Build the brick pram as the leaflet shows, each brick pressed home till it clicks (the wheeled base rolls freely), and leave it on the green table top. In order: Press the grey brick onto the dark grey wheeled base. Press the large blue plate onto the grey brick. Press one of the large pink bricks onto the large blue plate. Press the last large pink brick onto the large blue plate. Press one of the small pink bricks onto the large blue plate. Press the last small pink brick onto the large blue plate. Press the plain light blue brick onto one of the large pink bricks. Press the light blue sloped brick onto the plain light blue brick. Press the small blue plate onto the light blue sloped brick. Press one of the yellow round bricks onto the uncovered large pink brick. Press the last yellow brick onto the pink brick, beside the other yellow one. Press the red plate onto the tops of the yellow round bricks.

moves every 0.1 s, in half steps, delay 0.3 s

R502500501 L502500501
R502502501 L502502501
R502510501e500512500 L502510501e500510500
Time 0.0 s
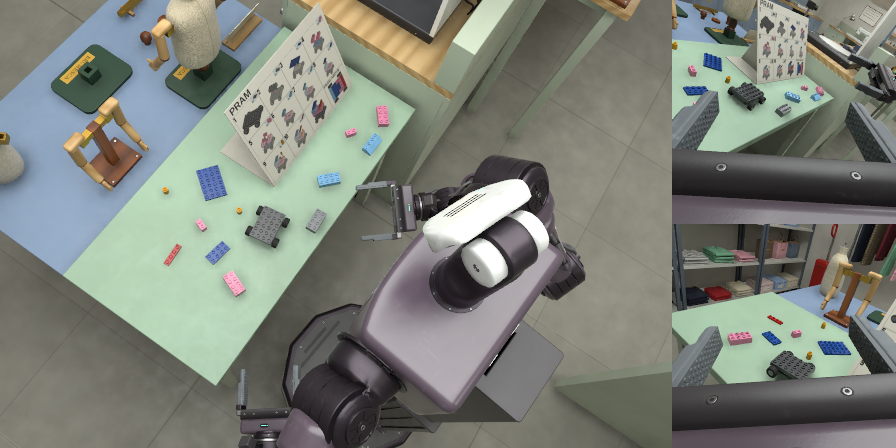C570 R545818367401507488486471595110e637769321 L496818276498507600592461505110e490735190

R502522501e500524500 L502522501e498522499
R500532500e501534498 L500532500e498532499
R500540500e500540500 L500540500e500540500
R502550501e499544504 L502550501e504548501
R502552501e498544506 L502550501e506550500
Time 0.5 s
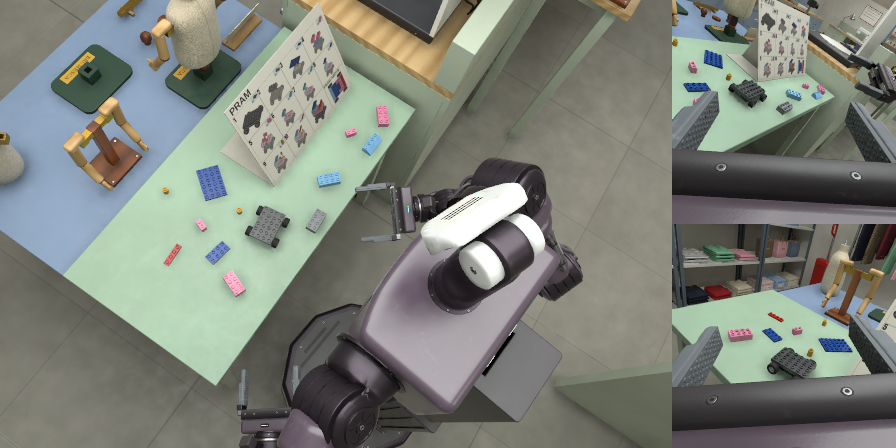C570 R545822367401507488486471595110e637771321 L497821277498507600592461505110e491738190

R502544501e499542504 L502544501e502544501
R502540501e500540500 L502540501e500540500
R500540500e500540500 L500540500e500540500
R500538500e500540500 L500536500e498538499
R502538501e500540500 L501536503e498538499
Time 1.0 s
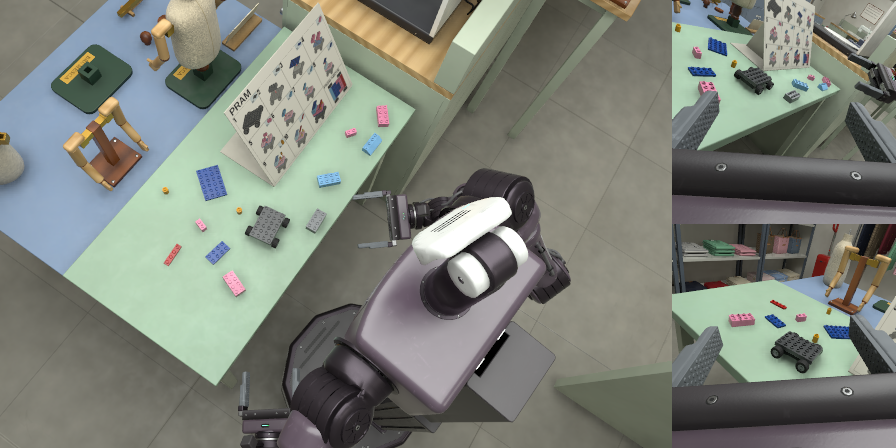C570 R545835367401507488486471595110e637783322 L497834276498507600592461505110e491751190

R502538501e501540498 L502538501e498538499
R502540501e501540498 L502538501e500540500
R500540500e500540500 L502540501e500540500
R500540500e500540500 L502540501e500540500
R501538503e500540500 L500538500e500540500
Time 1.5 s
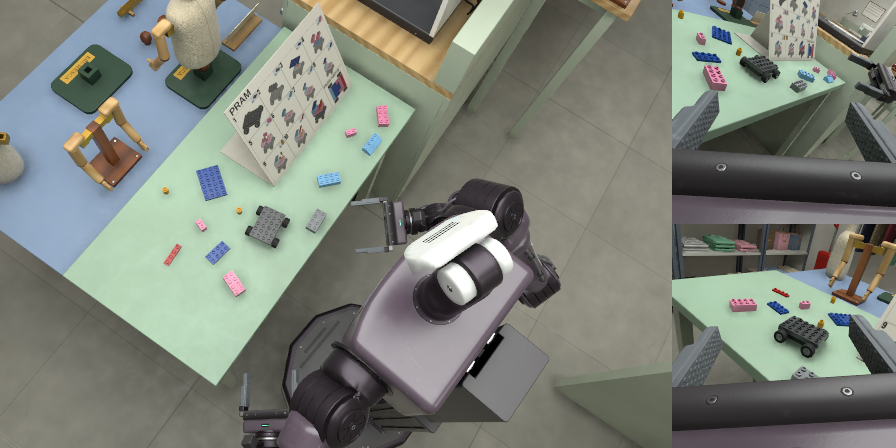C570 R545846367401507488486471595110e637794322 L497845276498507600592461505110e491762190

R501540503e500540500 L500540500e500540500
R502540501e500540500 L502540501e500540500
R500538500e501540498 L502538501e498538499
R500540500e501542498 L502538501e498540499
R502538501e501542498 L500536500e496538500
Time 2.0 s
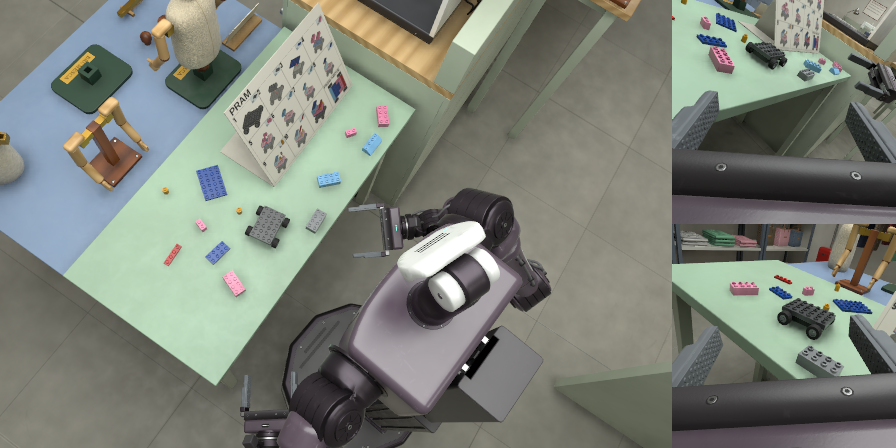C570 R545857367401507488486471595110e637805322 L496857276498507600592461505110e491773190

R502530501e500538494 L500530500e494532500
R502518501e500526494 L501520503e496520500
R502508501 L502508501
hold
hold
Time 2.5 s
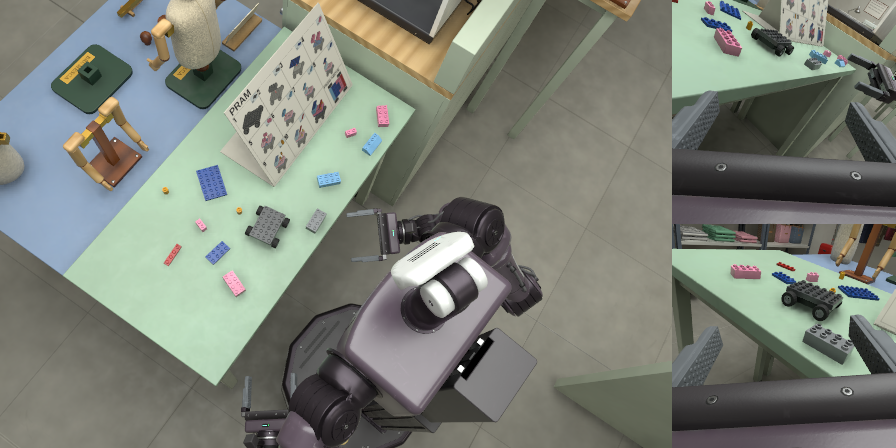C570 R545867367401507488486471595110e637816321 L496866276498507600592461505110e491783190

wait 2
R500500500502500501500
R497500501506498500500
R494500504511496500500
R490500504517496500500
R485498505523494501500e509500521
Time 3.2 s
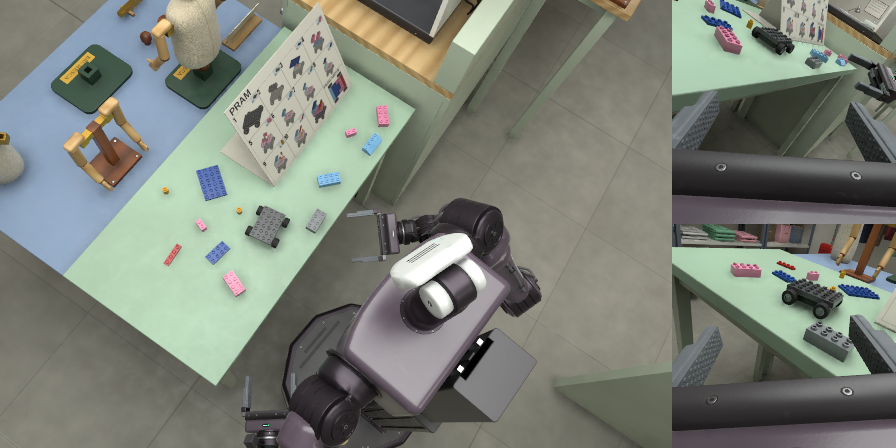C570 R545867367401507488486471595110e637818321 L497867276498507600592461505110e491784190

R482498508532490502500e513500531
R481496510537488504500e512500535
R477496508542488504500e509500536
R475496507548486504500e512498539
R474494507553484506500e512496546
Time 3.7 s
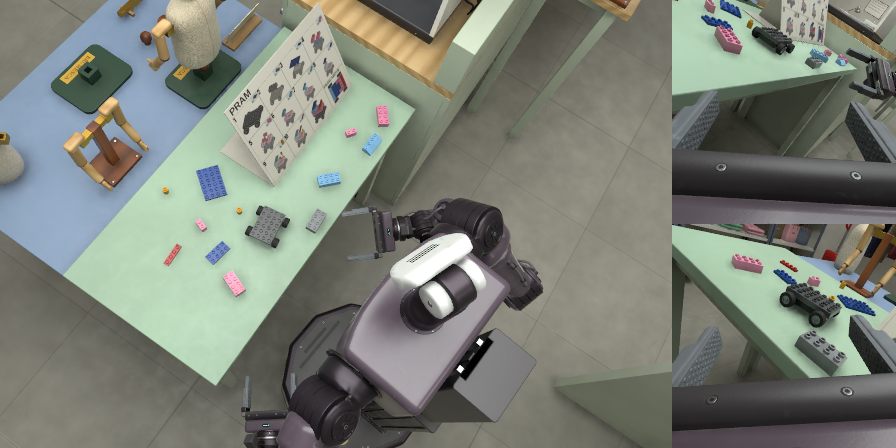C570 R541867368402509484481453586110e639818326 L497867276498507600592461505110e490785190

R470494505560482507500e512494552
R470494505564480508500e512492556
R471494503566478511500e511490558
R471492502570478513500e510486562
R473492498574476514500e511482565
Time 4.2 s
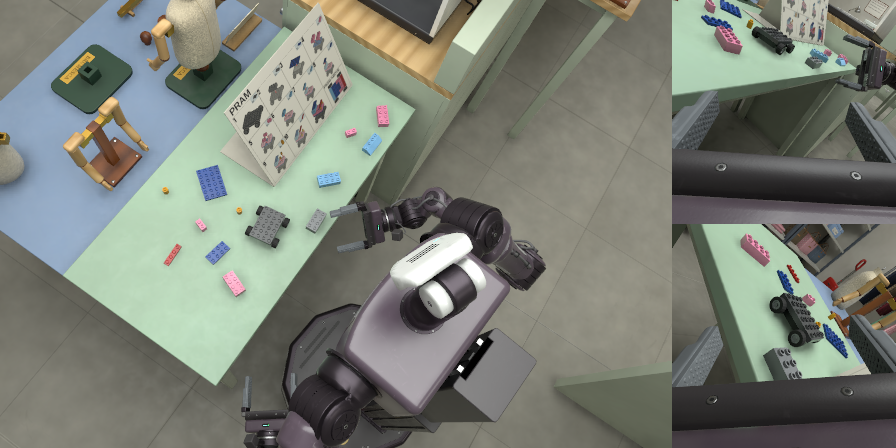C570 R534866370404514475475418551110e642817338 L497867276498507600592461505110e490784190

R475494497578472516500e509478570
R480494496579470518500e506474571
R484494496580470521500e504468571
R488496493582468522500e502462570
R494498493584466523500e500456571
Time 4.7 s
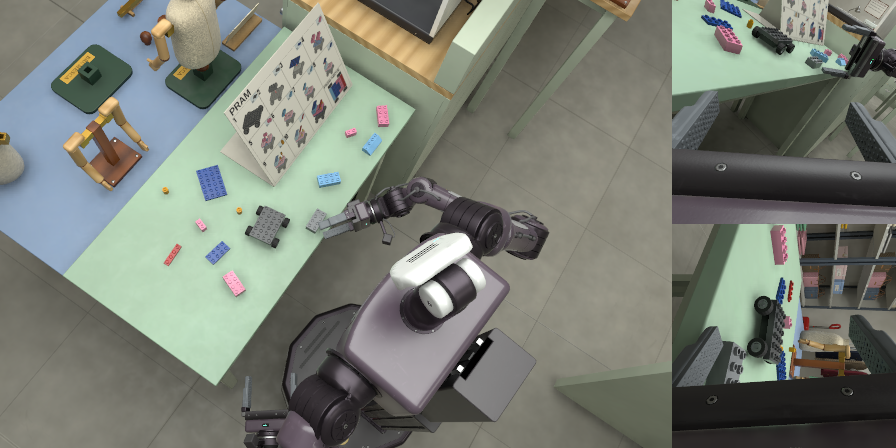C570 R526864370409522465484403481110e644813356 L497867277498507600592461505110e490785190

R500500494585464525500e500452571
R507502494582464526500e499446568
R512500498582464526500e496440565
R519502501582462526500e493436560
R524502505580460526500e491434555
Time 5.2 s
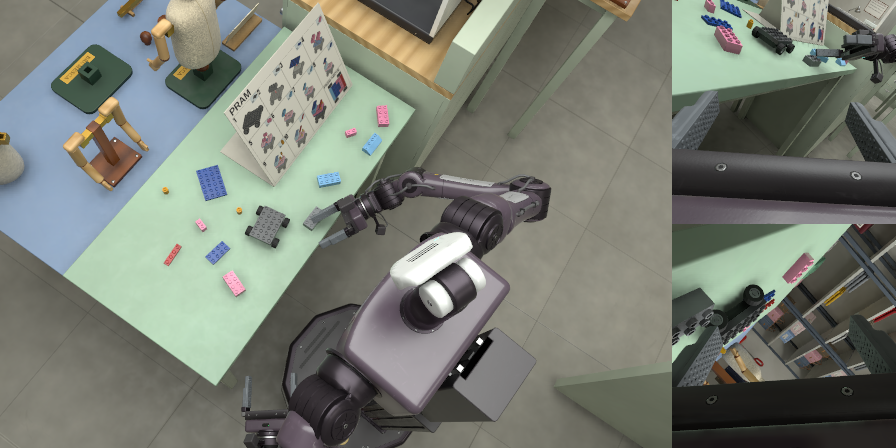C570 R523863369415533458519446418110e644802376 L497867277498507600592461505110e490785190

R530500510580460526500e488428551
R535502514579460523500e488424547
R539500520577460522500e486424540
R543496526575460521500e485422533
R546494529574462519500
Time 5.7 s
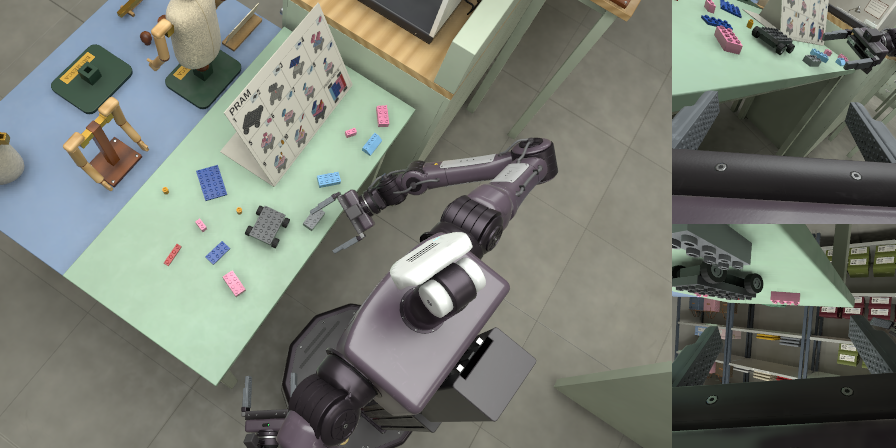C570 R528864370421545458556524421110e642784392 L497867277498507600592461505110e490784190

R547492534572462518500
R549488539569462515500e484422513 Le500498500
R549484543568464514500e484426507
R549480545566466511500e484424502
R548478543564466508500e484428498
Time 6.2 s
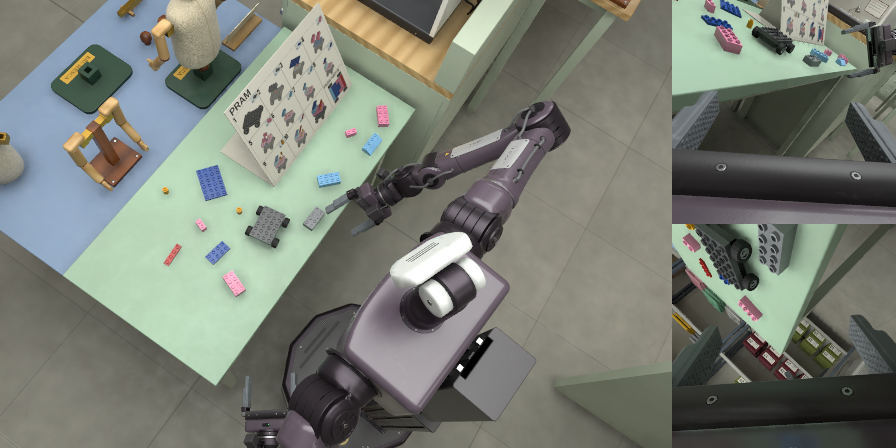C570 R538863376425557466565571475110e638762401 L497867277498507600592461505110e490785190

R546472546562468507500e486432492
R544470546558470506500e485436490
R542468545555472503500e484438487
R541466542551474501500e485444483
R538466541549476502500e488450482
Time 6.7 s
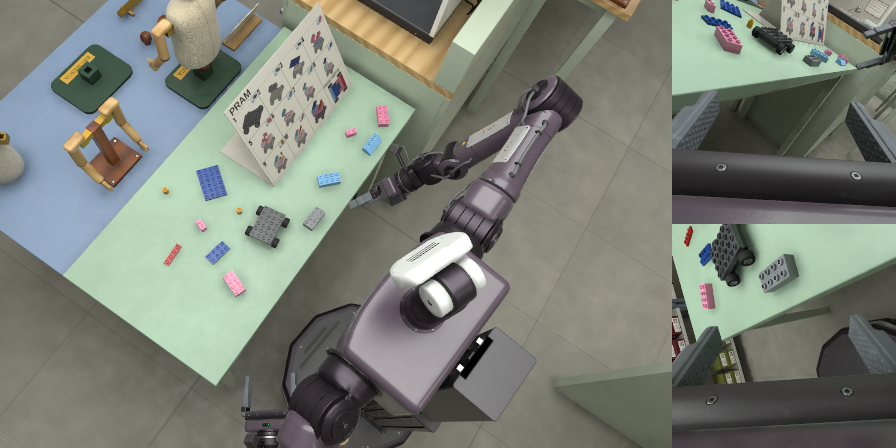C570 R552857390428567482552570550110e633741401 L497867277498507600592461505110e491785190

R535466537545478501500e488456482
R532466534541482499500e488458480
R529468531538484498500e490462481
R524470527534486496500
R521472523529488497500
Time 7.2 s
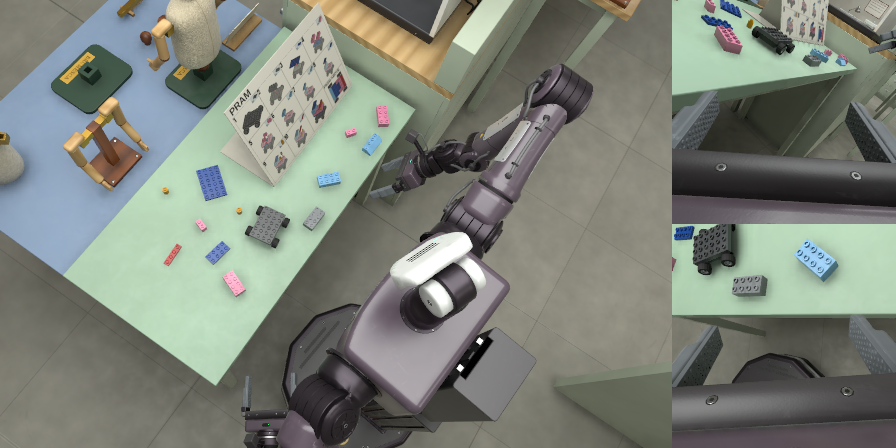C570 R562849402429570496535540585110e629726396 L497867277498507600592461505110e490785190

R519478518522490498500
R516482515518492498500
R511484511513494499500
R507490505509496499500
R504494501
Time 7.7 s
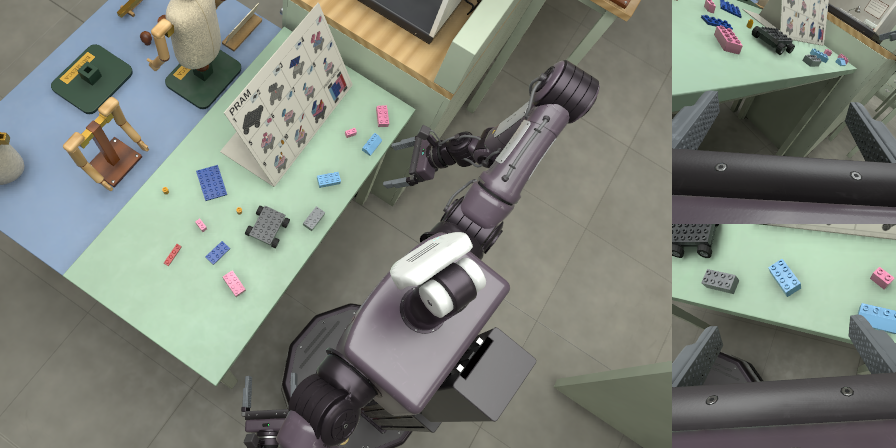C570 R569841410430571510522508597110e627717392 L497867277498507600592461505110e490785190

hold
hold
R501500498
hold
hold
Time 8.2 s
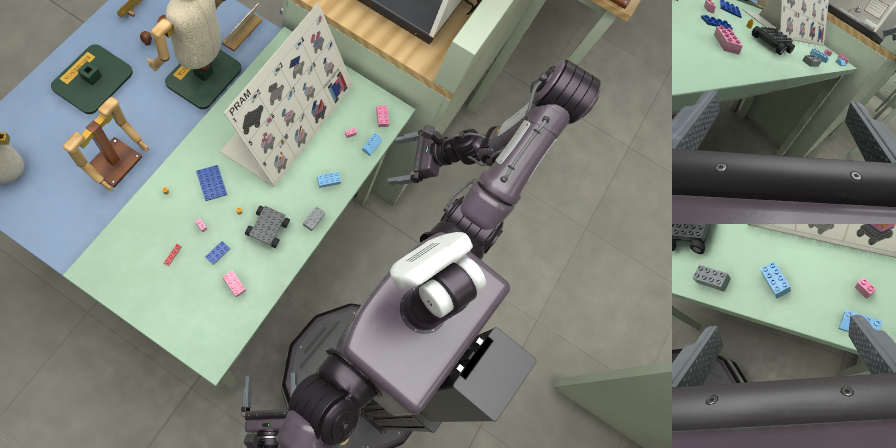C570 R571838412431571513519500598110e626715390 L497867277498507600592461505110e490785190

R501500496
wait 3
B500497500
B501487500
B503472500
B505459500
B505452500
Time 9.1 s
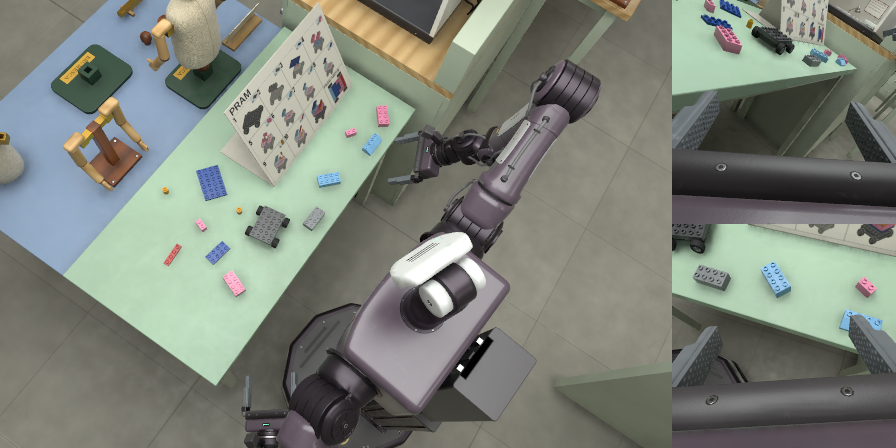C570 R571838412431571513519500598110e626715391 L497867277498507600592461505110e491785190

R506502507500500500500 B505452499
B505459499
B503471500
B501486501
hold
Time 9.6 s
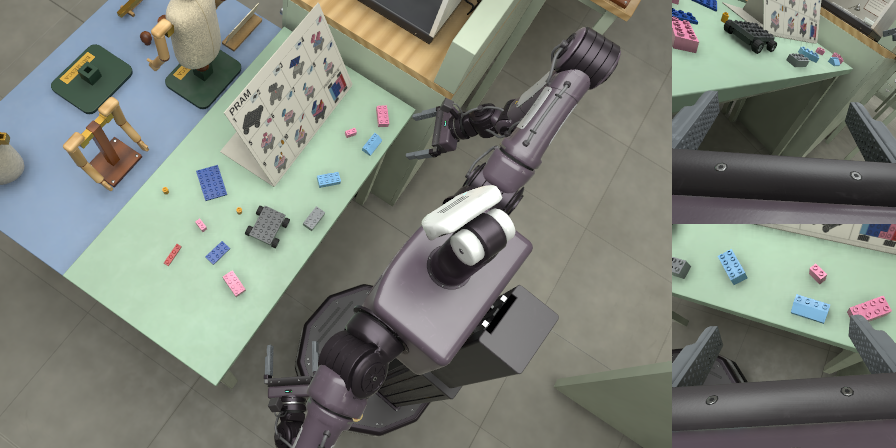C570 R585839433431571513519501598110e638715409 L511866298498507600592461505110e502784208

hold
hold
hold
hold
hold
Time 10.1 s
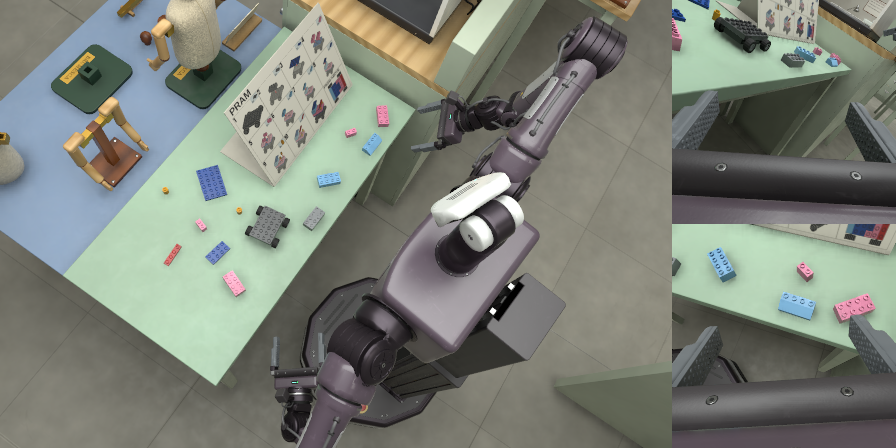C570 R587838436431571513519500598110e642714415 L513867301498507600592461505110e507785215

hold
hold
R480514501500502500480
R457530505501504498500
R433546506500508496500
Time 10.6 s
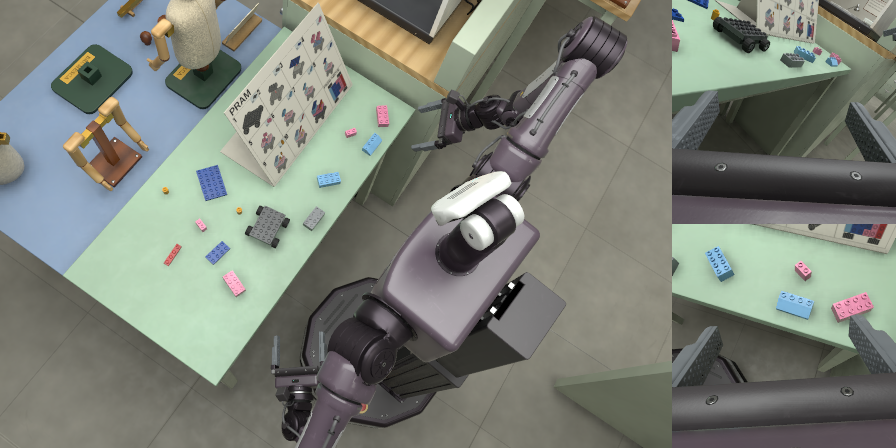C570 R588838437431571513519500598110e642715415 L513867302498507600592461505110e507785215

R414556500498512495500
R400556486499514493500
R396546474499514493500
R405530464499514493500
R417516459499512493500
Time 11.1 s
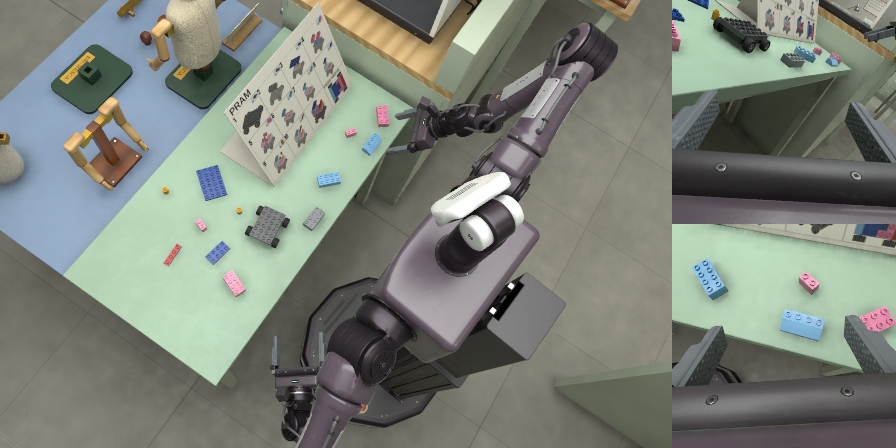C570 R573848437433573517525501597102e646727422 L513867302498507600592461505110e507784215

R425510455499514493500
R426506449499516493500e505672483
R423504439496514494500e466666482
R416504425496514494500e432664482
R416508415497514492500
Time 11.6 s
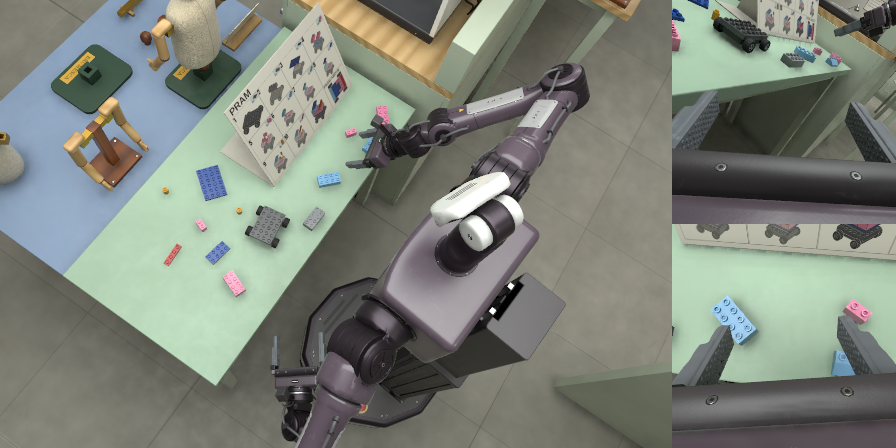C570 R548857428441577524537500593090e654764426 L513867301498507600592461505110e507784215

R424512403497514492500
R438520396496514494500
R460532394495512496500
R484542399497510497500
R500546429499508497500
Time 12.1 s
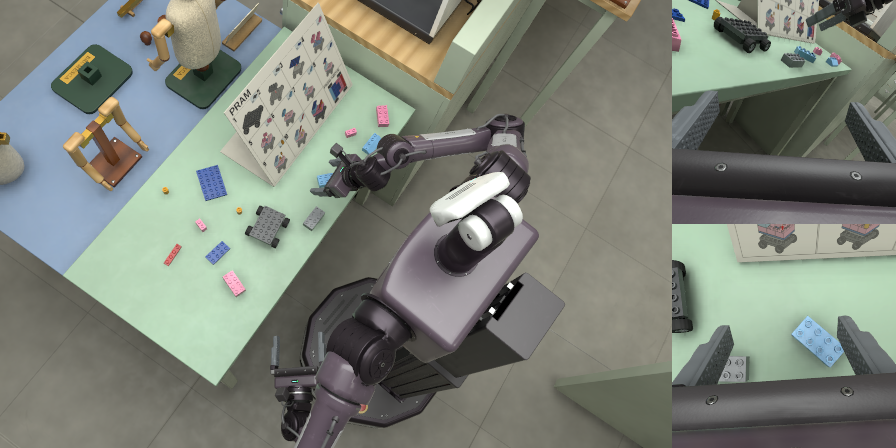C570 R524859404451582530551500586090e636808418 L513867302498507600592461505110e507784215

R504542463
R504528484498500499500
hold
hold
hold
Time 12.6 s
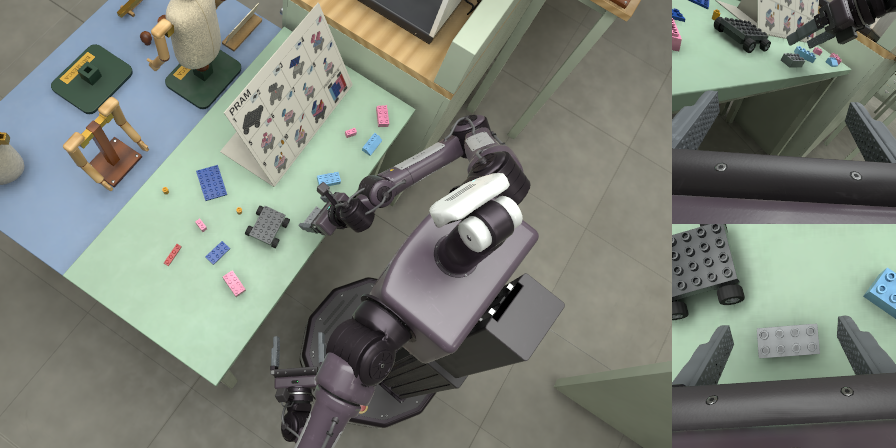C570 R520870385455583532557499582090e617812419 L513867301498507600592461505110e507785214

hold
hold
hold
R504498501
hold
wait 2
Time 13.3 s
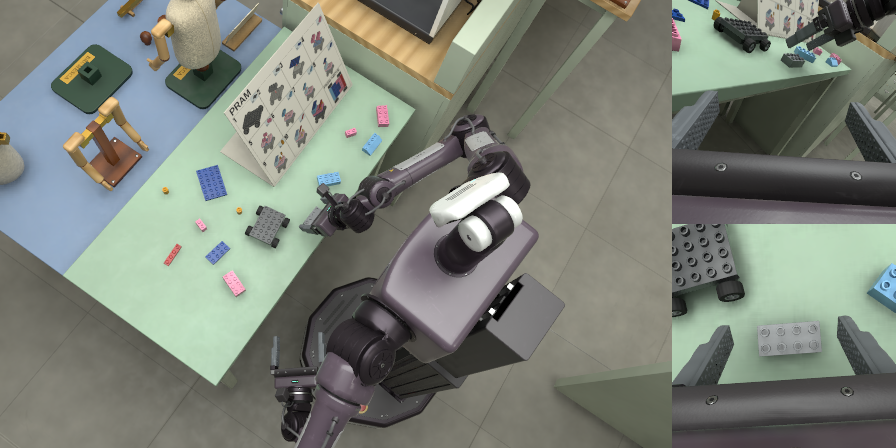C570 R520871385455584531557500582090e617812419 L513867301498507600592461505110e507785215

R504522501
R506542502
R504542506
R505532504
R504516500
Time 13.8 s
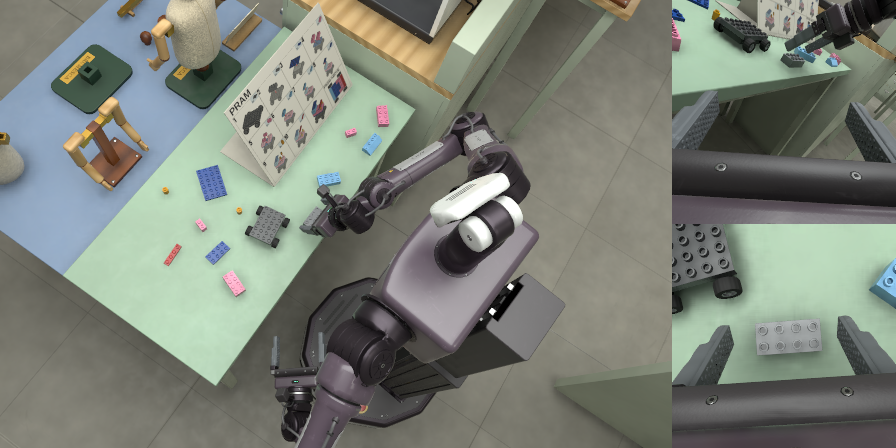C570 R521874385455584531557500582090e616811420 L513867301498507600592461505110e507785215

hold
R503500499
R503500499500500500460
R502500501500500500460
R502500501500500500460
hold
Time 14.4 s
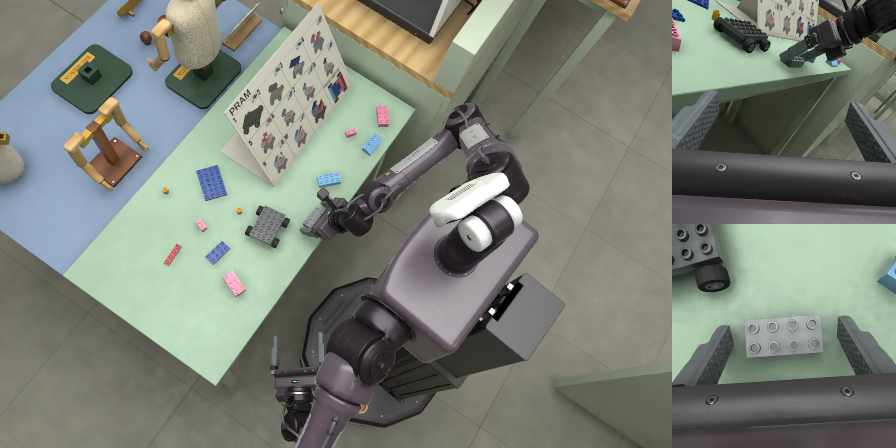C570 R521880385455584531557500582090e612808424 L513867301498507600592461505110e507785215

R503498499500500500460
R503498499500500500460
R503498499499500502490
R502498501499500502490
R502500501500500500490
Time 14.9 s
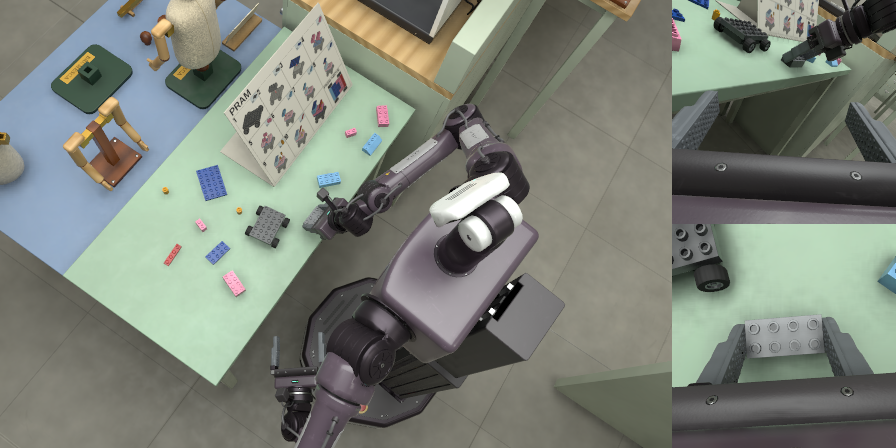C570 R521880385456584531557500582063e612808423 L513867301498507600592461505110e507785215

R502500501
hold
hold
hold
hold
L492490520497500501480
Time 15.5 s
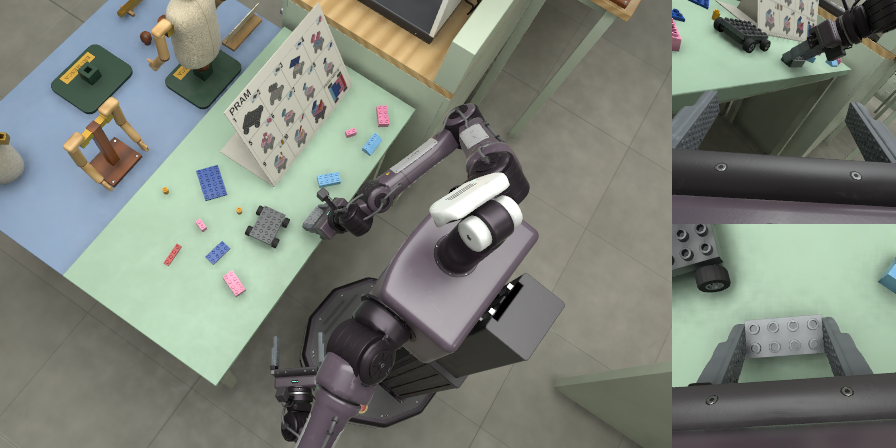C570 R521880385455584531557500582063e612808423 L513867301498507600592461505110e507785215

L478482545495498502500
L461476571491498505500
L451474590486498507500
L445476601484496509500
L444480603481496510500
L441486604479496509500
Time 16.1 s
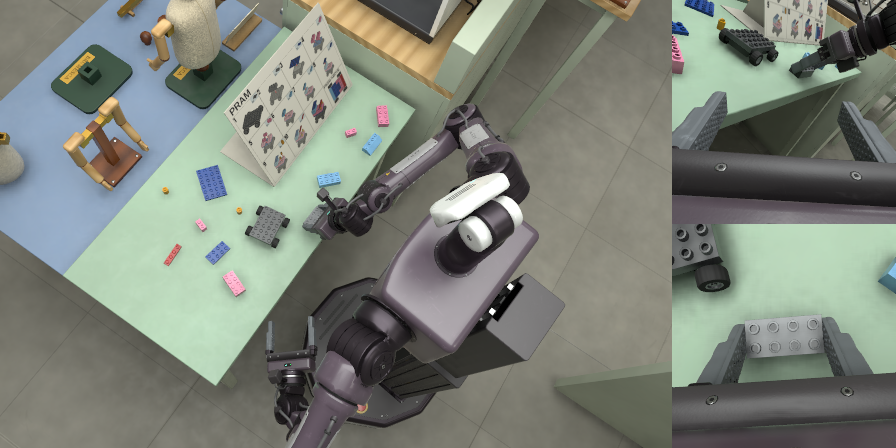C570 R521880385455584531557500582063e612808423 L508864310497510599592462507096e503782216

L441492604478494511500
L441496606477494510500
L441498606477494508500
L440500603477494508500
R503496499 L440502603475494509500
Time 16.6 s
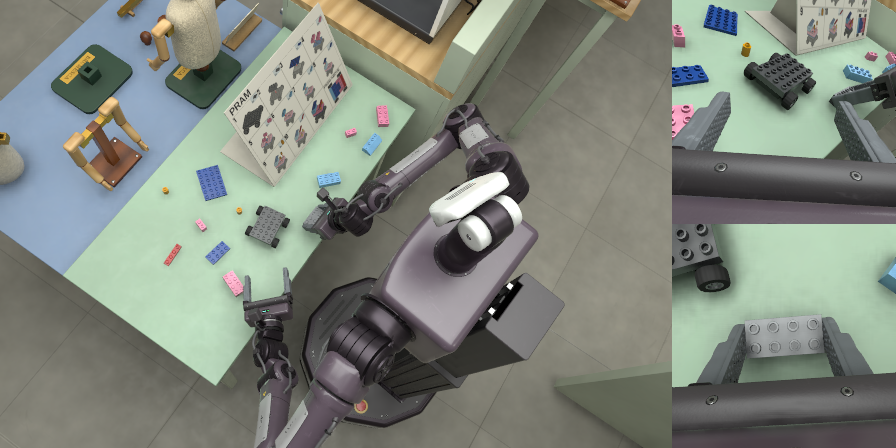C570 R521880385455584531557500582063e612808424 L489859342490529595595474518090e497785220

R501476498 L440504603475494507500
R499454497 L441506604475494507500
R491432496500498500500 L447506595478496506500
R483416493500496500500 L450504588481496505500
R461418491502492501500 L447506589481496505500
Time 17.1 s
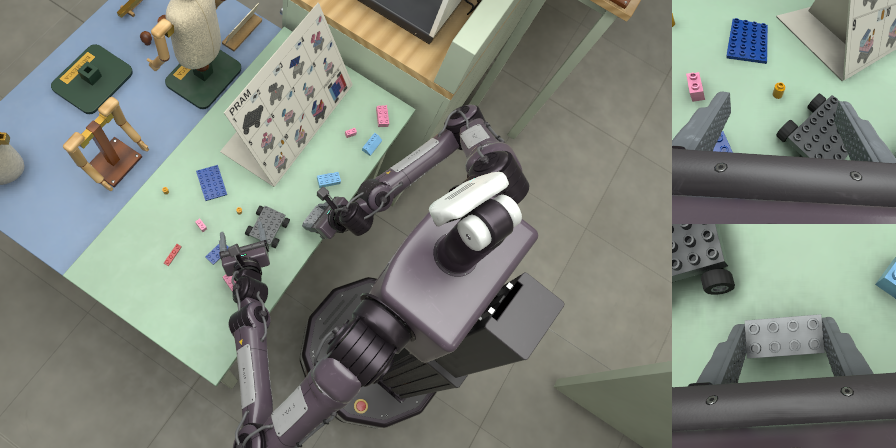C570 R521876385455584531557500582063e613809423 L472860371482548586595486528090e495805236

R428432486502488501500 L444510596481496503500
R402458482500484500500 L444518598483496504500
R391488476500484500500 L448530593483496504500
R404518477501486503500 L459536570488496502500
R432548482501488503500 L477536541
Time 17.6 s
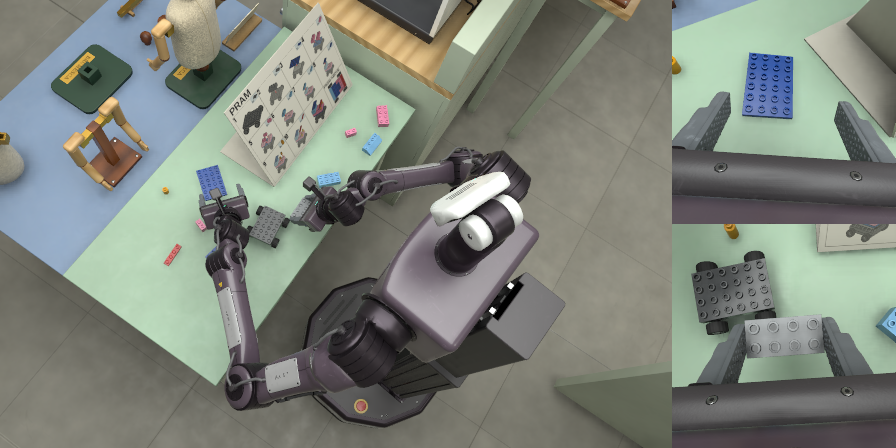C570 R508857382453584527550500587063e615826402 L456863398477562575594496533090e487815266

R462554492 L494528515499500502500
R488544497499498502500
R502528501 L501500496
hold
R502502501
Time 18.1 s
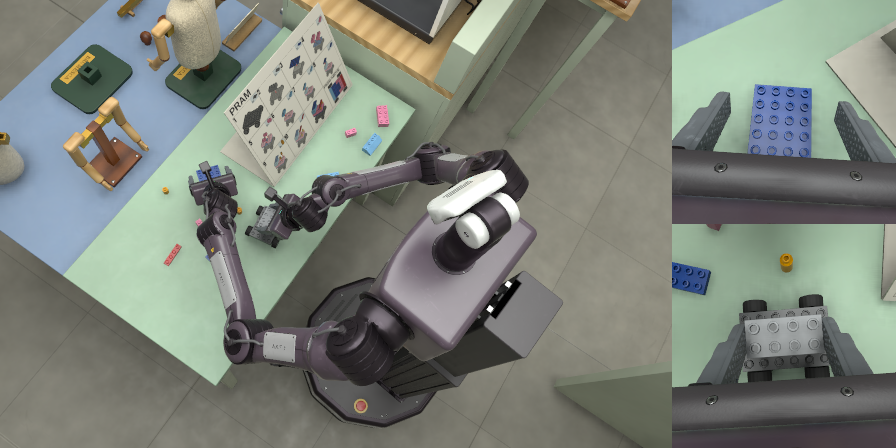C570 R488866378451584523541499591063e595824404 L448872411475567570594500534090e486814289

hold
hold
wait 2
R501496496 L503498497
hold
hold
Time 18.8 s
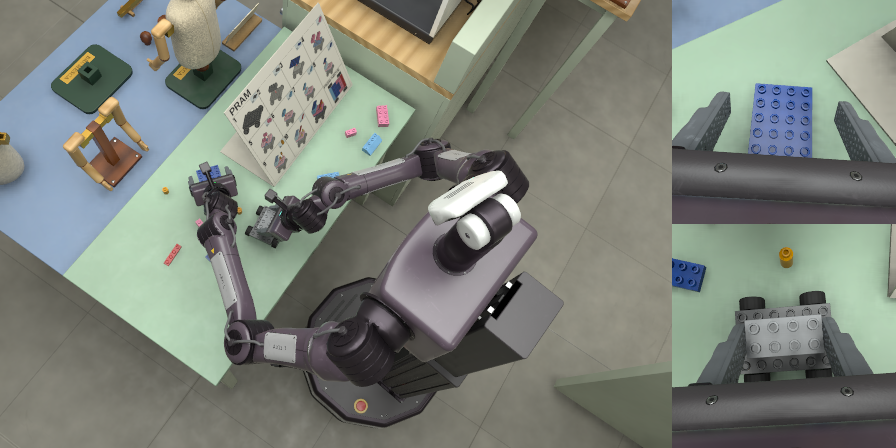C570 R489869378450584522541500591063e595822406 L448872411475567570594500534090e486814289

R503500499
R503506499
R501512498
R501508498
R503504499
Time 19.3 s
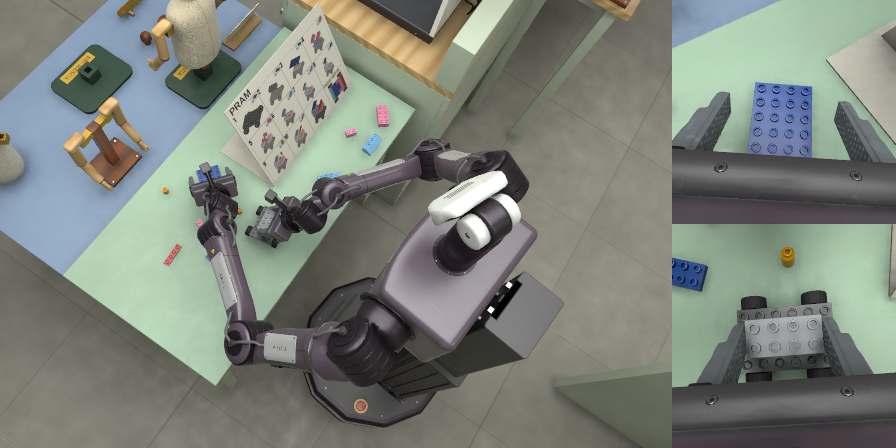C570 R489869377450584522541500591063e594822406 L448872411475567570594500534090e486814289

R503502499 L503496499
R502504501
R502506501
R504510500499500497500
R504514500499498497500
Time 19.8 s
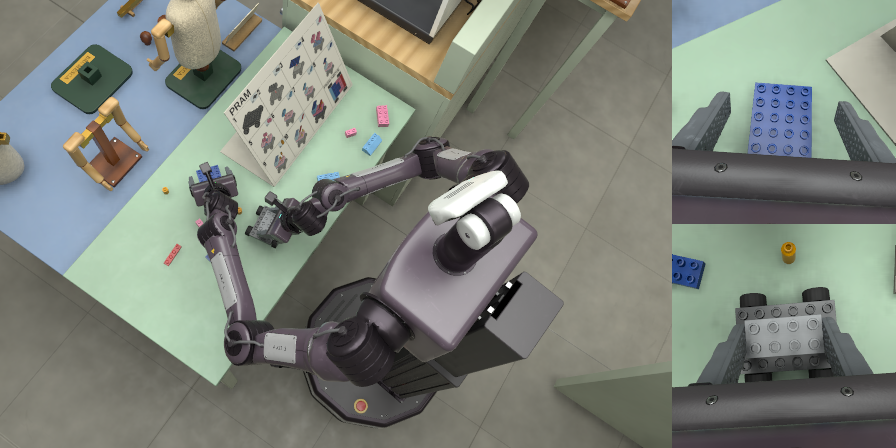C570 R489871377450584522541500591063e594821407 L448872411475567570594500534090e486814289

R505518498499498497500
R508522501
R508526501
R508528501498500495500
R506526500
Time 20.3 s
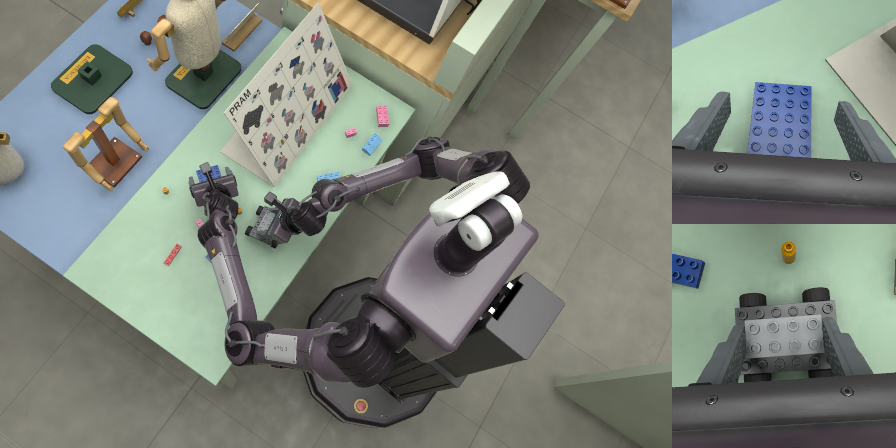C570 R488871377450584523540499591063e593821407 L448871411474567570594500534090e486814289

R504518500499500497500
R504510501498500499500
R502508501
R503506499
hold
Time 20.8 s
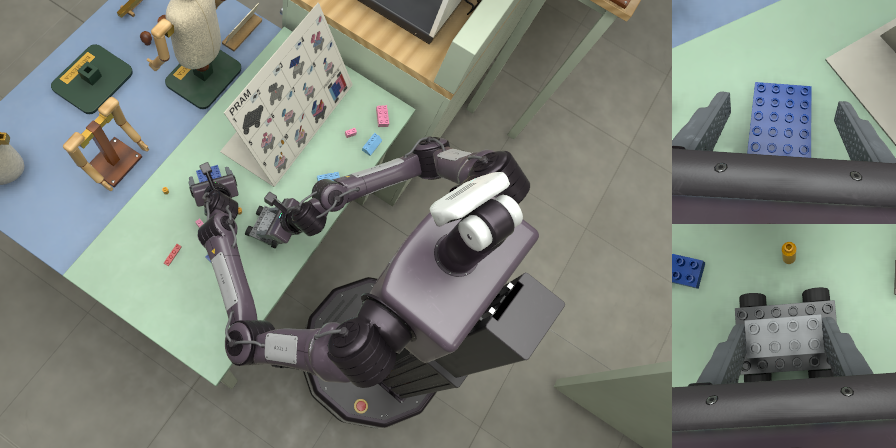C570 R488871377450584523541499591063e593821407 L448872411475567570594500534090e486814289

hold
hold
hold
R504500501
R503492503
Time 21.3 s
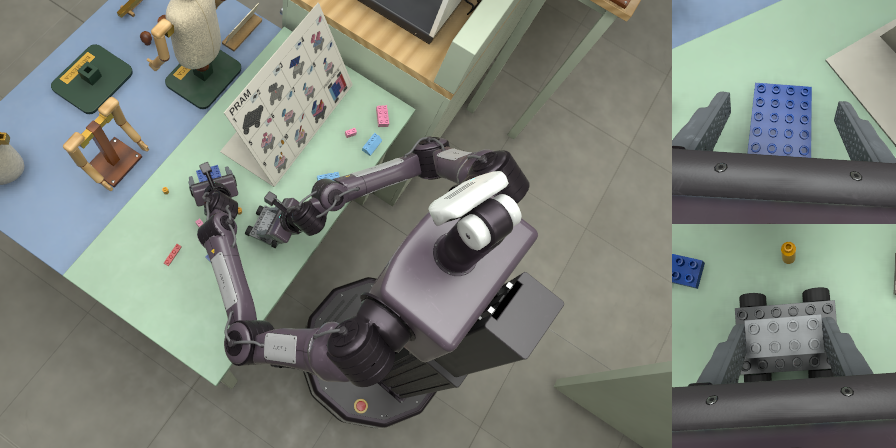C570 R488871377450584522541499591063e594821407 L448871411475567570594500534090e486814289

R502492501499502502500
L503498499
hold
R502498501
hold
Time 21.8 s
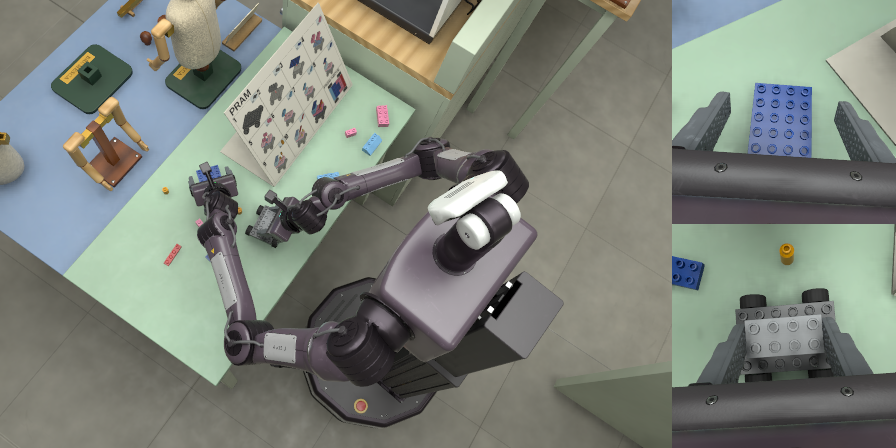C570 R489870378450584522541500591063e594822406 L448872411475567570594500534090e486814289

R502500501500498500500
R503504499
R503504499500498500500
R503504499
R504506501501500498500
R504510500
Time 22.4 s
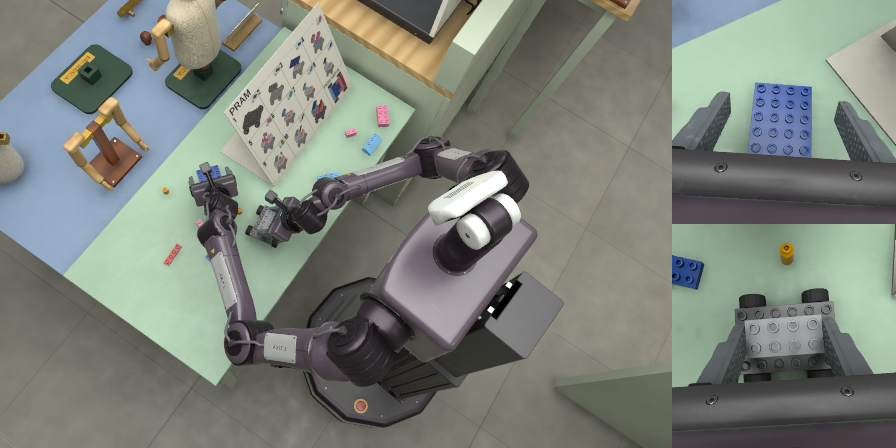C570 R489871378450584522540500592063e594821407 L448872411475567570594500534090e486814289

R504514500499500497500
R506518500
R506522500
R506526500498498495500
R506528500
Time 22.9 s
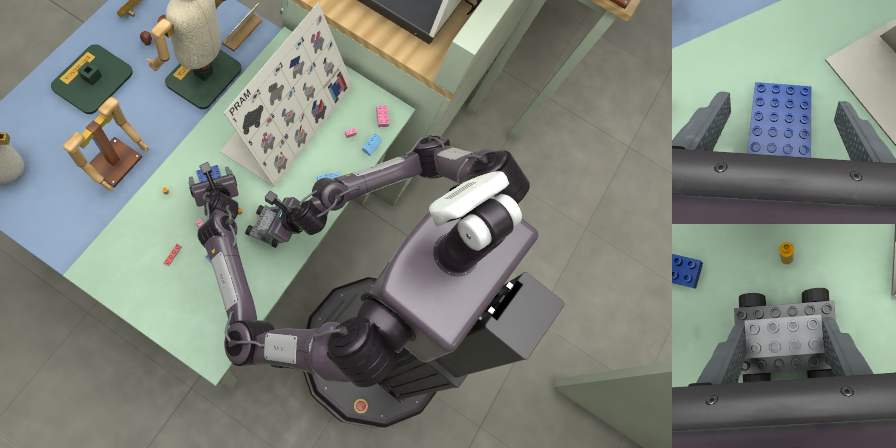C570 R489871378450584523540499592063e594821407 L448871411474567570594500534090e486814289

R506520500
R504510501501500498500
R502502501500500500500
R502500501
hold
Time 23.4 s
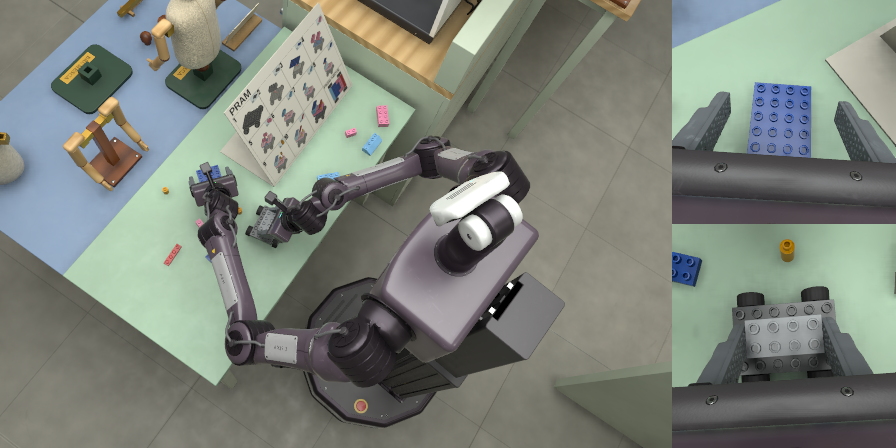C570 R489872378450584522540500592063e594821407 L448872411475567570594500534090e486814289

hold
hold
R501500498500500500514 L503520499
L504540500500498500500
L504542500
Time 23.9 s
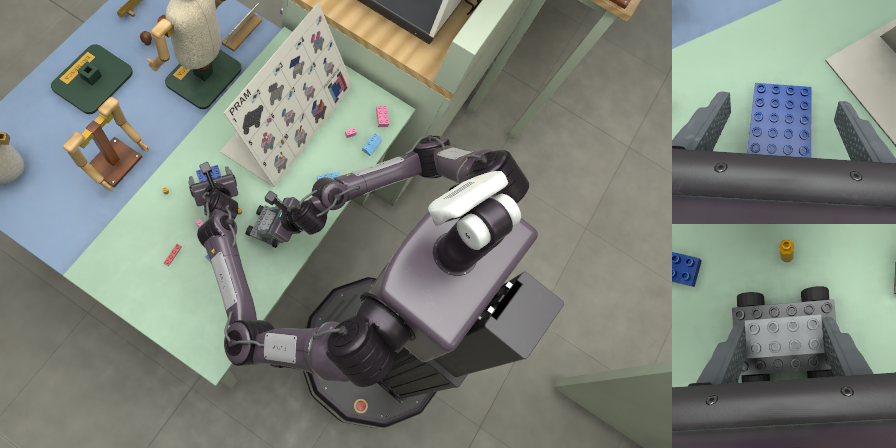C570 R489872378450584522540500592063e594821407 L448872411475567570594500534090e486814289

L502530501
L503516499
L503504499
hold
L501498498500500500460
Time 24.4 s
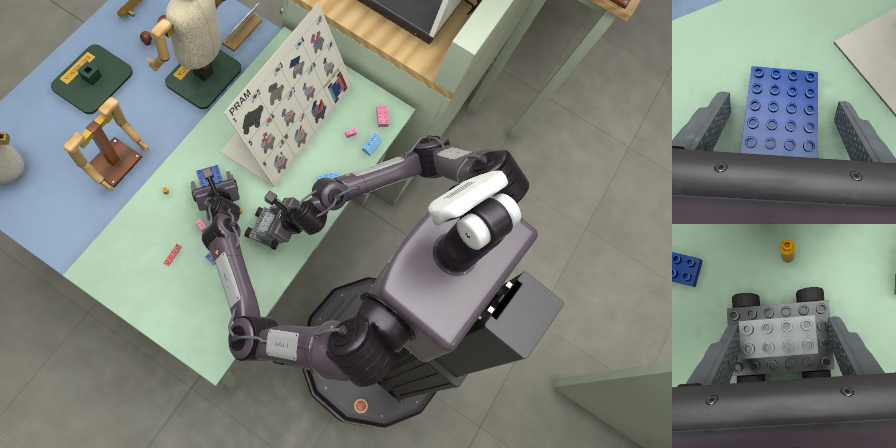C570 R489872378450584522540500592077e594821407 L448880411474567569594500535090e488816291

L501498498498500499460
L501498498500500500460
L503498499500500500500
L503498499500500500460
L504498501500500500460
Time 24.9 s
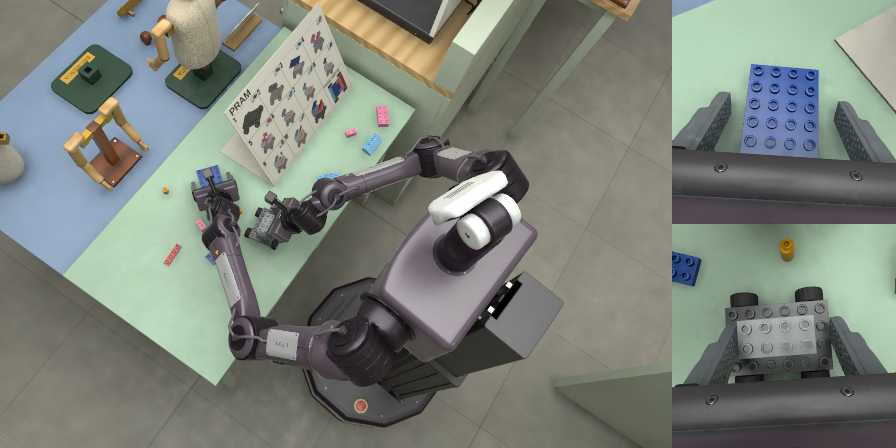C570 R489872378451584522540500592077e594821407 L448881411474567569594500535082e488816291

L502498501500500500490
L503498499500500500490
L501498498500500500490
hold
hold
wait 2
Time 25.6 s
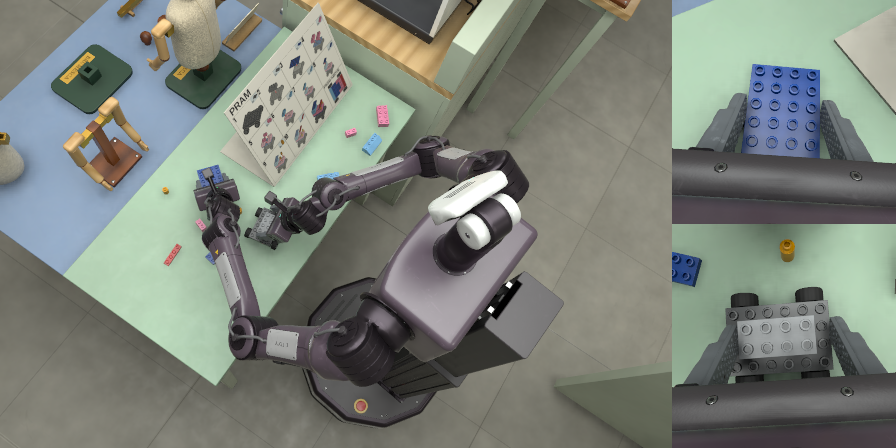C570 R489872378450584522540500592077e594821407 L449881411474567569594500535062e488816291

hold
R504478501 L503472497e502502494
R510458508500502500481 L507440492500502500500
R528444528499504502500 L517408483500510500500
R548442552501508503500 L527390470500522500500
R571458576503516503500 L543392451500534500500
R582476591503524503500 L560410429500544500500
R588488598503530503500 L577440410500550500500
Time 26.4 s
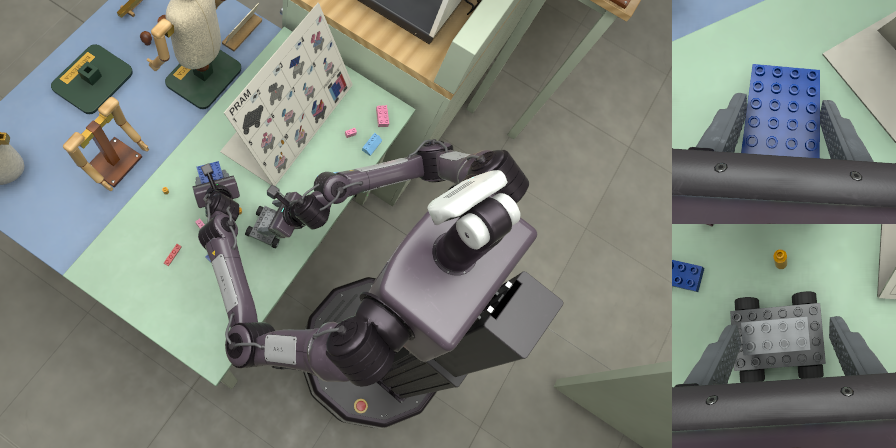C570 R491864380450584522541500591076e598823405 L450869409476567570595500532062e486815286

R588492598503534503500 L586468398499554497500e491474415
R588494598505536504500 L589488391499552497500
R588496598505538504500e581460519 L587502390499548497500
R588498598505538504500e576458515 L578526402500542500500
R589500596505538504500e568456514 L564550420500534500500
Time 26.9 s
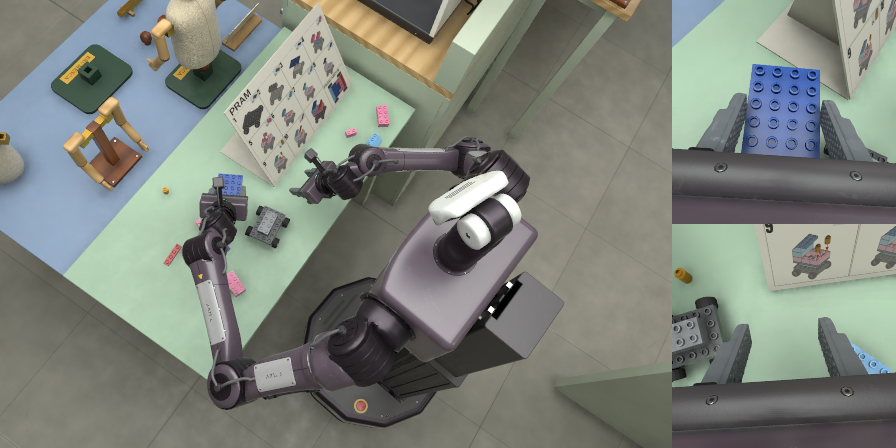C570 R513857405454582535561500579058e621821408 L467849389506567574600500492062e480807265

R590500598506540502500e559456513 L539554451499520497500
R590500598506540502500e555456507 L514544480
R591504596507538503500e551454501 L504526495
R591506595508538501500e544458503
R592510593506536500500e535460505
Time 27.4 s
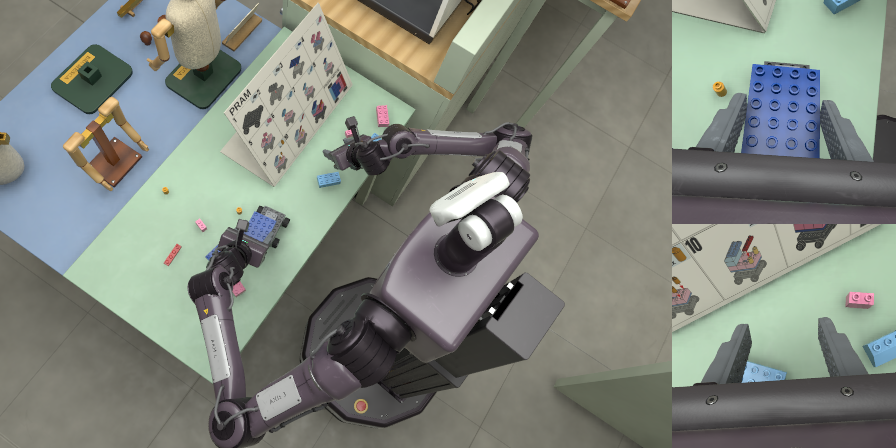C570 R534857429465579551583501556058e642809413 L485855367529568568592500460062e483801248

R590516592506532500500e529456509
R583530585504528500500
R572542574504524501500
R549546550502514501500
R526540526503506499500
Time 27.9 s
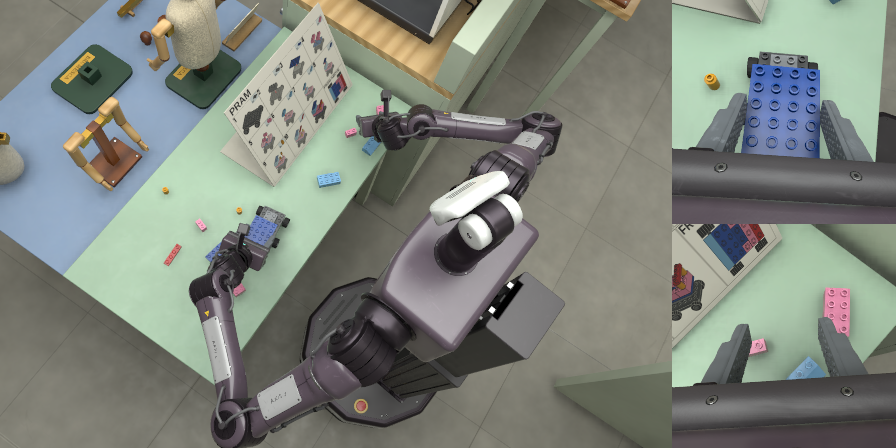C570 R561860459486574565598500521058e654796414 L485860366530568567591499460062e483802248

R512522509 L501500498
hold
hold
hold
hold
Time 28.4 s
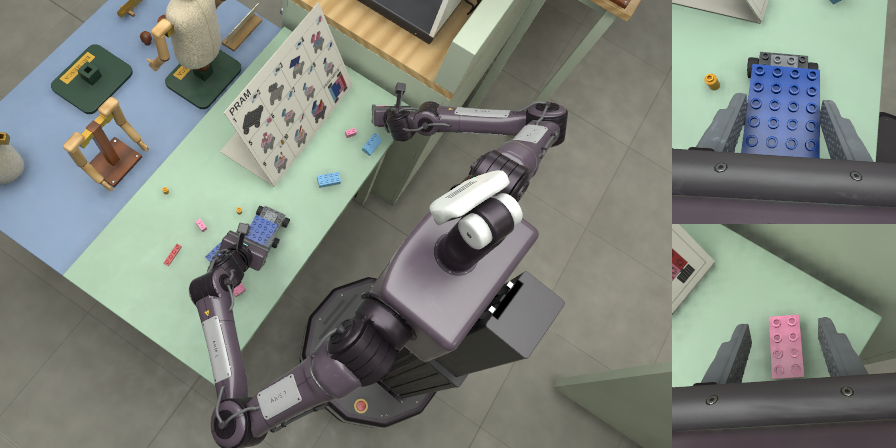C570 R573871472494573568600500508058e655791417 L485860366530568567591499460062e483802248

hold
L509500516
L518504537
L524510548502498501500
L524516548
L518520535
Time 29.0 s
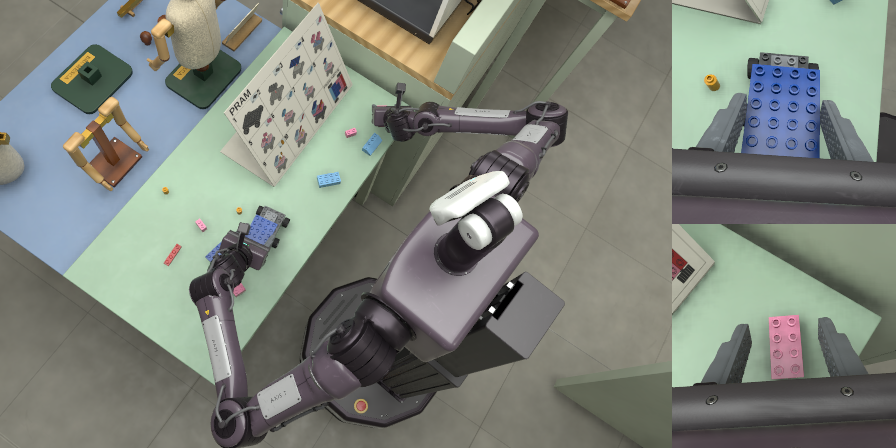C570 R573870472494573568600499509058e655791417 L486860368530568567591499460062e483803249

L510520519
L504512506
hold
hold
hold
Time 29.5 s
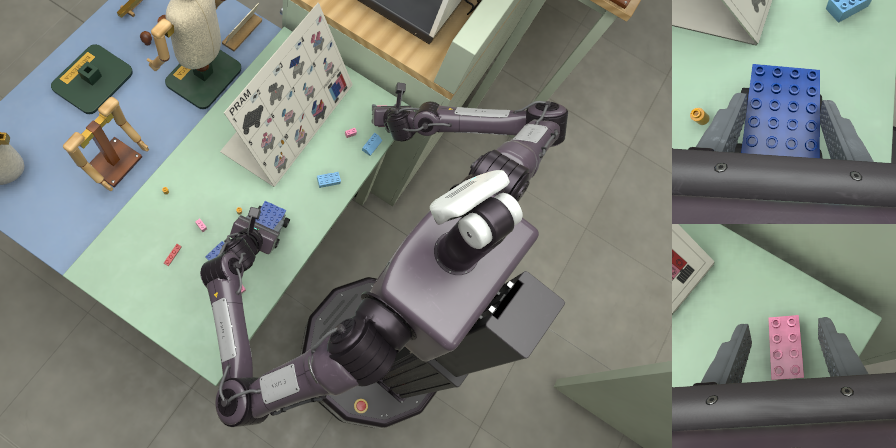C570 R573871472494573568600500509058e655791417 L491865379530567568592500460062e484809258

hold
hold
L500498496
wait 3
L499502497
L499504497
L501504498
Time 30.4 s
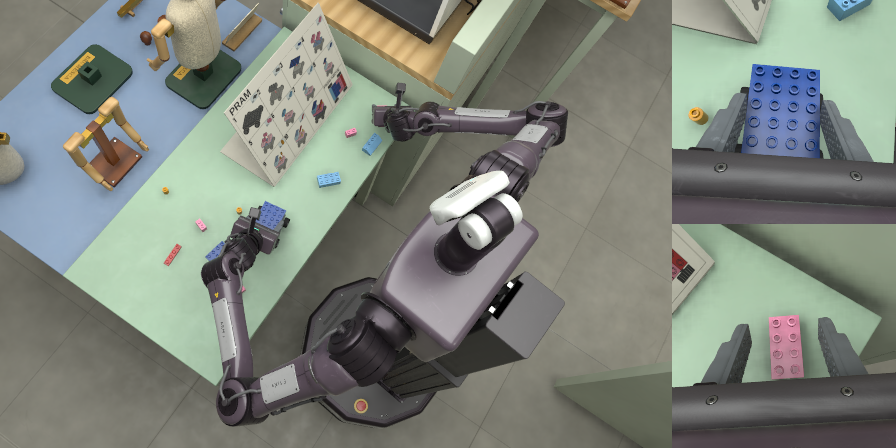C570 R573870472494573568600500509058e655791417 L491866379530567568592500460062e485809258

L501502498499500502500
L501502498
L501504498
L500506496
L500510494498500499500
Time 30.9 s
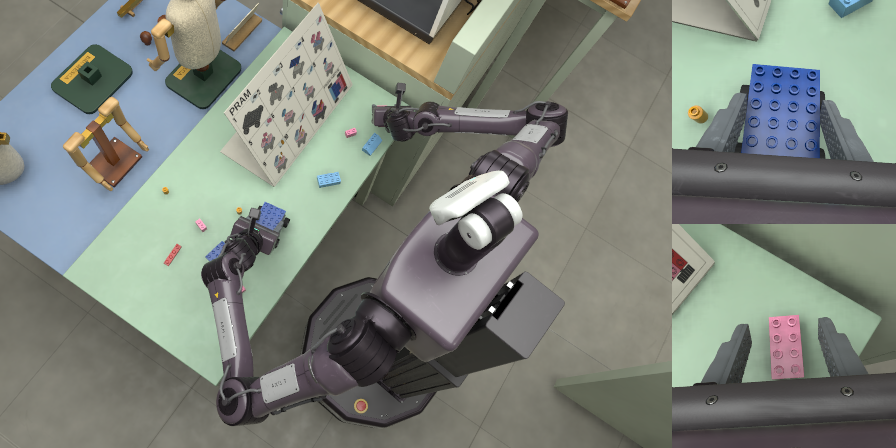C570 R573870472494573568600500509058e655791417 L491867379529568568592500460062e485810259

L500514494496500499500
L500518494
L501522492496500500500
L502526490494500500500
L502526490
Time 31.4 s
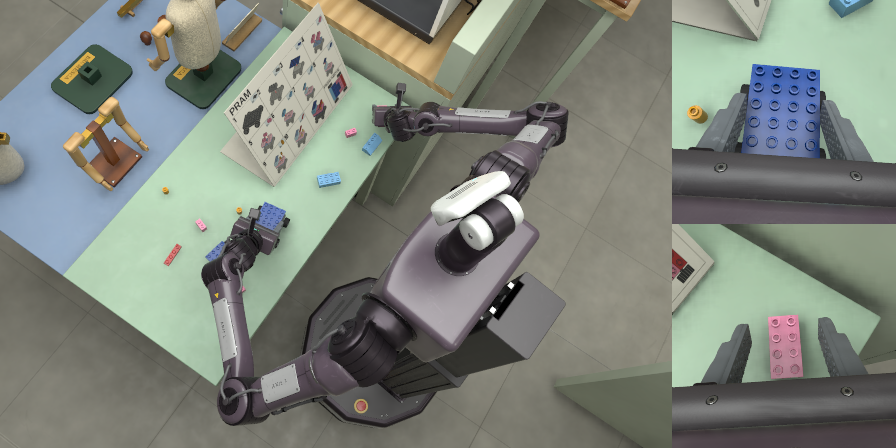C570 R573870472494573568600500509058e655791417 L491867379530567568592500460062e485810259

hold
L501510496497500501500
L501502498499500502500
L501500498
L501500498
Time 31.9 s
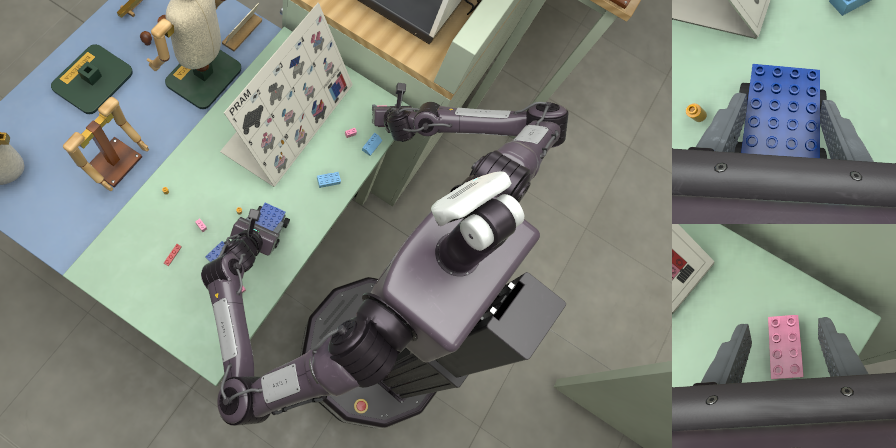C570 R573870472494573568600500509058e655791417 L491868378530567568592500460062e485810259

hold
hold
hold
hold
R501520496 L501500498500500500514
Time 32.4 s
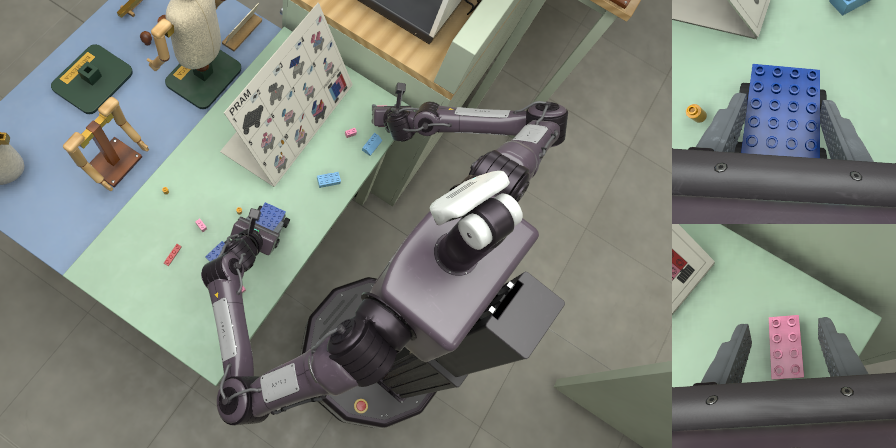C570 R573870472494573568600499509058e655791417 L491868379529568568592500460062e485810259

R501538496
R501540498
R501532498
R500516496
hold
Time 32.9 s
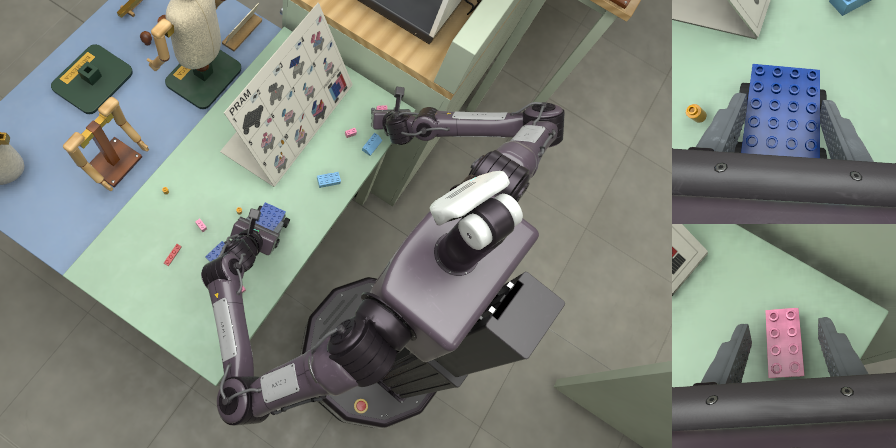C570 R573876471495573568600499509058e654792417 L491868379529567568592500460068e485810259

R501498498
R503498499500500500460
R501498498500500500460
R501498498500500500460
R501498498500500500460
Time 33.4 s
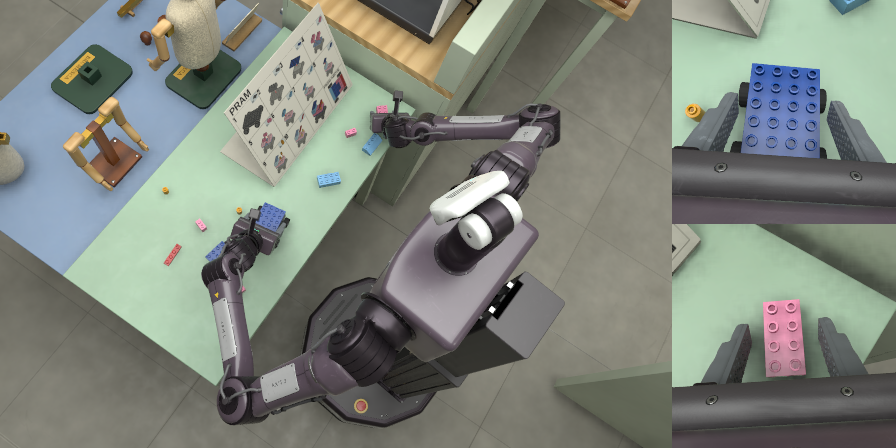C570 R573879471494573568600499509058e652794417 L491868379529568568592500460076e485810259

R501498498500500500460
hold
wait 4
R498472495 L499480497
R492444488 L499460493500498500481
R474420473500494500500 L488442476499492502500
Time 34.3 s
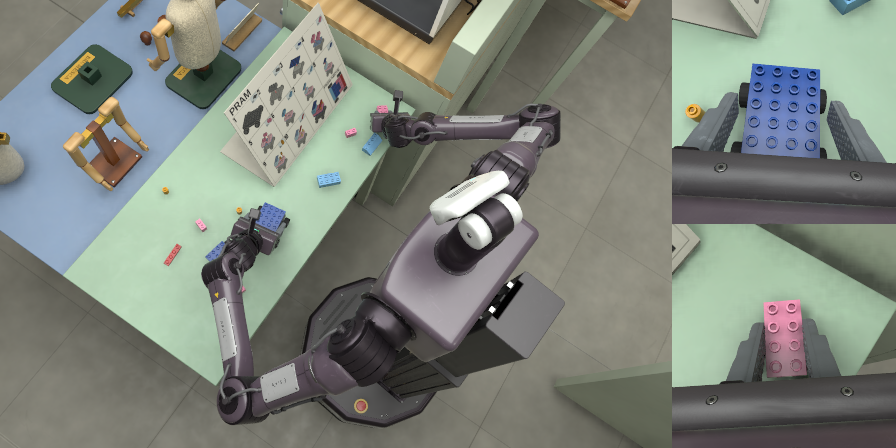C570 R573879471494573568600500509030e652794417 L491868379529568568592500460076e485810259

R458408455500486500500 L479436455497486503500
R441410438500478500500 L463454431492466503500
R427426424500472500500e489544478 L450478414488446502500e517458414
R418448414500468500500e477548487 L451494412485438500500
R411466409500466500500e464542503 L454502415485436500500
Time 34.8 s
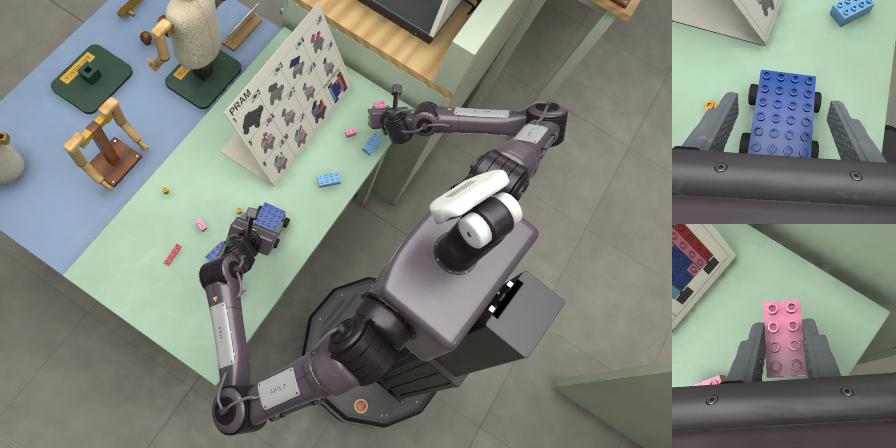C570 R567864466491573567599500514030e655791417 L488857374525569568594500466076e483805252

R408478407500462500500e458530513 L453512419486436499500
R406486407500460500500e451524519 L455522419484436496500
R407492403499460502500e445518523 L462546427484438496500
R408496401499458502500e441518524 L469566438487444495500
R410500402500458500500e434520521 L482564458493466497500
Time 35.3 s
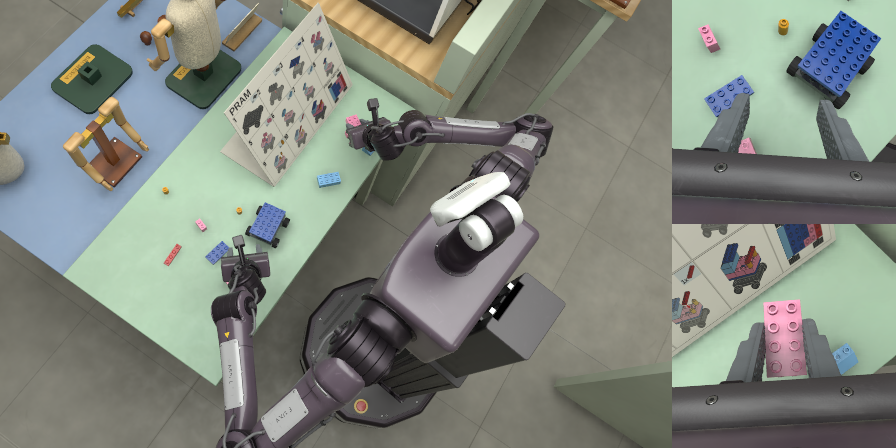C570 R545851442471573561590499544030e648802415 L475855351487578561598500522057e487792233

R410502402500460500500e426524513 L493550480496486499500
R410504402497462501500e420526507 L501528492
R412506402497464501500e414526500
R412510402500466500500e409524496
R416518404500470500500
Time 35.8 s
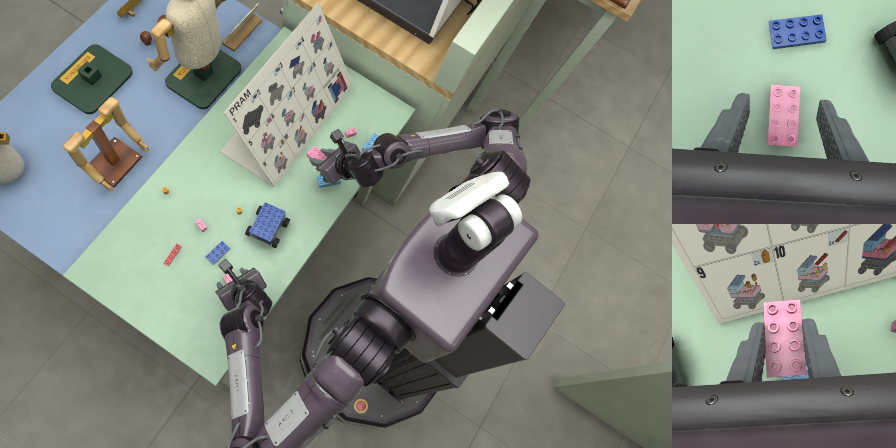C570 R519850415450573546567499574030e630807420 L468870337468584544581500559057e491793230

R430534421499478502500
R448548441499484502500
R472544467 L502498501
R492534488
R503518499
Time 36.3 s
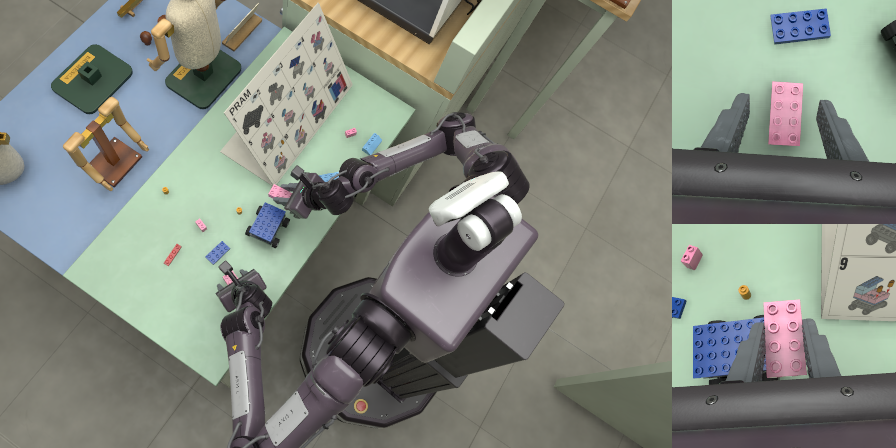C570 R496854389439573530543499590030e605812420 L468871336468584544581500559057e491793230

hold
hold
hold
hold
hold
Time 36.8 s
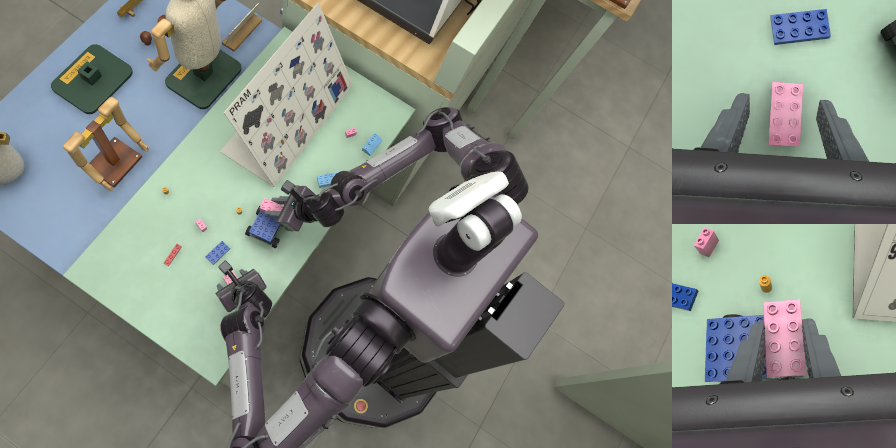C570 R492862385438573528539499592030e599810421 L468871337468584544581500559057e491793230

L504498501
R504500501
L504498501
hold
R502498501
hold
R503502499
R501506498
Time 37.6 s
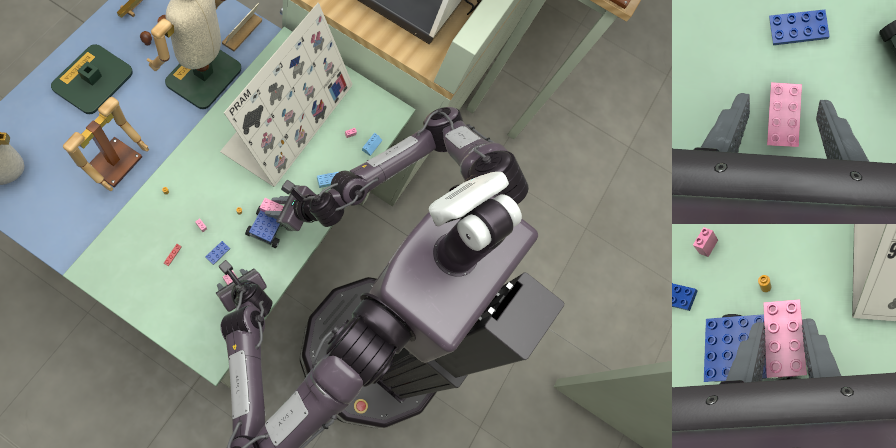C570 R492862385438573528540499592030e599810421 L468871337469584544581500559057e491793230

R501508498
R503506499498500499500
R502502501
R504502501
R504506500
R504508500
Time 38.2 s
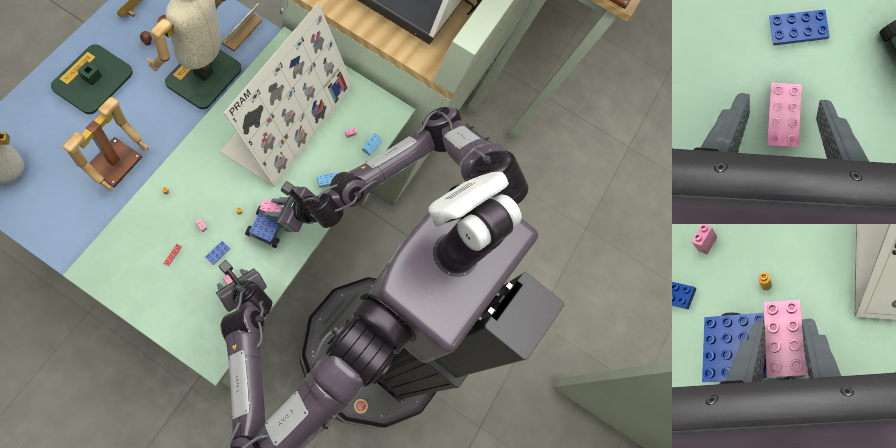C570 R491864385438573527540500592030e599810421 L468871337469584544581500559057e491793230

R504512500501498498500
R506516500 L502500501
R508520501500498496500
R508524501
R508526501
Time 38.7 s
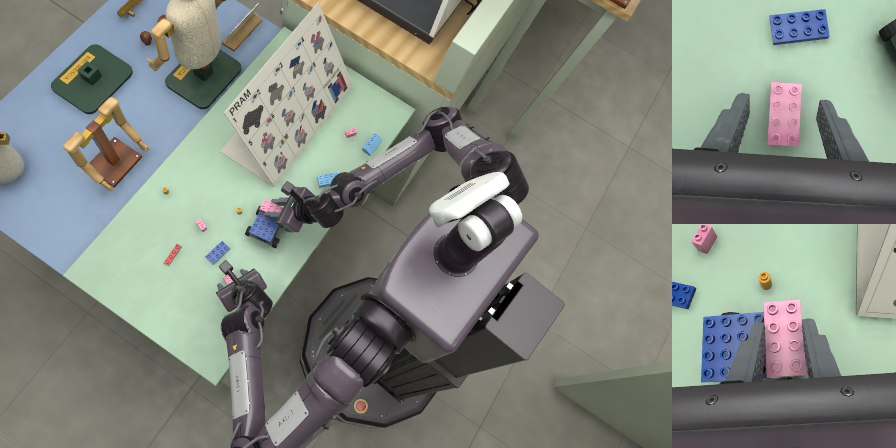C570 R491864385437573527540500592030e599809421 L468871337468584544581500559057e491793230

hold
R508516501500500496500
R504506501499500497500
R502502501500500500500
R502500501
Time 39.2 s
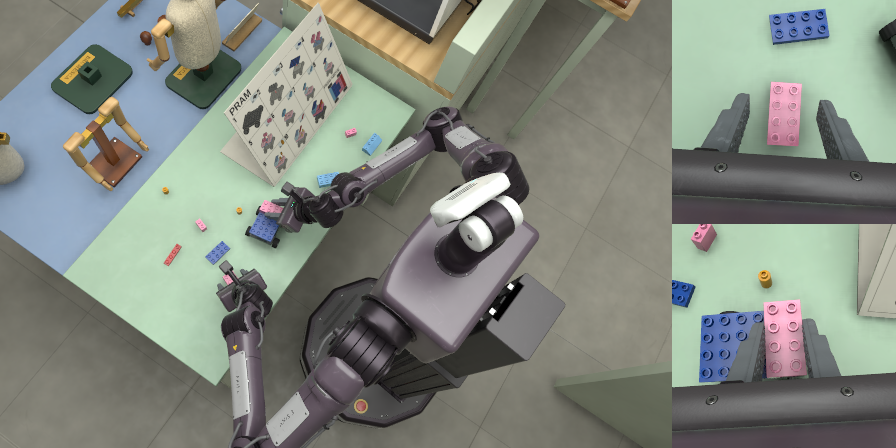C570 R491865385437573527539500592030e598809422 L468871337468584544581500559057e491793230

hold
hold
hold
hold
R502500501500500500514 L504520501
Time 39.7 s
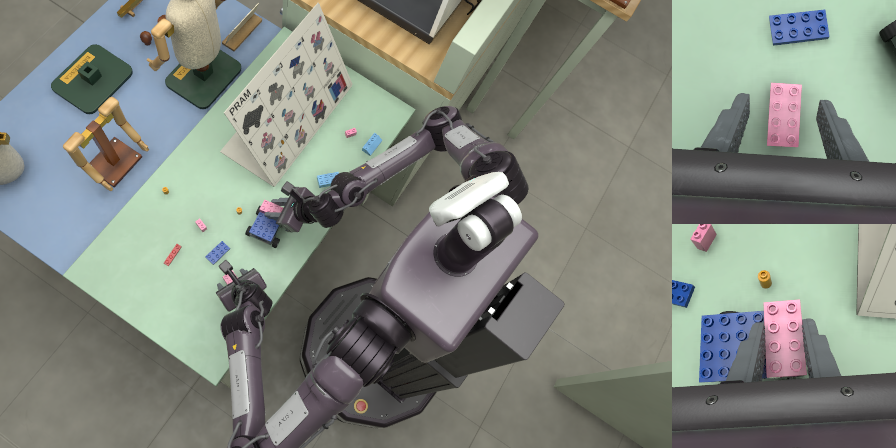C570 R491865385437573527539500592030e599809422 L468871337468584544581500559057e491793230

L506540502499498502500
L506540502
L504532500502498501500
L504516500
L504504500
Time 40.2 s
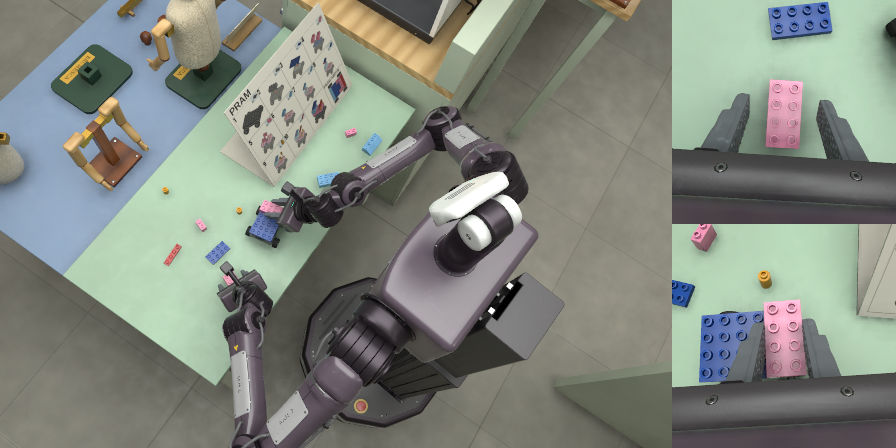C570 R491865385437573527539500592036e599809422 L468875337468584543581500559057e492796231

L502498501
L502498501500500500460
L502498501500500500460
L502498501500500500460
hold
L500498500500500500460
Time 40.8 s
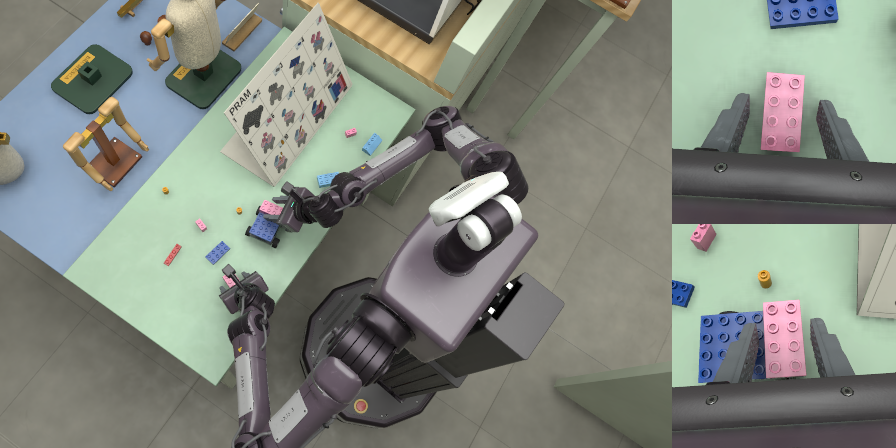C570 R491865385437573527539500592044e599809422 L469880337467584544580500560057e493798231

L501498498500500500463
L503498499
hold
hold
hold
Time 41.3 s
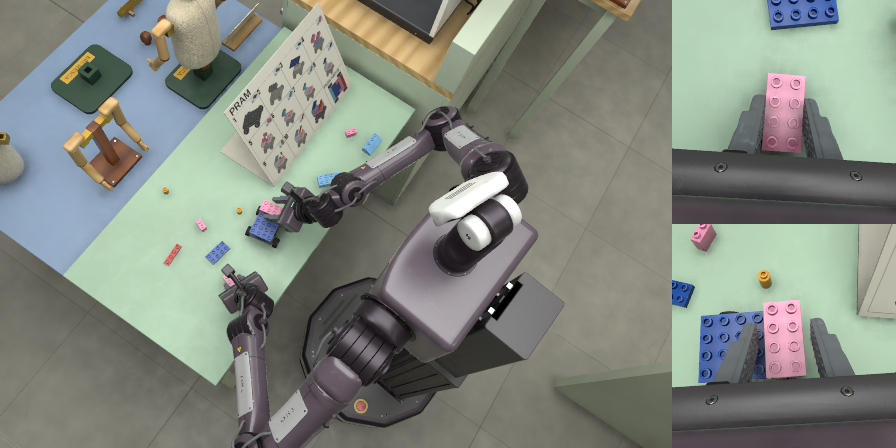C570 R491865385437573527539500592044e599809422 L469880337468584544580500560030e493798231

R506480502 L504476501
R510458508500500500497e521514491 L504450506499498502500
R524442527500498500500 L510422517500492500500
R541440549500494500500 L517408528500484500500
R549458560500488500500 L524428542498476499500
R550482563500484500500 L530456555498470499500e508590589
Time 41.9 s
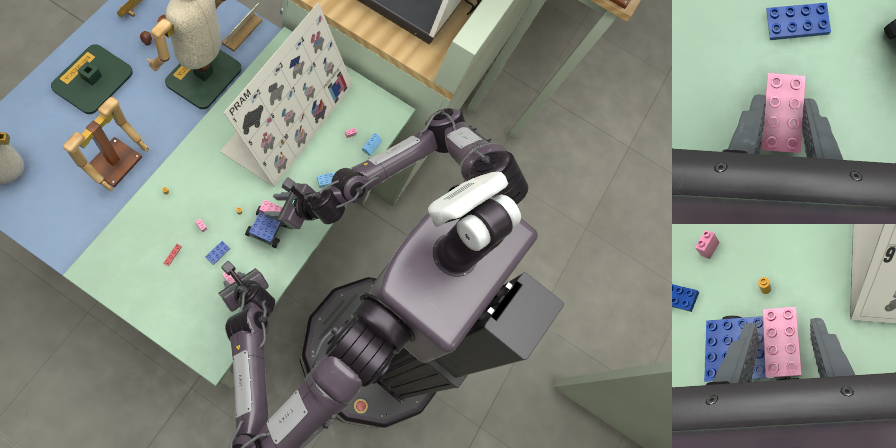C570 R493859386437573526539500592044e601810421 L469873338467584543579500561030e492796231

R550490563500482500500 L532470560498470499500e525608615
R548492562500480500500 L532480560499470502500e558616631
R548496558500478500500 L532490560499470502500e593612629
R549496556500478500500 L536496562500470500500e596582609
R558498566500472500500 L540504561500472500500e557542585
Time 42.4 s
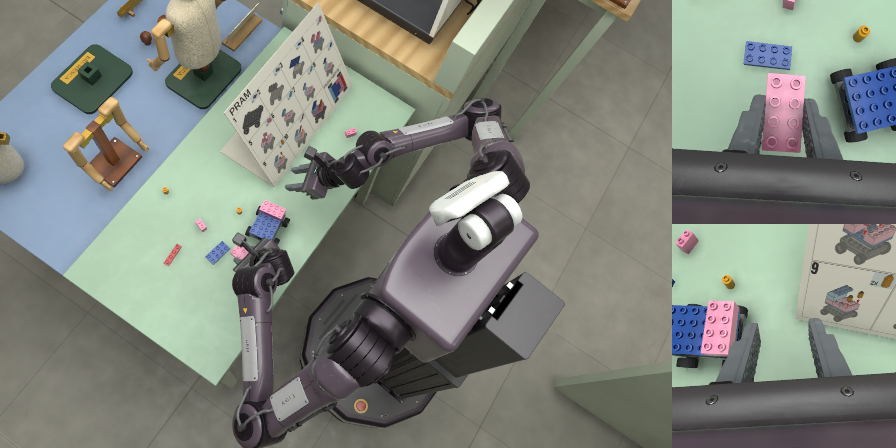C570 R505851403434573518526500597041e621804426 L476858351458584534562500578030e493812248

R569500581500466500500 L539510563500476500500e511512575
R576502591500462500500 L528518548500484500500
R579504594500460500500 L515528523
R578514589500460500500 L504526501
R577522589499462502500 L498512495
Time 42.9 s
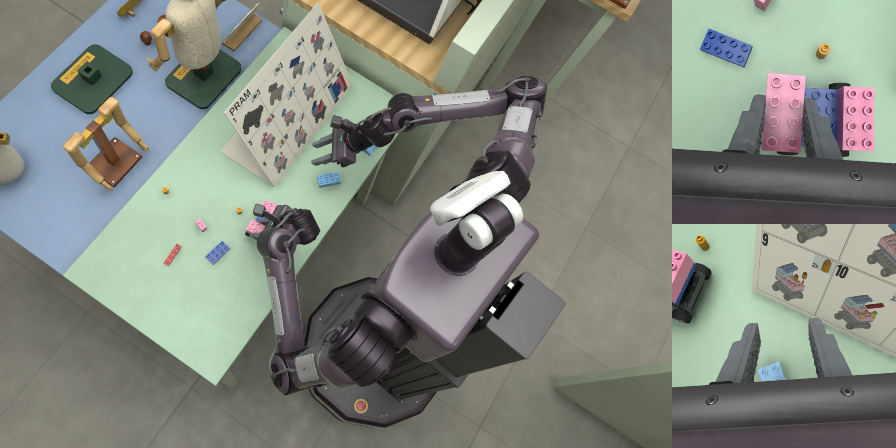C570 R522851423432574500499500600041e640784430 L485858369450584522541500591030e510830276

R570542579498468499500
R562564570498472499500
R544570546500480500500
R523558524502490501500
R510538506
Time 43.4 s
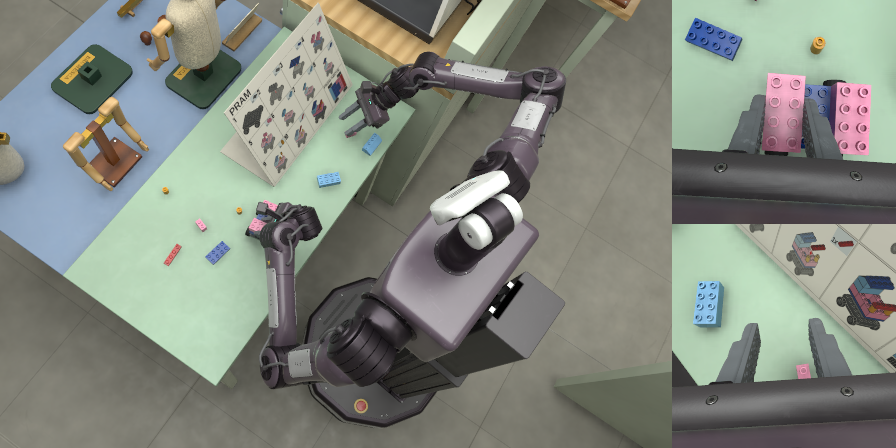C570 R542859448437574476465500594041e647774429 L486863370450584522540500592030e504828278

R503514499
hold
hold
hold
hold
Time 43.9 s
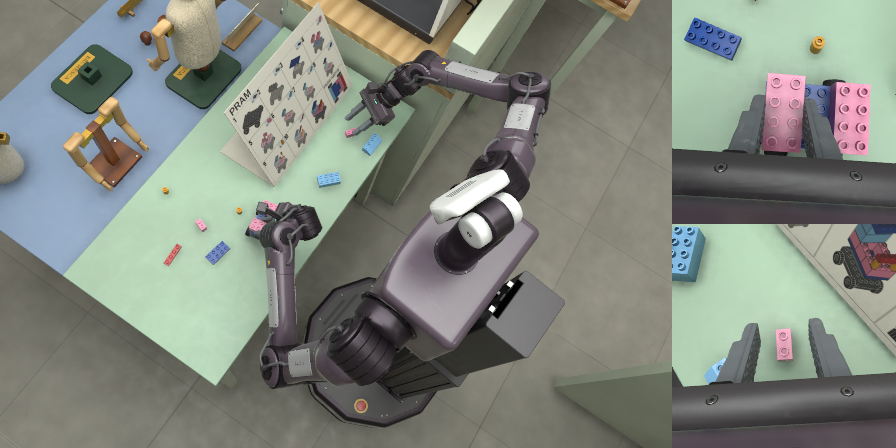C570 R547870454438573472459500591041e642781430 L486863370450584522540500592030e505828278

hold
R498496495 L498498495
hold
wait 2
L501504496
L501510496500498500500
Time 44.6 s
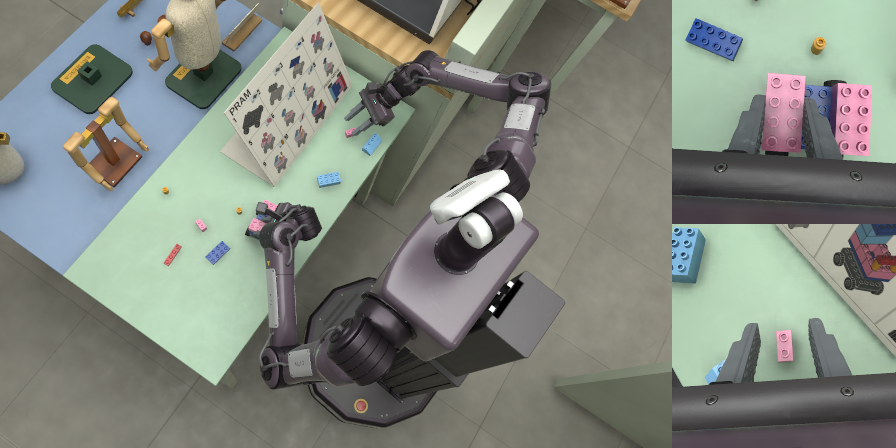C570 R546870453438573472459500591041e642781430 L485863370450584521540500592030e504828278

L500508496
L501504496
L501502498
L499504497
L500506496
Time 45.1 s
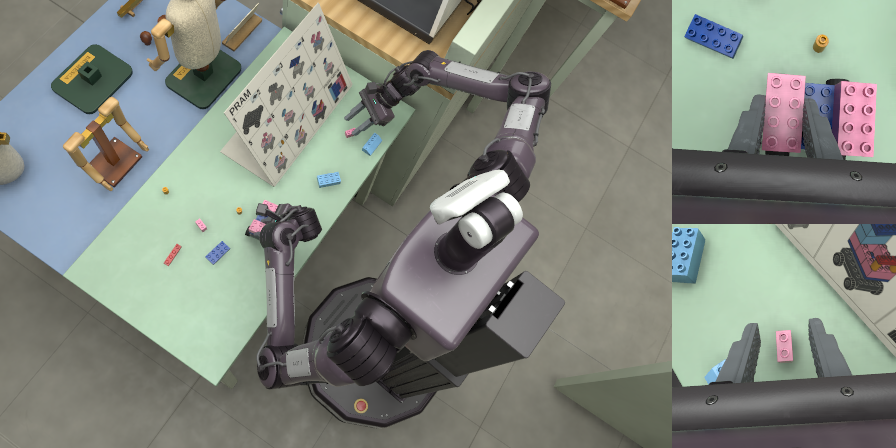C570 R546870454438573472459500591041e642781430 L486864370450584521539500592030e503827278

L500510496498502499500
L501514498497502497500
L501518496
L501522496497502497500
L500526496
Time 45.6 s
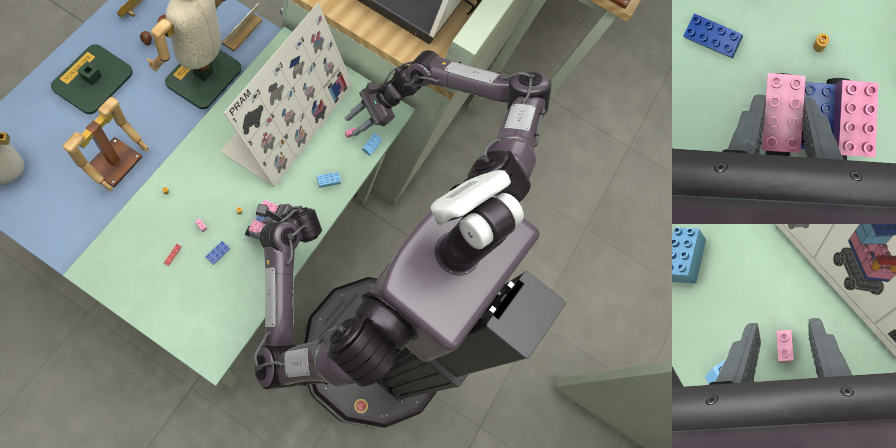C570 R546870453438573472459500591041e641781430 L486865370450584521539500592030e501826277

hold
hold
L500512494498500499500
L499502493
L500500496498500499500
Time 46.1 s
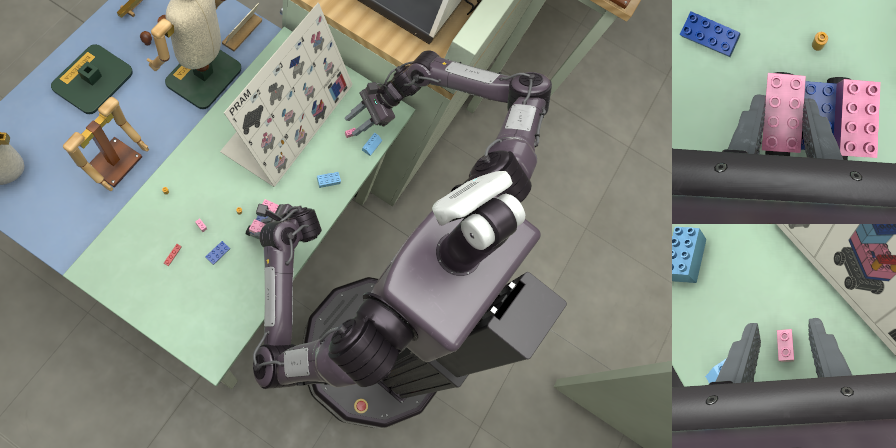C570 R547870453438573472459500591041e641781430 L486865370450584522540500592030e500825278

L500500496499500502500
hold
hold
L501500498
hold
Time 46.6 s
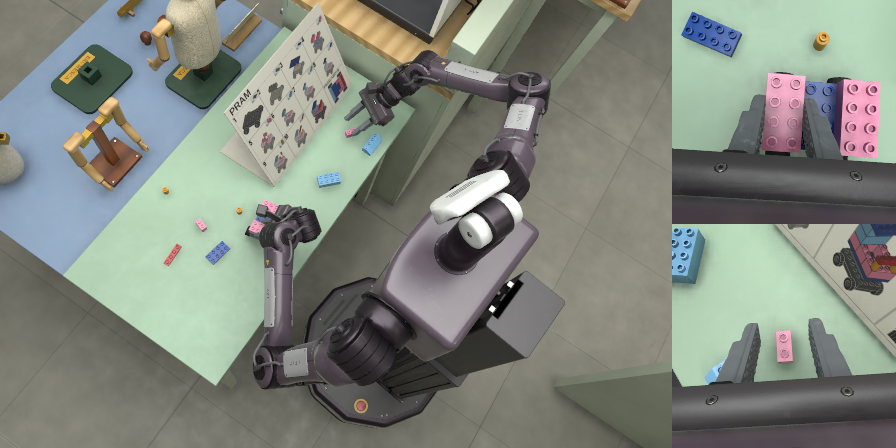C570 R546870454438573472459500591041e641781430 L485865370450584522540500592030e501826277

R501508496 L501500498500500500514
R500528496500498500500
R500540494
R500536496
R501526498
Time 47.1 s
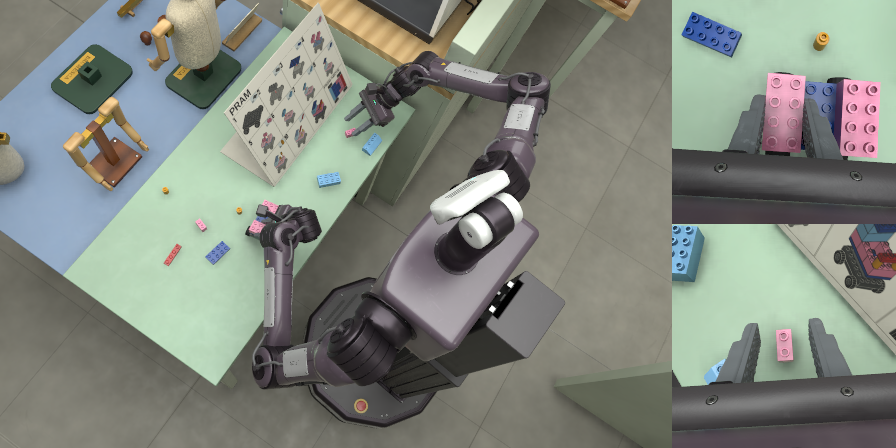C570 R547872453438573472459500591041e641781430 L486865370450584522539500592030e500825277

R501510498
hold
hold
R499498497500500500460
L499500497
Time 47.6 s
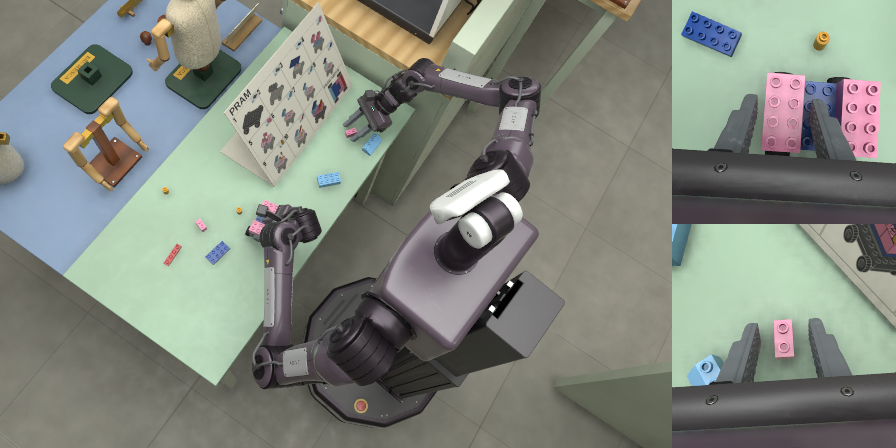C570 R546879453438573471458500591041e638786430 L486866370450584521539500592044e500826277

hold
hold
hold
hold
hold
hold
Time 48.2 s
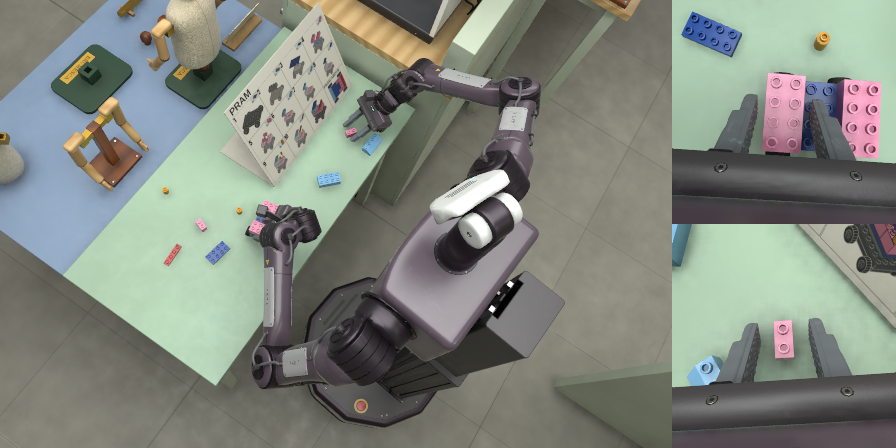C570 R546879453438573471458500591041e638786430 L485866370450584521539500592044e500825277

hold
hold
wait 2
R499472493 L501478498
R494444487 L494454500500500500497
R486416475501494498500 L471438502501506503500
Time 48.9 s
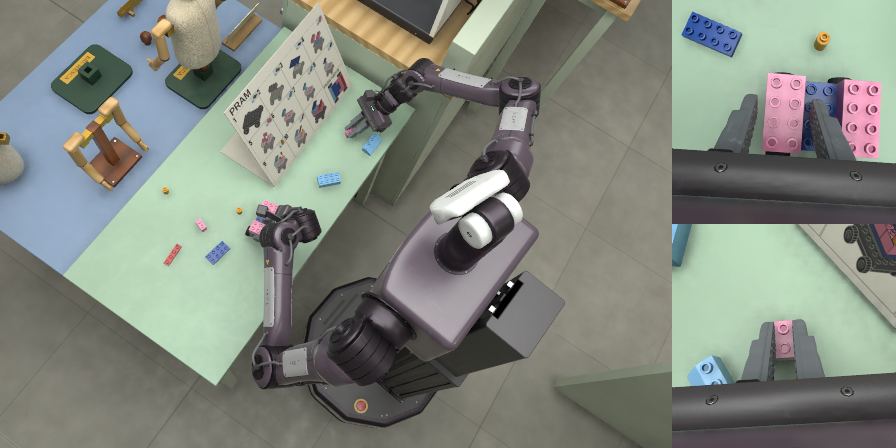C570 R546879453438573471458500591014e638786430 L485866370450584521539500592044e500825277

R476402458501488498500 L444434506502516505500
R466412445501484498500 L420454511504530506500e445474482
R459428436501482498500 L408480515507542509500e376428440
R452440427501480496500 L396496517509552510500e364400414
R443452411501476496500 L389510518511562511500e398398410
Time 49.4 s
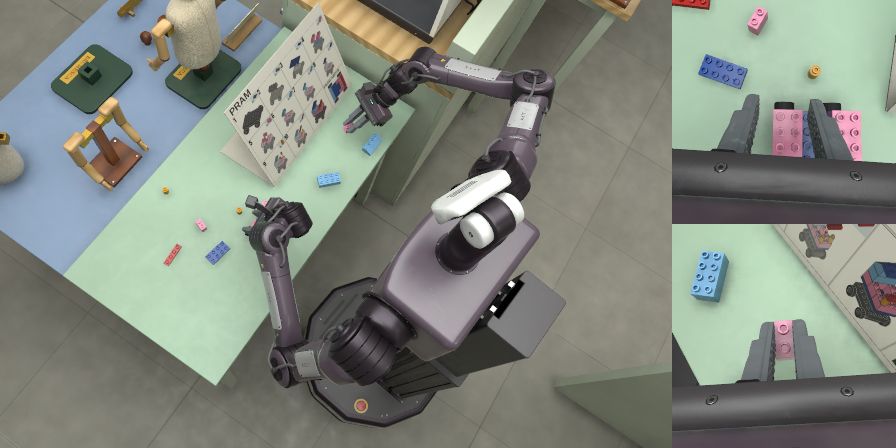C570 R542860446441574469453500588014e642779431 L477853372451583527548500588041e509830280

R437464398501472496500 L396530519515566510500e438420428
R434476394503470497500 L417562514517562511500e474458457
R433484394503468497500 L441578509516548509500
R433492394503468497500 L468572500509526504500
R433494394503468497500 L488550497504510501500
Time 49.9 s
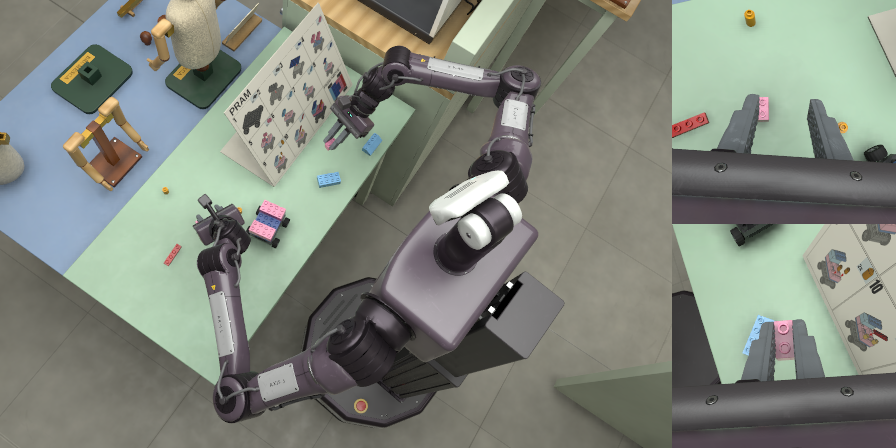C570 R527847423451577458435500576014e634781433 L449857377466575557586500552041e483809261

R433496392503470497500 L501524498
R433500392505474498500e384504495
R433506394505476498500e385496486 L501500496
R437518404503478499500e392492480
R448540419502484501500e412502473
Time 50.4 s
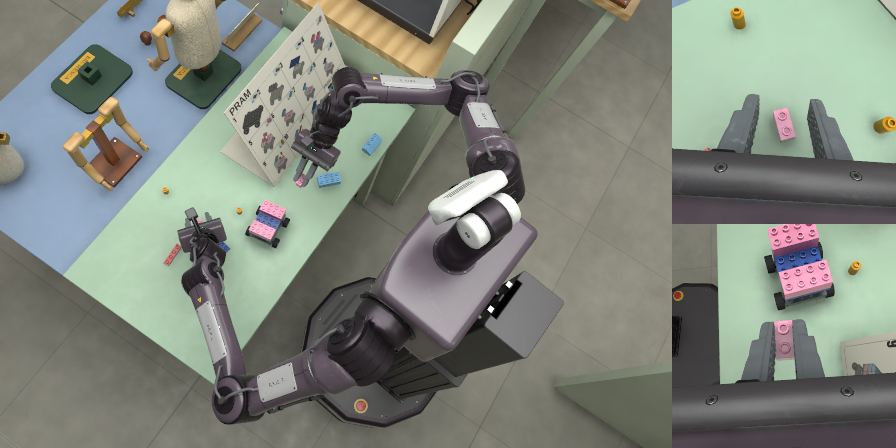C570 R508846394468579448415500553014e607790435 L443870378475570567594500535041e483808259

R465550447502490501500
R486542475
R499528493
hold
hold
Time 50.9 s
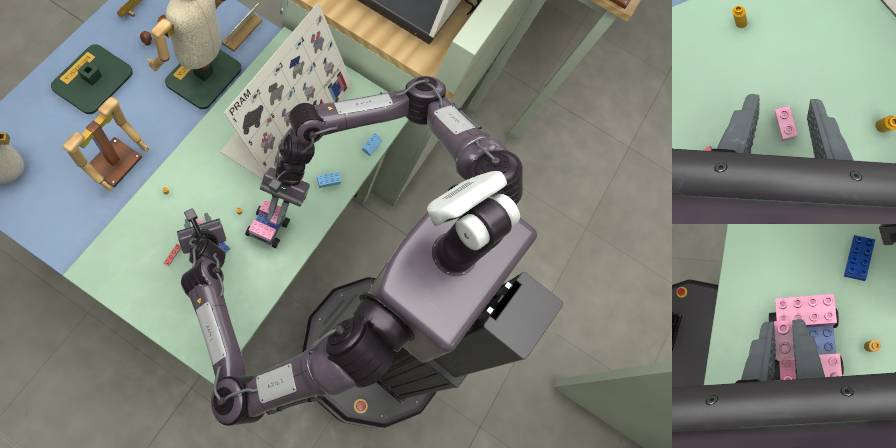C570 R494855372478581446408500539014e582790429 L443870378475570567593500536041e483808259

hold
hold
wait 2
R506500502 L506498502
hold
L504498501
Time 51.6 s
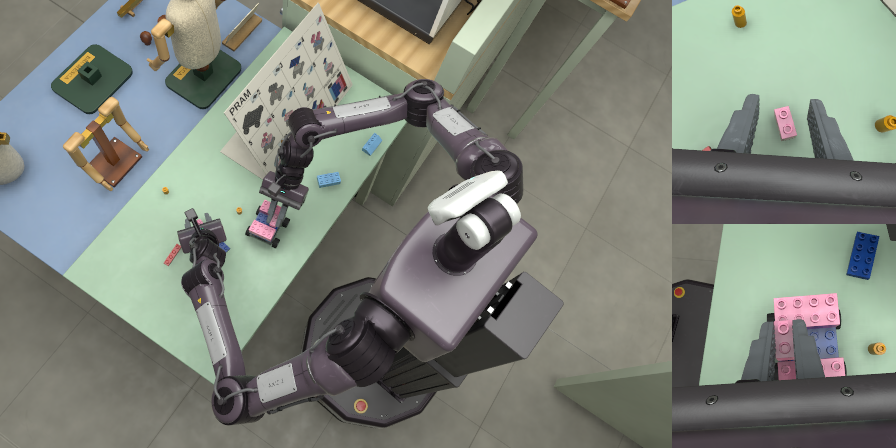C570 R494857372477581446408500539014e581791428 L443870378475570567593500536041e483808259

hold
hold
R504504501
R504510501
R503512499
R503508497
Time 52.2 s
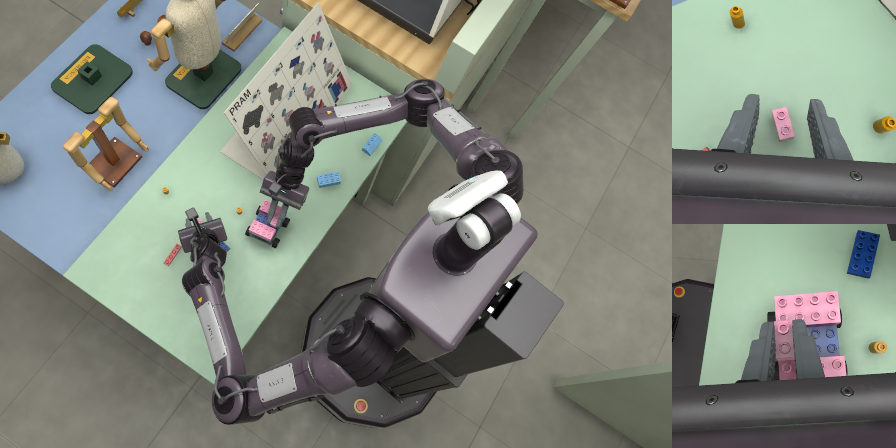C570 R494858373477581446408500539014e582792428 L443870378475570567593500536041e483808259

R503504499
R501502498
R501502496
R501504496
R503504499492502503500
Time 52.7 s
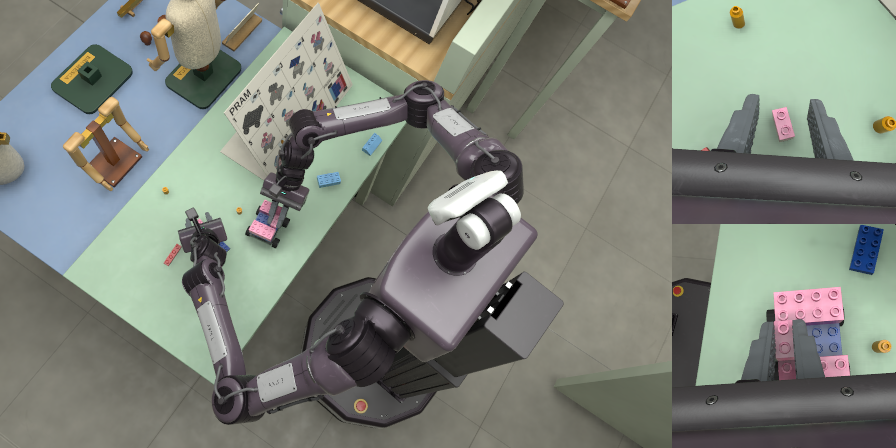C570 R494860373477581446408500539014e582792428 L443870378475570567593500536041e483808259

R502504501484502507500
R503504503484500507500
R504506501489500506500
R502502501494500504500
R503500499
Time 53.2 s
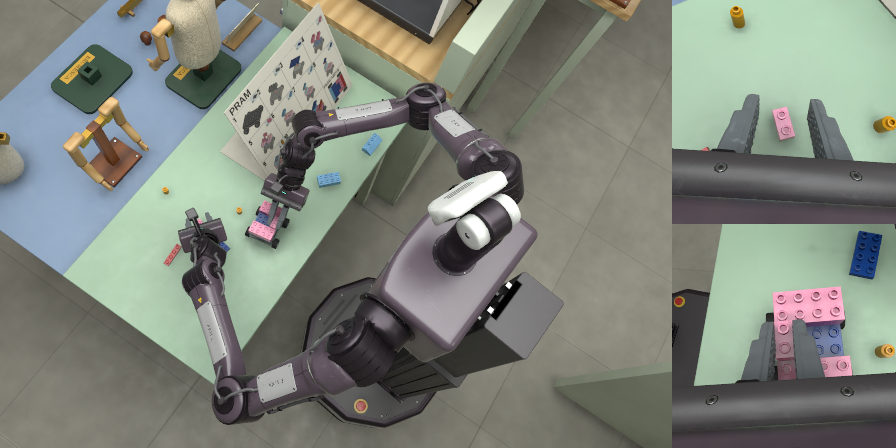C570 R494862372475577442408500540014e584794427 L443870378475570567593500536041e483808259

hold
hold
hold
hold
R502502501
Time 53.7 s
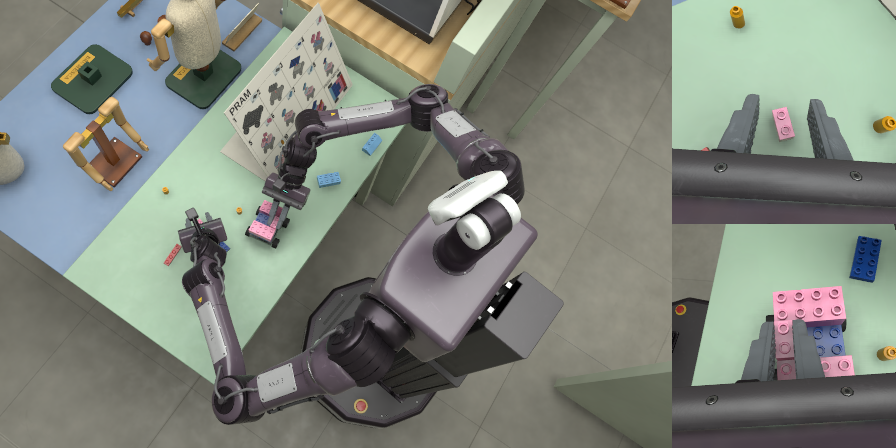C570 R494863372473573438408500540014e585796427 L443870378475570567593500536041e483808259

R504504501
R504504500
R503502499
R503502499
R503504499
R504504501
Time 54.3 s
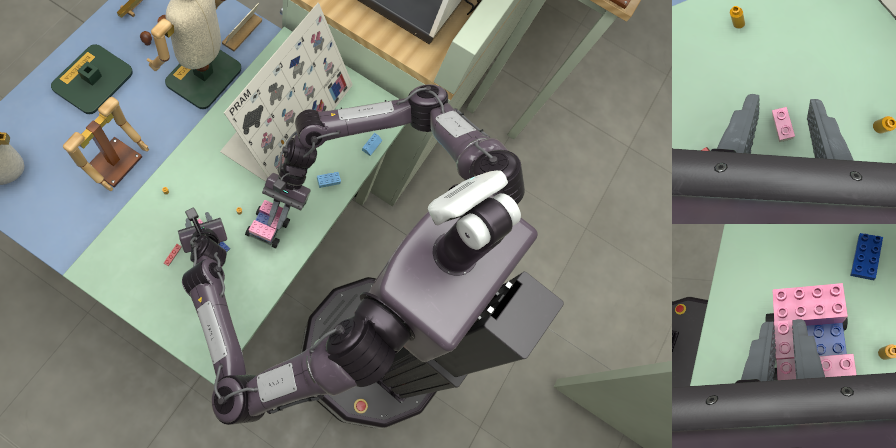C570 R495864373473573438408500540014e585796427 L443870378475570567593500536041e483808259

R504506501501500498500
R504508501
R504510500
hold
hold
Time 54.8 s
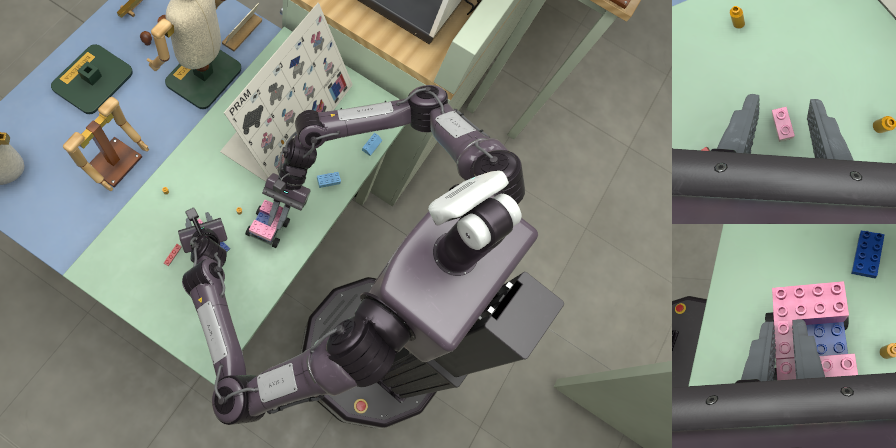C570 R495865373474574438408500539014e585796427 L443870378475570567593500536041e483808259

R503504499
R501500498500500500500
hold
hold
hold
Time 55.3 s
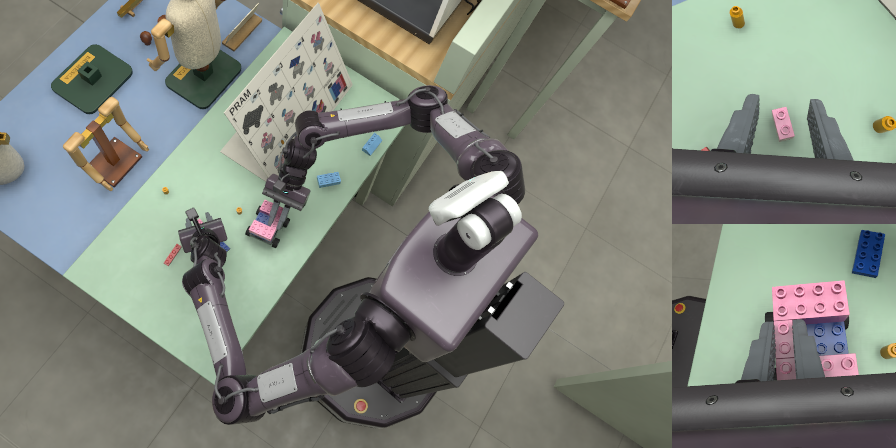C570 R495865373473573438408500539014e585796427 L443870378475570567593500536041e483808259

R502500501500500500514
hold
hold
hold
hold
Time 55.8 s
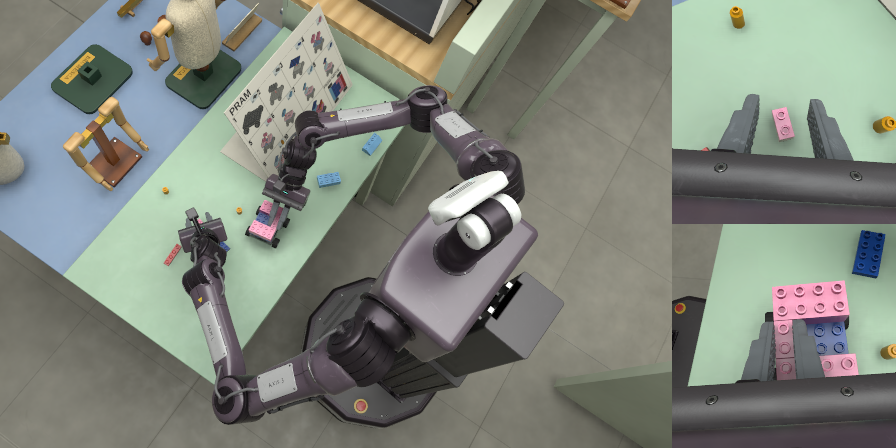C570 R495865373473573438408500539014e585796427 L443870378475570567593500536041e483808259

hold
R504480500 L501486498500490500500
R507458503500502500529 L499474497500476500500
R520440519500504500500 L502476501500462500500
R539436537500512500500 L506486502499456502500
R559452562500528500500 L506508500499470502500
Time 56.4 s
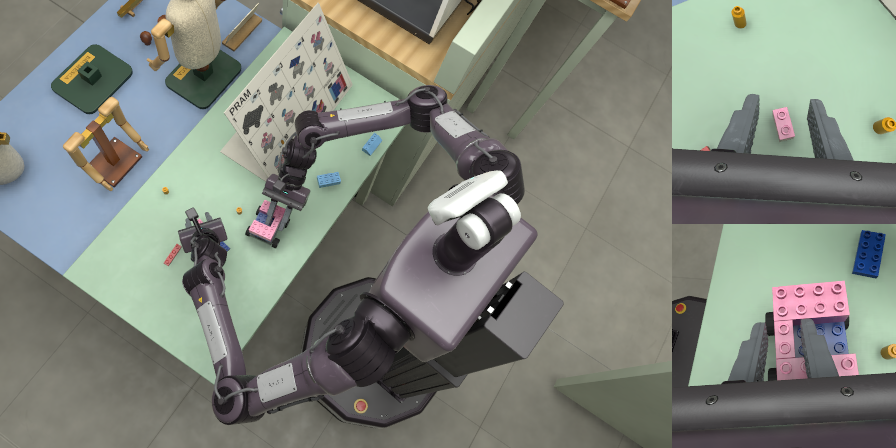C570 R495864373474573438408500539028e585796427 L443869378473570566592500538041e483808259

R577476582500544500500 L504526500500486500500
R582492591500556500500 L503520499
R581502593501562498500
R580516590501564498500 L501500498
R577532587501562498500
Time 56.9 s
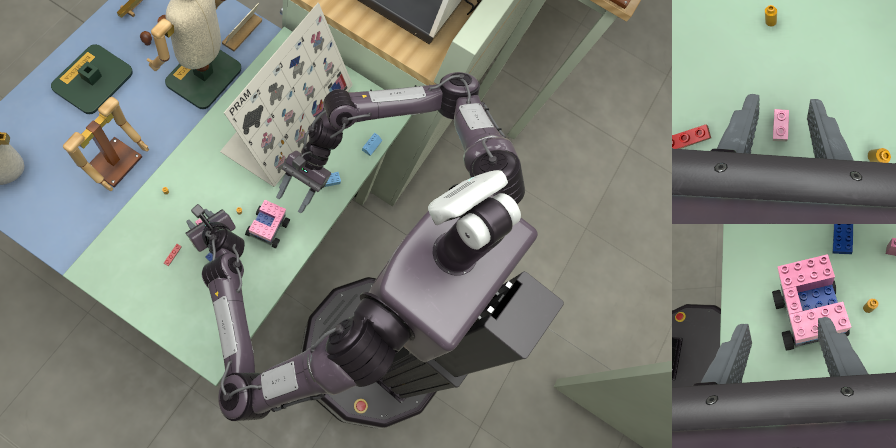C570 R506851386461574445418500558057e607790434 L443869378456571555578500563041e486812261

R564558573501554498500
R547576555503544499500
R528572533503526499500
R514554514500510500500
R504528501
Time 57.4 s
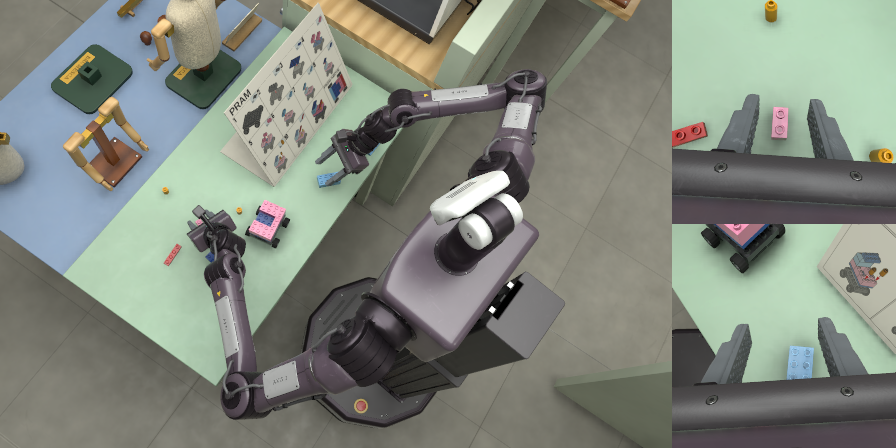C570 R527858410439575475463501593057e640780431 L444870378455570555578500563041e486812261

hold
R501498496
hold
hold
hold
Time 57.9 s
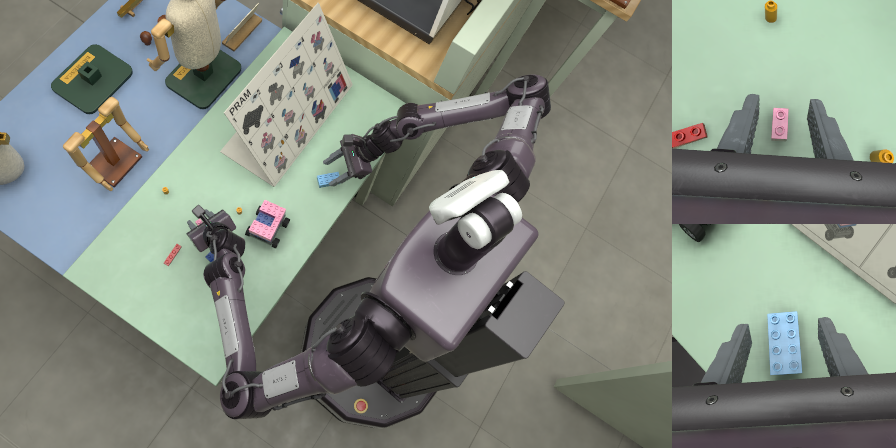C570 R531870415436575483475501597057e642783429 L443870378455570555578500563041e486812261

hold
R499498497 L499500497
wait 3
L501518496502498501500
L500538496
L501542496
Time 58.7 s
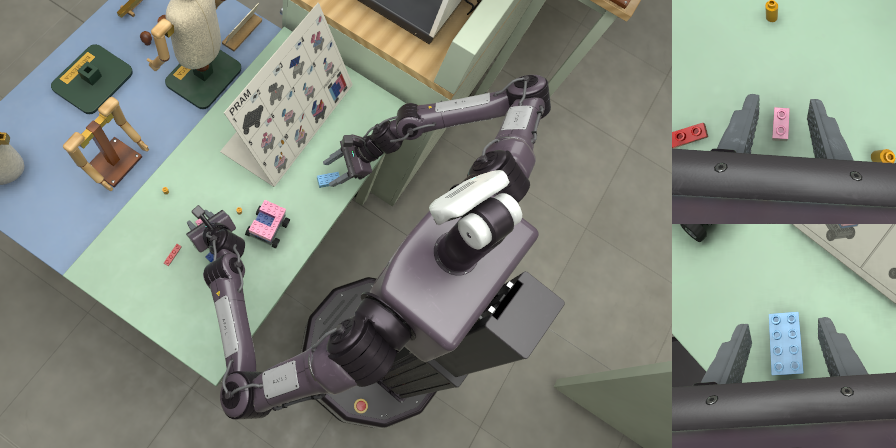C570 R531870415437575483475500597057e642783429 L443870378455570555578500563041e486812261

L501532498
L501518498
hold
hold
L501498498500500500460
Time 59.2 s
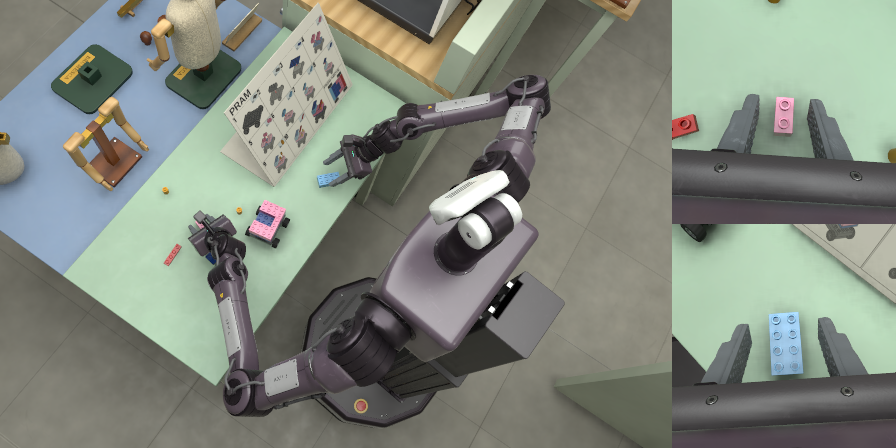C570 R531870415437575483475500597057e642783429 L443879378455570555577500563041e487814263

L501498498
hold
hold
hold
hold
hold
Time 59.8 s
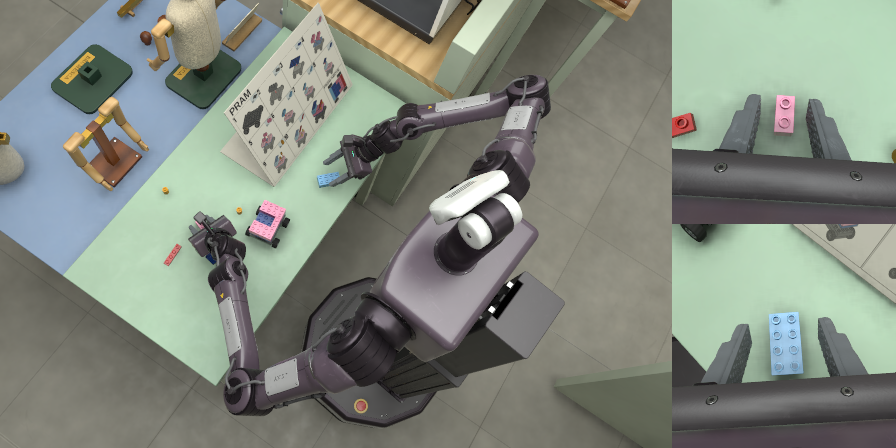C570 R531870415437575483475500597057e642783429 L443879378455570555577500563039e488814263

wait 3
L503474499
L507446499500502500500
L514414501498516499500e487482484
L525396503496532499500
L541396506494550498500
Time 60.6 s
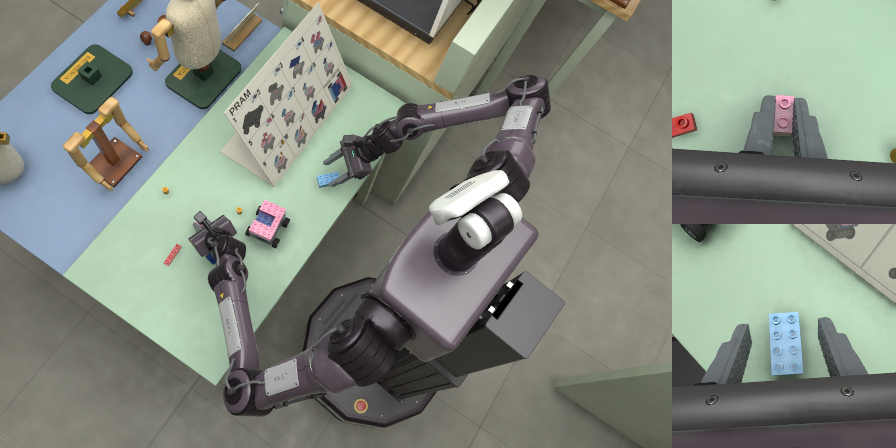C570 R531870415437575483475500597057e642783429 L443877378455570555577500563014e487813262

L556408505495562496500
L576432504493566495500
L591454504493568497500
L603474502492568499500
L609492502492568499500
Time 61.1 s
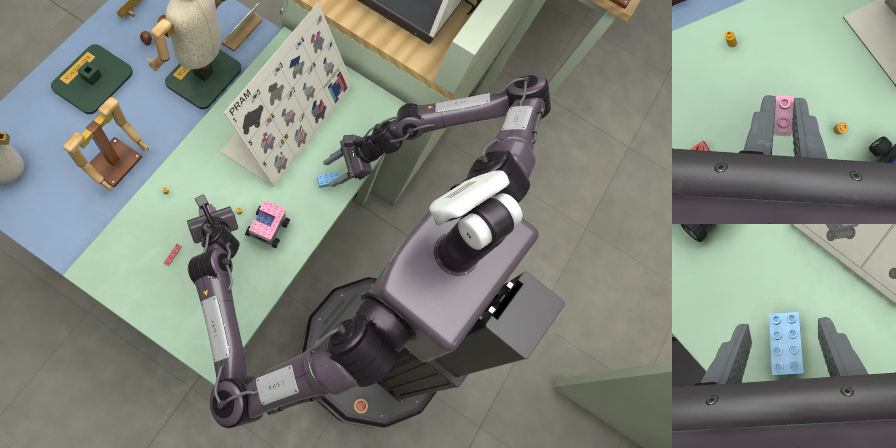C570 R531870415436575483475500597057e642783429 L450855379472572564592501539014e481805258

L603522502494560500500
L584548501496550500500
L552552499497530501500
L520544499
L503526497
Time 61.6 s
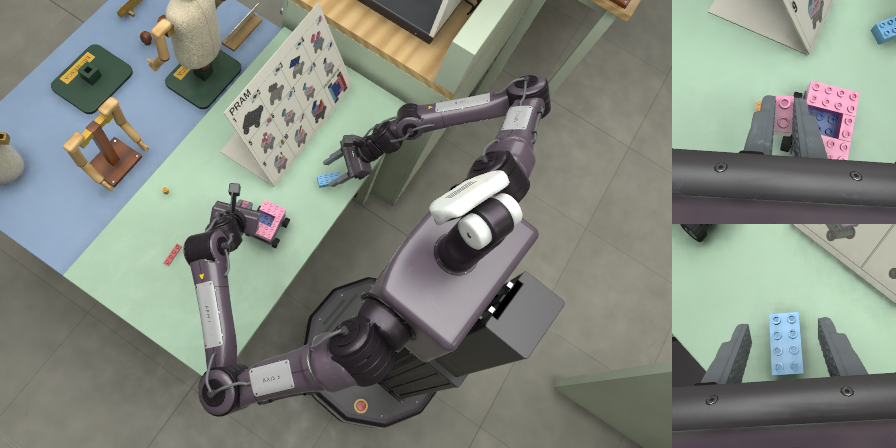C570 R531870415436575483475500597057e642783429 L479848380517577561596500473014e477801265

hold
hold
hold
L501504498
L501510498
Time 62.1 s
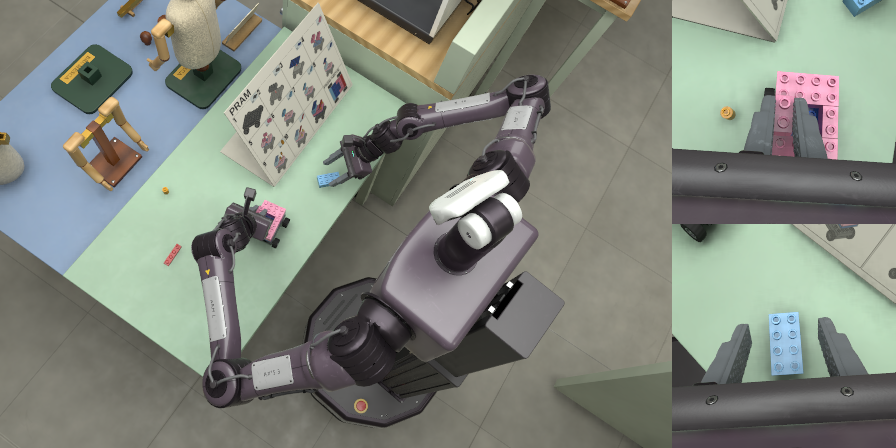C570 R531870415436575483475500597057e642783429 L485858381525578557592500460014e478804267

L503510499
L503508499
hold
L502502501
L502502501
L502504501501500498500
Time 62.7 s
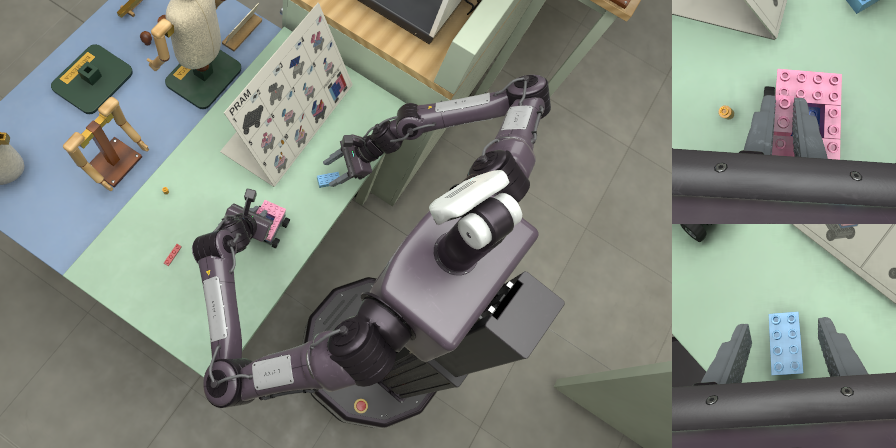C570 R531870415437575483475500597057e642783429 L485860381525578557592500461014e478805267

L501504498508500497500
L499504497516500493500
L500504496516500493500
L500506496512498496500
hold
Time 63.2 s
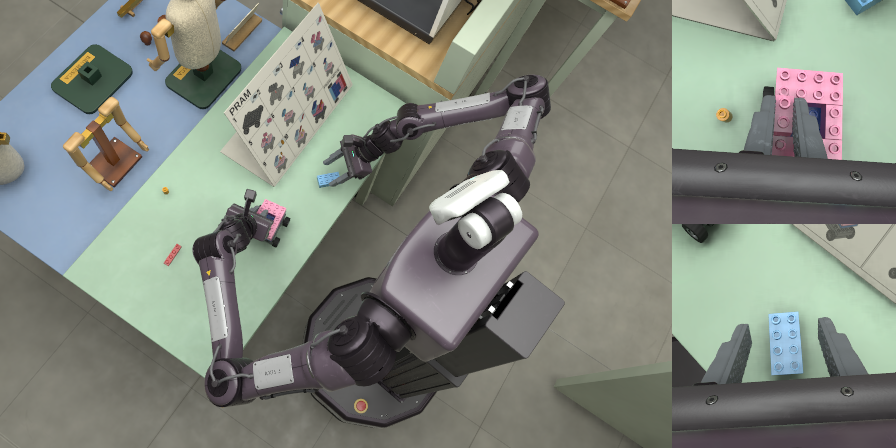C570 R531870415436575483475500597057e642783429 L486861382526576559592500460014e479805267

L501500498503500499500
hold
hold
L501502498
L501504498
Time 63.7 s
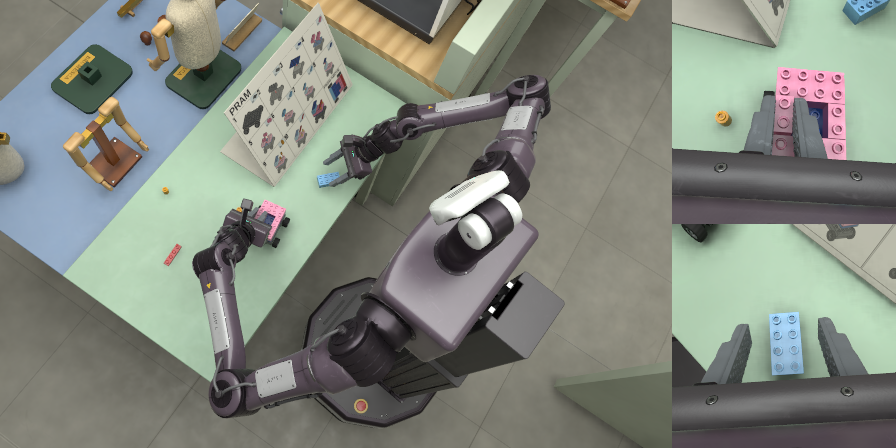C570 R531870415437575483475500597057e642783429 L485862381528570566592500461014e481807262

L501504498500502500500
L501502496
L501502496
L501504496
L501504498
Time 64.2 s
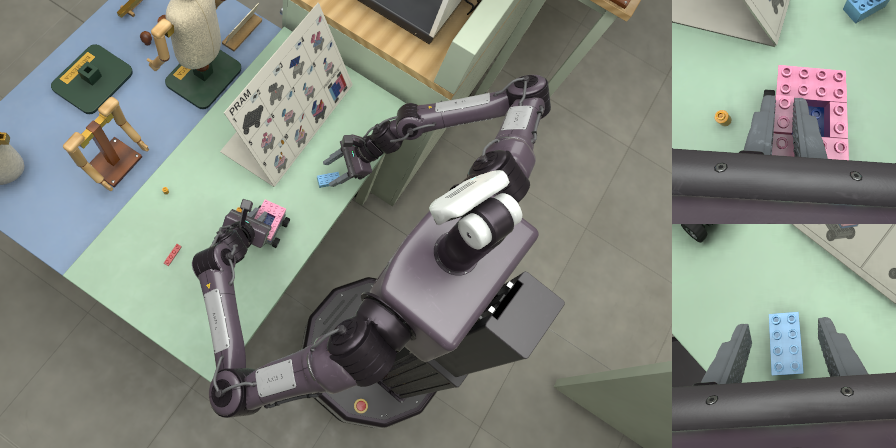C570 R531870415436575483475500597057e642783429 L485863381528570566592500460014e481807263

L501506496498500499500
L501510496
L501512496
hold
hold
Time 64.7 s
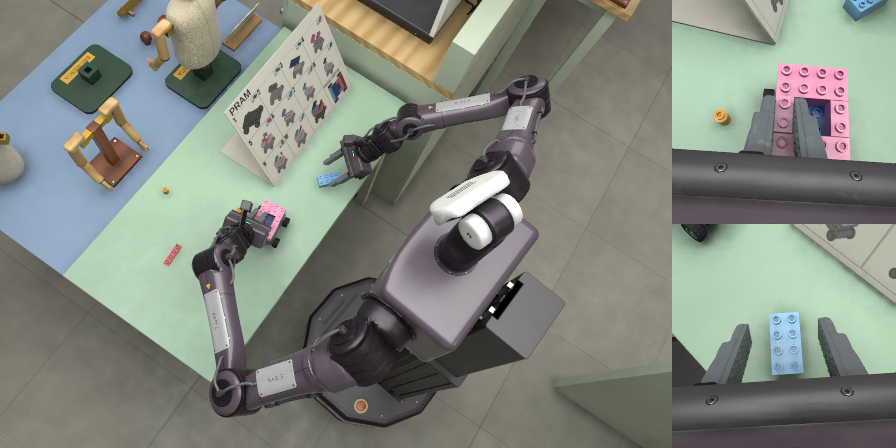C570 R531870415436575483475500597057e642783429 L485864381529570566592500460014e481807263

L501504496
L501502498499500502500
L501500498
hold
L501500498500500500500
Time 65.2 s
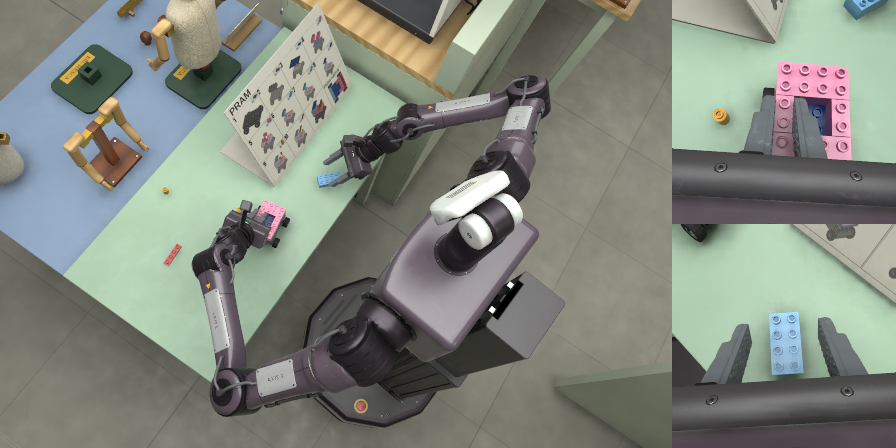C570 R531870415436575483475500597057e642783429 L485865381529570566592499460014e481807263

hold
R501502498 L501500498500500500514
R499522497
R500540496
R500542496
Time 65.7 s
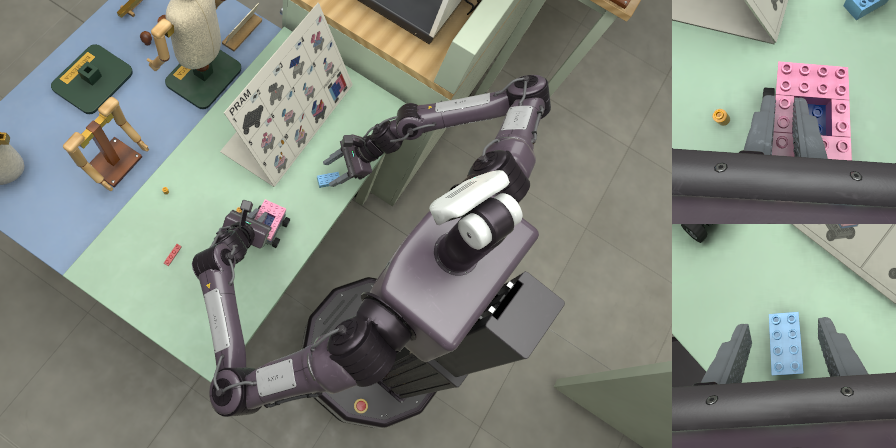C570 R531870415436575483475500597057e642783429 L485865381529570566592500460014e481807263

R501534498502502501500
R501518498
hold
hold
R501498498500500500460
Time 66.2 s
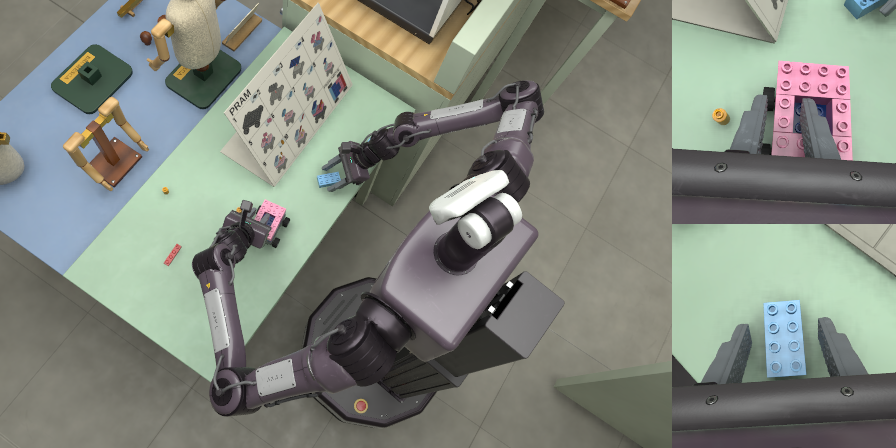C570 R530880414436575484475500597057e640788428 L485865381529570566592500460028e481807263

R501498498500500500460
R501498498500500500460
hold
R503498499500500500460
R503498499500500500469
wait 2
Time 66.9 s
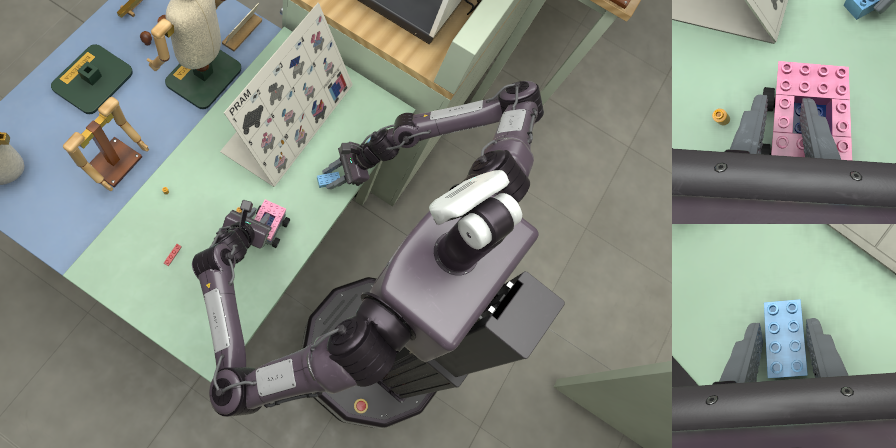C570 R530879414436575484475500597031e640788428 L485865381529570566592500460028e481807263

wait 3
R497474497 L500476496e500500500
R494444493 L497452492500498500500
R486414486500506500500 L481434471500492500500
R476396473500514500500 L463430447502482501500
R459396458500522500500 L439452420502466501500
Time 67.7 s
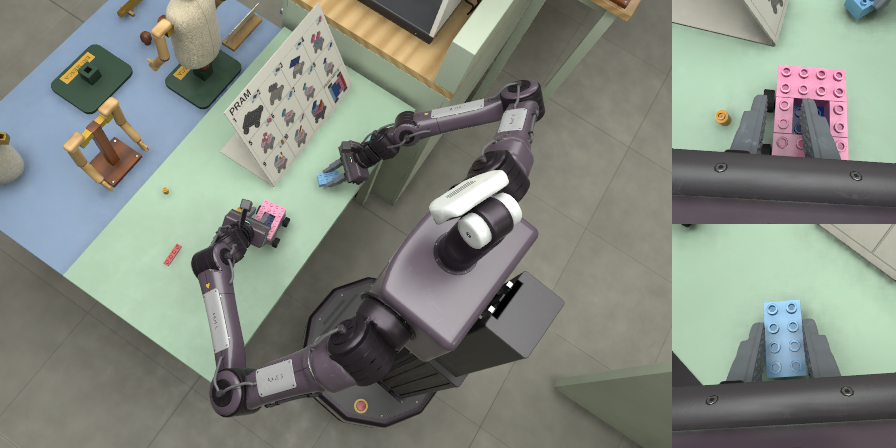C570 R530877414436575484475500597031e640787429 L485863381529570566592500460028e481807263

R443410443500528500500 L424482403500454500500
R428434433500534500500 L435496416501462498500
R418456424501536498500e383578507 L456500442503476499500
R413476420501538498500 L477500471
R414488418500538500500
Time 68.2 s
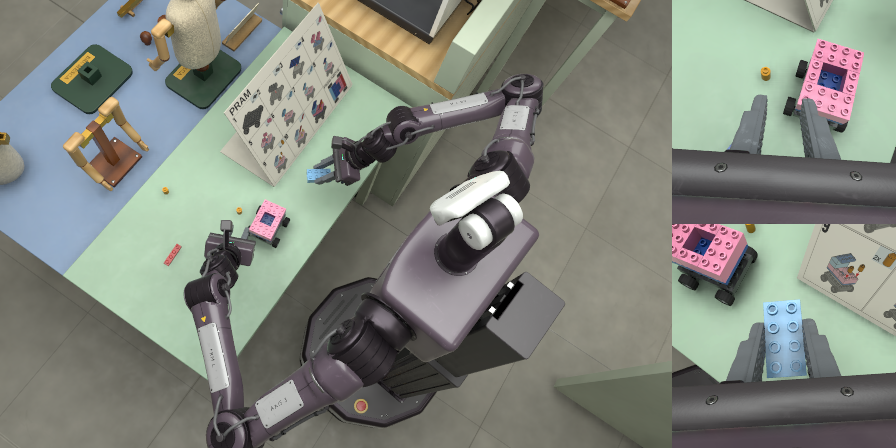C570 R519850404434575496494500600031e638784431 L471850362509570571599500487028e482796243

R415496417500536500500
R417502415502532501500
R430524422501526503500
R447548438499520502500
R472550467
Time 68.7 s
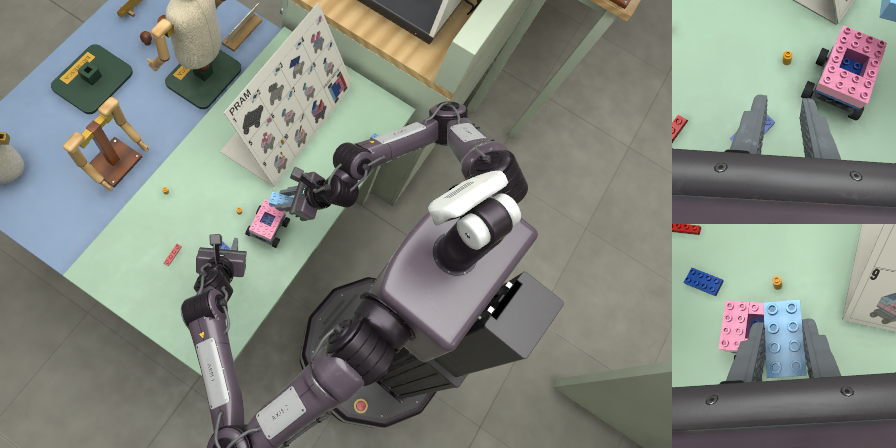C570 R498846384437576516525500597031e601807424 L466850357504569572600500494028e484790235

R491540490
R501522503500500500500
hold
R503500499 L503498499500498500500
hold
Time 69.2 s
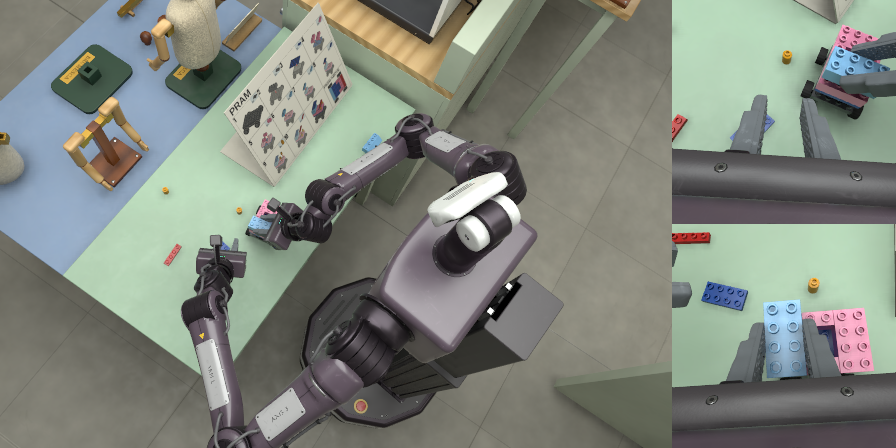C570 R485857370440575526540500592031e581809415 L467850357504569572600500494028e484790235

hold
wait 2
R504498501
R506498502 L504498501
hold
hold
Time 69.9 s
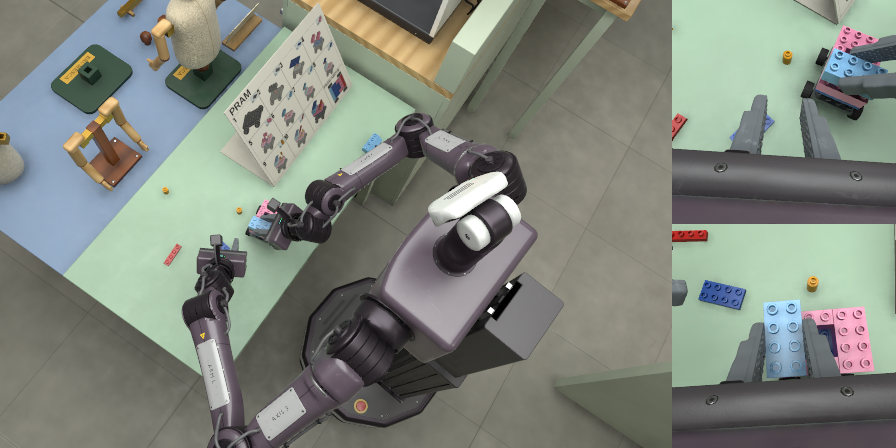C570 R485857370440575526540500592031e581809415 L467850357504569572600500495028e484790235

hold
R502504501
R502510501
R504508501
hold
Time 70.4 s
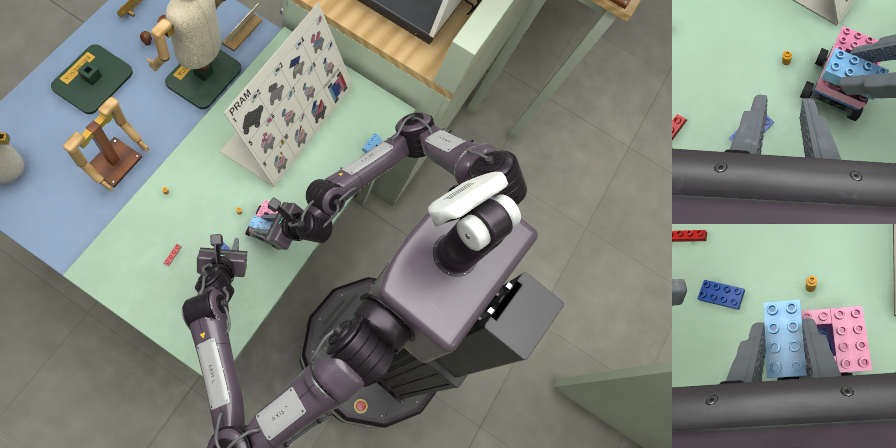C570 R485857371440575526540500592031e581808416 L467850357504569572600500495028e484790235

R503502499
R503504499
R504506500498500499500
R504510500
R506516500
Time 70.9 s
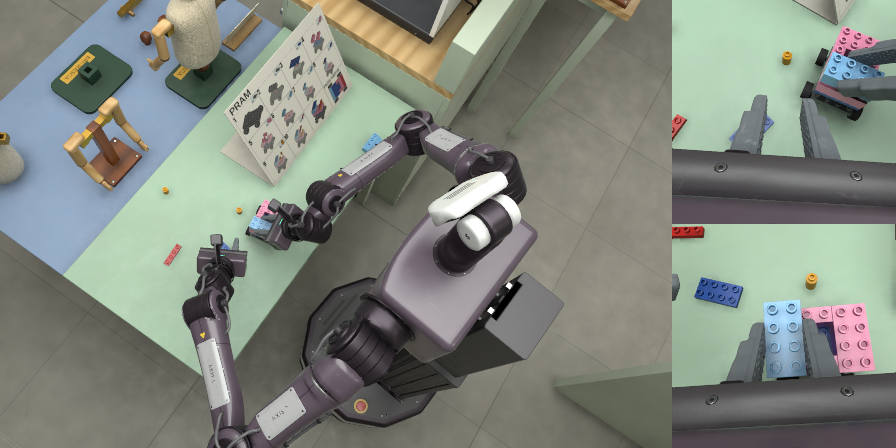C570 R485859371440575526540500592031e581807417 L467850357504569572600500495028e484790235

R506520500500498496500
R507524503
R507528503500498494500
R507530503
R507528503
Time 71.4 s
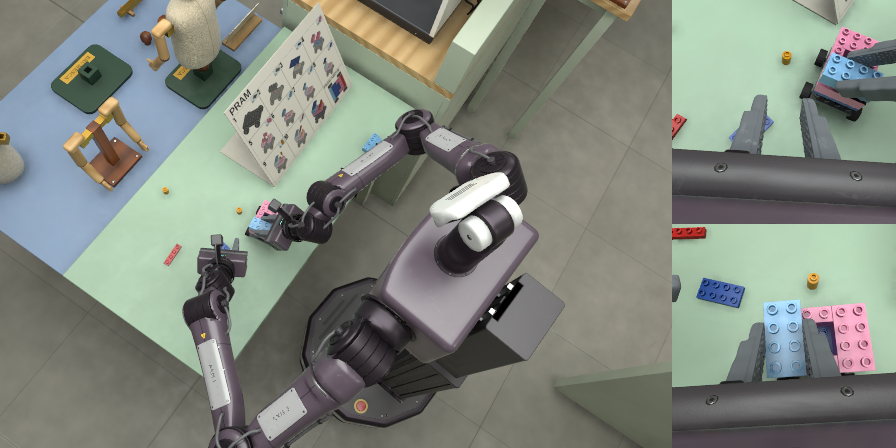C570 R485859370439575526539501592031e580807417 L467850357504569572600500495028e484790235

R506520502500500496500
R506512502501500498500
R503510503
R504508501
hold
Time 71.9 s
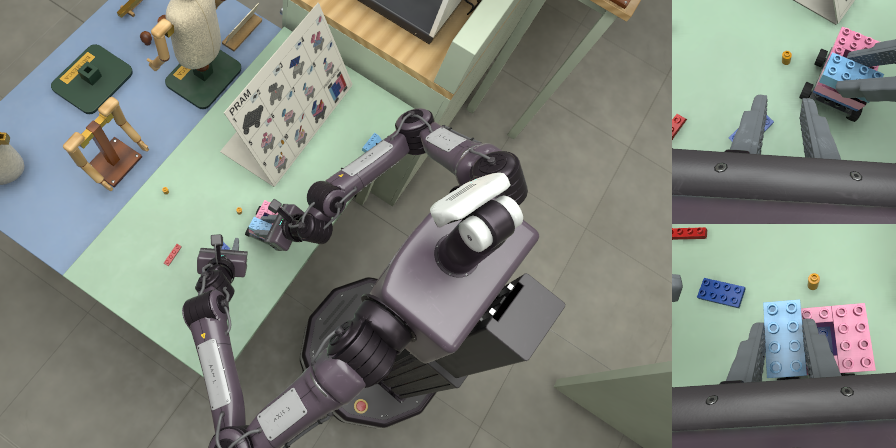C570 R485859370439575526539500592031e580806417 L467850357504569572600500495028e484791236

hold
hold
hold
hold
hold
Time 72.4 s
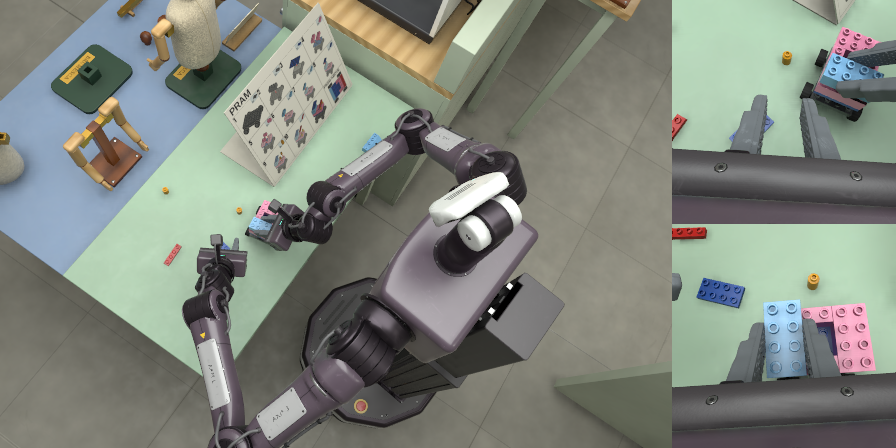C570 R485859370439575526539500592031e580807417 L467850357504569572600500495028e484791235

hold
hold
hold
hold
R504502501
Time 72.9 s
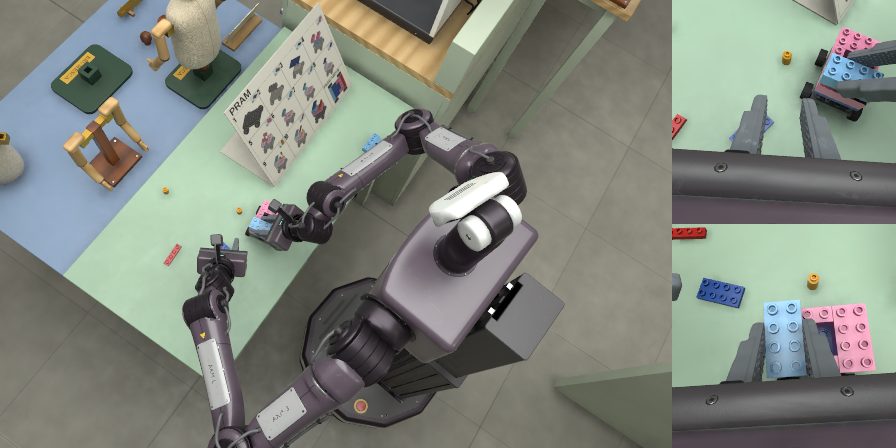C570 R485859370439575526539500592031e580806417 L467850357504569572600500495028e484790235

R502494501
hold
hold
hold
R503496499
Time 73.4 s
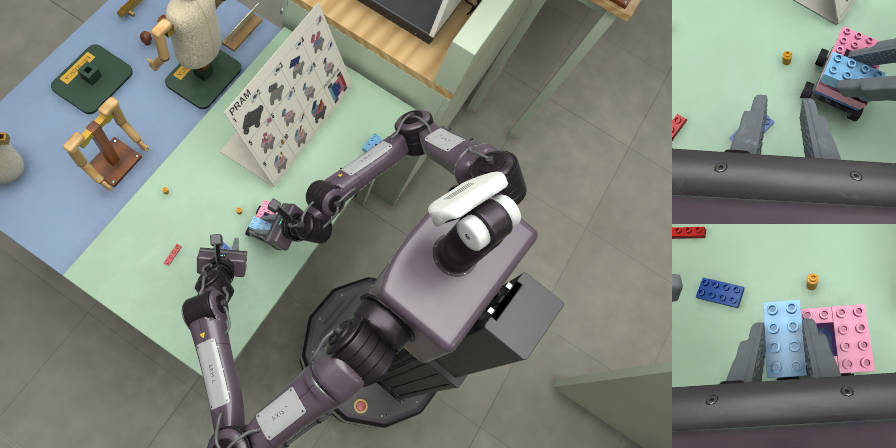C570 R485859371440575526539500592031e580807417 L467850357504569572600500495028e484791235

hold
hold
R503500499
R503502499499502502500
R504504501
R504506501500500500500
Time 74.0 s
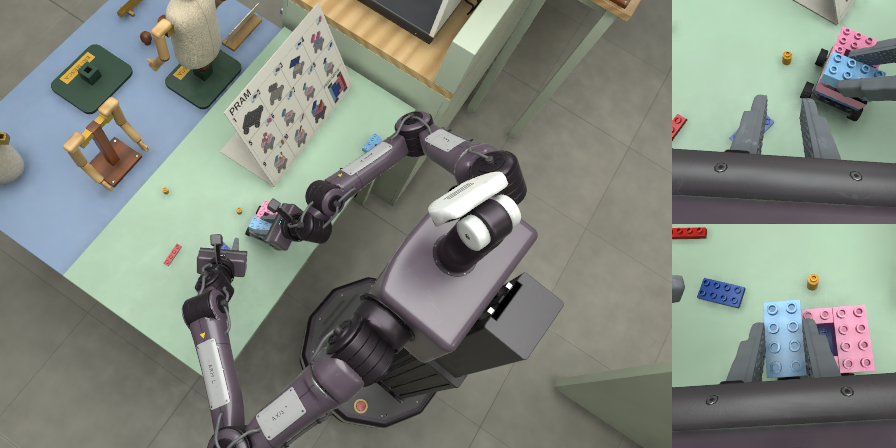C570 R485859370440575526539500592031e580808416 L467850357504569572600500495028e484790235

R504506500
R504508500499500497500
R504514500
R506518500500498496500
R507522503 L502500501
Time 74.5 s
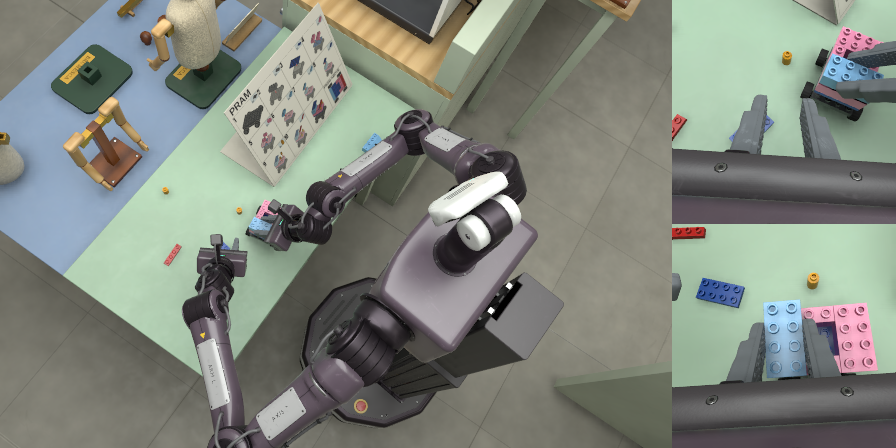C570 R485859370439575526540500592031e580807417 L467850357504569572600500495028e484790235

R508526501
hold
R506518500
R504510500499500497500
R504502501
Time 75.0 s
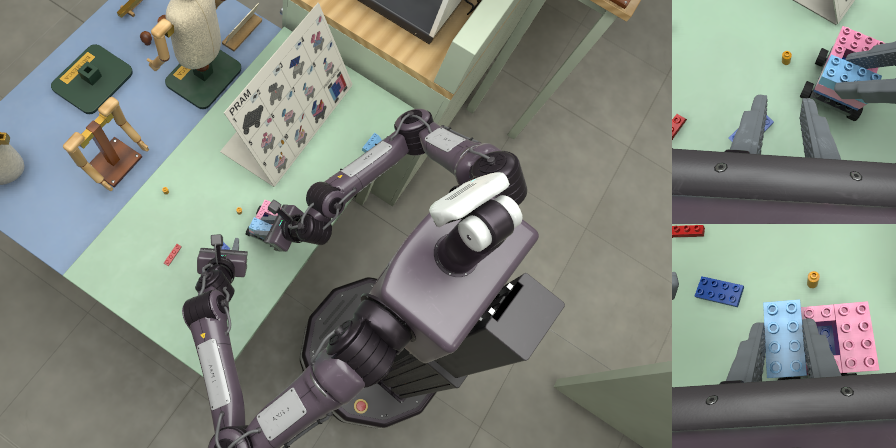C570 R485860370440575526540500592031e580806417 L467850357504569572600500495028e484791235

R504500501498500499500
hold
R503500499500500500500
hold
hold
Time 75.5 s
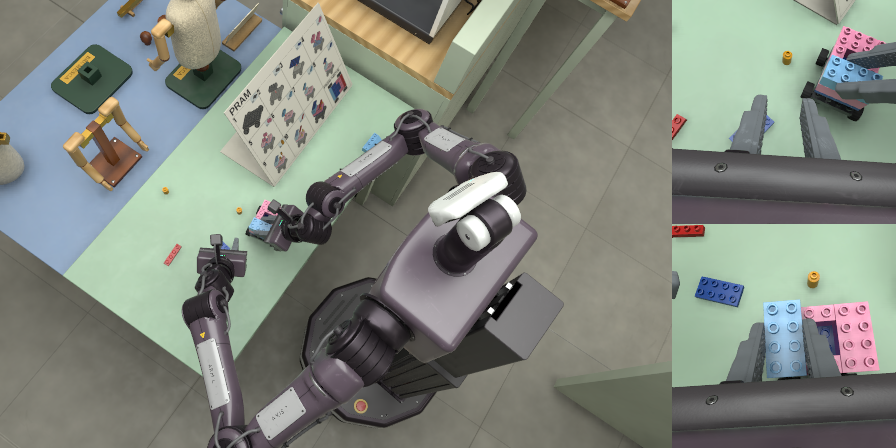C570 R485860370440575526540500592031e580807417 L467850357504569572600500495028e484791235

hold
hold
hold
hold
hold
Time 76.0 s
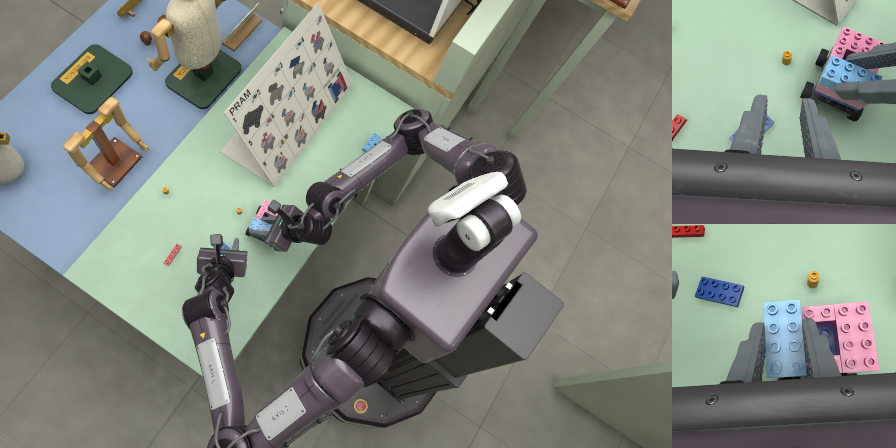C570 R485860370439575526540500592031e580807417 L467850357504569572600500495028e484790235

R503500499500500500514
hold
hold
hold
hold
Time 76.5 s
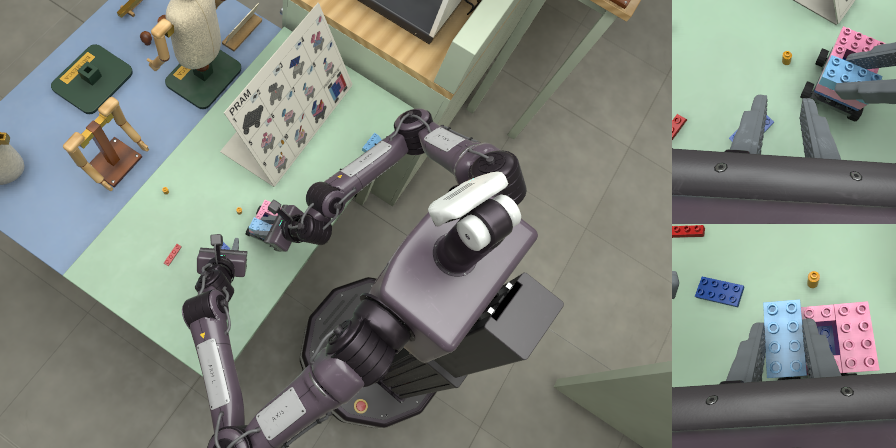C570 R485860370439575526540500592031e580807417 L467850357504569572600500495028e484790235

hold
hold
hold
hold
hold
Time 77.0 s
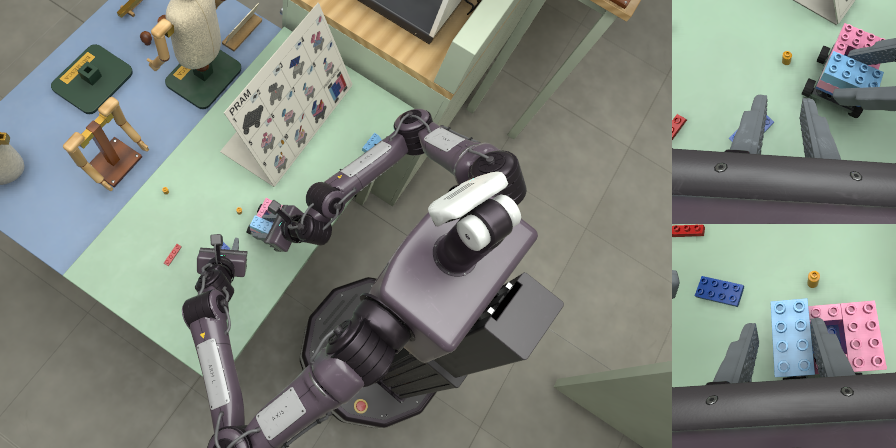C570 R485861370440575526540500592045e580807417 L467850357504569572600500495028e484790235

R502480501
R502458501
R503434499
R503420499
R503428499
R502448501
R503472503
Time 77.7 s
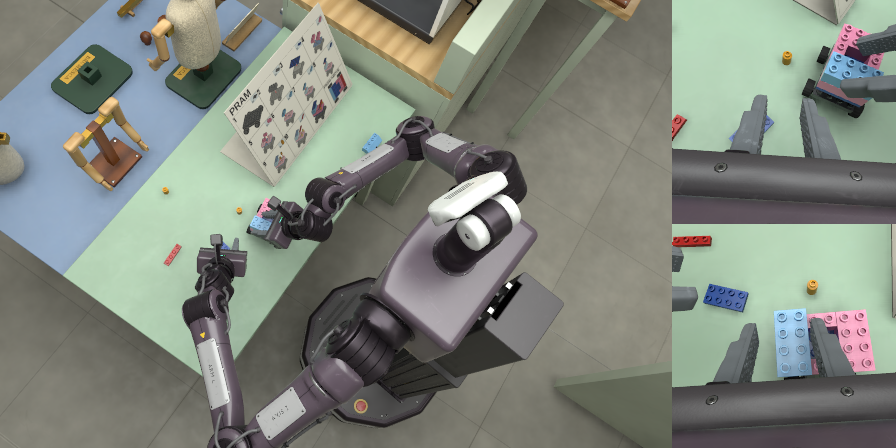C570 R485852370440575526540500592045e582812413 L467850357504569572600500495028e484790235

R503490503
hold
hold
R503498499
hold
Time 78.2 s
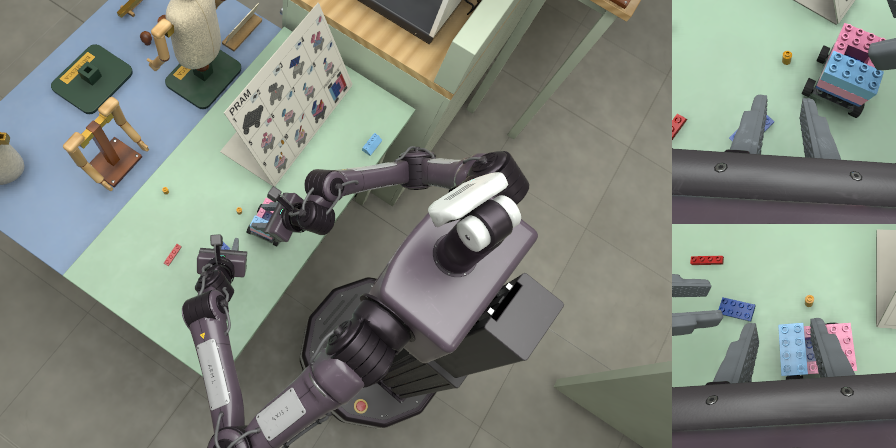C570 R485841370440575526540500592045e584822399 L467850357504569572600500495028e484791235

R503498497
R503498497
hold
hold
B500500501
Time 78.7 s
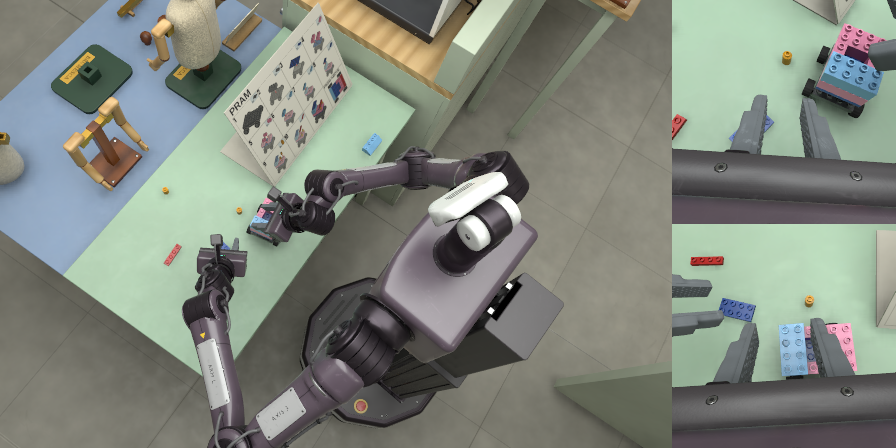C570 R485841370440575526540500592045e584822399 L467850357504569572600500495028e484790235

B503500508
B508499522
B515498538
B520498551
B523498560
B525498566
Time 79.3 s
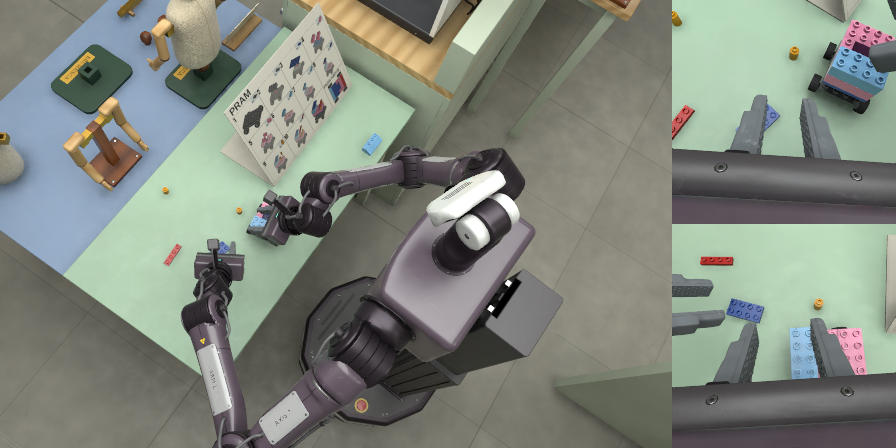C570 R482840367438575523536500593045e580822400 L464850353500569572600500500028e486791233

B527498569
B526499569
B524499564
B521498555
B516498543
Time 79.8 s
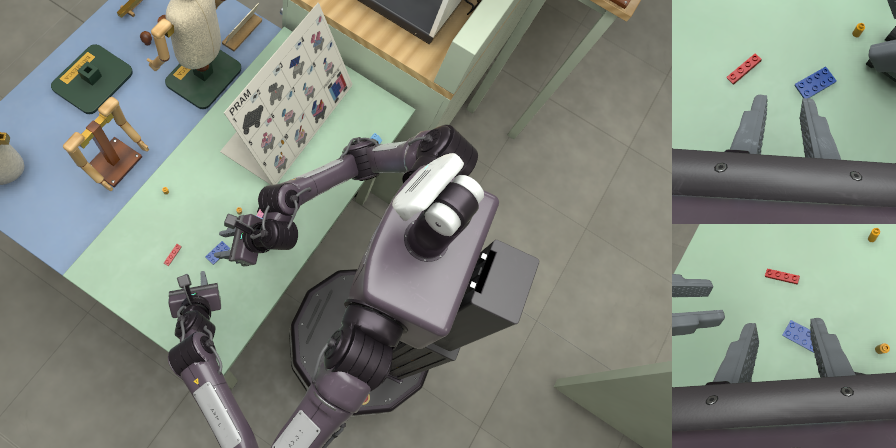C570 R460840348435575508512500599045e550822404 L446850331483569570597500524028e496790221

B511499529
B505500514
hold
hold
hold
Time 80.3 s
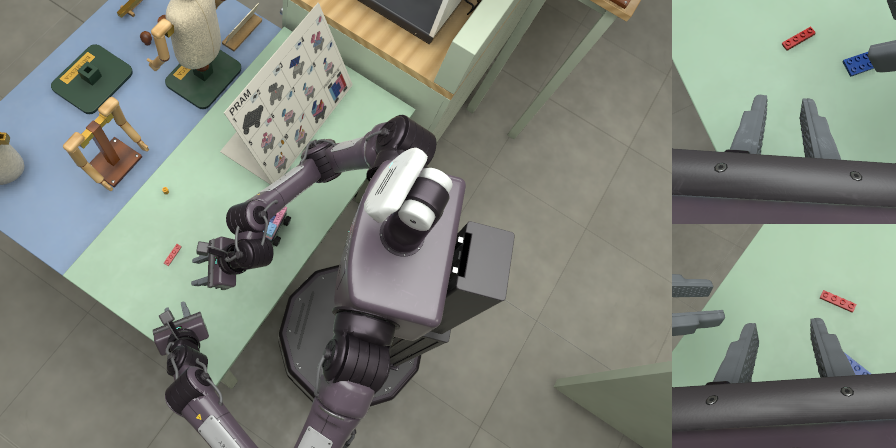C570 R449841333434575497495500600045e525823402 L438850313472569567592500540028e508790212

hold
hold
hold
hold
R513498527500498500513
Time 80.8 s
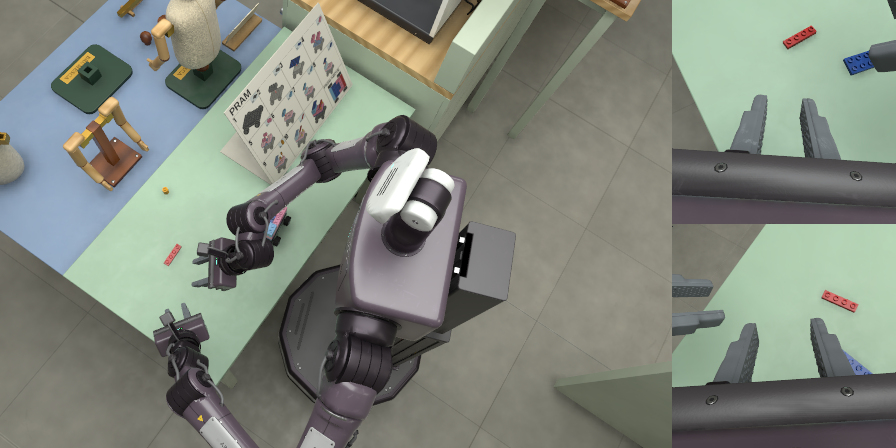C570 R449840333434575497495500600045e524822402 L438850313471569566592500540028e508791211

R523500555500494500500
R537502586501488498500
R546502607501484498500
R553508611500480500500e592460631
R555510606499476502500e612434641
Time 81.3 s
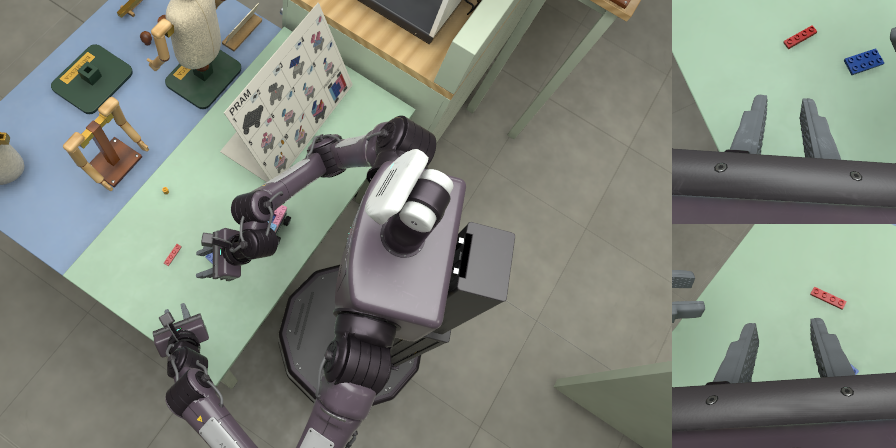C570 R452841340435575495492500600045e528823407 L438850313471569567592500540028e508791211

R558510596499474504500e621410630
R559512590499474504500
R561516585498474506500
R563520579498474506500
R567524574499472504500
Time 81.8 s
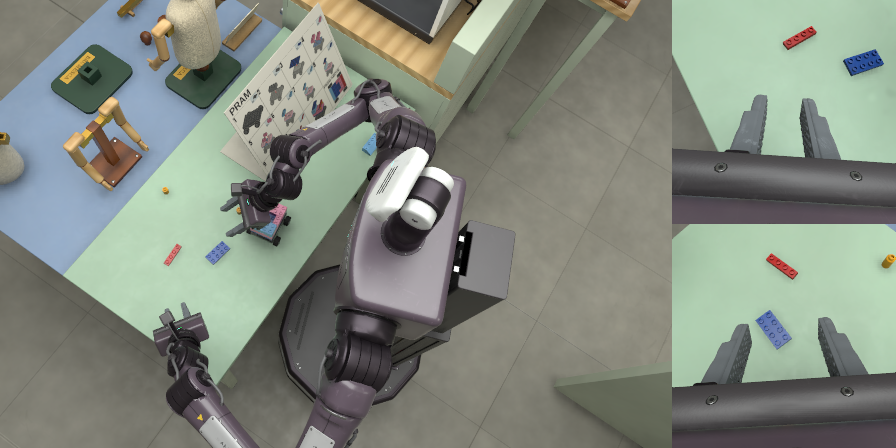C570 R466843369437575480471500596058e555810439 L438850313471569566592500540028e508791211

R575528571499472504500
R583534567499472502500
R594540566503474499500
R602548562503476497500
R608552558505480493500
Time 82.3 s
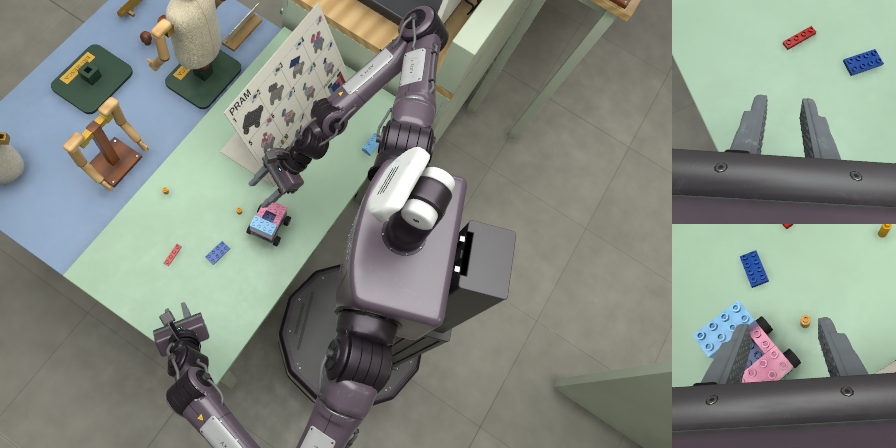C570 R485850390442572463447501585058e576765457 L438850313471569566592500540028e508791211

R610550559508482490500
R613546562511486487500
R612540564513488488500
R611522568513488488500
R609502573513488488500
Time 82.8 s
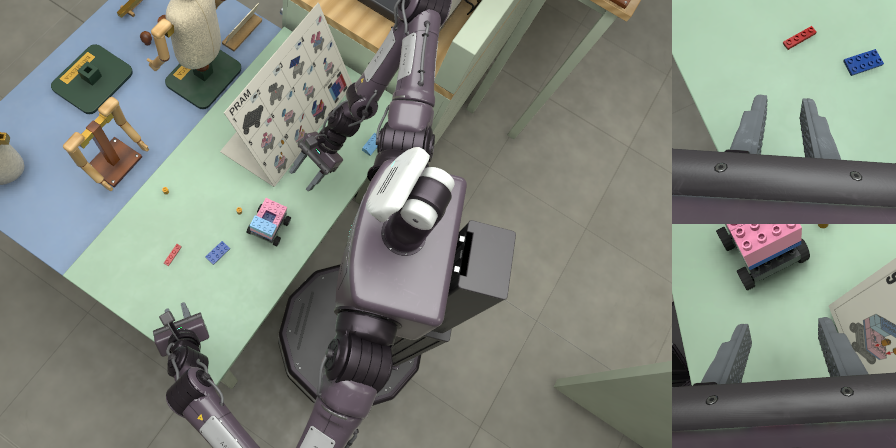C570 R514864407455578456431500572058e570740456 L438850313471569566592500540028e508791211

R606494579511488489500
R606494581510488491500
R602502579507488494500
R596512577506488496500
R575522560503492497500
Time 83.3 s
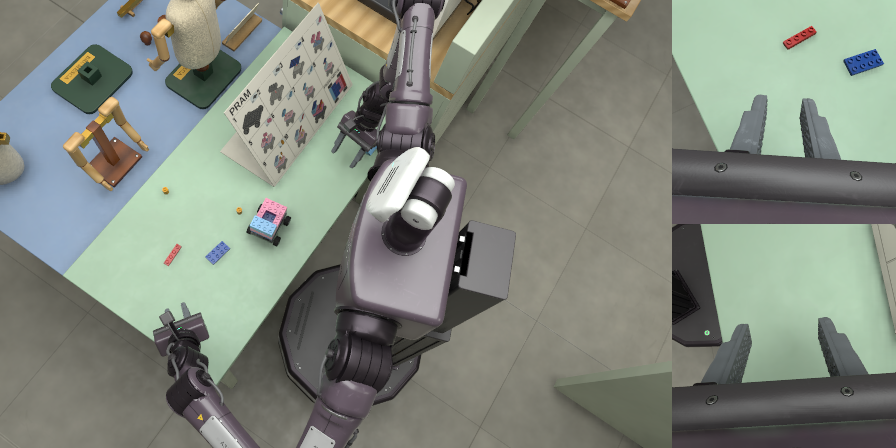C570 R544867428468587462423500564058e565731452 L438850313471569566592500540028e508791212

R548528536501496498500
R524522516
R509510504
hold
hold
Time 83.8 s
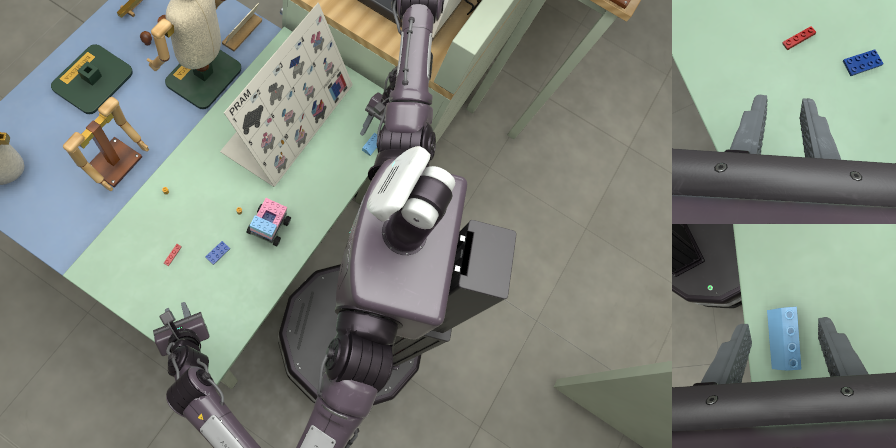C570 R563872444474589462418500557058e566735454 L438850313471569566592500540028e508791212

R501498498
hold
hold
R499498497
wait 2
R501520498
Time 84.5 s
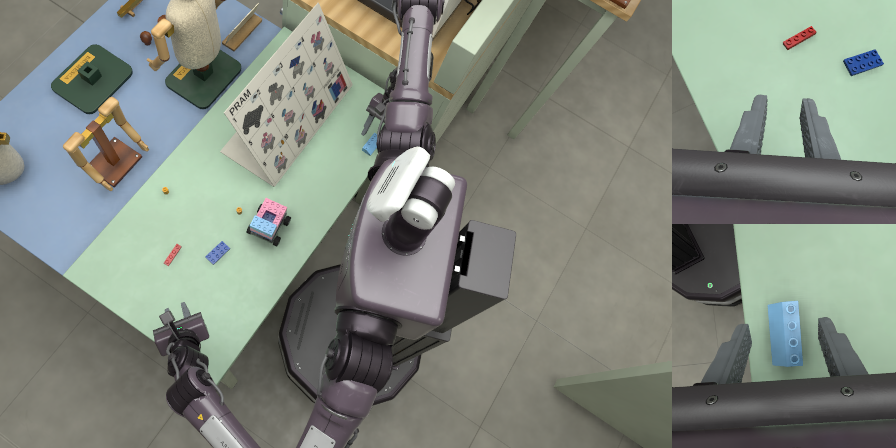C570 R564872445474589462418500558058e567736455 L438850313471569566592500540028e508791212

R501540496502500501500
R501542496
R503532499
R501516498
R501504498
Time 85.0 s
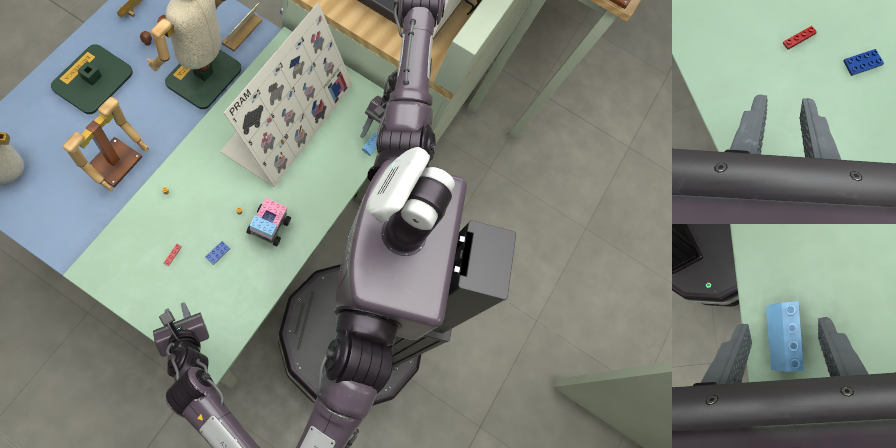C570 R563877444474589463418500558058e569740456 L438850313471569566592500540028e508791212

R501500498500500500460
R501500498500500500460
R501500498500500500460
R501500498500500500460
R501500498500500500462
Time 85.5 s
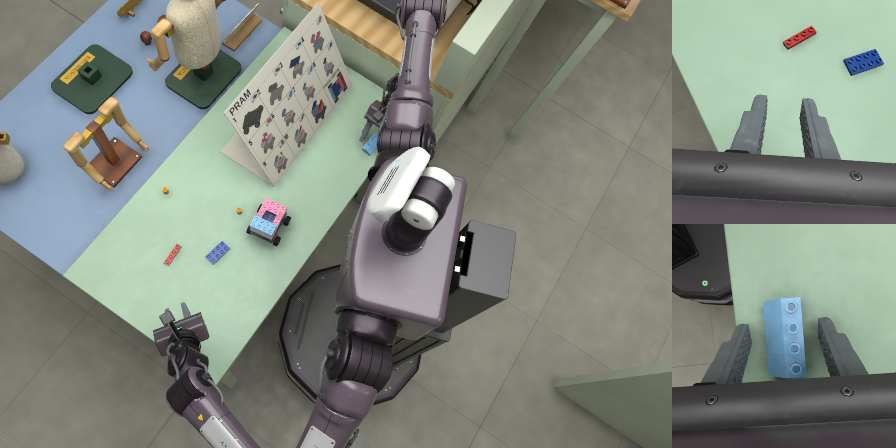C570 R564881444474589463418500558058e570744456 L438850313471569566592500540028e508791212

hold
R503500497
hold
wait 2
R501496498 L501496498
R501486498e497486501 L501484498e499486502
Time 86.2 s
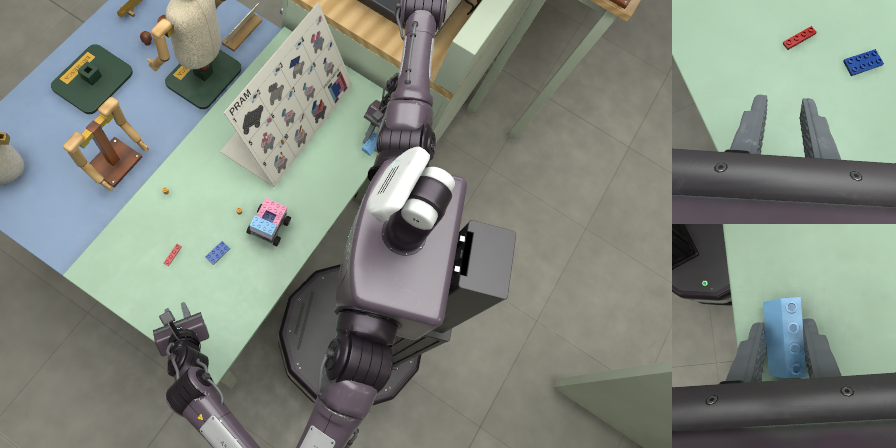C570 R563881444474589463418500557031e570744456 L438850313471569566592500540028e508791212

R501468498e497470501 L501468498e499470502
R503456499e498458499 L503456499e499460502
R501446498e496450499 L503448497e498456499
R501448498e496450499 L501448496e498456499
R501456498e500458500 L501458498e497460501
R503460499e500460500 L500460500e499462502
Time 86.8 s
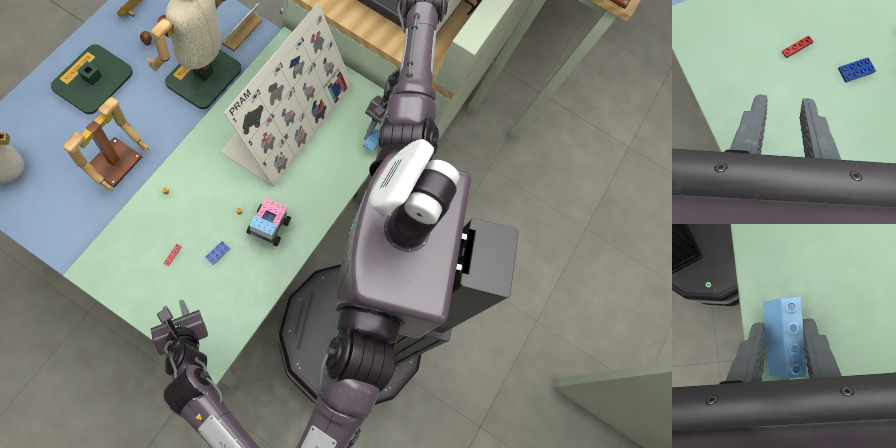C570 R563874444474589463418500558031e570738456 L438842313471569566592500540028e508785212

R503458499e500460500 L501458498e499462502
R501460498e502462501 L503460497e499462502
R501460498e500460500 L503460497e499462502
R501464498e502464501 L501464498e499464502
R501476498e506476502 L501476498e499470504
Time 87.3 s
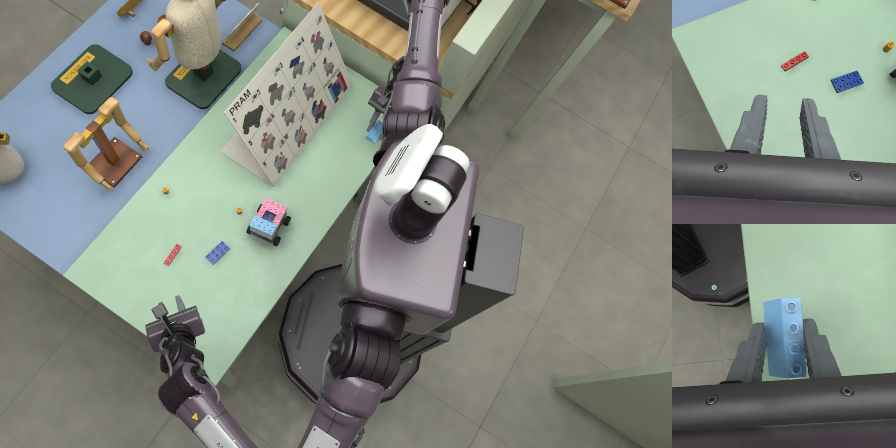C570 R563861444474589463418500557031e569725456 L438830313471569566592500540028e508773211

R501490498
hold
hold
hold
hold
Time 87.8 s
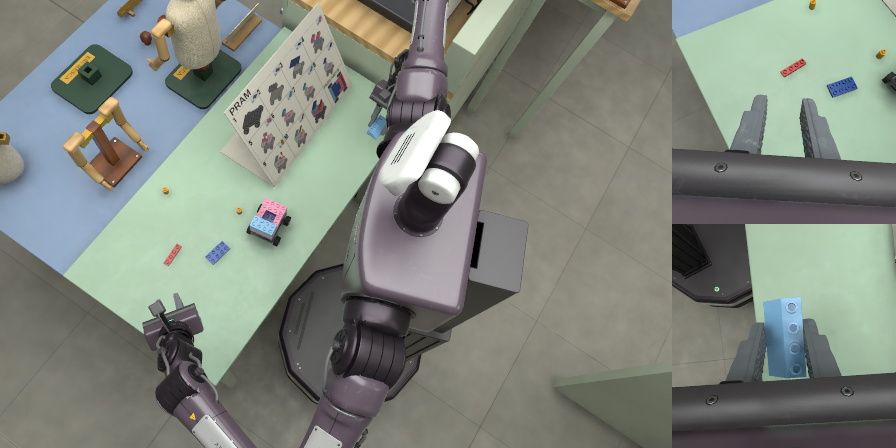C570 R563855444474589463418500557031e570718457 L438824313471569566592500540028e508764212

R487484484500506500500
R468470466500514500500 L503498499
R446458446502524501500
R427454430500532500500
R418458420500538500500
R412466418499544502500
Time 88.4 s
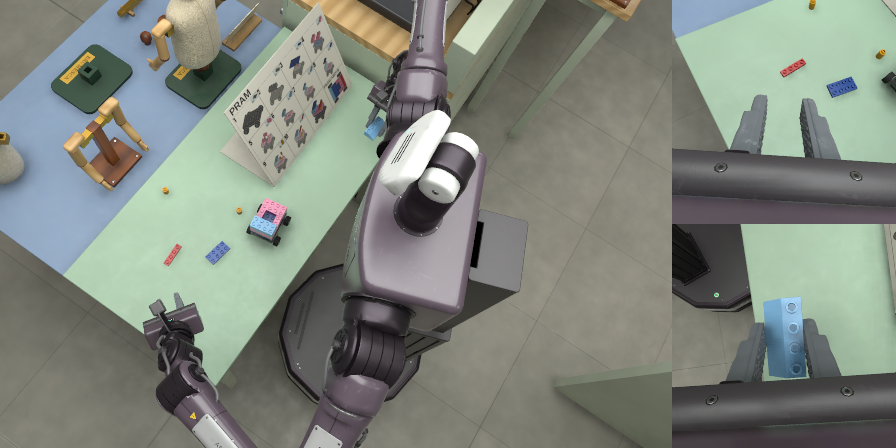C570 R560852441472589464421500562031e569715456 L438824313471569566592500540028e508764212

R410476417499548502500
R413484416500550500500
R413490416500550500500
R412496418500552500500
R413498420500552500500
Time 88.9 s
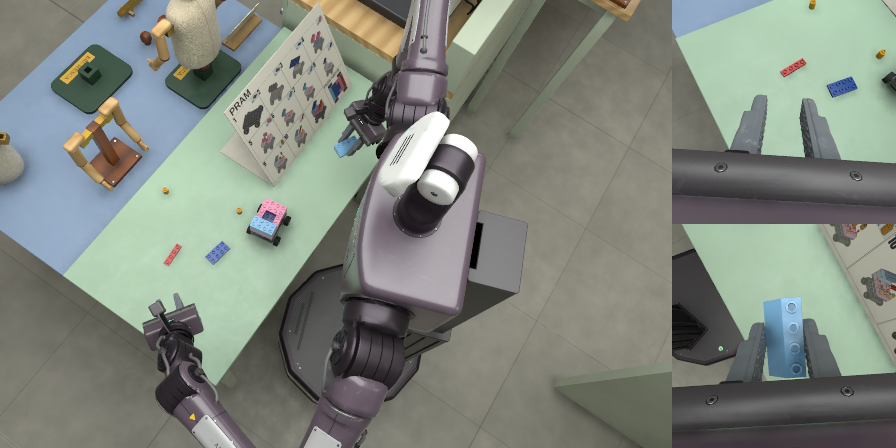C570 R537843420461589477450500587031e569708454 L438824313471569566592500540028e508764212

R416500424502548501500
R423502428502544501500
R427502430502542501500
R429504431500538500500e479678438
R429510429500534500500e459662424
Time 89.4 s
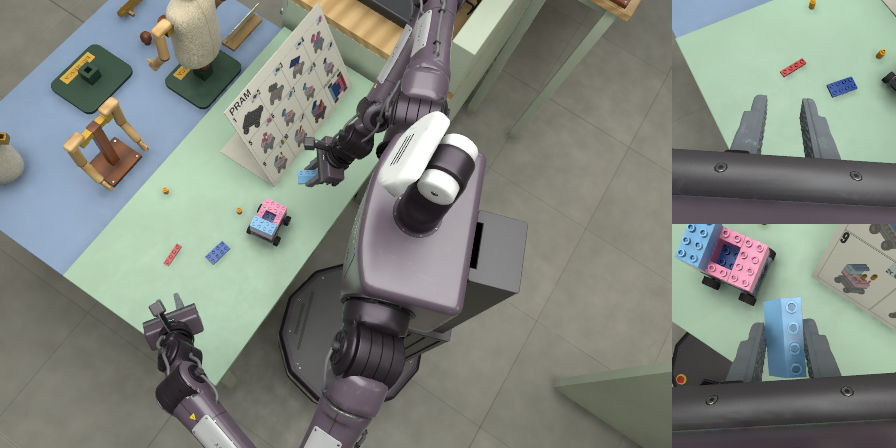C570 R513842397455589498496500600031e577737457 L438824313471569566592500540028e508764212

R431516430500532500500e439634420
R442534436500526500500
R452546447500518500500
R473546470500510500500
R494534489
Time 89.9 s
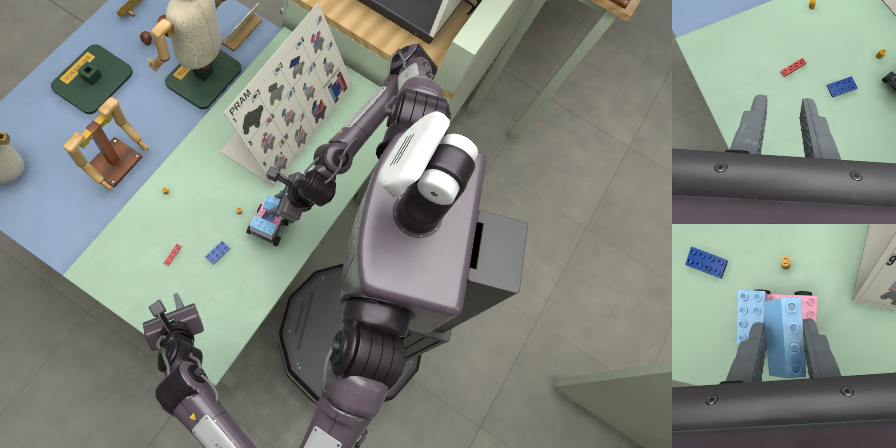C570 R493844378457589514531500595031e570782441 L438824313471569566592500540028e508764212

R503516499
hold
hold
hold
hold
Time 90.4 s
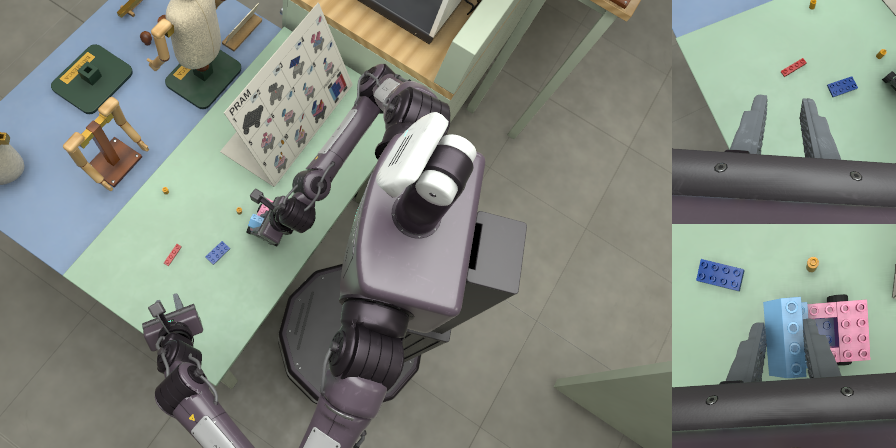C570 R485854370458589519540499592031e556789435 L438824313471569566592500540028e508764211

hold
R504500501
hold
hold
R504500501
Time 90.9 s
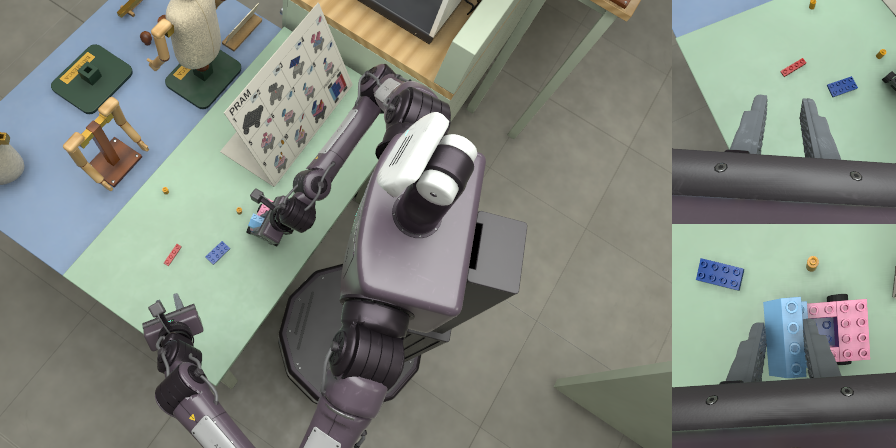C570 R485854370459589518540499592031e556789435 L438824313471569566592500540028e508764211

R506504507
R506506511
R505504509
hold
hold
hold
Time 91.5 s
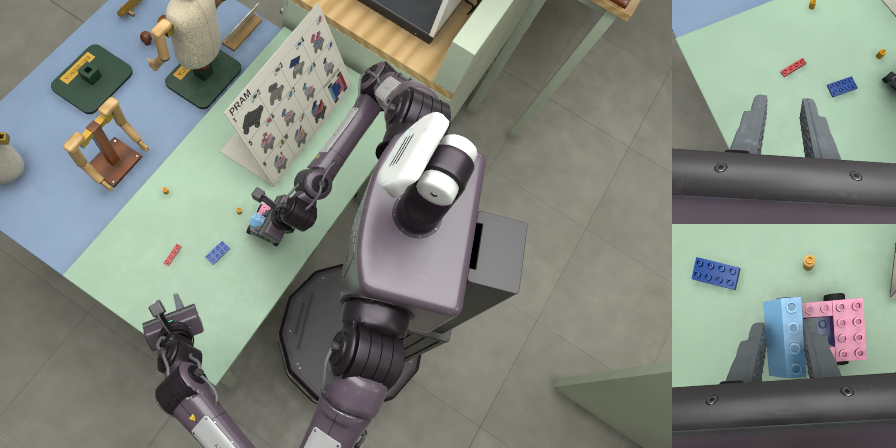C570 R486855371458589519540499592031e556788436 L438824313471569566592500540028e508764211

R502502501
R502504501
R502504501
hold
R502502501
R502504501
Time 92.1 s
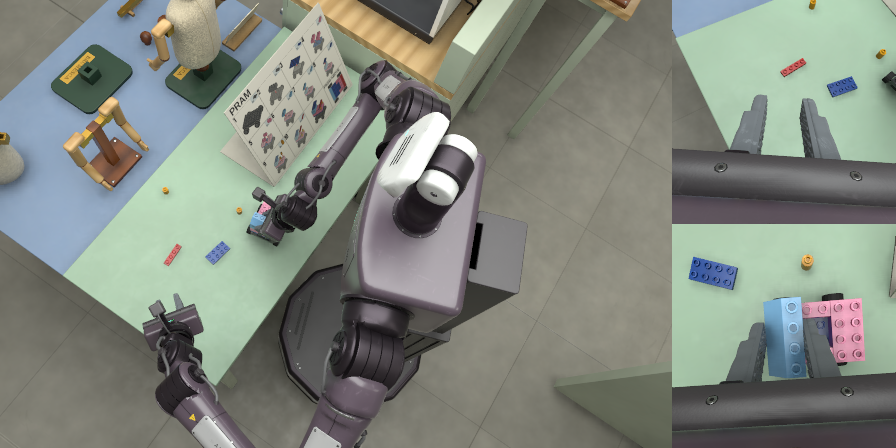C570 R486856372459589518540499592031e556787436 L438824313471569566592500540028e508764211

R504508501498500499500
R506510502
R507514503
R507518503501498496500
R509522504
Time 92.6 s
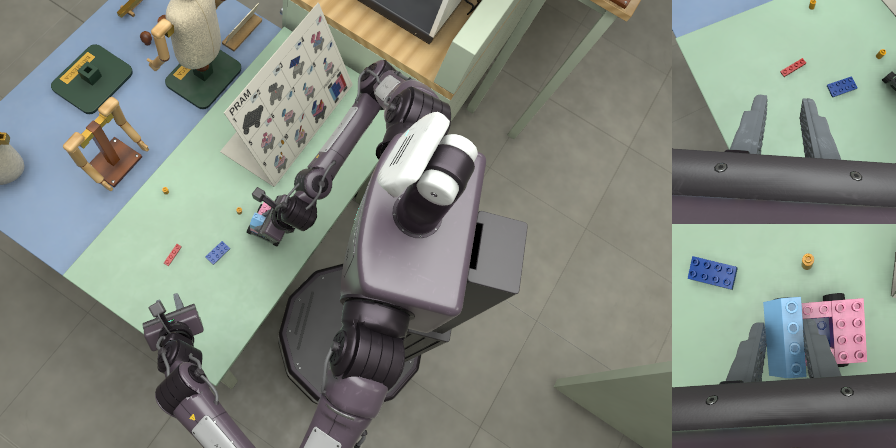C570 R486857371458589518540500592031e556787436 L438824313471569566592500540028e508764211

R511524504500500496500
R511522504
R509520504
R506512500501500498500
R503504499500500500500
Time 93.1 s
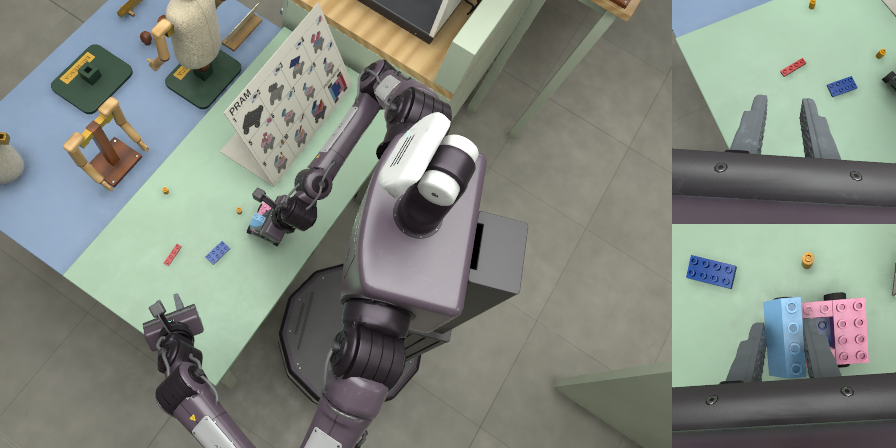C570 R486857372458589518540500592031e556787436 L438824313471569566592500540028e508764212

R503502499
hold
hold
hold
R504502501500500500500
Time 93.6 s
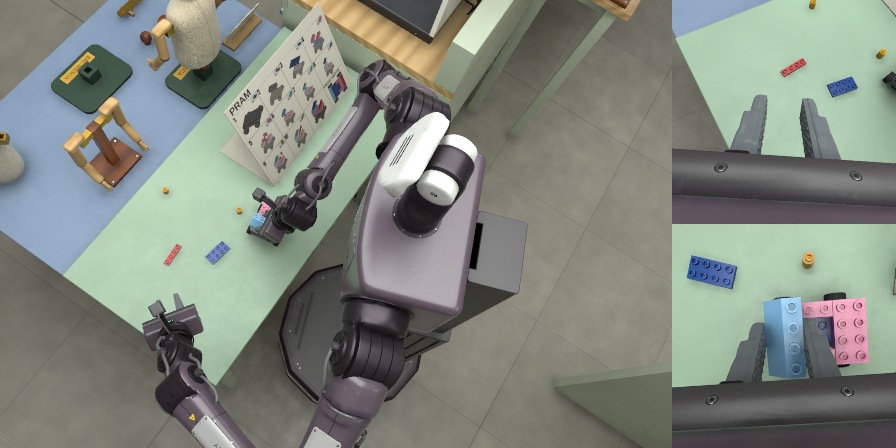C570 R486857371458589518540500592031e555787436 L438824313471569566592500540028e508764212

hold
hold
hold
hold
hold
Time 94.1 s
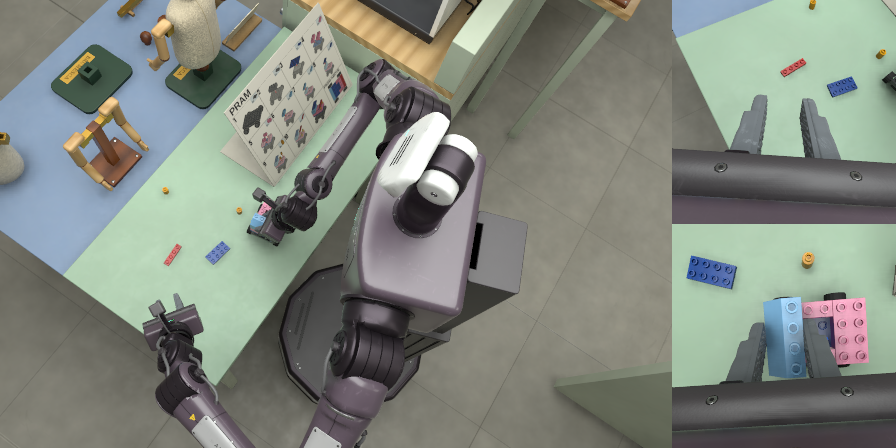C570 R486857372458589518540500592031e555787436 L438824313471569566592500540028e508764211

R502502501500500500514
hold
hold
hold
hold
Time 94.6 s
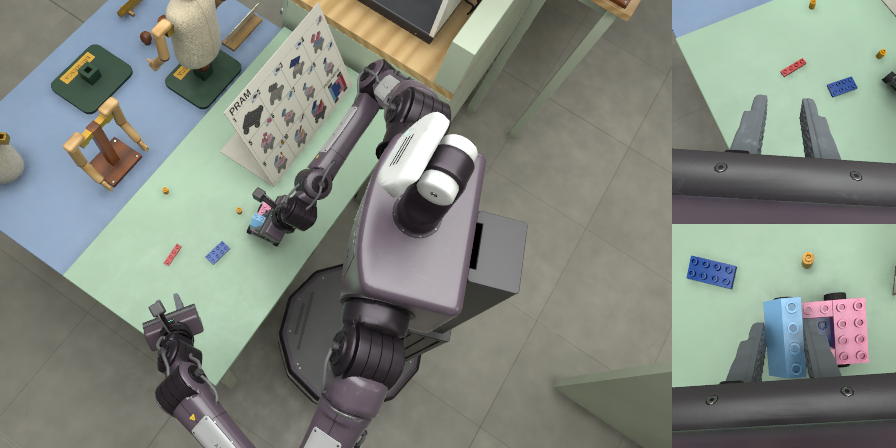C570 R486857371458589518540500592031e555787436 L438824313471569566592500540028e508764211

hold
hold
hold
R500476500 L513500522500498500540
R492454503500500500497 L524504548500494500540
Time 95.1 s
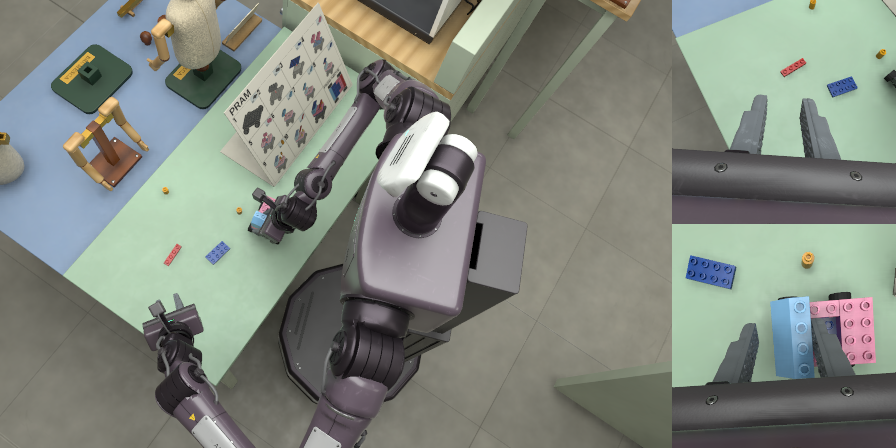C570 R486858372458589518540500592045e555787436 L438824313471569566592500540028e508764212

R466440515501498503500 L534514576498488499540
R436440531502496505500 L541524596498484499540
R406458547503494510500 L544532606498480499540
R385480555506492513500 L545542604497476501532
R373492559507490516500e449500499 L541558596498476499500
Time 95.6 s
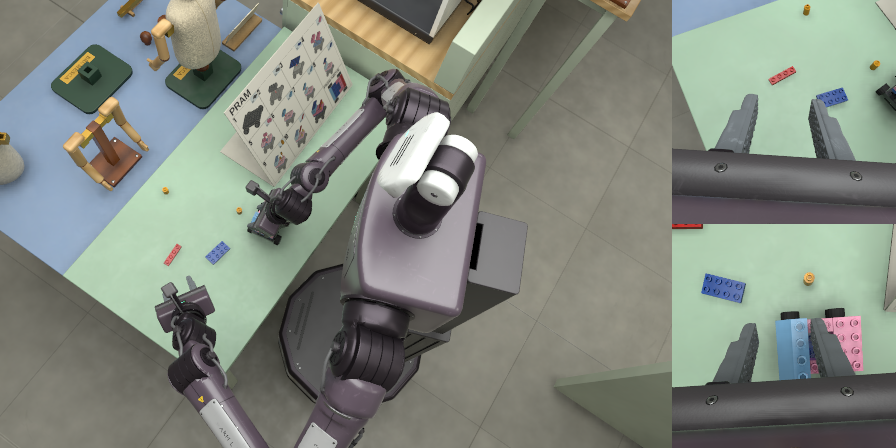C570 R481847373457589518539500592043e561791433 L443826325468570564589499546051e507771216

R374498557506488517500e442488509 L536576583496476499500
R377504554505486519500e435478517 L531594562496476499500
R378514553504486521500e433476516 L525608545498478499500
R383532550504488521500e435480506 L516614530500480500500
R393554546505488519500e439488491 L510610519499484502500
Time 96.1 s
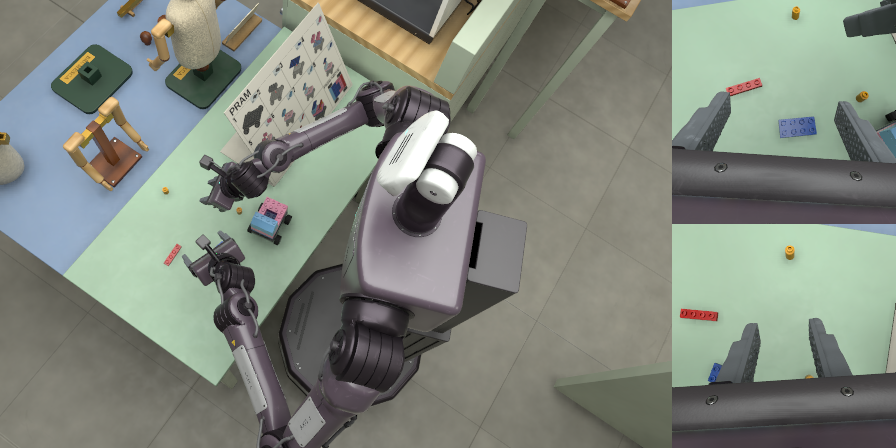C570 R452844386447583517531500595042e555794428 L453840350457571555578500562090e507792236

R414578537504488517500 L505586509499490502500
R438594525503490514500 L504558501
R466582515503494510500 L503528497
R484556507 L501508496
R497528503 L501500496
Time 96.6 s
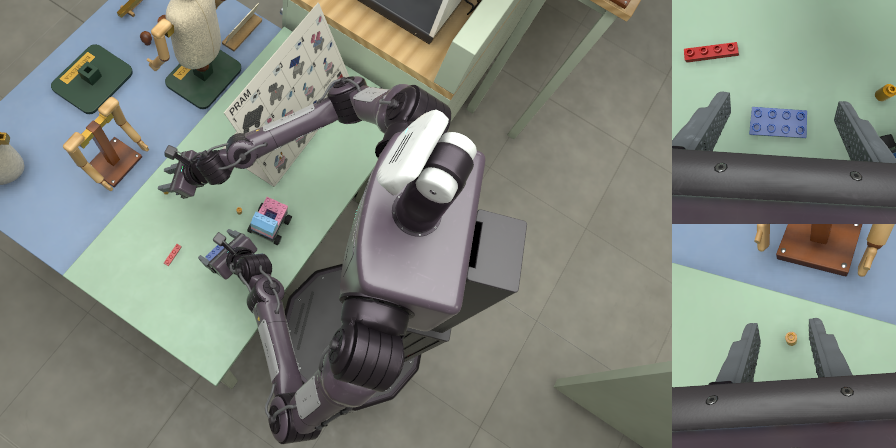C570 R420860400431571513519500598042e538791427 L457869359449572546567500574090e511801251

R502508501501500503500
hold
hold
hold
hold
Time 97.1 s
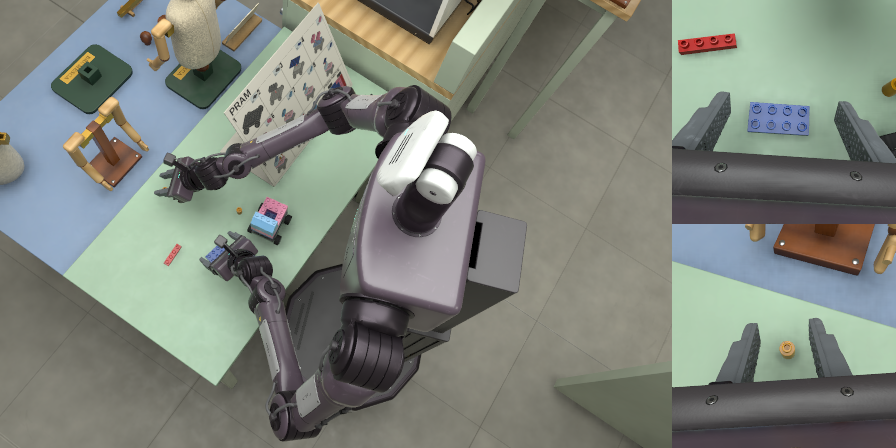C570 R416871401428569512517500599042e533792420 L457872359449572546567500574090e511801252

hold
L500500496
hold
L501498498
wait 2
L503520499500498500500
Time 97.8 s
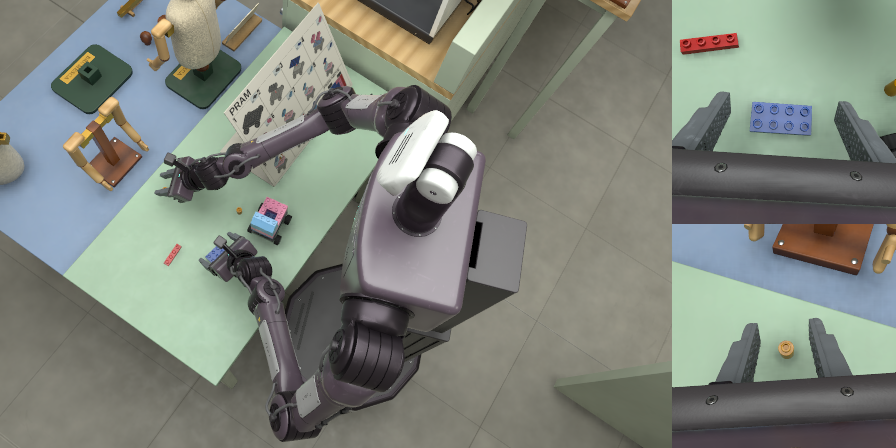C570 R416871401428569512517500599042e533792420 L456872358449572546567500574090e511801252

L501540498
L503542499
L503532499
L501516498
L501504498
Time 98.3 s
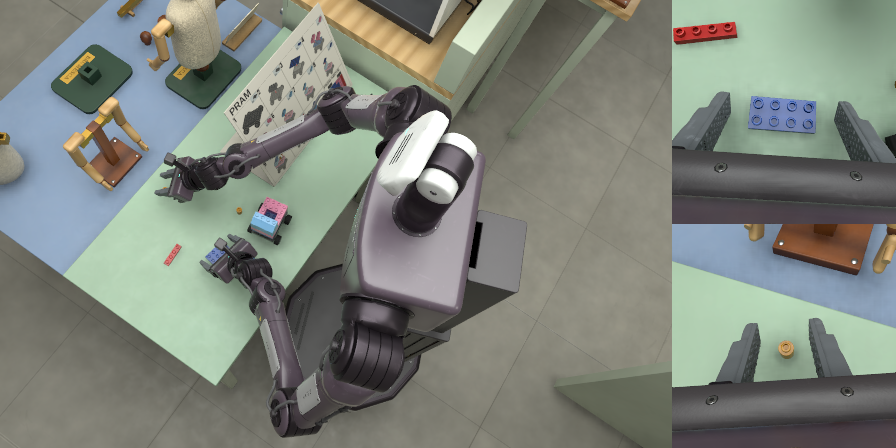C570 R416871401428569512517500599042e533792420 L456878358448572546566500575090e512802254

L501500498500500500460
L501500498500500500460
L501500498500500500460
hold
hold
L503500499500500500460
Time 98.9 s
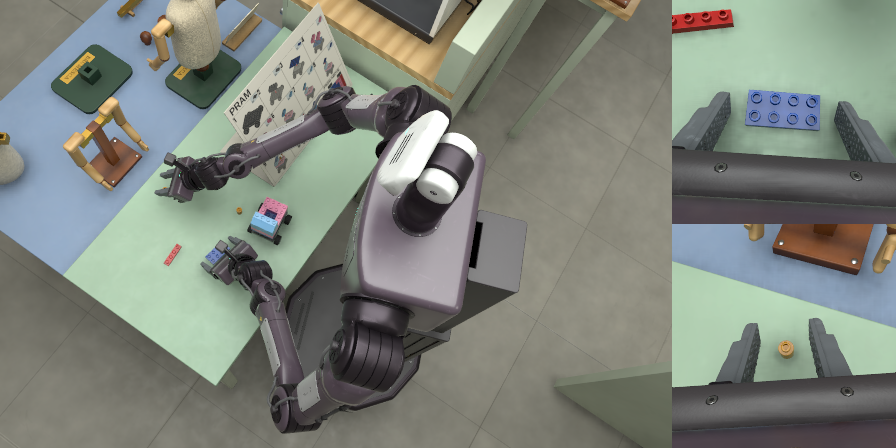C570 R416871401428569512517500599042e533792420 L456881358448572546567500575090e512803256

L502500501500500500460
L502500501500500500490
L502500501500500500490
L502500501500500500490
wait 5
L504472501
L506440502500504500500
L510408506500522500500e485482457
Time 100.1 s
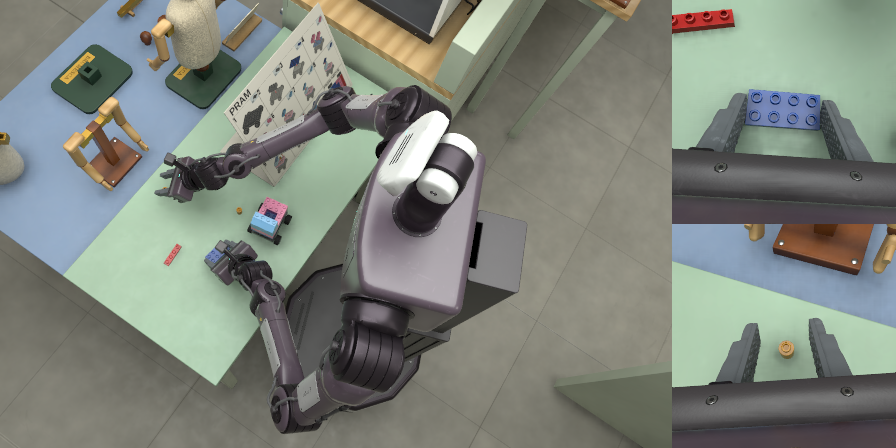C570 R416871401428569512517500599042e533792420 L456881358448572546567500575062e512803256

L519388512500542500500e475472449
L528388517500558500500
L535400520500568500500
L549416524500574500500
L562428529501574498500
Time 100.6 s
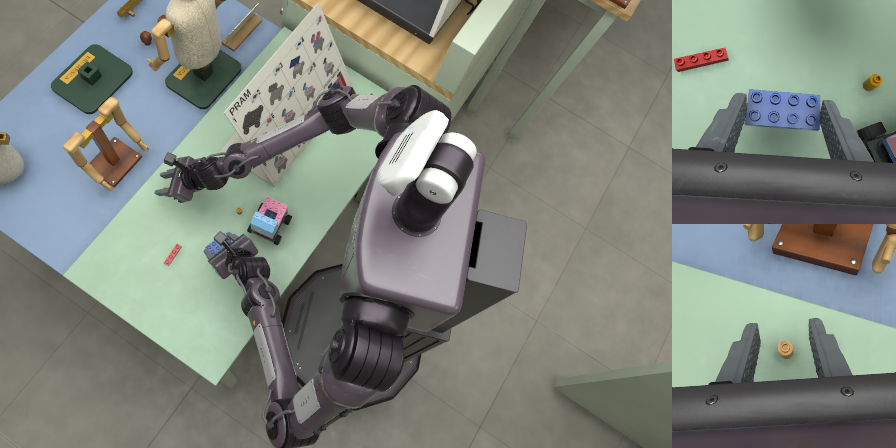C570 R416871402428569512517500599042e533793421 L459863360456572554578500563062e509799247

L577444535499574497500
L590462540499574497500
L592498539500570500500
L584530533500560500500
L552544521501536498500
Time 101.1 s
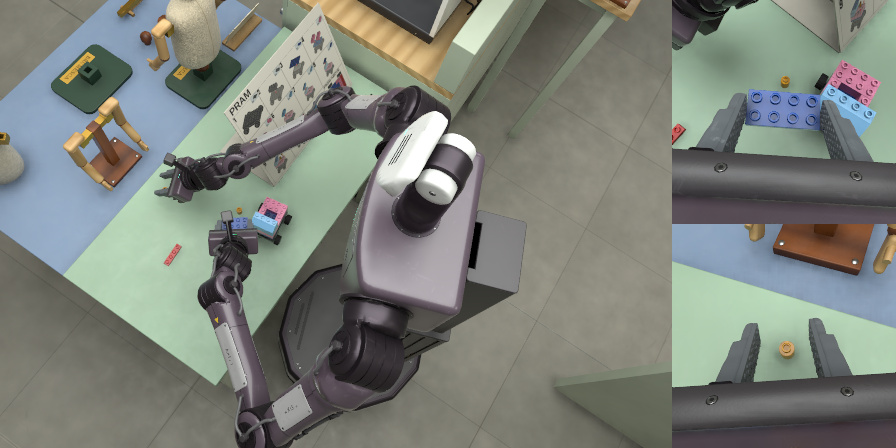C570 R416871401428569512517500599042e533793421 L473841367498572569600501502062e495790246

L519544507
L505528498
hold
hold
hold
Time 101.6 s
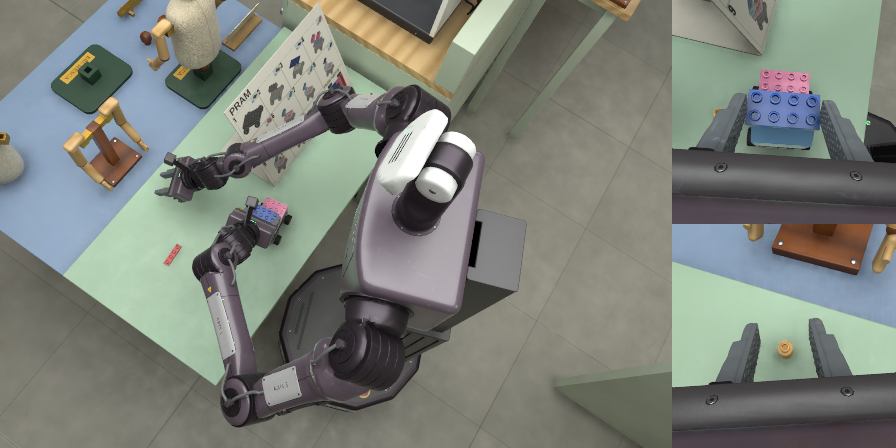C570 R416871402428569512517500599042e533793421 L489848375528572563592500460062e489790259

hold
hold
L503502503
L506506507
L507506505
L504504501
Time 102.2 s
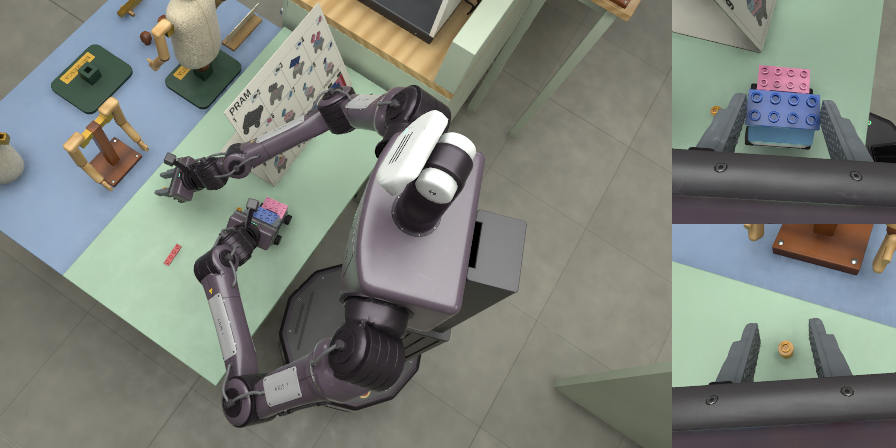C570 R416871401428569512517500599042e533793421 L489849375528572564592500460062e489791259

L501502498
L501502498
L501504498
L503504497
L501504496497500501500
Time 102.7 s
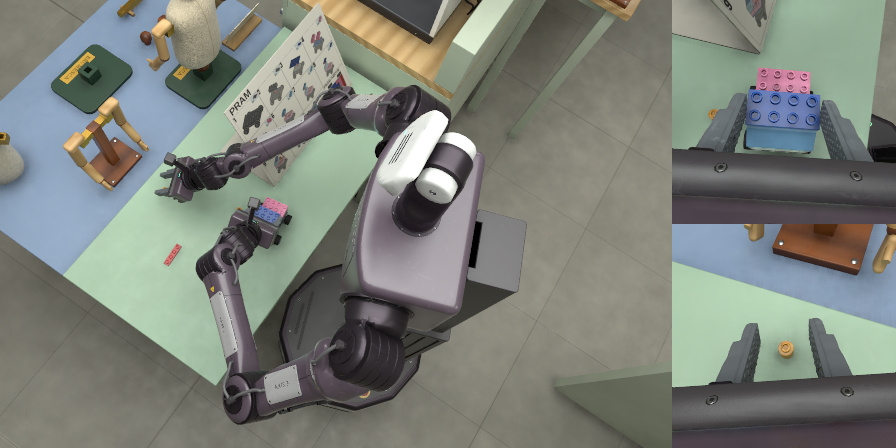C570 R416871401428569512517500599042e533793421 L490851376528572564592500460062e490791260

L502508494e504504506
L502512494
L503514493
L502514494496500499500
hold
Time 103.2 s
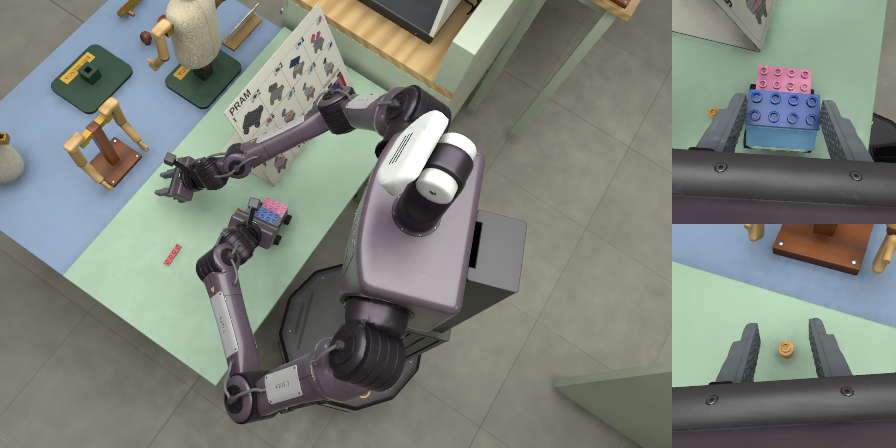C570 R416871401428569512517500599042e533792421 L490851376527573563592500460062e490791260

L503506497498500499500
L504502500500500500500
L504500501
hold
hold
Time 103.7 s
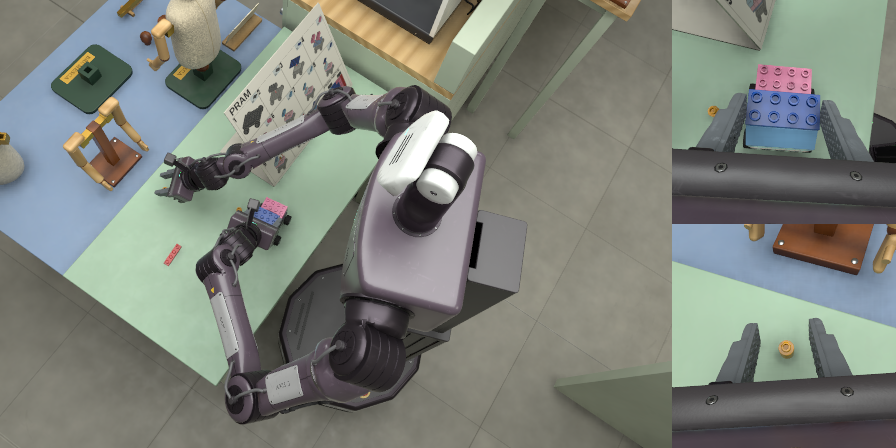C570 R416871401428569512517500599042e533792420 L490852376528572563592500460062e490792260

hold
R503520499 L503500499500500500514
R503538499
R503538497
R503530499
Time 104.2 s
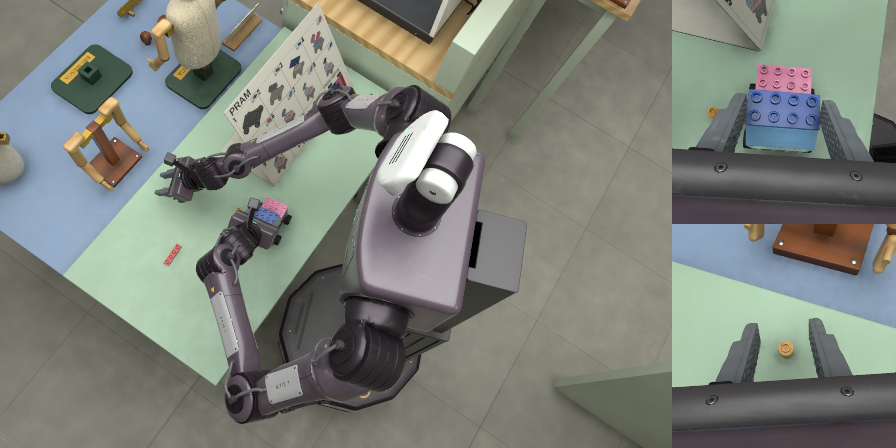C570 R416871402428569512517500599042e533792421 L490852376528572563592500460062e490792261

R503516499
hold
hold
R503498499500500500460
R503498499500500500460
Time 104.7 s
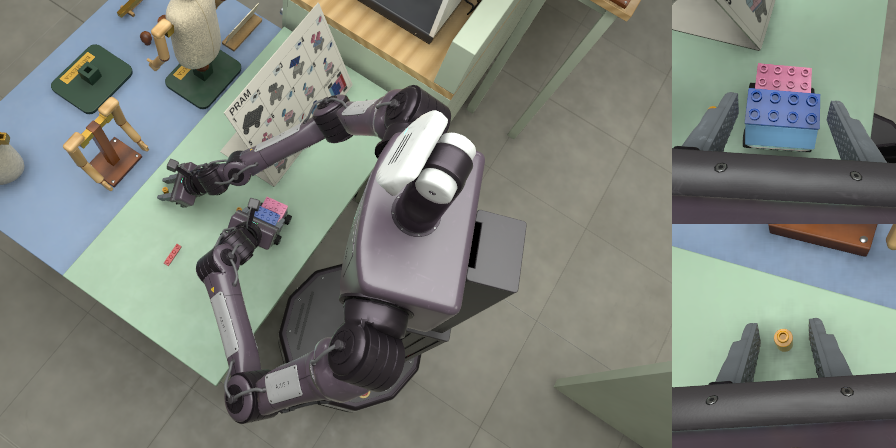C570 R416879401428569512517500599042e530794416 L490852376528572563592500460076e490792261

R503498499500500500460
hold
hold
R501498498500500500474
hold
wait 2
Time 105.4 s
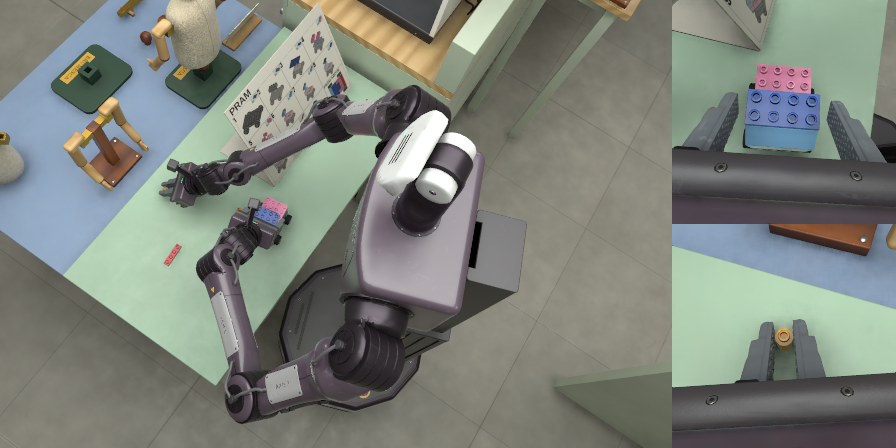C570 R416879401428569512517500599015e530794416 L490852376528572563592500460076e490792261

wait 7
R503480499 L501480498
R503458499 L501462492
R504434500 L497454471
R508416497 L490456444
R513398494e527484541 L481470417
R523392492e534484539 L476490402
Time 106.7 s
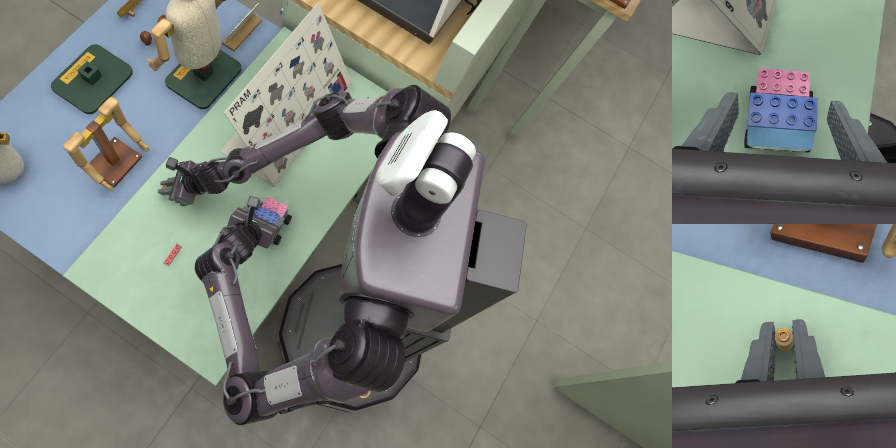C570 R416875401428569512517500599015e532793418 L490848375528572563592500460076e490791260

R548414487 L481498417
R569444482 L489500442
R567472484 L496500473
R549490490 L500500494
R526498495
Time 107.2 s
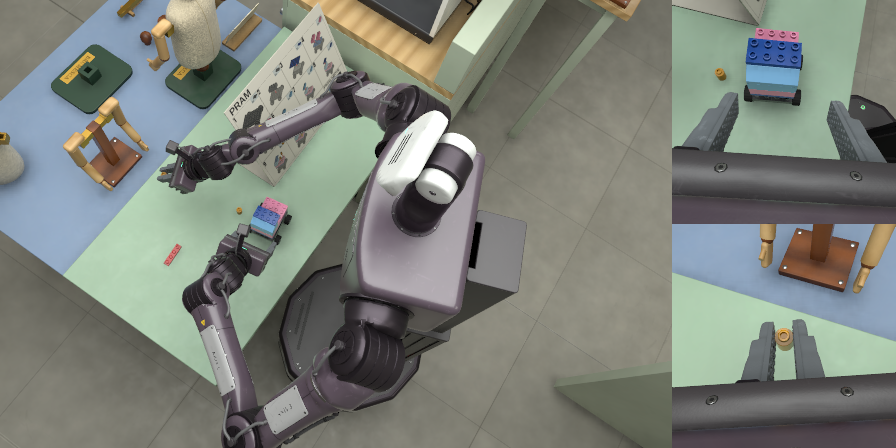C570 R422850400428569512517500599014e541789431 L485842355527572563592500460076e491784242

hold
hold
hold
hold
hold
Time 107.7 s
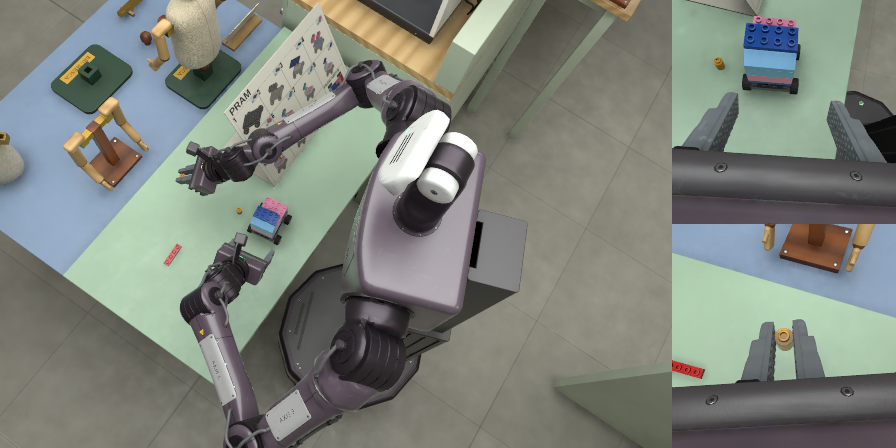C570 R433846397428569512517500599014e548786435 L484842352528572563592500460076e492783239

R503500499
L504500500
hold
hold
hold
R503502499 L501502498
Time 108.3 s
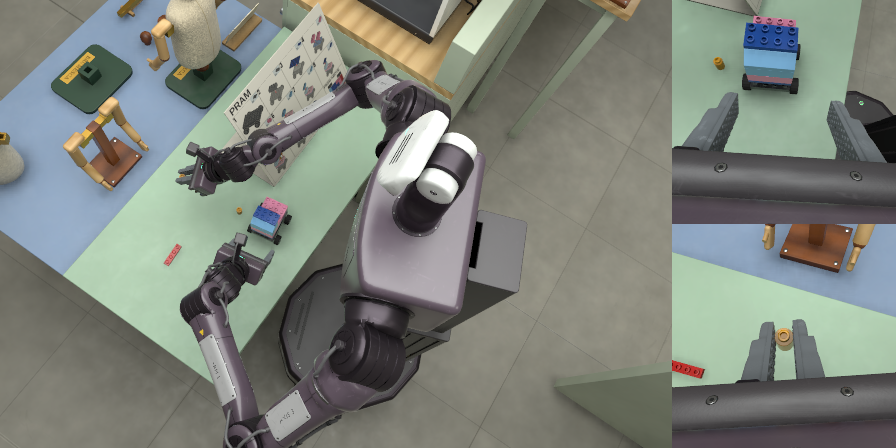C570 R433847397428569512517500599014e548787435 L484842352528572563592500460076e492783239

R503512499e499518497 L500512500e501520503
R503528499e499536497 L502528501e501536503
R501542498e497544497 L503542499e499542502
R500550500e495544496 L501552498e501542503
R500546500e497542497 L501548498e501542503
R503536499e496540499 L503538499e499540502
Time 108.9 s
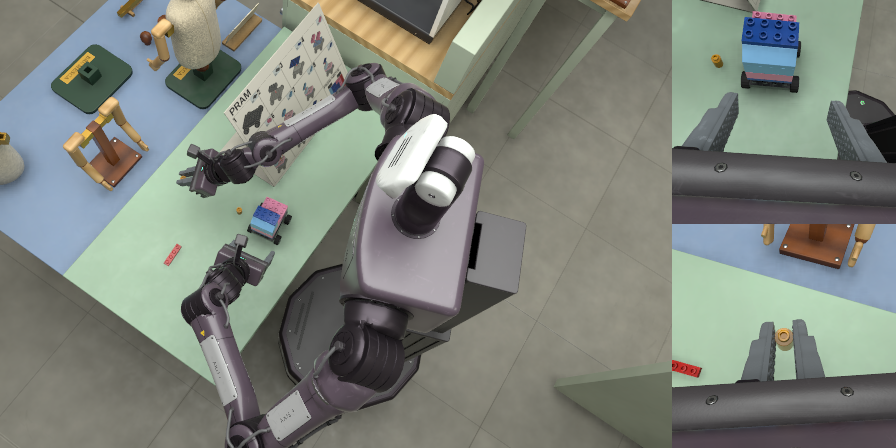C570 R433850397428569512517500599014e549790435 L484846352528572563592500460076e492787239

R503536499e498540499 L503536499e497540501
R503538499e496542499 L503540499e497540501
R503538499e496542499 L501538498e497540501
R500536500e498542499 L500538500e499540502
R500534500e498542499 L502534501e499540502
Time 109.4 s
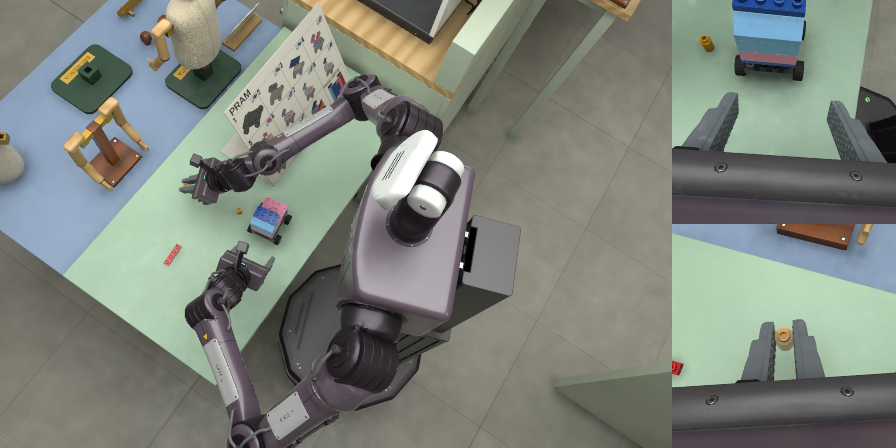C570 R433863397428569512517500599014e548802435 L484858352528572563592500460076e493799239

R503524499e500538500 L503524499e497536501
R503510499
R503500499
hold
L503502499
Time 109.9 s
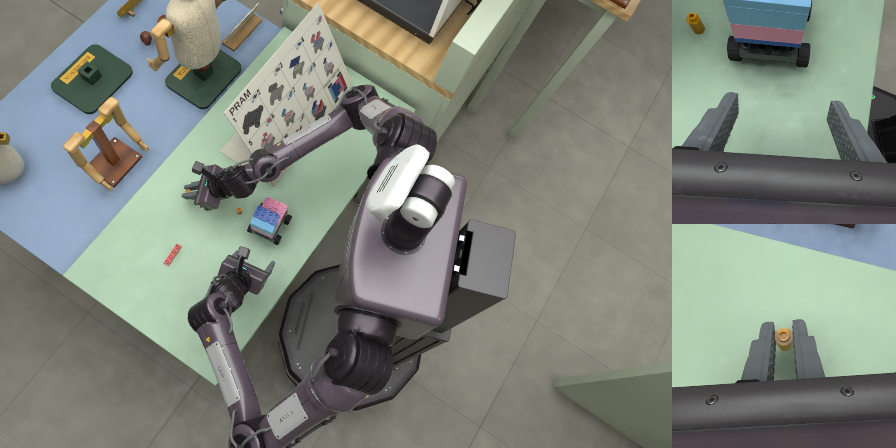C570 R433873397428569512517500599014e548813435 L484868352528572563592500460076e492810239

hold
R503496499
R510478497500494500500
R521454496500488500500
R540430492500478500500
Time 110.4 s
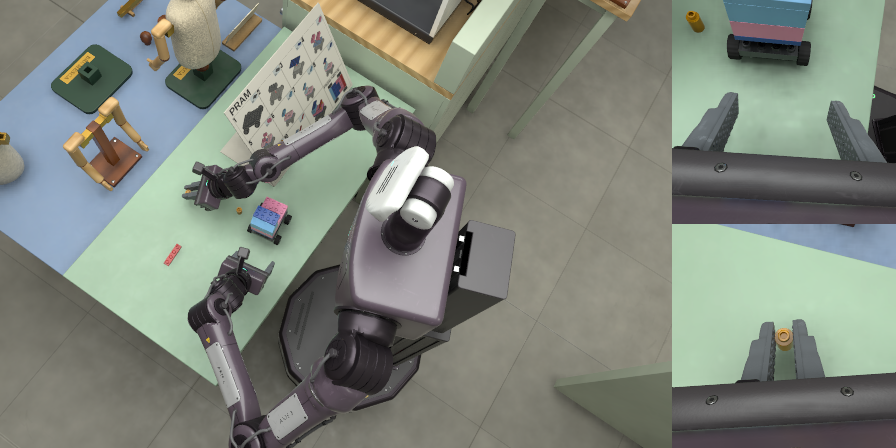C570 R433873397428569512517500599014e549813435 L484868351528572563592500460076e492810239

R558414489500468500500
R576414487500458500500
R592426485500454500500
R606450482499452497500
R618470480499452497500
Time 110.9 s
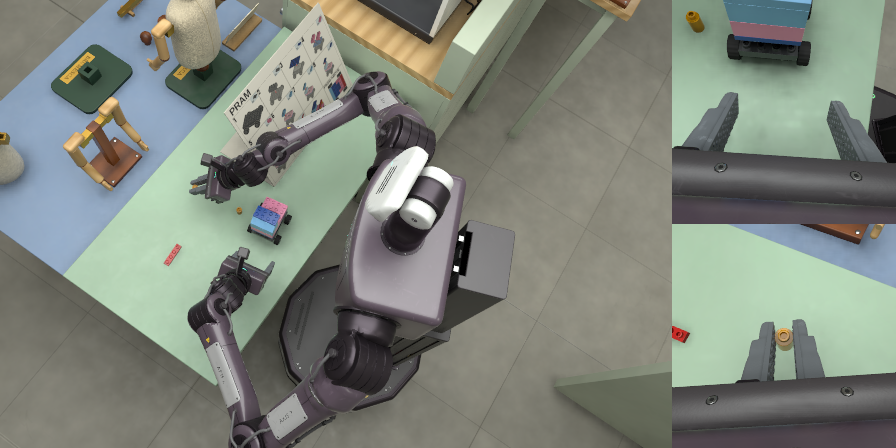C570 R441858396427568500501500600014e556805444 L484868352528572563592500460076e492810239

R622486480500454500500
R620500481500456500500
R604526483498464499500
R581548487497474501500
R547550495499486502500
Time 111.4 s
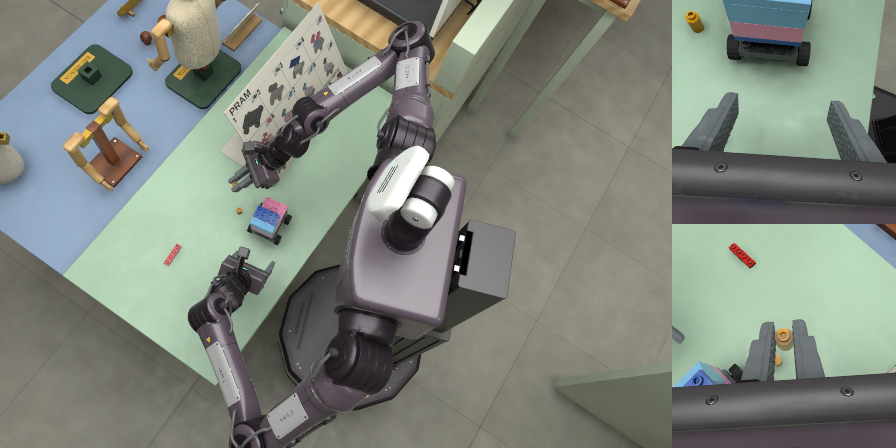C570 R470846392434569470458500591014e573773457 L485868352528572563592500460076e492810239

R520540499
R505522498
R503508497
hold
hold
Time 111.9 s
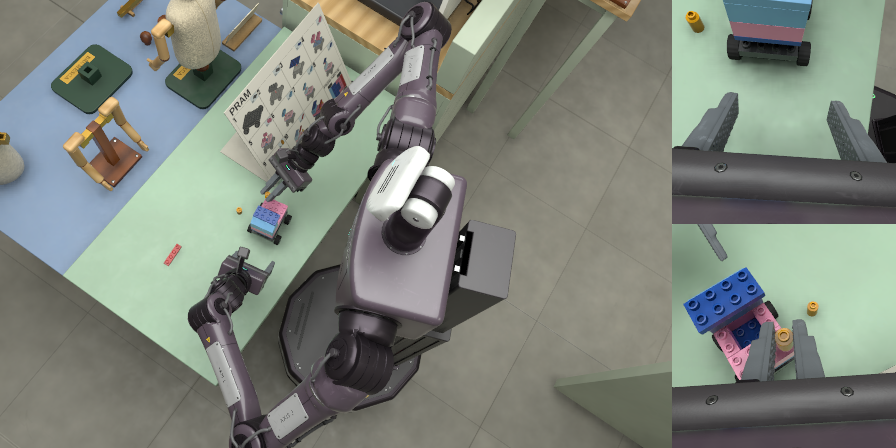C570 R488856390441568456440500580014e576763457 L484868352528572563592500460076e492810239

R501504498
R501508498
R501506498
R503504499
R503504499
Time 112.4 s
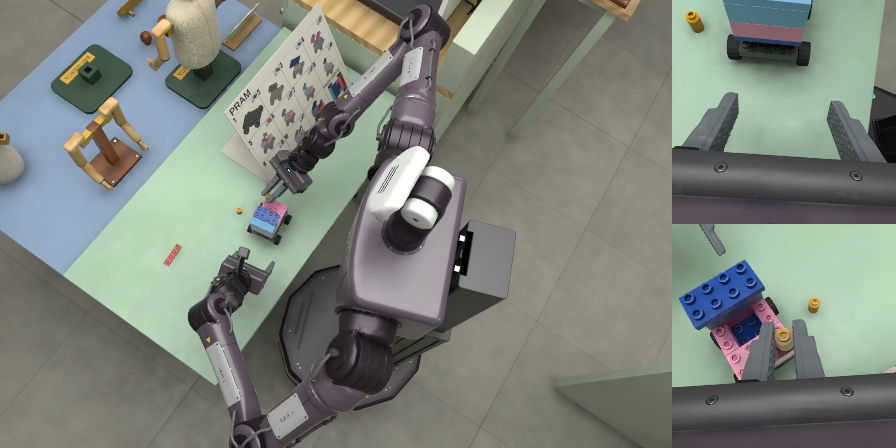C570 R488858390442569457441500580014e576764457 L484868352528572563592500460076e492810239

R503504499501500498500
hold
hold
R503500499
R500496500
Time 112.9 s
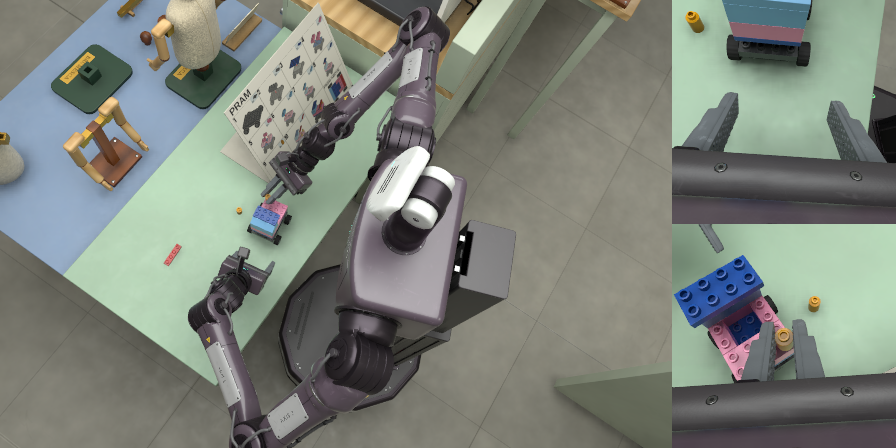C570 R488859390441568457441500580014e576766457 L485868352528572563592500460076e492810239

R499494497
hold
hold
hold
R503500499501500503500
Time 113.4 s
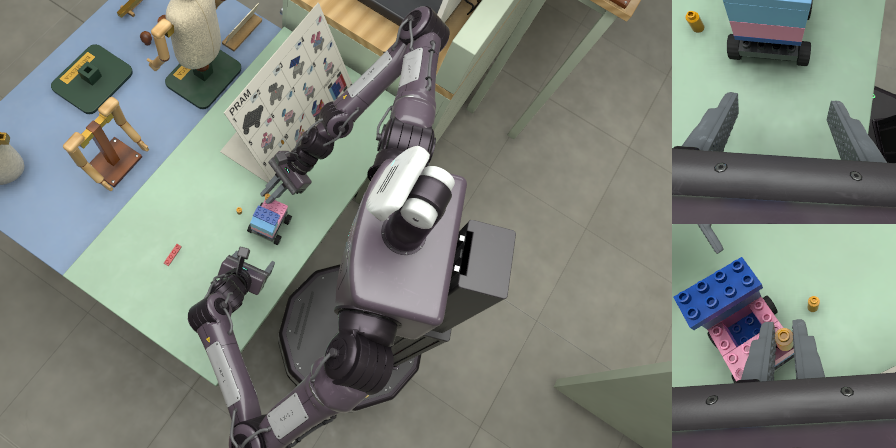C570 R488859390442569457441501580014e576765457 L484868352528572563592500460076e492810239

R503502499
R503504499
R503504499
R503502499
hold
hold
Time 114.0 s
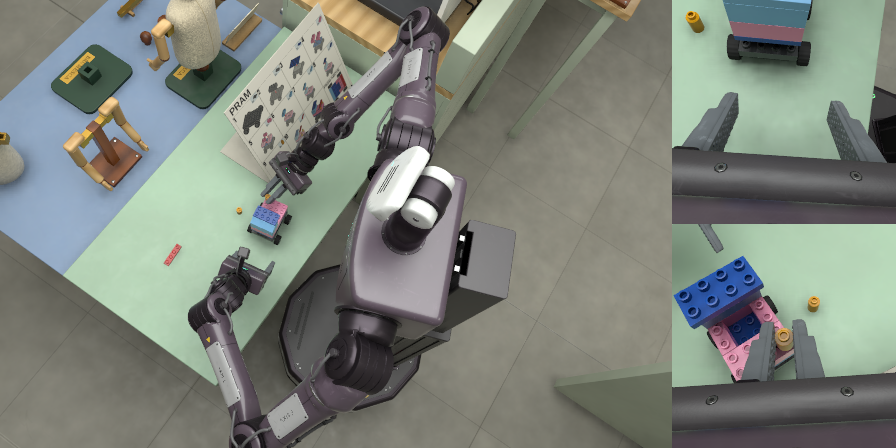C570 R488859390441569457441500580014e576766457 L484868352528572563592500460076e492810239

hold
R504506500501500498500
R506510502
hold
R504504500501500498500
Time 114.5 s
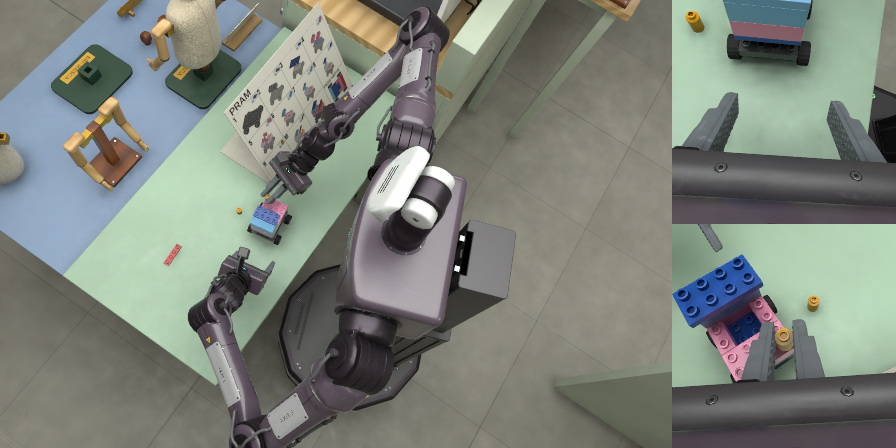C570 R488860390441568457441500581014e576766457 L484868352528572563592500460076e492810239

R501502496
R500502496500500500500
hold
hold
R501498498
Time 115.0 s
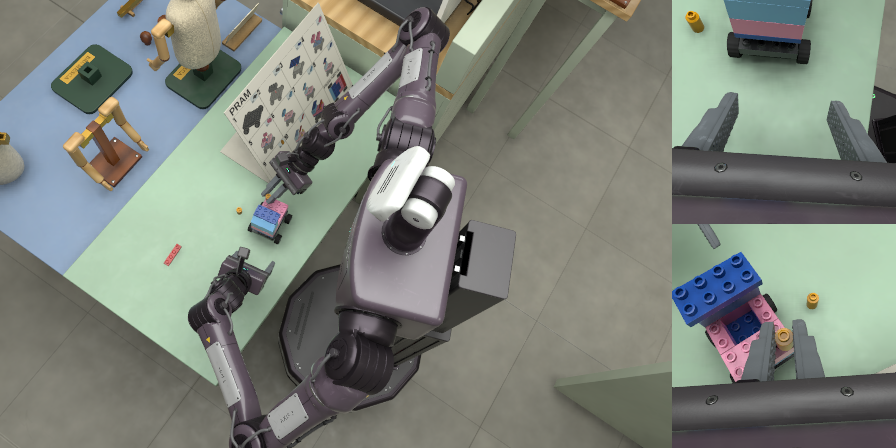C570 R488860390441569457441500581014e576766457 L484868352528572563592500460076e492810239

hold
hold
hold
R501498498500500500514
hold
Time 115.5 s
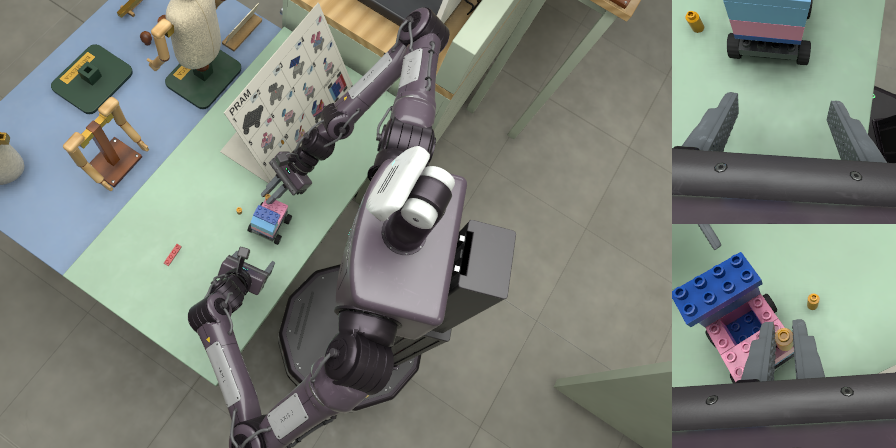C570 R488860390441569457441500581014e576766457 L484868352528572563592500460076e492810239

hold
hold
hold
hold
hold
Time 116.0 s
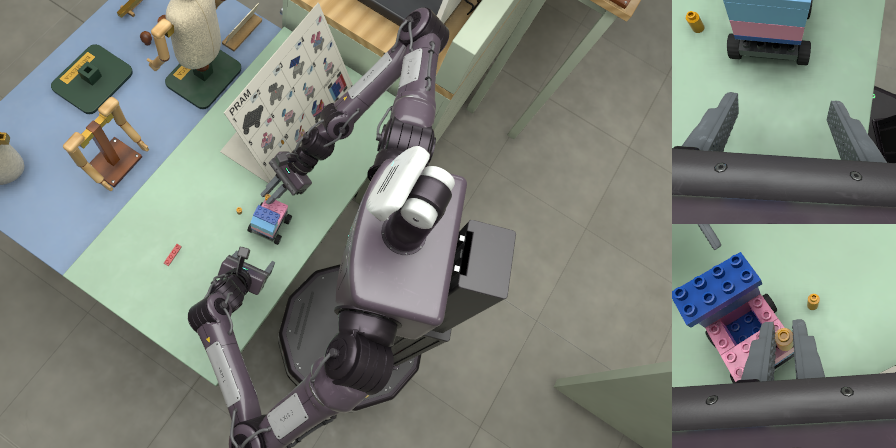C570 R488860390442569457441500581014e576766457 L484868352528572563592500460076e492810239

hold
R503482499 L478490500500504500465
R506462502 L453482505499506502500
R508444518502502501500 L426474518497510503500
R515436538502506501500 L413472534495514502500
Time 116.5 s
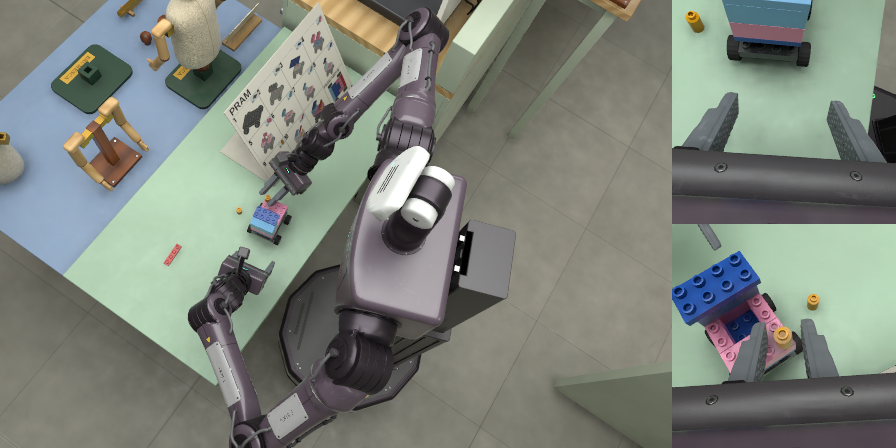C570 R488860390442569457441500581028e576766457 L484868352528573563592499460076e492810239

R528450571500516500500 L419474563494516504500e424458605
R538472599500526500500 L437484587494518504500e423438622
R544488612500532500500 L467496603493518506500e442438636
R543496614500536500500 L496506608493518506500e468448640
R542498611500534500500 L535520596495516507500e494476618
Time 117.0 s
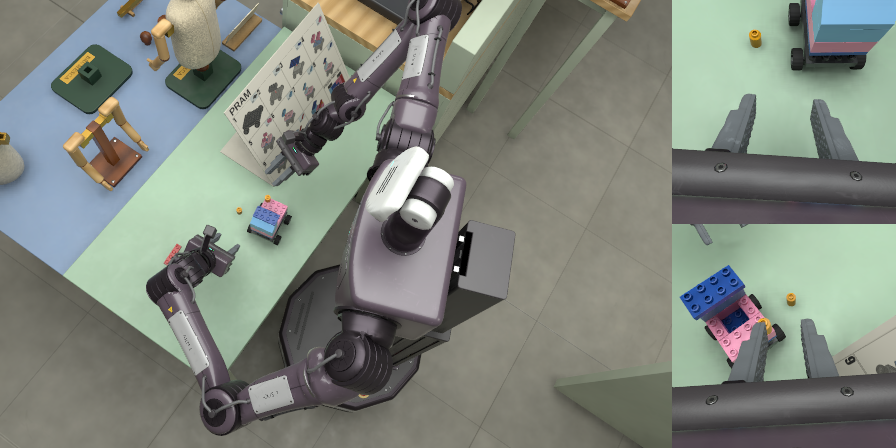C570 R492846402438569463448500586028e576743455 L464862363534575557586500449041e478803256

R539500602500530500500 L557528574496512505500
R531500575502522501500 L549536543499506504500
R520498547502512501500 L529536520
R509498521 L513522505500500500500
hold
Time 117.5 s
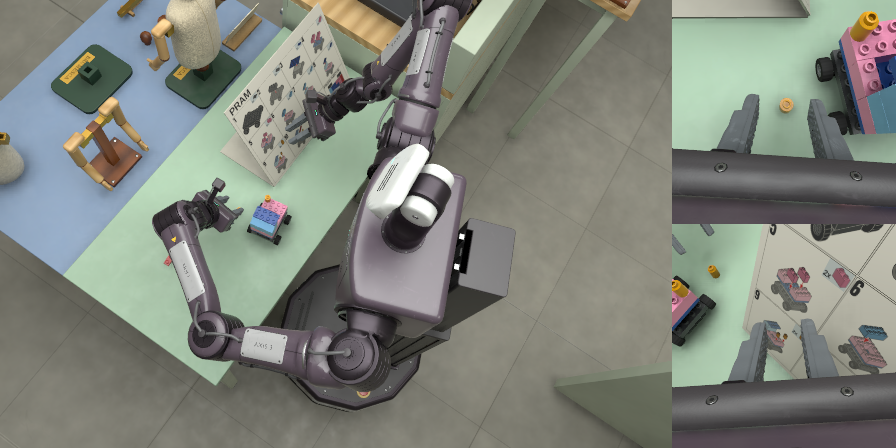C570 R503846432430569483476500597028e577727449 L468867388539579547577500436041e471793288

hold
hold
hold
hold
R501498496
L500498496
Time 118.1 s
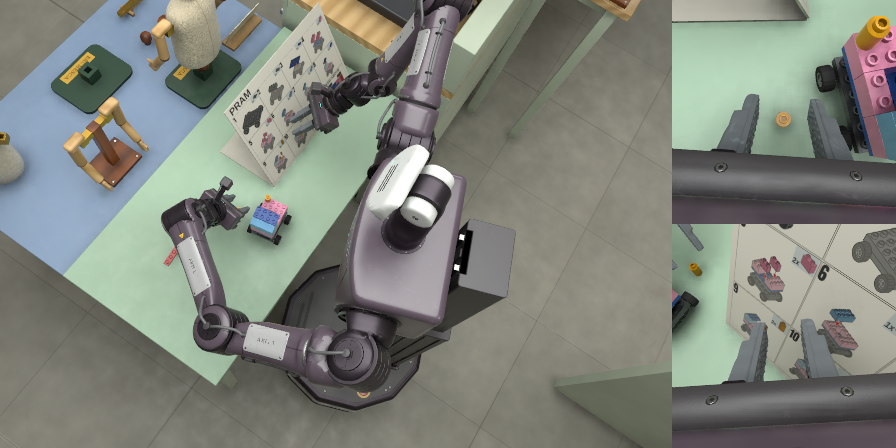C570 R504846437429569485479500598028e578726449 L471871390539580547577500436041e473795292

R501498496
L501498498
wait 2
L503518497512500492500
L506536496519500484500
L502540494516500487500e510512508
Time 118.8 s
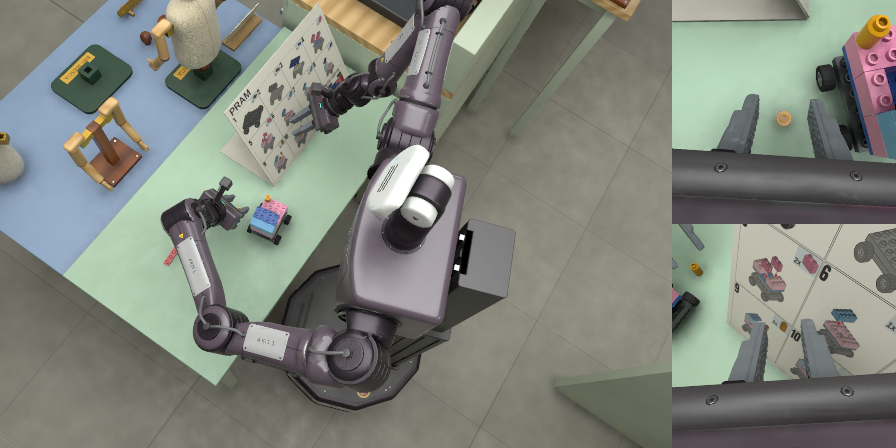C570 R504846437429569485479500598028e578726449 L470871390539580547577500436041e472795292

L501530498509500495500e503498514
L501516498e502496512
R503498499500502500500
hold
R501498496500500500500 L501498496500500500460
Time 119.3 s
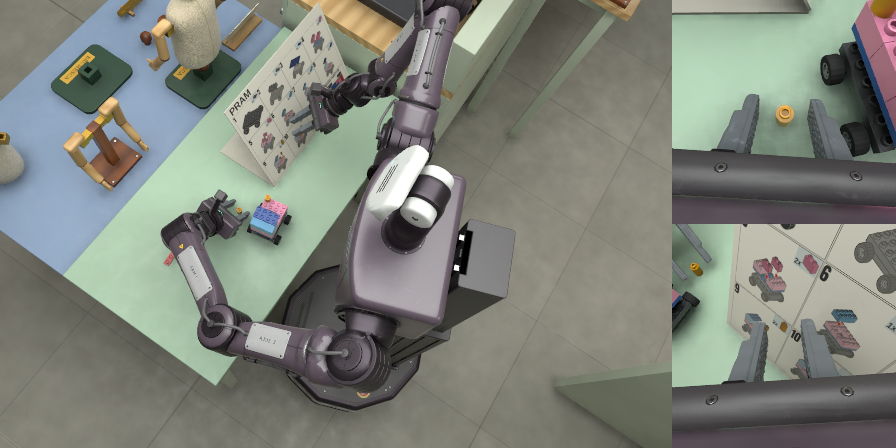C570 R504846437429569485479500598028e578726449 L471879390545570555577500436041e474798292

L501498496500500500460
L501498496500500500460
hold
L503498497500500500462
hold
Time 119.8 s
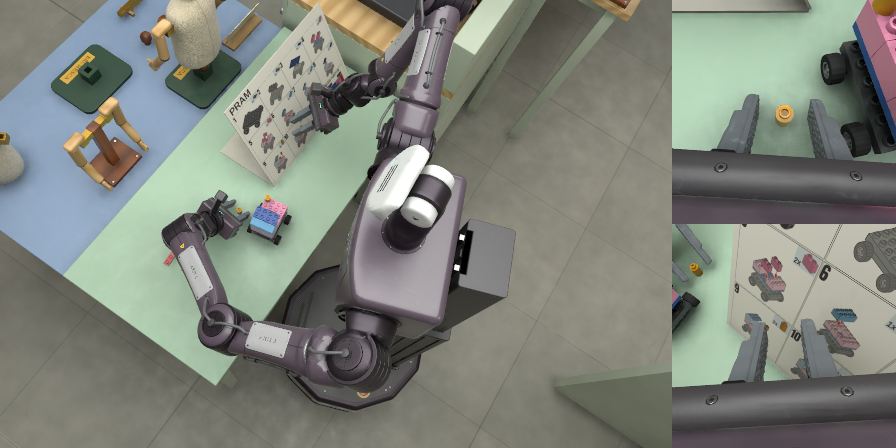C570 R504846437429569485480500598028e578726449 L471879390545570555577500436041e474798292

hold
L501498498
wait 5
L503472497e488484491
L505442498e478474474
L512410496500496500500e475472455
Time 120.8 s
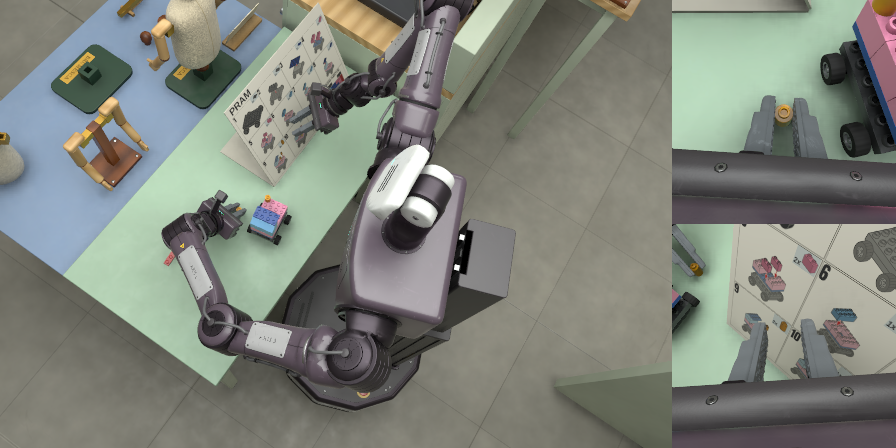C570 R505846437429569485480500598028e578726449 L471879390545571555577500436014e474798292

L523390496501490498500e479480444
L541386495500484500500
L563398493500480500500
L592430491502478501500
L610468490503478499500
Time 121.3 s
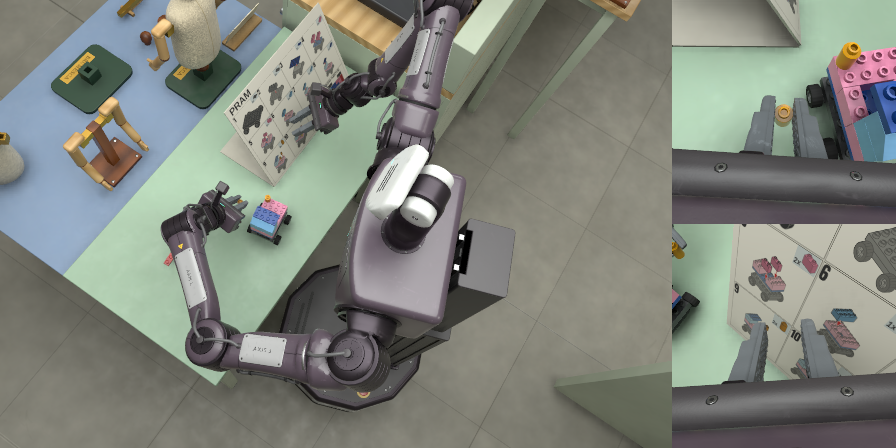C570 R504846437429569485480500598028e578726448 L473862390543571556580500439014e469793282

L601514491501482498500
L574548493500488500500
L541554495500494500500
L514542497
L503522497
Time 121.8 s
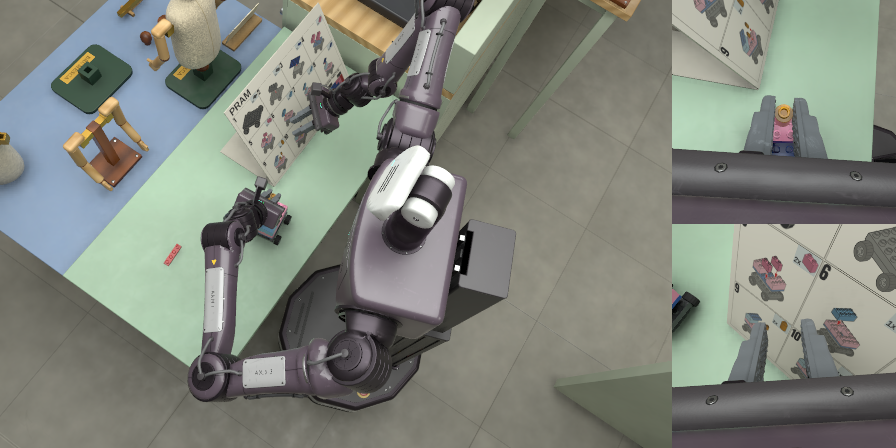C570 R505846437429569485480500598028e578726448 L496848388531571564590501456014e472799269

hold
L501498496502500501500
hold
hold
L501504498
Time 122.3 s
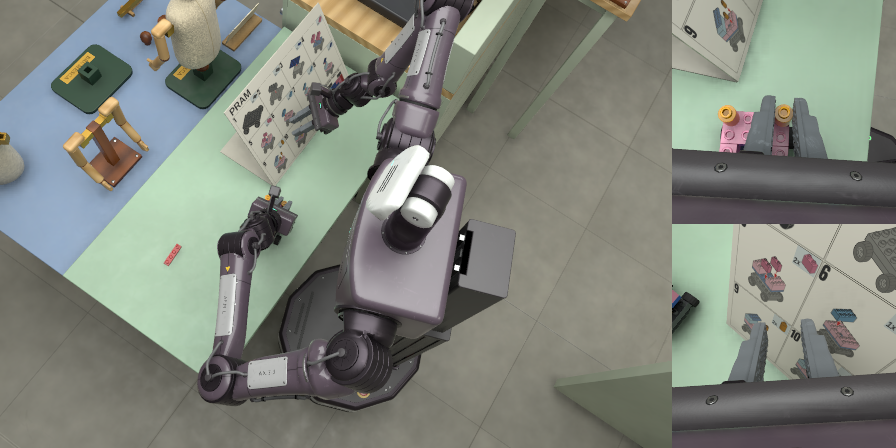C570 R504846437429569485480500598028e578726448 L501857388529571565591500459014e475803268

L498508499
L500506500
L501504498
L501504496498500499500
L501504496
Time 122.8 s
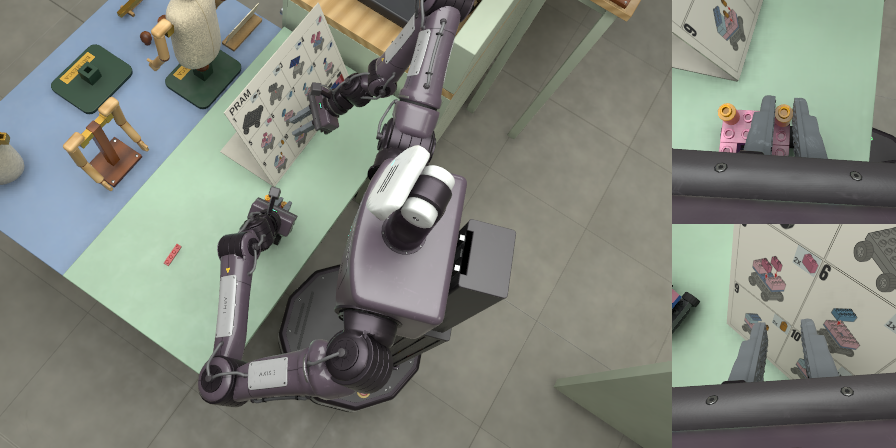C570 R505846437429569485480500598028e578726448 L501858387529570565591501459014e476804268

hold
hold
hold
L501498496500500500500
L501494496
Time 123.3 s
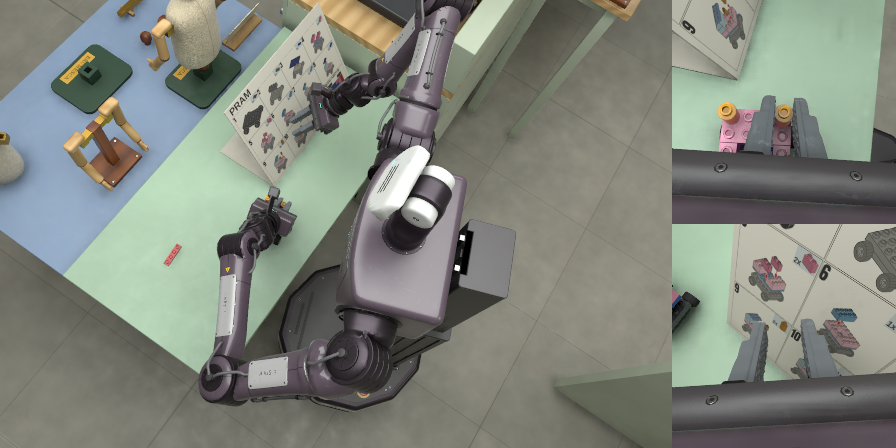C570 R505846437429569485480500598028e578726448 L501859388529570565591500459014e476804268

hold
hold
hold
hold
L503500499
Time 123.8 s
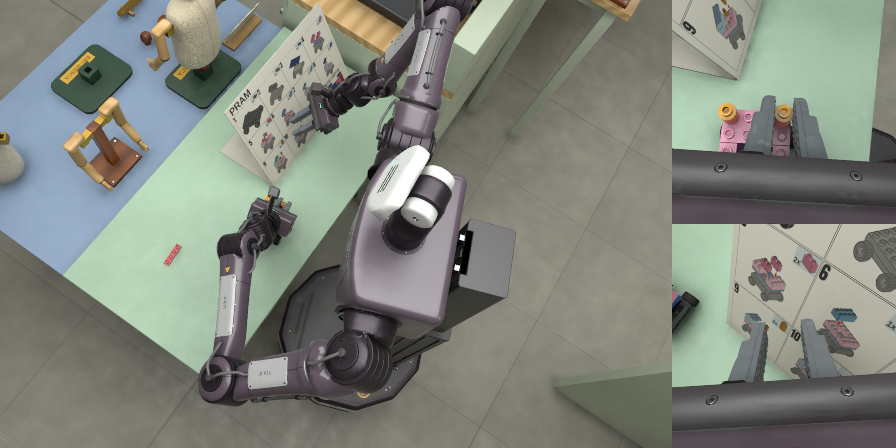C570 R504846437429569485480500598028e578726448 L501859387529571565591500459014e476804268

L503504499
L501506496
hold
hold
hold
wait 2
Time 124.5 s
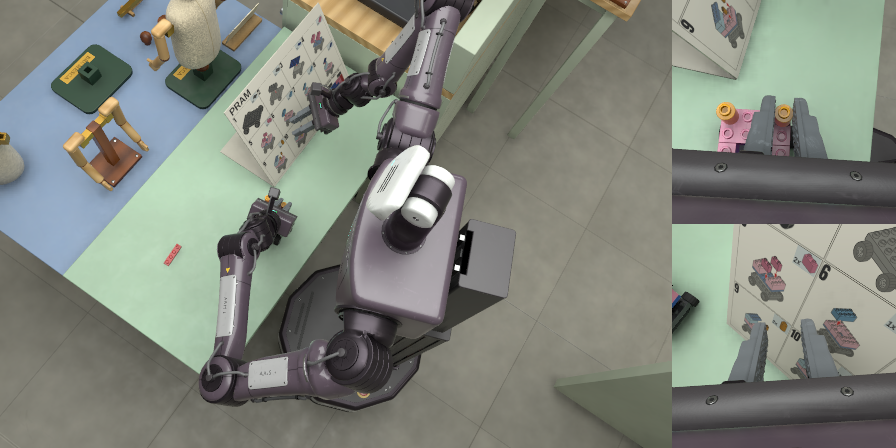C570 R505846437429569485480500598028e578726448 L501859387529570565591500459014e476804268

L501504496
L502508494498500499500
hold
L501504496
L503502499500500500500
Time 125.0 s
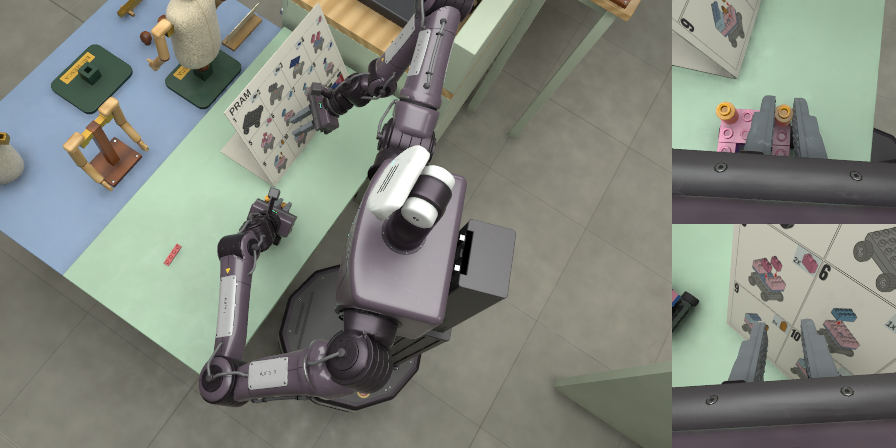C570 R505846437429569485480500598028e578726448 L501860387529570565591500459014e476804268

L503502499502500501500
hold
hold
hold
L501502496500500500500
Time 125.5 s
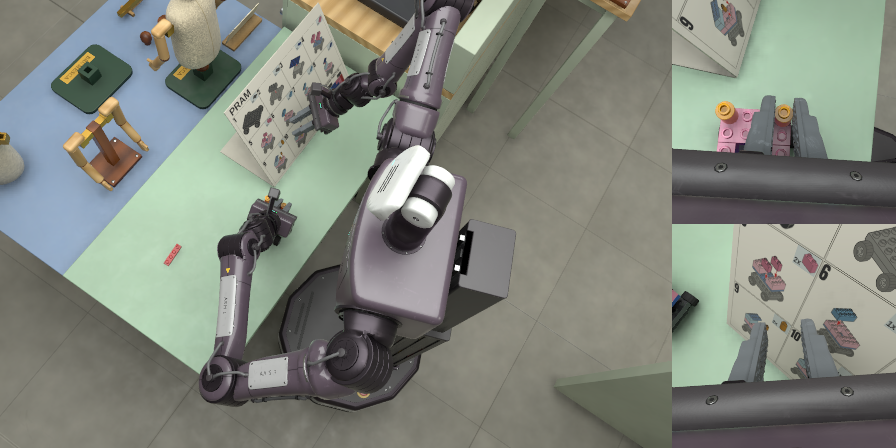C570 R505846437429569485480500598028e578726448 L501860387529571564591500458014e476804268

L502504494498500499500
L502506494
hold
hold
hold
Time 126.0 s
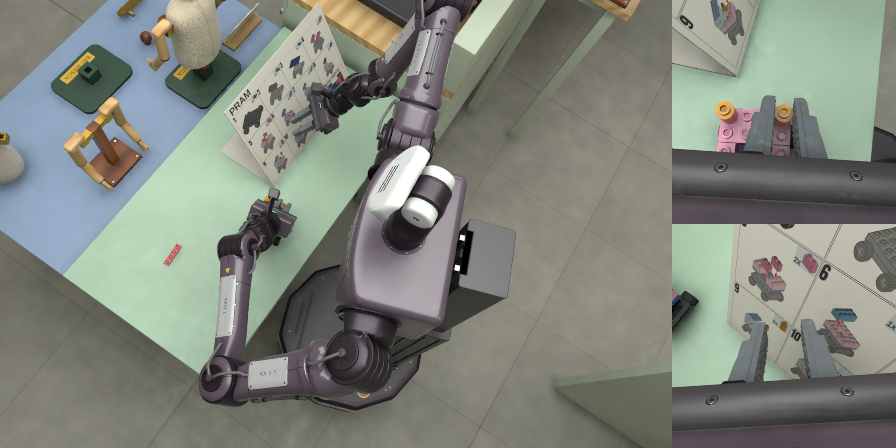C570 R505846437429569485480500598028e578726448 L501860387529571564591500459014e476804268

L503504499501500498500
L503500499503500499500
L503500499
hold
hold
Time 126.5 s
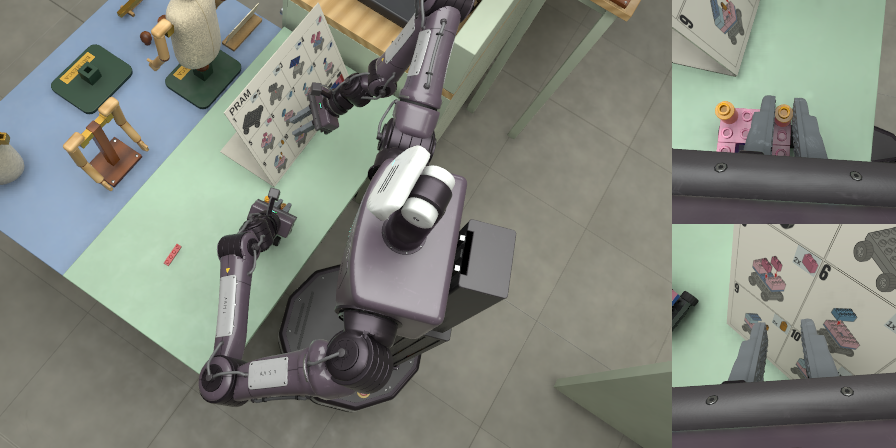C570 R505846437429569485480500598028e578726448 L501860387529571564591500459014e476804268

hold
L503500499501500498514
hold
hold
hold
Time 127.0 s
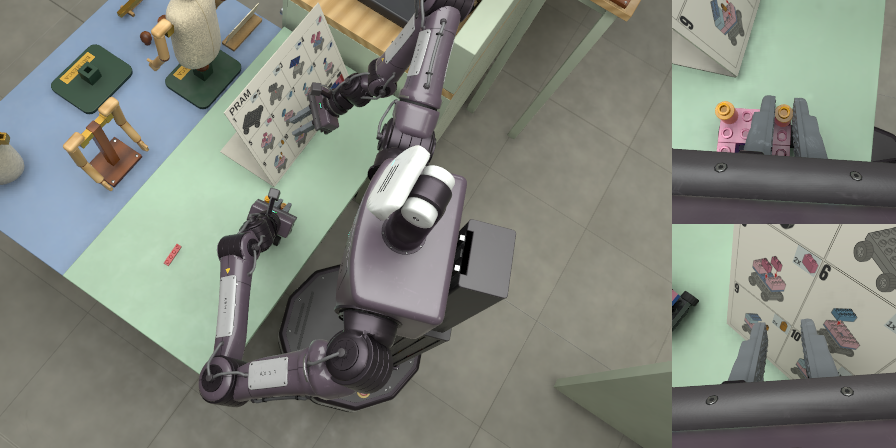C570 R505846437429569485480500598028e578726448 L501860387529571564591500458014e476804268

hold
L501500498502500501500
hold
hold
hold
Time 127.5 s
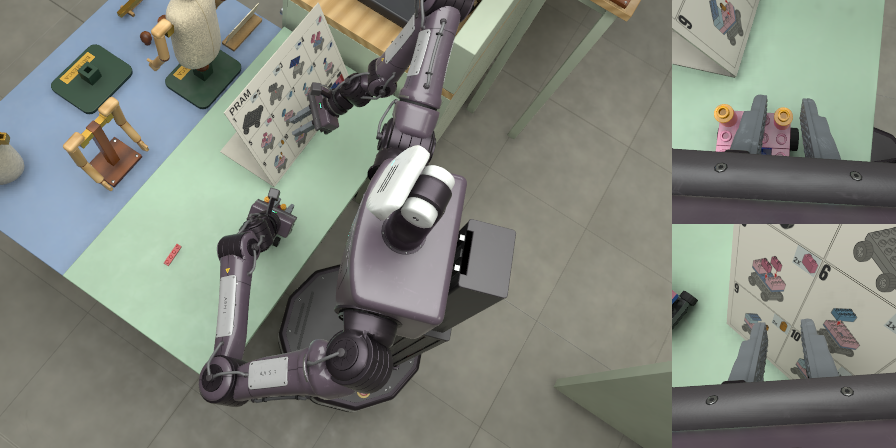C570 R504846437429569485480500598028e578726448 L501860387530571564591500458028e476804268

R490496477500502500540 L501478496
R475492449500504500540 L497456490
R460486422500504500540 L489440468500498500500
R448484404501504503540 L482434441500494500500
R440482392500500506540 L471450411500488500500
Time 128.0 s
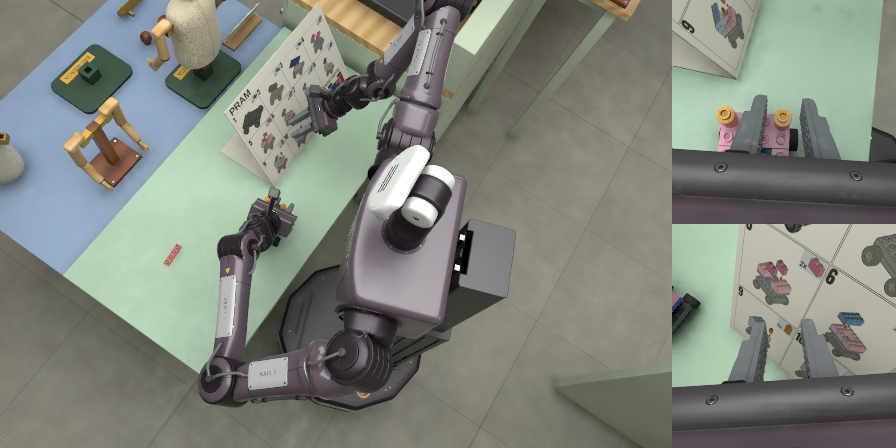C570 R503845433429569486481500598028e578726449 L501857387529570565591500458028e476804267

R436482391498494510540 L460474389501482498500
R431482393497490514532 L457490380503476499500
R427482398497488514500 L458496378502474501500
R420484404497492512500 L457500380500474500500
R414488414499500508500 L455500381501474498500
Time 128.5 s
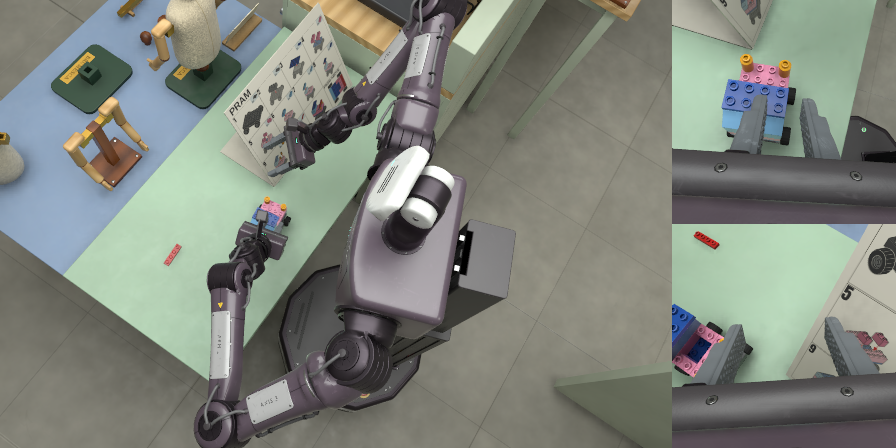C570 R487841406426565485480500598068e578740454 L493845365522570568595500469028e477796247

R405496430499512502500e440672478 L456500383501476498500
R400500443500522496500e406656460 L462500390500480500500
R404504453500530489500e381626448 L471500417502486501500
R413508463500536485500e372602432 L480500447502492501500
R422518464500542483500e379602404 L489500468500496500500
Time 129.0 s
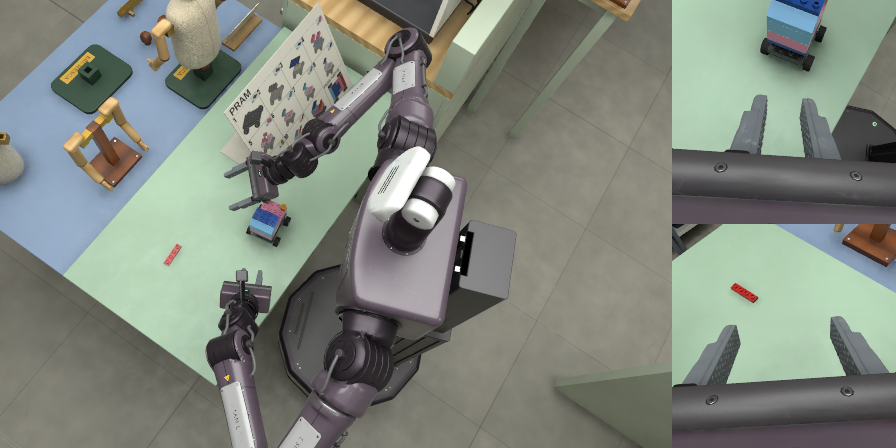C570 R463839384421560485482500598085e571782455 L481845332505570572600500493028e496782214

R445546448498548478500e395606374 L496500483
R459568434496550477500e410582369
R455578435495546481500e415544384
R444582441495538485500
R438584451496528490500
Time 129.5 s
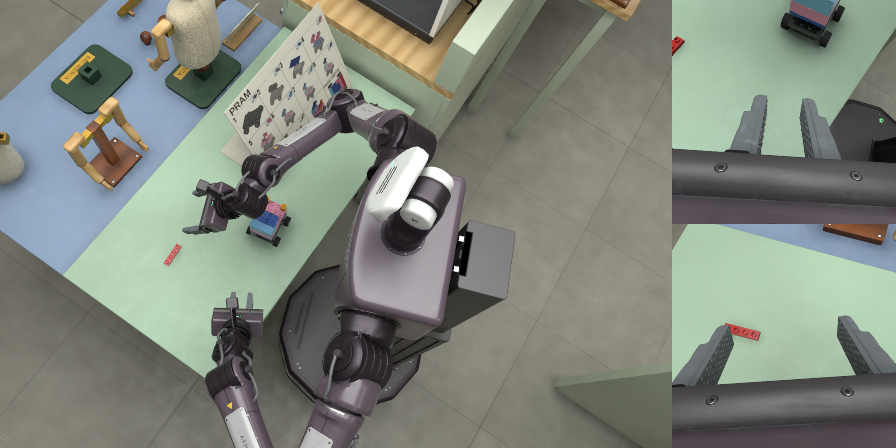C570 R442845373430571511516500599090e539812432 L477845321501569572600500499028e507772206

R446578463496518494500
R466562478
R485542490
R498520499
hold
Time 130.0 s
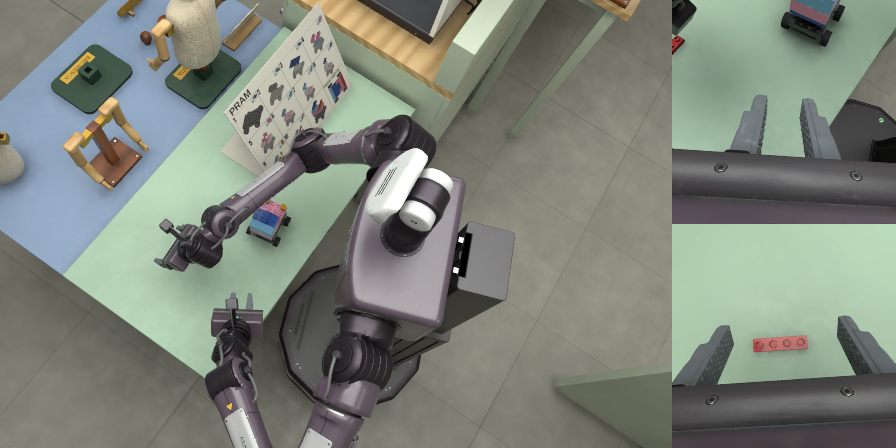C570 R426868357447580529547499588090e518816406 L477845321501569572600500499028e507772206

R502500501
hold
R502500501500502500500
hold
hold
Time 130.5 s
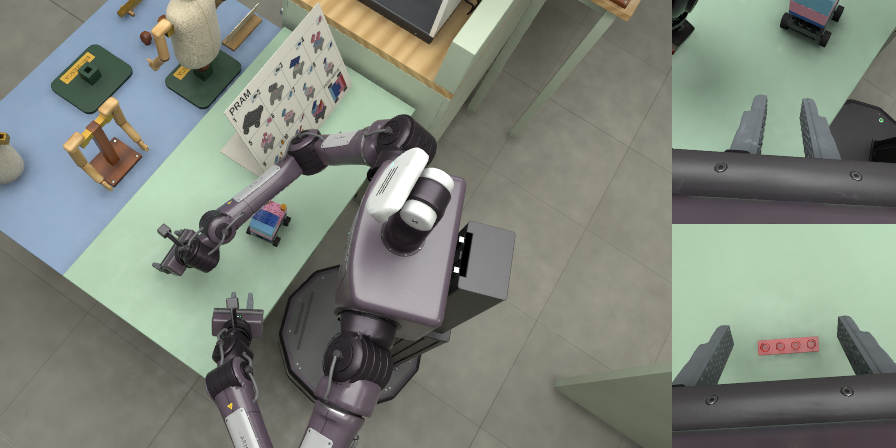C570 R425872356447580528547500588090e516815404 L477845321501569572600500499028e507772206

hold
hold
R503498503 L502500505
R504498506
L503500503
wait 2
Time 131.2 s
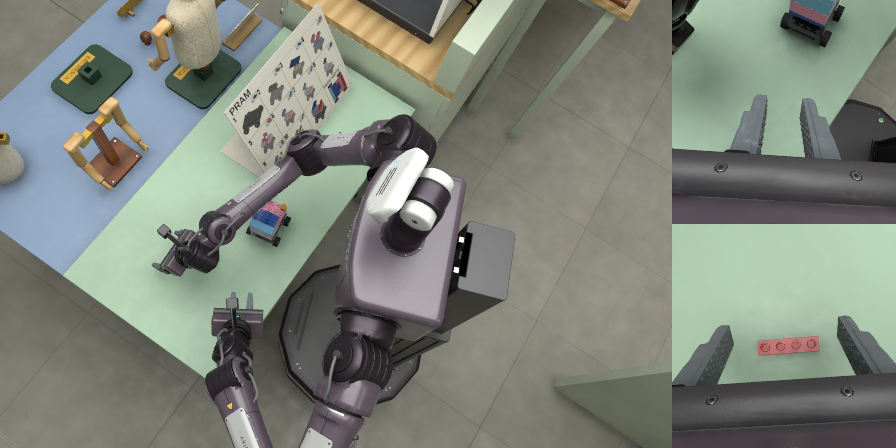C570 R425872356447580529547500588090e516815404 L477845321501569572600500499028e506772206

hold
R502520501
R502540501501498503500
R502540501
R502530501
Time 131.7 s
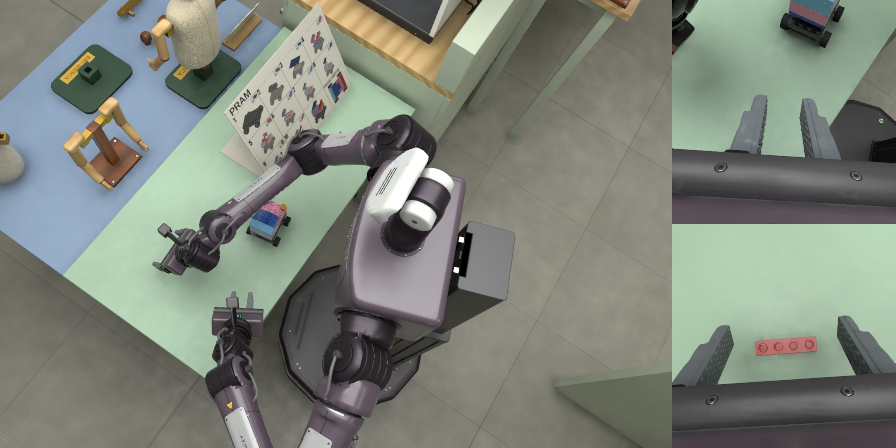C570 R425873357447580529547500588090e516815404 L477845321501569572600500499028e506773206

R504516500
R504504501
hold
R502500501500500500460
R502500501500500500460
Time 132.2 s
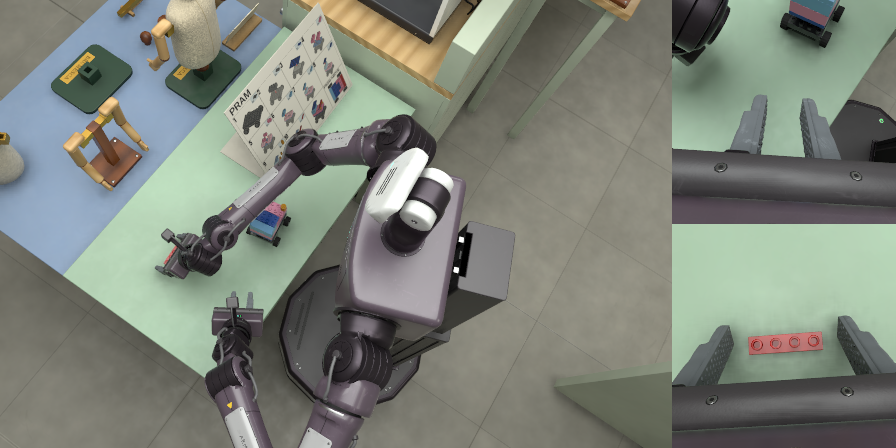C570 R425881356446579529547500588090e514814404 L477845321501569572600500499028e506773206

R502500501500500500460
hold
R504500501500500500460
R503500503500500500460
R501500503500500500490
R501500503500500500490
R501500503500500500490
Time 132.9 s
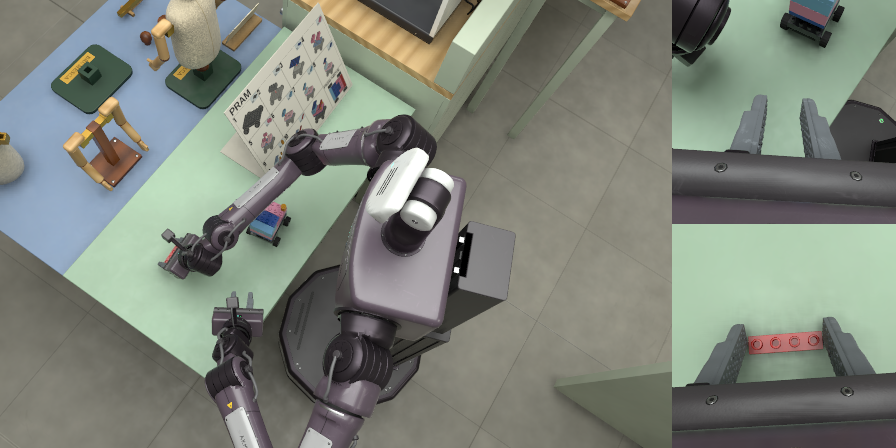C570 R425881356446579529547500588063e515814404 L477845321501569572600500499028e506773206

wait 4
R505474504
R510442506500498500500
R522410509500484500500
R537392515500466500500
R553390523500450500500
R568404529500438500500e597540537
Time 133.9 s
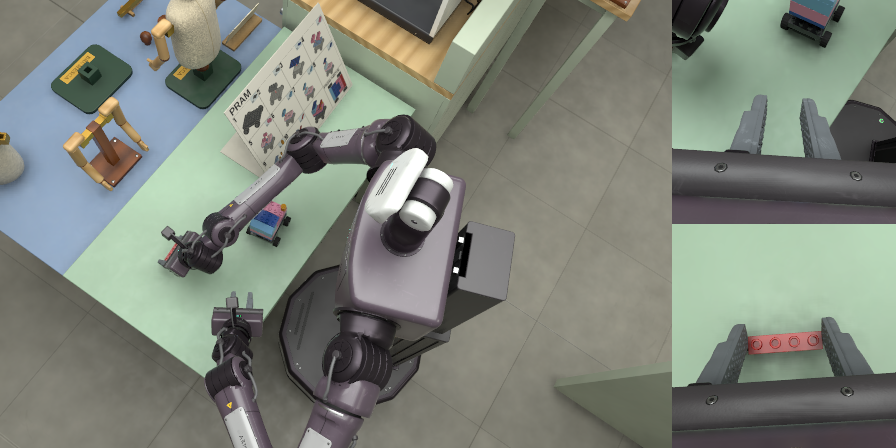C570 R425877357446579529546500589063e516815406 L477845321501569572600500499028e506773206

R581428534500430500500e606538525
R592450539502428501500e594518533 L502498505500500500472
R598468541502428501500e582488559 L507494526500504500500
R601482543501428498500e580466575 L513490553499508502500
R604488541499428497500e580436590 L520488585497516501500
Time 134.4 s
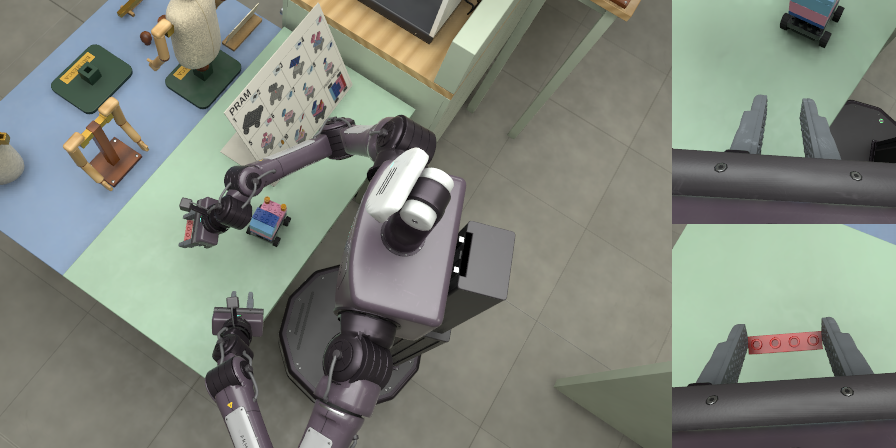C570 R441849363438579499498500600063e538822418 L478845322501569572600500499028e506773206

R610492544499428497500e584412596 L527490612498522499500
R617496547499428497500 L531492622498528499500
R621502548498430499500 L535496624497530501500
R610524544498442499500 L535498624499530502500
R589546536498456499500 L532502618499526502500
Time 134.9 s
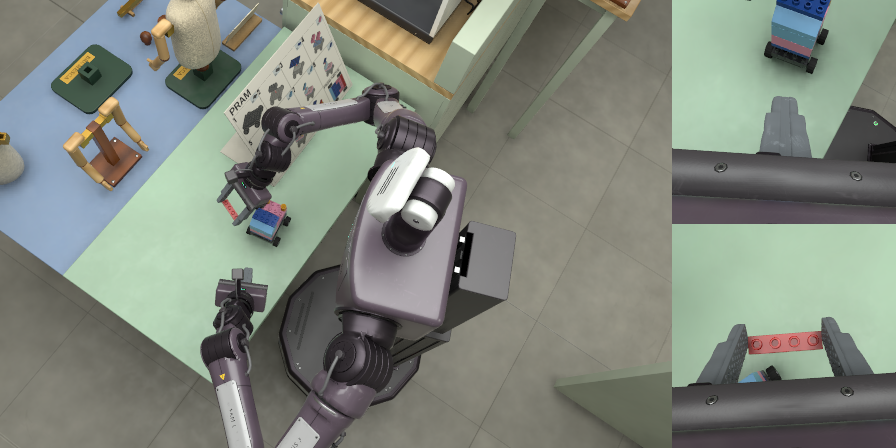C570 R468843375452579462436499577063e561809440 L481843339509569571599500487000e493784218

R554550521498476499500 L526516597500520500500
R520540508500492500500 L519528570500512500500
R507522499 L512532535
L503524508
L501514496502500501500
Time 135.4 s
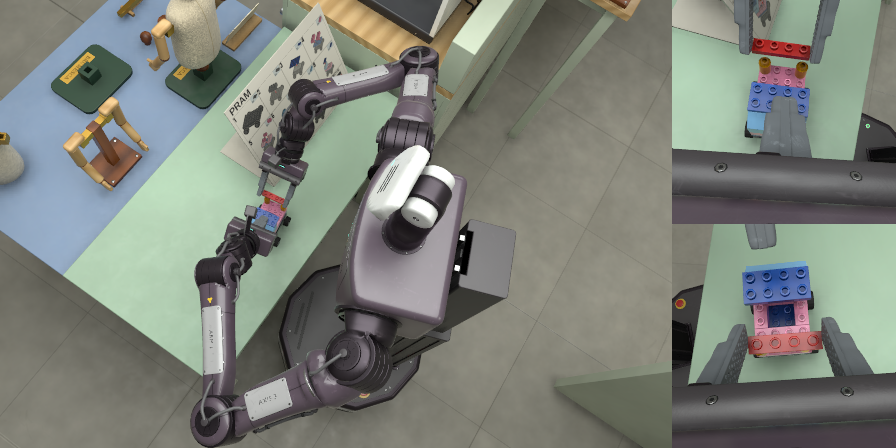C570 R493851386475579443408500540063e579790450 L489845372526571566593500463000e474795252

hold
hold
hold
L501506496
hold
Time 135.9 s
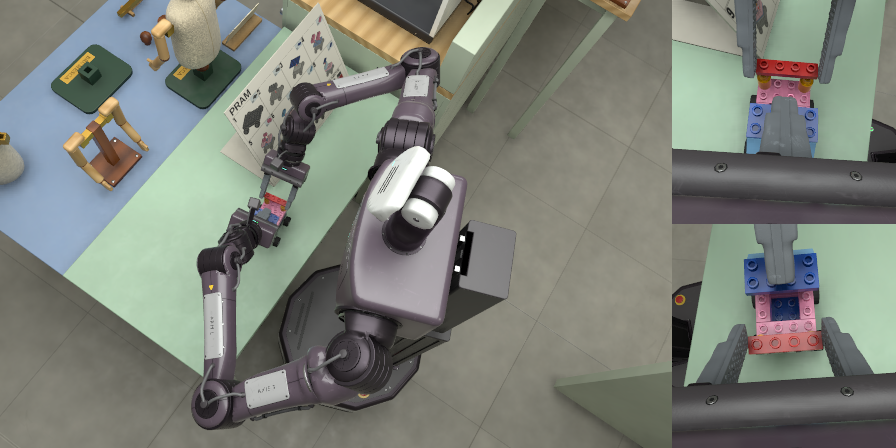C570 R494854385476579444408500539063e580791450 L490849377528570566592501460000e474798257

R500498496
hold
R500498496
hold
hold
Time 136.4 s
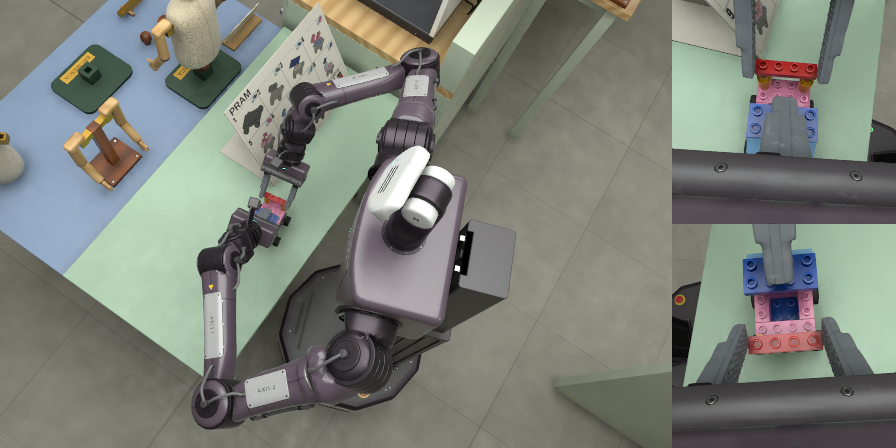C570 R494854386476579443408500539063e580791450 L490849377528570566592501460000e474798257

R503498499
R503500499
R501506496500502500500
R500510494
hold
R501502498
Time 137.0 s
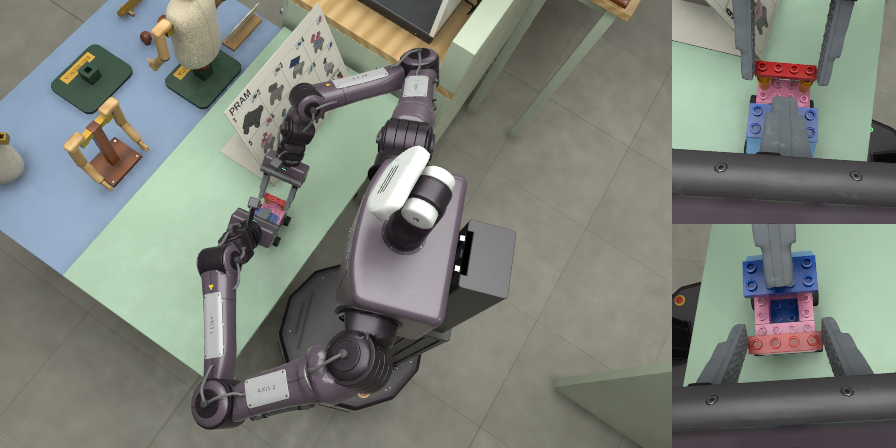C570 R494854385476579444408500540063e580791450 L490849377528570566592501460000e474798257

R502502501e501510496
R502506501
R504510501501500498500
R504514501
R506518502503500497500
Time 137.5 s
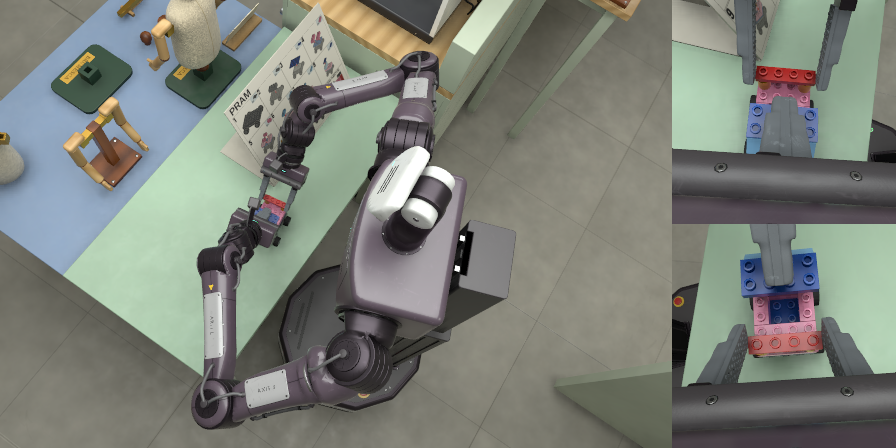C570 R494856385475579443408500540063e580793449 L490849377528570566592501460000e474798257

R506520502
R506514502504500501500
R506514502503500497500
R506512502501500492500
R504508500500502494500
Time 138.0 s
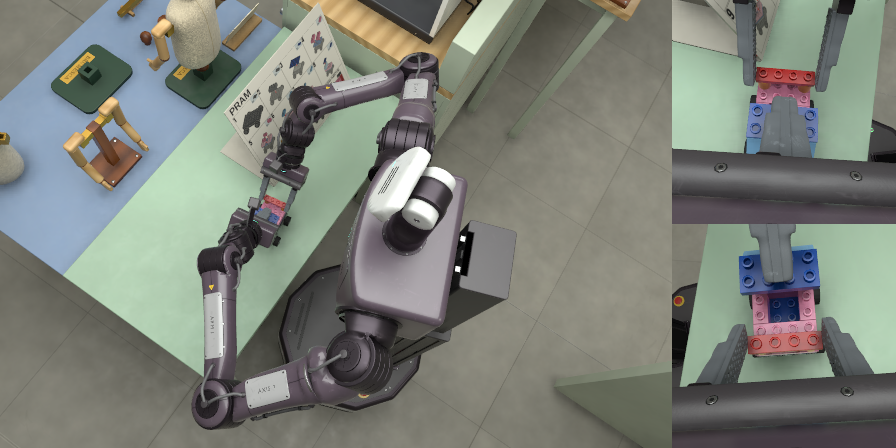C570 R494857385475579443408500540063e580794449 L490849377528570566592501460000e474798257

R501502496501502498500
R500500496502500501500
hold
hold
hold
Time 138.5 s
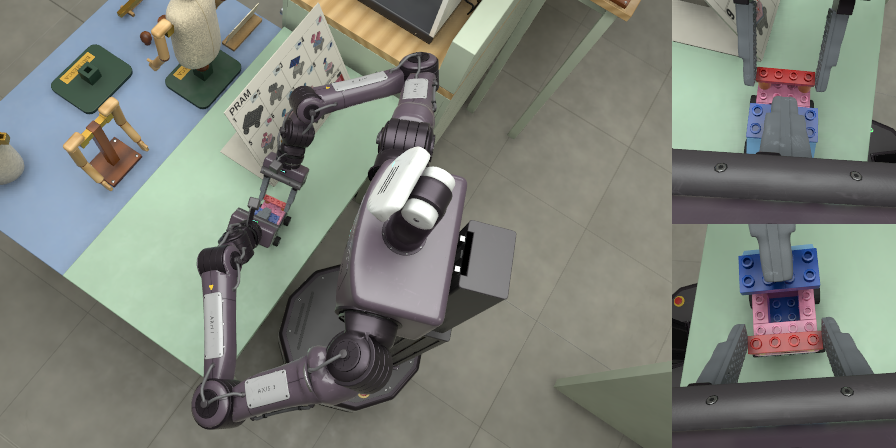C570 R494857385476579443408501540063e580794449 L490849377528570566592501460000e474798257

hold
R503500499
R504500501
R504504501501500498500
R506508502
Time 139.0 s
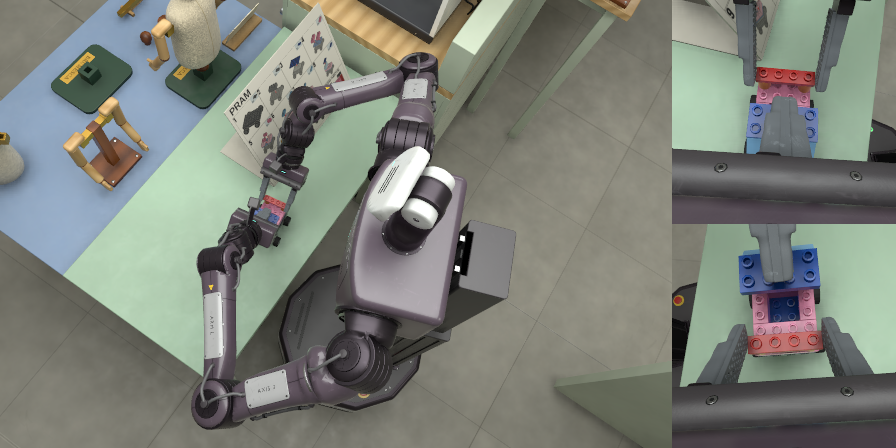C570 R494857385476579444408500540063e580794449 L490849377528570566592501460000e474798257

R506512502501500496500
R506516502
R507516503503500497500
hold
R506516502502500494500
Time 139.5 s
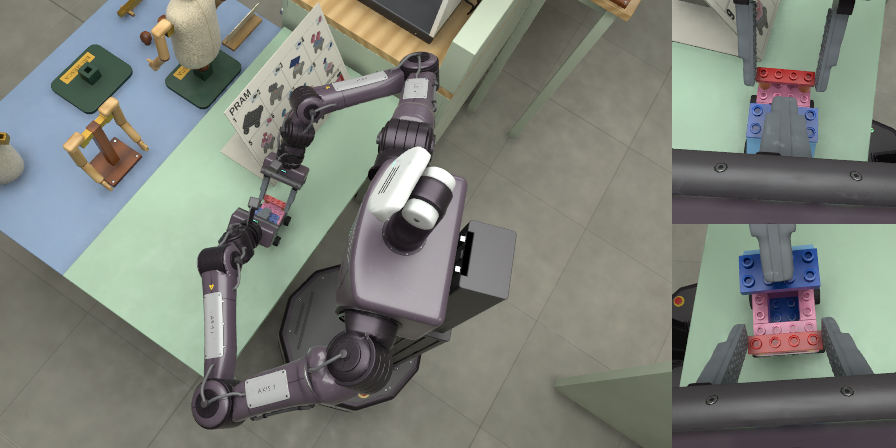C570 R494857385476578443408500540063e580793449 L490849377528570566592501461000e474798257

R506514502503500493500
R503508499501500496500
R501500496502502501500
R501498496
R501498496502500501500
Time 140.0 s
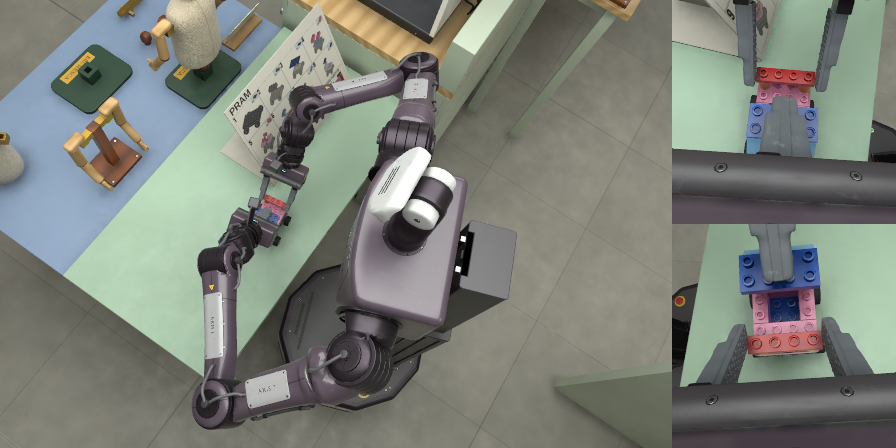C570 R494857385476578443408501540063e580793449 L490849377528570566592501461000e474798257

hold
hold
hold
hold
hold
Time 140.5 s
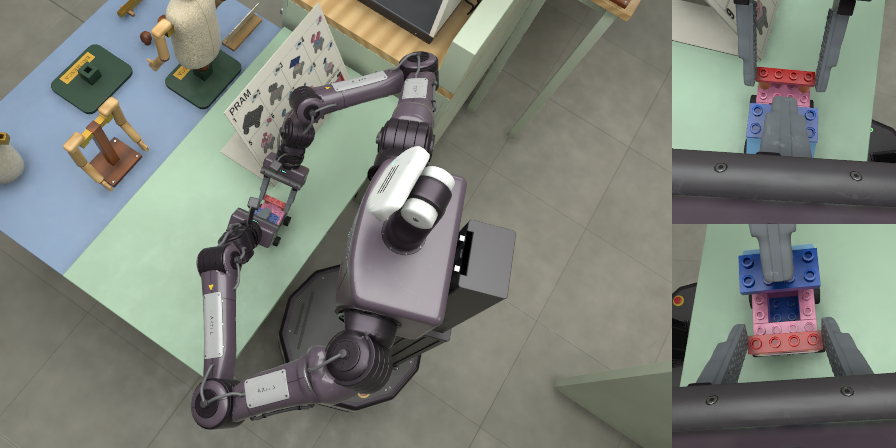C570 R494857385476579444408500540063e580793449 L490849377528570566592500460000e474798257

R503502499
R504506501501500498500
R506512502
R506516502501500496500
R507520503
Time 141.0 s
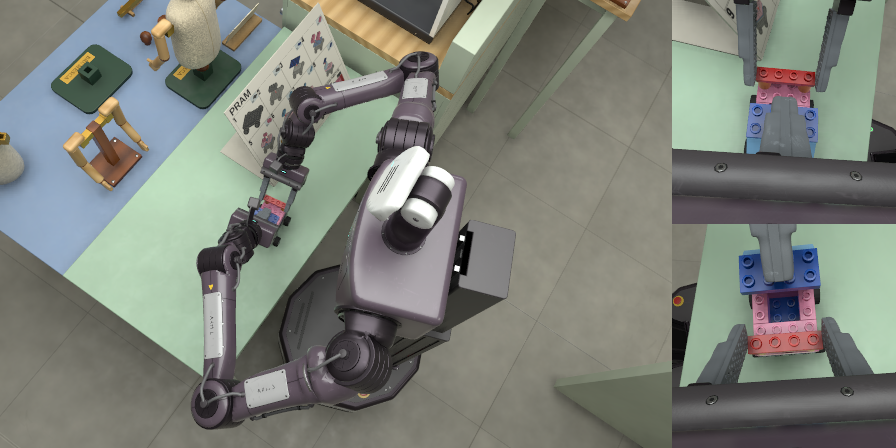C570 R494857385475579443408500540063e580793449 L490849377528570566592501460000e474798257

R509524506504500495500
R509526506
R509526506506500496500
R509526506505500493500
R507522503503500493500
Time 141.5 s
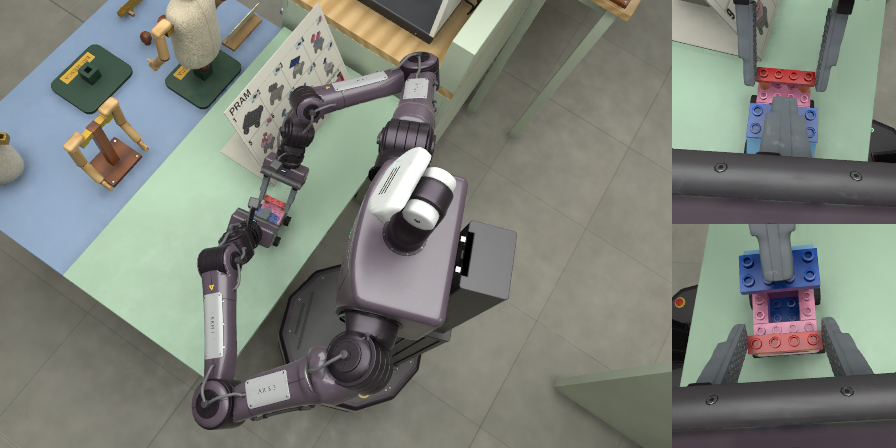C570 R494857385476578442408501540063e580793449 L490849377528570566592501461000e474798257

R504514500503500497500
R501504496504502501500
R501502496
hold
hold
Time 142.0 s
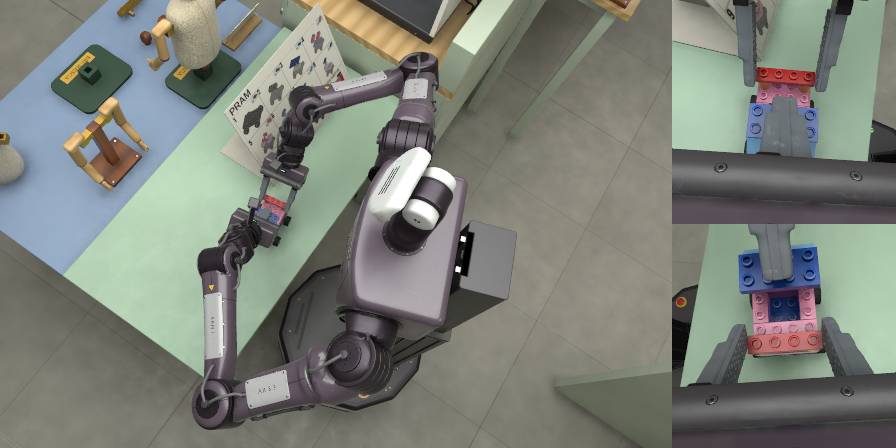C570 R494857385476578442408501540063e579793449 L490849377528570566592501460000e474798257

R504506500502500501500
R506510502503500499500
R506514502503500497500
R507518503
hold
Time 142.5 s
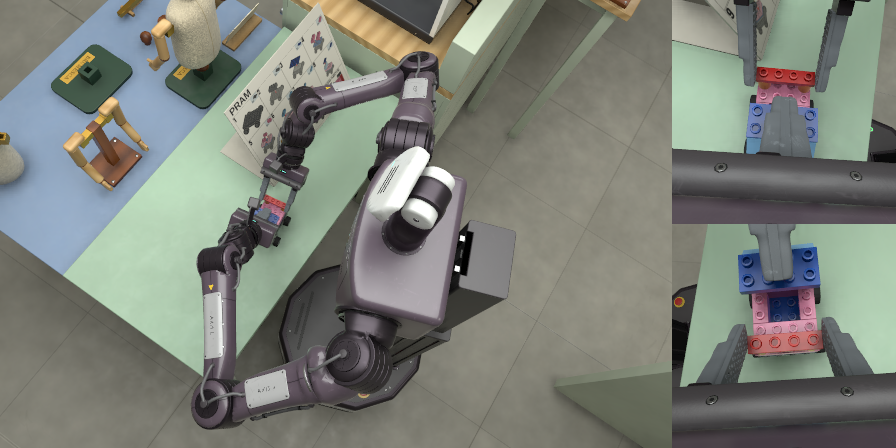C570 R494857385475578443409501540063e580793449 L490849377528570566592501460000e474798257

R507518503504500500500
R506518502504500495500
R506516502503500493500
R504510500503500497500
R501502496502500501500
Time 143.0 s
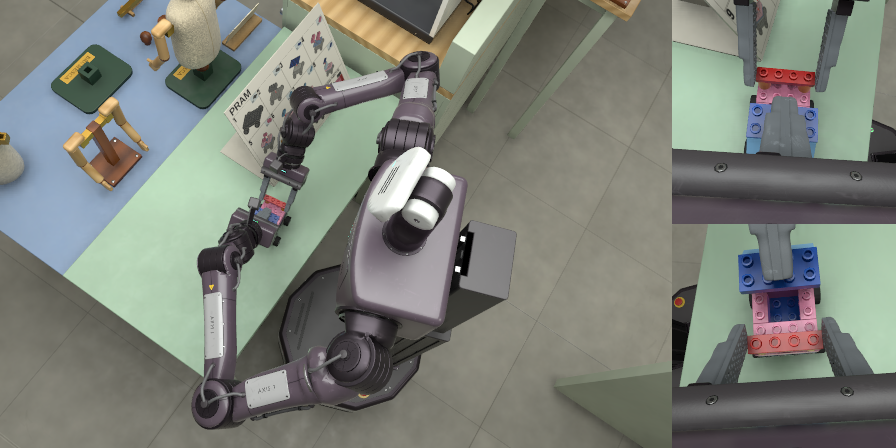C570 R494858385476578443408501540063e580793449 L490849377528570566592501460000e474798257

hold
R501500496501500503500
hold
hold
R504506500501500498500
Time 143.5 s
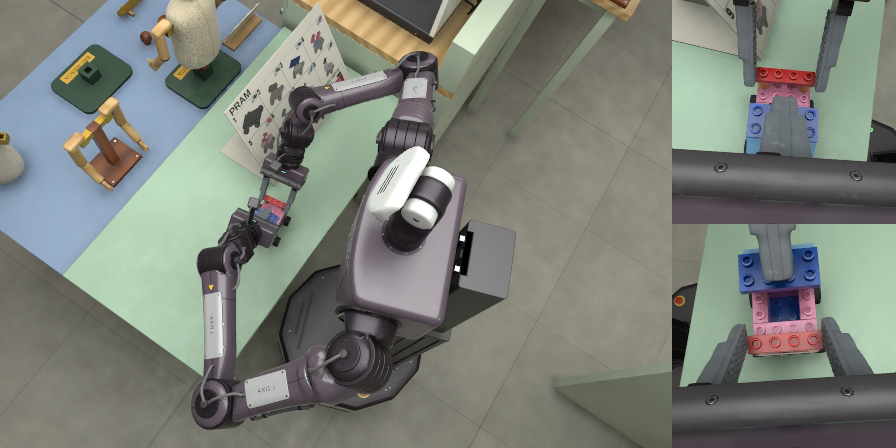C570 R494858385476579443408501540063e579793449 L490849377528570566592500460000e474798257

R506510502501500496500
hold
hold
hold
hold
R506514502
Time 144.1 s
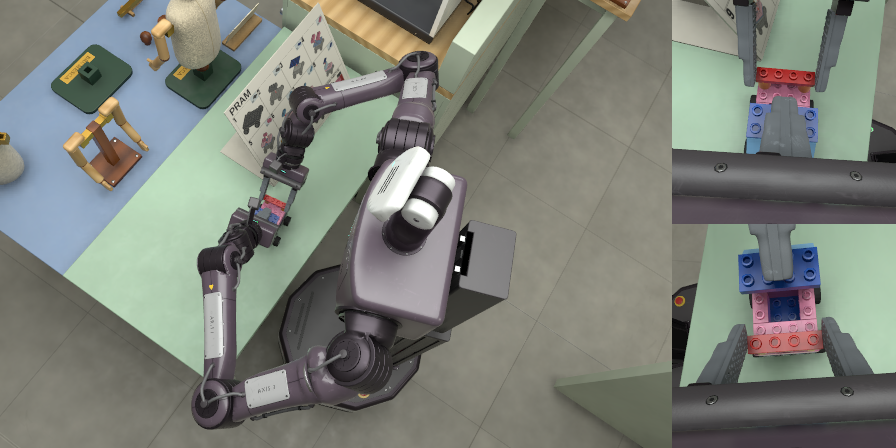C570 R494858385476578443408501540063e579793449 L490849377528570566592501460000e474798257

R506516502
hold
hold
R506512502
R504508500
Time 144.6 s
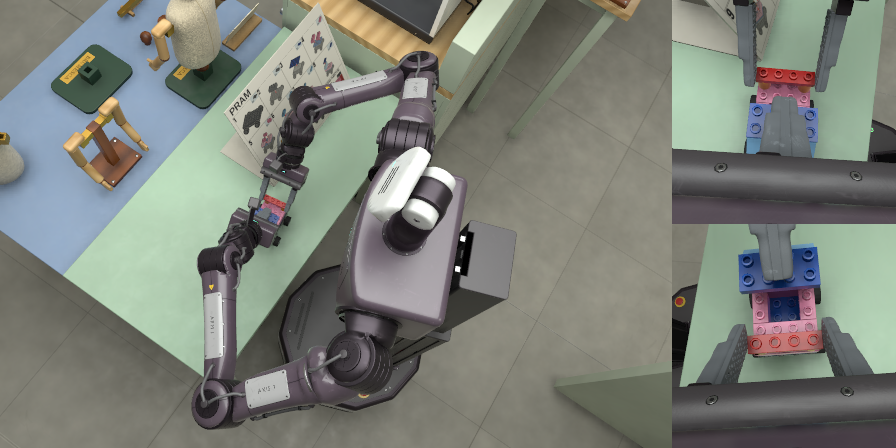C570 R494858385476578442408501540063e580793449 L490849377528570566592501460000e474798257

hold
R504508500503500499500
hold
hold
R501498498500500500500
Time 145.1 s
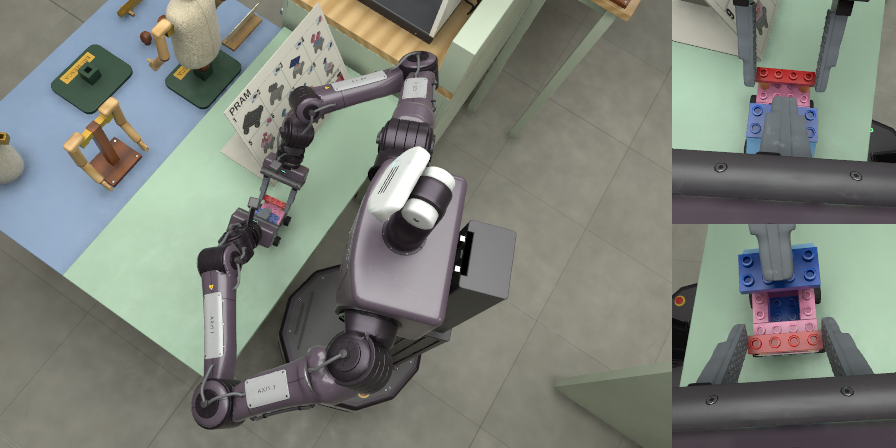C570 R494858385476579443408501540063e579793449 L490849377528570566592501460000e474798257

hold
hold
hold
R501498498500500500514
hold
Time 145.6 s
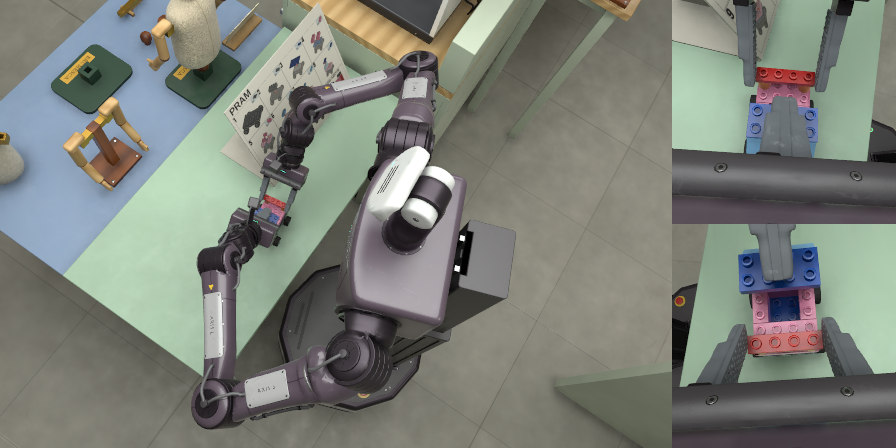C570 R494858385476578443408501540063e580793449 L490849377528570566592500460000e474798257

hold
hold
R503500499
hold
hold
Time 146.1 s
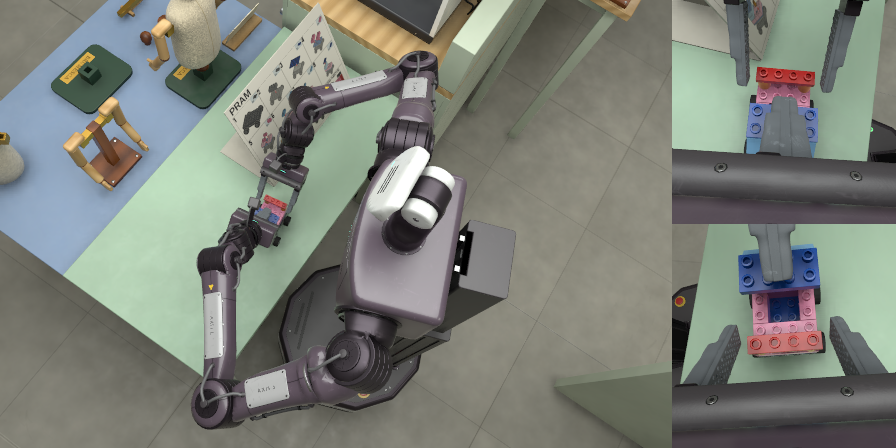C570 R494857385476578443408501540077e579793449 L490849377528570566592501460000e474798257

R502486501503500499500 L499488493
R504470501503500499483 L497468486
R506446502 L490446470
R508424507 L481440450500500500540
R513414520e515458512 L471458426500500500540
R521416534e530480499 L464484412500500500540
R530442555500500500500e543492489 L468496423500500500540
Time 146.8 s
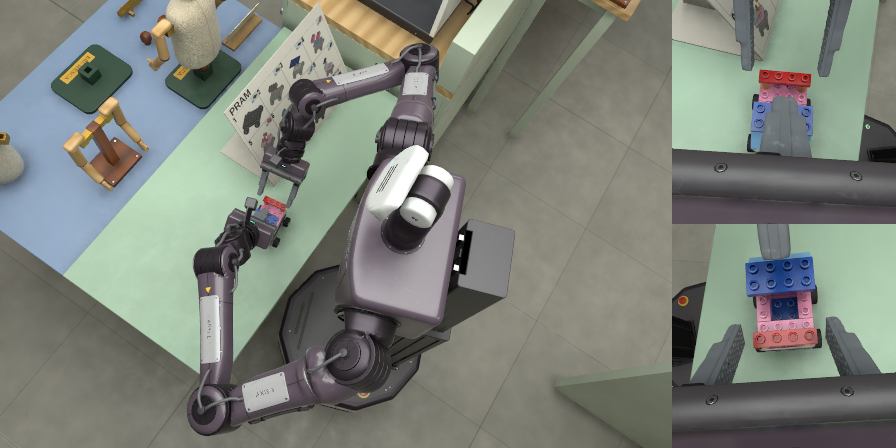C570 R494849386476579444408501540063e579789451 L488841373528571565592500461000e473795254

R537474575e550496483 L479498444500502500540
R534492572e545492485 L488500470500502500531
R526500553e529486492
R515502527e513486499
R506500507
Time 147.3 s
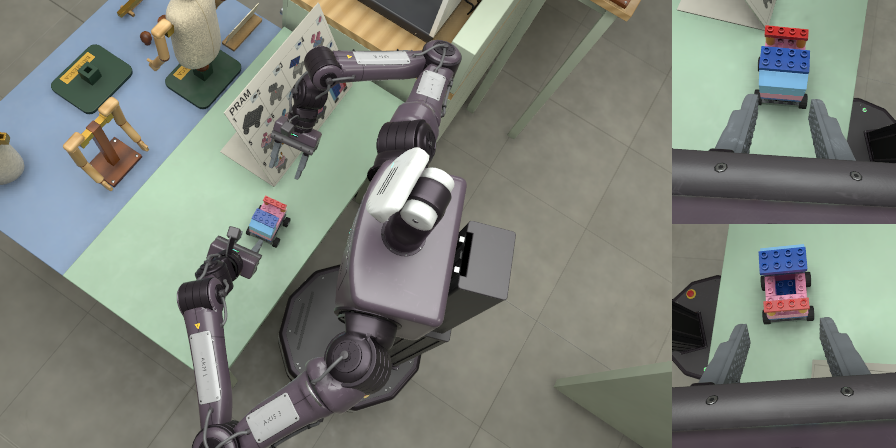C570 R501833400476579444408501540060e589783450 L480838354528571565592501460050e477788237

hold
hold
hold
hold
L501500496
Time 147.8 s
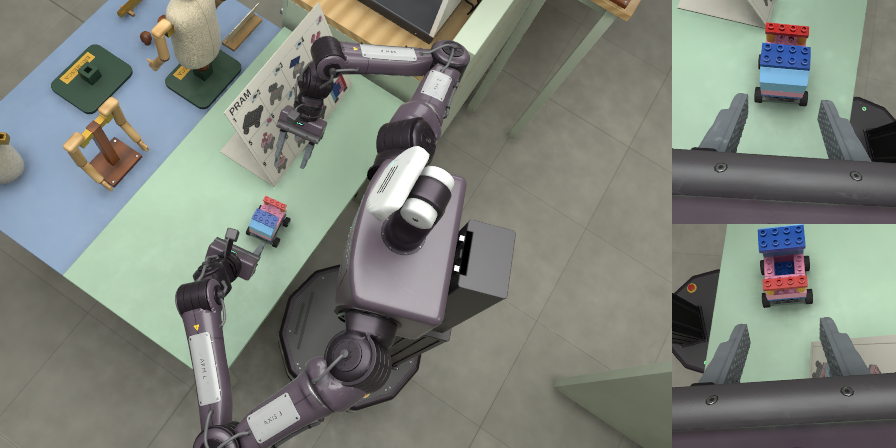C570 R503833406476579444408501540060e593782449 L480838354528571565592500460060e478788236

hold
hold
hold
hold
hold
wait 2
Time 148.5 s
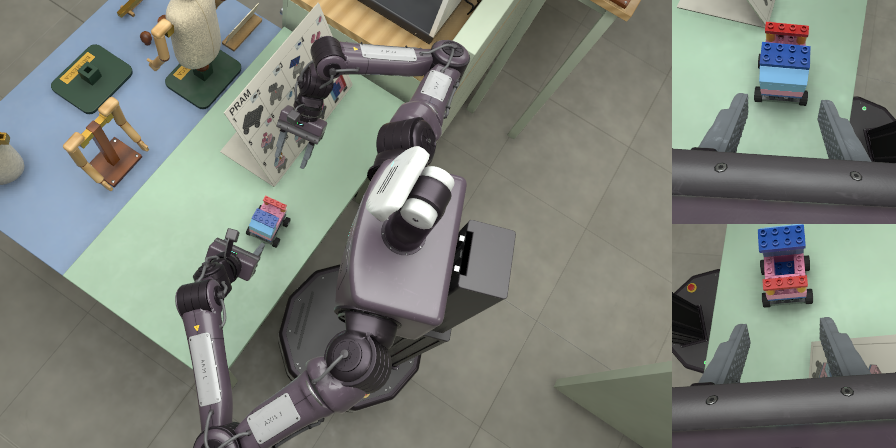C570 R503834406476579444408501540060e593782449 L480838354528571565592500460060e478788236

L501498496
hold
hold
hold
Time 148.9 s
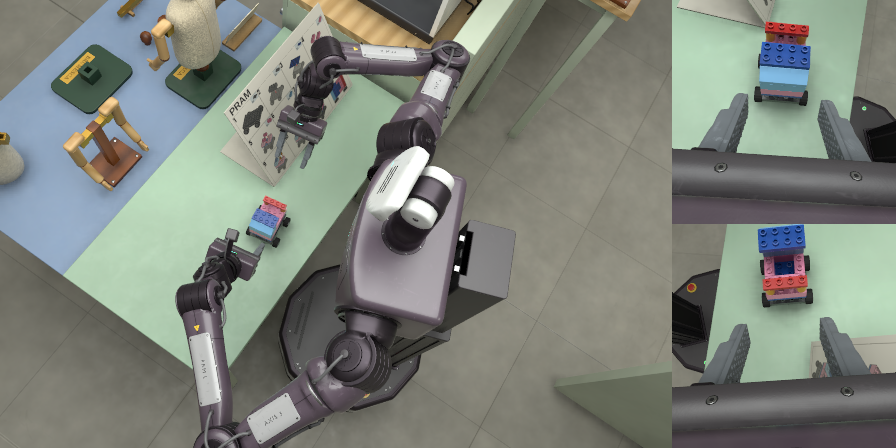C570 R503834406476579444408501540060e593782449 L480838354528571565592500460060e478788236

L501500498
done
